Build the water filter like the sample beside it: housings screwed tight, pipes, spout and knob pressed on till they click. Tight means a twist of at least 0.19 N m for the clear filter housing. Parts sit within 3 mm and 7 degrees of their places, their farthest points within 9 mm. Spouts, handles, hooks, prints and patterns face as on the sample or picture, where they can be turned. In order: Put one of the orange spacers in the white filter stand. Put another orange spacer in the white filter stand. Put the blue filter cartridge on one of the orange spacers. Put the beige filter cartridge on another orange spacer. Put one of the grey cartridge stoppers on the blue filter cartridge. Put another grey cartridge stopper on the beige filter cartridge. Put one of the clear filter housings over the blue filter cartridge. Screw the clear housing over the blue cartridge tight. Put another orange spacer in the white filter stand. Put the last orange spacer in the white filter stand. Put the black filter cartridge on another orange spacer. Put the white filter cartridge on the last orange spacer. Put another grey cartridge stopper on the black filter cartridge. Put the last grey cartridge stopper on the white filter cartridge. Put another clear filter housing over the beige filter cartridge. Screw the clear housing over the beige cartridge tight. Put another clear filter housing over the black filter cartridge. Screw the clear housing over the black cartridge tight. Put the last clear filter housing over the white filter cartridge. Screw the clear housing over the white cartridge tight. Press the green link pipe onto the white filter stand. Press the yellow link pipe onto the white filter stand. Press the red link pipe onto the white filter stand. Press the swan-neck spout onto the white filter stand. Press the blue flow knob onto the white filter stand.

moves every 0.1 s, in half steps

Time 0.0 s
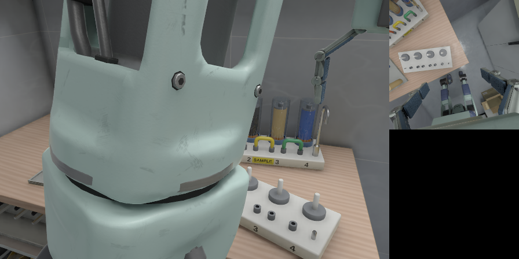C526 R571542361501600500585500447138e510456298

hold
B500501500
B500504502
B501508504
B502513505
B502517507
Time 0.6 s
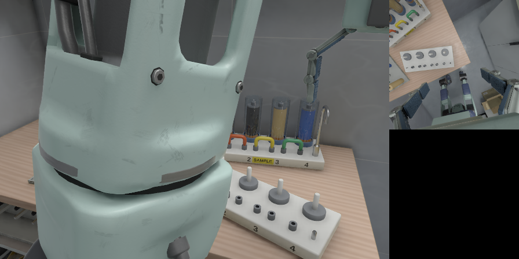C526 R568542364500600500585500448138e508456301

B502520509
B503523510
B503527511
B503530512
B504532513
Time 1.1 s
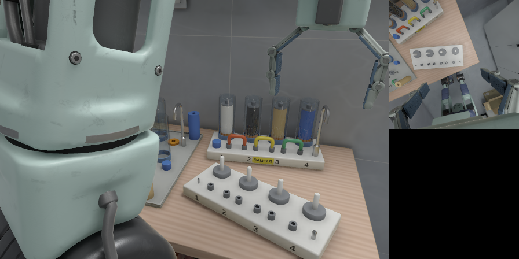C526 R555542373500600500587500451138e496456310

B504534515
B504536516
B504537516
B504538516
B504538516
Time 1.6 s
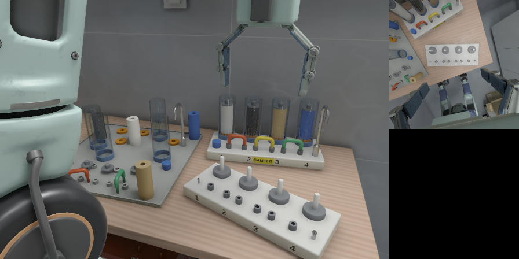C526 R532542390501600500590500456138e478456322

B504538516
B505538516
B505537516
B504536515
B503533514
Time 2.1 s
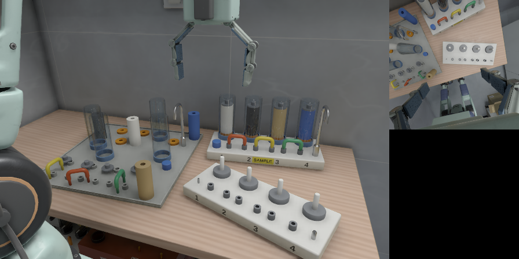C526 R509542406501600500592499462138e460456334

B503531513
B503528512
B503526511
B503522509
B502518508
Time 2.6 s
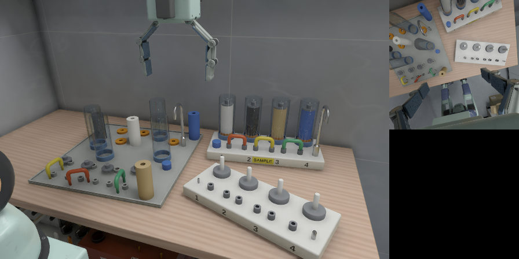C526 R492542415501600500594499466138e445456342

B502514506
B501511505
B501507503
hold
hold
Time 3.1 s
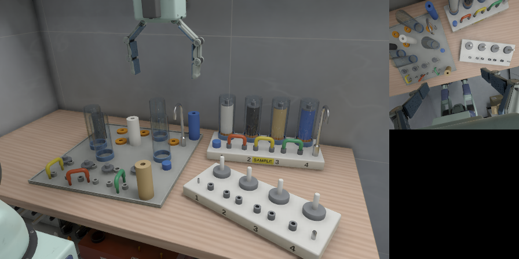C526 R485542419501600500595499467138e440456344

hold
hold
hold
R493484509500506500460
R483470522500512500460
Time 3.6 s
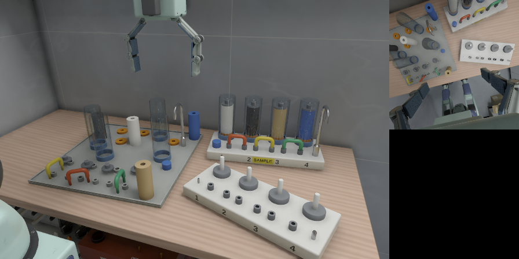C526 R484540420501600500593500464136e440456344

R464474544500518500460
R448490565500524500460
R442514576500526500460
R440538577500528500460
R445558573500528500462
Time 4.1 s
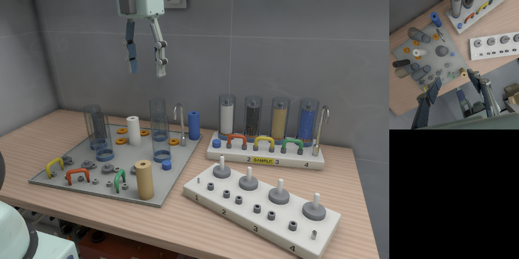C526 R470543438501600500583499444070e441459354

R451568566500528500500
R453576561500530500500
R454576559502530499500
R448564565503528501500
R441548575503528501500
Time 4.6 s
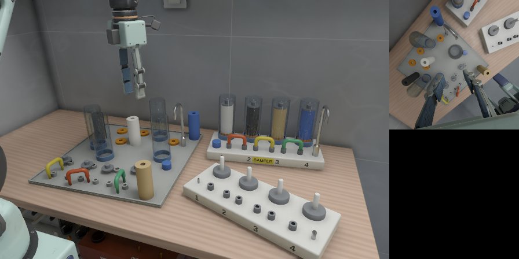C526 R457561456500600499564499423054e441467371

R440526582502528499500
R437510585502528499500
R435500586502528499500
R435496586503528501500
R440496582503526501500
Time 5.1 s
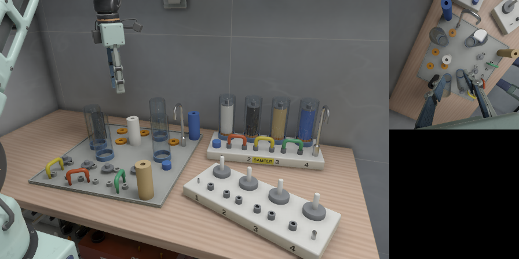C526 R439563479500600499542499409054e434482390

R446498571500524500500
R461514549500518500500
R481528529502510499500
R496528512
R500522504
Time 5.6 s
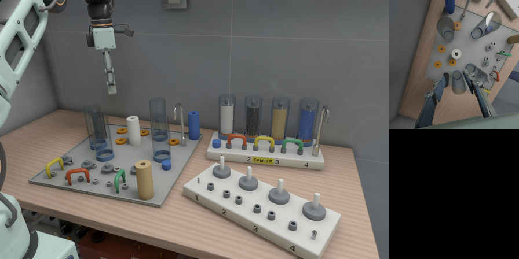C526 R432568488501600499531499405054e429495401

R500514500
hold
hold
hold
hold
R504522505
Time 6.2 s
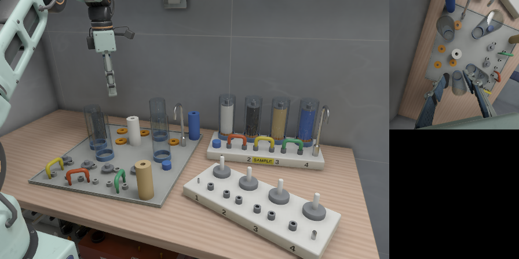C526 R432569488500600500531500405054e429495400

R507546508503502501500
R507576506
R504596500
R500610500
R500610500
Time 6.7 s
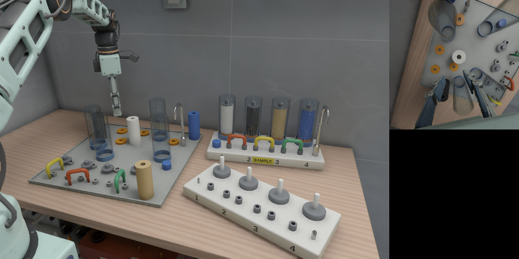C526 R433590489500600500530500405054e430500403

R500602500
R500586500
R500558500
R500534500
R500514500
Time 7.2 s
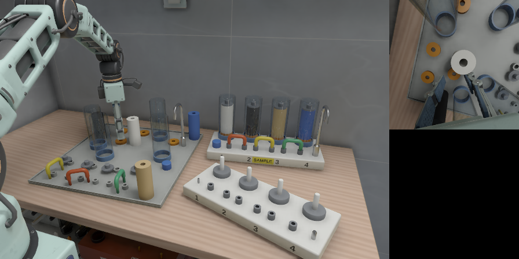C526 R433610489500600501530501405054e430508407

R500506500
hold
hold
hold
R500514500
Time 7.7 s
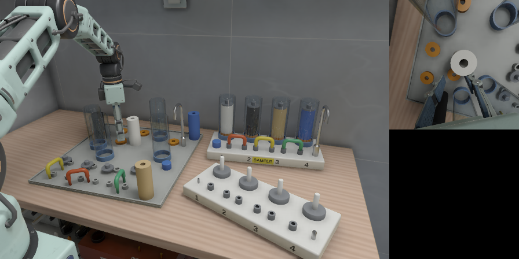C526 R433611489500600501530501405054e430508407

R498528501
R498528501500498500500
R500518500
R499508498
R500504500
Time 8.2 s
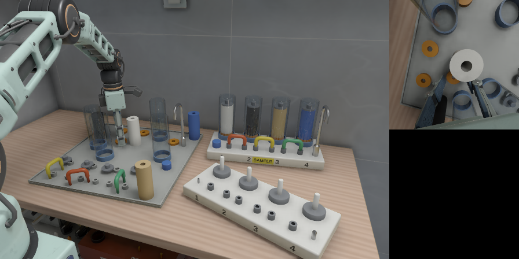C526 R433617489500600501531501405054e430511408

hold
hold
R500500500500500500483
hold
hold
hold
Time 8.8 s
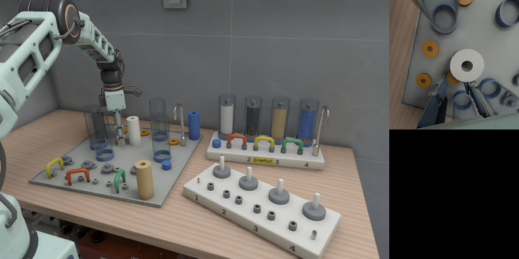C526 R433617489500600501531501405039e430511408

R500496500
R499478498
R499454496500500500497
R496426491
R497408482
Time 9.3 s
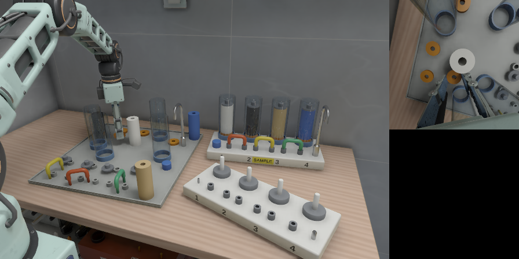C526 R433608488500600501531501405039e430505406

R503398469
R514400458500498500500
R536412449e523426448
R557428441
R572444437498498501500
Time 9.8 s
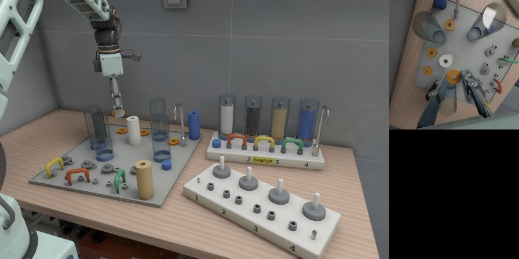C526 R440583477500600502532502405039e434484392

R581456438
R588468440
R593474440
R591480441497498499500
R593486440
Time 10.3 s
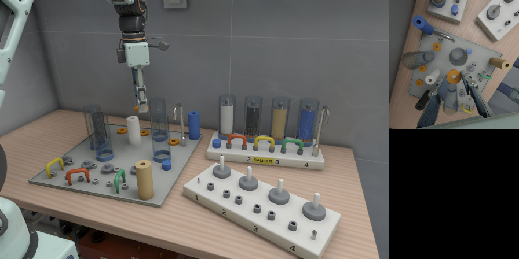C526 R463574460500600502534502406039e442473379

R594494438
R593500436498498501500
R592506434
R590510435
R590508435
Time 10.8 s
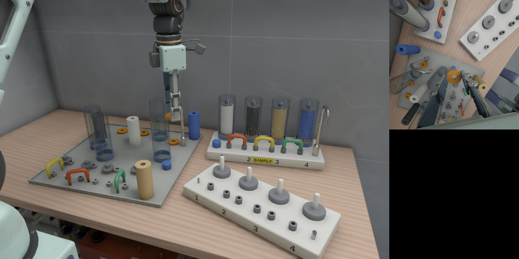C526 R486574444500600501535501406039e451469370

R590508435500498500500
R593508436
R594508438
R594506438499500498500
R591506436
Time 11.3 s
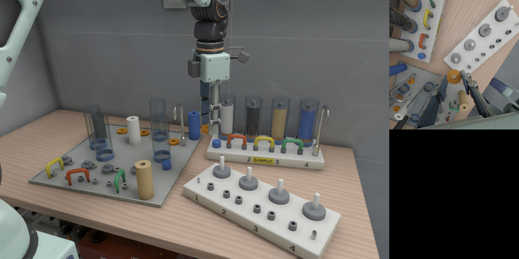C526 R513576425500600501536501407039e460470364

R589508437499498498500
R591510436
R591510436
R590510435500498500500e551522478
R593510436e555524476
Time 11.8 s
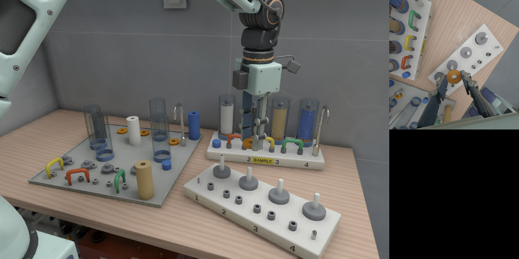C526 R538579407500600501537501407039e472474360

R591510436e553528481
R589512437
R591514436
R586518441499498498500
R574524447
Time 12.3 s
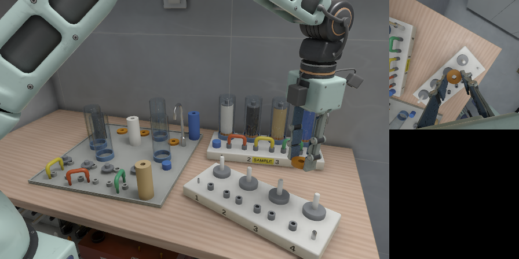C526 R562582390500600501538501408039e487484355

R549534466
R524542484
R507538497
R502526499
R500516500
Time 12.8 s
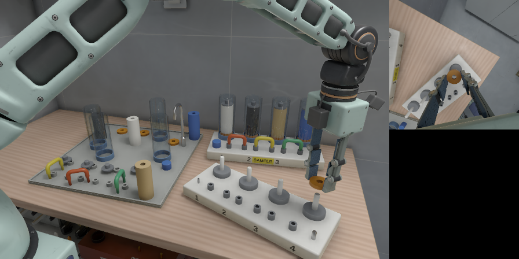C526 R569592385500600500539500408039e493490355

hold
hold
hold
R497504493
R496508489
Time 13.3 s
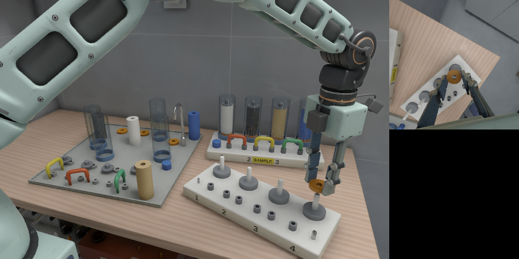C526 R569593384500600500539500408039e493490354

R496510491502500499500
R499510496
R500508500
R500504500
R500502500
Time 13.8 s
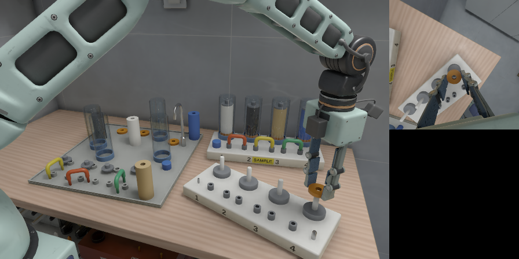C526 R569595383501600501539501408039e493490354

hold
hold
R500502500498500501500
R498506501
R498508501
R499508498
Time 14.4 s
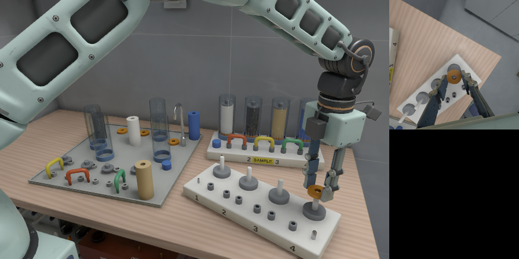C526 R569596383500600500539500408039e493490354

R500512500
R500516500
R500526500
R500536500
R500538500
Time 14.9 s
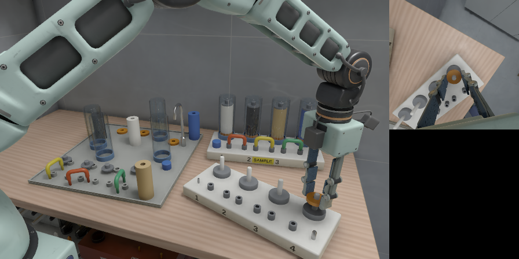C526 R569602383500600500539500408039e495493355

R500532500
R500522500
R500512500
R500504500
hold
hold
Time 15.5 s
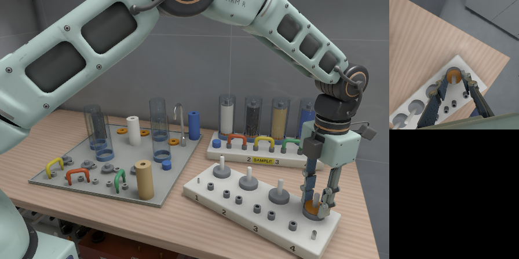C526 R569607383500600500539500408039e496495356

R500504500500500500515
hold
hold
hold
hold
hold
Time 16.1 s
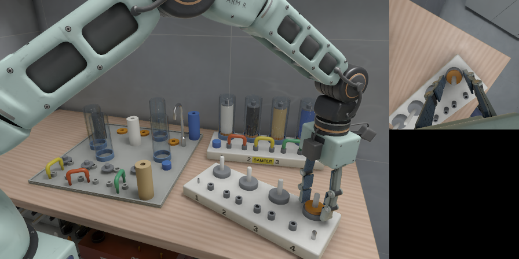C526 R569607383500600500539500408054e496495356

R500492500
R500480500
R493460505500498500500
R482436514
R462426528501496497500
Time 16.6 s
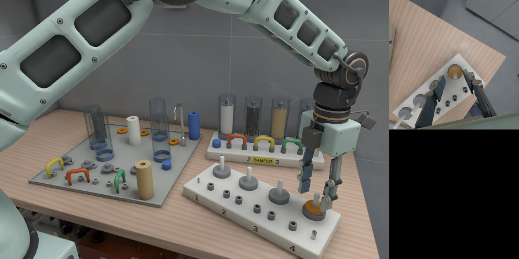C526 R567599385501600501539500408054e493490355

R440434545502496495500
R426448557501496497500
R420460564501496497500
R417468567501496497500
R416474570501496497500
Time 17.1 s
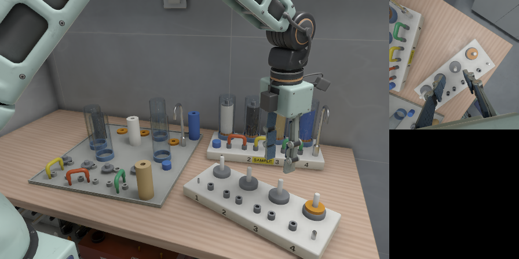C526 R550586398505600502543500410054e476476358

R416476570501494497500
R418478571501494497500
R420480570501496497500
R419480573502496499500
R419478573504496499500
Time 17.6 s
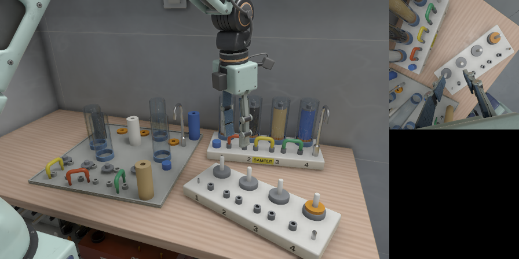C526 R525579419508600504547500412054e463470362

R420478570503496497500
R418478571501496497500
R416476571501494497500
R418478571503494497500
R418480571503496497500
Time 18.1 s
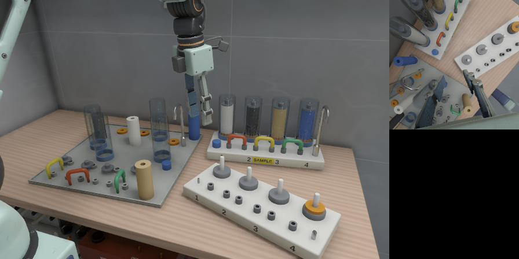C526 R503573439511599506551500414054e452468366

R417486573503496497500
R417492573503496497500
R420500574502496499500
R420506576502496499500
R425512579503494497500
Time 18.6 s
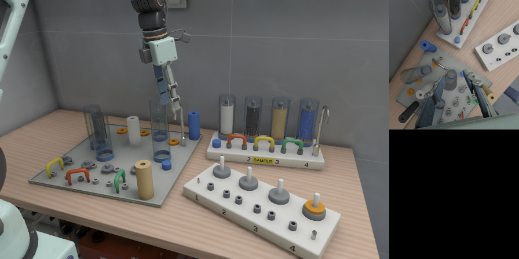C526 R483571457513599508553500415054e444471375

R425516579505494496500e481530546
R424520581503496497500
R427522582503496497500
R429526582505494496500
R428530580
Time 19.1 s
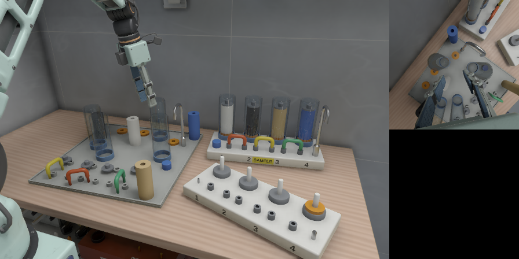C526 R461577481516598511558500418054e437482390

R430534579504496499500
R431542576503494497500
R431550570505494496500
R431558566505496496500
R433564560506496498500
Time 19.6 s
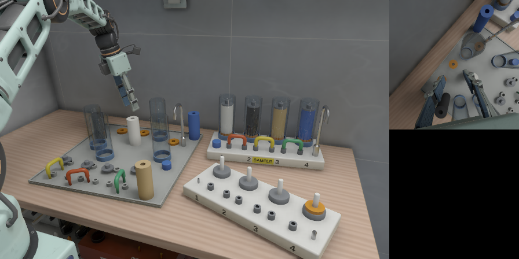C526 R442589500519597514561500421054e427502405

R436572555506494498500
R448574544
R464572529503496497500
R482560515
R494538507
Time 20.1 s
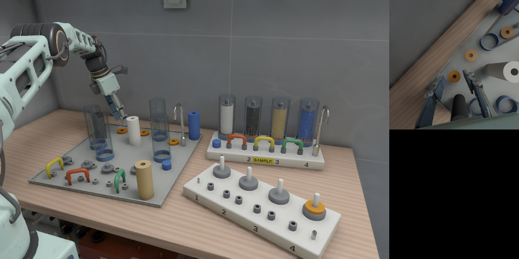C526 R429608510521596516563500423054e420524412

R499520503
R501508502
R501504502
hold
hold
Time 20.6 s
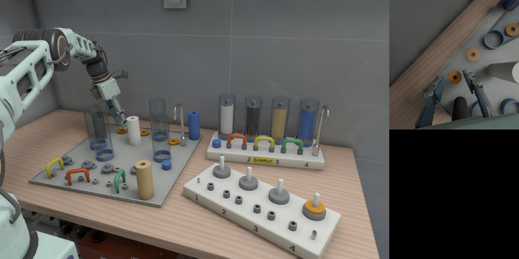C526 R429611511520596517564500423054e420526413

hold
R500514500
R502528499
R502530499
R500518500
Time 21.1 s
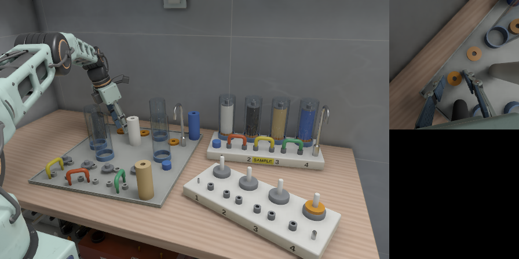C526 R430615511520596517564500423054e420528413

R500508500
hold
hold
R500500500501500502483
hold
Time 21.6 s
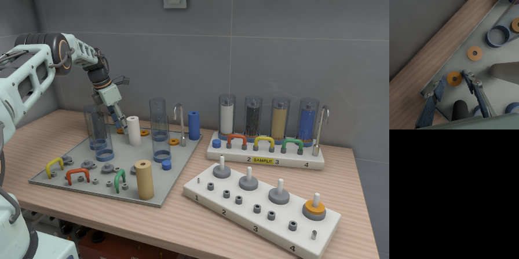C526 R430616511520596517564501423053e420528413

R500500500500500500500
hold
hold
hold
R500498500500500500495
R504480499
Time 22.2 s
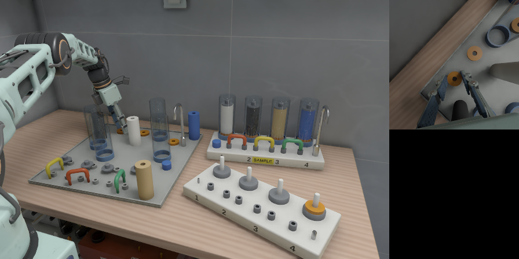C526 R430616511520596517564501423041e420528413

R510456494
R526430483
R538416472
R547412462
R553414454
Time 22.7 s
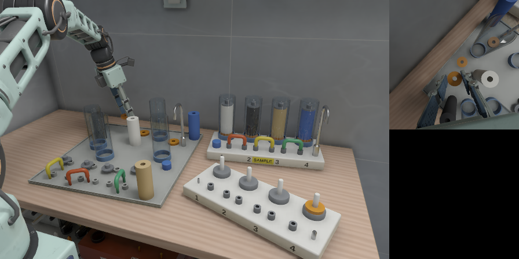C526 R439596504520596518564501423040e424508408

R556420446
R560428438
R560440429
R560450423
R563458415
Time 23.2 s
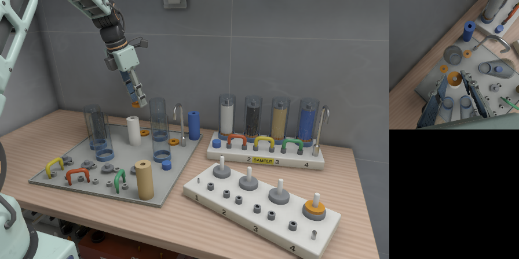C526 R455579485520596518564501423040e432484392

R563466413e531436432
R564474411
R564482411
R568488411
R572494414
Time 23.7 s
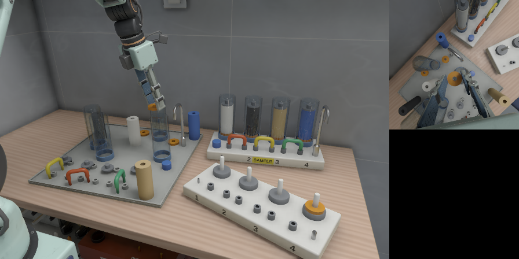C526 R473573461520596518564501423040e439468373

R576500419
R580506424
R581508427498498501500
R584510430
R587510432
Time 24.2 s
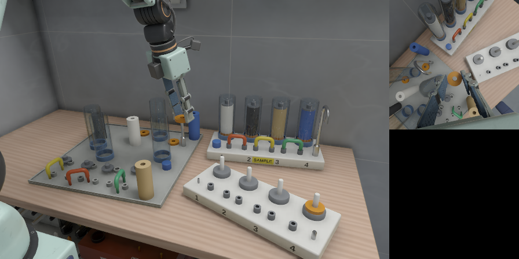C526 R495575440519597518565501424040e445463362

R588512433
R589512435
R590514433
R590514433499500498500
R590514433
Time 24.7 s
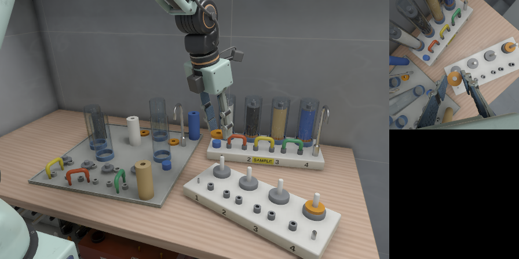C526 R517578424520597517565501424040e454463356

R589514435
R590514435
R590516435
R587518436
R581522438
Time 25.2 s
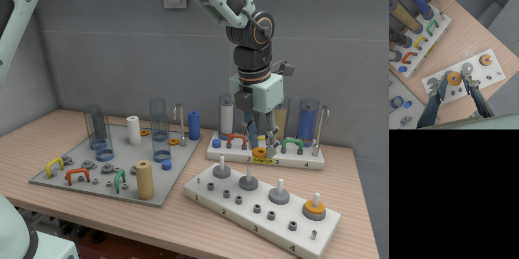C526 R543583404520597517565500424040e467467352

R571526446
R548538464
R525546482
R509540494
R501526497
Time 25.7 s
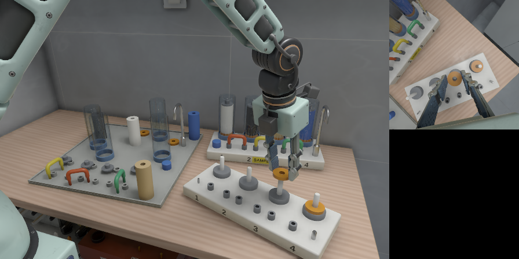C526 R553593397520596517565500424040e476473351

R498514501
R498506501
hold
R500500500
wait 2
R501502502
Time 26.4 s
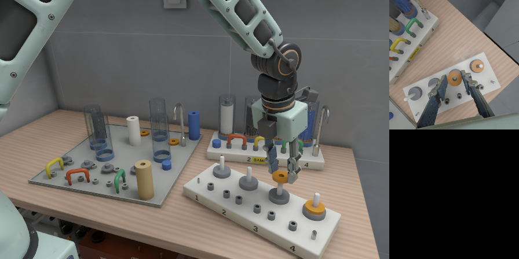C526 R552594398520596517565500424040e477474351

R503506501
R503508501
R501508502
R500510500
R500516500
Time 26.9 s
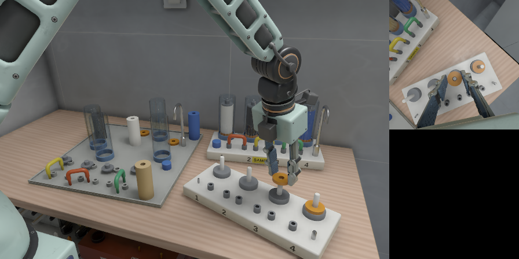C526 R553596398520596517565500424040e478475352

R500528500
R500536500
R500538500
R500532500
R500520500
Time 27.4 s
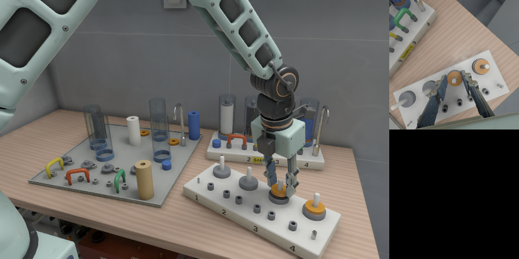C526 R553605398520596517565500424040e482478354

R500510500
hold
hold
R500504500498500501513
hold
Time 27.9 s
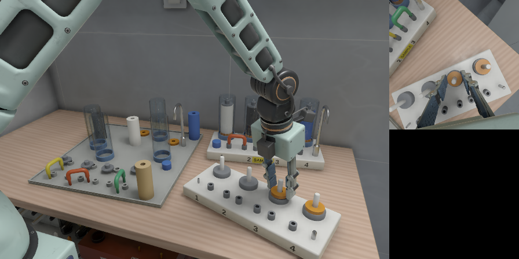C526 R553606398520597517565500424041e482479354

hold
hold
R500492500
R500480500
R496460506502498499500
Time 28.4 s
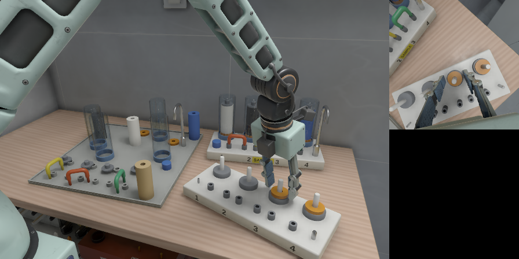C526 R553604398520597517565500424054e482478354

R491438516
R480428538502498499500
R465436565
R456452586501496497500
R452466592
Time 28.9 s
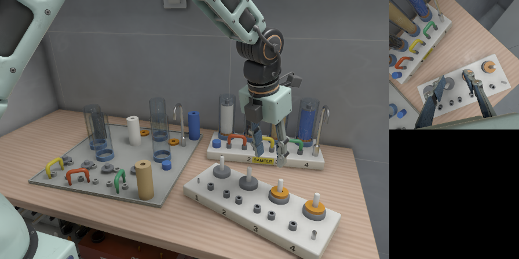C526 R546588411521596519566500425054e472472356

R450476592502496499500
R449484595
R447488596502498499500
R447490596501496497500e480508538
R445492595501496497500
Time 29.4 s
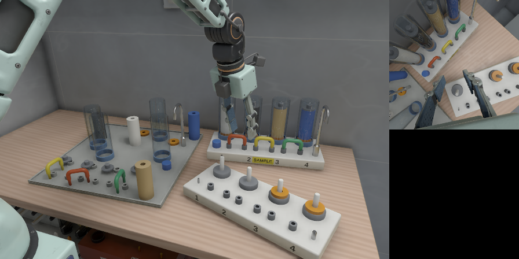C526 R533584434521596520568500427054e465473367

R445494595504498499500
R447494594504498499500
R447494596504496499500
R447494596
R445494597501496497500
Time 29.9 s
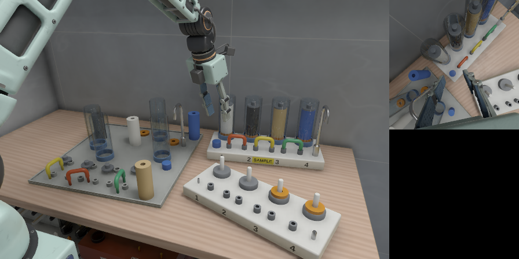C526 R519582460522595523570501429054e459479379

R447494594503496497500
R445496597504496499500
R448498593
R451504590502496499500
R460514569503496497500
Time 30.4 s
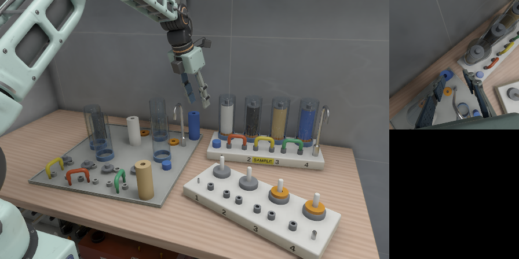C526 R504581486523594524572500431054e453492394

R476528544
R489532521
R498528507
R500518500
hold
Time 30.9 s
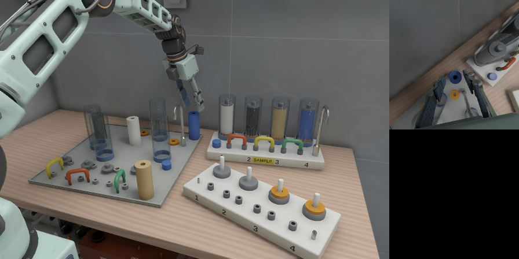C526 R500588494524594525573500432054e452498398

R500502500
hold
hold
hold
R502518499
R502534499
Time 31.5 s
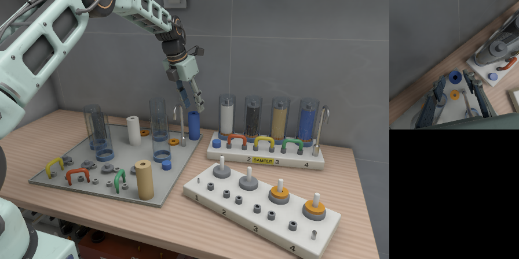C526 R500589494524594526573500432054e452498398

R502544499
R500540500
R500532500
R500520500
R500510500
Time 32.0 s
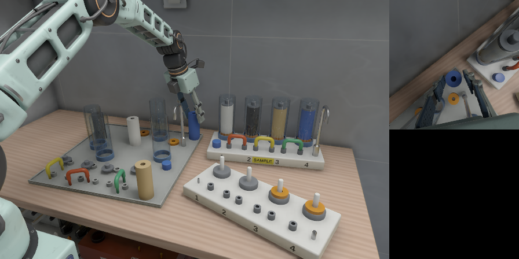C526 R500599494524594525573500432054e453502400

hold
hold
hold
R500498500500500500481
hold
hold
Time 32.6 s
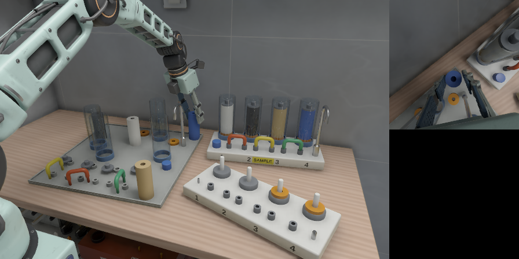C526 R500599494524594526573500432042e452502400

hold
hold
hold
R504492494500500500494
R509478486
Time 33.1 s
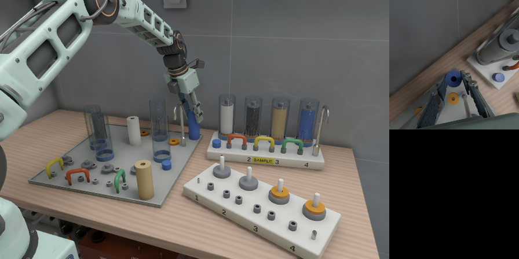C526 R500598494523594526573501432039e453501400

R523466465500502500500
R539464440
R549466423
R558468411500502500500
R559472408
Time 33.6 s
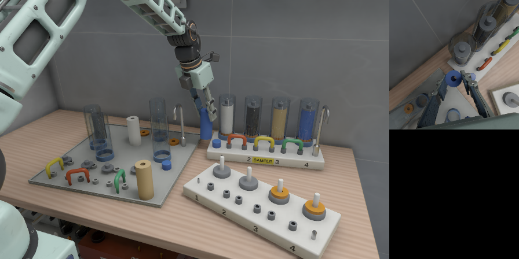C526 R512589475524593526572501431039e457487389

R559476408498502501500
R557476409
R572478392
R560476406496502500500
R561476403
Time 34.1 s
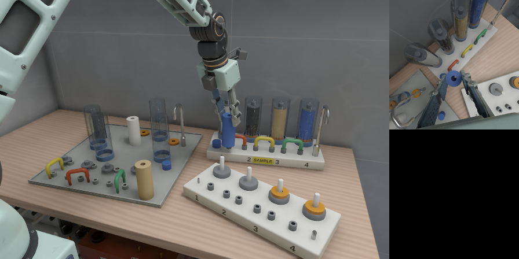C526 R526583452524594526571501430037e463476372

R552474409497502499500
R552474409
R555476410500502500500
R557478409
R556478407498502501500
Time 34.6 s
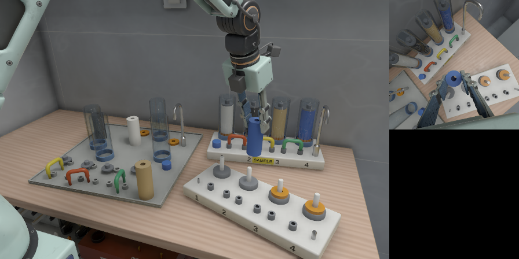C526 R543576424524594525570501429037e466469358

R556478407
R559478408500502500500
R559480408
R559482408499502498500
R559482408499504498500
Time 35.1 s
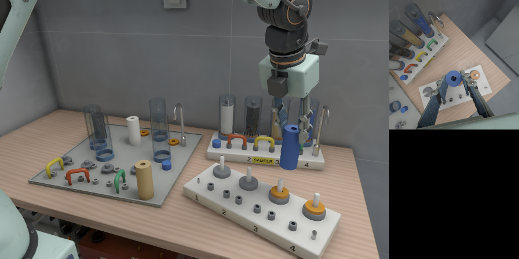C526 R559570399525594524569500428037e470467346

R554486412
R550492418
R539508440
R521530466
R508540488
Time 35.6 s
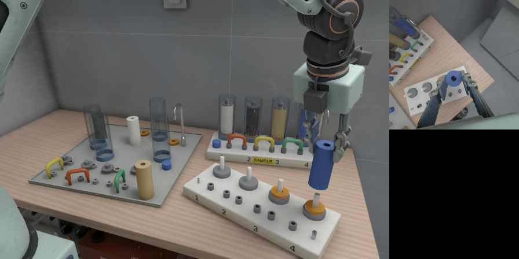C526 R568573383525594524568500427037e476469339

R501532497
R500518500
R500508500
R500504500
hold
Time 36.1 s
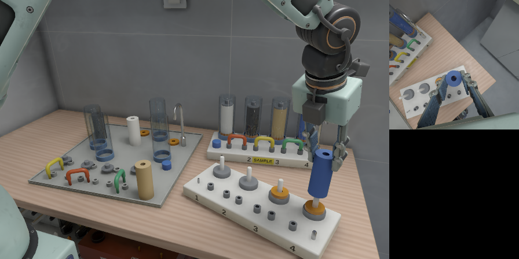C526 R568577383525594524568500427037e478470339

hold
hold
R499500498498500501500
R499502498496500500500
R498504501
R498506501
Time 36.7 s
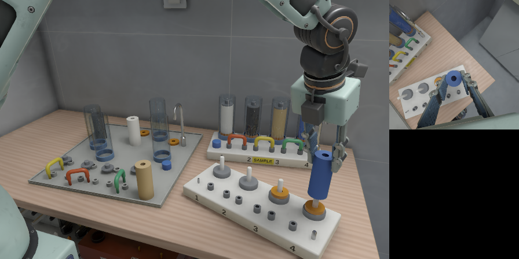C526 R568578383526594522568499427037e478470340

R500510500
R500514500
R500522500
R500528500
R500530500
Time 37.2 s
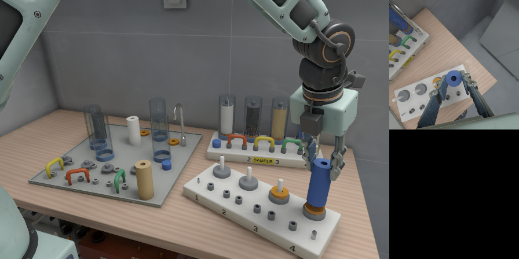C526 R568583383526594522568498427037e480472341

R498524501
R498516501
R500510500
hold
hold
R500504500500500500517
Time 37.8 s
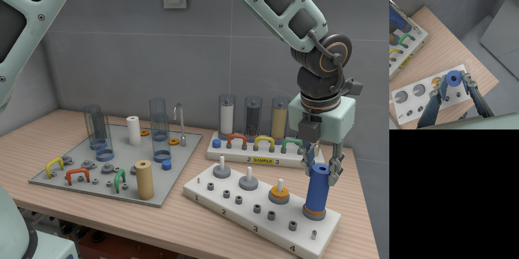C526 R568586383526594522568498427037e481473341

hold
hold
hold
R500494500
R500482500
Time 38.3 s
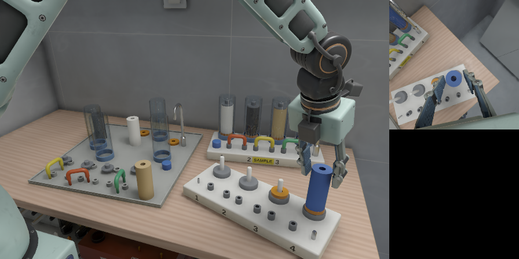C526 R568586383526594522568498427054e481473341

R500466500
R500456500
R488458503499500503500
R465470509497500503500
R436478518495500504500
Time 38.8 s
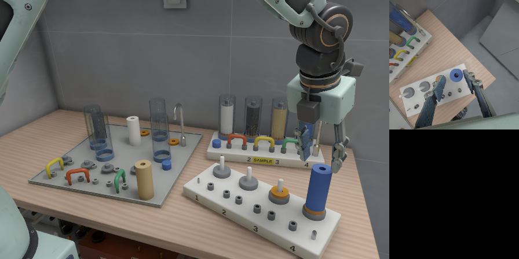C526 R565577384525595521568499427054e475469341

R413484523494500507500
R399490529493500509500
R395494528493498509500e446476500
R391496530493498509500
R393496529493500509500
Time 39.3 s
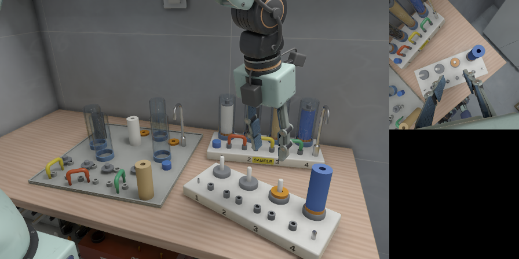C526 R541574391519597517569499428054e460461341

R392498531493500509500
R394500531493498509500
R391502530493498509500
R394508531493498509500
R394512531493500509500
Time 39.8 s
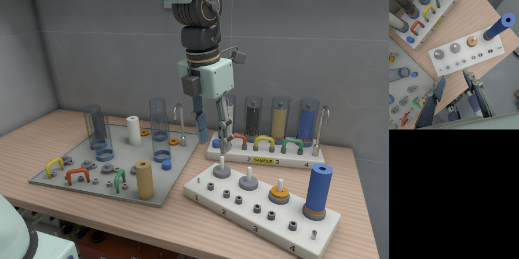C526 R509574400512599510570499428054e448457342

R395514528493500509500
R393514529493498509500
R396514530493498509500
R398518529493498509500
R403522527495500509500
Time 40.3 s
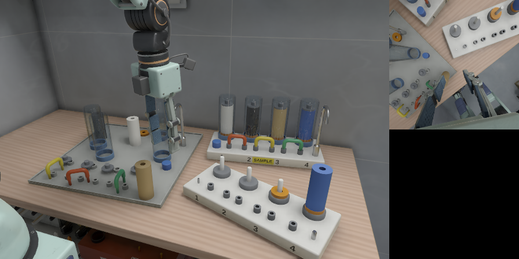C526 R481578408504600503570499429054e442457344

R423528522497500508500
R448536514498500505500
R473538508
R493530503499498503500
R500520500
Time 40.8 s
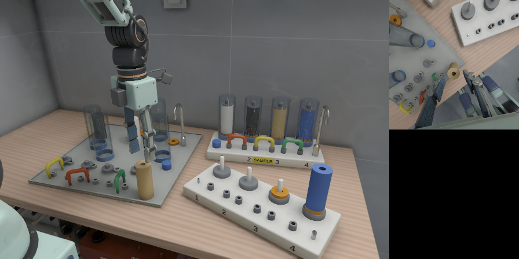C526 R468587411501600500571500429054e443458350

R502510499
hold
hold
hold
R499516503
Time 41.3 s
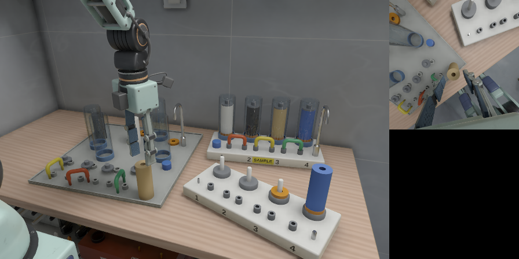C526 R468588411500600501571500429054e444459351

R496534501
R498544501500502500500
R500542500
R500532500
R500520500
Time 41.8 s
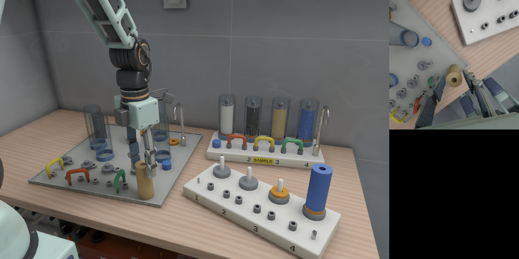C526 R468598412500600500570500429054e447462357

hold
R500502500
hold
hold
R500500500500500500481
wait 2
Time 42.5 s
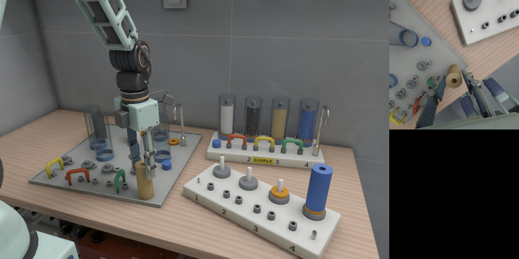C526 R468599412500600501570500429049e447462358

hold
hold
hold
R504490499500500500494
R512474497
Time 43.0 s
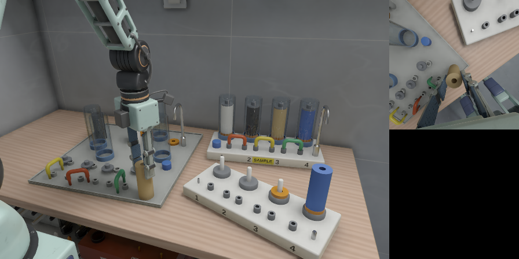C526 R468598411500600500570500429040e447462357

R532458494
R557448491501502502500
R577446487
R587446487500502500500
R589448487499502498500
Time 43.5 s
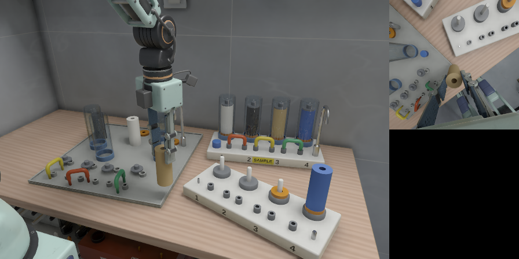C526 R484585409499600501569501428040e448460350

R591448486499502498500e522500485
R593452485
R597456486500504500500
R597464486
R601474484499502498500
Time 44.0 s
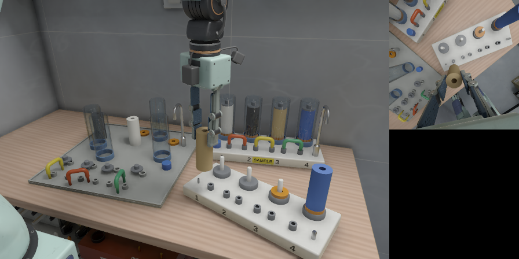C526 R510572405499600501567501426040e456461348

R603484483499502498500
R604486485
R606488484501502497500
R603490483501504497500
R599492483
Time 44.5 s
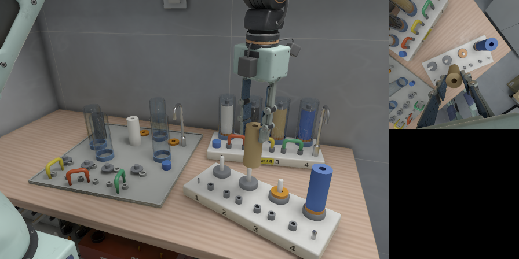C526 R538569400500600501566501425040e470469352

R589500487
R563516490
R533534496499502498500
R512540497
R502530499
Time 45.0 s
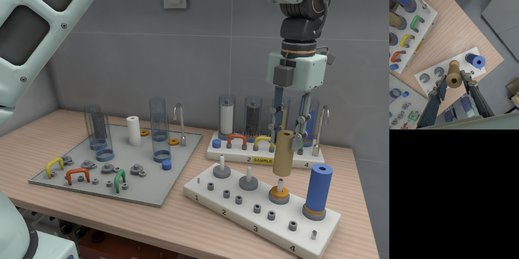C526 R552574398500600500565500424040e481477354

R500518500
R500508500
hold
R500500500
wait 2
R498504501
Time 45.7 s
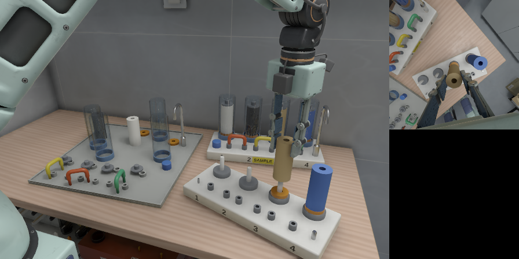C526 R553577398501600500565500424040e481478354

R498506501
R500508500
R499510498
R499514498
R500516500
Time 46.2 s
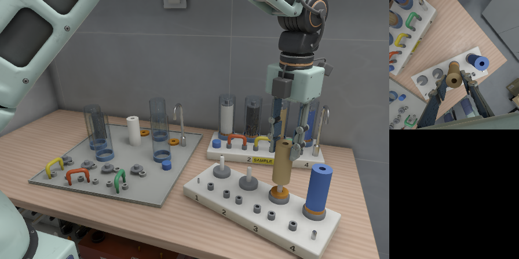C526 R552579397501600500565500424040e481478355

R500522500
R500526500
R500528500
R500522500
R500516500
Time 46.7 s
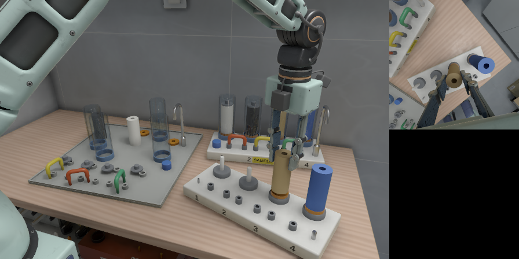C526 R552585398500600500565500424040e483480356

R500510500
hold
hold
R500502500500500500514
hold
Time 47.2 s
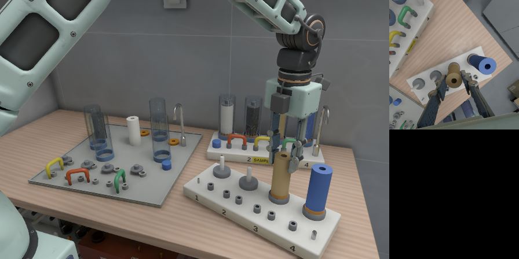C526 R552587398501600500565500424041e483481356

R500502500
hold
R500494500
R500482500
R500468500
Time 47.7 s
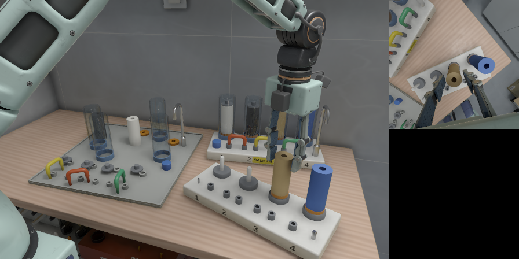C526 R552586397501600500565500424054e483480356

R500456500
R489456504
R471464514e481480490
R447476525501498502500e470474495
R424482532e457468500
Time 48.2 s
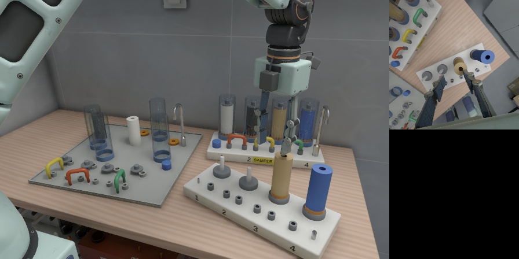C526 R544575401500600501565501424054e478475354

R409488538500498500500
R406492539498496501500
R405498542
R403504542500498500500
R403512542500498500500
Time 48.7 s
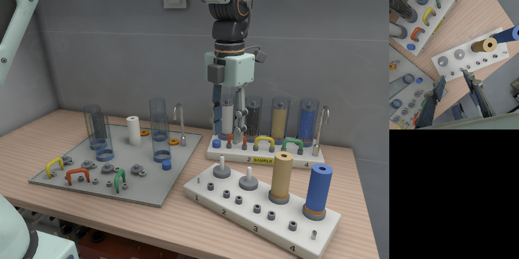C526 R518575412501600500567500426054e464467355

R406522541501498502500
R410530539501498502500
R410530539501498502500
R408530540500496500500
R408534540
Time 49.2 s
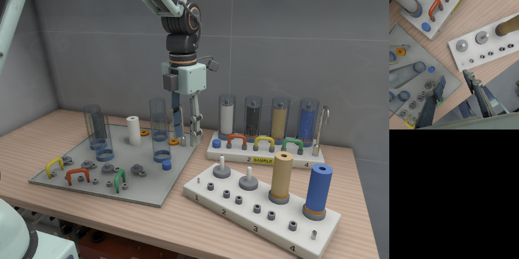C526 R493583423501600501569500428054e455465359

R410536539501498502500
R412536539501498502500
R413538541
R410540539500496500500
R414542538
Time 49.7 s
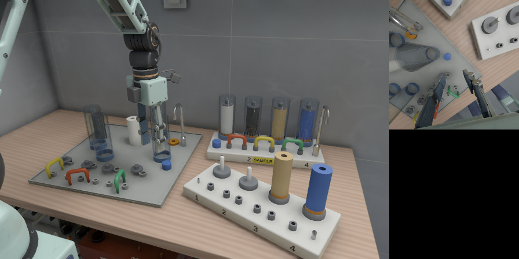C526 R469593434501600500571500429054e449467368

R419542536
R436546529501498502500
R460550518e502522532
R483544507e509520522
R494530502
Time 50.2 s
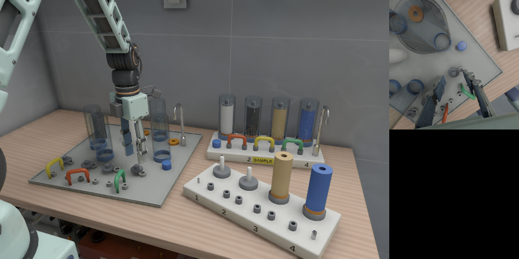C526 R457605440500600500571500430054e447473377

R498516501
R500508500
hold
R502500499
hold
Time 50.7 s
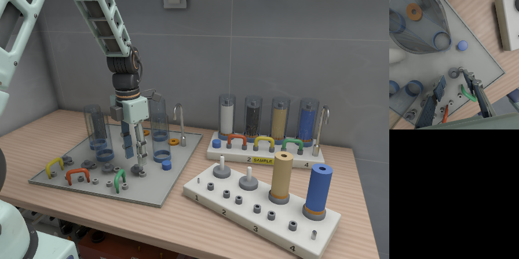C526 R457607440500600501571501430054e448474378

hold
hold
R500510500502500499474
R501518502
R500522500
R500522500
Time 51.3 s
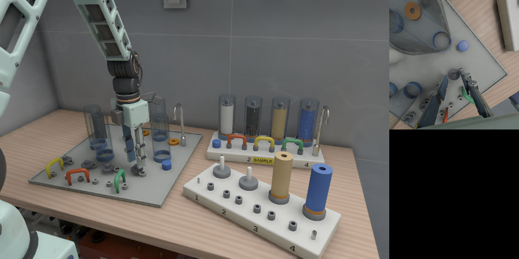C526 R457609440500600502571501430039e448475380

R500520500
R500514500
R500508500
hold
hold
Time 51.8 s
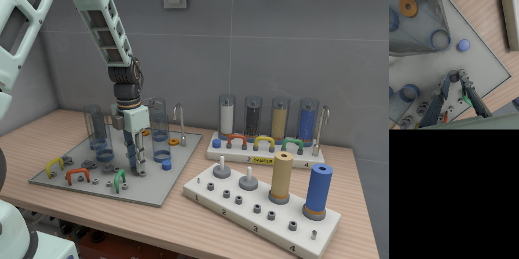C526 R457613440500600502571501430028e448477382

hold
R500500500500498500481
hold
hold
hold
hold
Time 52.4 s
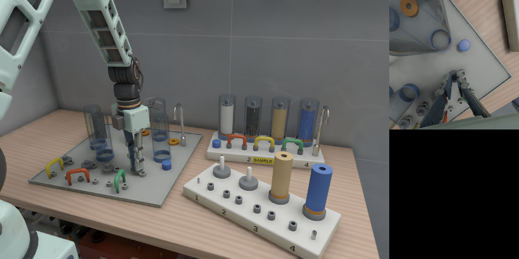C526 R457613440500600501572501430015e448477382

hold
hold
hold
R500488500
R500468500
R509454494
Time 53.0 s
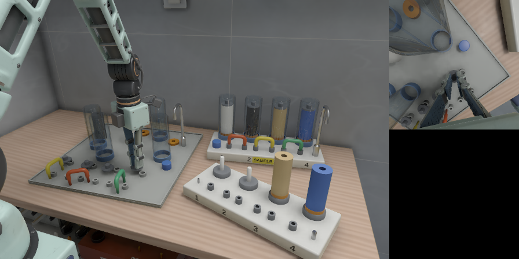C526 R457610440500600502572501431014e448475380

R526456485
R550458474498502501500
R572458465
R585456458
R586458456500502500500
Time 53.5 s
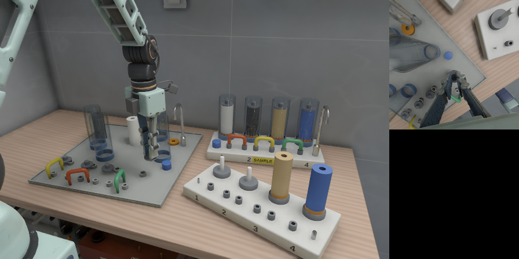C526 R472598432500600501571501430014e452469369

R588460457
R590462456
R590462456
R588464455497502499500
R590464456
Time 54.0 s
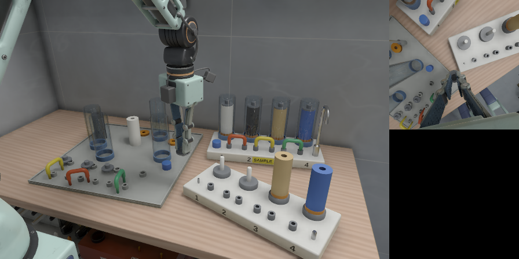C526 R496587420500600501570501429014e457466359

R590466456
R592468455500502500500
R594470455
R590472456e534508478
R592472455
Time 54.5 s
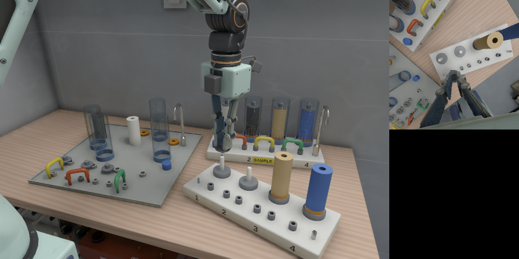C526 R521579408500600501570501428014e465467353

R592472455
R591472454499502498500
R591472454
R594472455500502500500
R594474455
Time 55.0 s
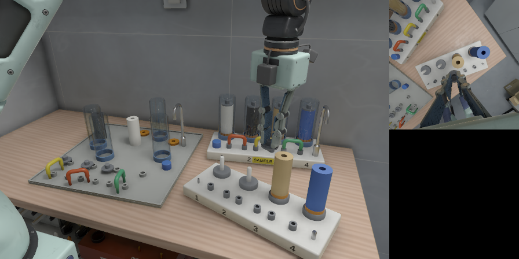C526 R546571395500600501569500427014e476472350

R592478455
R588482457499502498500
R578488463
R556506472
R529528486
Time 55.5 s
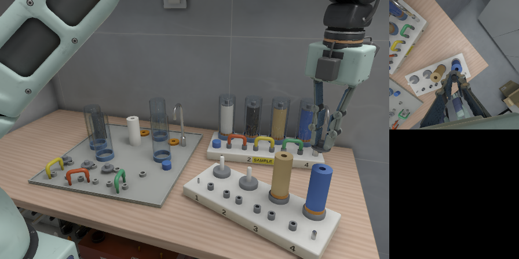C526 R568567384499600500568501427014e489482349

R511538496
R502530499
R500518500
R500508500
hold
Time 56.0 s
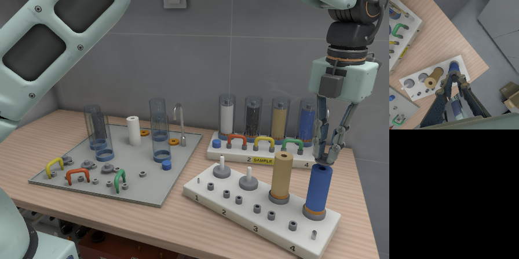C526 R569574384500600500568500427014e490484349

hold
hold
R500504500
R500508500
R500510500
R500510500
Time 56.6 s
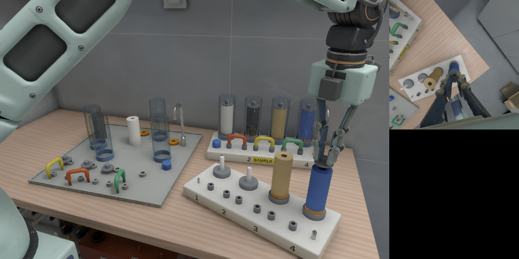C526 R569575384500600500568500427014e491485349

R500514500
R500520500
R500526500
R500536500
R500532500
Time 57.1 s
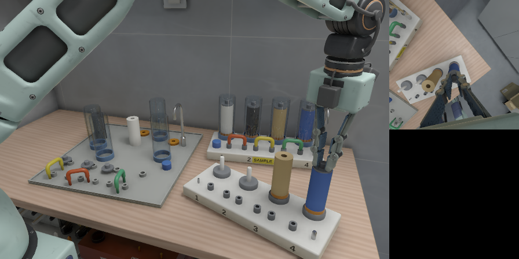C526 R569579384501600501568500427014e491486349

hold
R500520500
R499506498
R497504499
hold
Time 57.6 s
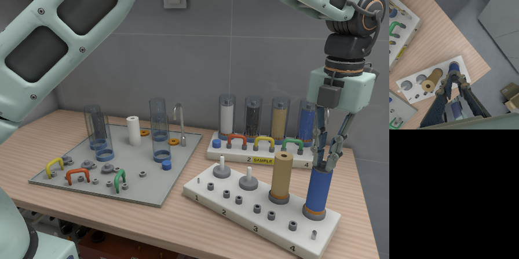C526 R569579384501600500568500427014e491485349

R500502500
R500502500
R500502500500500500513
hold
hold
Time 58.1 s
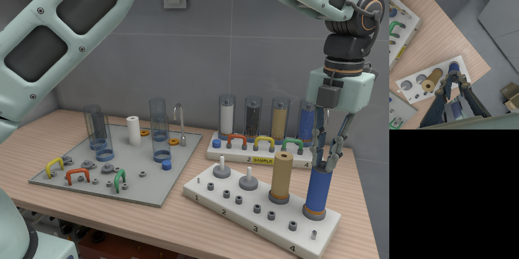C526 R569579384501600500568500427021e491485349

R500502500
R500500500
R500486500
R498472501
R491472504500498500500
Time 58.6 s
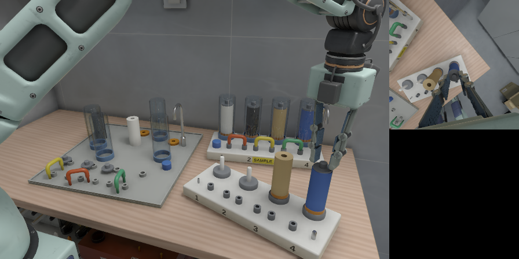C526 R569576384501600500568500427027e490484349

R480482508
R460488518500496500500
R437492527500492500500
R419494536500490500500
R408498540500488500500
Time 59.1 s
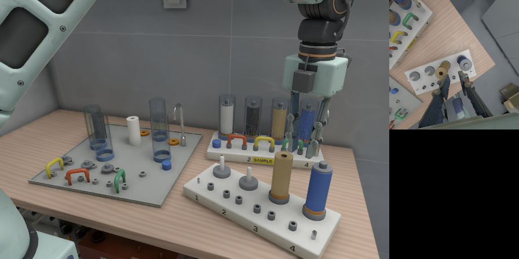C526 R558573388501600500571500430027e481476349

R402500540501488502500
R404502540499488503500e454466497
R405502542498488501500e456472498
R403504542500488500500
R402506540501488502500
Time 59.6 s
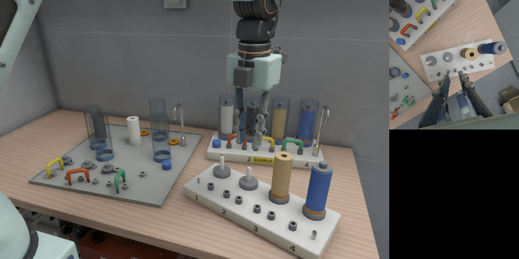C526 R529573401501600500579499439027e467467349

R402508540501488502500
R405512542501488502500
R403516542501488502500
R405520542501488502500
R404520540500488500500
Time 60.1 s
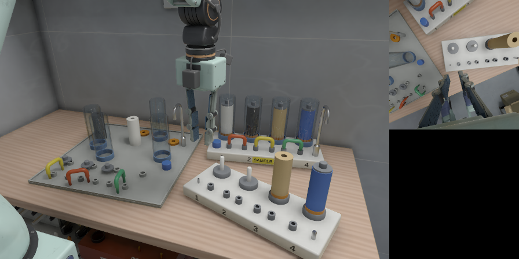C526 R506576411501600501585500448027e457463351

R404522540500488500500
R406524541501488502500
R408526540501488502500
R408528540500488500500
R408530538500490500500
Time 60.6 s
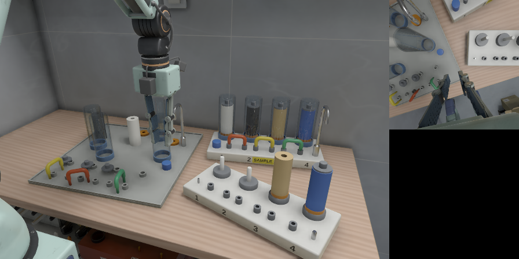C526 R480583422501600501591500458027e451462356

R406530539501488502500
R406530541501488502500
R408530540500488500500
R408532540500488500500
R410534539501488502500
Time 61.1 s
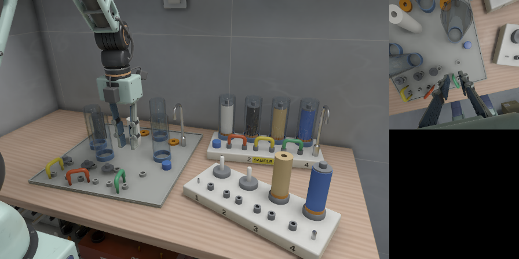C526 R454591433501600501595499468027e446466367

R414536538501488502500
R421540535503490501500
R444544522502492499500e492524540
R470544512
R490536506501498502500
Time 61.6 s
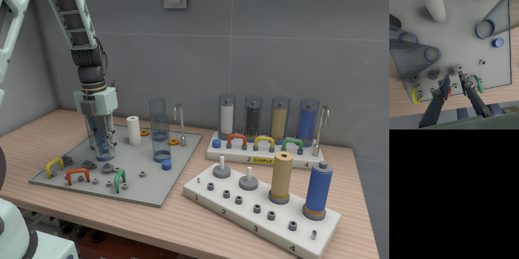C526 R434603442501600501597499477027e442472378

R496524501
R502512499
R502506499
hold
R500500500
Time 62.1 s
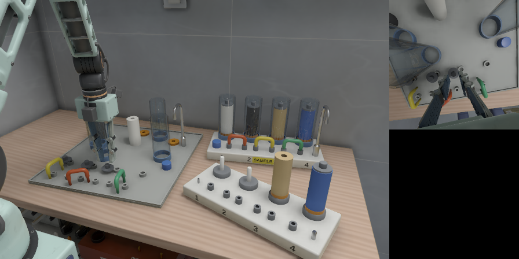C526 R434607442500600501597500477027e442474380

hold
hold
R498516501
R498532501
R498532501
R498520501
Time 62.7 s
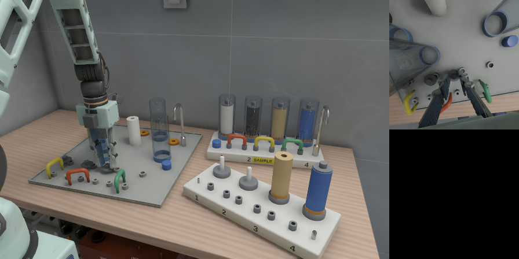C526 R434612442500600501597500477027e442477383

R500510500
hold
hold
hold
R500500500500500500481
hold
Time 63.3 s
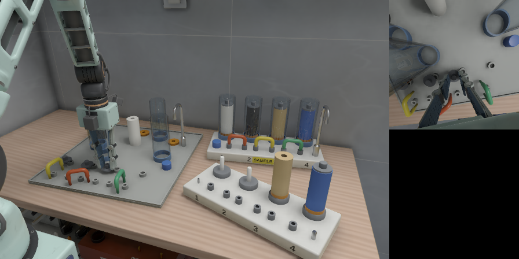C526 R434613442500600501597500477024e442477384

hold
hold
hold
hold
R500488500
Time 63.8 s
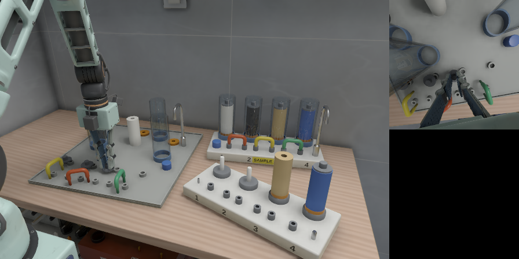C526 R434613442500600501597500477014e442477384

R498468501
R509454496500502500500
R530454488500504500500
R555458481500508500500
R575458473498510501500
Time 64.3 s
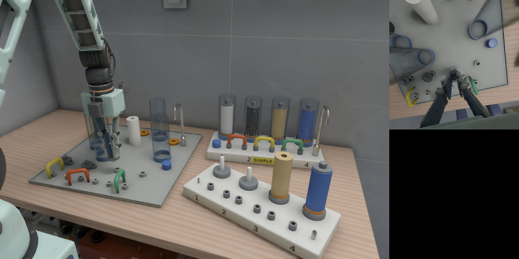C526 R442602439500600501596500473014e444471376

R588458468498510501500
R594458465500510500500
R596460467499510498500
R595462467498510501500
R595464467498510501500
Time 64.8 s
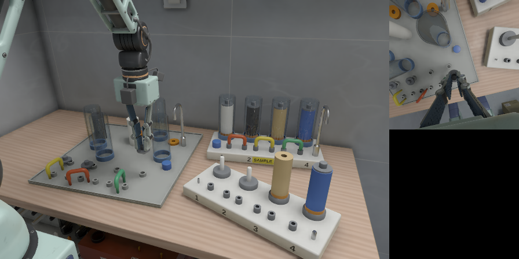C526 R468591430499600501593501464014e451466364

R596466465500512500500
R594466465499512498500
R596468465499510498500
R596468465499510498500
R598470464500510500500
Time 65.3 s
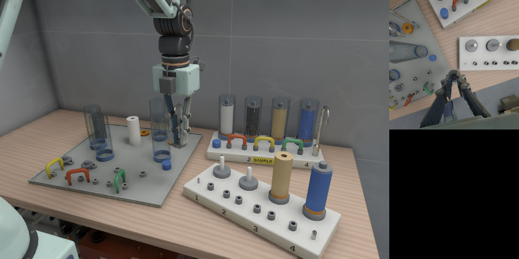C526 R494581420500600501589500455014e456464356

R598470464500510500500
R598472464499510498500
R598472464499512498500e533510485
R596472465500512500500
R598472464500510500500
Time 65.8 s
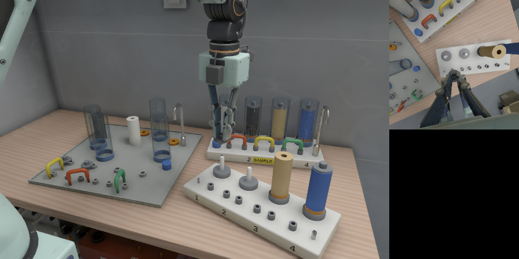C526 R520574410500600501584501446014e464466352

R598472464499510498500
R598474464499510498500
R598476464499510498500
R594480465499510498500
R583486470500510500500
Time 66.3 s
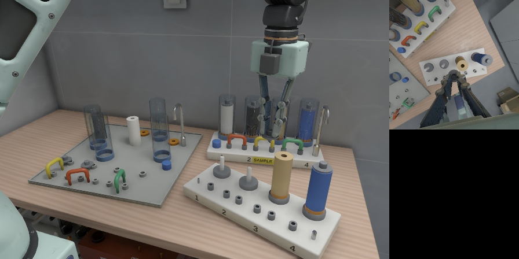C526 R544567401500600500579500439014e476473351

R558504479
R532528488499504498500
R511538496
R502532499
R500518500
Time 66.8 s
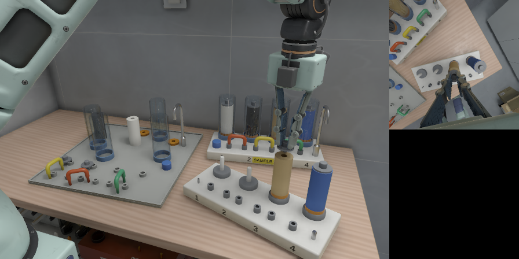C526 R553574397500600500577500436014e482477352

R500508500
hold
hold
hold
R498504501
R498508501
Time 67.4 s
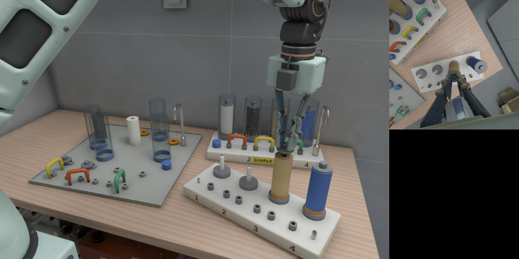C526 R552575398500600500577500436014e482478352

R498510501
R500510500
R500512500
R500518500
R500528500
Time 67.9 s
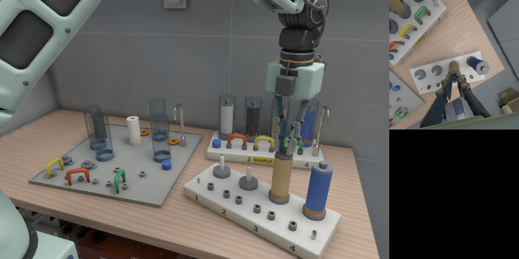C526 R552578398501600500577500436014e482478353

R500536500
R500532500
hold
R500520500
R497506499
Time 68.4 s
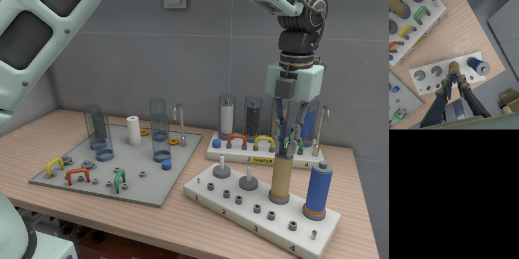C526 R553579398501600501577500436014e483479353

R497504499
hold
hold
R500504500501500502540
R500504500501500502540
R500502500500500500540
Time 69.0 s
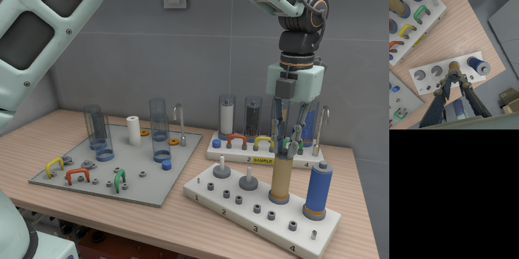C526 R552579398500600501577500436026e483479353

R500502500500500500540
R500502500500500500531
hold
hold
hold
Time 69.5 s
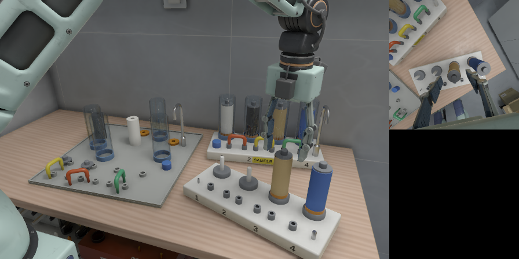C526 R552579398500600501577500436070e483478353

R500492500
R500476500
R489466511
R473468530500498500500
R455474554501498497500
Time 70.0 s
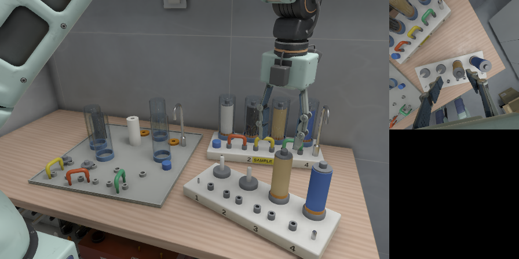C526 R549572402501600501577500437070e480476353

R440482571503498497500
R430486579504496499500
R428488584504496499500e473490519
R428490584503498497500
R427490582504498499500
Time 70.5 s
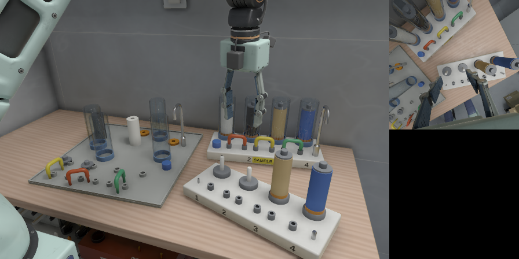C526 R532569422503600504579500438070e471473359

R427492582504498499500
R428492584504498499500
R428494586504496499500
R428496586504496499500
R430498583506498498500
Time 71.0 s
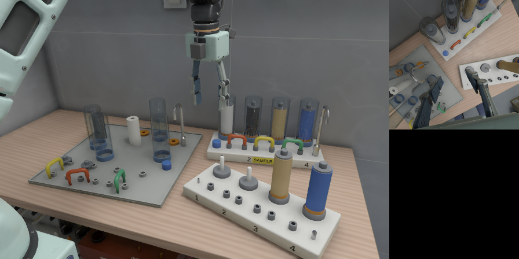C526 R510567447505600507580500441070e464474368

R428496584505498496500
R427496582503498497500
R426500585504496499500
R428500584506496498500
R428500586506498498500
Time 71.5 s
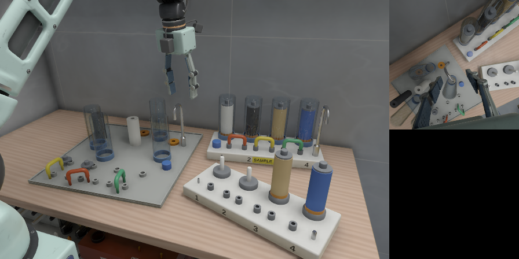C526 R490566470508599511582500443070e457479380

R428500584506498498500
R426502585504496499500
R429506582504496499500
R434510579506498498500
R448518563506498498500
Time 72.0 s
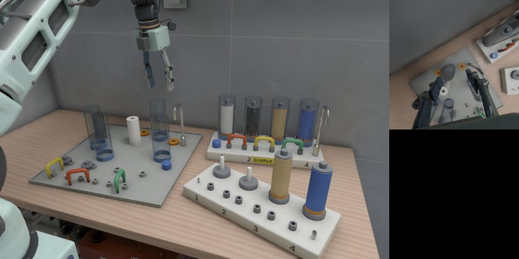C526 R471568492509599514583500444070e449492395

R466530539
R484534519
R497528508
R501518502
R500508500
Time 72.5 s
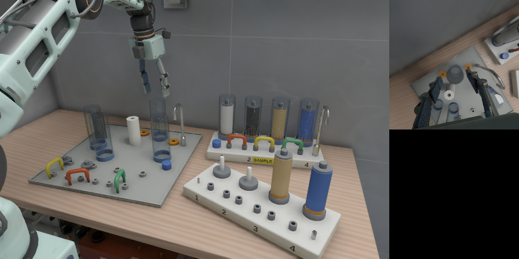C526 R468575496509598515583500445070e447497399

R500504500
hold
hold
R501516497
R500534496
R501546497
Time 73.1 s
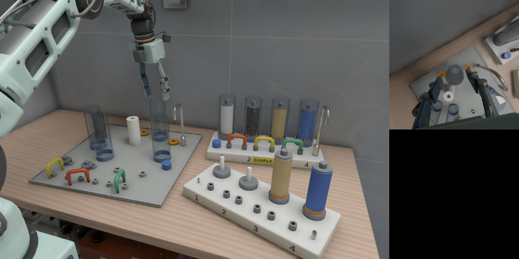C526 R468579496509598515583501445070e447497399

R502546499
R502536499
R500524500
hold
R500504500
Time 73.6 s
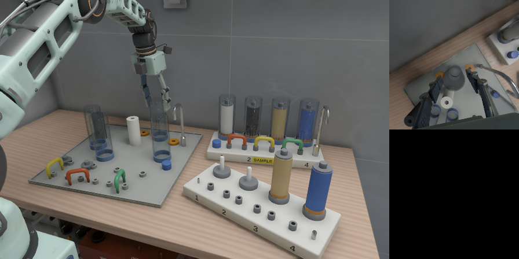C526 R468587496509598515583501445070e447499400

hold
hold
R500500500500500500481
hold
hold
hold
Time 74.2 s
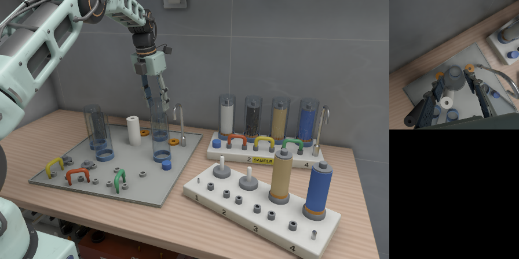C526 R468587496509598515583501445057e447499400

hold
R500500500500500500492
R499490496
R497472488
R492452469502502499500e500450468
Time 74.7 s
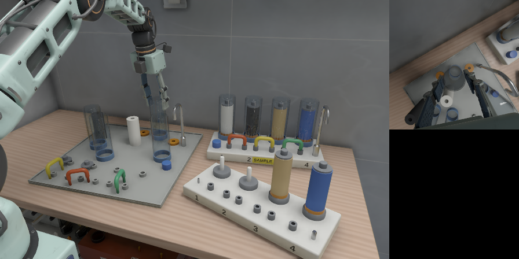C526 R468585495509598515583501445057e447497399

R481442441500504500500e496422446
R473442420
R463446411498504501500
R460456408
R455462406498504501500
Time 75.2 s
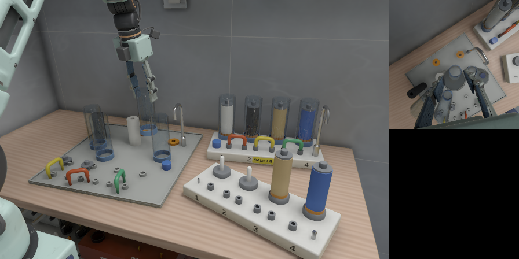C526 R461572477510598516582501442057e443474380

R462468403498504501500
R478470399498506501500
R506470401
R538470406496504501500
R561472414496504501500
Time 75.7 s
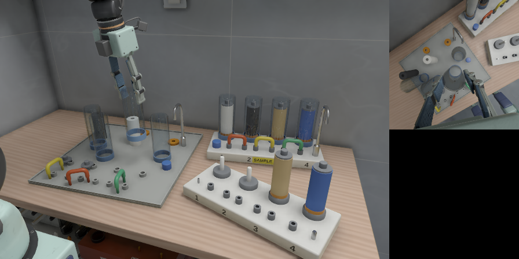C526 R458562448511598516579501439057e438460357

R575472421497506499500
R579472428
R584474435498504501500
R588476440498504501500
R591474443498504501500
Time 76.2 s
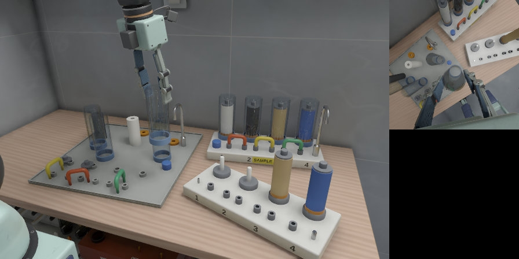C526 R480555428511598514577501436057e437456344

R593474446499504498500
R597476451499506498500
R598478453
R597476458500504500500
R598476455500504500500
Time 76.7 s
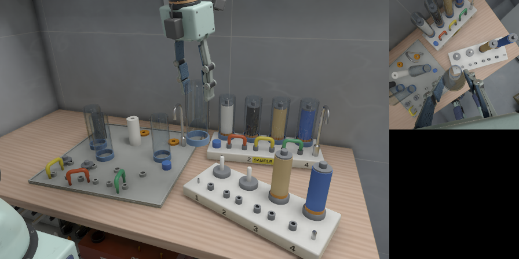C526 R506548415511598513574501433057e442456342

R596476454499504498500
R595478452499504498500
R596480449499506498500
R596484449
R597486451499504498500
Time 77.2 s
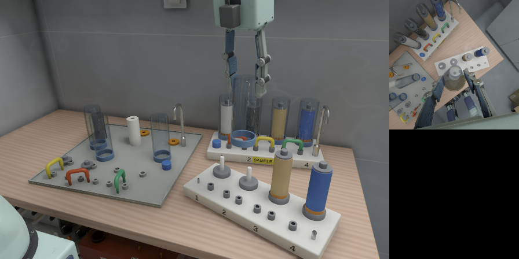C526 R532543402512599512572500430057e452459344

R597486451502506499500
R597488451
R599490451499504498500
R598492453499504498500e566534500
R585498460499504498500
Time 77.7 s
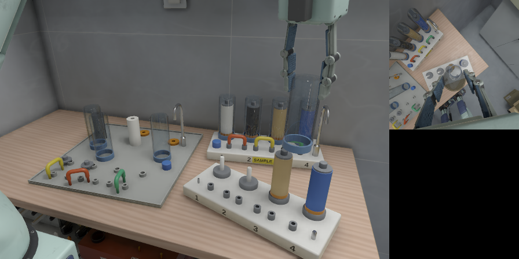C526 R558540388512599512569500428057e469466346

R568506465
R541516480499502498500
R517520493
R504516499
R498508501
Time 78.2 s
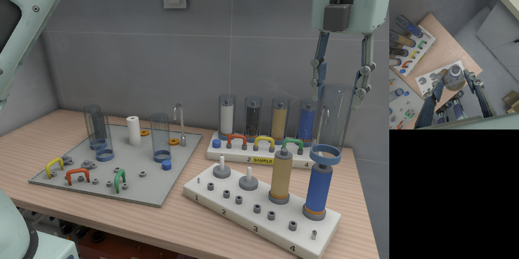C526 R569543383513599512568500427057e476471346

hold
hold
R500500500
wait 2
R500510500
R500524500
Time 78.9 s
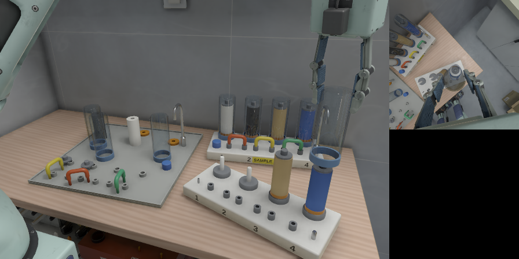C526 R568545383513598511568500427057e476471346

R500552500
R500576500
R500592500
R500594500
R499580498
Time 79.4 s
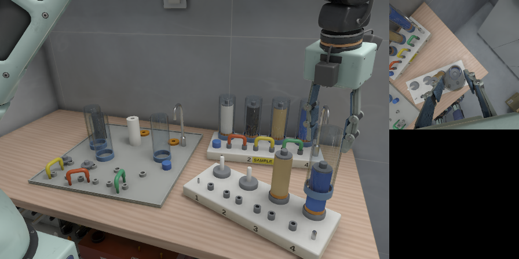C526 R568568383513599511568500427057e479474347

R499560498
R500538500
R500522500
R500510500
hold
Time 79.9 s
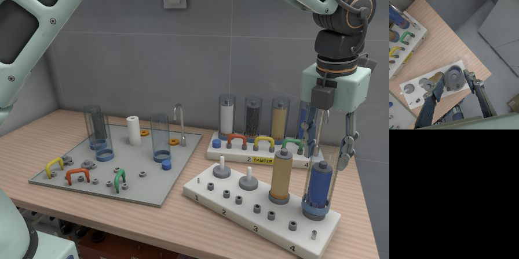C526 R569575383513598512568500427057e481476348

R500500500
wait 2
R500502500
R500506500
R498510501
R500510500
R500510500
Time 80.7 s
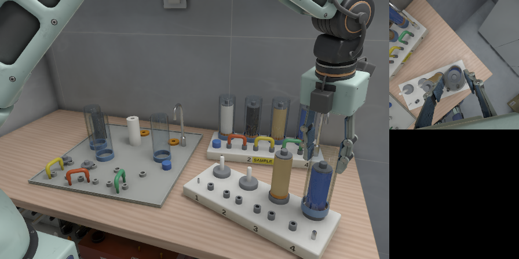C526 R569577383513598512568500427057e482476349

R500510500
hold
hold
R500504500502500499512
hold
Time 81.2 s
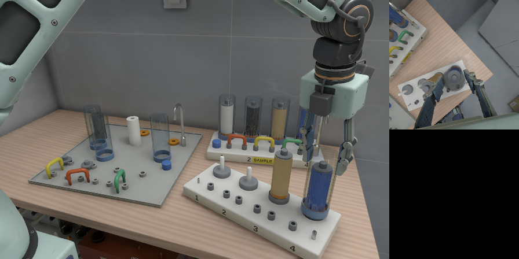C526 R568578383513598512568500427062e482476349

R500504500500500500500
R500500500
R500498500497498503500
R502498499491496510500
R503498501484494515500
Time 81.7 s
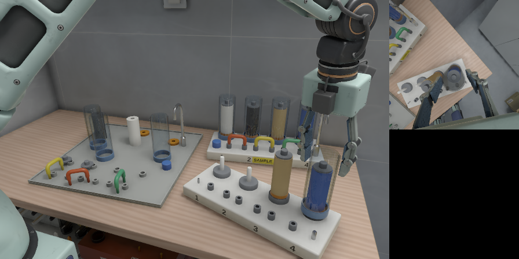C526 R569578383510599509569500428069e484478350

R501498504483492517500
R501498502488494513500
R500500500494498507500
hold
R500500500
hold
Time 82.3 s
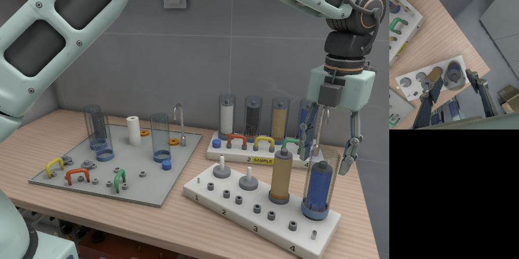C526 R569578383500600500572500430069e489485354

R502500499500478500500
R500500500500438500500
R500500500500410500500
R500500500502402499500
R501500502502400499500
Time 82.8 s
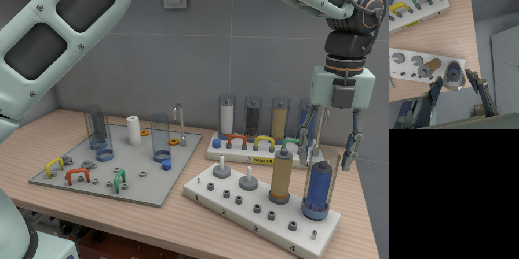C526 R569578383500600500598500481069e490485351

R500500500499398498500
R500500500499402498500
R500500500500400500500
R500502500500400500500
R500502500500400500500
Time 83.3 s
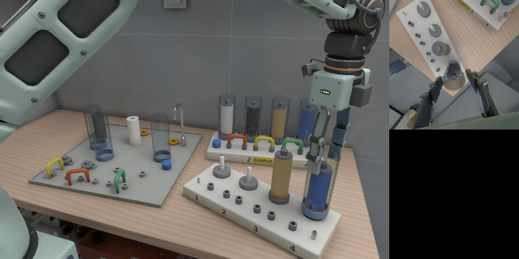C526 R569578383501600500573499568069e493485345

R498500501500402500500
R500498500500402500500
R500500500500424500500
R500500500500464500500
hold
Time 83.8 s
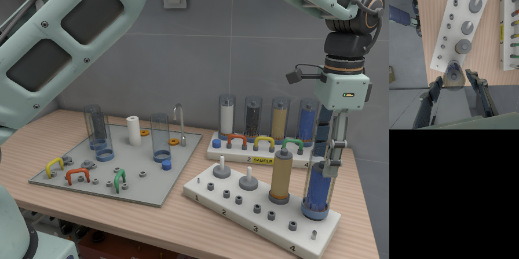C526 R569578384501600500511500599069e494486341

hold
hold
R500500500500500500484
hold
hold
hold
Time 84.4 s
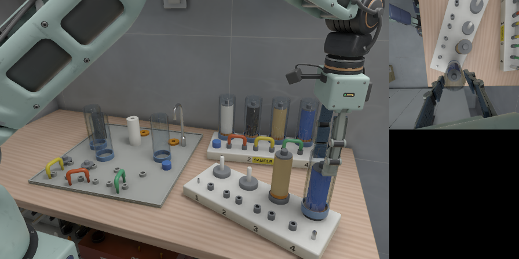C526 R569578383501600500509500600058e494486341

hold
hold
R500500500500524500495
R500500500500568500500
R501500502500600500500
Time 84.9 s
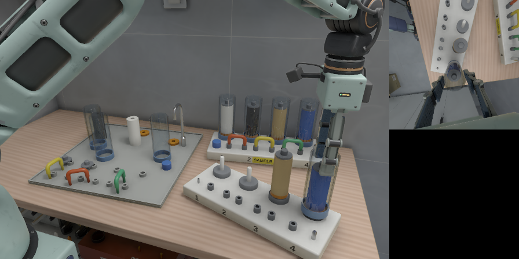C526 R569578383501600500532500595057e494486343

R501500502500608500500
R501500502500610500500
R501500502500608500500
R501500502500608500500
R501500502500608500500
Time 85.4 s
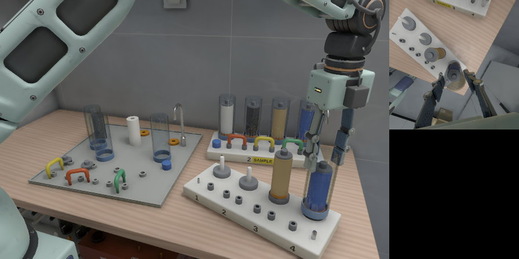C526 R569578383500600500597500523057e491485348

R501500502500610500500
R501500502500610500500
R501500502500608500500
R501500502500608500500
R503500501500608500500
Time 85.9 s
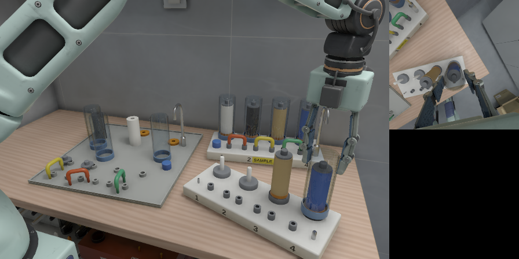C526 R569578383501600500577500437057e488485354

R503500501500610500500
R503500501500608500500
R503500501500608500500
R503500501500610500500
R503500501500608500500
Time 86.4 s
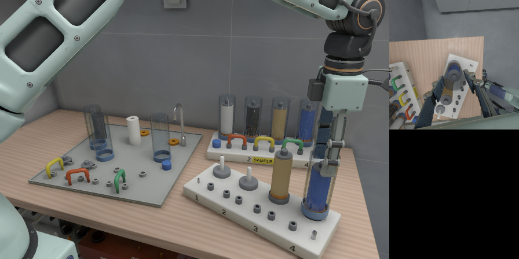C526 R569578383500600500476500403057e486486360

R503500501500608500500
R503500501500610500500
R503500501500610500500
R503500501500610500500
R503500501500608500500
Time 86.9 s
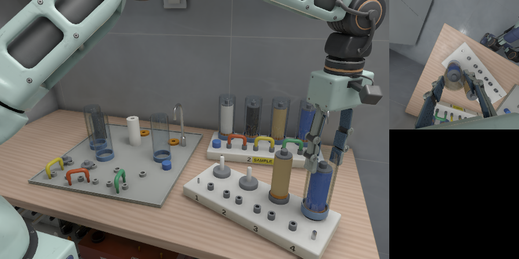C526 R569579383500600500408500460057e484488366

R503500501500608500500
R503500501500610500500
R503500501500610500500
R503500501500584500500
R503500501500540500500
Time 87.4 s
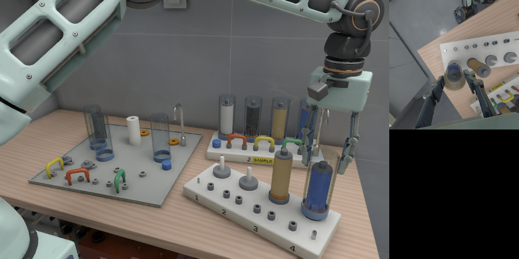C526 R569579383501600500420500560057e483490372

hold
hold
R503498501500500500511
hold
hold
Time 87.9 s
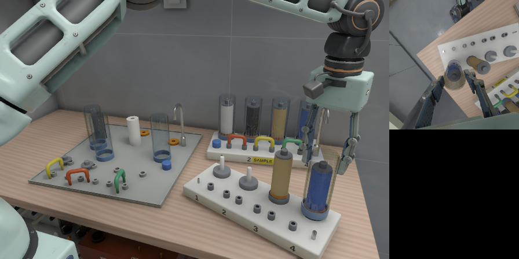C526 R569579384501600500423501564059e482491372

R499502498
R499502498501492502500
R500500500500454500500
R500500500500414500500
R497500499500396500500
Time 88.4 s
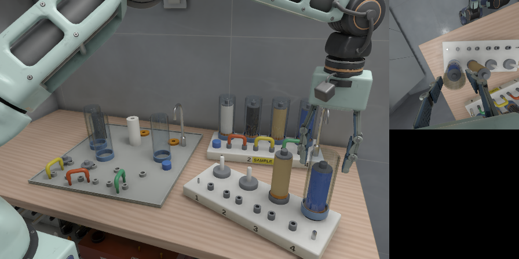C526 R569579384501600501410500544068e483490370

R499500498500390500500
R500500500499392498500
R500500500499392498500
R500500500500390500500
R502498499500392500500
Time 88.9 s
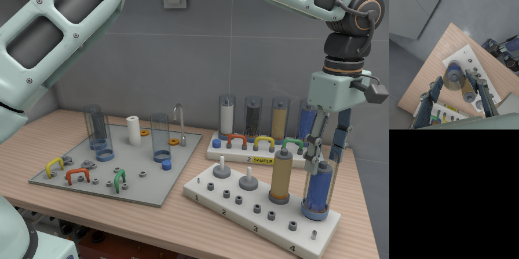C526 R569579384501600500415501447068e485487364

R500500500500392500500
R498500501500390500500
R500500500500392500500
R500500500500392500500
R500500500500390500500
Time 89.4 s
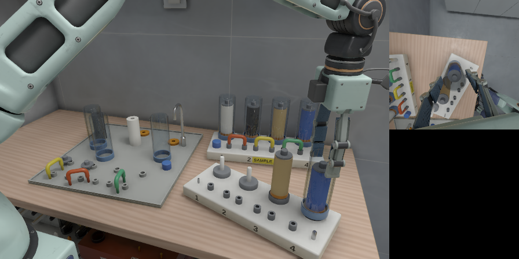C526 R569578384500600500501500400068e487486358

R500500500500392500500
R500500500500394500500
R500500500500390500500
R500500500500390500500
R500500500500392500500
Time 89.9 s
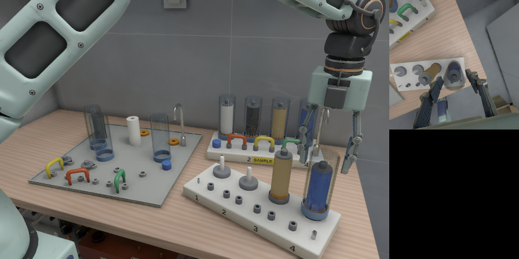C526 R569578384500600500591500458068e490485352

R500500500500392500500
R500500500500394500500
R500500500502392499500
R500500500500392500500
R500500500500390500500
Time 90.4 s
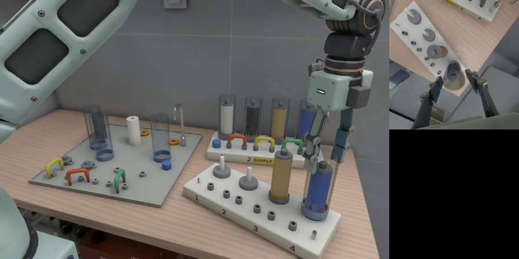C526 R569578383501600500584499555068e492485346

R498500501500390500500
R499500498500392500500
R500500500500400500500
R500500500500438500500
R500500500500478500500
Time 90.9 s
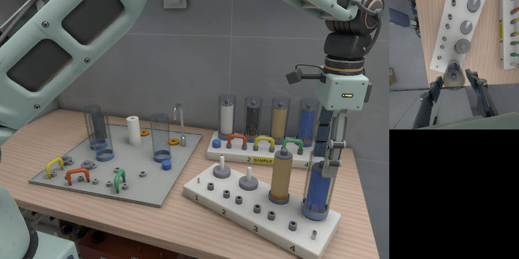C526 R569578384501600500511500599069e494486342

hold
hold
R500500500500500500485
hold
hold
hold
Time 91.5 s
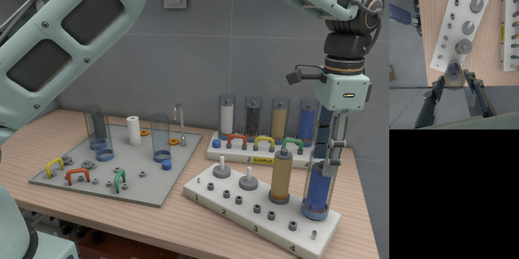C526 R569578383501600500509500600057e494486341

R498500501500508500500
R498500501500546500500
R500500500501586502496
R500500500501606502500
R499500503500608500500
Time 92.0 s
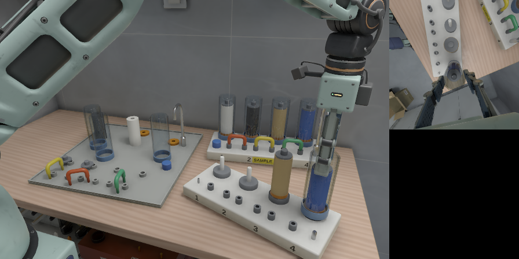C526 R569578383500600500550500587057e493486344

R499500503499610498500
R501500502500610500500
R501500502500610500500
R501500502500608500500
R501500502500608500500
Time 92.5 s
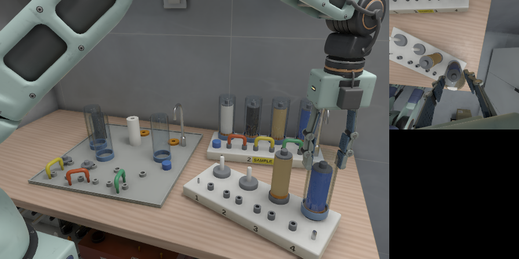C526 R569578383500600500600500492057e490485350

R501500504500608500500
R501500504500608500500
R503500503500610500500
R503500503500610500500
R503500501500610500500
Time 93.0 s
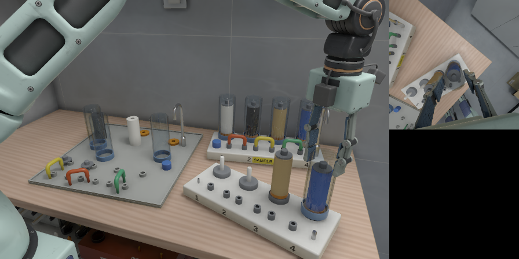C526 R569579383500600500545500411057e488485356

R503500501500608500500
R503500501500608500500
R503500501500608500500
R503500501499608498500
R503500501499608498500
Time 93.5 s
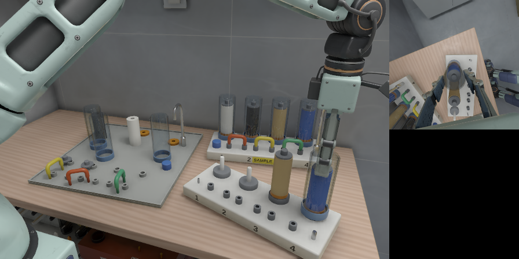C526 R569579383500600500457500410057e486487362

R503500501500610500500
R504500500500610500500
R502500499500610500500
R502500499500608500500
R502500499498608501500
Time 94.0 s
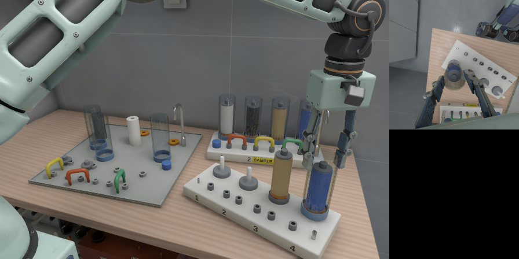C526 R569579384500600501400500499057e484489368

R502500499498610501500
R502500499498600501500
R502500499500564500500
hold
R502498499500504500500
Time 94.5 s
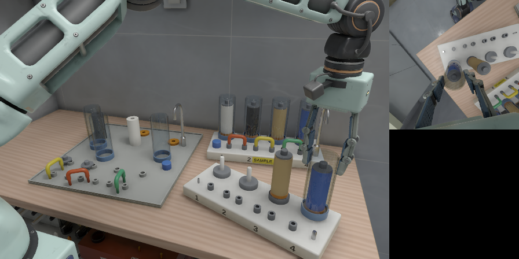C526 R569579384501600500423500563057e483491372

hold
hold
R502498499500500500512
hold
R500500500
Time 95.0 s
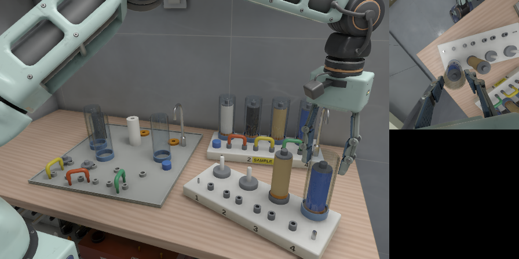C526 R569579384501600500423501564067e483491372

hold
R498502501500492500500
R500500500500454500500
R500500500500414500500
R502500499500394500500
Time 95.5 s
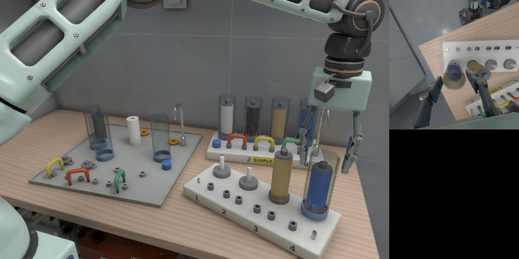C526 R569579384501600500407501536069e483490370

R500500500500390500500
R499500498500390500500
R499500498500390500500
R500500500500392500500
R500500500500392500500
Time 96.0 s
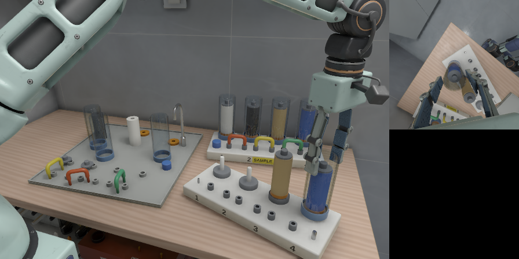C526 R569579383500600500415500447069e485487364

R500500500500392500500
R500500500500390500500
R500500500500390500500
R500500500500392500500
R498500501500392500500
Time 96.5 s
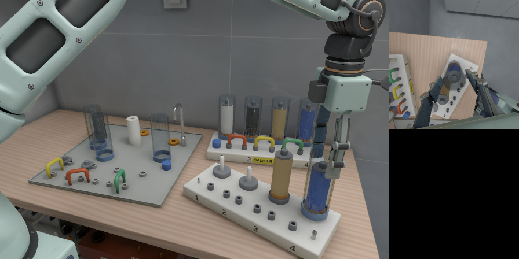C526 R569579383500600500511500401069e488486358

R500500500500392500500
R500500500502392499500
R500500500502392499500
R500500500500392500500
R500500500500392500500
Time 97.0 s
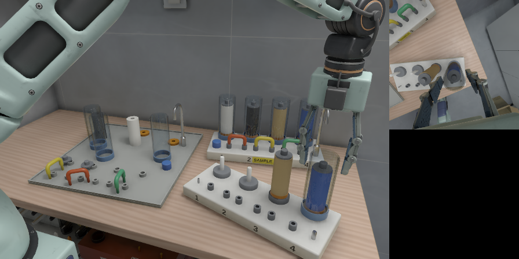C526 R569579384501600501586500449069e490485352

R500500500500392500500
R500500500500392500500
R498500501500392500500
R500502500500394500500
R500500500500390500500
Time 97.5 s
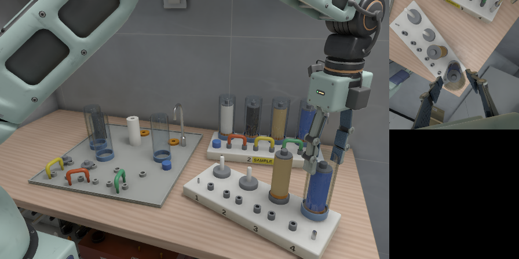C526 R569579384500600500584500555069e492486346

R500500500500392500500
R500500500500392500500
R500500500500398500500
R500500500500436500500
R498500501502476499500
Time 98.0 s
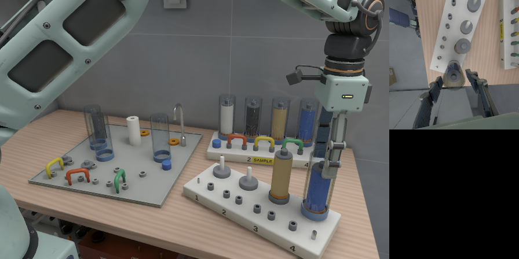C526 R569579384500600500514500599069e495487342

hold
R500500500
R502500499500502500485
hold
R500500500
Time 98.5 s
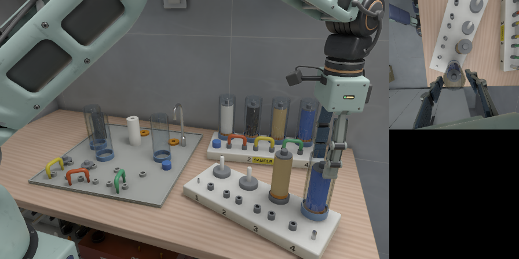C526 R569579383501600501510499600062e495486341

hold
hold
hold
R500500500500508500495
R500500500500544500500
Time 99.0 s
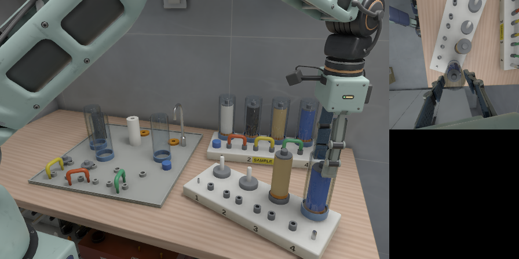C526 R569579383501600501516499599057e495486341

R500502500500586500500
R501502502500606500500
R501502502500608500500
R501502502500608500500
R501502502500608500500
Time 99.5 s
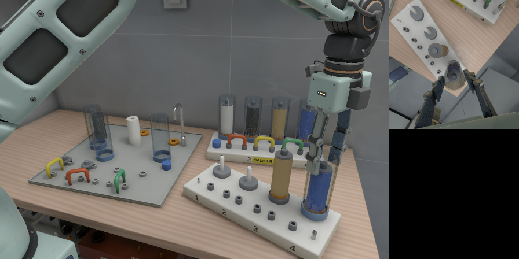C526 R569579383501600500591499542057e492485347

R501502502501608502500
R501500502501608502500
R501500502500608500500
R501500504501608502500
R501500504501610502500
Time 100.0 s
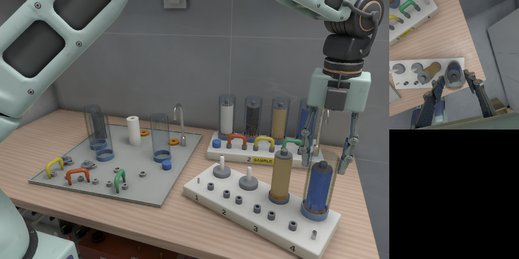C526 R569579383501600500583499445057e489485352

R503500503501610502500
R503500503501608502500
R503500501500608500500
R503500501502608499500
R503500501502610499500
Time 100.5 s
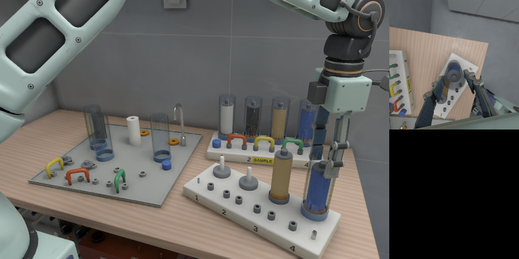C526 R569579383500600500507500400057e487486359

R503500501502610499500
R503500501500608500500
R503500501500610500500
R503500501499608498500
R503500501499608498500
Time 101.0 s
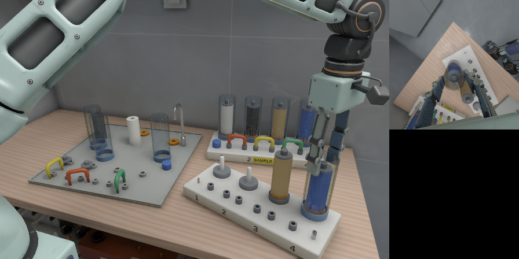C526 R569579384500600500419500442057e485488365

R502500499500610500500
R502500499500610500500
R502500499500608500500
R502500499500608500500
R502500499498602501500
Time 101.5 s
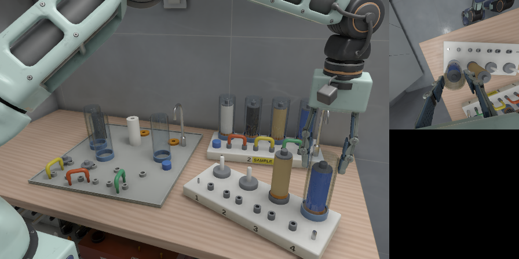C526 R569580384501600501412500547057e483490370

R502500499498566501500
R502500499500524500500
hold
hold
R502500499500500500511
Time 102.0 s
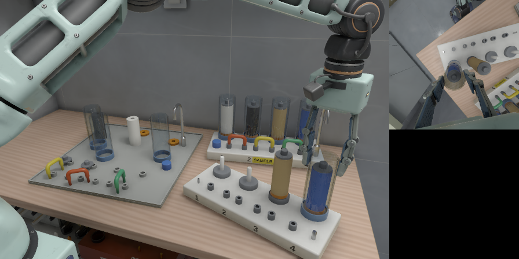C526 R569580384500600500423500564057e483491372

hold
R500500500
hold
R498500501500474500500
R500500500500432500500
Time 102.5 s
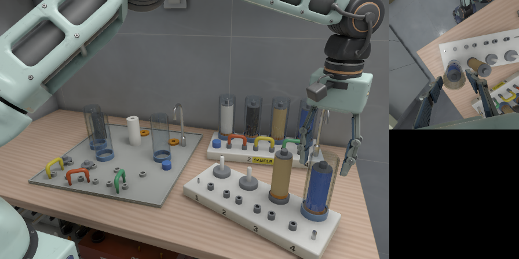C526 R569580384500600500415500552068e483491372

R500500500500402500500
R500500500500394500500
R500500500500392500500
R500500500500392500500
R500500500500390500500
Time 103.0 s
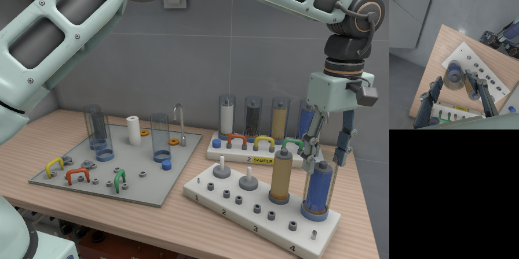C526 R569580384500600500410500456068e485488366

R500500500500390500500
R500500500502392499500
R499500498500392500500
R500500500500392500500
R501500502500392500500
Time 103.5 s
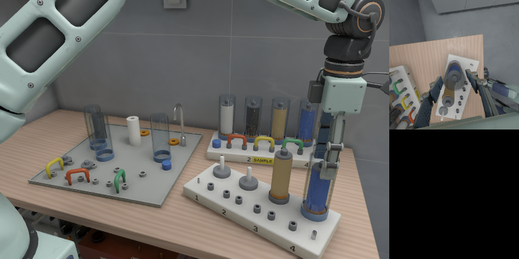C526 R569580384501600500490500401068e487486360

R500500500500392500500
R500500500500392500500
R500500500500390500500
R500500500500392500500
R499500498500392500500
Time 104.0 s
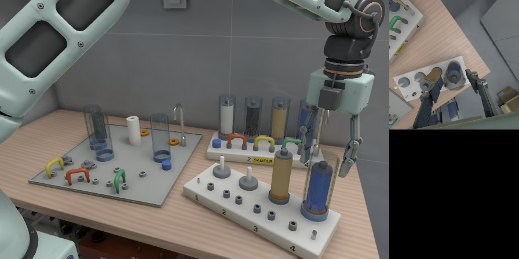C526 R569580384501600500580500440068e489485354

R500500500500392500500
R500500500500392500500
R500500500500390500500
R499500498500392500500
R500500500500394500500
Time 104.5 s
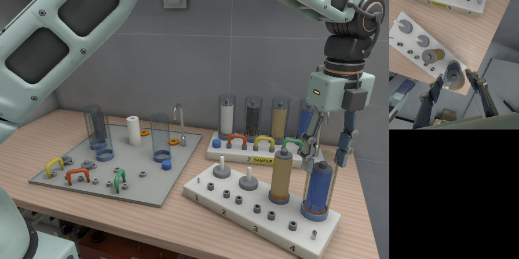C526 R569579383500600500593500536068e492485348

R498502501500392500500
R500500500500392500500
R500500500500416500500
R500500500500460500500
hold
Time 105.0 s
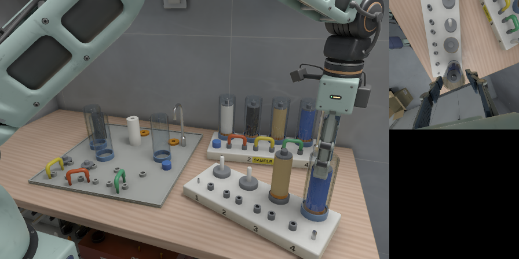C526 R569580384500600500549500587069e494486344

hold
R502500499500500500484
hold
R500500500
hold
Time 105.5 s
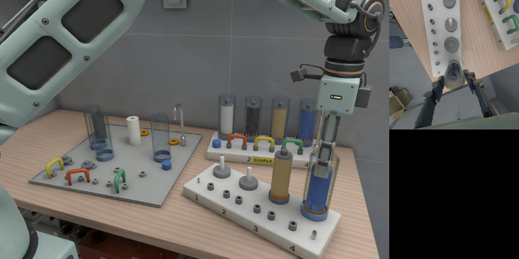C526 R569579383500600500549500587057e494486344

hold
R501500502502502499495
R501500502502508499500
R501500502502546499500
R501500502502586499500
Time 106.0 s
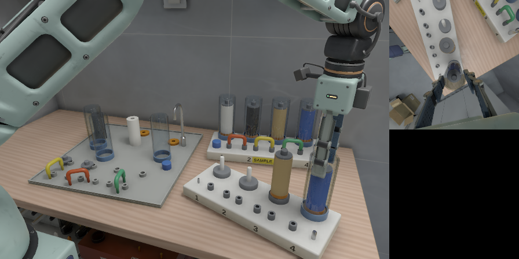C526 R569580383500600500568500573057e494486345

R501500502502606499500
R501500502500610500500
R501500502500610500500
R501500502499608498500
R501500502500610500500
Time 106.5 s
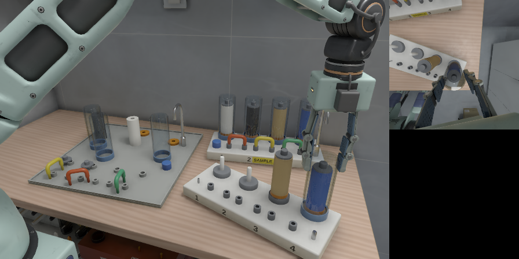C526 R569580383500600500598500481057e491485350

R501500502500610500500
R501500502500610500500
R501500504500610500500
R503500503500610500500
R503500501500610500500
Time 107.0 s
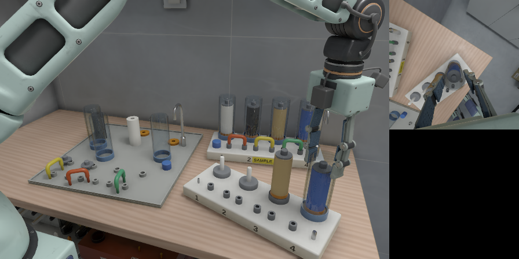C526 R569580383500600500544500410056e488486356

R503500501500610500500
R503500501500610500500
R503500501500610500500
R503500501500602500500
R503500501500568500500
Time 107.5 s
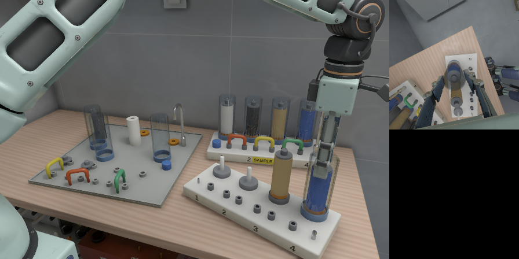C526 R569580383500600500445501417058e486487362

R503500501500530500500
hold
hold
R499500503500502500513
hold
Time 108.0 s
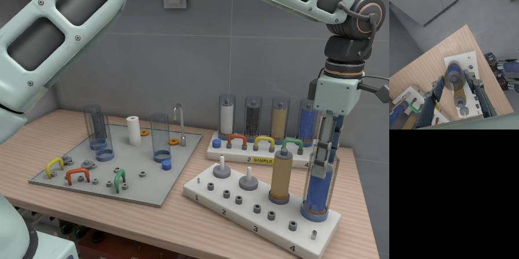C526 R569580383500600500439500421060e486487363

hold
R500500500500500500500
R501498497
R499486498
R500472500
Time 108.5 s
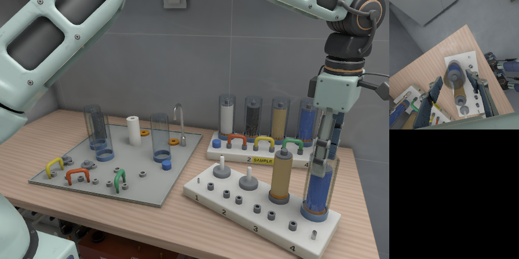C526 R569578384500600500439500421070e486487363

R500458500
R497454503500498500500
R481460516500492500500
R460472535499484498500
R438486556499476498500
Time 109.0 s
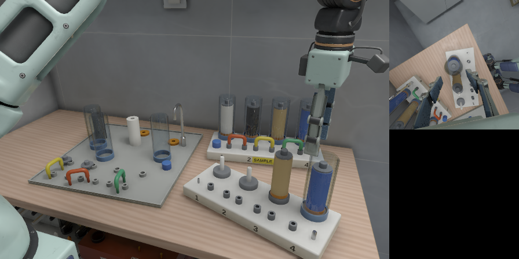C526 R563568389502600500446501416070e481482362

R424492568497472499500
R418494575497470499500
R417496578499470498500
R418498575499470498500
R418500575499470498500
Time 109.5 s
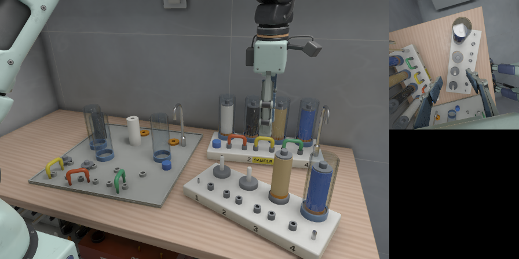C526 R543567407504600500469501405070e466474366

R416500576499468498500
R418500575499470498500
R416502576500470500500
R418502575500470500500
R418502575499470498500
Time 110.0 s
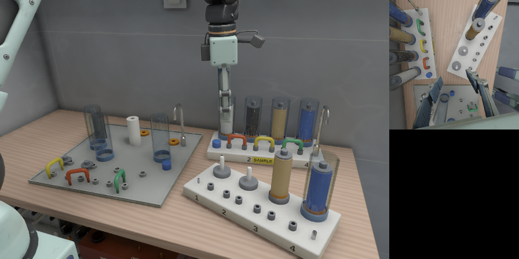C526 R519567430506600500500500400070e456471370

R418502575501470497500
R417502578501468497500
R418502575501470497500
R418502575502470499500
R420502574502470499500
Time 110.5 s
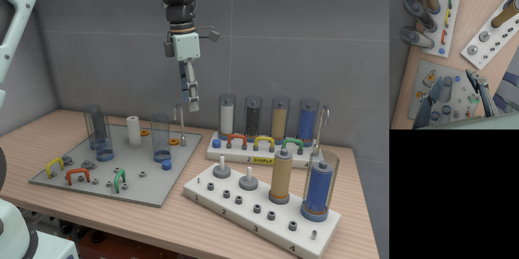C526 R496568451508600503529500404070e448472376

R420504574501470497500
R418508577501470497500
R419512579502468499500
R423518577502470499500
R430532579502470499500
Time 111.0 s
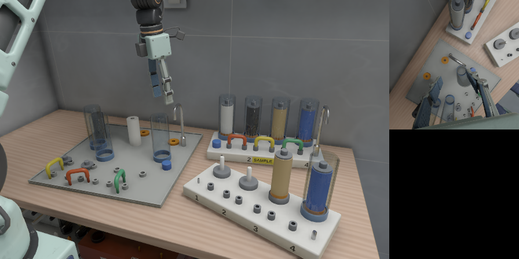C526 R474571472508599506555500416070e442479386

R437546576503470497500
R444560576504468499500
R448566576504468499500
R452572575504470499500
R455574571504470499500
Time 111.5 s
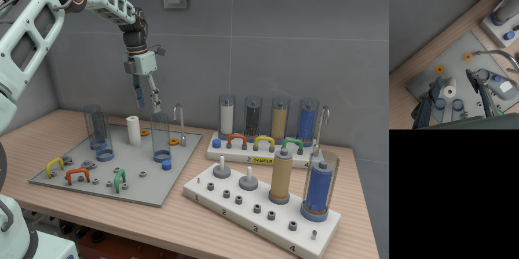C526 R460588492508599509576500435070e438496400

R458576568504470499500
R463578564504470499500
R470576550504476499500
R483568533504484499500
R493550516
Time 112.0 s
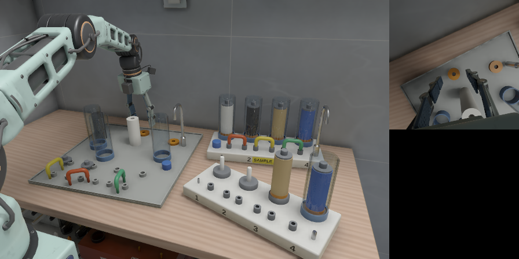C526 R452608505507599512588499453070e436519411

R500530504503498501500
R500512500
R500504500
hold
hold
hold
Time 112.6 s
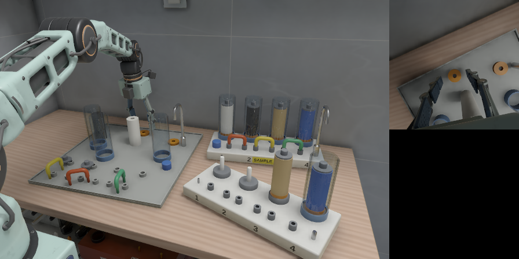C526 R452611505506599513588500453070e437521411

R500508500500500500484
R501516502
R501522502
R500520500
R499518498
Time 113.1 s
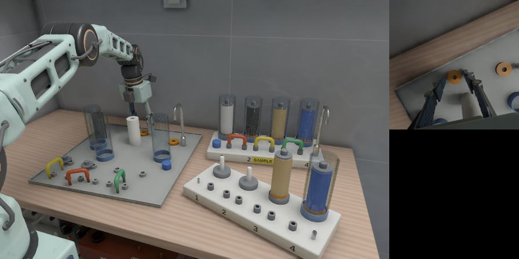C526 R452615505506599513588500453054e437523412

R500512500
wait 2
R500500500
hold
R500500500500500500483
R500500500
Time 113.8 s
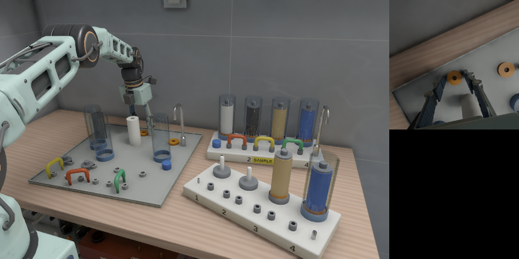C526 R452616505506599513588500453053e437524412

hold
hold
hold
hold
R500498500500500500495
R504480494
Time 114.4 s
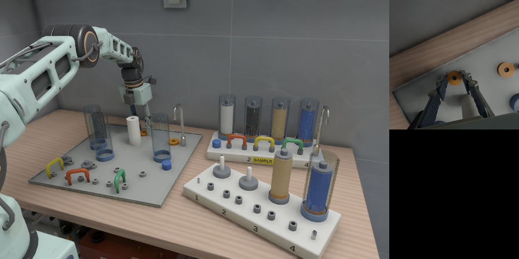C526 R452616505506599513588500453041e437524412

R510458487
R521436470
R531426453
R540416443
R543416440498502501500
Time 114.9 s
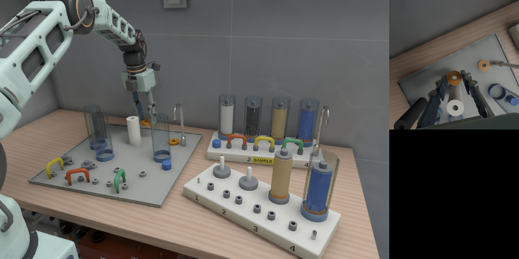C526 R457602498507599514589501454041e440503404

R542418438
R542420436497502499500
R543422434
R545426433498502501500
R551432428
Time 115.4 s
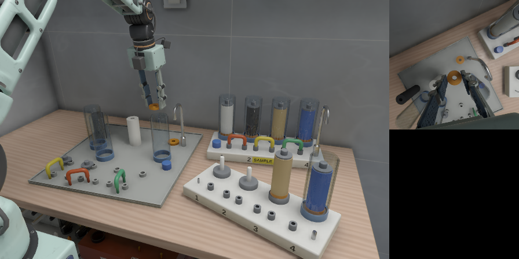C526 R469580481507599514588500452041e443482388

R555442427
R563460424
R570480421497502499500
R578498420
R578510424498502501500
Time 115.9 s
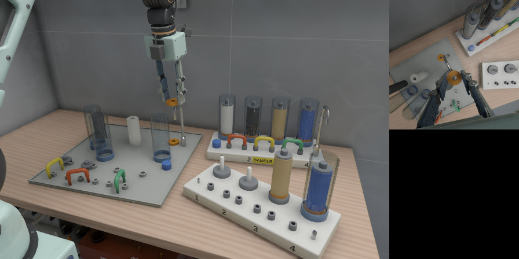C526 R488569458507599513587500451041e448470373

R580518424
R580522426
R579524426499502498500
R579524426
R579524426500502500500
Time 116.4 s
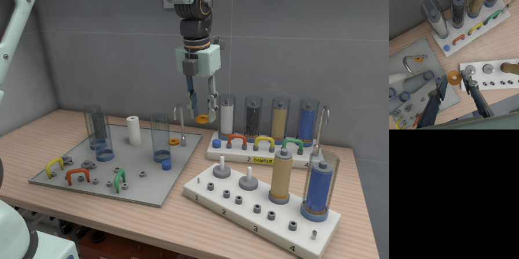C526 R509575437507599513587500450041e456468365

R579528426
R579530426500502500500
R577530427
R573530433499502498500
R563536441
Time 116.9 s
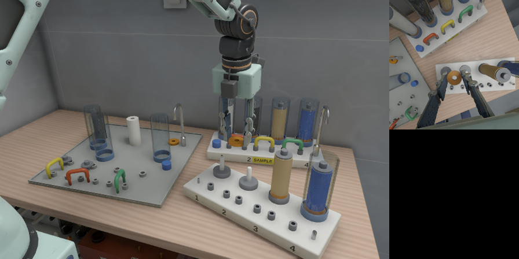C526 R528582419507599513586501449041e466470360

R543544462
R522550480
R506540493
R499526498
R500512500
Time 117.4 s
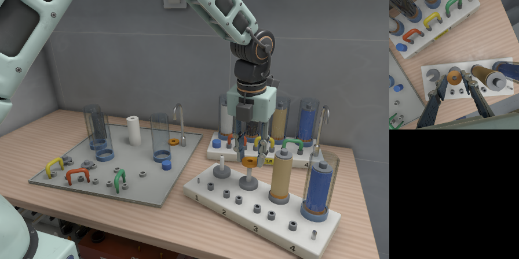C526 R536593412508599513586500449041e472474360

R500506500
R500502500
hold
hold
R500504500
R500508500498500501500
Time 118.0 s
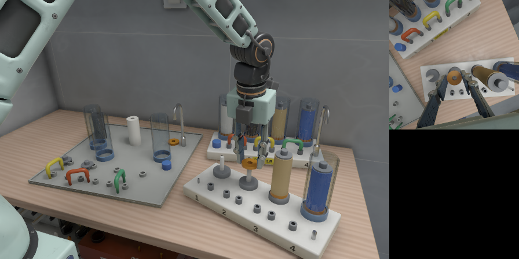C526 R536594412508599513586500449041e472475361

R500510500
R500510500
R500510500
R500514500
R500526500
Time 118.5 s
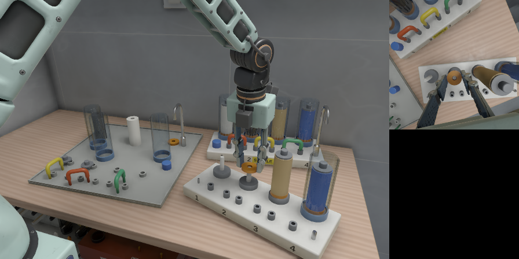C526 R536597412507599512586500449041e474476362

R500538500
R500538500
R500530500
R500520500
R500512500
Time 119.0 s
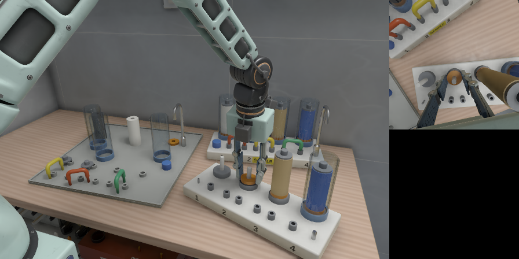C526 R536606412507599512586500449041e477480364

R500504500
hold
hold
R500504500500500500513
hold
hold
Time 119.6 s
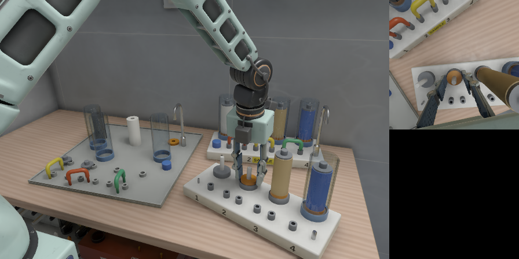C526 R536606412507599512586500448045e477480364

hold
R500492500
R500480500
R496458506500506500500
R487434516502518499500
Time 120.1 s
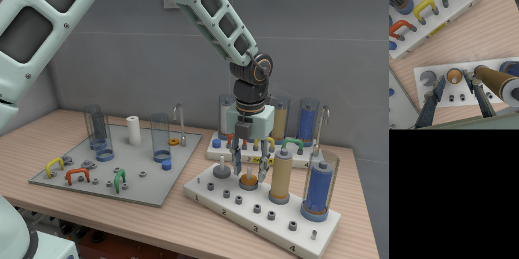C526 R536602412508599512585500447054e475478363

R471424531502528499500
R454426548502532499500
R441438564501532497500
R434450569501534497500
R430456573503534497500
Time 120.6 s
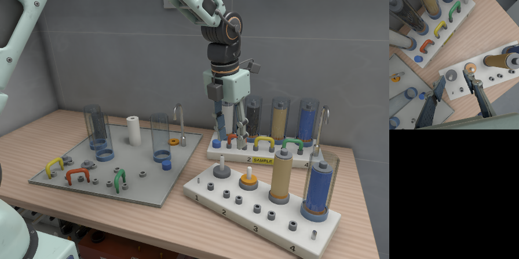C526 R525585424512599511569500427054e459470366

R431462572503534497500
R431466572501534497500
R428466575501534497500
R428466575501532497500
R427468576503532497500
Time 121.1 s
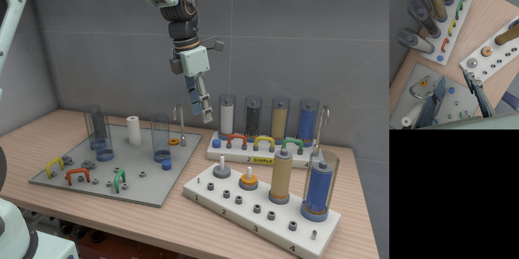C526 R504574446519598508540500408054e445470374

R427472576503534497500
R427480578501534497500
R430490579501534497500
R431500583501534497500
R438518582501530497500
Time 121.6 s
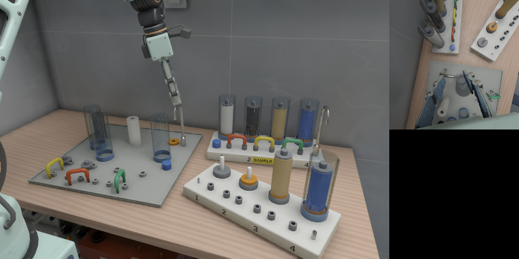C526 R484569467523597502509500400054e434479387

R453542578500528496500
R474568566501524497500
R494590552502516499500
R512600536502512499500
R520604524502510499500
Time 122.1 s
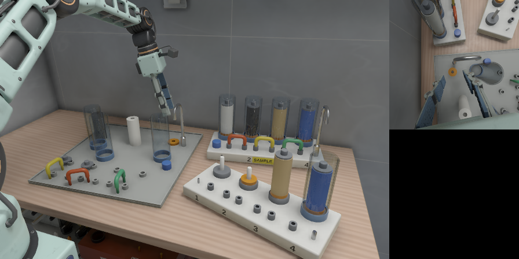C526 R479588483525597497489500401054e433501404

R519602516502506499500
R514592508502502499500
R506570504502502499500
R503542501
R500518500
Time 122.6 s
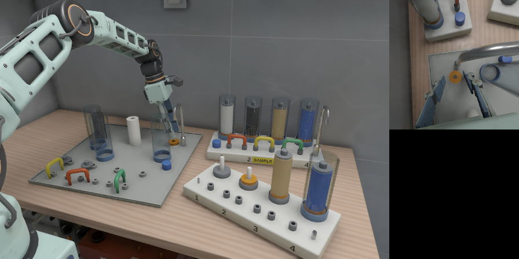C526 R482610486526597497485500401054e435514409

R499508498
R500504500
hold
hold
hold
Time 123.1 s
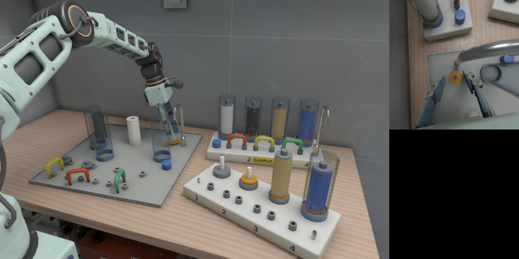C526 R482611486526597497485501401054e435514409

R500514500
R500526500
R500528500
R500518500
R500510500
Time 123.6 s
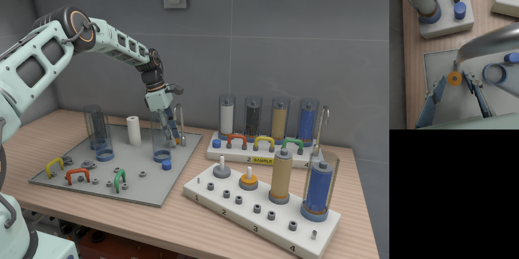C526 R482616486526597497485501401054e435517410

hold
hold
hold
R500500500500498500483
hold
R500500500500500500500
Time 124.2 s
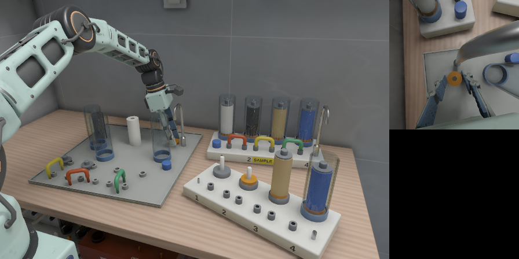C526 R481616486526597497486501401041e435517410

hold
hold
hold
R500488500500498500495
R500468500500496500500
R497438497500492500500
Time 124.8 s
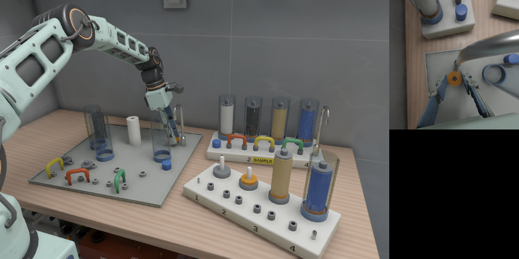C526 R482615486526597497487501401040e435515410

R491414493500488500500
R487398488500484500500
R485392484498484501500
R486390475498484501500
R489394466497482499500
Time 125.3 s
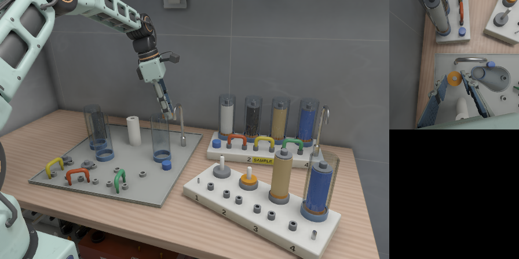C526 R478587482526597501501501400040e432496401

R498402451498482501500
R513420435498484501500
R536444422498484501500
R555474416500482500500
R570500415500482500500
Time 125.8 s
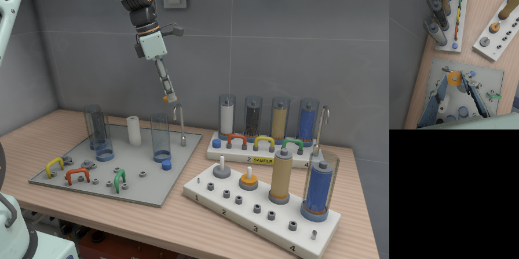C526 R484568464525597506518501402040e433475383

R575518417498484501500
R573530422497484499500
R573536424499482498500
R573536422500482500500
R571538423500484500500
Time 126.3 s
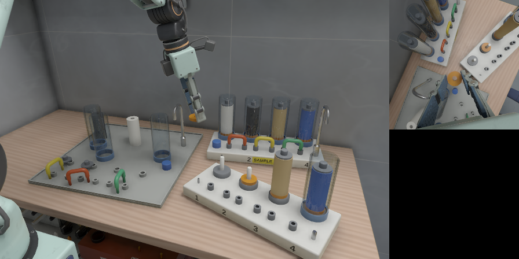C526 R505576442524597510534501406040e442468372

R570540427500484500500
R567544429498484501500
R552546445500486500500
R529552469500492500500
R512550487499496498500
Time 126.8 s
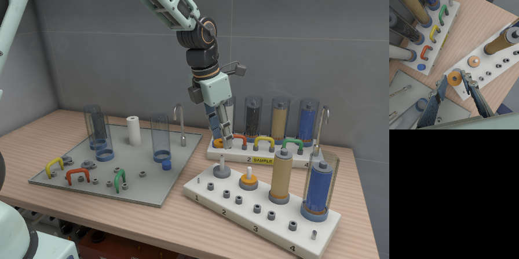C526 R519588426522597513546501411040e453469368

R505536496
R500520500
R498508501
R498504501
hold
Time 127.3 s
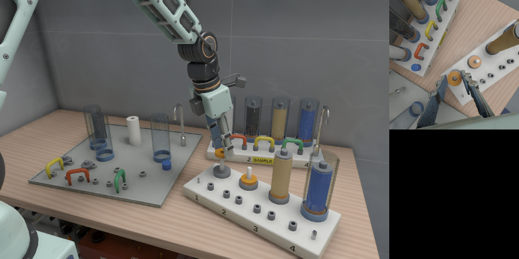C526 R520594426523596513547500412040e454471370

hold
hold
R500502500498500501500
R501506502
R501510502498500501500
R500512500
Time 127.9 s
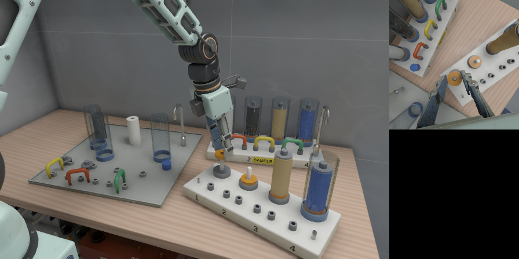C526 R520595426523597512547500412040e454471371

R500512500
R500516500
R500526500
R499536498
R500538500
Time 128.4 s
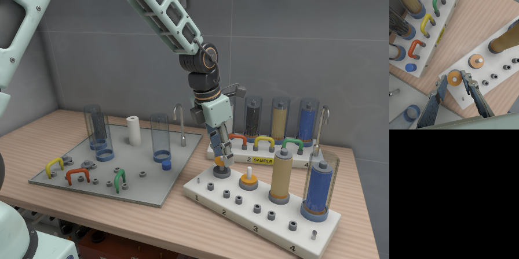C526 R520601426523597511547499412040e456474374

R500532500
R500522500
R499510498
R502504499
hold
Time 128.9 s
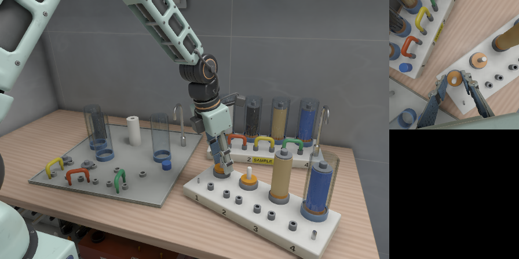C526 R520606426522597512547500412040e458476376

hold
R500504500500500500513
hold
hold
R500500500
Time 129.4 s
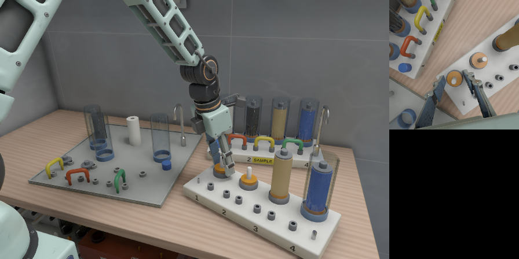C526 R520607426522597512547500412054e458476376

R500492500
R500480500
R493460505500496500500
R479436512500490500500
R459426522498484501500
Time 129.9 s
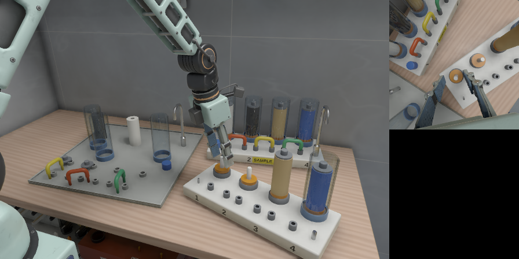C526 R518598427522597513550500413054e455472372

R440426534498480501500
R427434544499478503500
R422444548499478503500
R422450552499478503500
R419454555499478503500
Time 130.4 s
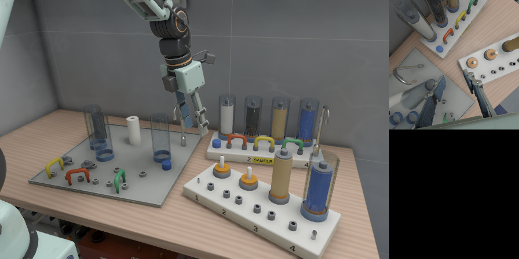C526 R499581439518597516566500425054e445465366

R416460561499478503500
R416470561498478501500
R415478563498478501500
R413484564499478503500
R413490564499478503500
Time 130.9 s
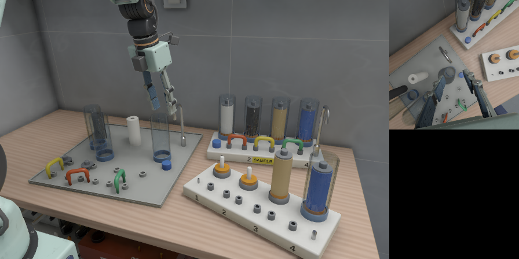C526 R478573454514598517579499439054e439466369

R413494564501478502500
R411496565501478502500
R411496565500478500500
R411496565498478501500
R411494565499478503500
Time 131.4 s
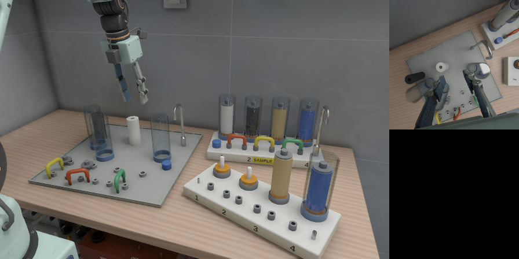C526 R452571473509598518591499458054e433472379

R413496564501478502500
R412504560500478500500
R407516560500478500500
R409526557501478502500
R413532553501478502500
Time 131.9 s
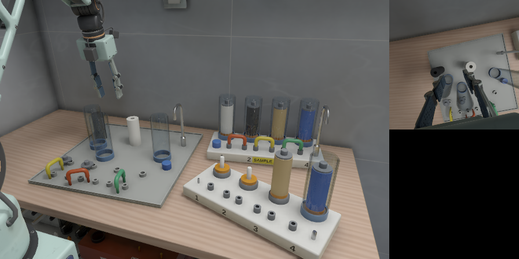C526 R427574489504598519597500477054e426483391

R418536547498480501500
R434544539500484500500
R456552526500488500500
R481546512501492502500
R493532505
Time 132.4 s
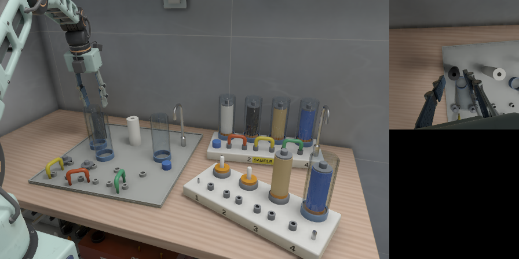C526 R412586498502598517600500491054e421496401

R500518500
R500508500
hold
hold
R502518499
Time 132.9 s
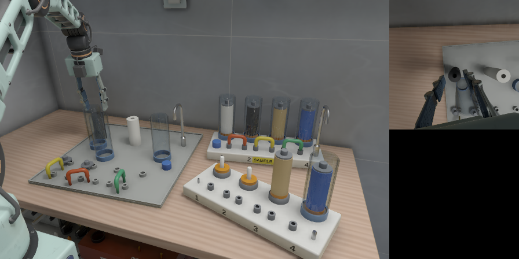C526 R412588498501598518600500491054e421496401

R502534499
R501544497
R500540500
R500532500
R500522500
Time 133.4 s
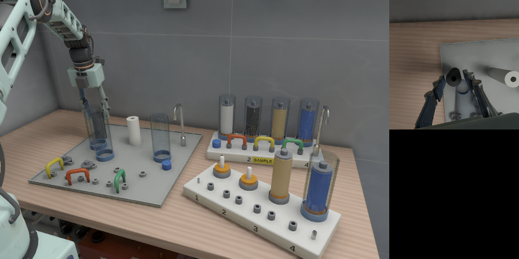C526 R412598498501598518600500491054e421500403

R500510500
hold
hold
hold
R500498500500500500481
hold
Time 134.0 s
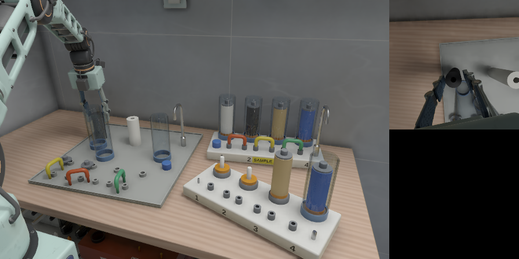C526 R412599498501598518600500491050e421500403

hold
hold
hold
hold
R502490499502500499494
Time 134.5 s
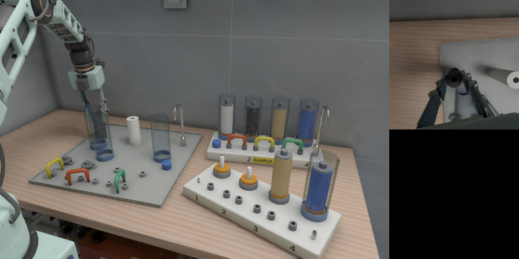C526 R413599498501598518600500491039e421500403

R507472502502502499500
R520448501500504500500
R540428499498506501500
R561420491498508501500
R570422481500508500500
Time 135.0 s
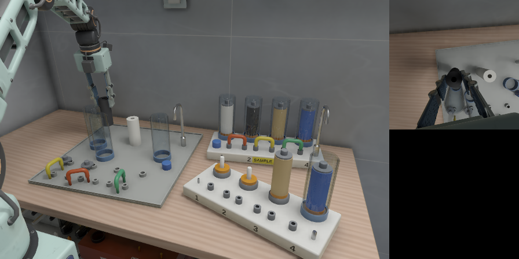C526 R423582497502598518599500486039e425494400

R572430470500508500500
R575436456500508500500
R575442445497508499500
R575446439497510499500e535446446
R573452435498510501500e531450443
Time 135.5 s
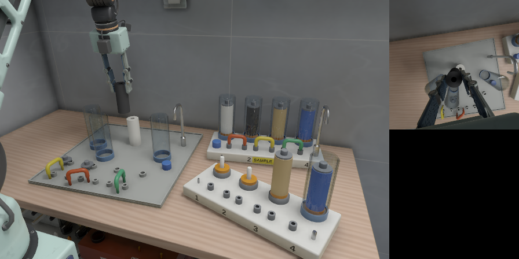C526 R443566483504598518598500478039e434479387

R574456432498508501500e524452441
R574460432497508499500e521458443
R577464433499508498500
R580472435498508501500
R583480433498510501500
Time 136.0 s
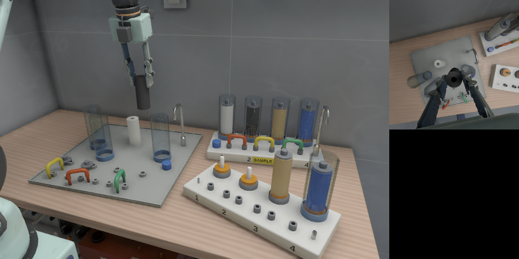C526 R464557465505598518596501471039e440467371

R586490434498510501500
R586498434500508500500
R589504435499508498500
R589510435497508499500
R587512436497508499500
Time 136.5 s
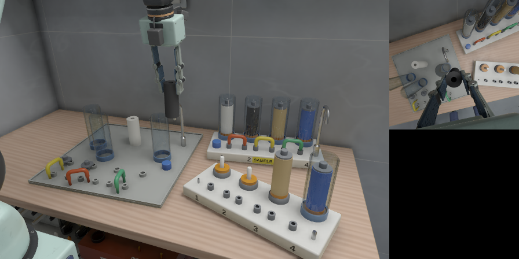C526 R488557447506598516593500463039e445463361

R589514435500508500500
R587514436500510500500
R585516437499510498500
R587516436499508498500
R585516437500508500500
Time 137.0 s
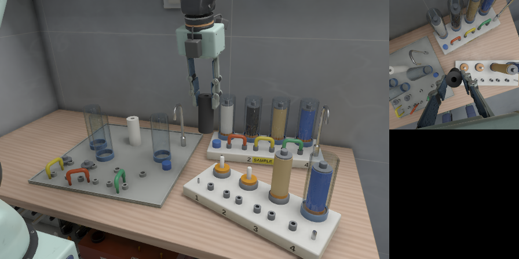C526 R511561429508598516590500456039e451462356

R587518438500508500500
R587520438499508498500
R584522439499508498500
R576526442499508498500
R558532456500508500500
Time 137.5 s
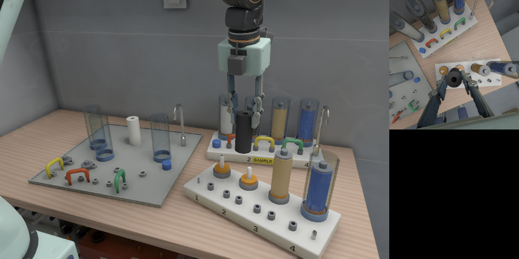C526 R532567414509598515586500450039e460465354

R530542478
R512544493499502498500
R502534499
R499518498
R499508498
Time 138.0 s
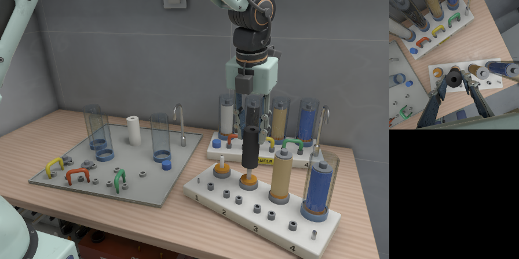C526 R536576411510598515585499448039e465468356

hold
hold
hold
R501504502
R501508502
R498510501
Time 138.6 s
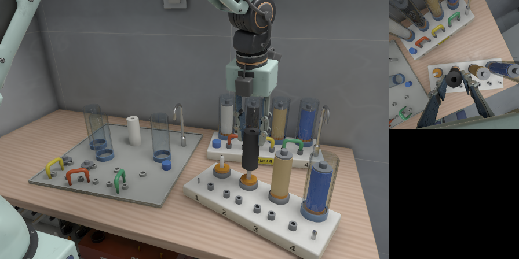C526 R536578411510598515585500448039e465468356

R498510501
R500512500
R500514500
R500522500
R500526500
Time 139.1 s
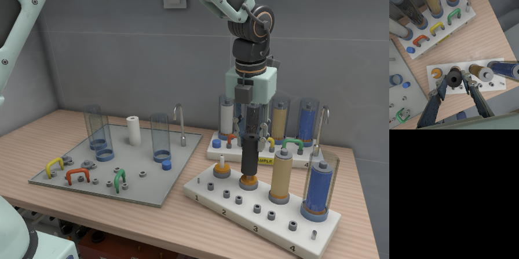C526 R536582411510598515585500448039e466469357

R500528500
R500524500
R500516500
R500508500
R500504500
hold
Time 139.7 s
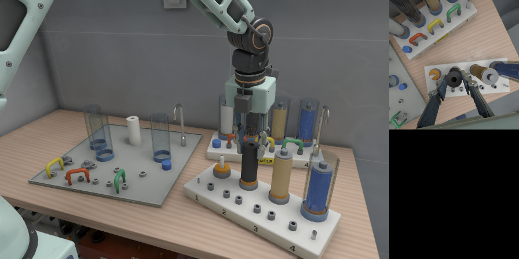C526 R536587411510598515585499448039e468471359

hold
R500504500500500500514
hold
hold
hold
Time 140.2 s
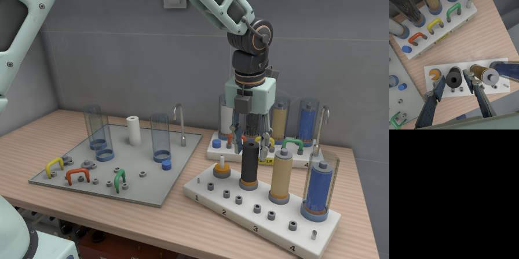C526 R536587412510598515585499448054e468471359

R499492498
R500480500
R500468500
R500458500
R490458508498500501500
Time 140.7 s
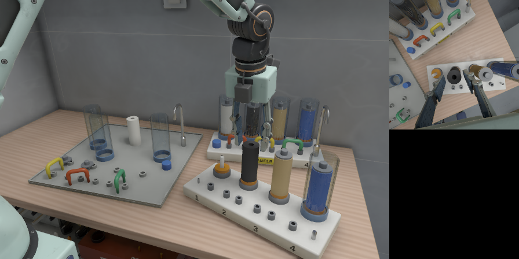C526 R536580411510598515585499448054e466469357

R474464521498498501500
R451474539496498501500
R429478554497498503500
R418480564497498503500
R413482568496498501500
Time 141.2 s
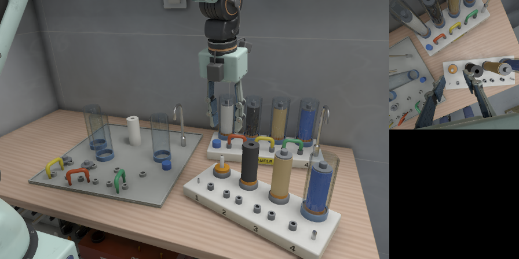C526 R519573425508599512586499449054e458466359

R413486568496498501500
R413486568495498504500
R415486568495498504500
R413490568497498503500
R413496568497498503500
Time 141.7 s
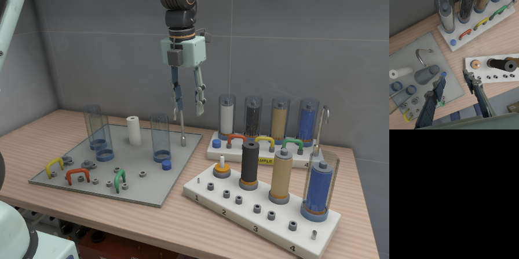C526 R495569443506599508587499451054e450467366

R413500573497498503500
R414506572497498503500
R416512571497498503500
R417516573497498503500
R419520573496496501500
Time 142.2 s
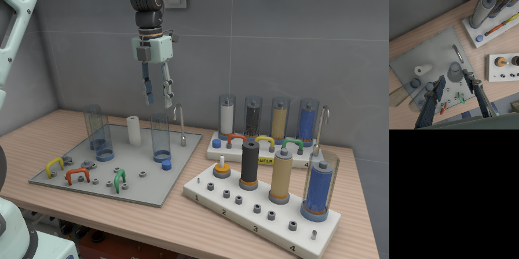C526 R472572463503600505588500452054e444474379

R419524573496496501500
R420526574497498503500
R423528573
R426530568499498503500
R436536557499498503500
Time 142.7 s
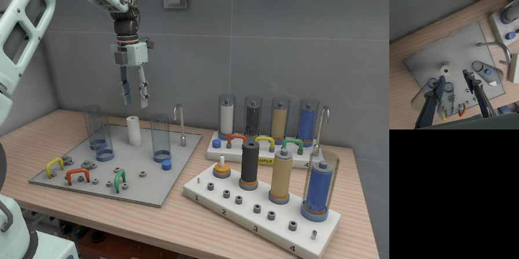C526 R451580482501600501589500454054e438489395

R461544537499498503500
R481542518
R494530507
R498518501
R500510500
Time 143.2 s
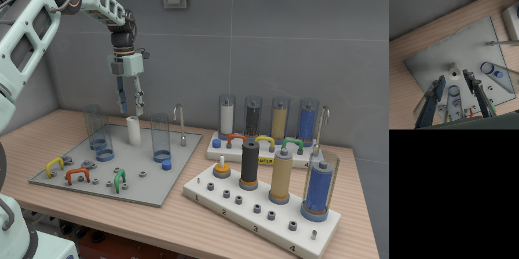C526 R447588486500600501589500455054e436496401

hold
hold
R500500500
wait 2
R502516499
R501532497
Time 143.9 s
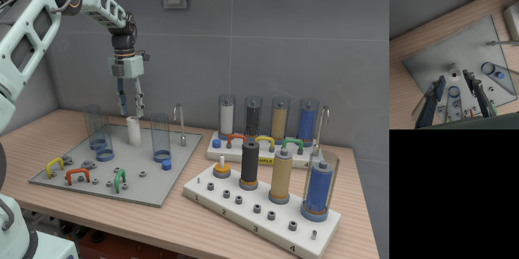C526 R447591486500600501589501455054e436497401

R502544499
R500542500
R500532500
R500520500
R500508500
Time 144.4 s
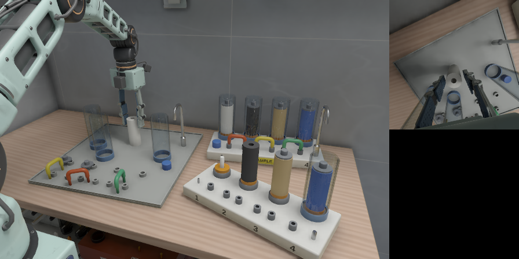C526 R447599486500600501589501455054e436500403

hold
hold
R500500500500500500481
R500500500
hold
hold
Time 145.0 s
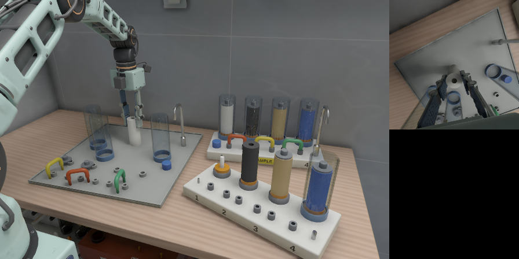C526 R447599486500600501589501455038e436500403

R500496500
R501480497
R503458490
R509434475500502500500
R515416462
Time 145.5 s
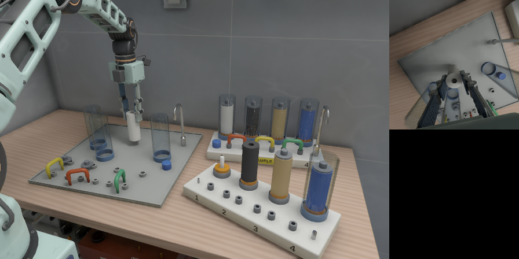C526 R448593484500600501589501455038e436494399

R520406451498502501500
R522408446497504499500
R523410444
R526412440498502501500
R537420436498502501500
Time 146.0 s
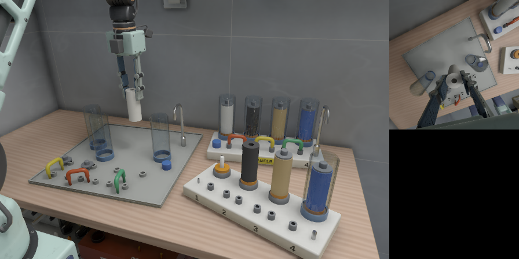C526 R454566469500600501588500452038e437476384

R550430435
R565454436498502501500
R578476437498504501500
R589496442
R593508446500502500500
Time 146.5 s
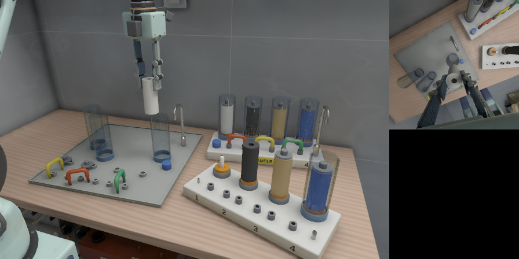C526 R473555451500600501587501450038e442467371

R594518448499502498500
R594520448499504498500
R592522451
R594524450498502501500
R596524449498502501500
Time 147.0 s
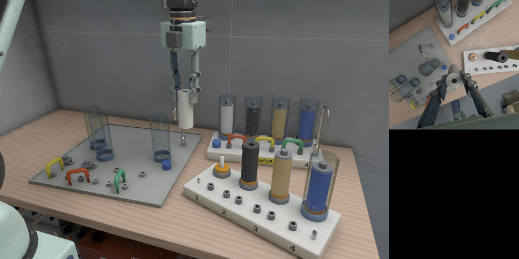C526 R495561439500600500586500449038e451468367

R593526453499502498500
R586530456501502497500
R575532460
R549542472500502500500
R523548487
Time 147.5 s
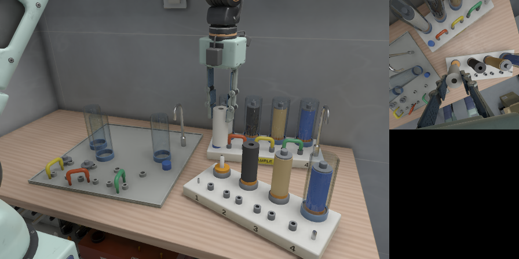C526 R519570426500600500585501447038e461471367

R506540498
R500524500
R500512500
R500506500
hold
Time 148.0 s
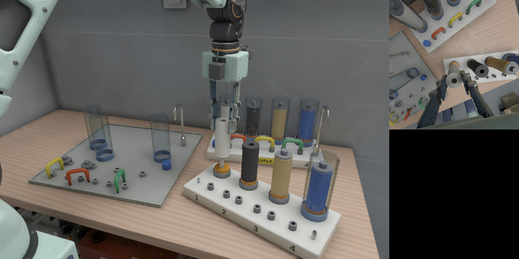C526 R520577426500600500585500447038e462473368

hold
hold
R497504499499500498500
R497508499
R500510500
R500510500
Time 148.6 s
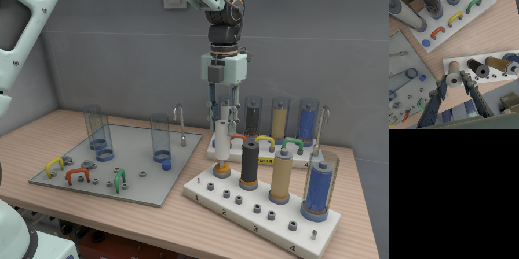C526 R520578426501600500585499447038e462473369

R500512500
R500514500
R500522500
R500528500
R500526500
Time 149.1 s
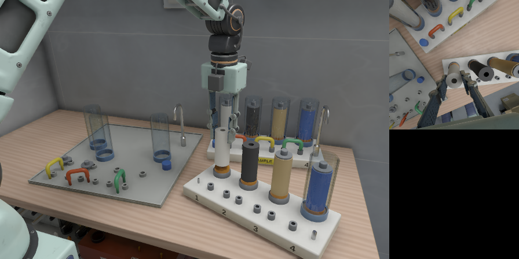C526 R520584426501600500585499447038e463475370

R500522500
R500516500
R500510500
R500504500
hold
hold
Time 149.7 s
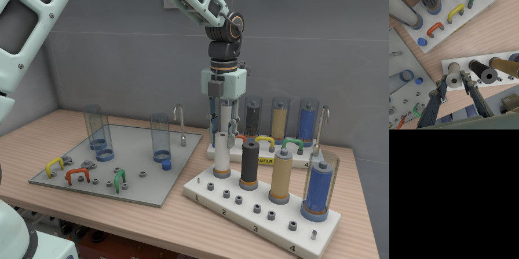C526 R520587426501600500585499447038e464476371

R500504500500500500516
hold
hold
hold
hold
hold
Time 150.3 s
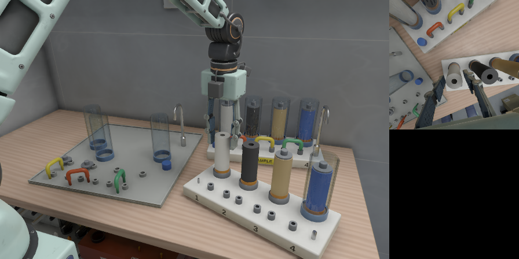C526 R520587426501600500585499447054e464476371

R500492500
R500480500
R500468500
R500458500
R488458503
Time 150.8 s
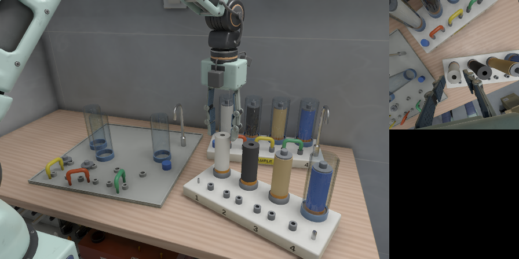C526 R520580426501600500585499447054e463474369

R464464508500498500500
R436474512500496500500
R410480518500494500500
R396486519498494501500
R392490521498494501500
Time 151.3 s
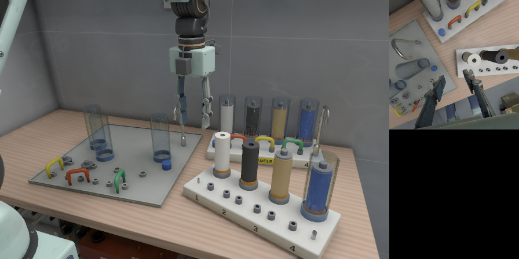C526 R501574430501600500587499450054e452467366

R390496521500494500500
R388502522501492502500
R390510521501492502500
R395520522501494502500
R395526522500494500500
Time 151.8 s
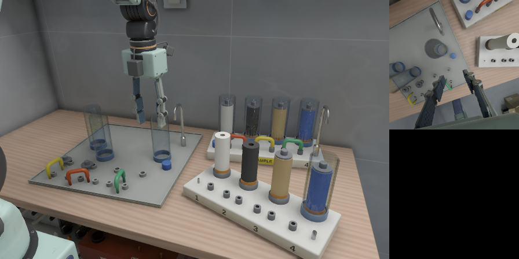C526 R469576436501600501590499456054e441463364

R394526520498494501500
R393526523499494503500
R394528524501492502500
R394530526501492502500
R394530526501494502500
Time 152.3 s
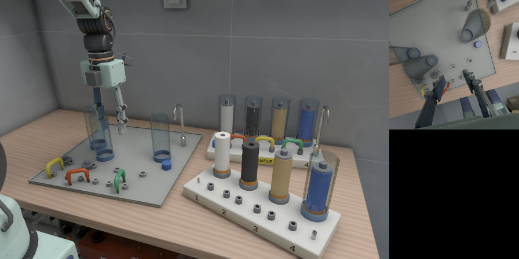C526 R440584443500600500592500462054e433465369

R397532527501494502500
R398532529502492499500
R398532531502494499500
R398534531501494502500
R402536530501492502500
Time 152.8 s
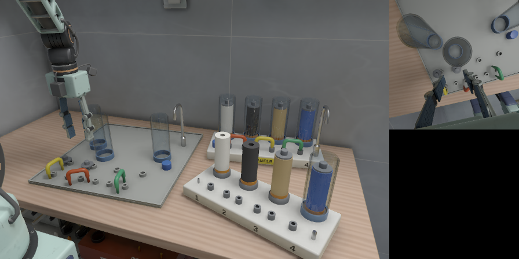C526 R412593451500600500595500468054e423471378

R401540528501492502500
R419542523
R448548516503496501500
R475544508
R493532503
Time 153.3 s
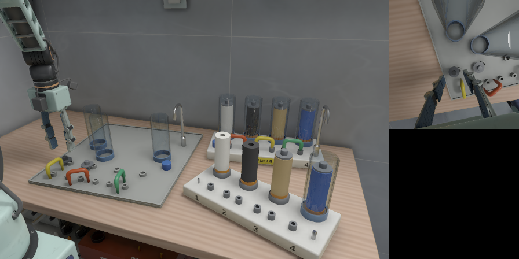C526 R396605455500600501596500472054e414480388

R500520500
R502510499
hold
R502500499
hold
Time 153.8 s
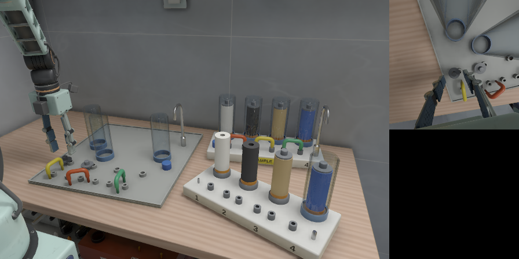C526 R396607455500600501596501472054e414481389

hold
hold
R500510500500500500474
R500518500
R500524500
R500522500
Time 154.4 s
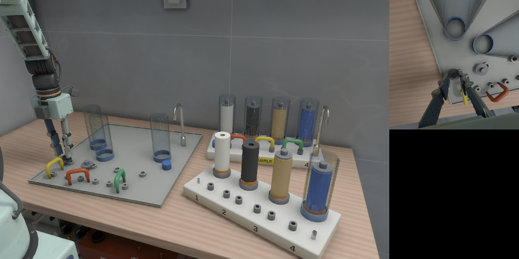C526 R396611455500600501596501471028e414483390

R500520500
R500516500
hold
hold
hold
R500500500498500501481
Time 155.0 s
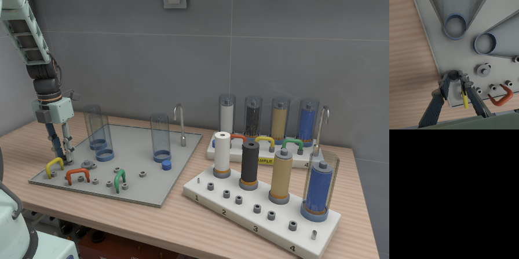C526 R396613455500600501596501471028e414484391

hold
hold
hold
hold
hold
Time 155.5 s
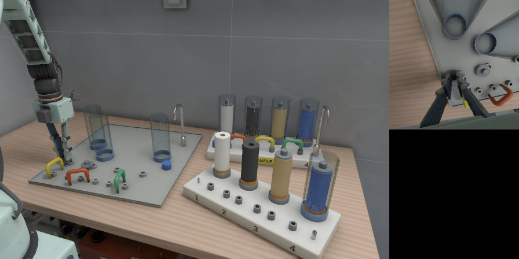C526 R396613455499600501596501471014e414485392

R500488500499500498494
R500468500
R506448498
R514434497501502502500
R532432489500504500500
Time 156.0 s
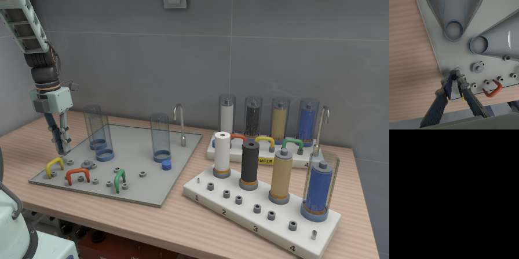C526 R398603455500600501596500471014e415479387

R555434483500504500500
R577444476500506500500
R590456473498506501500
R598468470498504501500
R600474470497504499500
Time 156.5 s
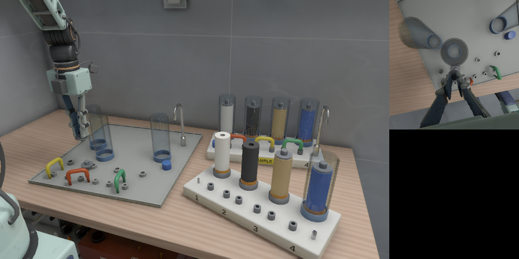C526 R418589448499600501594501467014e425469376

R599476468499506498500
R597478468499506498500
R599478468500504500500
R602478469498504501500
R600478470497506499500
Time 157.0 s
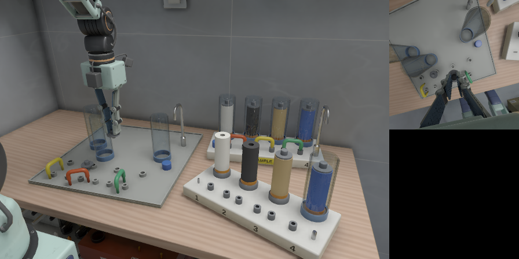C526 R446583440499600501593501463014e434464367

R600478470499506498500
R598478470500504500500
R600478470500504500500
R602478471499506498500
R601478471499506498500
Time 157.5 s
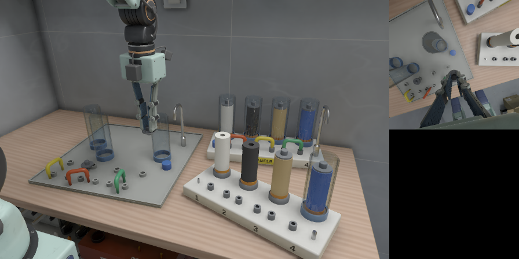C526 R473577431500600501591501458014e442463362

R600480470499506498500
R602480471
R601480471500504500500
R601480471500506500500
R600480470499506498500
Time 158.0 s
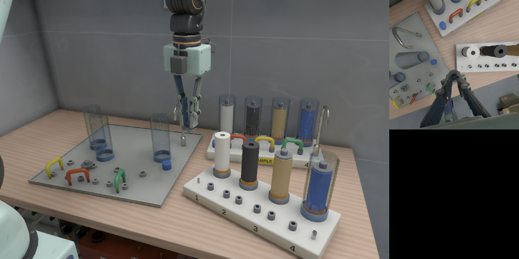C526 R500571423499600500589501453014e451464361

R600480470499504498500
R600482470500504500500
R602486471500506500500
R596490471
R585494475499504498500
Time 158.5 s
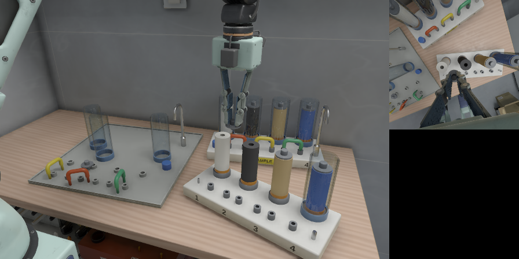C526 R527567415499600500586501450014e463470362

R562508482
R533530491501502497500
R512538497
R502532499
R500518500
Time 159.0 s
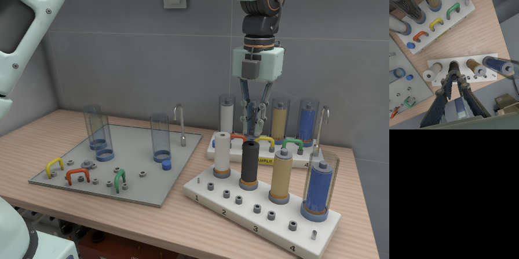C526 R536573412500600500586500448014e469474364

R498508501
R498502501
R500502500
hold
hold
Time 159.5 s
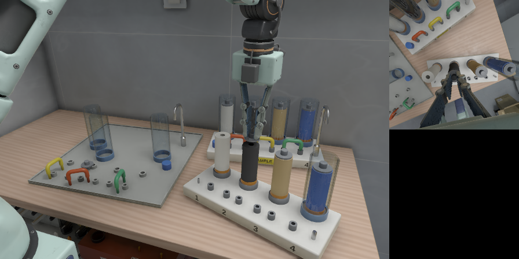C526 R536574412500600500586500448014e469474364

hold
R500502500498500501500
R499506498
R499508498
R499510498
R500514500
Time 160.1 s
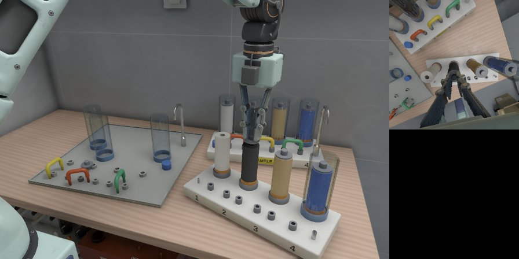C526 R536576412500600499586500448014e469474364

R501520502
R500528500
R500534500
R497532499
hold
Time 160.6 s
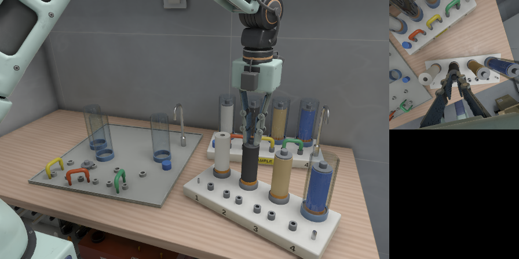C526 R536579412501600500586499448014e470475365

R498520501
R500508500
R499504498
hold
hold
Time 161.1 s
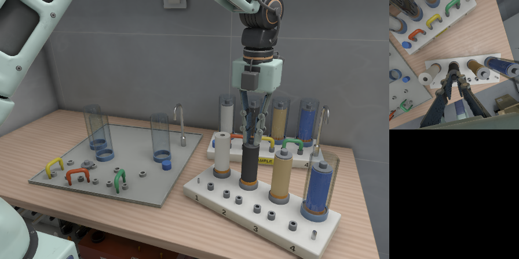C526 R536579412500600500586499448014e470475365

R498504501
R498504501499500503514
hold
R500502500500500500500
hold
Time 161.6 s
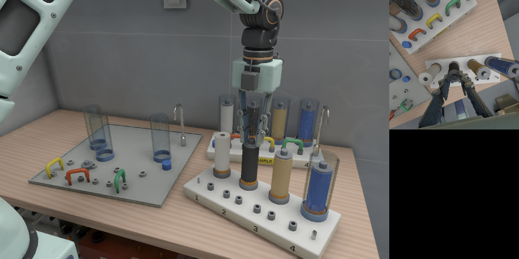C526 R536579412500600499586500448028e470475365

R500500500
R500486500
R500472500
R492470501
R479480506
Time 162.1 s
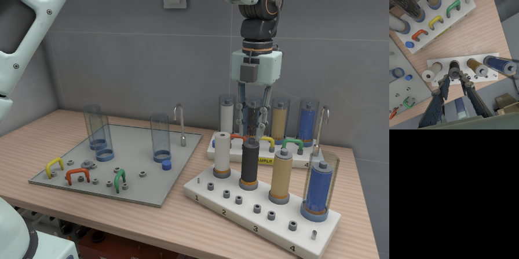C526 R536574412500600500586500448028e468474364

R458486512
R436488518500498500500
R417492524
R404496529500498500500
R398498529
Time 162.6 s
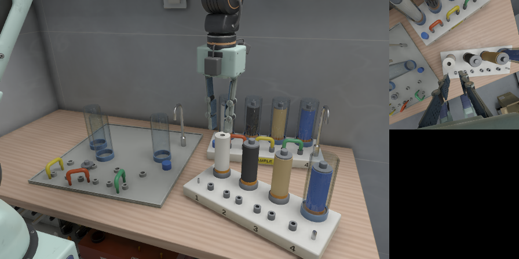C526 R514572418501600500586499450028e458467362

R398502529501498502500
R398506529501496502500
R398510529
R398518529500498500500
R402524530500498500500
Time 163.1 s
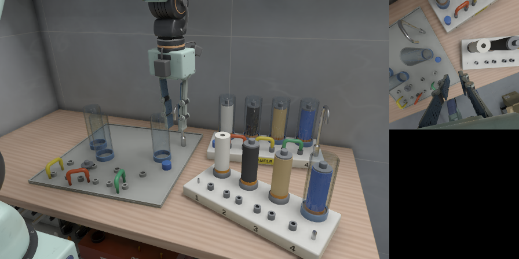C526 R486575426501600500588499452028e446463360

R402526530501496502500
R399526529
R401528528500498500500
R400532530500498500500
R404534529
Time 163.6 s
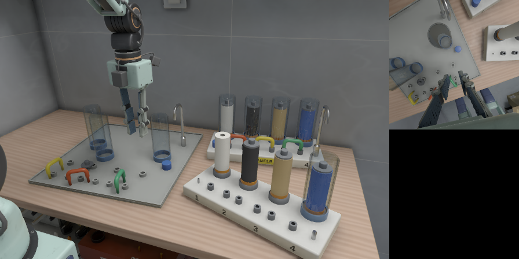C526 R459583435501600500589499454028e438463364

R404532529501496502500
R401534528
R404534529
R406536528500498500500
R404538529500496500500
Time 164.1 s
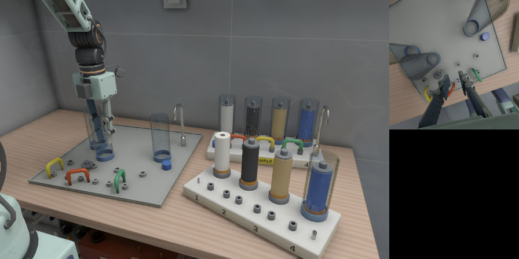C526 R433592443501600500590499456028e430467372

R408540528
R417542524503498501500
R442546516503498501500
R467548509
R487538505
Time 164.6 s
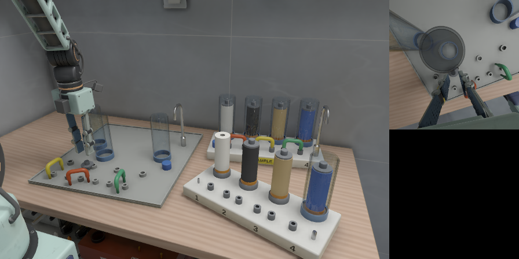C526 R417603447501600500591500458028e423474382

R498524501
R502512499
R500506500
hold
R500500500
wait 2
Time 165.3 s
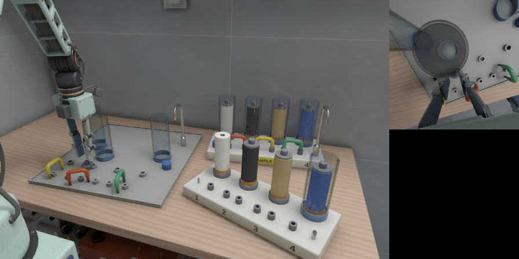C526 R416607447500600501591500458028e423476384

R500516500
R498532501
R500534500
R500522500
R500510500
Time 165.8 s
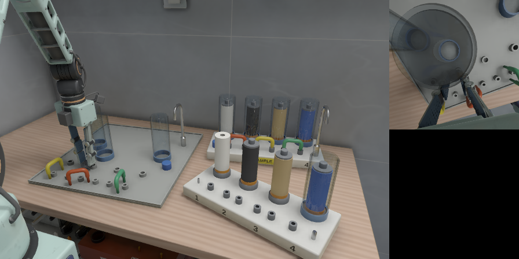C526 R416613448500600501591500458028e422479387

hold
R500500500
hold
R500500500500500500480
R500500500
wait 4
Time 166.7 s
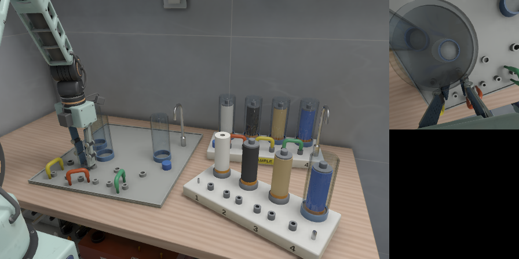C526 R416613447500600501591500458022e422479387

hold
hold
hold
hold
R500496500
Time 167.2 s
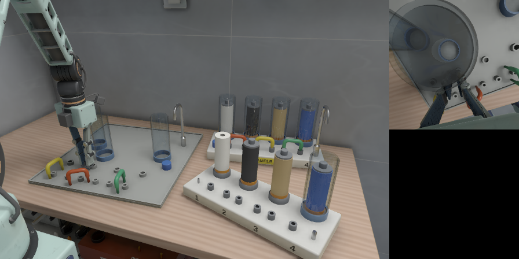C526 R416613447500600501591500458014e422479387

R500478500
R504460499
R521452494
R544452491
R570452488498502501500
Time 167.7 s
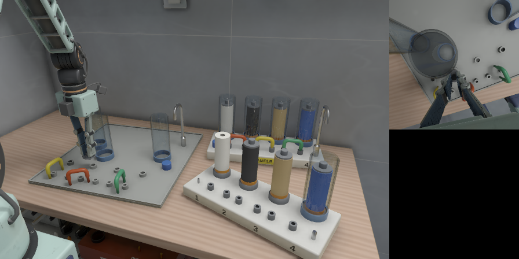C526 R421604446500600501591500458014e425473381

R588452483498504501500
R597454479500504500500
R599456478500504500500
R600456480499504498500
R600456480497504499500
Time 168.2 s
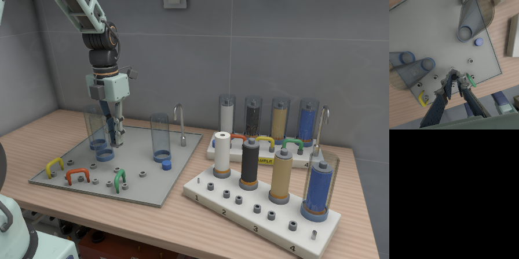C526 R444592442500600501589501455014e435467372

R600458480498504501500
R600460480500504500500
R603460479
R603462477499504498500
R602464480
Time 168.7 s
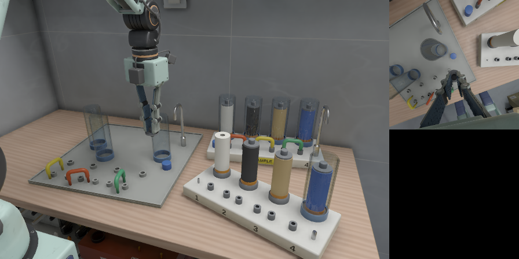C526 R474580435500600501587501451014e443465366

R600466480499504498500
R602466480500504500500
R603466479500504500500
R606468480500504500500
R602470481499504498500
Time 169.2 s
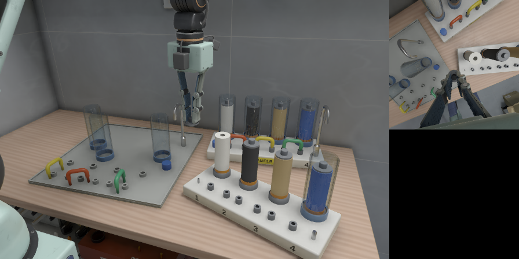C526 R502570429499600500586501448014e453467365

R593476481
R578488485499502498500
R552512490
R524534495
R506534500
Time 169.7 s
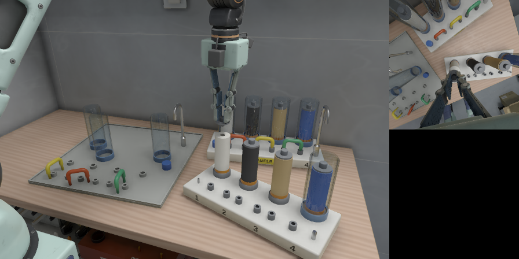C526 R520571426500600500585500447014e461472367

R502526499
R500514500
hold
R498502501
hold
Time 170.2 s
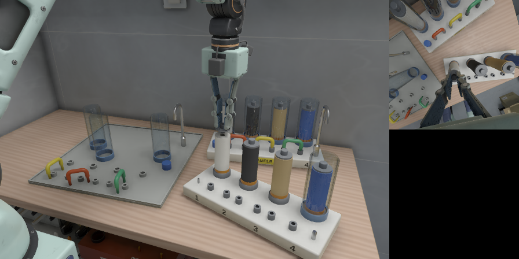C526 R520574426500600500585500447014e462472368

R500500500
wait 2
R500502500
R500506500
R500510500
R500510500
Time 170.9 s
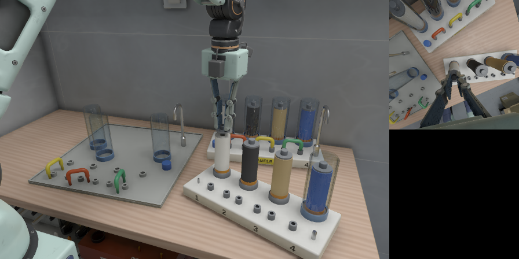C526 R520575426500600500585500447014e462473368

R500514500
R500520500
R500528500
R500534500
R499532498
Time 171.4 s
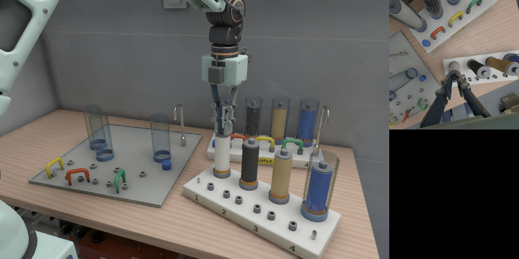C526 R520579426501600500585500447014e463474369

hold
R500520500
R500506500
R499504498
R499504498
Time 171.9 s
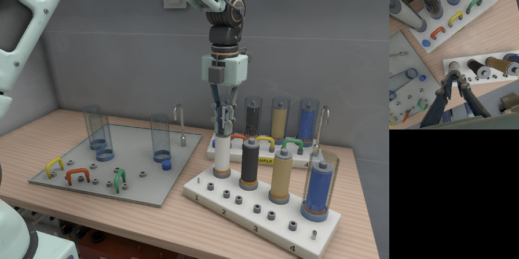C526 R520579426501600500585500447014e463473369

hold
hold
R500504500498502501540
R500504500500502500540
R500502500500500500540
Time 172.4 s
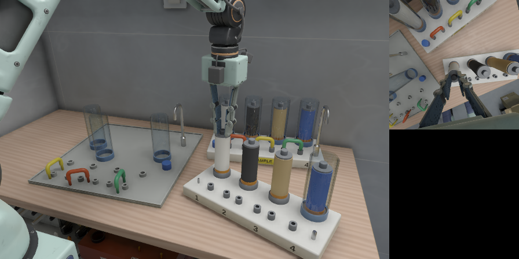C526 R520579426501600500584499446026e463473369

R500502500501500502540
R500502500500500500530
R500500500500500500500
hold
hold
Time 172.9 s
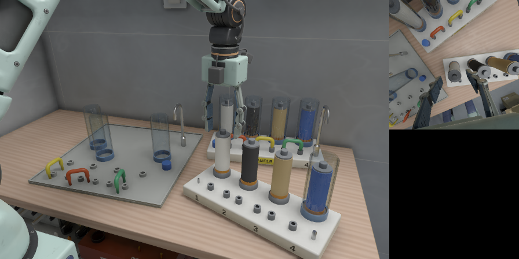C526 R520579426500600500584500446070e463474369

R500492500
R500476500
R492464507
R475460518500498500500
R453460533
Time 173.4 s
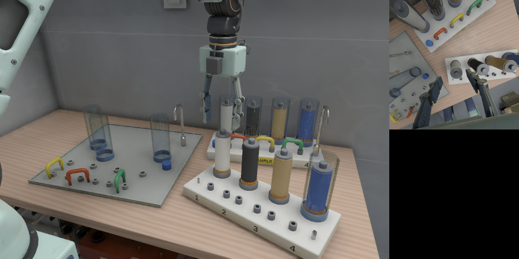C526 R517572427500600500585500447070e461472368

R437460546500498500500
R429464554500498500500
R425468555500498500500
R421474557500496500500
R421482557
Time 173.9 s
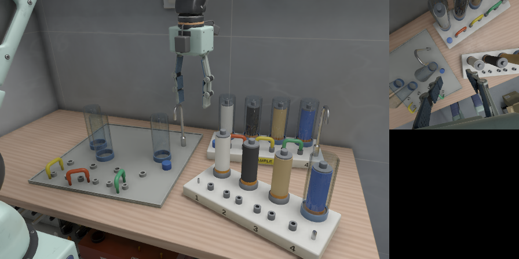C526 R498563442500600500586500449070e452470370

R424496558500498500500
R424510558500498500500
R425522555
R430530551501496502500
R448542537
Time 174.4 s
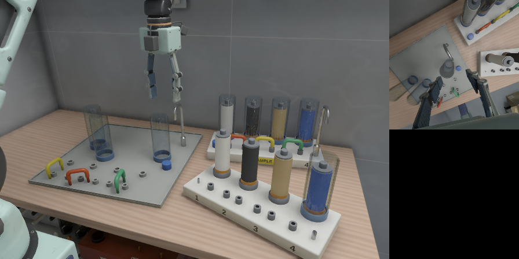C526 R478566457500600500587500451070e446473378

R473556519
R490548508502500499500
R496528501
hold
hold
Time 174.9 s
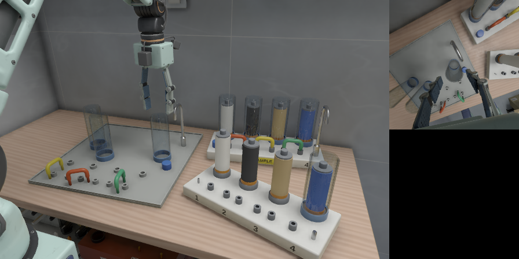C526 R474575459500600500587500451070e445476381

hold
hold
R502518499
R502536499
R500546500
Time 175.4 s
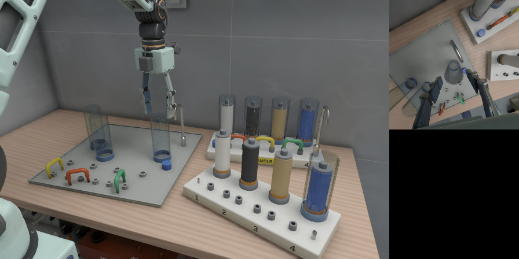C526 R474580459500600500587500451070e446477382

R500546500
R500536500
R500522500
R500510500
hold
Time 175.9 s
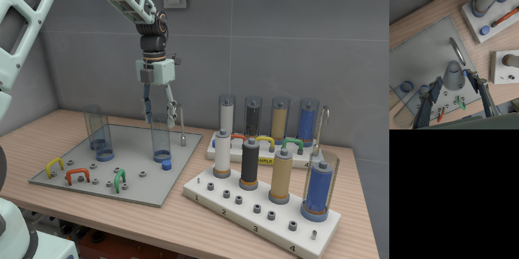C526 R474587459500600501587500451070e446479385

hold
hold
R500500500500500500481
hold
hold
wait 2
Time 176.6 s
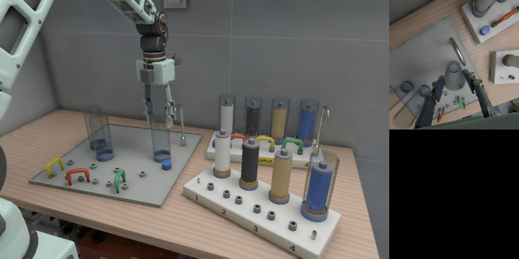C526 R474587459500600501587500451057e446479385

hold
R499488498500496500493
R500468496500490500500
R502446484500482500504
R507428469500472500500
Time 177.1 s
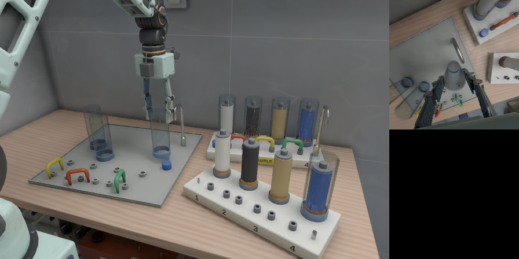C526 R474581458500600501591500458057e446476381

R516424457500464500500
R527426453498462501500
R539432452498462501500
R548438453498462501500
R555442453498462501500
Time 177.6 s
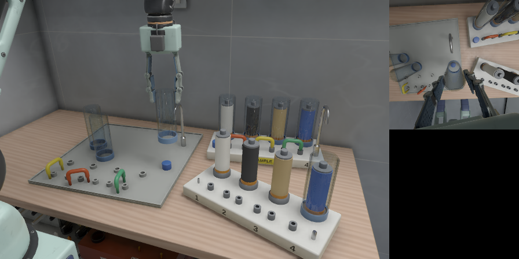C526 R483562446500600501600500492057e448467368

R557444454500462500500
R558444456500462500500
R556444457500462500500
R558448456500462500500
R563452454500462500500
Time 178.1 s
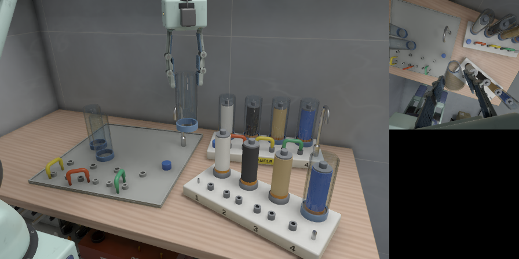C526 R498547433500600501596500527057e452464359

R569462452499464498500
R574476452499464498500
R575486451498462501500
R577492450498462501500
R577494450499462498500
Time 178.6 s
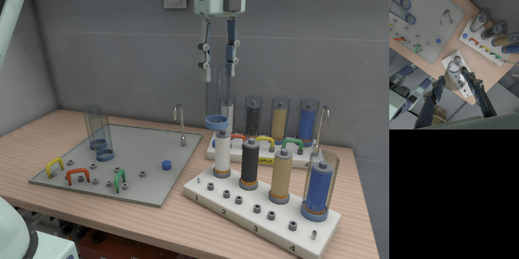C526 R518540420499600500581501559057e459465355

R577494450501462497500
R577494450500462500500
R578496452500462500500
R578498452499462498500
R577498450499462498500
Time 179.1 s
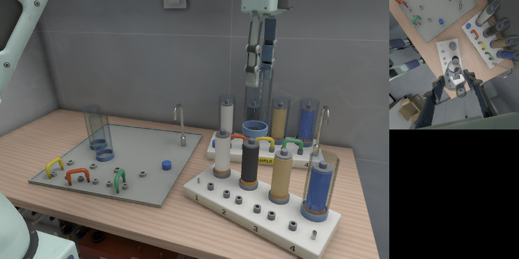C526 R537539408500600500558500581057e470469353

R572504455499464498500
R562514461500468500500
R540518476500478500500
R517520489
R504516499
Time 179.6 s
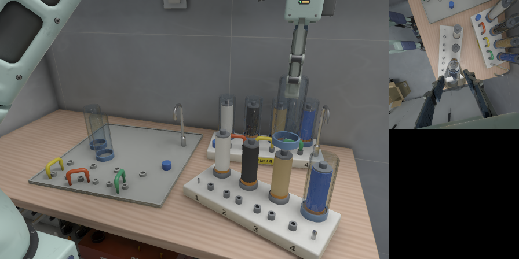C526 R553542398500600500534500594057e478474351

R498510501
hold
hold
hold
R502510499
R502526499
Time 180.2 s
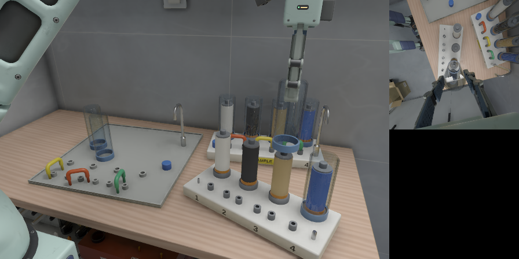C526 R552544398500600500534500594057e478474351

R502552499
R502576499502500499500
R500594500
R500596500
R500582500
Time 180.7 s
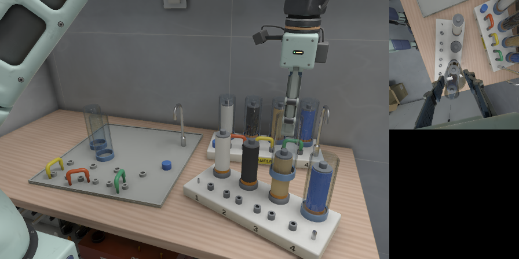C526 R553565398500600500534500594057e480476351

R500560500
R498538501
R498522501
R500510500
hold
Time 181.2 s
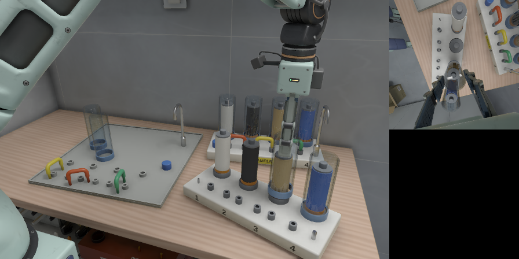C526 R553575398500600500534499594057e482478352

hold
hold
R497502499
R497506499
R499510498
R500510500
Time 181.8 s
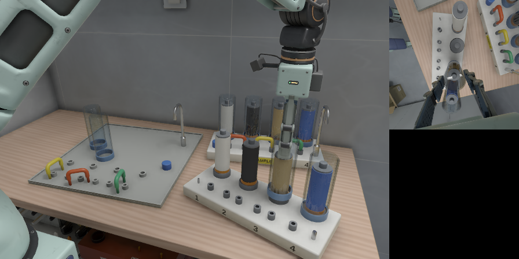C526 R552577397500600500534499594057e482478352

R500510500
R500508500
hold
hold
R500504500500544500500
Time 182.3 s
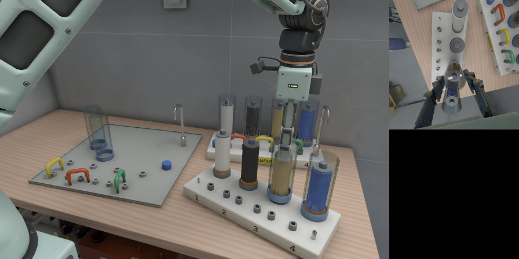C526 R552578398500600501537499593057e483478352

R500506500500590500500
R500506500500610500500
R500506500498612501500
R500506500498610501500
R500506500498610501500
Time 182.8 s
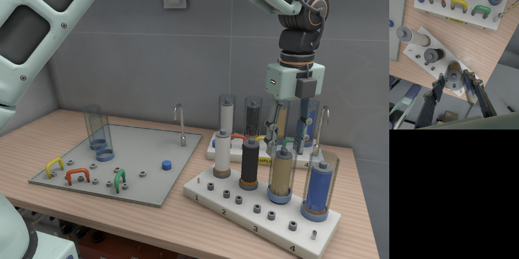C526 R552578398501600501596499529057e480478357

R500506500498612501500
R500504500500610500500
R500504500500612500500
R500504500500612500500
R500504500500610500500
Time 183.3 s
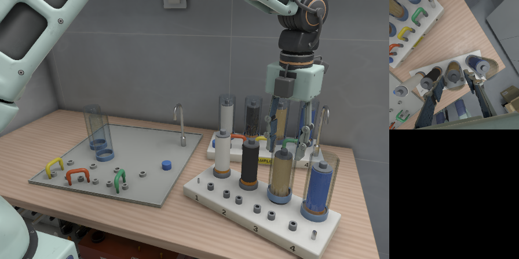C526 R552578398501600500567499426057e476479364

R500504500501610502500
R500504500501612502500
R500504500500610500500
R500504500500610500500
R500504500500610500500
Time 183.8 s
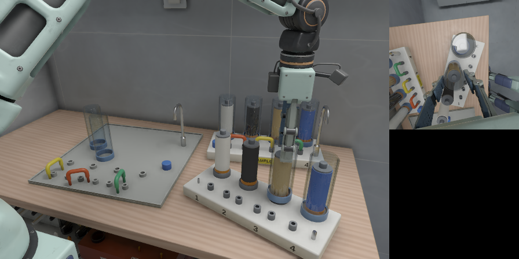C526 R552578397501600500481500402057e473481370

R500504500500612500500
R500504500500612500500
R500504500500610500500
R500504500500610500500e486516531
R500504500500610500500
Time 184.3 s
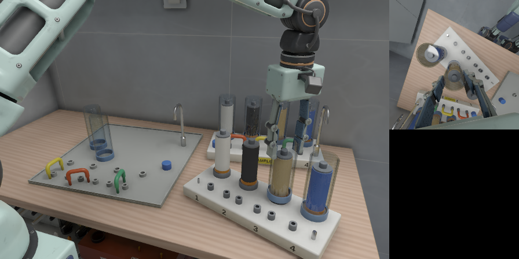C526 R552579397500600500406500465057e470484376

R500504500500612500500
R500504500500610500500
R502504499500602500500
R503504501500564500500
R503504501500524500500
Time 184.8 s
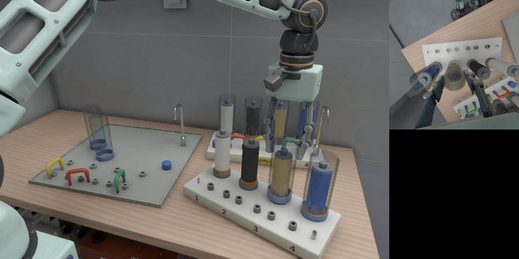C526 R552579397501600500414500550057e468487382

hold
hold
R502504499500500500512
hold
hold
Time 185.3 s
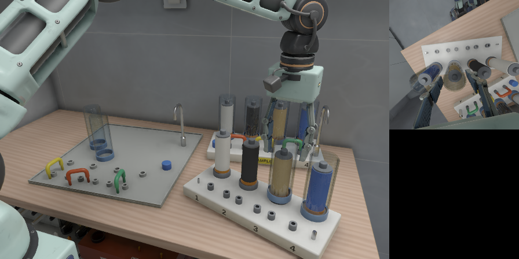C526 R553579397501600500415500552069e468488382

hold
R500498500500492500500
R500500500500454500500
R500500500500414500500
R500500500500394500500
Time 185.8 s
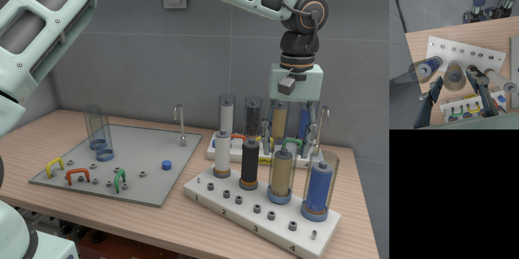C526 R553579397500600500401500511069e469486380

R500500500500392500500
R500500500500392500500
R500500500500390500500
R500498500500392500500
R500500500500394500500
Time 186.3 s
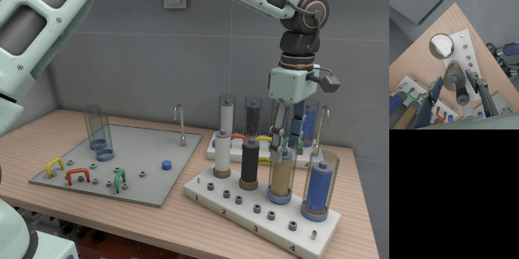C526 R552579397500600500438500422069e472482373

R500500500500392500500
R500500500500390500500e508492482
R500500500500390500500
R498500501500390500500
R500500500500392500500
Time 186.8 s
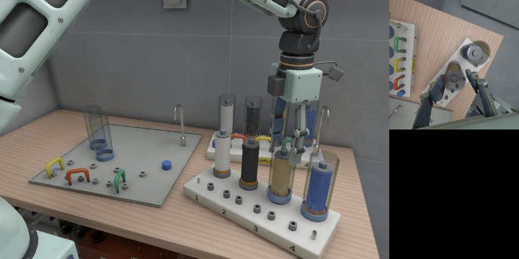C526 R552579397500600500525500403069e475480367

R500500500500392500500
R500500500500392500500
R499500498500392500500
R499500498500394500500
R500500500500392500500
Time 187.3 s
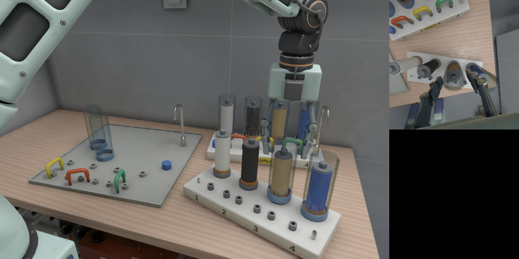C526 R552579397501600500596499471069e478478361

R500500500500392500500
R500500500500392500500
R500500500500390500500
R501500502500392500500
R500500500500392500500
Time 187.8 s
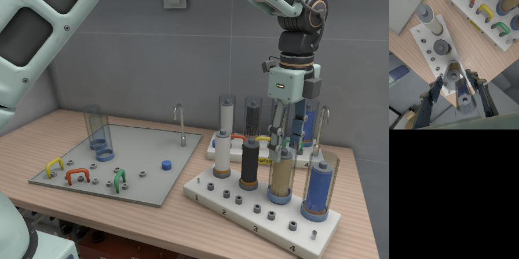C526 R553579397501600500575499566069e481478355

R498500501500392500500
R500500500500390500500
R500500500498400501500
R500500500500438500500
R500500500501478502500
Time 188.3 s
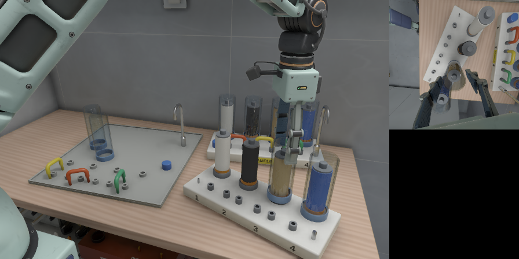C526 R552579397501600500496500600069e485479350

hold
R500500500500500500500
hold
hold
R500500500500500500485
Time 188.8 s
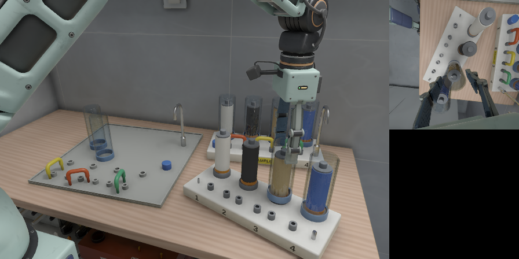C526 R552579397501600500495500600069e485479349

hold
hold
hold
hold
hold
R500500500500508500495
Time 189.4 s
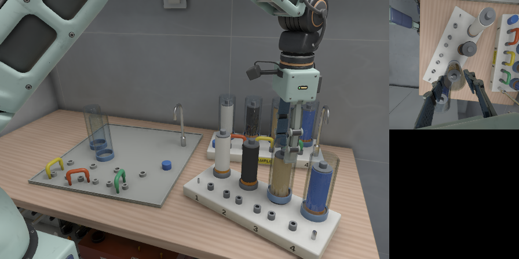C526 R552579398501600500495500600057e485479349

R500502500500546500500
R500502500500586500500
R500502500500604500500
R500502500500608500500
R500502500500610500500
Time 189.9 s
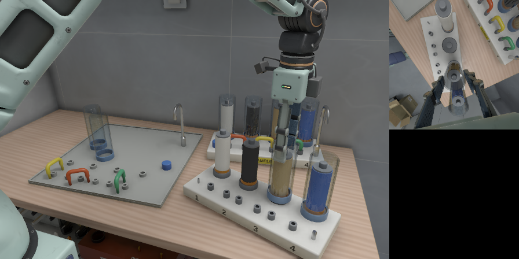C526 R552579397501600500555499583057e482478354

R500502500500610500500
R500502500500608500500
R500502500500610500500
R500502500500608500500e484504530
R500500500500608500500
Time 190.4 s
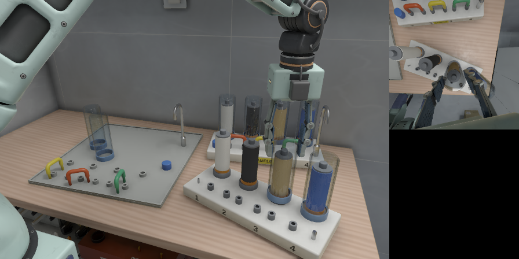C526 R552579397501600501599499485057e478478360

R500500500498608501500
R500500500498608501500
R500500500500608500500
R500500500500608500500
R502500499500608500500
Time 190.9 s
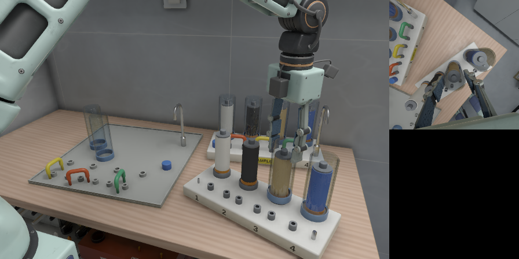C526 R552579397501600500549500413057e475480367

R502500499500610500500
R502500499500610500500
R502500499500608500500
R502500499500608500500
R502500499500608500500
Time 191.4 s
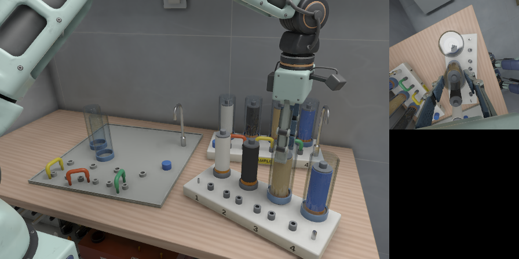C526 R552579397500600500443500418057e472482373

R502500499500610500500
R502500499500608500500
R502500499500610500500
R502500499498608501500
R502500499498610501500
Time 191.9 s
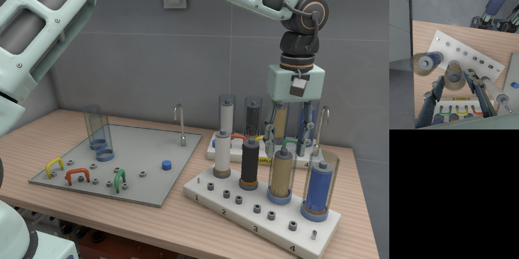C526 R552579397500600501400500507057e469485379

R502500499498600501500e488520529
R502500499500564500500
hold
hold
R502500499500500500500
hold
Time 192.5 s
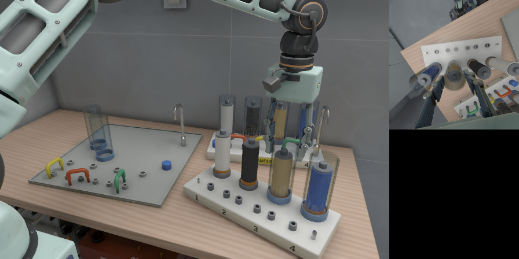C526 R552580397501600500415500553057e468488383

hold
R502500499500498500511
hold
hold
R498500501
R498500501500492500500
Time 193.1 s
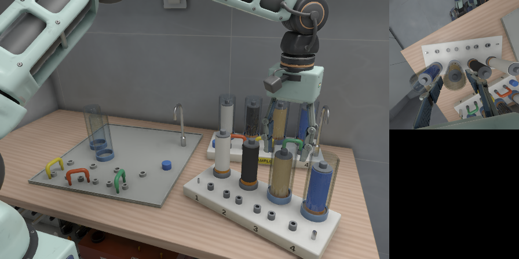C526 R553579397501600500415500552069e468488383

R498500501500454500500
R500500500500414500500
R500500500500396500500
R500500500500392500500
R500500500500392500500
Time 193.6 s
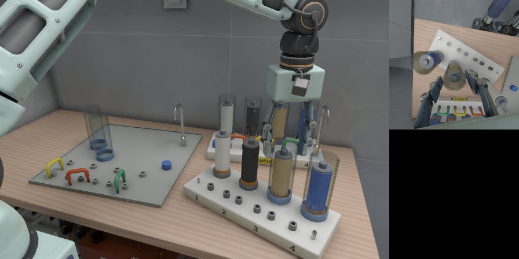C526 R552579398500600500400500492068e470485378

R500500500500390500500
R500500500500392500500
R499500498500392500500
R500500500500392500500
R500500500500390500500
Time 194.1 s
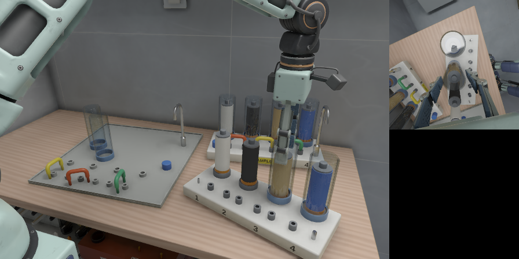C526 R552579397500600500464500407068e473481371

R500500500500392500500
R500500500500392500500
R500500500500392500500
R500500500500392500500
R499500498500390500500
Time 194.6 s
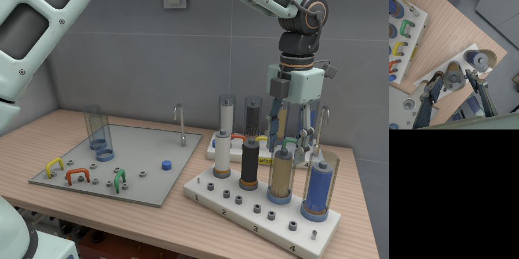C526 R553579397501600500561499421068e476479364

R500500500500390500500e508496482
R500500500500392500500
R500500500500394500500
R500500500500392500500
R500500500500392500500
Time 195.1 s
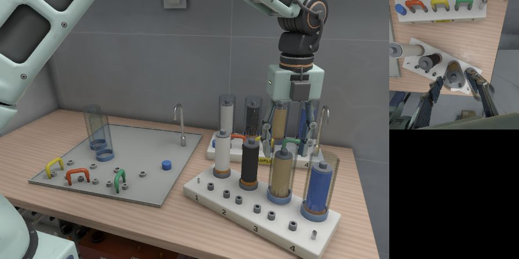C526 R552579397501600500600499500068e479478359

R500500500500390500500
R500500500500392500500
R500502500500390500500
R500502500500392500500
R500500500500392500500
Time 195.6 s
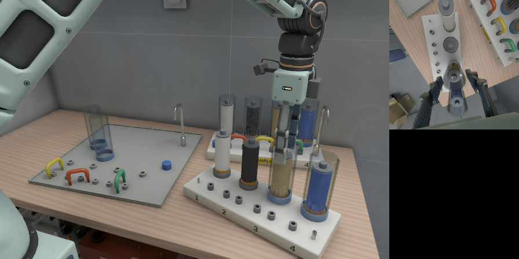C526 R553580397501600500543499590068e483478353

R500500500500400500500
R500500500500438500500
hold
hold
R500500500500500500500
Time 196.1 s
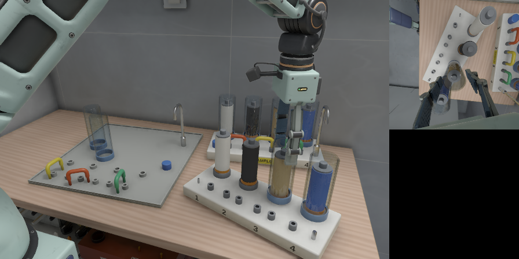C526 R552580397501600500495500600069e485479350

hold
hold
R500500500500500500485
hold
hold
hold
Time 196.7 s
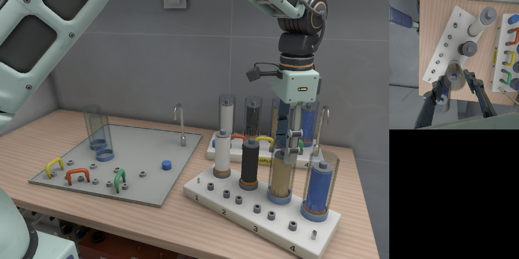C526 R553579398501600500495500600057e485479350

R499500498500508500500
R499500498500546500496
R500500500500586500500
R500500500500606500500
R500500500500608500500
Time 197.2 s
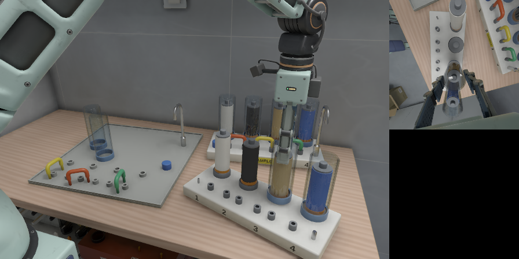C526 R552580397501600500547499588057e483478353

R500500500500608500500
R500500500500608500500
R500500500500610500500
R500500500500610500500
R500500500500608500500
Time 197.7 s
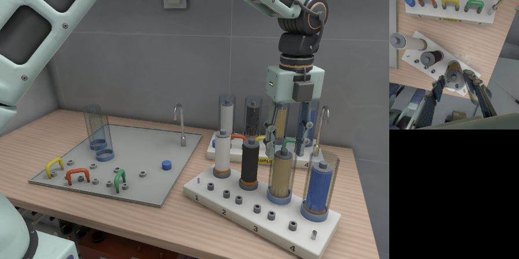C526 R552580397501600500600499506057e479478359

R500500500500608500500
R500500500500610500500
R500500500500610500500
R502500499500608500500
R502500499500608500500e486508529
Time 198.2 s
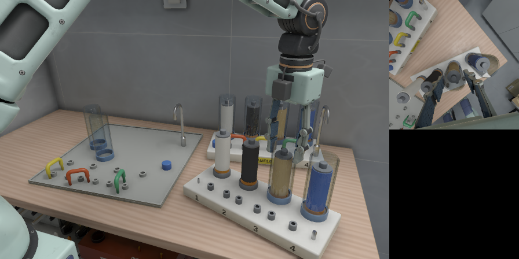C526 R552580397501600500557500418057e476479365

R502500499500608500500
R502500499500610500500
R502500499500610500500
R502500499500608500500
R502500499500608500500
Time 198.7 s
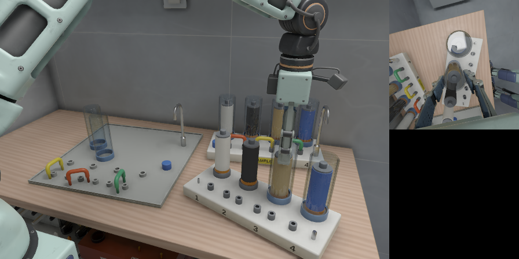C526 R552580397500600500470500405057e473482372

R502500499500610500500
R502500499500610500500
R502500499500608500500
R502500499500608500500
R502500499500608500500
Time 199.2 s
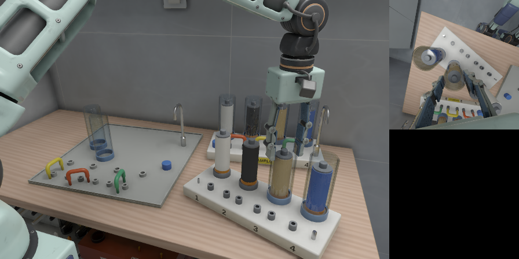C526 R552580397500600501401500485057e470485378

R502500499498610501500
R502500499498602501500
R502498499500564500500e493516520
R502498499500522500500
hold
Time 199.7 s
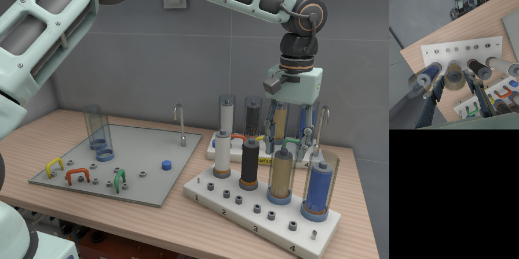C526 R552580397500600500415500552057e468489383

hold
R502498499500500500512
hold
hold
hold
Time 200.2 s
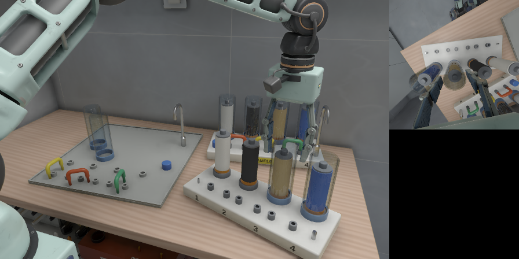C526 R553580397501600500415500553069e468489383

R498502501500492500500
R498502501500454500500
R499500498500414500500
R499500498500396500500
R500500500500392500500
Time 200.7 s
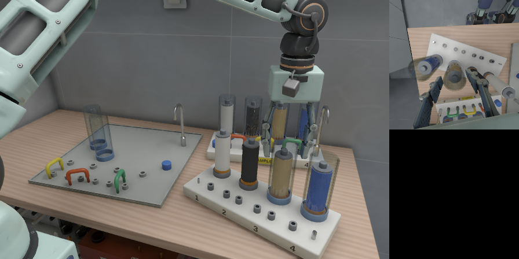C526 R552580397500600500400500502069e469486380

R501500502500392500500
R500500500500392500500
R500500500500392500500
R500500500500392500500
R500500500500392500500
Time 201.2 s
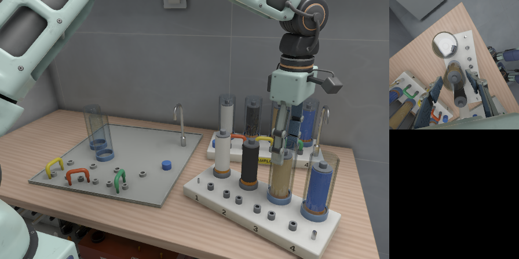C526 R553580397500600500446500416069e472482373

R499500498500392500500
R499500498500392500500
R500500500500392500500
R500500500500394500500
R500500500500392500500
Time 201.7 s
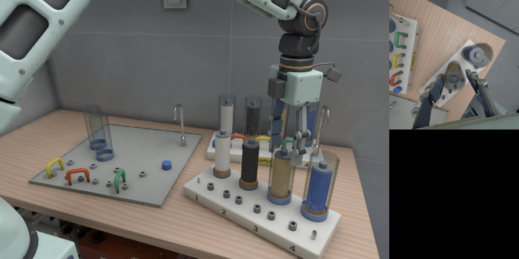C526 R553580397501600500543500410069e475480366

R500500500500392500500
R500500500500392500500
R500500500500392500500
R500500500500394500500
R500500500500392500500
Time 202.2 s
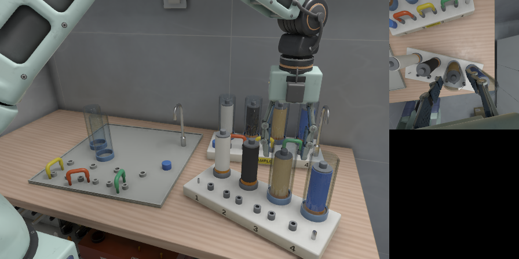C526 R553580397501600500599499488069e479479360

R500500500500392500500
R500500500500392500500
R498500501500392500500
R498500501500392500500e511500485
R500500500500392500500
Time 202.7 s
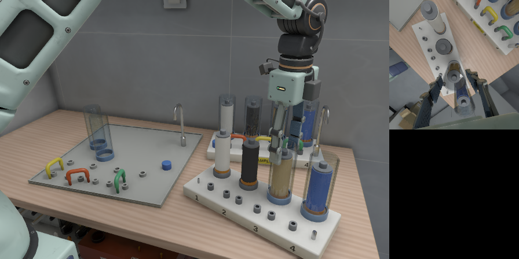C526 R552580397501600500562499578069e482478354

R500500500500392500500
R500500500498400501500
R500500500500438500500
hold
R499500498500498500500
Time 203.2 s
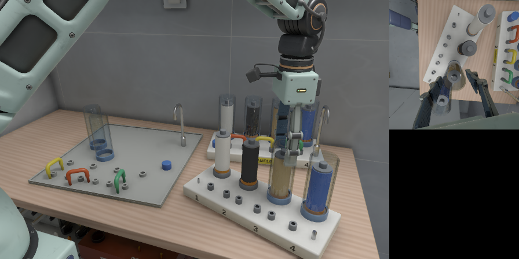C526 R552580397501600500498500600069e484479350

R500500500
R501500502500500500484
hold
hold
hold
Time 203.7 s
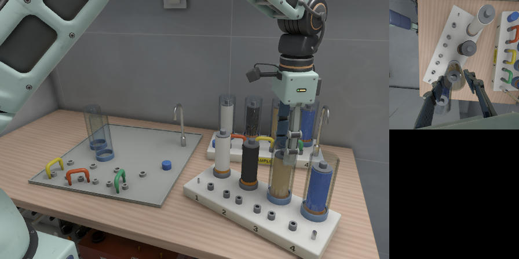C526 R552580398501600500498500600058e485479350

hold
hold
R500500500500508500494
R500500500500546500500
R500500500500586500500
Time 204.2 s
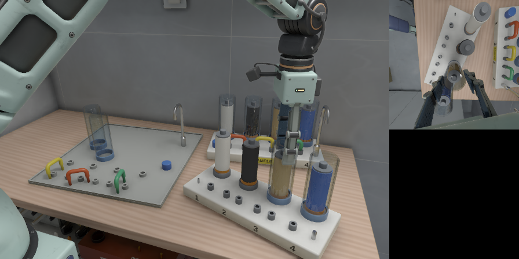C526 R552580398501600500505500600057e484479351

R500502500500604500500
R500500500500608500500
R500500500500608500500
R500500500500608500500
R500500500500610500500
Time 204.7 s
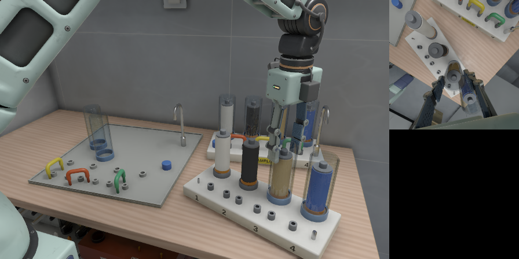C526 R552580397500600500590500543057e481479357

R500500500500610500500
R500500500500608500500
R500500500500608500500
R500500500500610500500
R500500500500608500500
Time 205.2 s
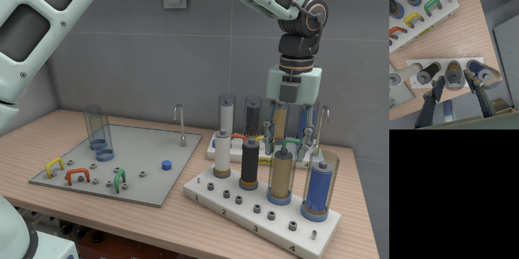C526 R552580397501600500584500445057e477479363

R500500500500608500500
R500500500500610500500
R502500499500608500500
R502500499500608500500
R502500499500610500500
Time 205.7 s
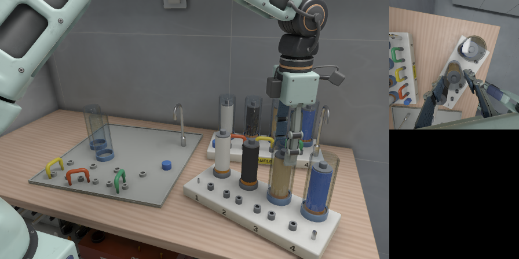C526 R552581397501600500498500400057e474481369

R502500499500604500500e488512529
R500500500500568500500
hold
hold
hold
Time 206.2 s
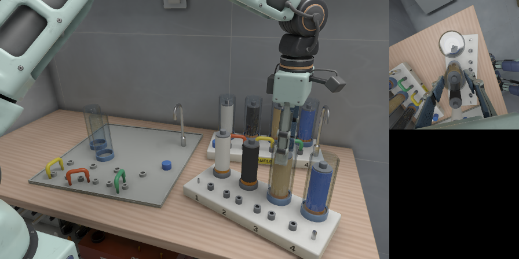C526 R553580397501600500453500412057e472482373

R500500500500506500512
hold
hold
hold
R500494500
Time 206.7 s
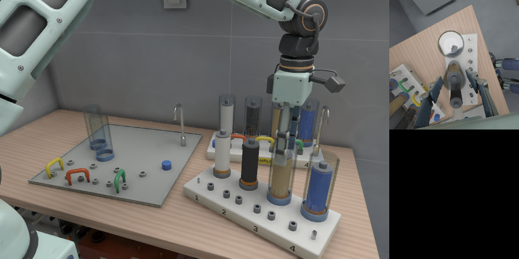C526 R553580397501600500450500413070e472482373

R500480500
R500464500
R498452501
R488454507501494502500
R470466516500484500500
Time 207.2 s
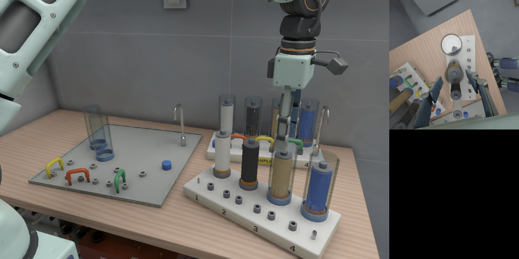C526 R552572398501600500451500413070e470479371

R448480527500476500500
R428484537500468500500
R417488541500464500500
R414492544500464500500
R416494544499464503500
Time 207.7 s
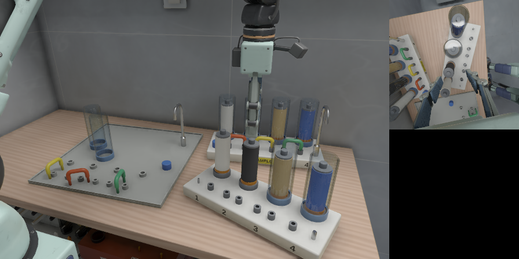C526 R533567408501600501479501402070e457471368

R416496544499464503500
R416496544501464502500
R415496542500464500500
R416496544500464500500
R414498544500464500500
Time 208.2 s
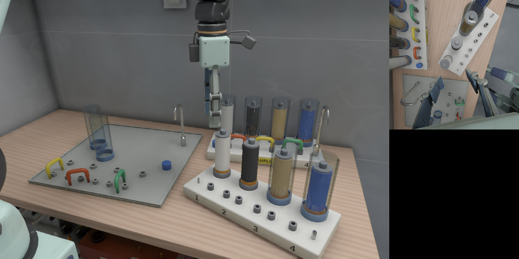C526 R512566418501600500510500400070e447465365

R416498544501464502500
R418498543499464503500
R416498544498464501500
R414498544500464500500
R414498544501462502500
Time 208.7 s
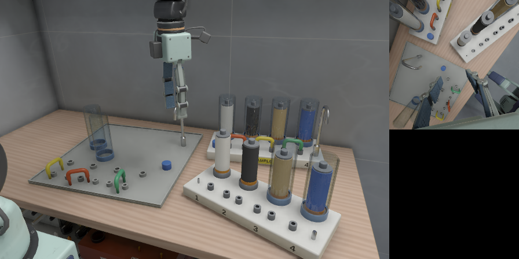C526 R489565431501600500543500410070e439463364

R415502542501462502500
R418502543500464500500
R416502544500464500500
R414502544501464502500
R416502544501466502500
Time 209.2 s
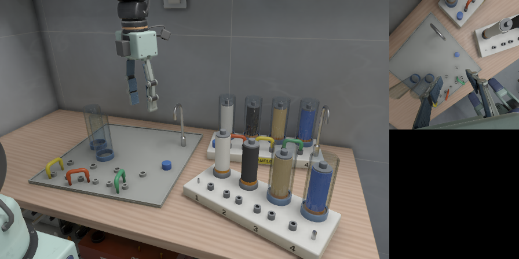C526 R464566444500600500574500433070e434464367

R418500543500464500500
R416502544500464500500
R414504544501464502500
R416506544501464502500
R418508543502464499500
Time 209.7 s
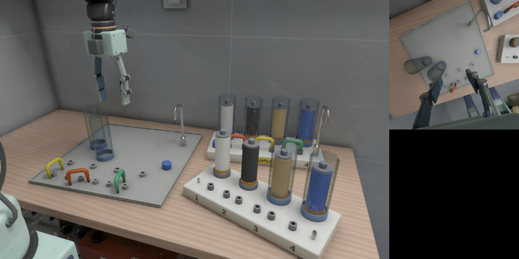C526 R441566456500600500592500461070e429468373

R420510542502464499500
R434518534501470502500
R459532520501482502500
R482536509501490502500e487512516
R493530503e491508510
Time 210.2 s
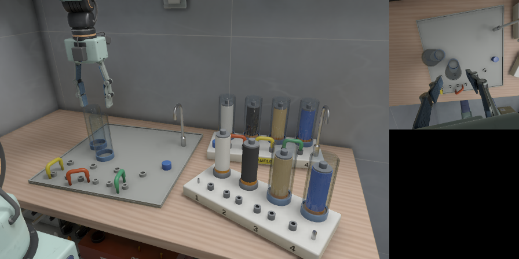C526 R426572463500600500598500482070e424472380

R498518501
R502508499
hold
R500500500
hold
hold
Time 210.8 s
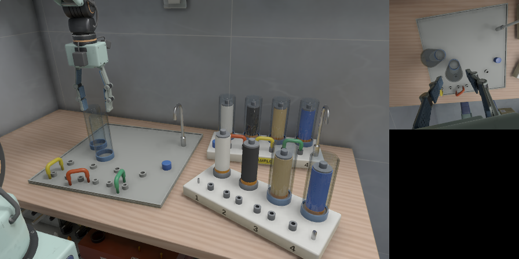C526 R426575463500600501599501483070e424473381

R502518499
R502536499
R500546500
R500546500
R500536500501500497500
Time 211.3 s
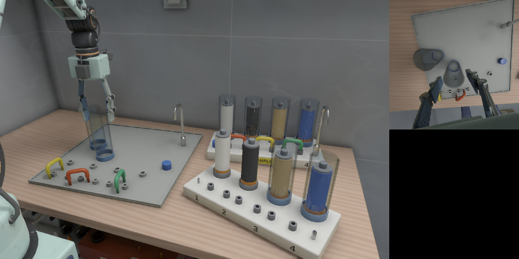C526 R426584463500600500599500483070e424475384

R500522500
R500508500
hold
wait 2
R500500500500500500481
hold
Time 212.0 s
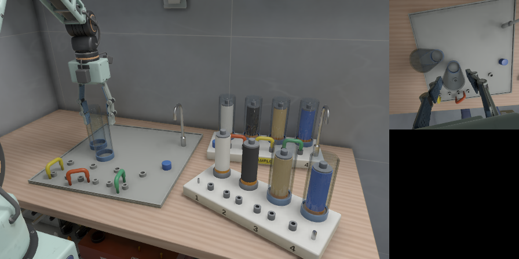C526 R426587463501600501599499483070e423476385

hold
hold
hold
hold
R500498500501500502492
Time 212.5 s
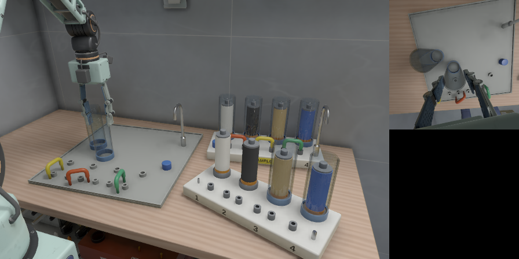C526 R426587463501600501599499483057e423476385

R505484496501496502500
R516466492500490500500
R540450482500480500500
R562446472498472501500
R577444466498468501500
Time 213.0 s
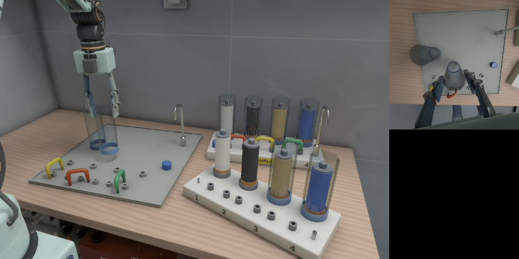C526 R432579460500600501600500494057e428471379

R580444462500466500500
R582446462500464500500
R582448462499466498500
R582452462497466499500
R584450463497464499500
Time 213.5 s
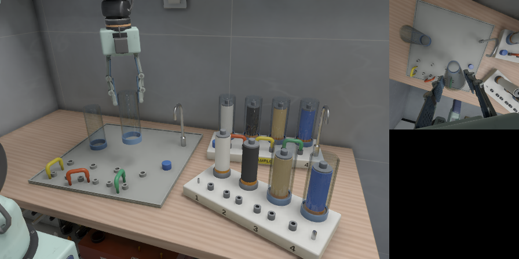C526 R454565450500600501597500526057e437465368

R586452462500466500500
R585454460500466500500
R587456459499466498500
R586458462499466498500
R585460460500464500500
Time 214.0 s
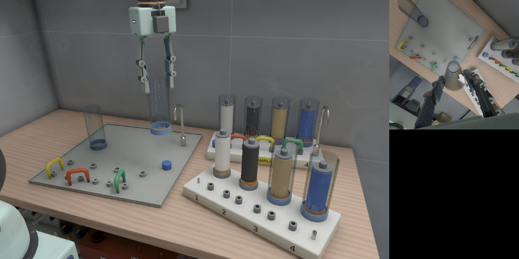C526 R478552439500600501583500556057e443462360

R587460459500464500500
R589464459499466498500
R591472458499466498500
R591480458500466500500
R595484457500464500500
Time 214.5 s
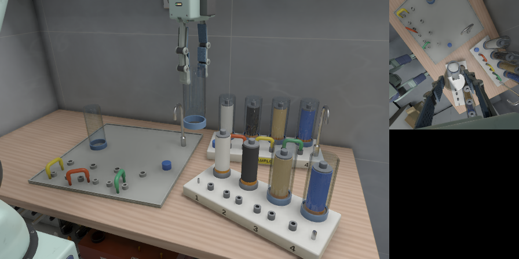C526 R504542427500600500558500582057e451463357

R597486456499464498500
R593488457499466498500
R593492457499466498500
R588496461500468500500
R571506468500474500500
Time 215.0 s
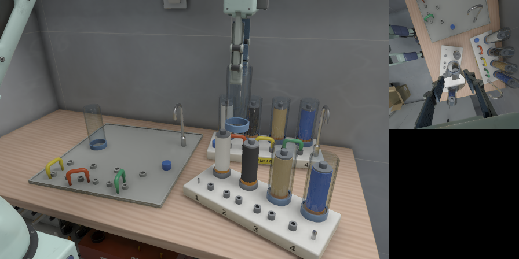C526 R530540415500600500529500596057e464468357

R550516478499480498500
R525520488
R507518495499496498500
R500512500
hold
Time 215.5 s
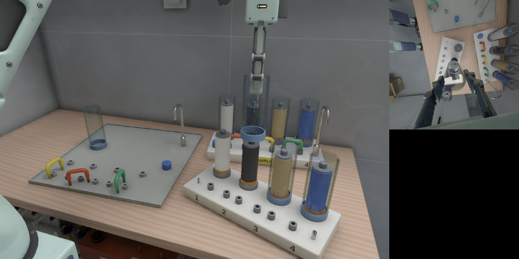C526 R536544412500600499519500598057e468470357

hold
hold
R498510501503500501500
R499524503
R501550502
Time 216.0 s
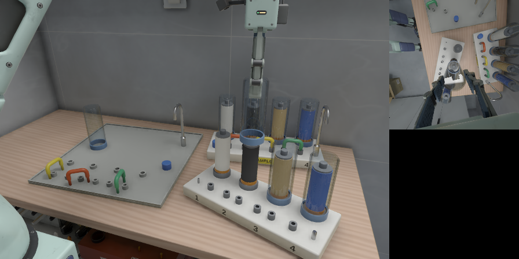C526 R536548412500600501519499598057e468470357

R501574502
R500594500
R499596498
R499582498
R500560500
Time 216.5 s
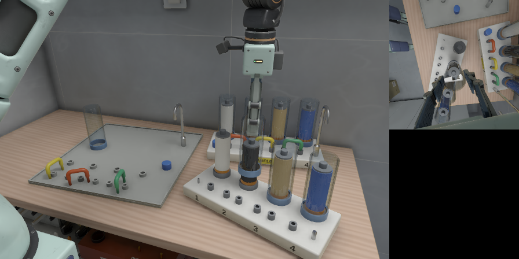C526 R536571412500600500519500598057e471473359

R500538500
R500522500
hold
R500502500
R500500500
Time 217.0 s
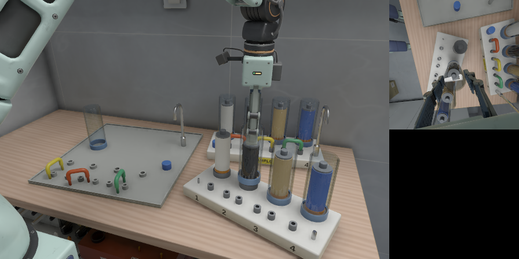C526 R536575412500600501519499598057e472474360

hold
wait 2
R500502500
R497506499
R497510499
R500510500
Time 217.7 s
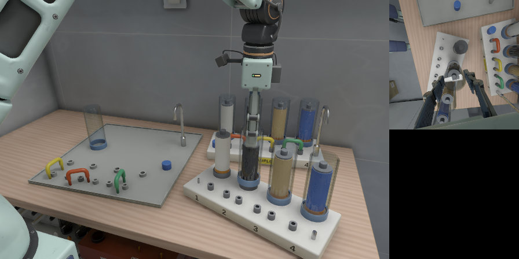C526 R536577412500600501519499598057e472474360

R500510500
R500510500
hold
hold
hold
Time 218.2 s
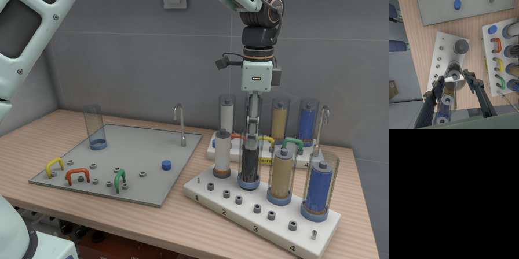C526 R536578412500600501519499598057e473474360

R501506502500546500500
R501506502500592500500e481500523
R501506502500608500500
R501506502500610500500
R501506502500610500500
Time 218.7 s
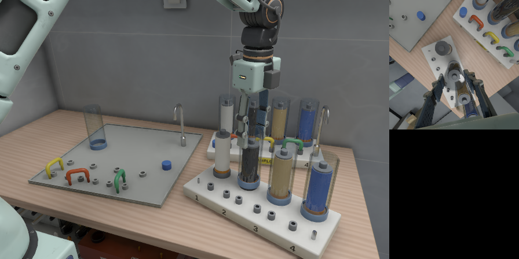C526 R536578412500600501574499568057e469474364

R501506502498612501500
R501506502499612503500
R501506502501612502500
R501504502501610502500
R501504502501612502500
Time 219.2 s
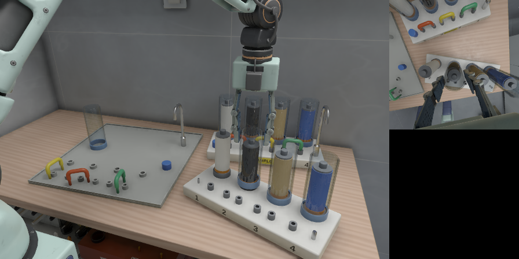C526 R536578412501600501593499462057e465475370

R499504503501612504500
R499504503501612504500
R499504503501612504500e486514529
R499504503501610504500
R499504503503610503500
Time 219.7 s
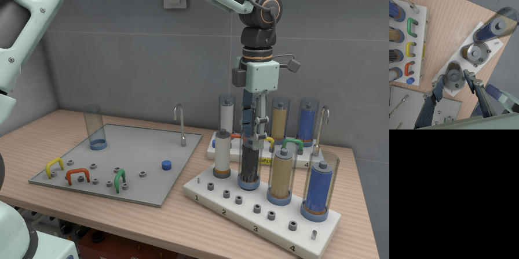C526 R536578412501600500526499403057e460478377

R499504503503612501500
R500504504503610501500
R500504504503610501500
R500504504503610501500
R500504504502612499500e481518529
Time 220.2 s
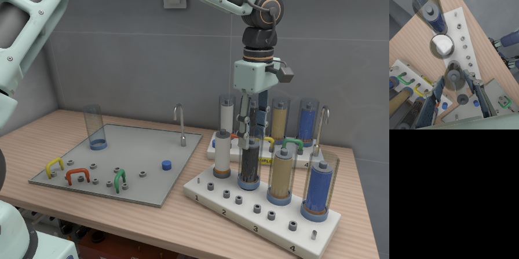C526 R536578411500600500431500428057e457482383

R500504504502612499500
R500504504502612499500
R500504504502612499500
R500504506502602499500
R500504506500566500500
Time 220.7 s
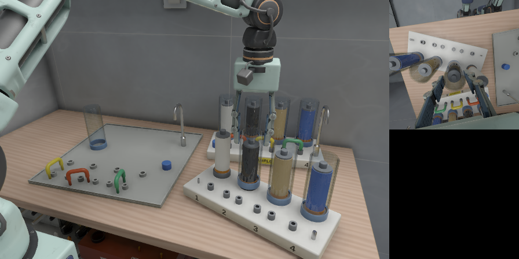C526 R536579411500600501404500530057e453486389

hold
hold
R502504506502502499500
hold
R502504506502500499512
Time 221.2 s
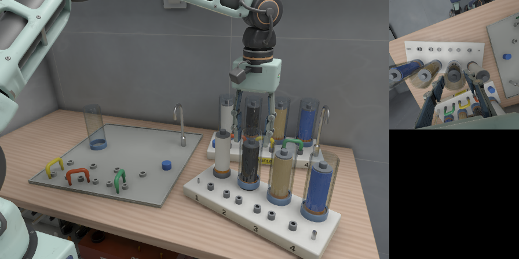C526 R536579411500600500408500540057e453487390

hold
hold
hold
R498498501500492500500
R498500501500456500500
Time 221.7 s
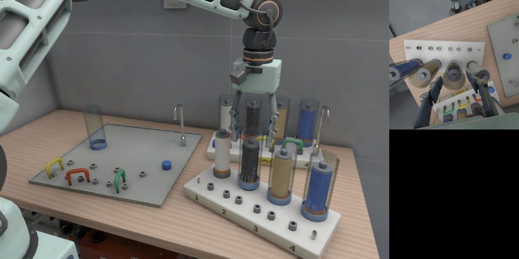C526 R536579412500600501408500539069e453487390

R500500500500414500500e507486484
R501500497499396498500
R500500500499392498500
R500500500500392500500
R502500499500392500500
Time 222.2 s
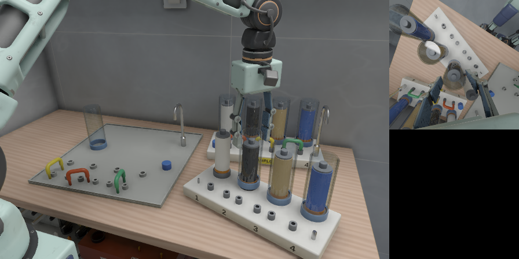C526 R536579412500600501414501449069e456483384

R500500500502392499500
R498498501502392499500
R499498498500392500500
R502500499499392498500e512492482
R500500500499392498500
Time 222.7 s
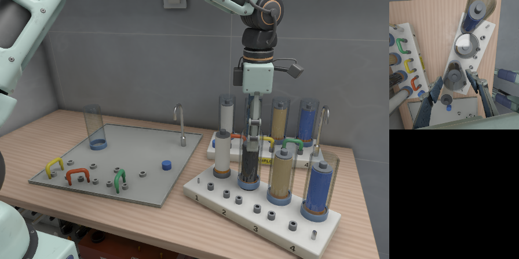C526 R536579412500600501498501400069e460479378

R498500501500392500500
R500500500500392500500
R502500499500392500500
R500500500502392499500
R500500500502392499500
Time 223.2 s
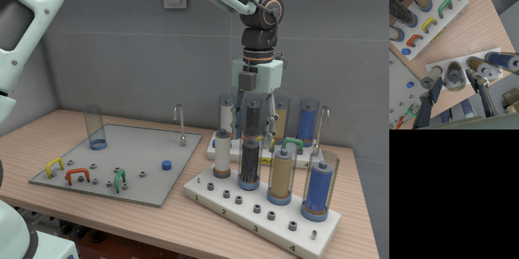C526 R536579412500600501584500446069e465476371

R499500498499392498500
R500500500499390498500
R500500500500390500500
R500500500500390500500
R500500500500392500500e511498485
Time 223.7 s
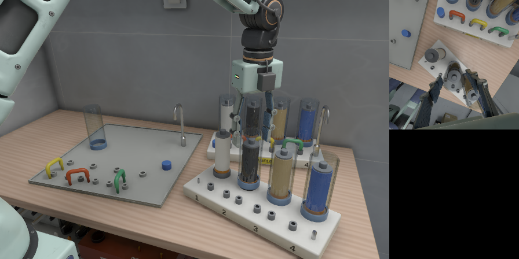C526 R536579412500600501594499535069e469475365

R500500500500392500500
R500500500500394500500
R500500500502392499500
R500500500502392499500
R500500500499398498500
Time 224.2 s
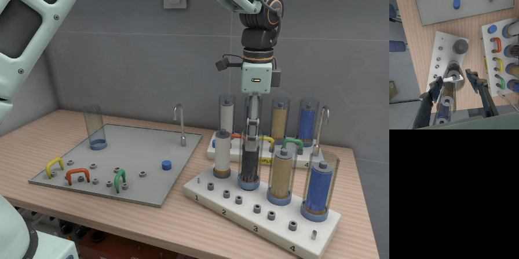C526 R536579412500600501510499600069e473475360

R500500500500438500500
R498500501500478500500
hold
hold
R500500500500502500484
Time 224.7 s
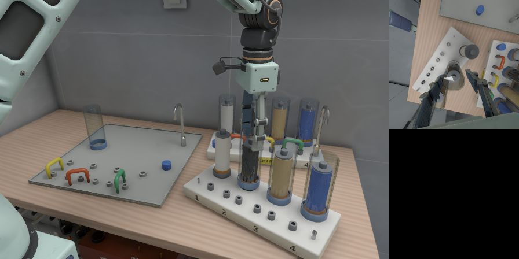C526 R536579412501600501482499598069e474475359

hold
hold
hold
hold
hold
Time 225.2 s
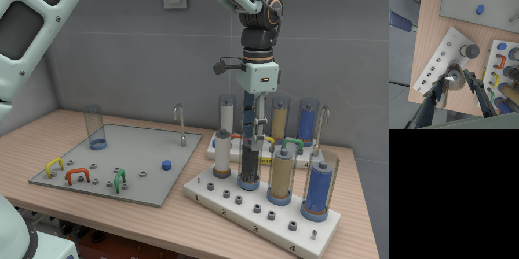C526 R536579412501600500482500598057e474475359

R499500503502524499500
R499500503501566502500
R499500503501598502500
R499500503500608500500
R499500503500612500500
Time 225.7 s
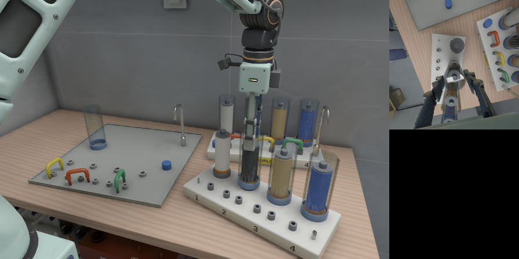C526 R536579412500600501543499590057e472475362

R499500503500612500500
R499500503500610500500e480502527
R500500504500608500500
R500500504501610502500
R500500504501610502500
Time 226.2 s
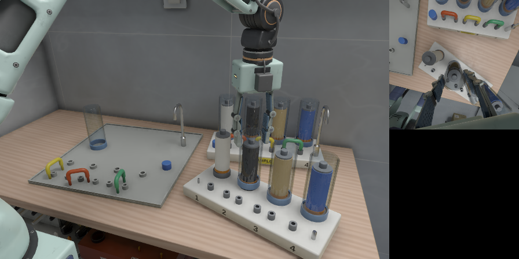C526 R536579411501600501598499521057e467475367

R500500504501610502500
R500500504501610502500
R500500504501612502500
R500500504501610502500
R501500504503608501500e484512526
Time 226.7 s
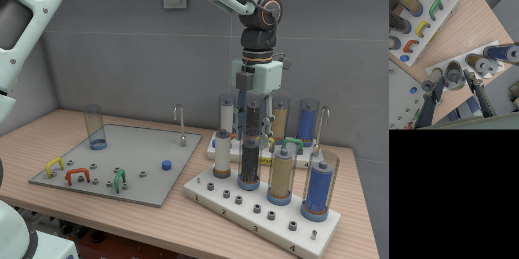C526 R536579411501600500561500421057e463477373

R501500504503610501500
R501500504503610501500
R501500504503612501500
R501500504503610501500
R501500504502610499500
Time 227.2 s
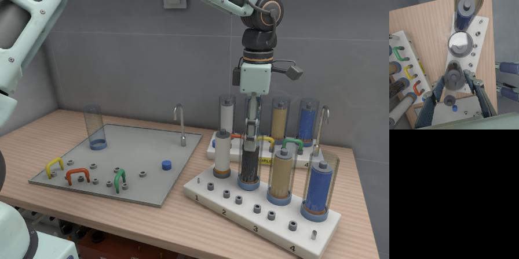C526 R536579412500600500474500404057e459480380

R501500504502610499500
R501500504500610500500
R501500504500608500500e482520531
R501500504500610500500
R501500504500610500500
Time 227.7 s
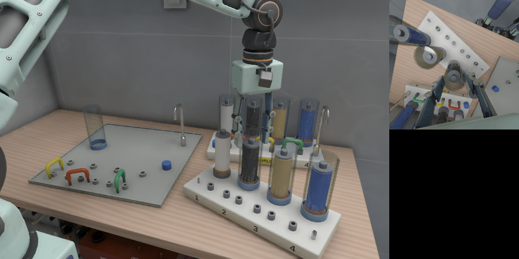C526 R536579411500600501402501481057e455484387

R501500504501610502500
R501500504501586502500
R501500504501544502500
hold
hold
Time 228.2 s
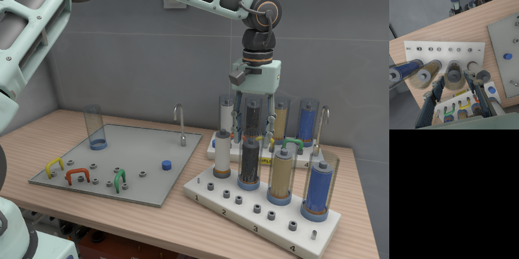C526 R536579411501600500408500540057e453488390

R501498504503500501512
hold
hold
R500500500500500500500
R498500501500492500500
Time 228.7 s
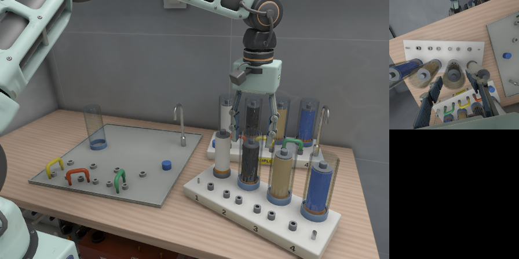C526 R536579412500600501408500540069e453487390

R498500501500454500500
R499500498499414498500e509486484
R501500497499396498500
R500500500500392500500
R502500499500390500500
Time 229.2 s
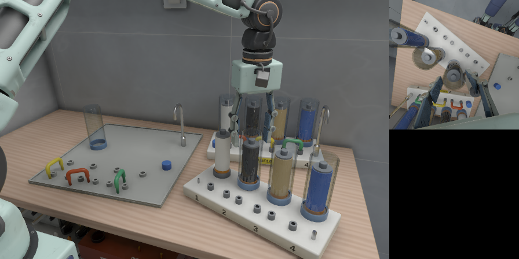C526 R536579412500600501405500468069e455484386

R502500499499392498500
R500500500501392497500
R498500501502392499500e513486478
R499500498500392500500
R500500500499392498500
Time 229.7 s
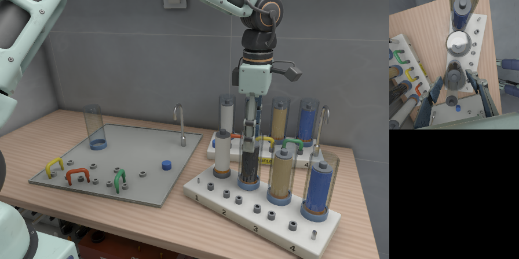C526 R536579412500600501478501403069e459479379

R500500500499392498500
R500500500500390500500
R500500500500390500500
R500500500500390500500
R500500500500390500500
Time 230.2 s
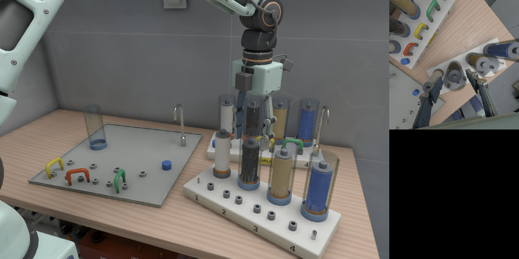C526 R536579412500600501572500430069e464477372

R500500500500392500500
R500500500502392499500
R500500500502392499500e511494483
R499500498499392498500
R498500501499392498500
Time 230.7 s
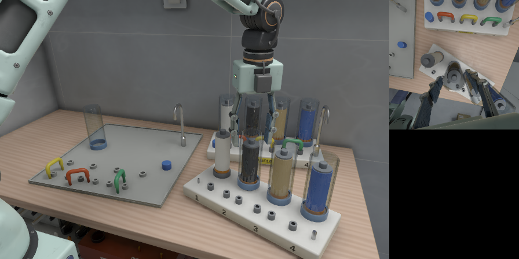C526 R536579412500600501597500524069e468475367

R500500500500390500500
R502500499500390500500
R500500500500390500500
R500500500502390499500
R500500500502392499500
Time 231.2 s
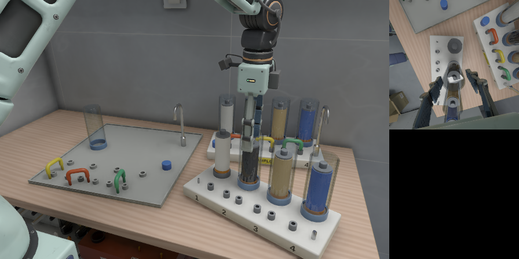C526 R536579412500600501530499595069e472475361

R500500500499400498500
R500500500499438498500
R500500500500478500500
R500500500
hold
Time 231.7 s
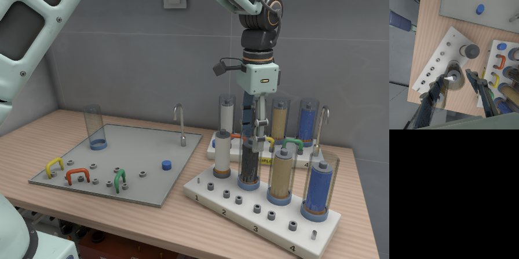C526 R536579412501600501482499598069e474475359

R498502501500500500484
hold
R500500500
hold
hold
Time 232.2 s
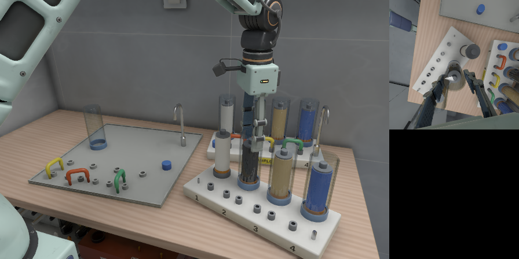C526 R536579412501600500482500598057e474475359

hold
R499500503502508499495
R499500503501546502500
R499500503501586502500
R499500503500604500500
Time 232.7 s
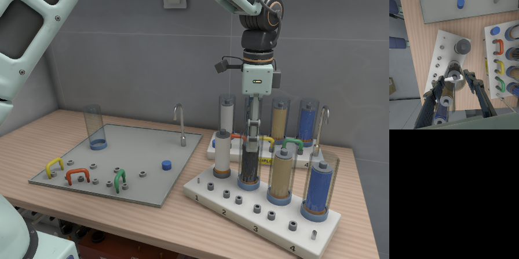C526 R536580412500600500524500597057e473475360

R499500503500608500500
R499500503500610500500
R499500503500610500500e480502525
R499500503500610500500
R499500503501610502500
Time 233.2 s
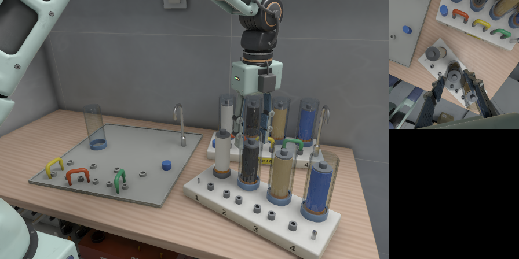C526 R536580412501600501592499540057e469475366

R499500503501610502500
R500500504501610502500
R500500504501610502500
R500500504501610502500
R500500504501612502500e483510528
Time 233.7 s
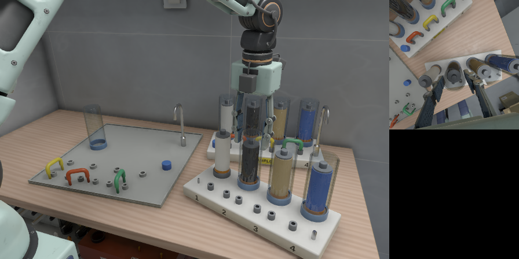C526 R536580412501600500575500434057e464476371

R500500504501610502500
R501500504501608502500
R501500504503610501500
R501500504503612501500
R500498504503610501500
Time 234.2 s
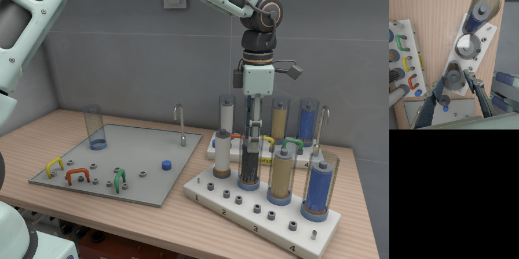C526 R536580411500600500483500401057e460479378

R500498504503610501500
R500498504502608499500e480514527
R501498504502610499500
R501498504502610499500
R501498504500610500500
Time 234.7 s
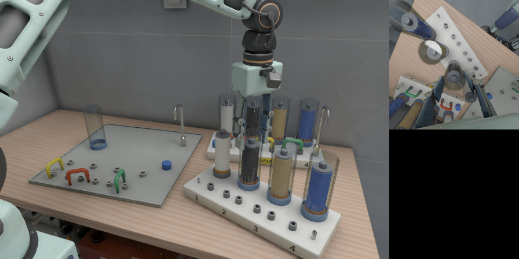C526 R536580411500600501408500462057e456483385

R500498504500610500500
R500498504500610500500
R501498504501602502500e487524527
R501498504501564502500
R501498504500524500500
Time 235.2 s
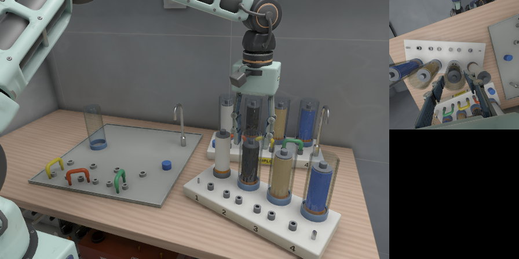C526 R536580411500600500408500539057e453488391

hold
hold
R501498504502500499512
hold
hold
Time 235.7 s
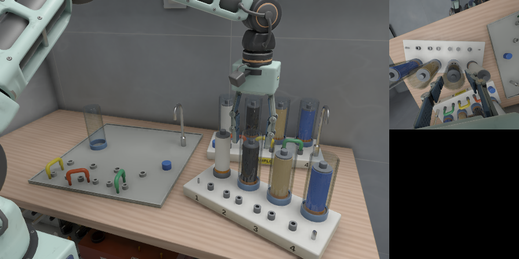C526 R536580412501600501408500540065e452488391

hold
R500500500500492500500
R500500500500456500500
R500500500500416500500
R502498499500396500500
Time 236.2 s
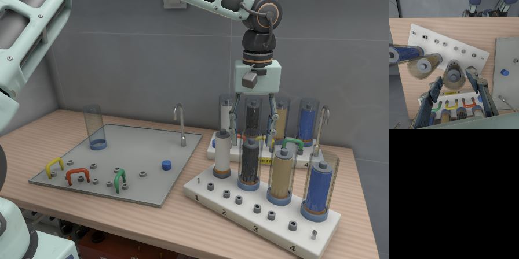C526 R536580412500600501400500498069e454486389

R499500498499392498500
R500500500501392497500
R498500501500392500500
R502500499500394500500e514488480
R500500500500392500500
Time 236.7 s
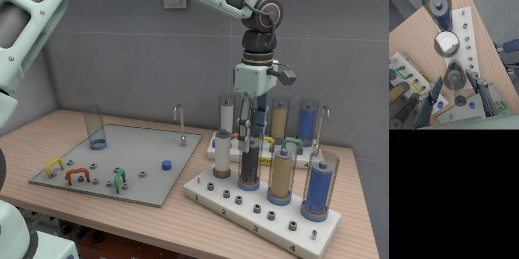C526 R536580412500600501449501414069e458481382

R497500499500392500500
R500500500501392497500
R500500500501392497500
R500500500500392500500
R500500500500394500500
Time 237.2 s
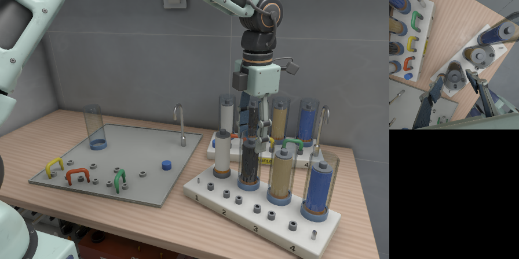C526 R536580412500600501537501407069e462478375

R500500500500392500500
R499498498499394498500
R500500500499392498500
R500500500500392500500e513496484
R500500500500392500500
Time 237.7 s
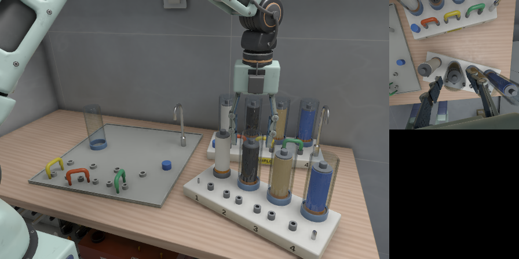C526 R536580412500600501600500491069e466476369

R500500500500392500500
R500500500500392500500
R500500500502392499500
R500500500502392499500
R500500500499392498500
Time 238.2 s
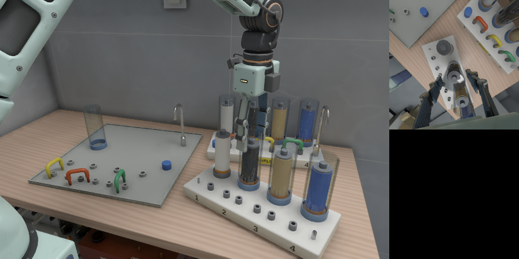C526 R536580412500600501560499580069e471475364

R500500500499392498500
R500500500500394500500
R500500500500402500500
R500502500500438500500
hold
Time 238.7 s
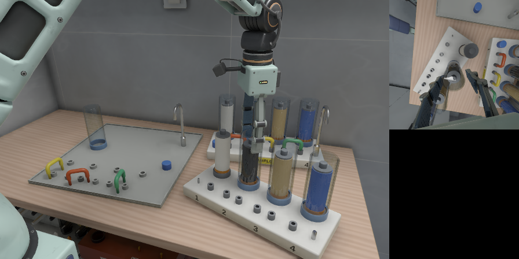C526 R536580412500600501486500599069e475475359

hold
R500500500500500500500
hold
hold
R500498500500500500484
hold
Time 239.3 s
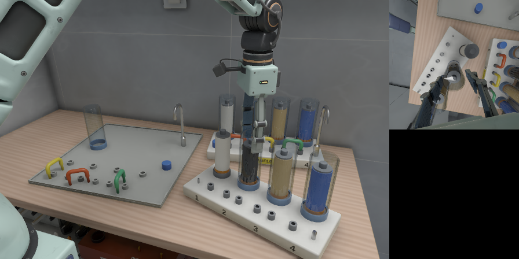C526 R536580412500600500485500599067e475475359

R500500500
hold
R499502503502508499500
R499502503502546499495
R499502503501586502500e482500520
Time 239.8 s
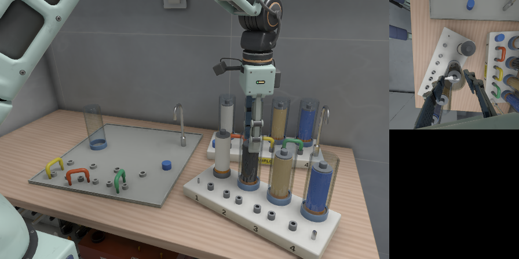C526 R536580412501600500508500600057e474475359

R499502503501604502500
R499502503501610502500
R499502503500608500500
R499502503500610500500
R500502504500610500500
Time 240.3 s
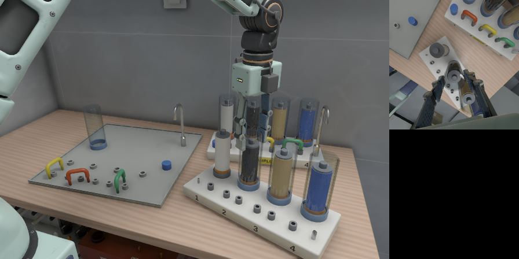C526 R536580411500600501583499555057e469475365

R500502504501610502500
R500502504501608502500
R500502504501610502500
R500502504501610502500
R500502504501610502500
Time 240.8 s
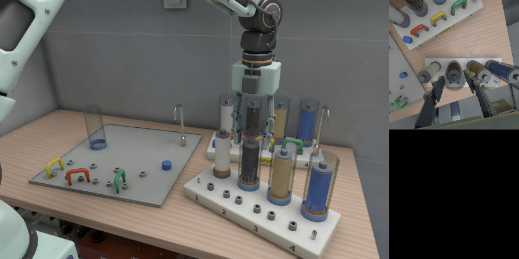C526 R536580411501600500585499448057e465476371

R500502504501608502500e482510526
R501502504503608501500
R501502504503610501500
R501502504503610501500
R501500504503610501500
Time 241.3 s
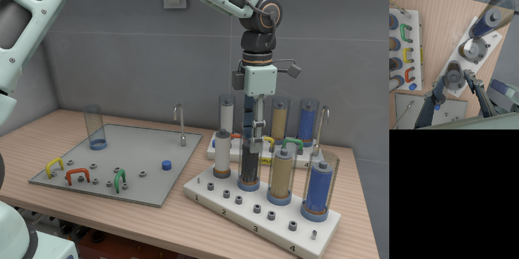C526 R536580412501600500512500401057e461479377

R501500504503604501500
R500500504503566501500
hold
R500500504500508500500
hold
hold
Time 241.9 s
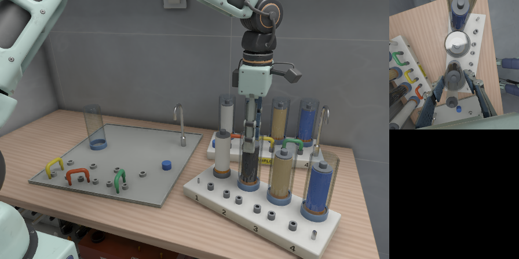C526 R536580411501600500465501406057e459480380

R500502504502506499513
hold
hold
hold
R501496497
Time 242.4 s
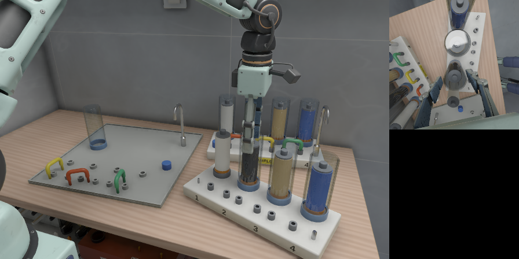C526 R536580412501600501463501407070e459480380

R499484498
R500470500
R500458500
R498454501498498501500e490492495
R479460512499490503500e481490497
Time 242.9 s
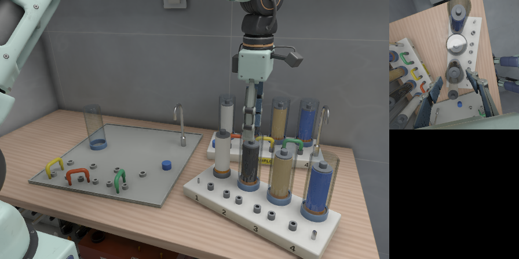C526 R535571412501600501464501407070e457478378

R456472526501480502500
R437482536500470500500
R421486546500464500500
R415492551500464500500
R412494549500462500500
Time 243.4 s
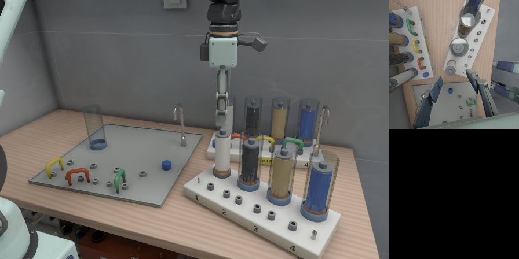C526 R516567424500600501493501400070e447472376

R412494549498462501500
R413496551498462501500
R413498551500462500500
R412498549501462502500
R414496549501462502500
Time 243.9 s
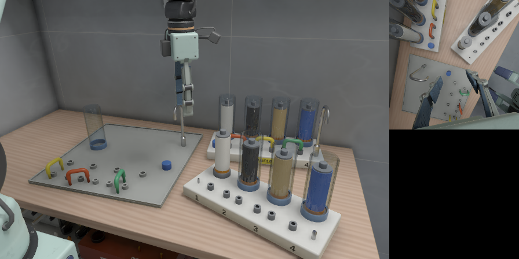C526 R494566436500600501526501403070e437469374

R415496551500462500500
R414498549500464500500
R412498549500464500500
R412500549500462500500e469508514
R413500551501462502500
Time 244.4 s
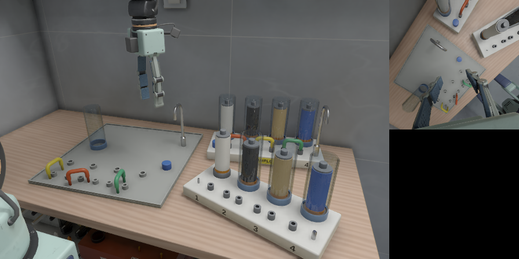C526 R468565451501600500561500421070e430469376

R413502551501462502500
R413502551500462500500
R414502549500462500500
R412502549500462500500
R415502551500464500500
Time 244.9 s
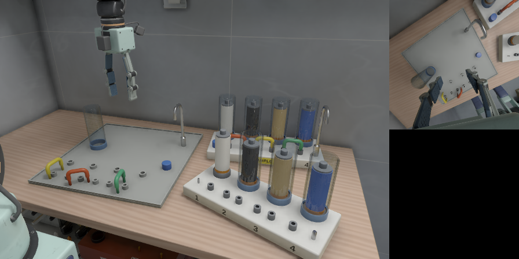C526 R447565464501600500583500444070e423473381

R413504551501462502500
R413506551503462501500
R412506549502462499500
R416508548500464500500
R421514546501466502500
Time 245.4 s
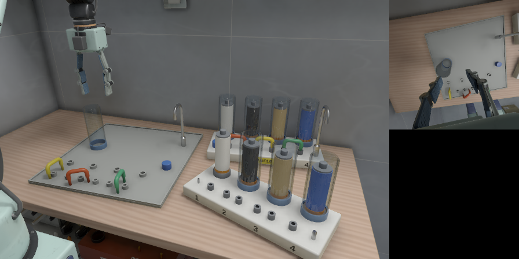C526 R421567479501600500598499480070e417483390

R444526533501474502500
R469534519502484499500
R487532510
R496524501501498502500
R500514500
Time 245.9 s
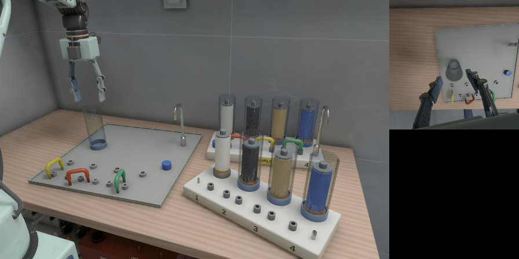C526 R415575482500600500600500491070e414489395

R503508501
hold
hold
hold
R499516498
R499536498
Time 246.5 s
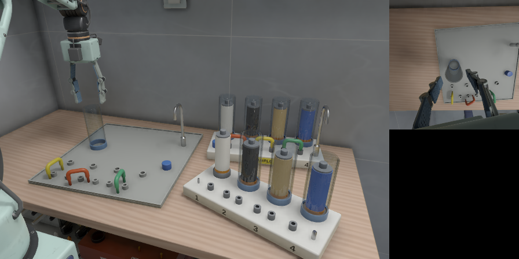C526 R415576482500600501600500490070e415489395

R499546498
R500546500
R500534500
R500522500
hold
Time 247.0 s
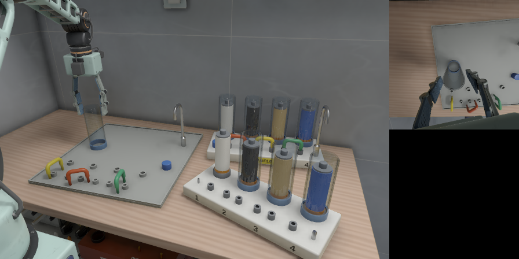C526 R415586482500600501600500490070e414492397

hold
R500500500
hold
R500500500500500500481
hold
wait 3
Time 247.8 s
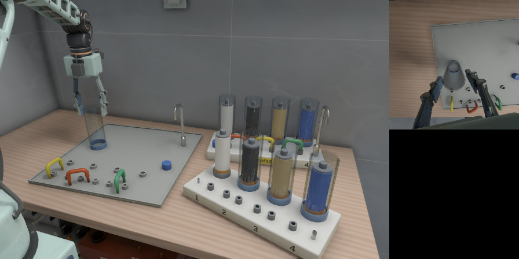C526 R415587482500600501600500490062e414492397

hold
hold
hold
R502498499500500500492
R507484495500494500500
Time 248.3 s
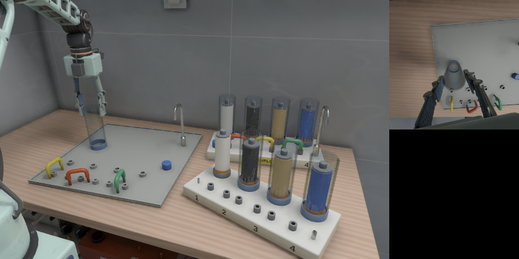C526 R415587482500600501600500491057e414492397

R518468491500488500500e503480486
R541454478500478500500
R562450467500470500500
R576452459500466500500
R580454458500464500500
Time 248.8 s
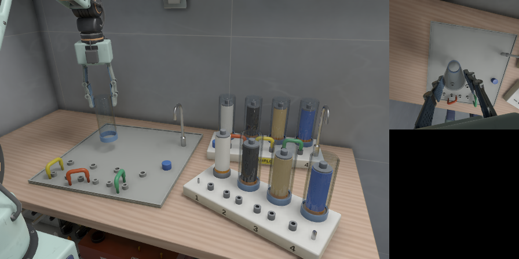C526 R430575474500600501599500516057e420482390

R579456456497464499500
R579456456497464499500
R579458456500464500500
R580458458500464500500
R580458458499464498500
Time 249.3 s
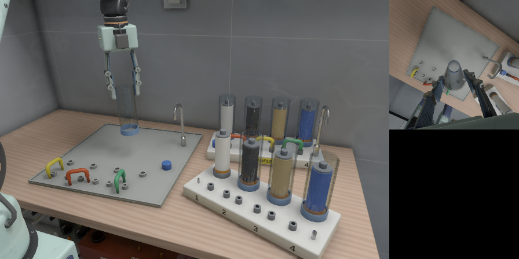C526 R452563462500600501587499549057e431472379

R580458458497464499500
R581460455498464501500
R584462456500464500500
R584466456500464500500
R582468457499464498500
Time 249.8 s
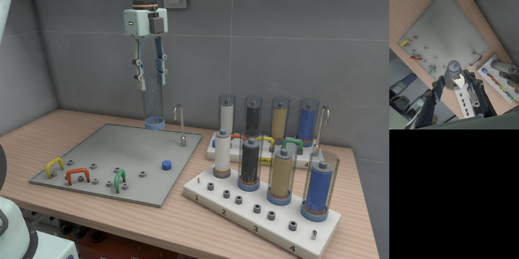C526 R474553450500600501566500575057e440467371

R584470456499464498500
R586472456500464500500
R588472455500464500500
R586472456499464498500
R584472456499464498500
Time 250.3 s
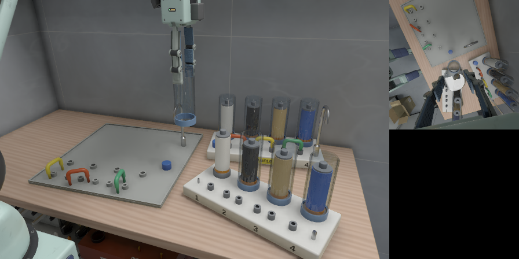C526 R495546439500600501540499591057e448465365

R586474456500464500500
R586478456500464500500
R582482457499466498500e529510497
R568492465499472498500
R549504477500480500500
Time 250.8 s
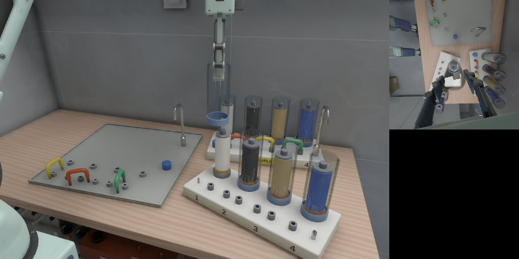C526 R517541428500600500510500600057e457468363

R525514486500488500500
R509518494
R498512501499500498500
hold
R500500500
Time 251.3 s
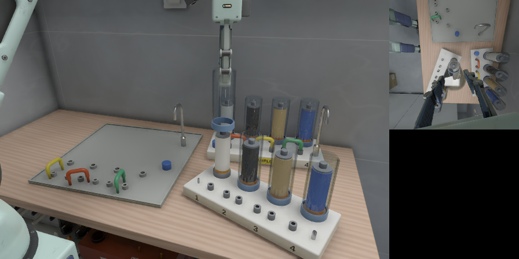C526 R520544426500600500505500600057e459468363

hold
R500500500
hold
R500502500
R499510498
R501522497
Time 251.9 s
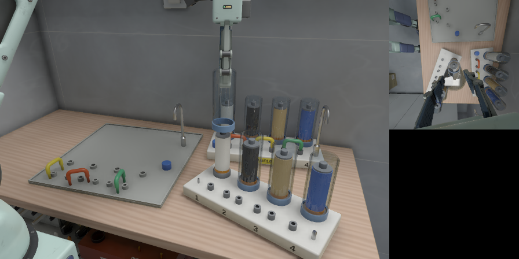C526 R520544426500600500505500600057e459468363

R500548500
R500576500
R500594500
R499596498
R499582498
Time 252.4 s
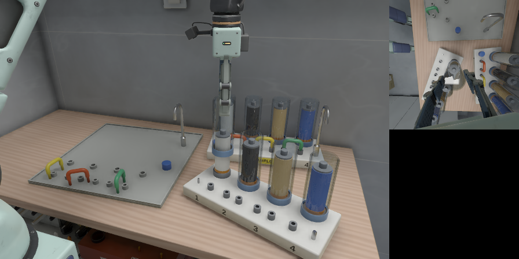C526 R520565426500600500505500600057e461471365

R500560500
R500536500
R500522500
R500510500
hold
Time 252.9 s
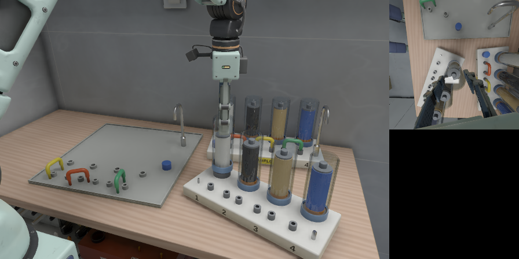C526 R520575426500600500505500600057e463473367

hold
hold
R500504500
R499508498
R497510499
R500510500
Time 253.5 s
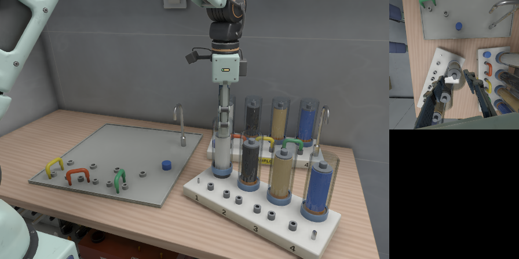C526 R520577425500600500505500600057e463473367

R500510500
R500508500
hold
hold
R500506500500546500500
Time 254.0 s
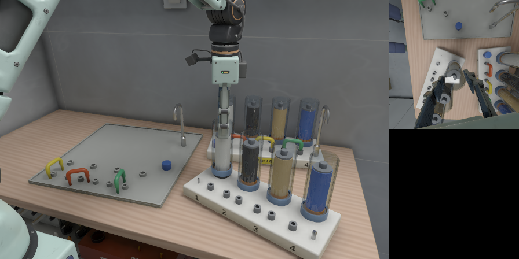C526 R520578426500600500505500600057e463473368

R500506500500590500500
R500506500500608500500e478502521
R500506500500612500500
R500506500500612500500
R500506500500612500500
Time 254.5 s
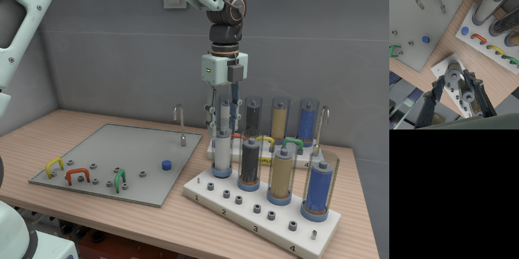C526 R520578426500600501589500546057e458474372

R500506500500610500500
R500506500500610500500
R500506500498610501500e478510526
R500506500498610501500
R500506500498610501500
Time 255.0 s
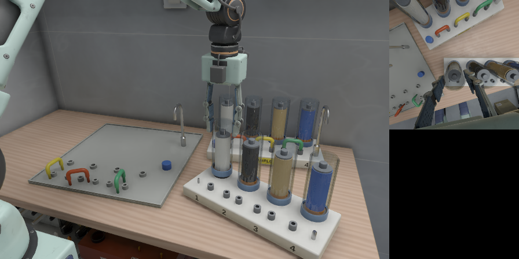C526 R520578425501600501586500449057e453475377

R502506499501612502500
R503506501501612502500
R503506501501612502500
R503506501501612502500e479518528
R503506501501610502500
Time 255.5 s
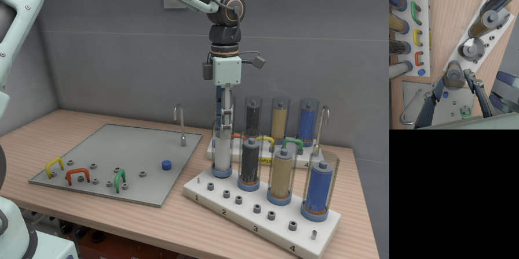C526 R520578425500600500510500401057e448478383

R503506501500610500500
R502506499500612500500
R502506499500612500500
R502504499500612500500
R503504501500612500500e479526530
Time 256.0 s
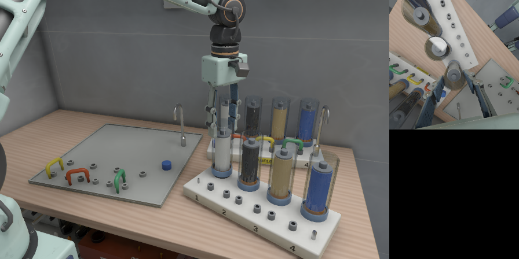C526 R520578425500600501415500447057e443483389

R503504501500612500500
R503504501498612501500
R503504501498602501500
R503504501498566501500
hold
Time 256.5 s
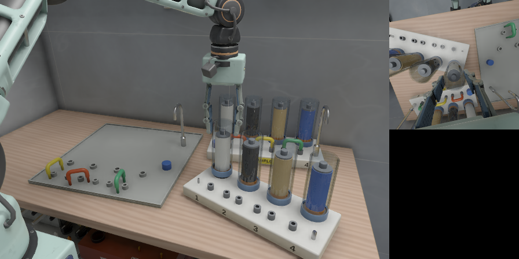C526 R520579425501600500403501524057e439488395

hold
hold
R503504501501502502512
hold
R502504499500500500500
hold
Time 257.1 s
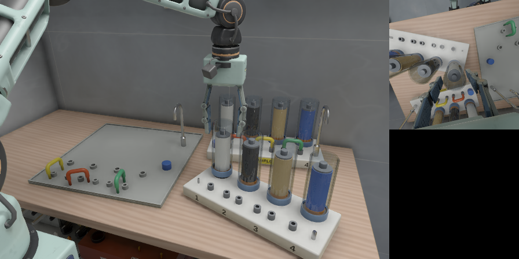C526 R520579425500600500403500525069e439489395

R498498501500476500500
R500500500500432500500e508488488
R500500500500402500500
R500500500500394500500
R500498500500392500500
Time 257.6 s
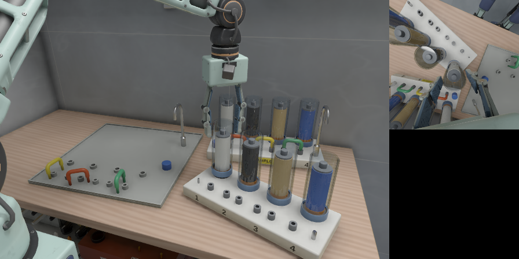C526 R520579426500600500407500463069e442485391

R500500500500392500500
R500500500500392500500e515482479
R500500500500390500500
R500500500502392499500
R500500500502390499500
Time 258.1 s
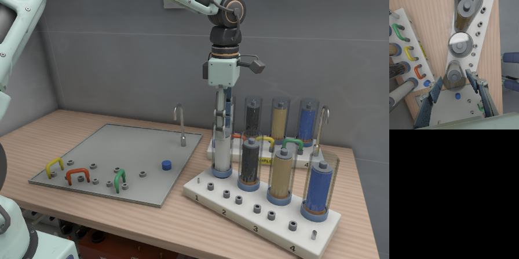C526 R520579426500600500473500404069e447480385

R500498500500390500500
R500500500500392500500e517490483
R500500500500392500500
R499500498500392500500
R500500500500392500500
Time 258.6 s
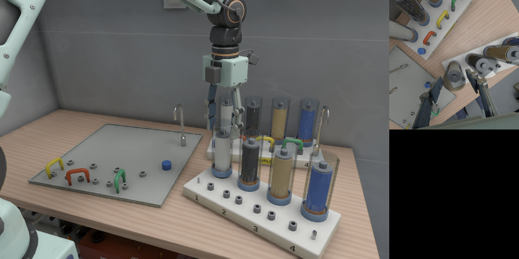C526 R520579426500600500568500427069e452476379

R500500500502392499500
R500500500502392499500
R500500500500392500500
R500500500499392498500
R500500500500392500500e511496485
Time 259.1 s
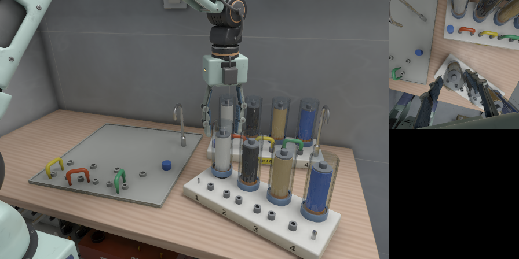C526 R520579426500600500596500529069e457474373

R499498498500390500500
R500500500500390500500
R500500500500392500500
R500500500500392500500
R500500500502392499500
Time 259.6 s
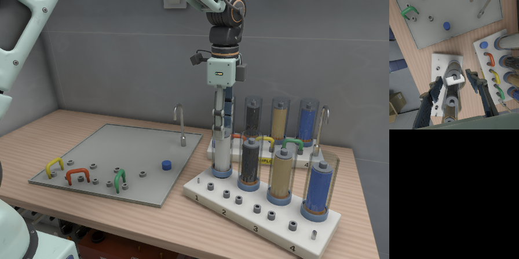C526 R520579426500600500534500594069e462473369

R500500500502392499500
R500500500500416500500
R500500500500460500500
hold
hold
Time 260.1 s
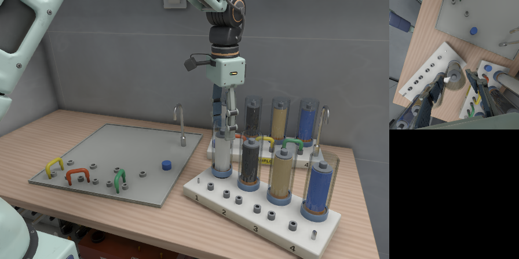C526 R520579426500600501466499594069e465473366

hold
R500500500500502500484
hold
hold
hold
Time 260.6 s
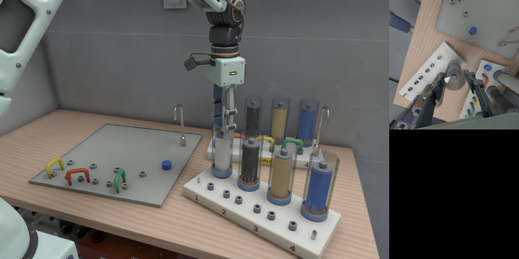C526 R520579426500600501467499594057e465473366

hold
hold
R500502500500524500500
R500502500498566501500
R500502500498598501500e480502521
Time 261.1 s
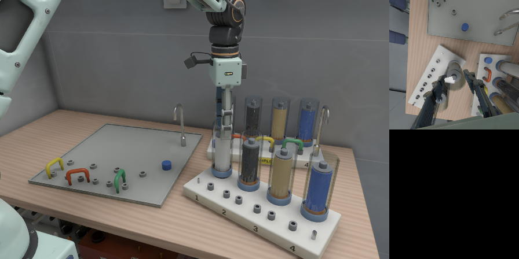C526 R520579426500600501499499600057e464473367

R500502500498608501500
R500502500498608501500
R500502500498610501500
R500502500498608501500
R500502500498610501500
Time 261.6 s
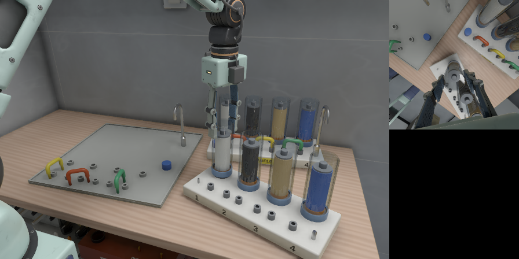C526 R520579425501600501585499553057e459473372

R500502500499608503500e479508523
R500502500499608503500
R500502500499608503500
R501500502499610503500
R501500502501610502500
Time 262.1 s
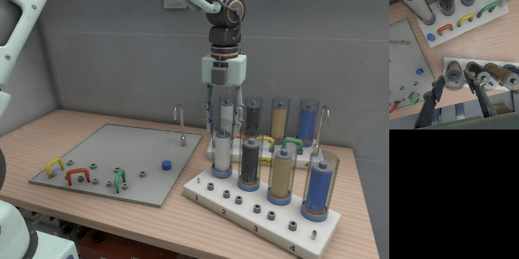C526 R520579425500600500589500455057e454475377

R503500501501608502500
R503500501501608502500
R503500501500610500500e479514523
R503500501500610500500
R502500499500608500500
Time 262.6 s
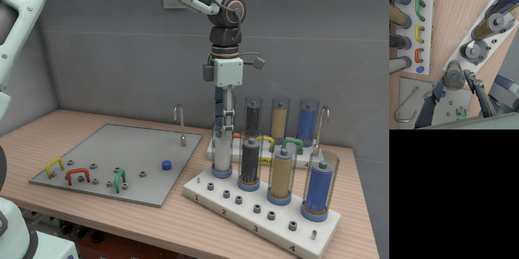C526 R520579426500600500509500400057e449479383

R502500499500608500500
R503500501500608500500e478518526
R503500501500608500500
R502500499499608498500
R502500499499610498500
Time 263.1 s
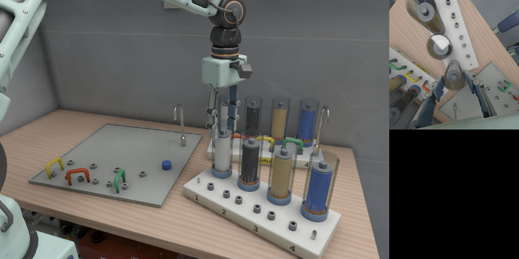C526 R520579426500600501420500440057e443483389

R502500499498608501500
R502500499498608501500e482526526
R502500499498608501500
R503500501500584500500
R502500499500542500500
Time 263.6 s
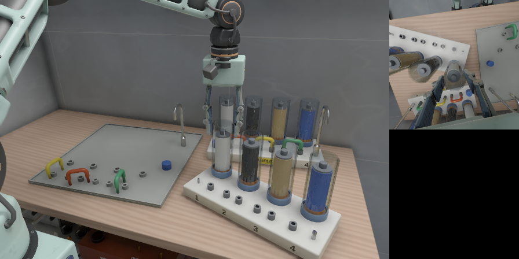C526 R520579426500600500402500520057e439489395

hold
hold
R502500499500500500512
hold
R500500500
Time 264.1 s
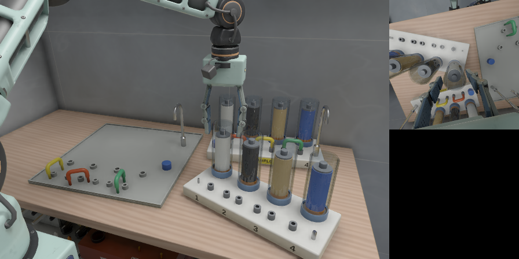C526 R520579425501600500403501526069e439489395

hold
R498500501500492500500
R500500500500454500500
R500500500500414500500e513484484
R500500500500394500500
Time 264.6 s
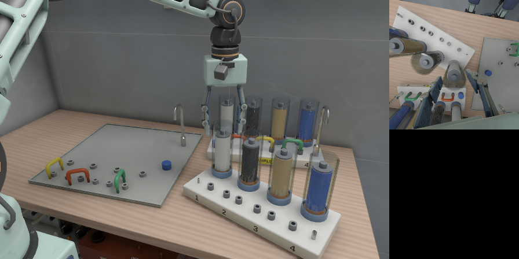C526 R520579425500600500402500482069e440487393

R500500500500392500500
R499500498500392500500
R500500500500390500500e515480479
R500500500500390500500
R500500500500390500500
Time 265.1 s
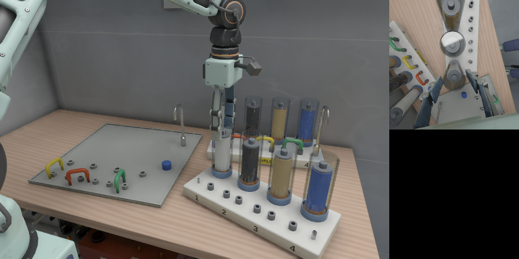C526 R520580426500600500464500407069e445481387

R502500499502392499500
R500500500502392499500
R500500500500392500500e516488481
R499500498500390500500
R500500500500390500500
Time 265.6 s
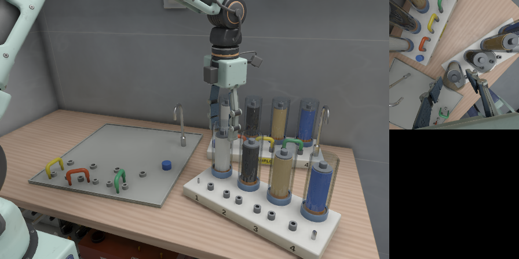C526 R520579426500600500552500415069e450477381

R500500500500392500500
R500500500500392500500
R500500500502390499500
R500500500502392499500
R500500500500392500500e513496484
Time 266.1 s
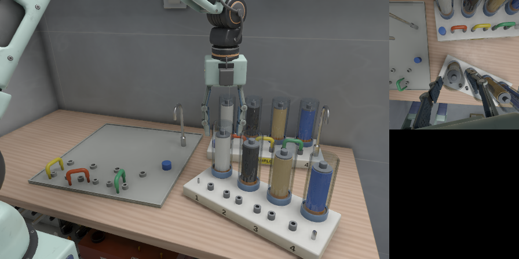C526 R520579426500600501600500509069e456474375

R500500500500390500500
R498500501500390500500
R500498500500392500500
R500500500500392500500
R500500500502392499500
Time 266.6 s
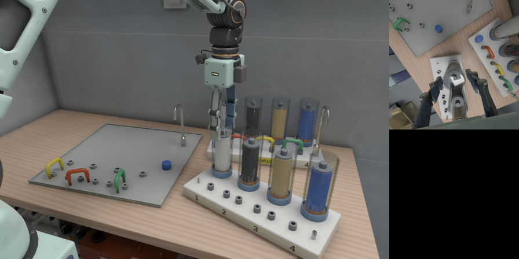C526 R520579426500600500544500590069e461474370

R500500500502390499500
R500500500500392500500
R500500500500400500500e513500489
R500500500500436500500
hold
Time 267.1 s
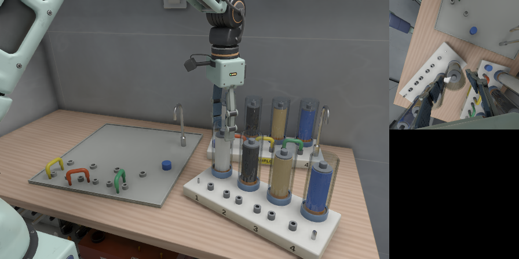C526 R520579426500600500466500594069e465473367

hold
hold
R500500500500500500484
hold
hold
hold
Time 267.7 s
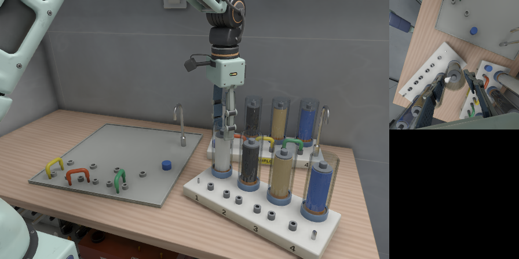C526 R520579426500600500466500594057e465473367

hold
hold
R499500498500526500495
R499502498500568500500
R500502500500598500500
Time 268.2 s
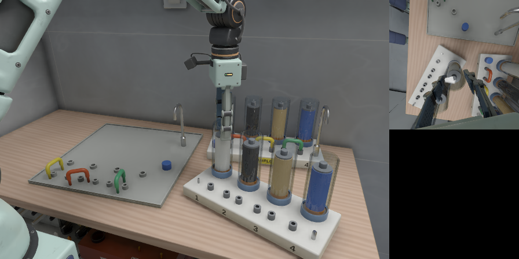C526 R520579426500600500489500599057e464473367

R500502500500608500500
R500502500500608500500
R500502500500608500500
R500502500500610500500
R500502500500608500500e476504522
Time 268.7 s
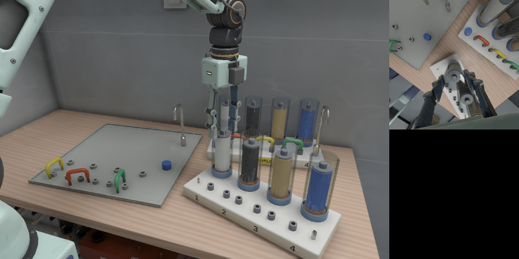C526 R520579425500600501585500553057e459474372

R500502500500608500500
R500500500500608500500
R500500500498610501500
R501500502498608501500
R501500502500608500500
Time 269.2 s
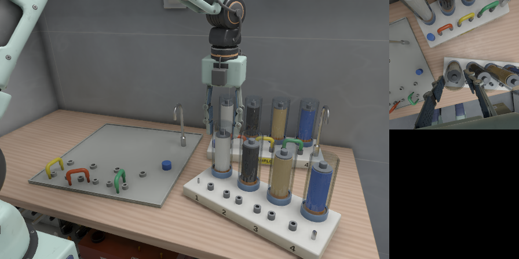C526 R520580425500600500594500465057e454475377

R503500501501610502500
R503500501501610502500e480514525
R503500501500610500500
R503500501500608500500
R503500501500610500500
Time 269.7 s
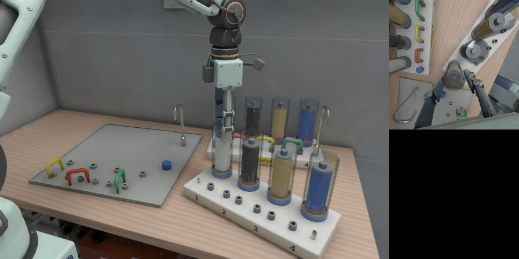C526 R520580426500600500519500402057e448479383

R503500501500608500500
R502500499500608500500
R502500499500610500500e478520526
R502500499500610500500
R503500501500608500500
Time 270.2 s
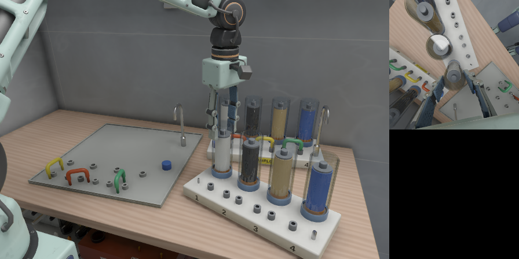C526 R520580426500600501426500433057e443483389

R503500501498608501500
R503500501498608501500
R502500499498608501500e482528526
R502500499498584501500
R502500499498542501500
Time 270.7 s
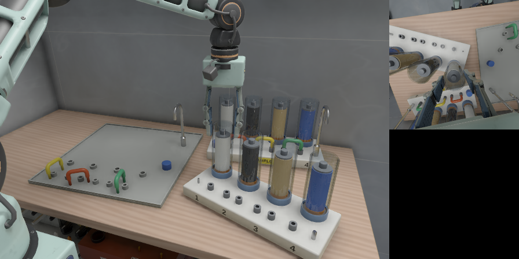C526 R520580426500600500403500524057e439489395

hold
hold
R502500499500500500512
hold
R500500500
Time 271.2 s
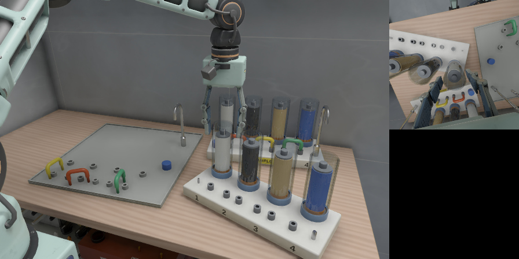C526 R520580425501600500403501526069e439490396

hold
R500500500500490500500
R500500500500454500500
R500500500500414500500
R500500500500396500500
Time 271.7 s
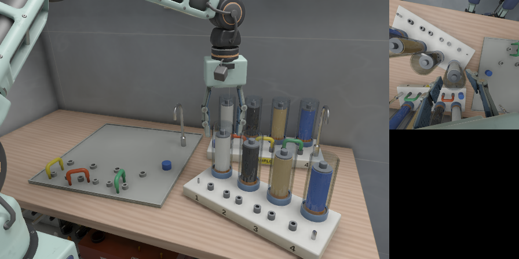C526 R520580426500600500400500493069e440487394

R500500500500392500500e515480479
R499500498500392500500
R500500500500392500500
R499500498500392500500
R500500500500392500500
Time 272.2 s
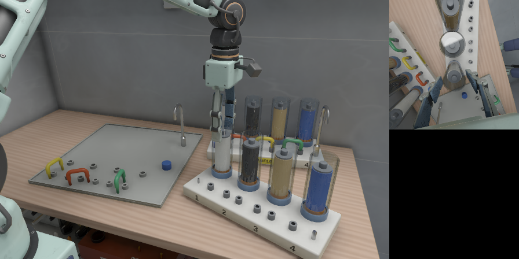C526 R520580426500600500463500407069e445482387

R500500500500392500500e516484481
R500500500502392499500
R500500500502390499500
R499500498500392500500
R500500500500392500500
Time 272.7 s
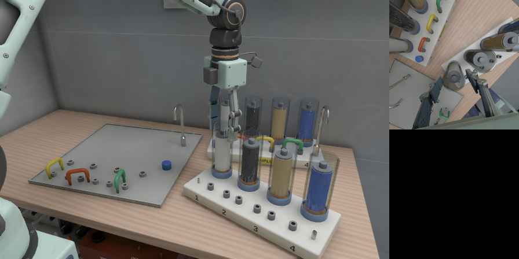C526 R520580425500600501559500419069e451477381

R500500500500392500500
R500500500500392500500e515494483
R500500500500390500500
R500500500500392500500
R500500500502392499500
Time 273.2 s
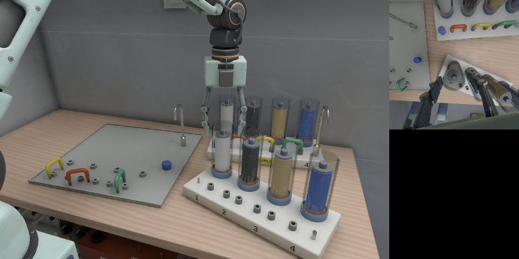C526 R520580425500600500600500508069e456475376

R500500500502394499500
R500500500500394500500
R500500500500392500500
R500500500500392500500
R500500500500392500500e514498486
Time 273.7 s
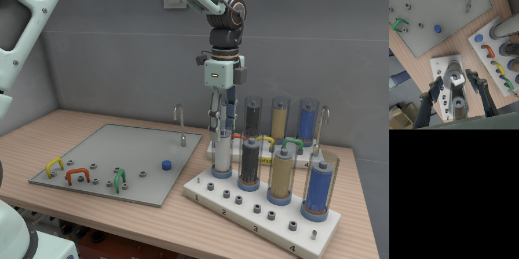C526 R520580425500600500546500589069e461474370

R500500500500392500500
R500500500502392499500
R500498500502400499500
R500500500500438500500
hold
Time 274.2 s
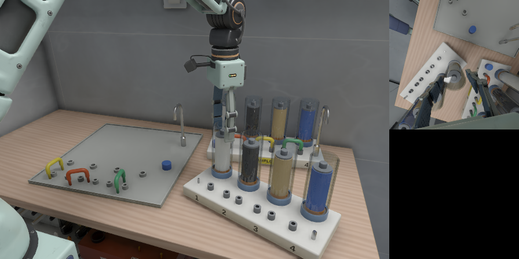C526 R520580426500600500469500595069e465473366

hold
hold
R500500500500500500484
hold
hold
hold
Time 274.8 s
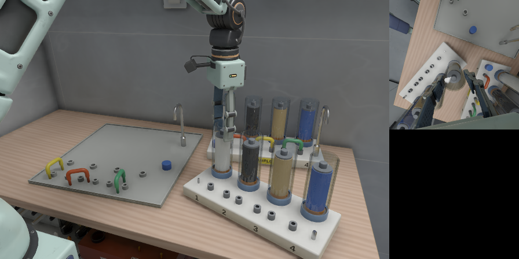C526 R520580426500600500469500595057e465474367

hold
R499500498500500500495
R499500498500508500500
R499500498500546500500
R500500500500586500500
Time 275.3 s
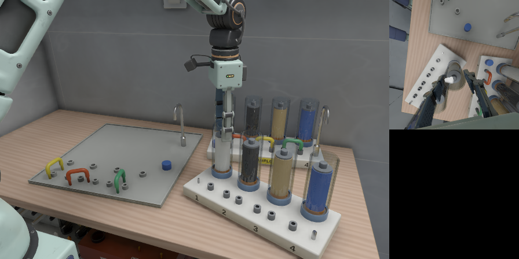C526 R520580426500600500492500600057e465473367

R500500500500606500500
R500500500500608500500
R500500500500608500500e476502522
R500500500500608500500
R500500500500610500500
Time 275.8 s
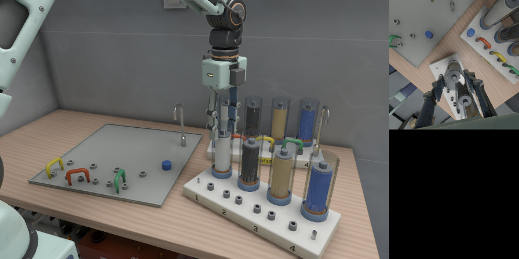C526 R520580425500600501580499560057e459474372

R500500500498608501500
R500500500498610501500
R501500502500610500500
R501500502501608502500
R501500502501610502500e480512525
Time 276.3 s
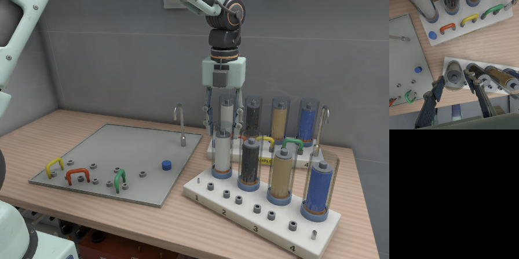C526 R520580425501600500593500462057e454475377

R503500501501608502500
R503500501501608502500
R503500501501608502500
R503500501501608502500
R503500501500610500500
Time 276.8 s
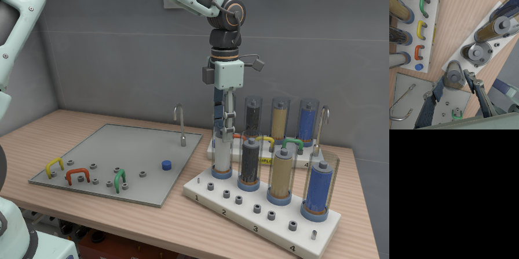C526 R520581425500600500528500404057e449479383

R503500501500604500500e479514523
R503498501500566500500
R500500500500526500500
hold
hold
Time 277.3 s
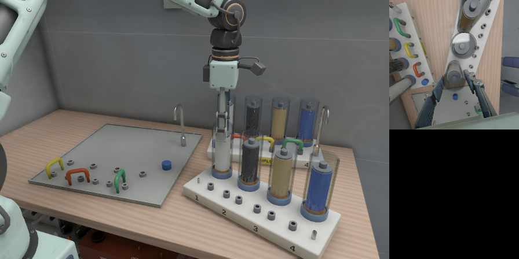C526 R520580425500600500480500402057e447480386

R500500500500504500513
hold
hold
hold
R500494500
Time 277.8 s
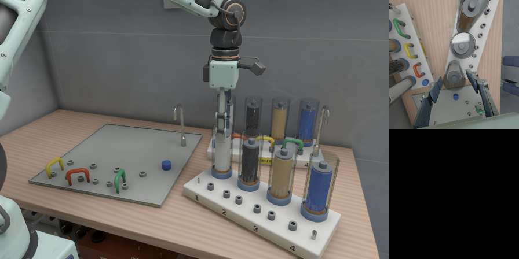C526 R520580425500600500479500402070e447480386

R500480500
R500464500
R498452501
R489450500500492500500
R473454498500478500500
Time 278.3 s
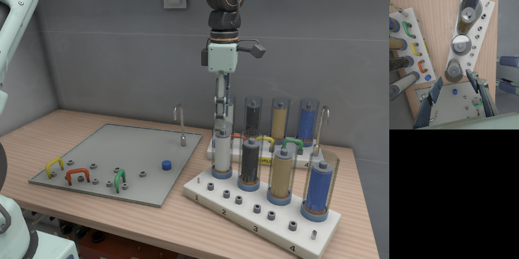C526 R518570426500600501483501401070e445477383

R455464496500468500500
R443474497500462500500
R437486497500462500500
R437496497500462500500
R436506495498462501500
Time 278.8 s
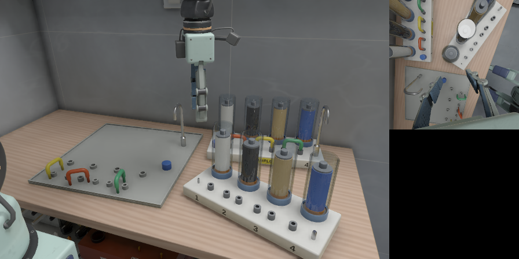C526 R503565425501600501518501402070e437468373

R438514494498462501500
R438520496500462500500
R440524495500464500500e477488481
R440528495498464501500
R441530497498462501500
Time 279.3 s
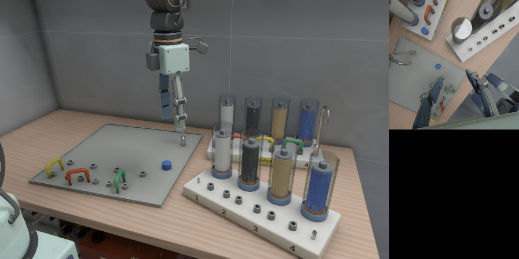C526 R486571423501600500551500414070e430464367

R443530497501462502500
R442532495501462502500
R442532495500462500500
R443530497500462500500
R443530497500464500500
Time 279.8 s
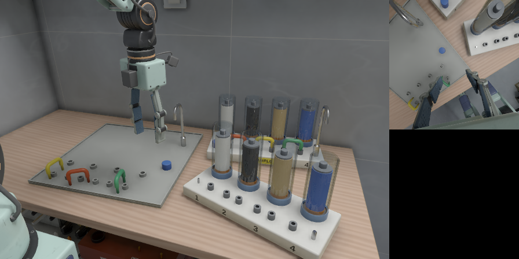C526 R472579423500600501576500435070e428461362

R445532496500464500500
R445532496500462500500
R445532496500462500500
R445534496500462500500
R447538497500464500500
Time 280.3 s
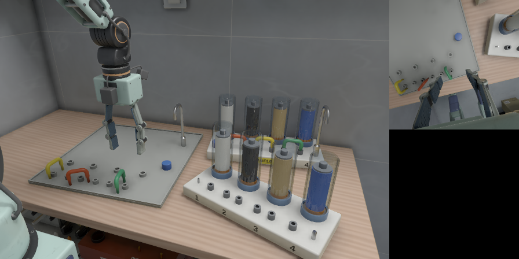C526 R455589422501600501595500469070e425461361

R454542497501466502500
R464550497501472502500
R480546497500482500500
R493534498500492500500
R500520500
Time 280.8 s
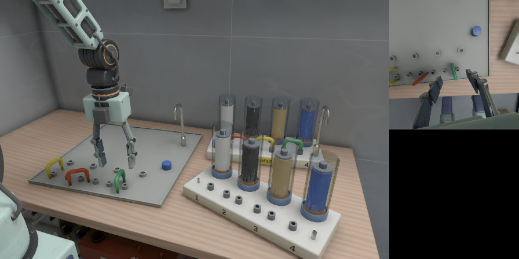C526 R449600421500600501599500487070e424464367

R503510501
hold
R498500501
hold
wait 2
R499512498500500500460
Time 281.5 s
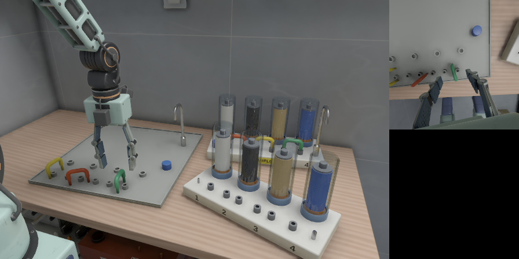C526 R449601421500600501599500487070e424464368

R499522498500500500460
R500526500500500500460
R500526500500500500468
R500524500
R500518500
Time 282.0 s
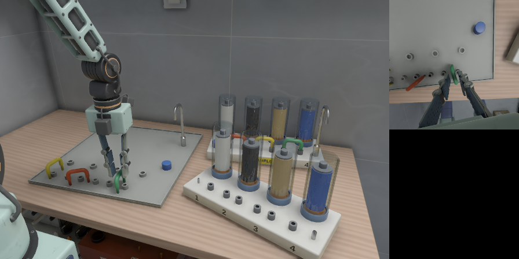C526 R448607421500600501599500487026e425467373

R500510500
hold
hold
hold
R500498500500500500474
hold
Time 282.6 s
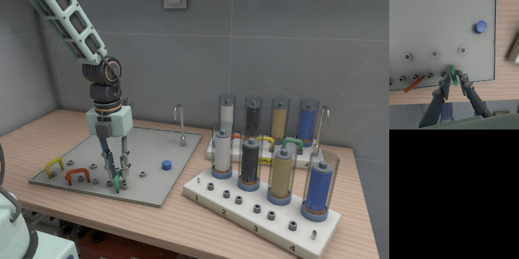C526 R448608421500600501599500487024e425468373

R500500500
hold
hold
hold
hold
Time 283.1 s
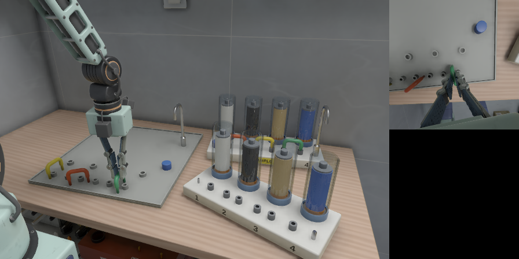C526 R448608421500600501599500487010e425468373

hold
R500494500
R500482500
R500470500
R500464500e489486477
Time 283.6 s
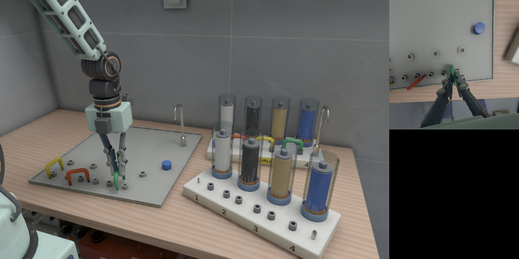C526 R448605421500600501599500487010e425466371

R513464495498496501500
R534466487500488500500
R561470474500482500500
R580474462500476500500
R592478460500474500500
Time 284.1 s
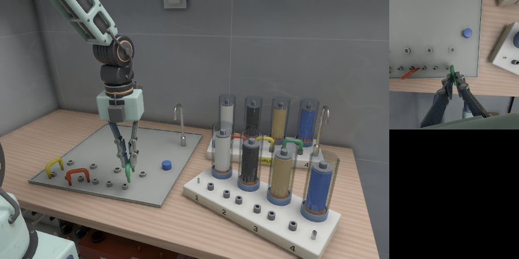C526 R460596416500600501600500499010e429462363

R597482458499472498500
R597484458499472498500
R597484458499472498500
R597484456497472499500
R597484456499472498500
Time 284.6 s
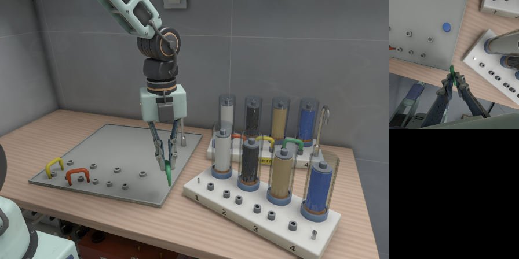C526 R487591404500600501597500525010e440461359

R597486458499474498500
R597488458499474498500
R597492458499472498500
R597494458500472500500e545516506
R597494458500472500500
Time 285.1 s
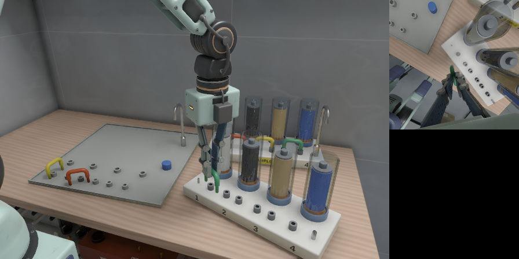C526 R511588393500600500588500547010e453464359

R599494457499472498500
R598496455499472498500
R597498458499472498500
R594502459501474497500
R582506464501476497500
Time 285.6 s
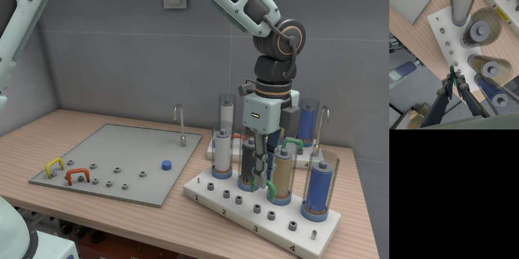C526 R540588380500600500572500570010e469471358

R562518472499482498500
R534536487499490498500
R512542497
R502532499
R497518499
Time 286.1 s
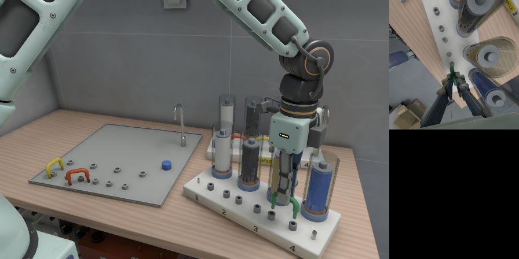C526 R549595376500600500565500576010e477476358

R498508501
R500502500
hold
R500500500
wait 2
R500504500501498502500
R500506500
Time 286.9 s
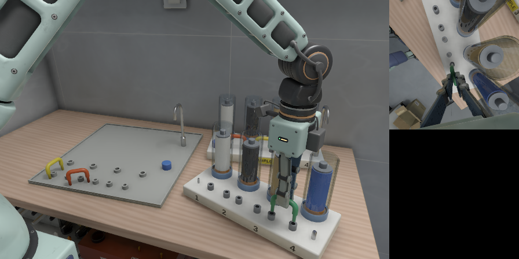C526 R548597376500600500565500576010e478477358

R500508500
R500508500
R500512500e502508510
R500514500
R500510500
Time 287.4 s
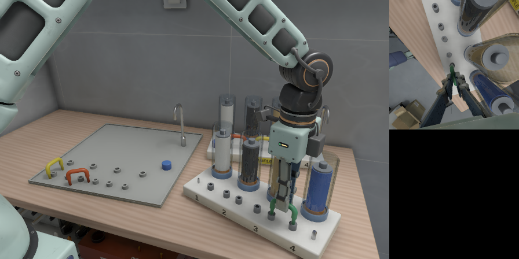C526 R548600376500600500565500576010e479479360

R500504500
hold
hold
R500512500
R500524500
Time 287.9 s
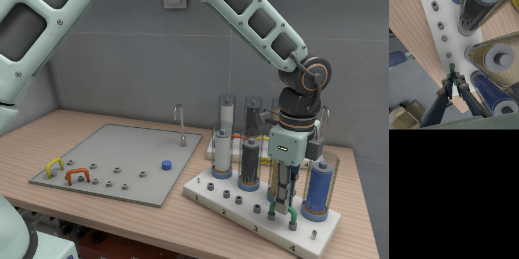C526 R548601376500600500564500576010e479479360

R500528500
R500534500498500501500
R500538500
hold
R499526498
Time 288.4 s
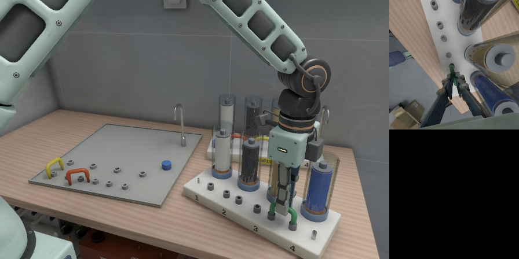C526 R549602376501600500564499576010e480480360

R499514498
R499510498499500503500
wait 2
R500504500
R500498500
R500496500
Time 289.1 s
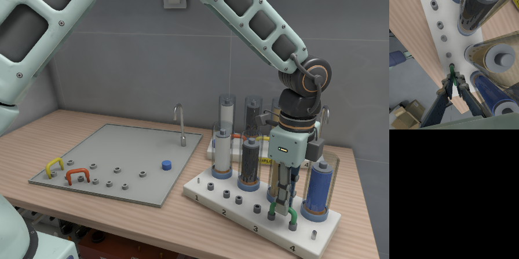C526 R549602376500600500564500576010e479479360

hold
hold
R499496498500500500516
hold
hold
hold
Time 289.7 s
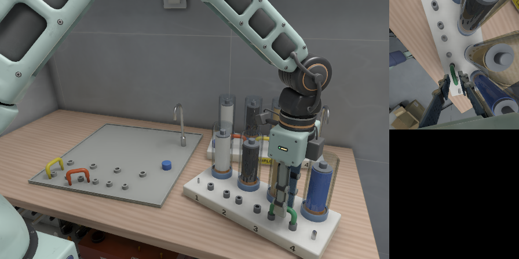C526 R548601376500600500564500576026e479479360

hold
hold
R500490500
R501468502
R488458507500504500500
R461468515500510500500
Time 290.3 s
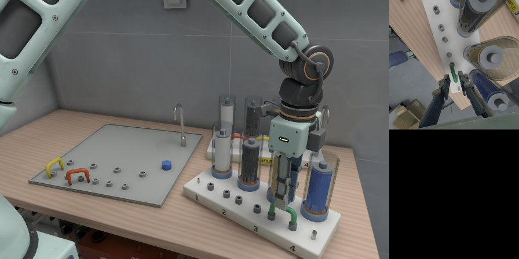C526 R548597376500600500565500576026e477477359

R435480525500516500500
R413486536501520502500
R402490540499522503500
R398492542498524501500
R396494541500524500500e431472505
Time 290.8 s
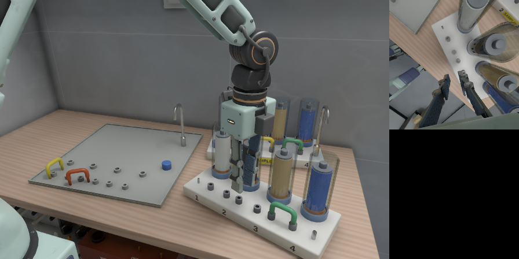C526 R525592386500600500578500562026e461467359

R396496541501524502500
R396498543499524503500
R398498542499524503500
R398498542500524500500
R398500540500524500500
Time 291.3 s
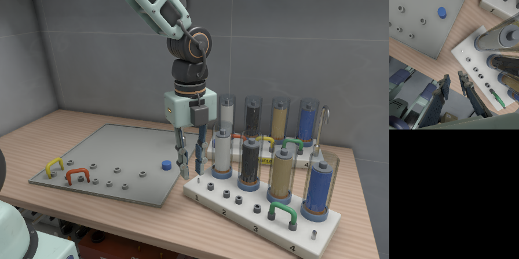C526 R497591398500600500590500543026e444462358

R398500540501524502500
R398500542501524502500
R396498543501524502500
R398498542499524503500
R398500542499524503500
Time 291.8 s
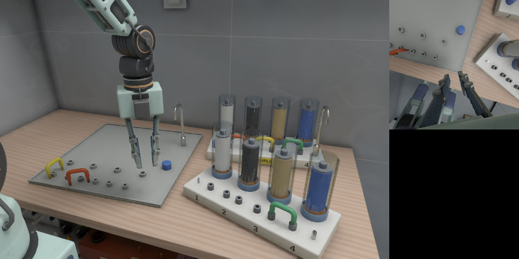C526 R468591409500600500598500522026e433459357

R398500542500524500500
R396500543500524500500
R398500542501524502500e458504512
R398502542501524502500
R398502542501524502500
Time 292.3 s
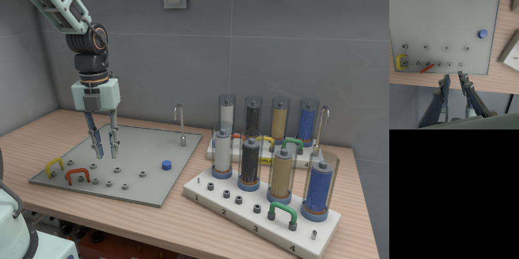C526 R444591420500600500600500502026e422460359

R398502542501524502500
R398504542501524502500
R396504543500524500500
R398504542500524500500
R400508541503522501500
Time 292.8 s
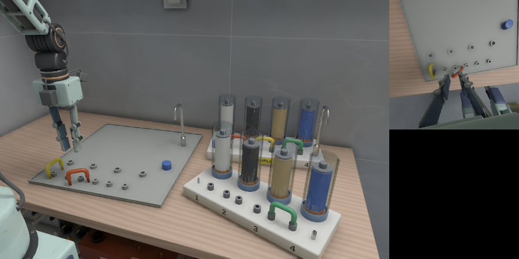C526 R413592432501600500597499477026e410465365

R406510539503522501500
R422518531501518502500
R452530519501512502500
R476536509501506502500
R493528505
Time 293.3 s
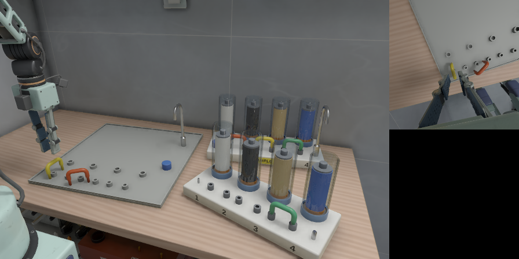C526 R396597439500600500593500464026e401471372

R501518502
R502510499
hold
hold
hold
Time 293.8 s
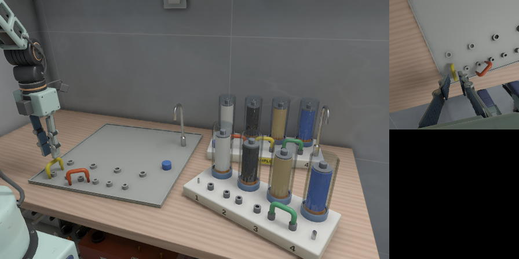C526 R395601439500600501593500464026e400472373

R500512500500502500500
R499526498
R499532498
R499528498
R500522500
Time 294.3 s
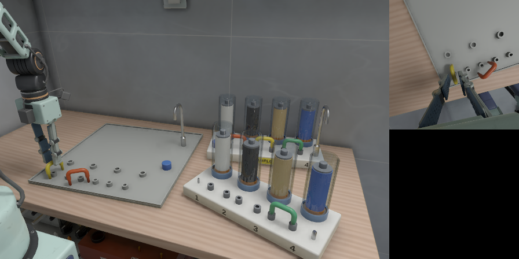C526 R395607439500600500593500463026e399475376

R500514500
R500506500
hold
hold
R501500502500500500474
hold
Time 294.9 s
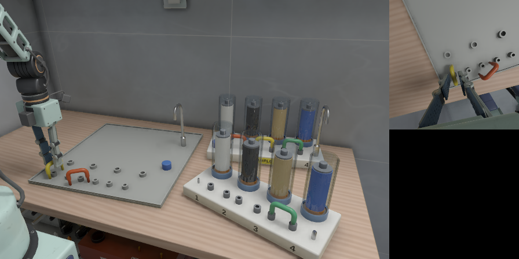C526 R395608439500600501593500463025e399475377

R500500500
hold
hold
hold
hold
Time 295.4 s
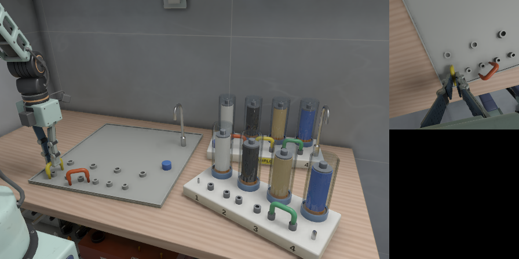C526 R395608439500600501593500463010e399475377

hold
R500494500e493498492
R500480500
R500470500
R500464500
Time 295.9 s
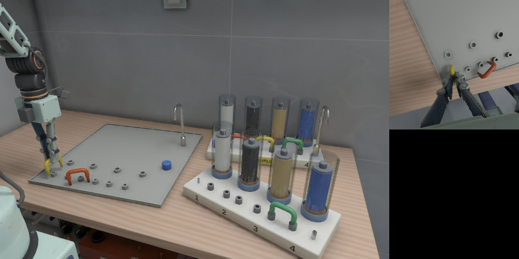C526 R395605439500600501593501463010e399474375

R511462496500508500500
R534460489500518500500
R559462481500526500500
R578466474500532500500
R587468470497536499500
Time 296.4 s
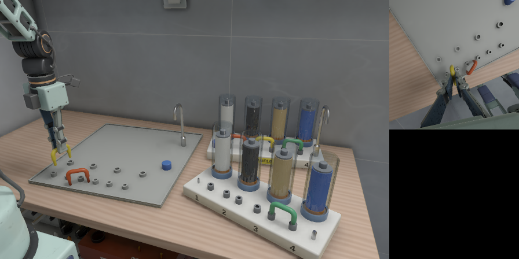C526 R407594435500600502585501447010e405467367

R591470469497536499500
R591472469499536498500
R591474469500536500500
R592478471500536500500
R593482470497538499500
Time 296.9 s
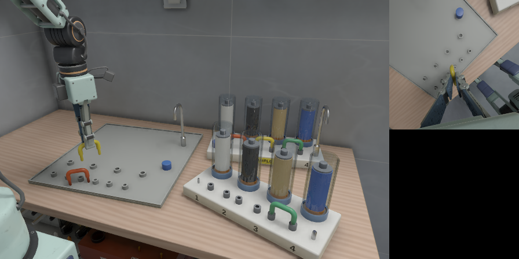C526 R432587427499600501562501421010e414461360

R593486468497536499500
R592492466499536498500
R592498466500536500500
R593498468500536500500e517500506
R593496470499536498500
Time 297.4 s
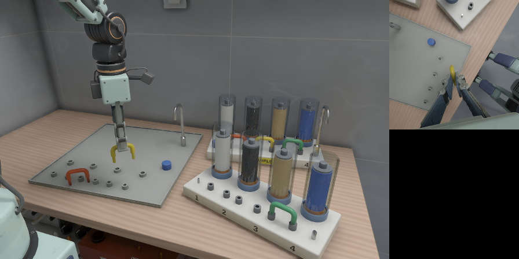C526 R457585418499600501531501405010e421460358

R595496467499536498500
R596500465499536498500
R594502465500536500500
R593502468500536500500
R593502468499536498500
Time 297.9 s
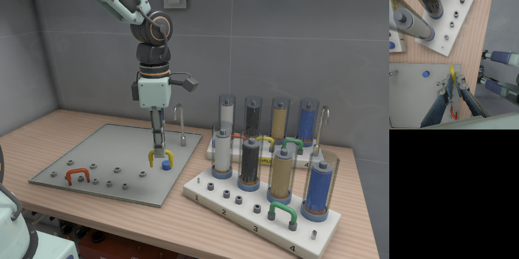C526 R483585408499600501498501400010e428462363

R595502467499536498500
R595502467499536498500
R594502465500536500500
R592504466500536500500e542528535
R595504467499536498500
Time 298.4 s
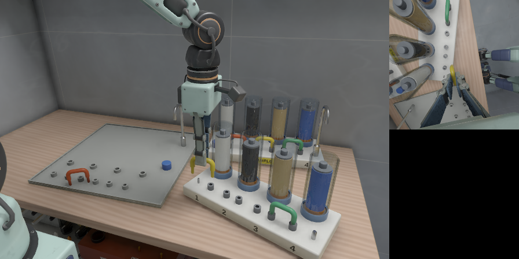C526 R506585400499600501467500406010e439468372

R593506468499536498500
R588510468499536498500
R585514469501532497500
R562524478501524497500
R534538489500514500500
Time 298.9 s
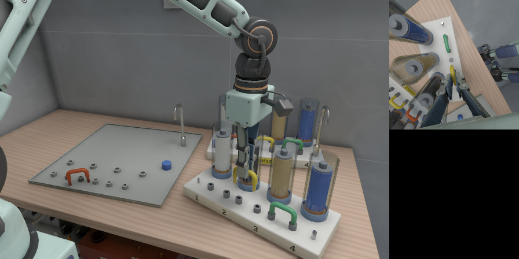C526 R530589391500600500438500422010e454477379

R514542497499506498500
R502532499
R499518498
R500508500
hold
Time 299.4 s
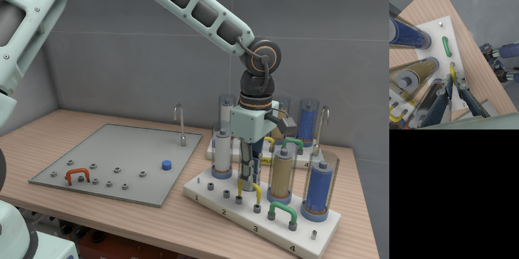C526 R532596390500600500436500423010e457480381

hold
hold
R498504501
R498506501499502503500
R500508500
R500510500498500501500
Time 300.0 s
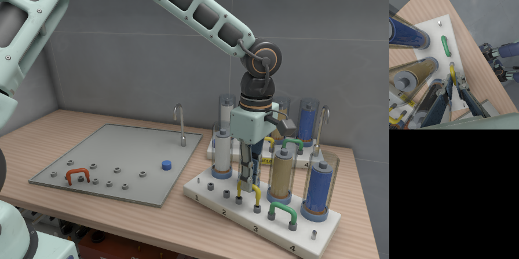C526 R532597390499600500435499424010e458481382

R500514500
R500516500
hold
hold
hold
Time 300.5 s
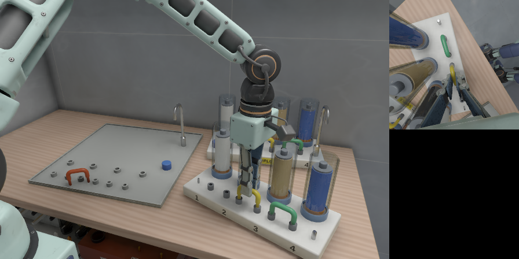C526 R532600390499600499435499424010e458483383

R500512500
R500524500
R500528500
R500532500
R500536500
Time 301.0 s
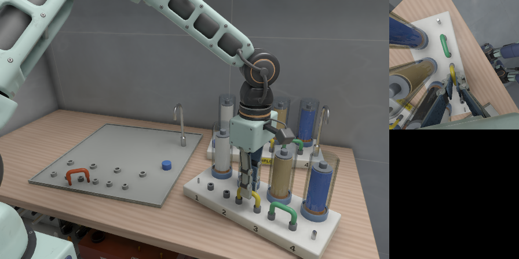C526 R532602390500600500435500424010e459483383

hold
R500524500
R500514500
R500510500
hold
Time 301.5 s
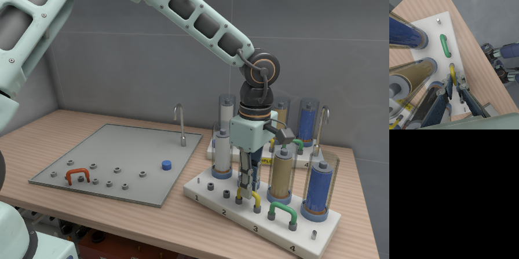C526 R532602390500600500435500424010e459483383

hold
R500502500
R500496500e496502506
hold
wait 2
R500496500500500500516
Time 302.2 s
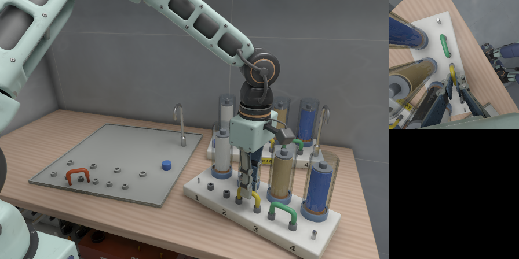C526 R532602390500600499435499424010e459483384

hold
hold
hold
hold
hold
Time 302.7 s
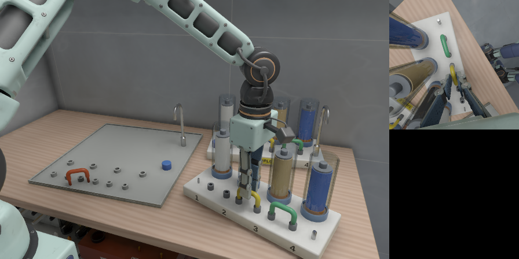C526 R532601390500600500435500424017e458483383

hold
hold
R500488500
R500468500
R487460505500496500500
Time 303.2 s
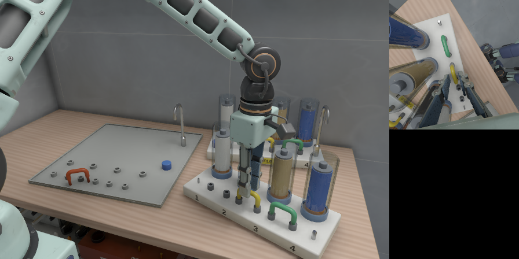C526 R532598390500600499435499424026e457482383

R464466512500490500500
R438476518500484500500
R417484524500480500500
R404490529499478503500
R401492532499476503500
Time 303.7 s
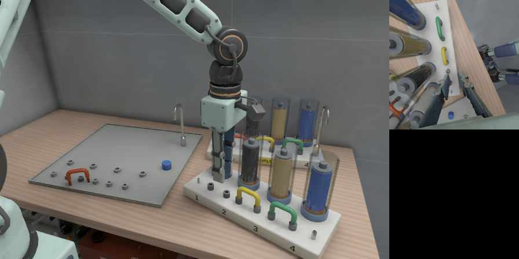C526 R515592396500600500448500415026e444472377

R400494530500476500500
R400494530500476500500
R398496531501476502500e444478472
R400496530501476502500
R400496530501476502500
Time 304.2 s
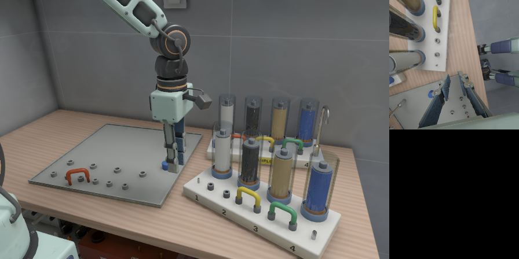C526 R487590404500600500468500405026e428465369

R400498530500476500500
R401500532500476500500
R400502530499476503500
R402502530501476502500
R400502530501476502500
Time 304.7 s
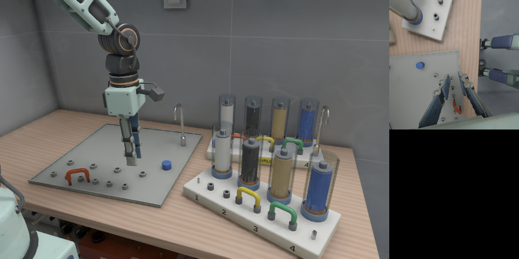C526 R460590413501600500491500400026e418462362

R400502530501476502500
R403504532500476500500
R403506532500476500500
R400508530501476502500e463508504
R405510531501478502500
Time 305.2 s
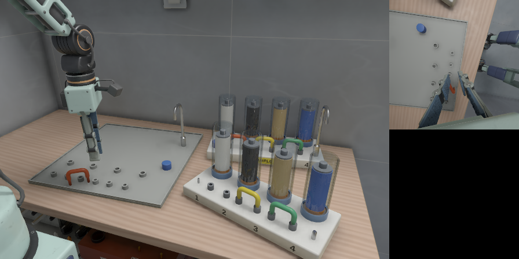C526 R433592422501600500514500401026e409462360

R412512528501478502500
R431522521501482502500
R458532512501488502500
R481536507
R497528503
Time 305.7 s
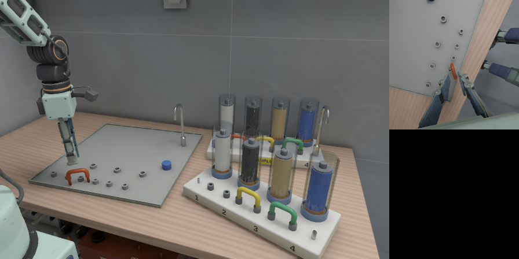C526 R417597426500600500527500404026e402467365

R500516500
hold
R500502500
hold
hold
hold
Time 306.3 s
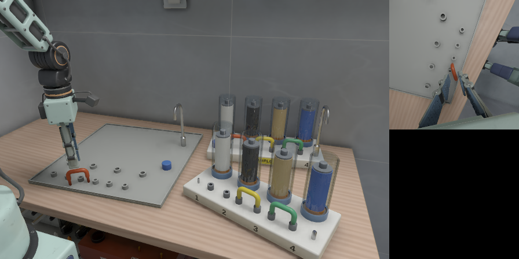C526 R417601427500600501527501404026e402467367

R502514499
R502526499
R502532499
R500528500502498499500
R500522500
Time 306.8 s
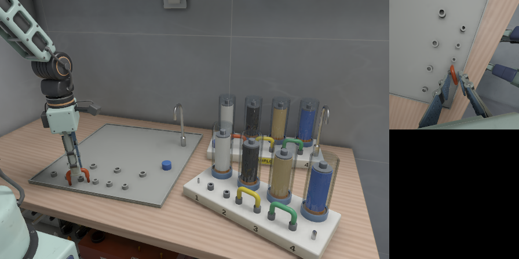C526 R417607427500600501527501404026e402470371

R500514500500500500500
hold
hold
hold
R500500500500500500474
hold
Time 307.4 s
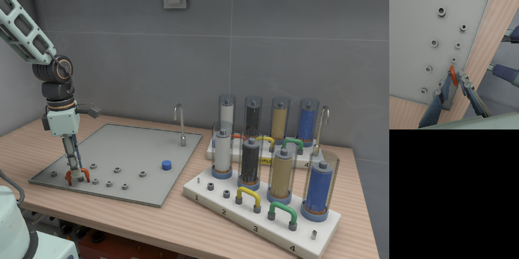C526 R417608427500600501527501404025e402471372

hold
hold
hold
hold
hold
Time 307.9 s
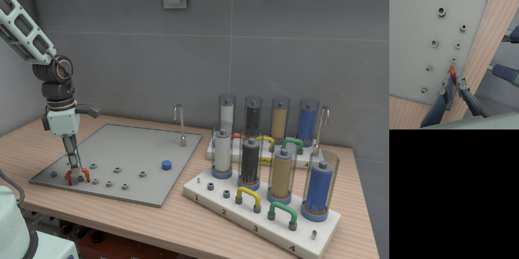C526 R417608427500600501527501404010e402471372

hold
R500494500
R500480500
R500470500
R500464500
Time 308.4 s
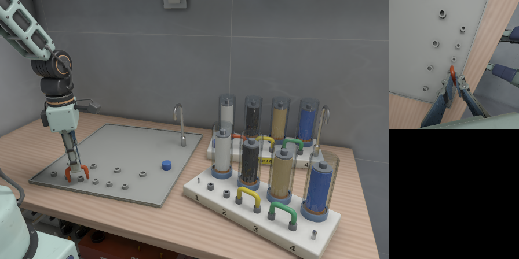C526 R417606427500600501527501404010e402469369

R514464497500504500500
R538464492500512500500
R565466485500522500500
R589468480498528501500
R600472476498528501500
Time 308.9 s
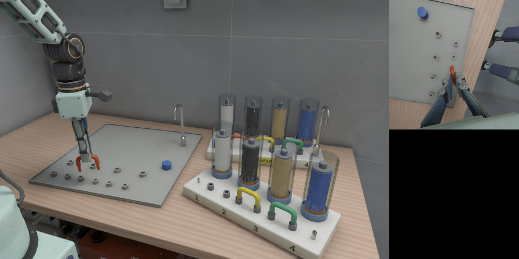C526 R431595424500600501513501401010e408464363

R603476477500528500500
R605478476499530498500e526496501
R607480477499530498500e524500508
R607484477499530498500
R606486476499530498500
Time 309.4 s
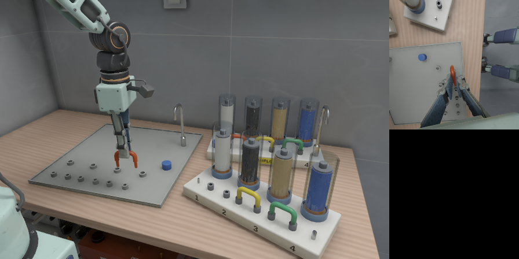C526 R456590418499600501489501401010e417463364

R606490476500530500500
R607492477500530500500
R609494477499530498500
R607496477499530498500
R607498477499530498500
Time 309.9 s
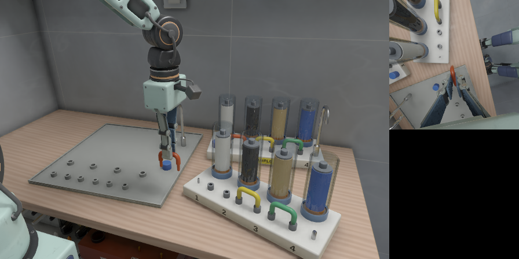C526 R488587410500600501458500409010e428466371

R609498477500530500500
R603502477500528500500e549532539
R595506478499526498500
R570520486499520498500
R539536491501512497500
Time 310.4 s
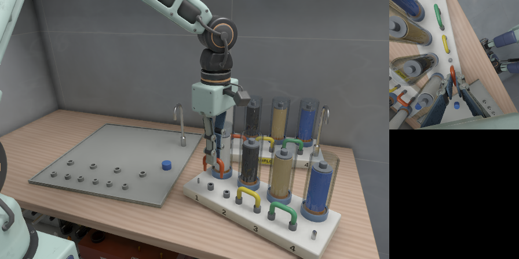C526 R514589405499600500437499422010e442475381

R516542496501506497500
R502532499
R498520501
R499508503
R500502500
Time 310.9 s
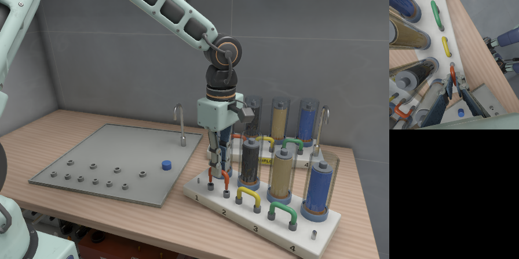C526 R516596404500600500435500424010e445478384

hold
R500500500
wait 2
R500504500
R501506497
R501508497
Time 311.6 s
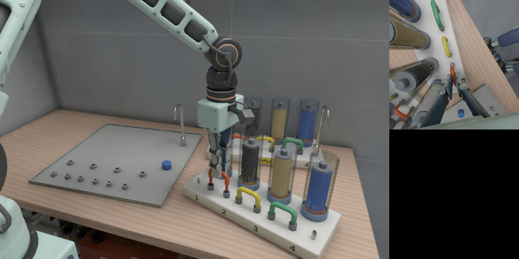C526 R516597404500600500435500424010e445478384

R499510498498500501500
R500514500
R500514500
R500508500
hold
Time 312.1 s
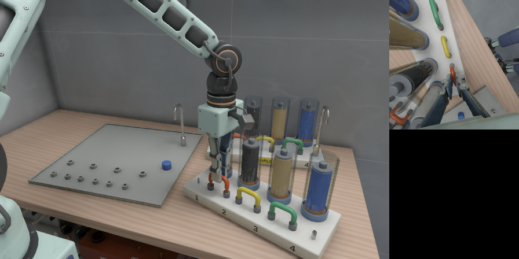C526 R516600404500600500435500424010e446480385

hold
R500514500
R500526500
R500528500
R500530500
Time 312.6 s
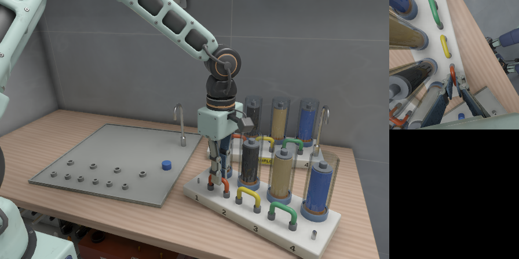C526 R516602404500600500435500424010e447481386

R500536500
hold
R500524500
R500512500
R500510500
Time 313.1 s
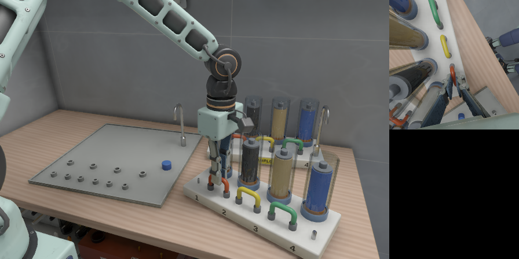C526 R516602404500600500435500424010e447481386

hold
hold
R500502500
R500498500
R500496500
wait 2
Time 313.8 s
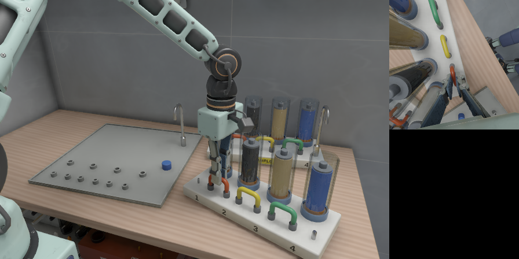C526 R516602404500600500435500424010e447480386

R500496500500500500520
hold
hold
hold
hold
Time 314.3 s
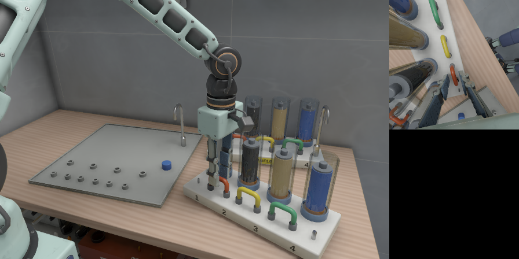C526 R516601404500600500435500424030e446480385

hold
R499490498
R500470500
R500450500500492500500
R498440501500476500500
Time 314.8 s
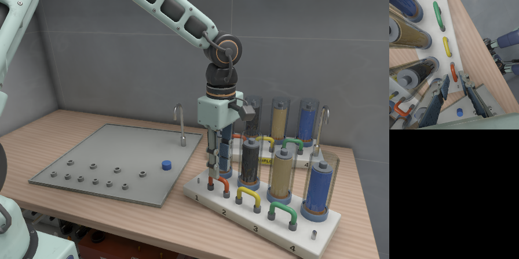C526 R516594404500600500439500421030e445477383

R496436501500466500500
R493438503500464500500e483474472
R488440507500464500500
R483440511500464500500
R479444519500464500500
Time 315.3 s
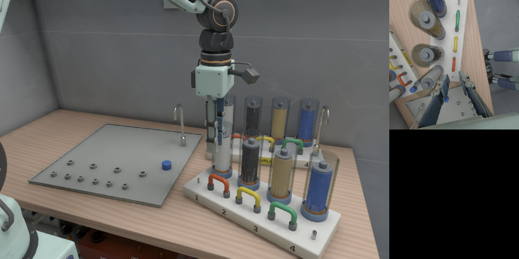C526 R513577406501600501469501405030e440469374

R476452531498464501500
R476462542498464501500
R479470551500464500500
R486478557500464500500
R490488562501464502500
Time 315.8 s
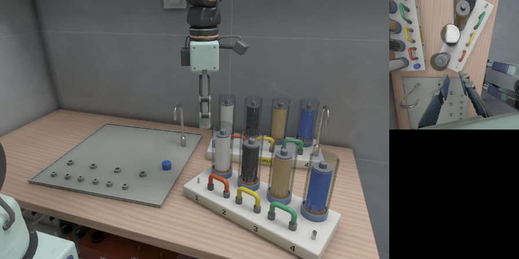C526 R507568419501600500503500400030e438468372

R492498563501464502500
R492504563500464500500
R488508563500464500500
R486512563502464499500
R485510560502464499500
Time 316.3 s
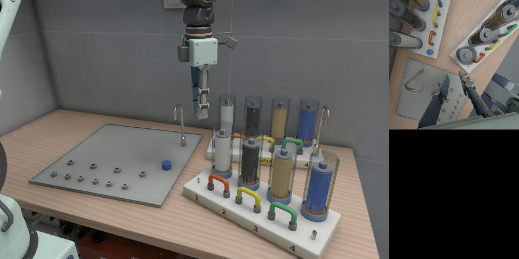C526 R505569434500600500533500406030e440473380

R483502560502464499500
R481496561502464499500
R481490561500464500500
R481486561500464500500
R482486559503464501500
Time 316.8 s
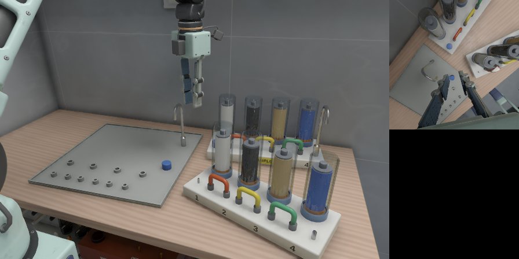C526 R499567453501600500566500425030e442480386

R480486559503464501500
R480486559500464500500
R481488561500464500500
R481488561502464499500
R481490561502464499500
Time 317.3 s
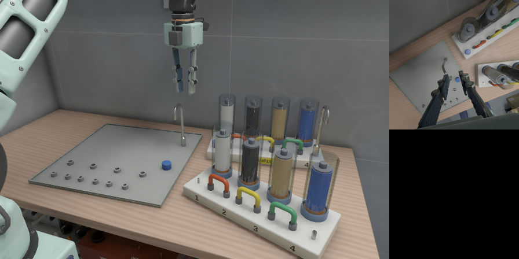C526 R495564467500600500585500448030e446489394

R479494562500464500500
R484508551500468500500
R490524536500478500500
R495530519503488501500
R498528507
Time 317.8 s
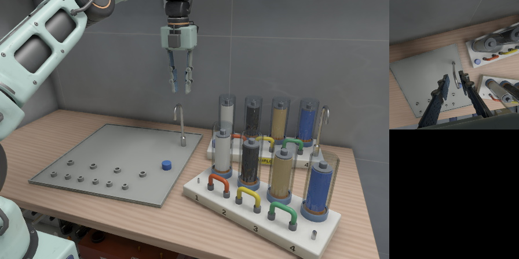C526 R491568479500600500596500471030e450501401

R500516500
R500508500500500500500
hold
R500502500
hold
hold
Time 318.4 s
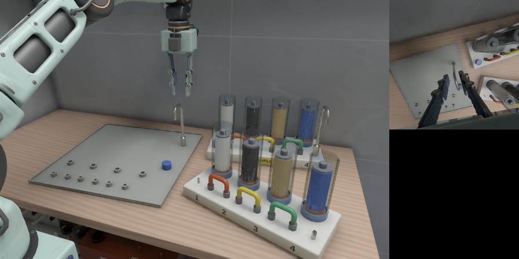C526 R491570479500600500596500471030e450501401

R497516499500498500500
R497534499
R497550499500498500500
R500556500e486508508
R500560500e487512510
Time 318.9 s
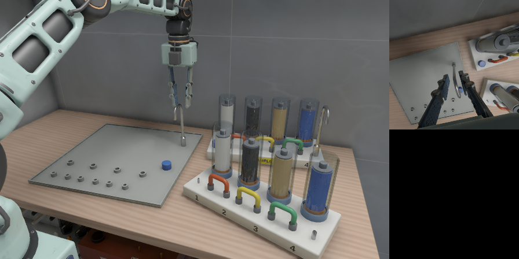C526 R491581479500600500596500472030e448502402

R500558500e494512507
R500558500
R500558500
R500554500
R500548500
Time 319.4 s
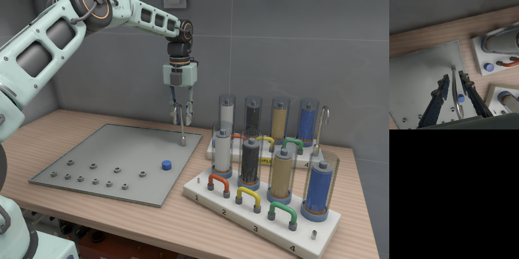C526 R490596479500600500596500472030e447506404

R500536500
R500520500
R500508500
hold
hold
hold
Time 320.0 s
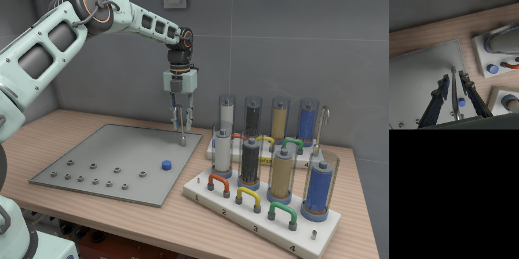C526 R490600479500600500596500472030e447508405

R500500500499500498470
hold
R500500500500500500500
hold
hold
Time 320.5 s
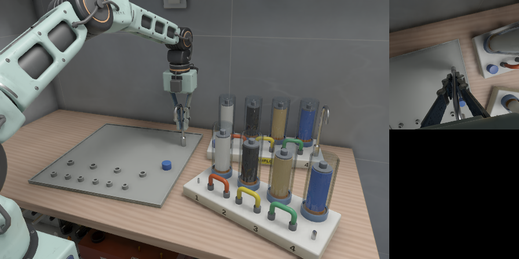C526 R490600479501600500596500472009e447508405

hold
hold
hold
R500492500
R500478500
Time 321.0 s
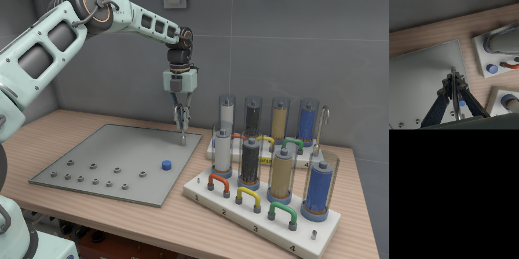C526 R490599479500600500596500472008e447508405

R500464500
R500458500
R500456500
R500458500
R504454488
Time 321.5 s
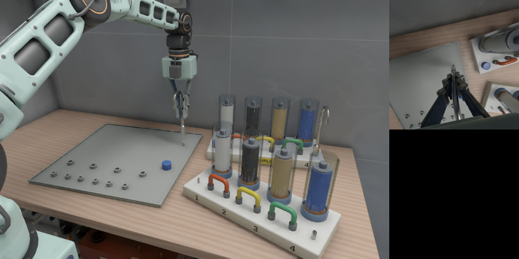C526 R490588478501600500596500472008e447504403

R512446470500504500500
R518440446498506501500
R524436429498508501500
R528436418498508501500
R531436415496508501500
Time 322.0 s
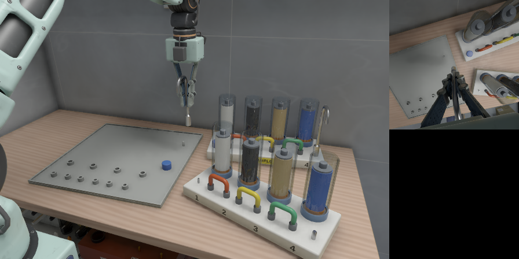C526 R496573464501600500594500467008e446487392

R532438412496510501500
R532440412496510501500
R532442410496508501500e494454451
R533446410496508501500
R535452409496508501500
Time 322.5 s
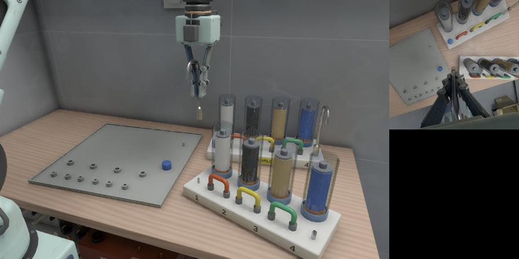C526 R505556437499600498591500458008e445473378

R540458405498508501500
R546472405498508501500
R552490407496510501500
R557508409496510501500
R560520412498508501500
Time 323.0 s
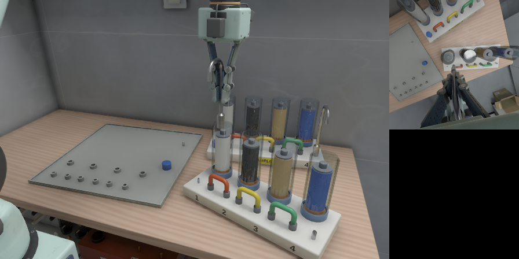C526 R519553411498600497587500451008e448466366

R563528413498508501500
R565532419498508501500
R569536424497508499500
R570538426497508499500
R570540427497510499500e546526508
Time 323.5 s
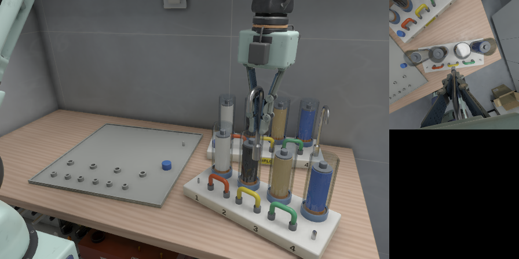C526 R537562390497600496583500444008e458468364

R571540429498510501500e550528508
R571540429498508501500e556530502
R573542429500508500500e559532496
R568544433499508498500
R565546436497508499500
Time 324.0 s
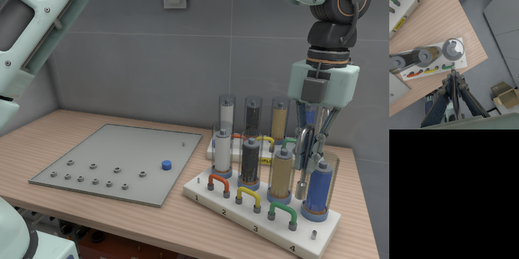C526 R556574370495600495578500438008e474478365

R549548451497506499500
R530554471499504498500
R511548489
R501534497
R500518500500500500500
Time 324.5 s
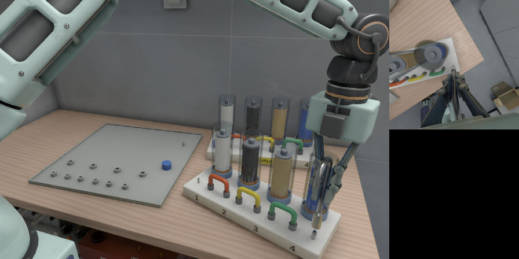C526 R562586365496600494577500436008e482484364

R500508500
R500504500
hold
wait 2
R498502501
R498506501501500497500
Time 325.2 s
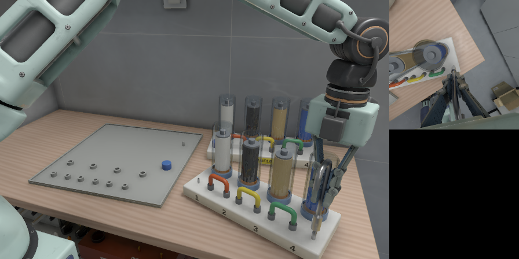C526 R562587365495600494577500436008e483485365

R498510501
R500510500
R500512500
R500514500
R500510500
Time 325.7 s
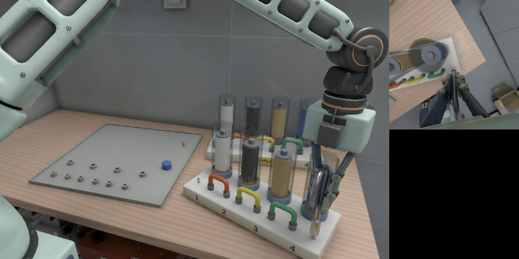C526 R562590365497600495577499436008e483485365

hold
hold
hold
R500510500
R500520500
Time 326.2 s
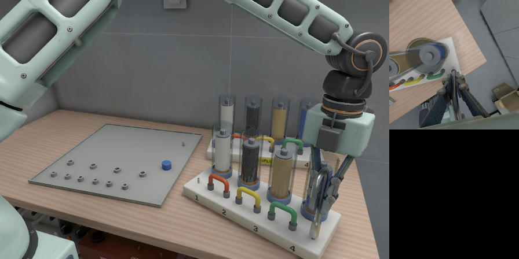C526 R562592365497600495577499436008e483486365

R500524500
R500520500
R500524500
R500534500
R498536501
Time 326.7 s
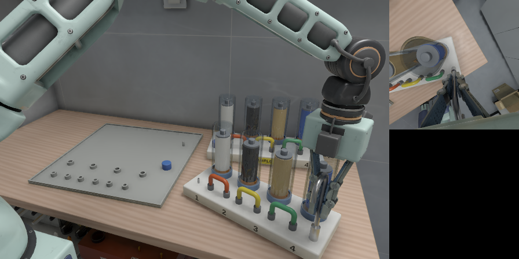C526 R562594365497600495577499436008e484487365

hold
R498524501
R498514501
R498510501
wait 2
R500502500
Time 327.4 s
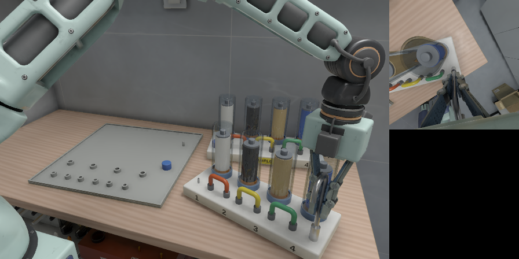C526 R562594365497600495577499436008e484487365

R498496501
R498494501
hold
hold
R498494501500500500532
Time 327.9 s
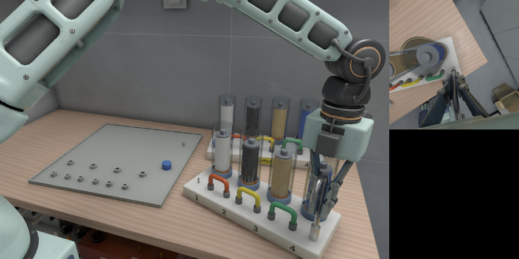C526 R562594365497600495577499436008e484486365

hold
R500496500
hold
hold
hold
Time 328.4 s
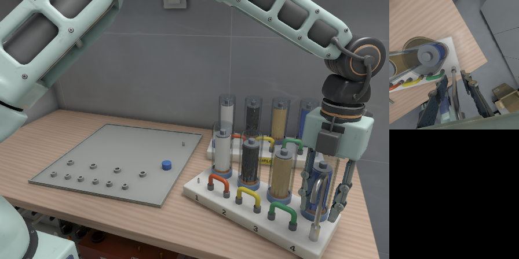C526 R561593365497600495577499436040e484486365

R500488500
R500466500
R500434500e483482496
R501406502
R499396503
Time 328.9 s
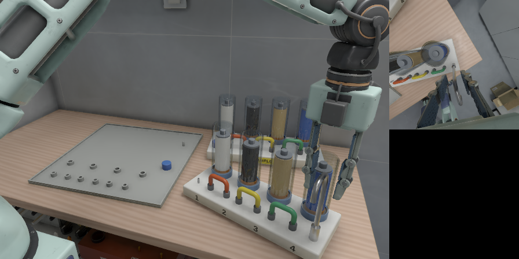C526 R562577365497600495577499436040e480482364

R500400500
R490424508
R473456524503498501500
R452480542504496499500
R435494558505494496500
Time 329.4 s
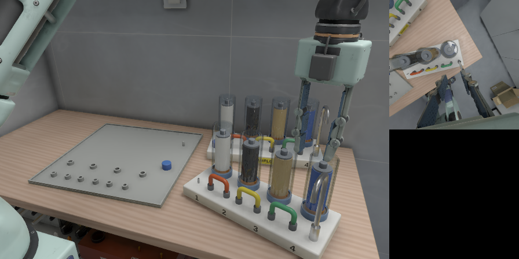C526 R554562371498600497578499437040e472474361

R423500567505492496500
R422504569505492496500
R422510569507494495500
R420514570507494497500e441474497
R421518567507492497500
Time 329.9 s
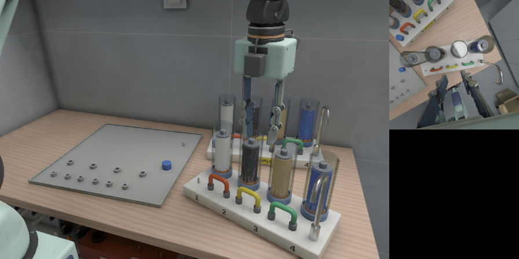C526 R535564388503600502581499442040e454465360

R425528566507492497500
R426534563507494497500
R426540563507494497500
R429540564507492497500
R427540567507492497500
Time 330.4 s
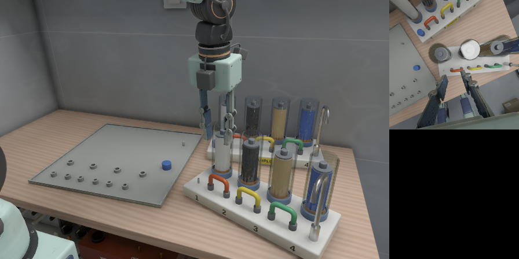C526 R513575408506599510586500448040e445462359

R429542566507492497500
R431544566507492497500
R432546567507492497500
R434546569507494495500
R436548566507494497500
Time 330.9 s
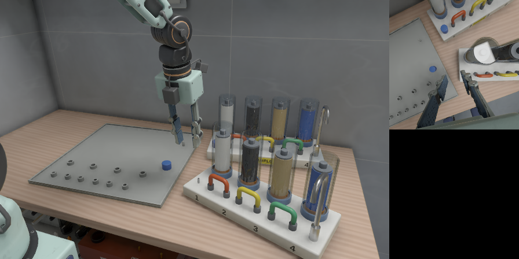C526 R494587427509598516589499454040e439464365

R434550569507492497500
R439550565507492497500e481522540
R440550562507494497500e482524541
R453552551507494497500e491524538
R472554532506496498500
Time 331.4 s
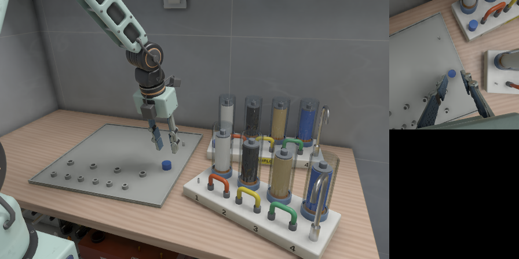C526 R480600442511597522591499459040e435470376

R486548514504498500500
R495532504
R500516500
R500508500
hold
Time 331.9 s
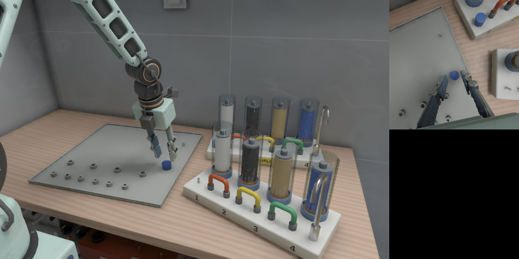C526 R478608444510596524592500460040e437473380

hold
hold
R499512498
R499524498
R500530500
R500528500
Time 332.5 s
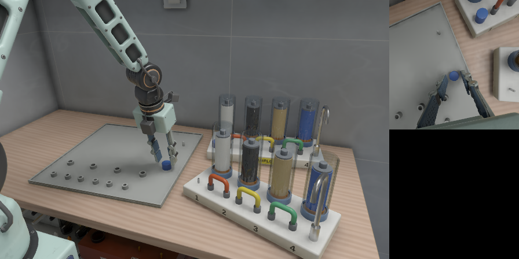C526 R478612444510597524592500460040e439475382

R500520500
R500512500
hold
R500502500
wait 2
R500500500500500500479
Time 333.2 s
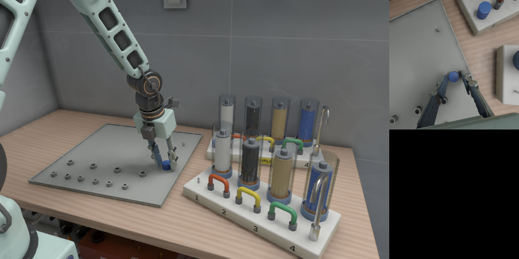C526 R478615444510596524592500460040e440477384

hold
hold
hold
hold
hold
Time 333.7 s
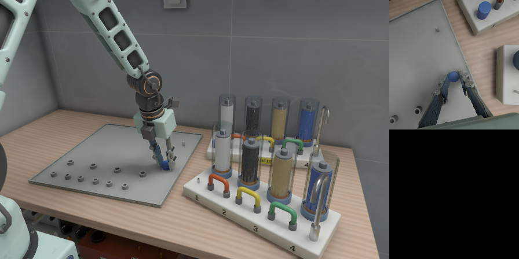C526 R478615444510596524592500460029e440477384

hold
hold
R501490497500496500500
R504472494500490500500
R511454485500482500500
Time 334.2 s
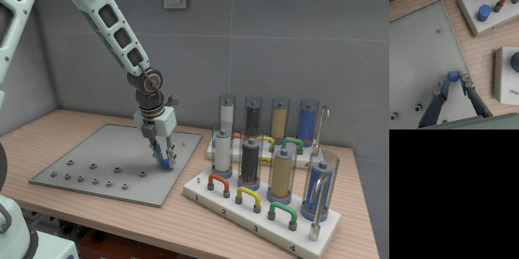C526 R478612443509596525593500463028e441475382

R521442472500474500500
R530438460500468500500
R535438452500464500500
R540444448498464501500
R543452446498464501500
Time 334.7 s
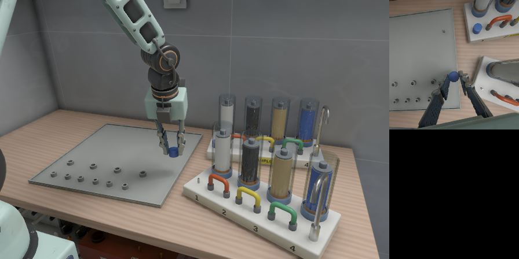C526 R487596432502596526600500492028e447466365

R547462445500464500500
R552470441500464500500
R553490443500464500500
R553516449498466501500
R543538462498472501500e544520509
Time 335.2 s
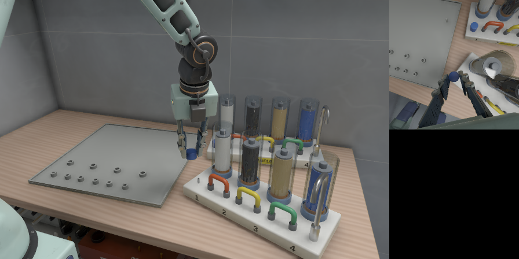C526 R499591418495596526597499522028e457464356

R524554480500482500500
R506552493499490498500
R501536497499496498500
R500518500
R500506500
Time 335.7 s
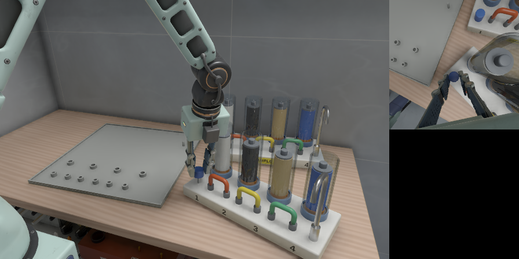C526 R504602414491597524594500535028e464469359

hold
hold
R500500500
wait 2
R500504500
R500508500
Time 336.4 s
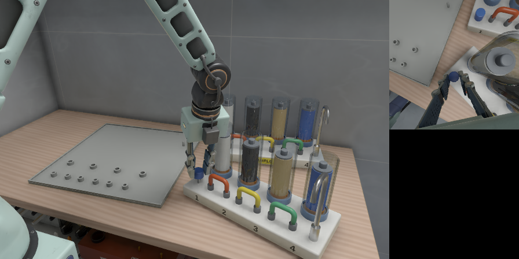C526 R504603414491597524594500534028e465469360

R500510500
R500510500502500499500
R500512500
R500514500
R500510500
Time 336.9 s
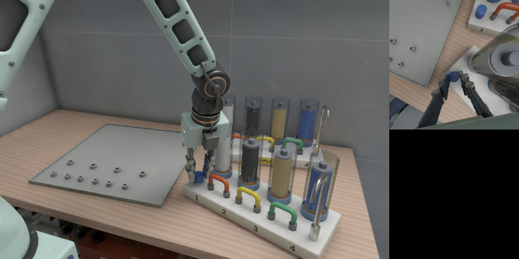C526 R504606414492596525594499534028e466471360

hold
hold
R500512500
R500524500
R501528502
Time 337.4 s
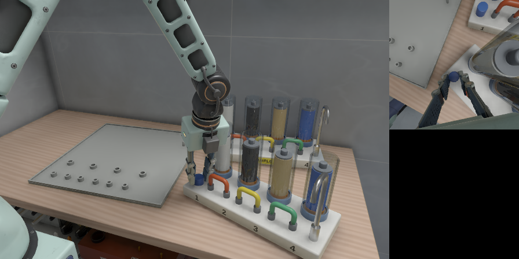C526 R504608414491596525594499534028e468472361

R500532500
R500536500
hold
R500520500
R500506500
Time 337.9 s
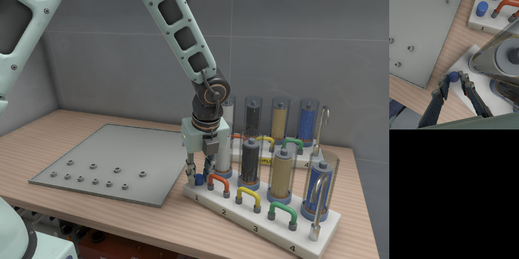C526 R504609414491596526594499534029e469472361

R500504500
hold
hold
R500500500
R500498500
R500496500
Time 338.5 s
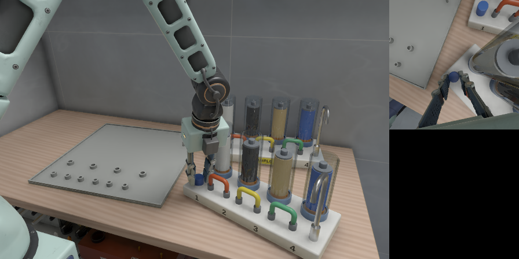C526 R504609414492596525594499534029e468472361

hold
hold
R500496500498500501512
hold
R500498500
hold
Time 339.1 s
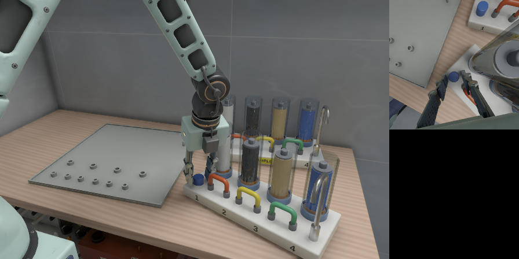C526 R504608414492597524594500534041e468472361

R500492500
R500474500
R500450500
R497428499
R497412499
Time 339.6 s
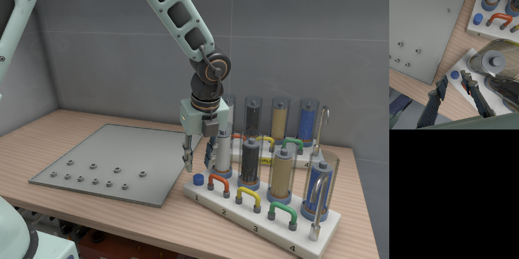C526 R503598414492597524594500534041e462467357

R498404501
R500400500
R500402496
R496404491
R490404485
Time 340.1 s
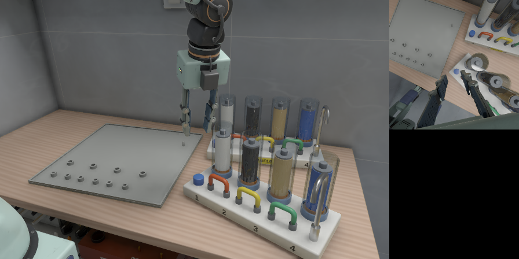C526 R503569412492597524594499534041e450459347

R480414476
R469430465
R462458459501500502500
R460492458
R468514467
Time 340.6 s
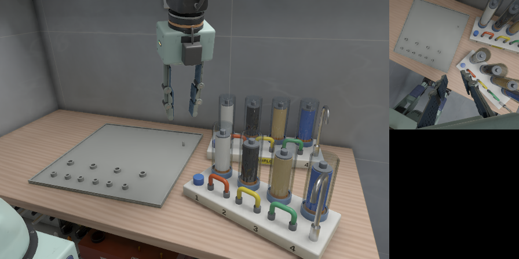C526 R494557402492596525594499534041e438454335

R483520483
R495516493
hold
hold
hold
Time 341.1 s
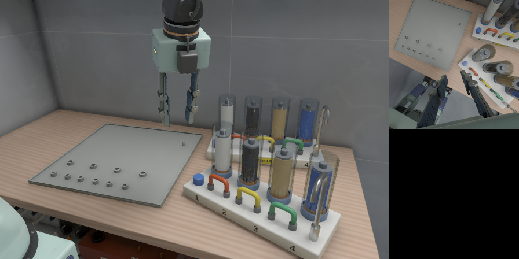C526 R492559401491596525594500534041e437454333

hold
hold
hold
hold
hold
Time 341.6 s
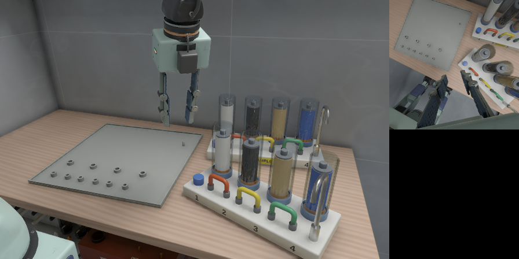C526 R492559401491596525594500534041e437454333

done
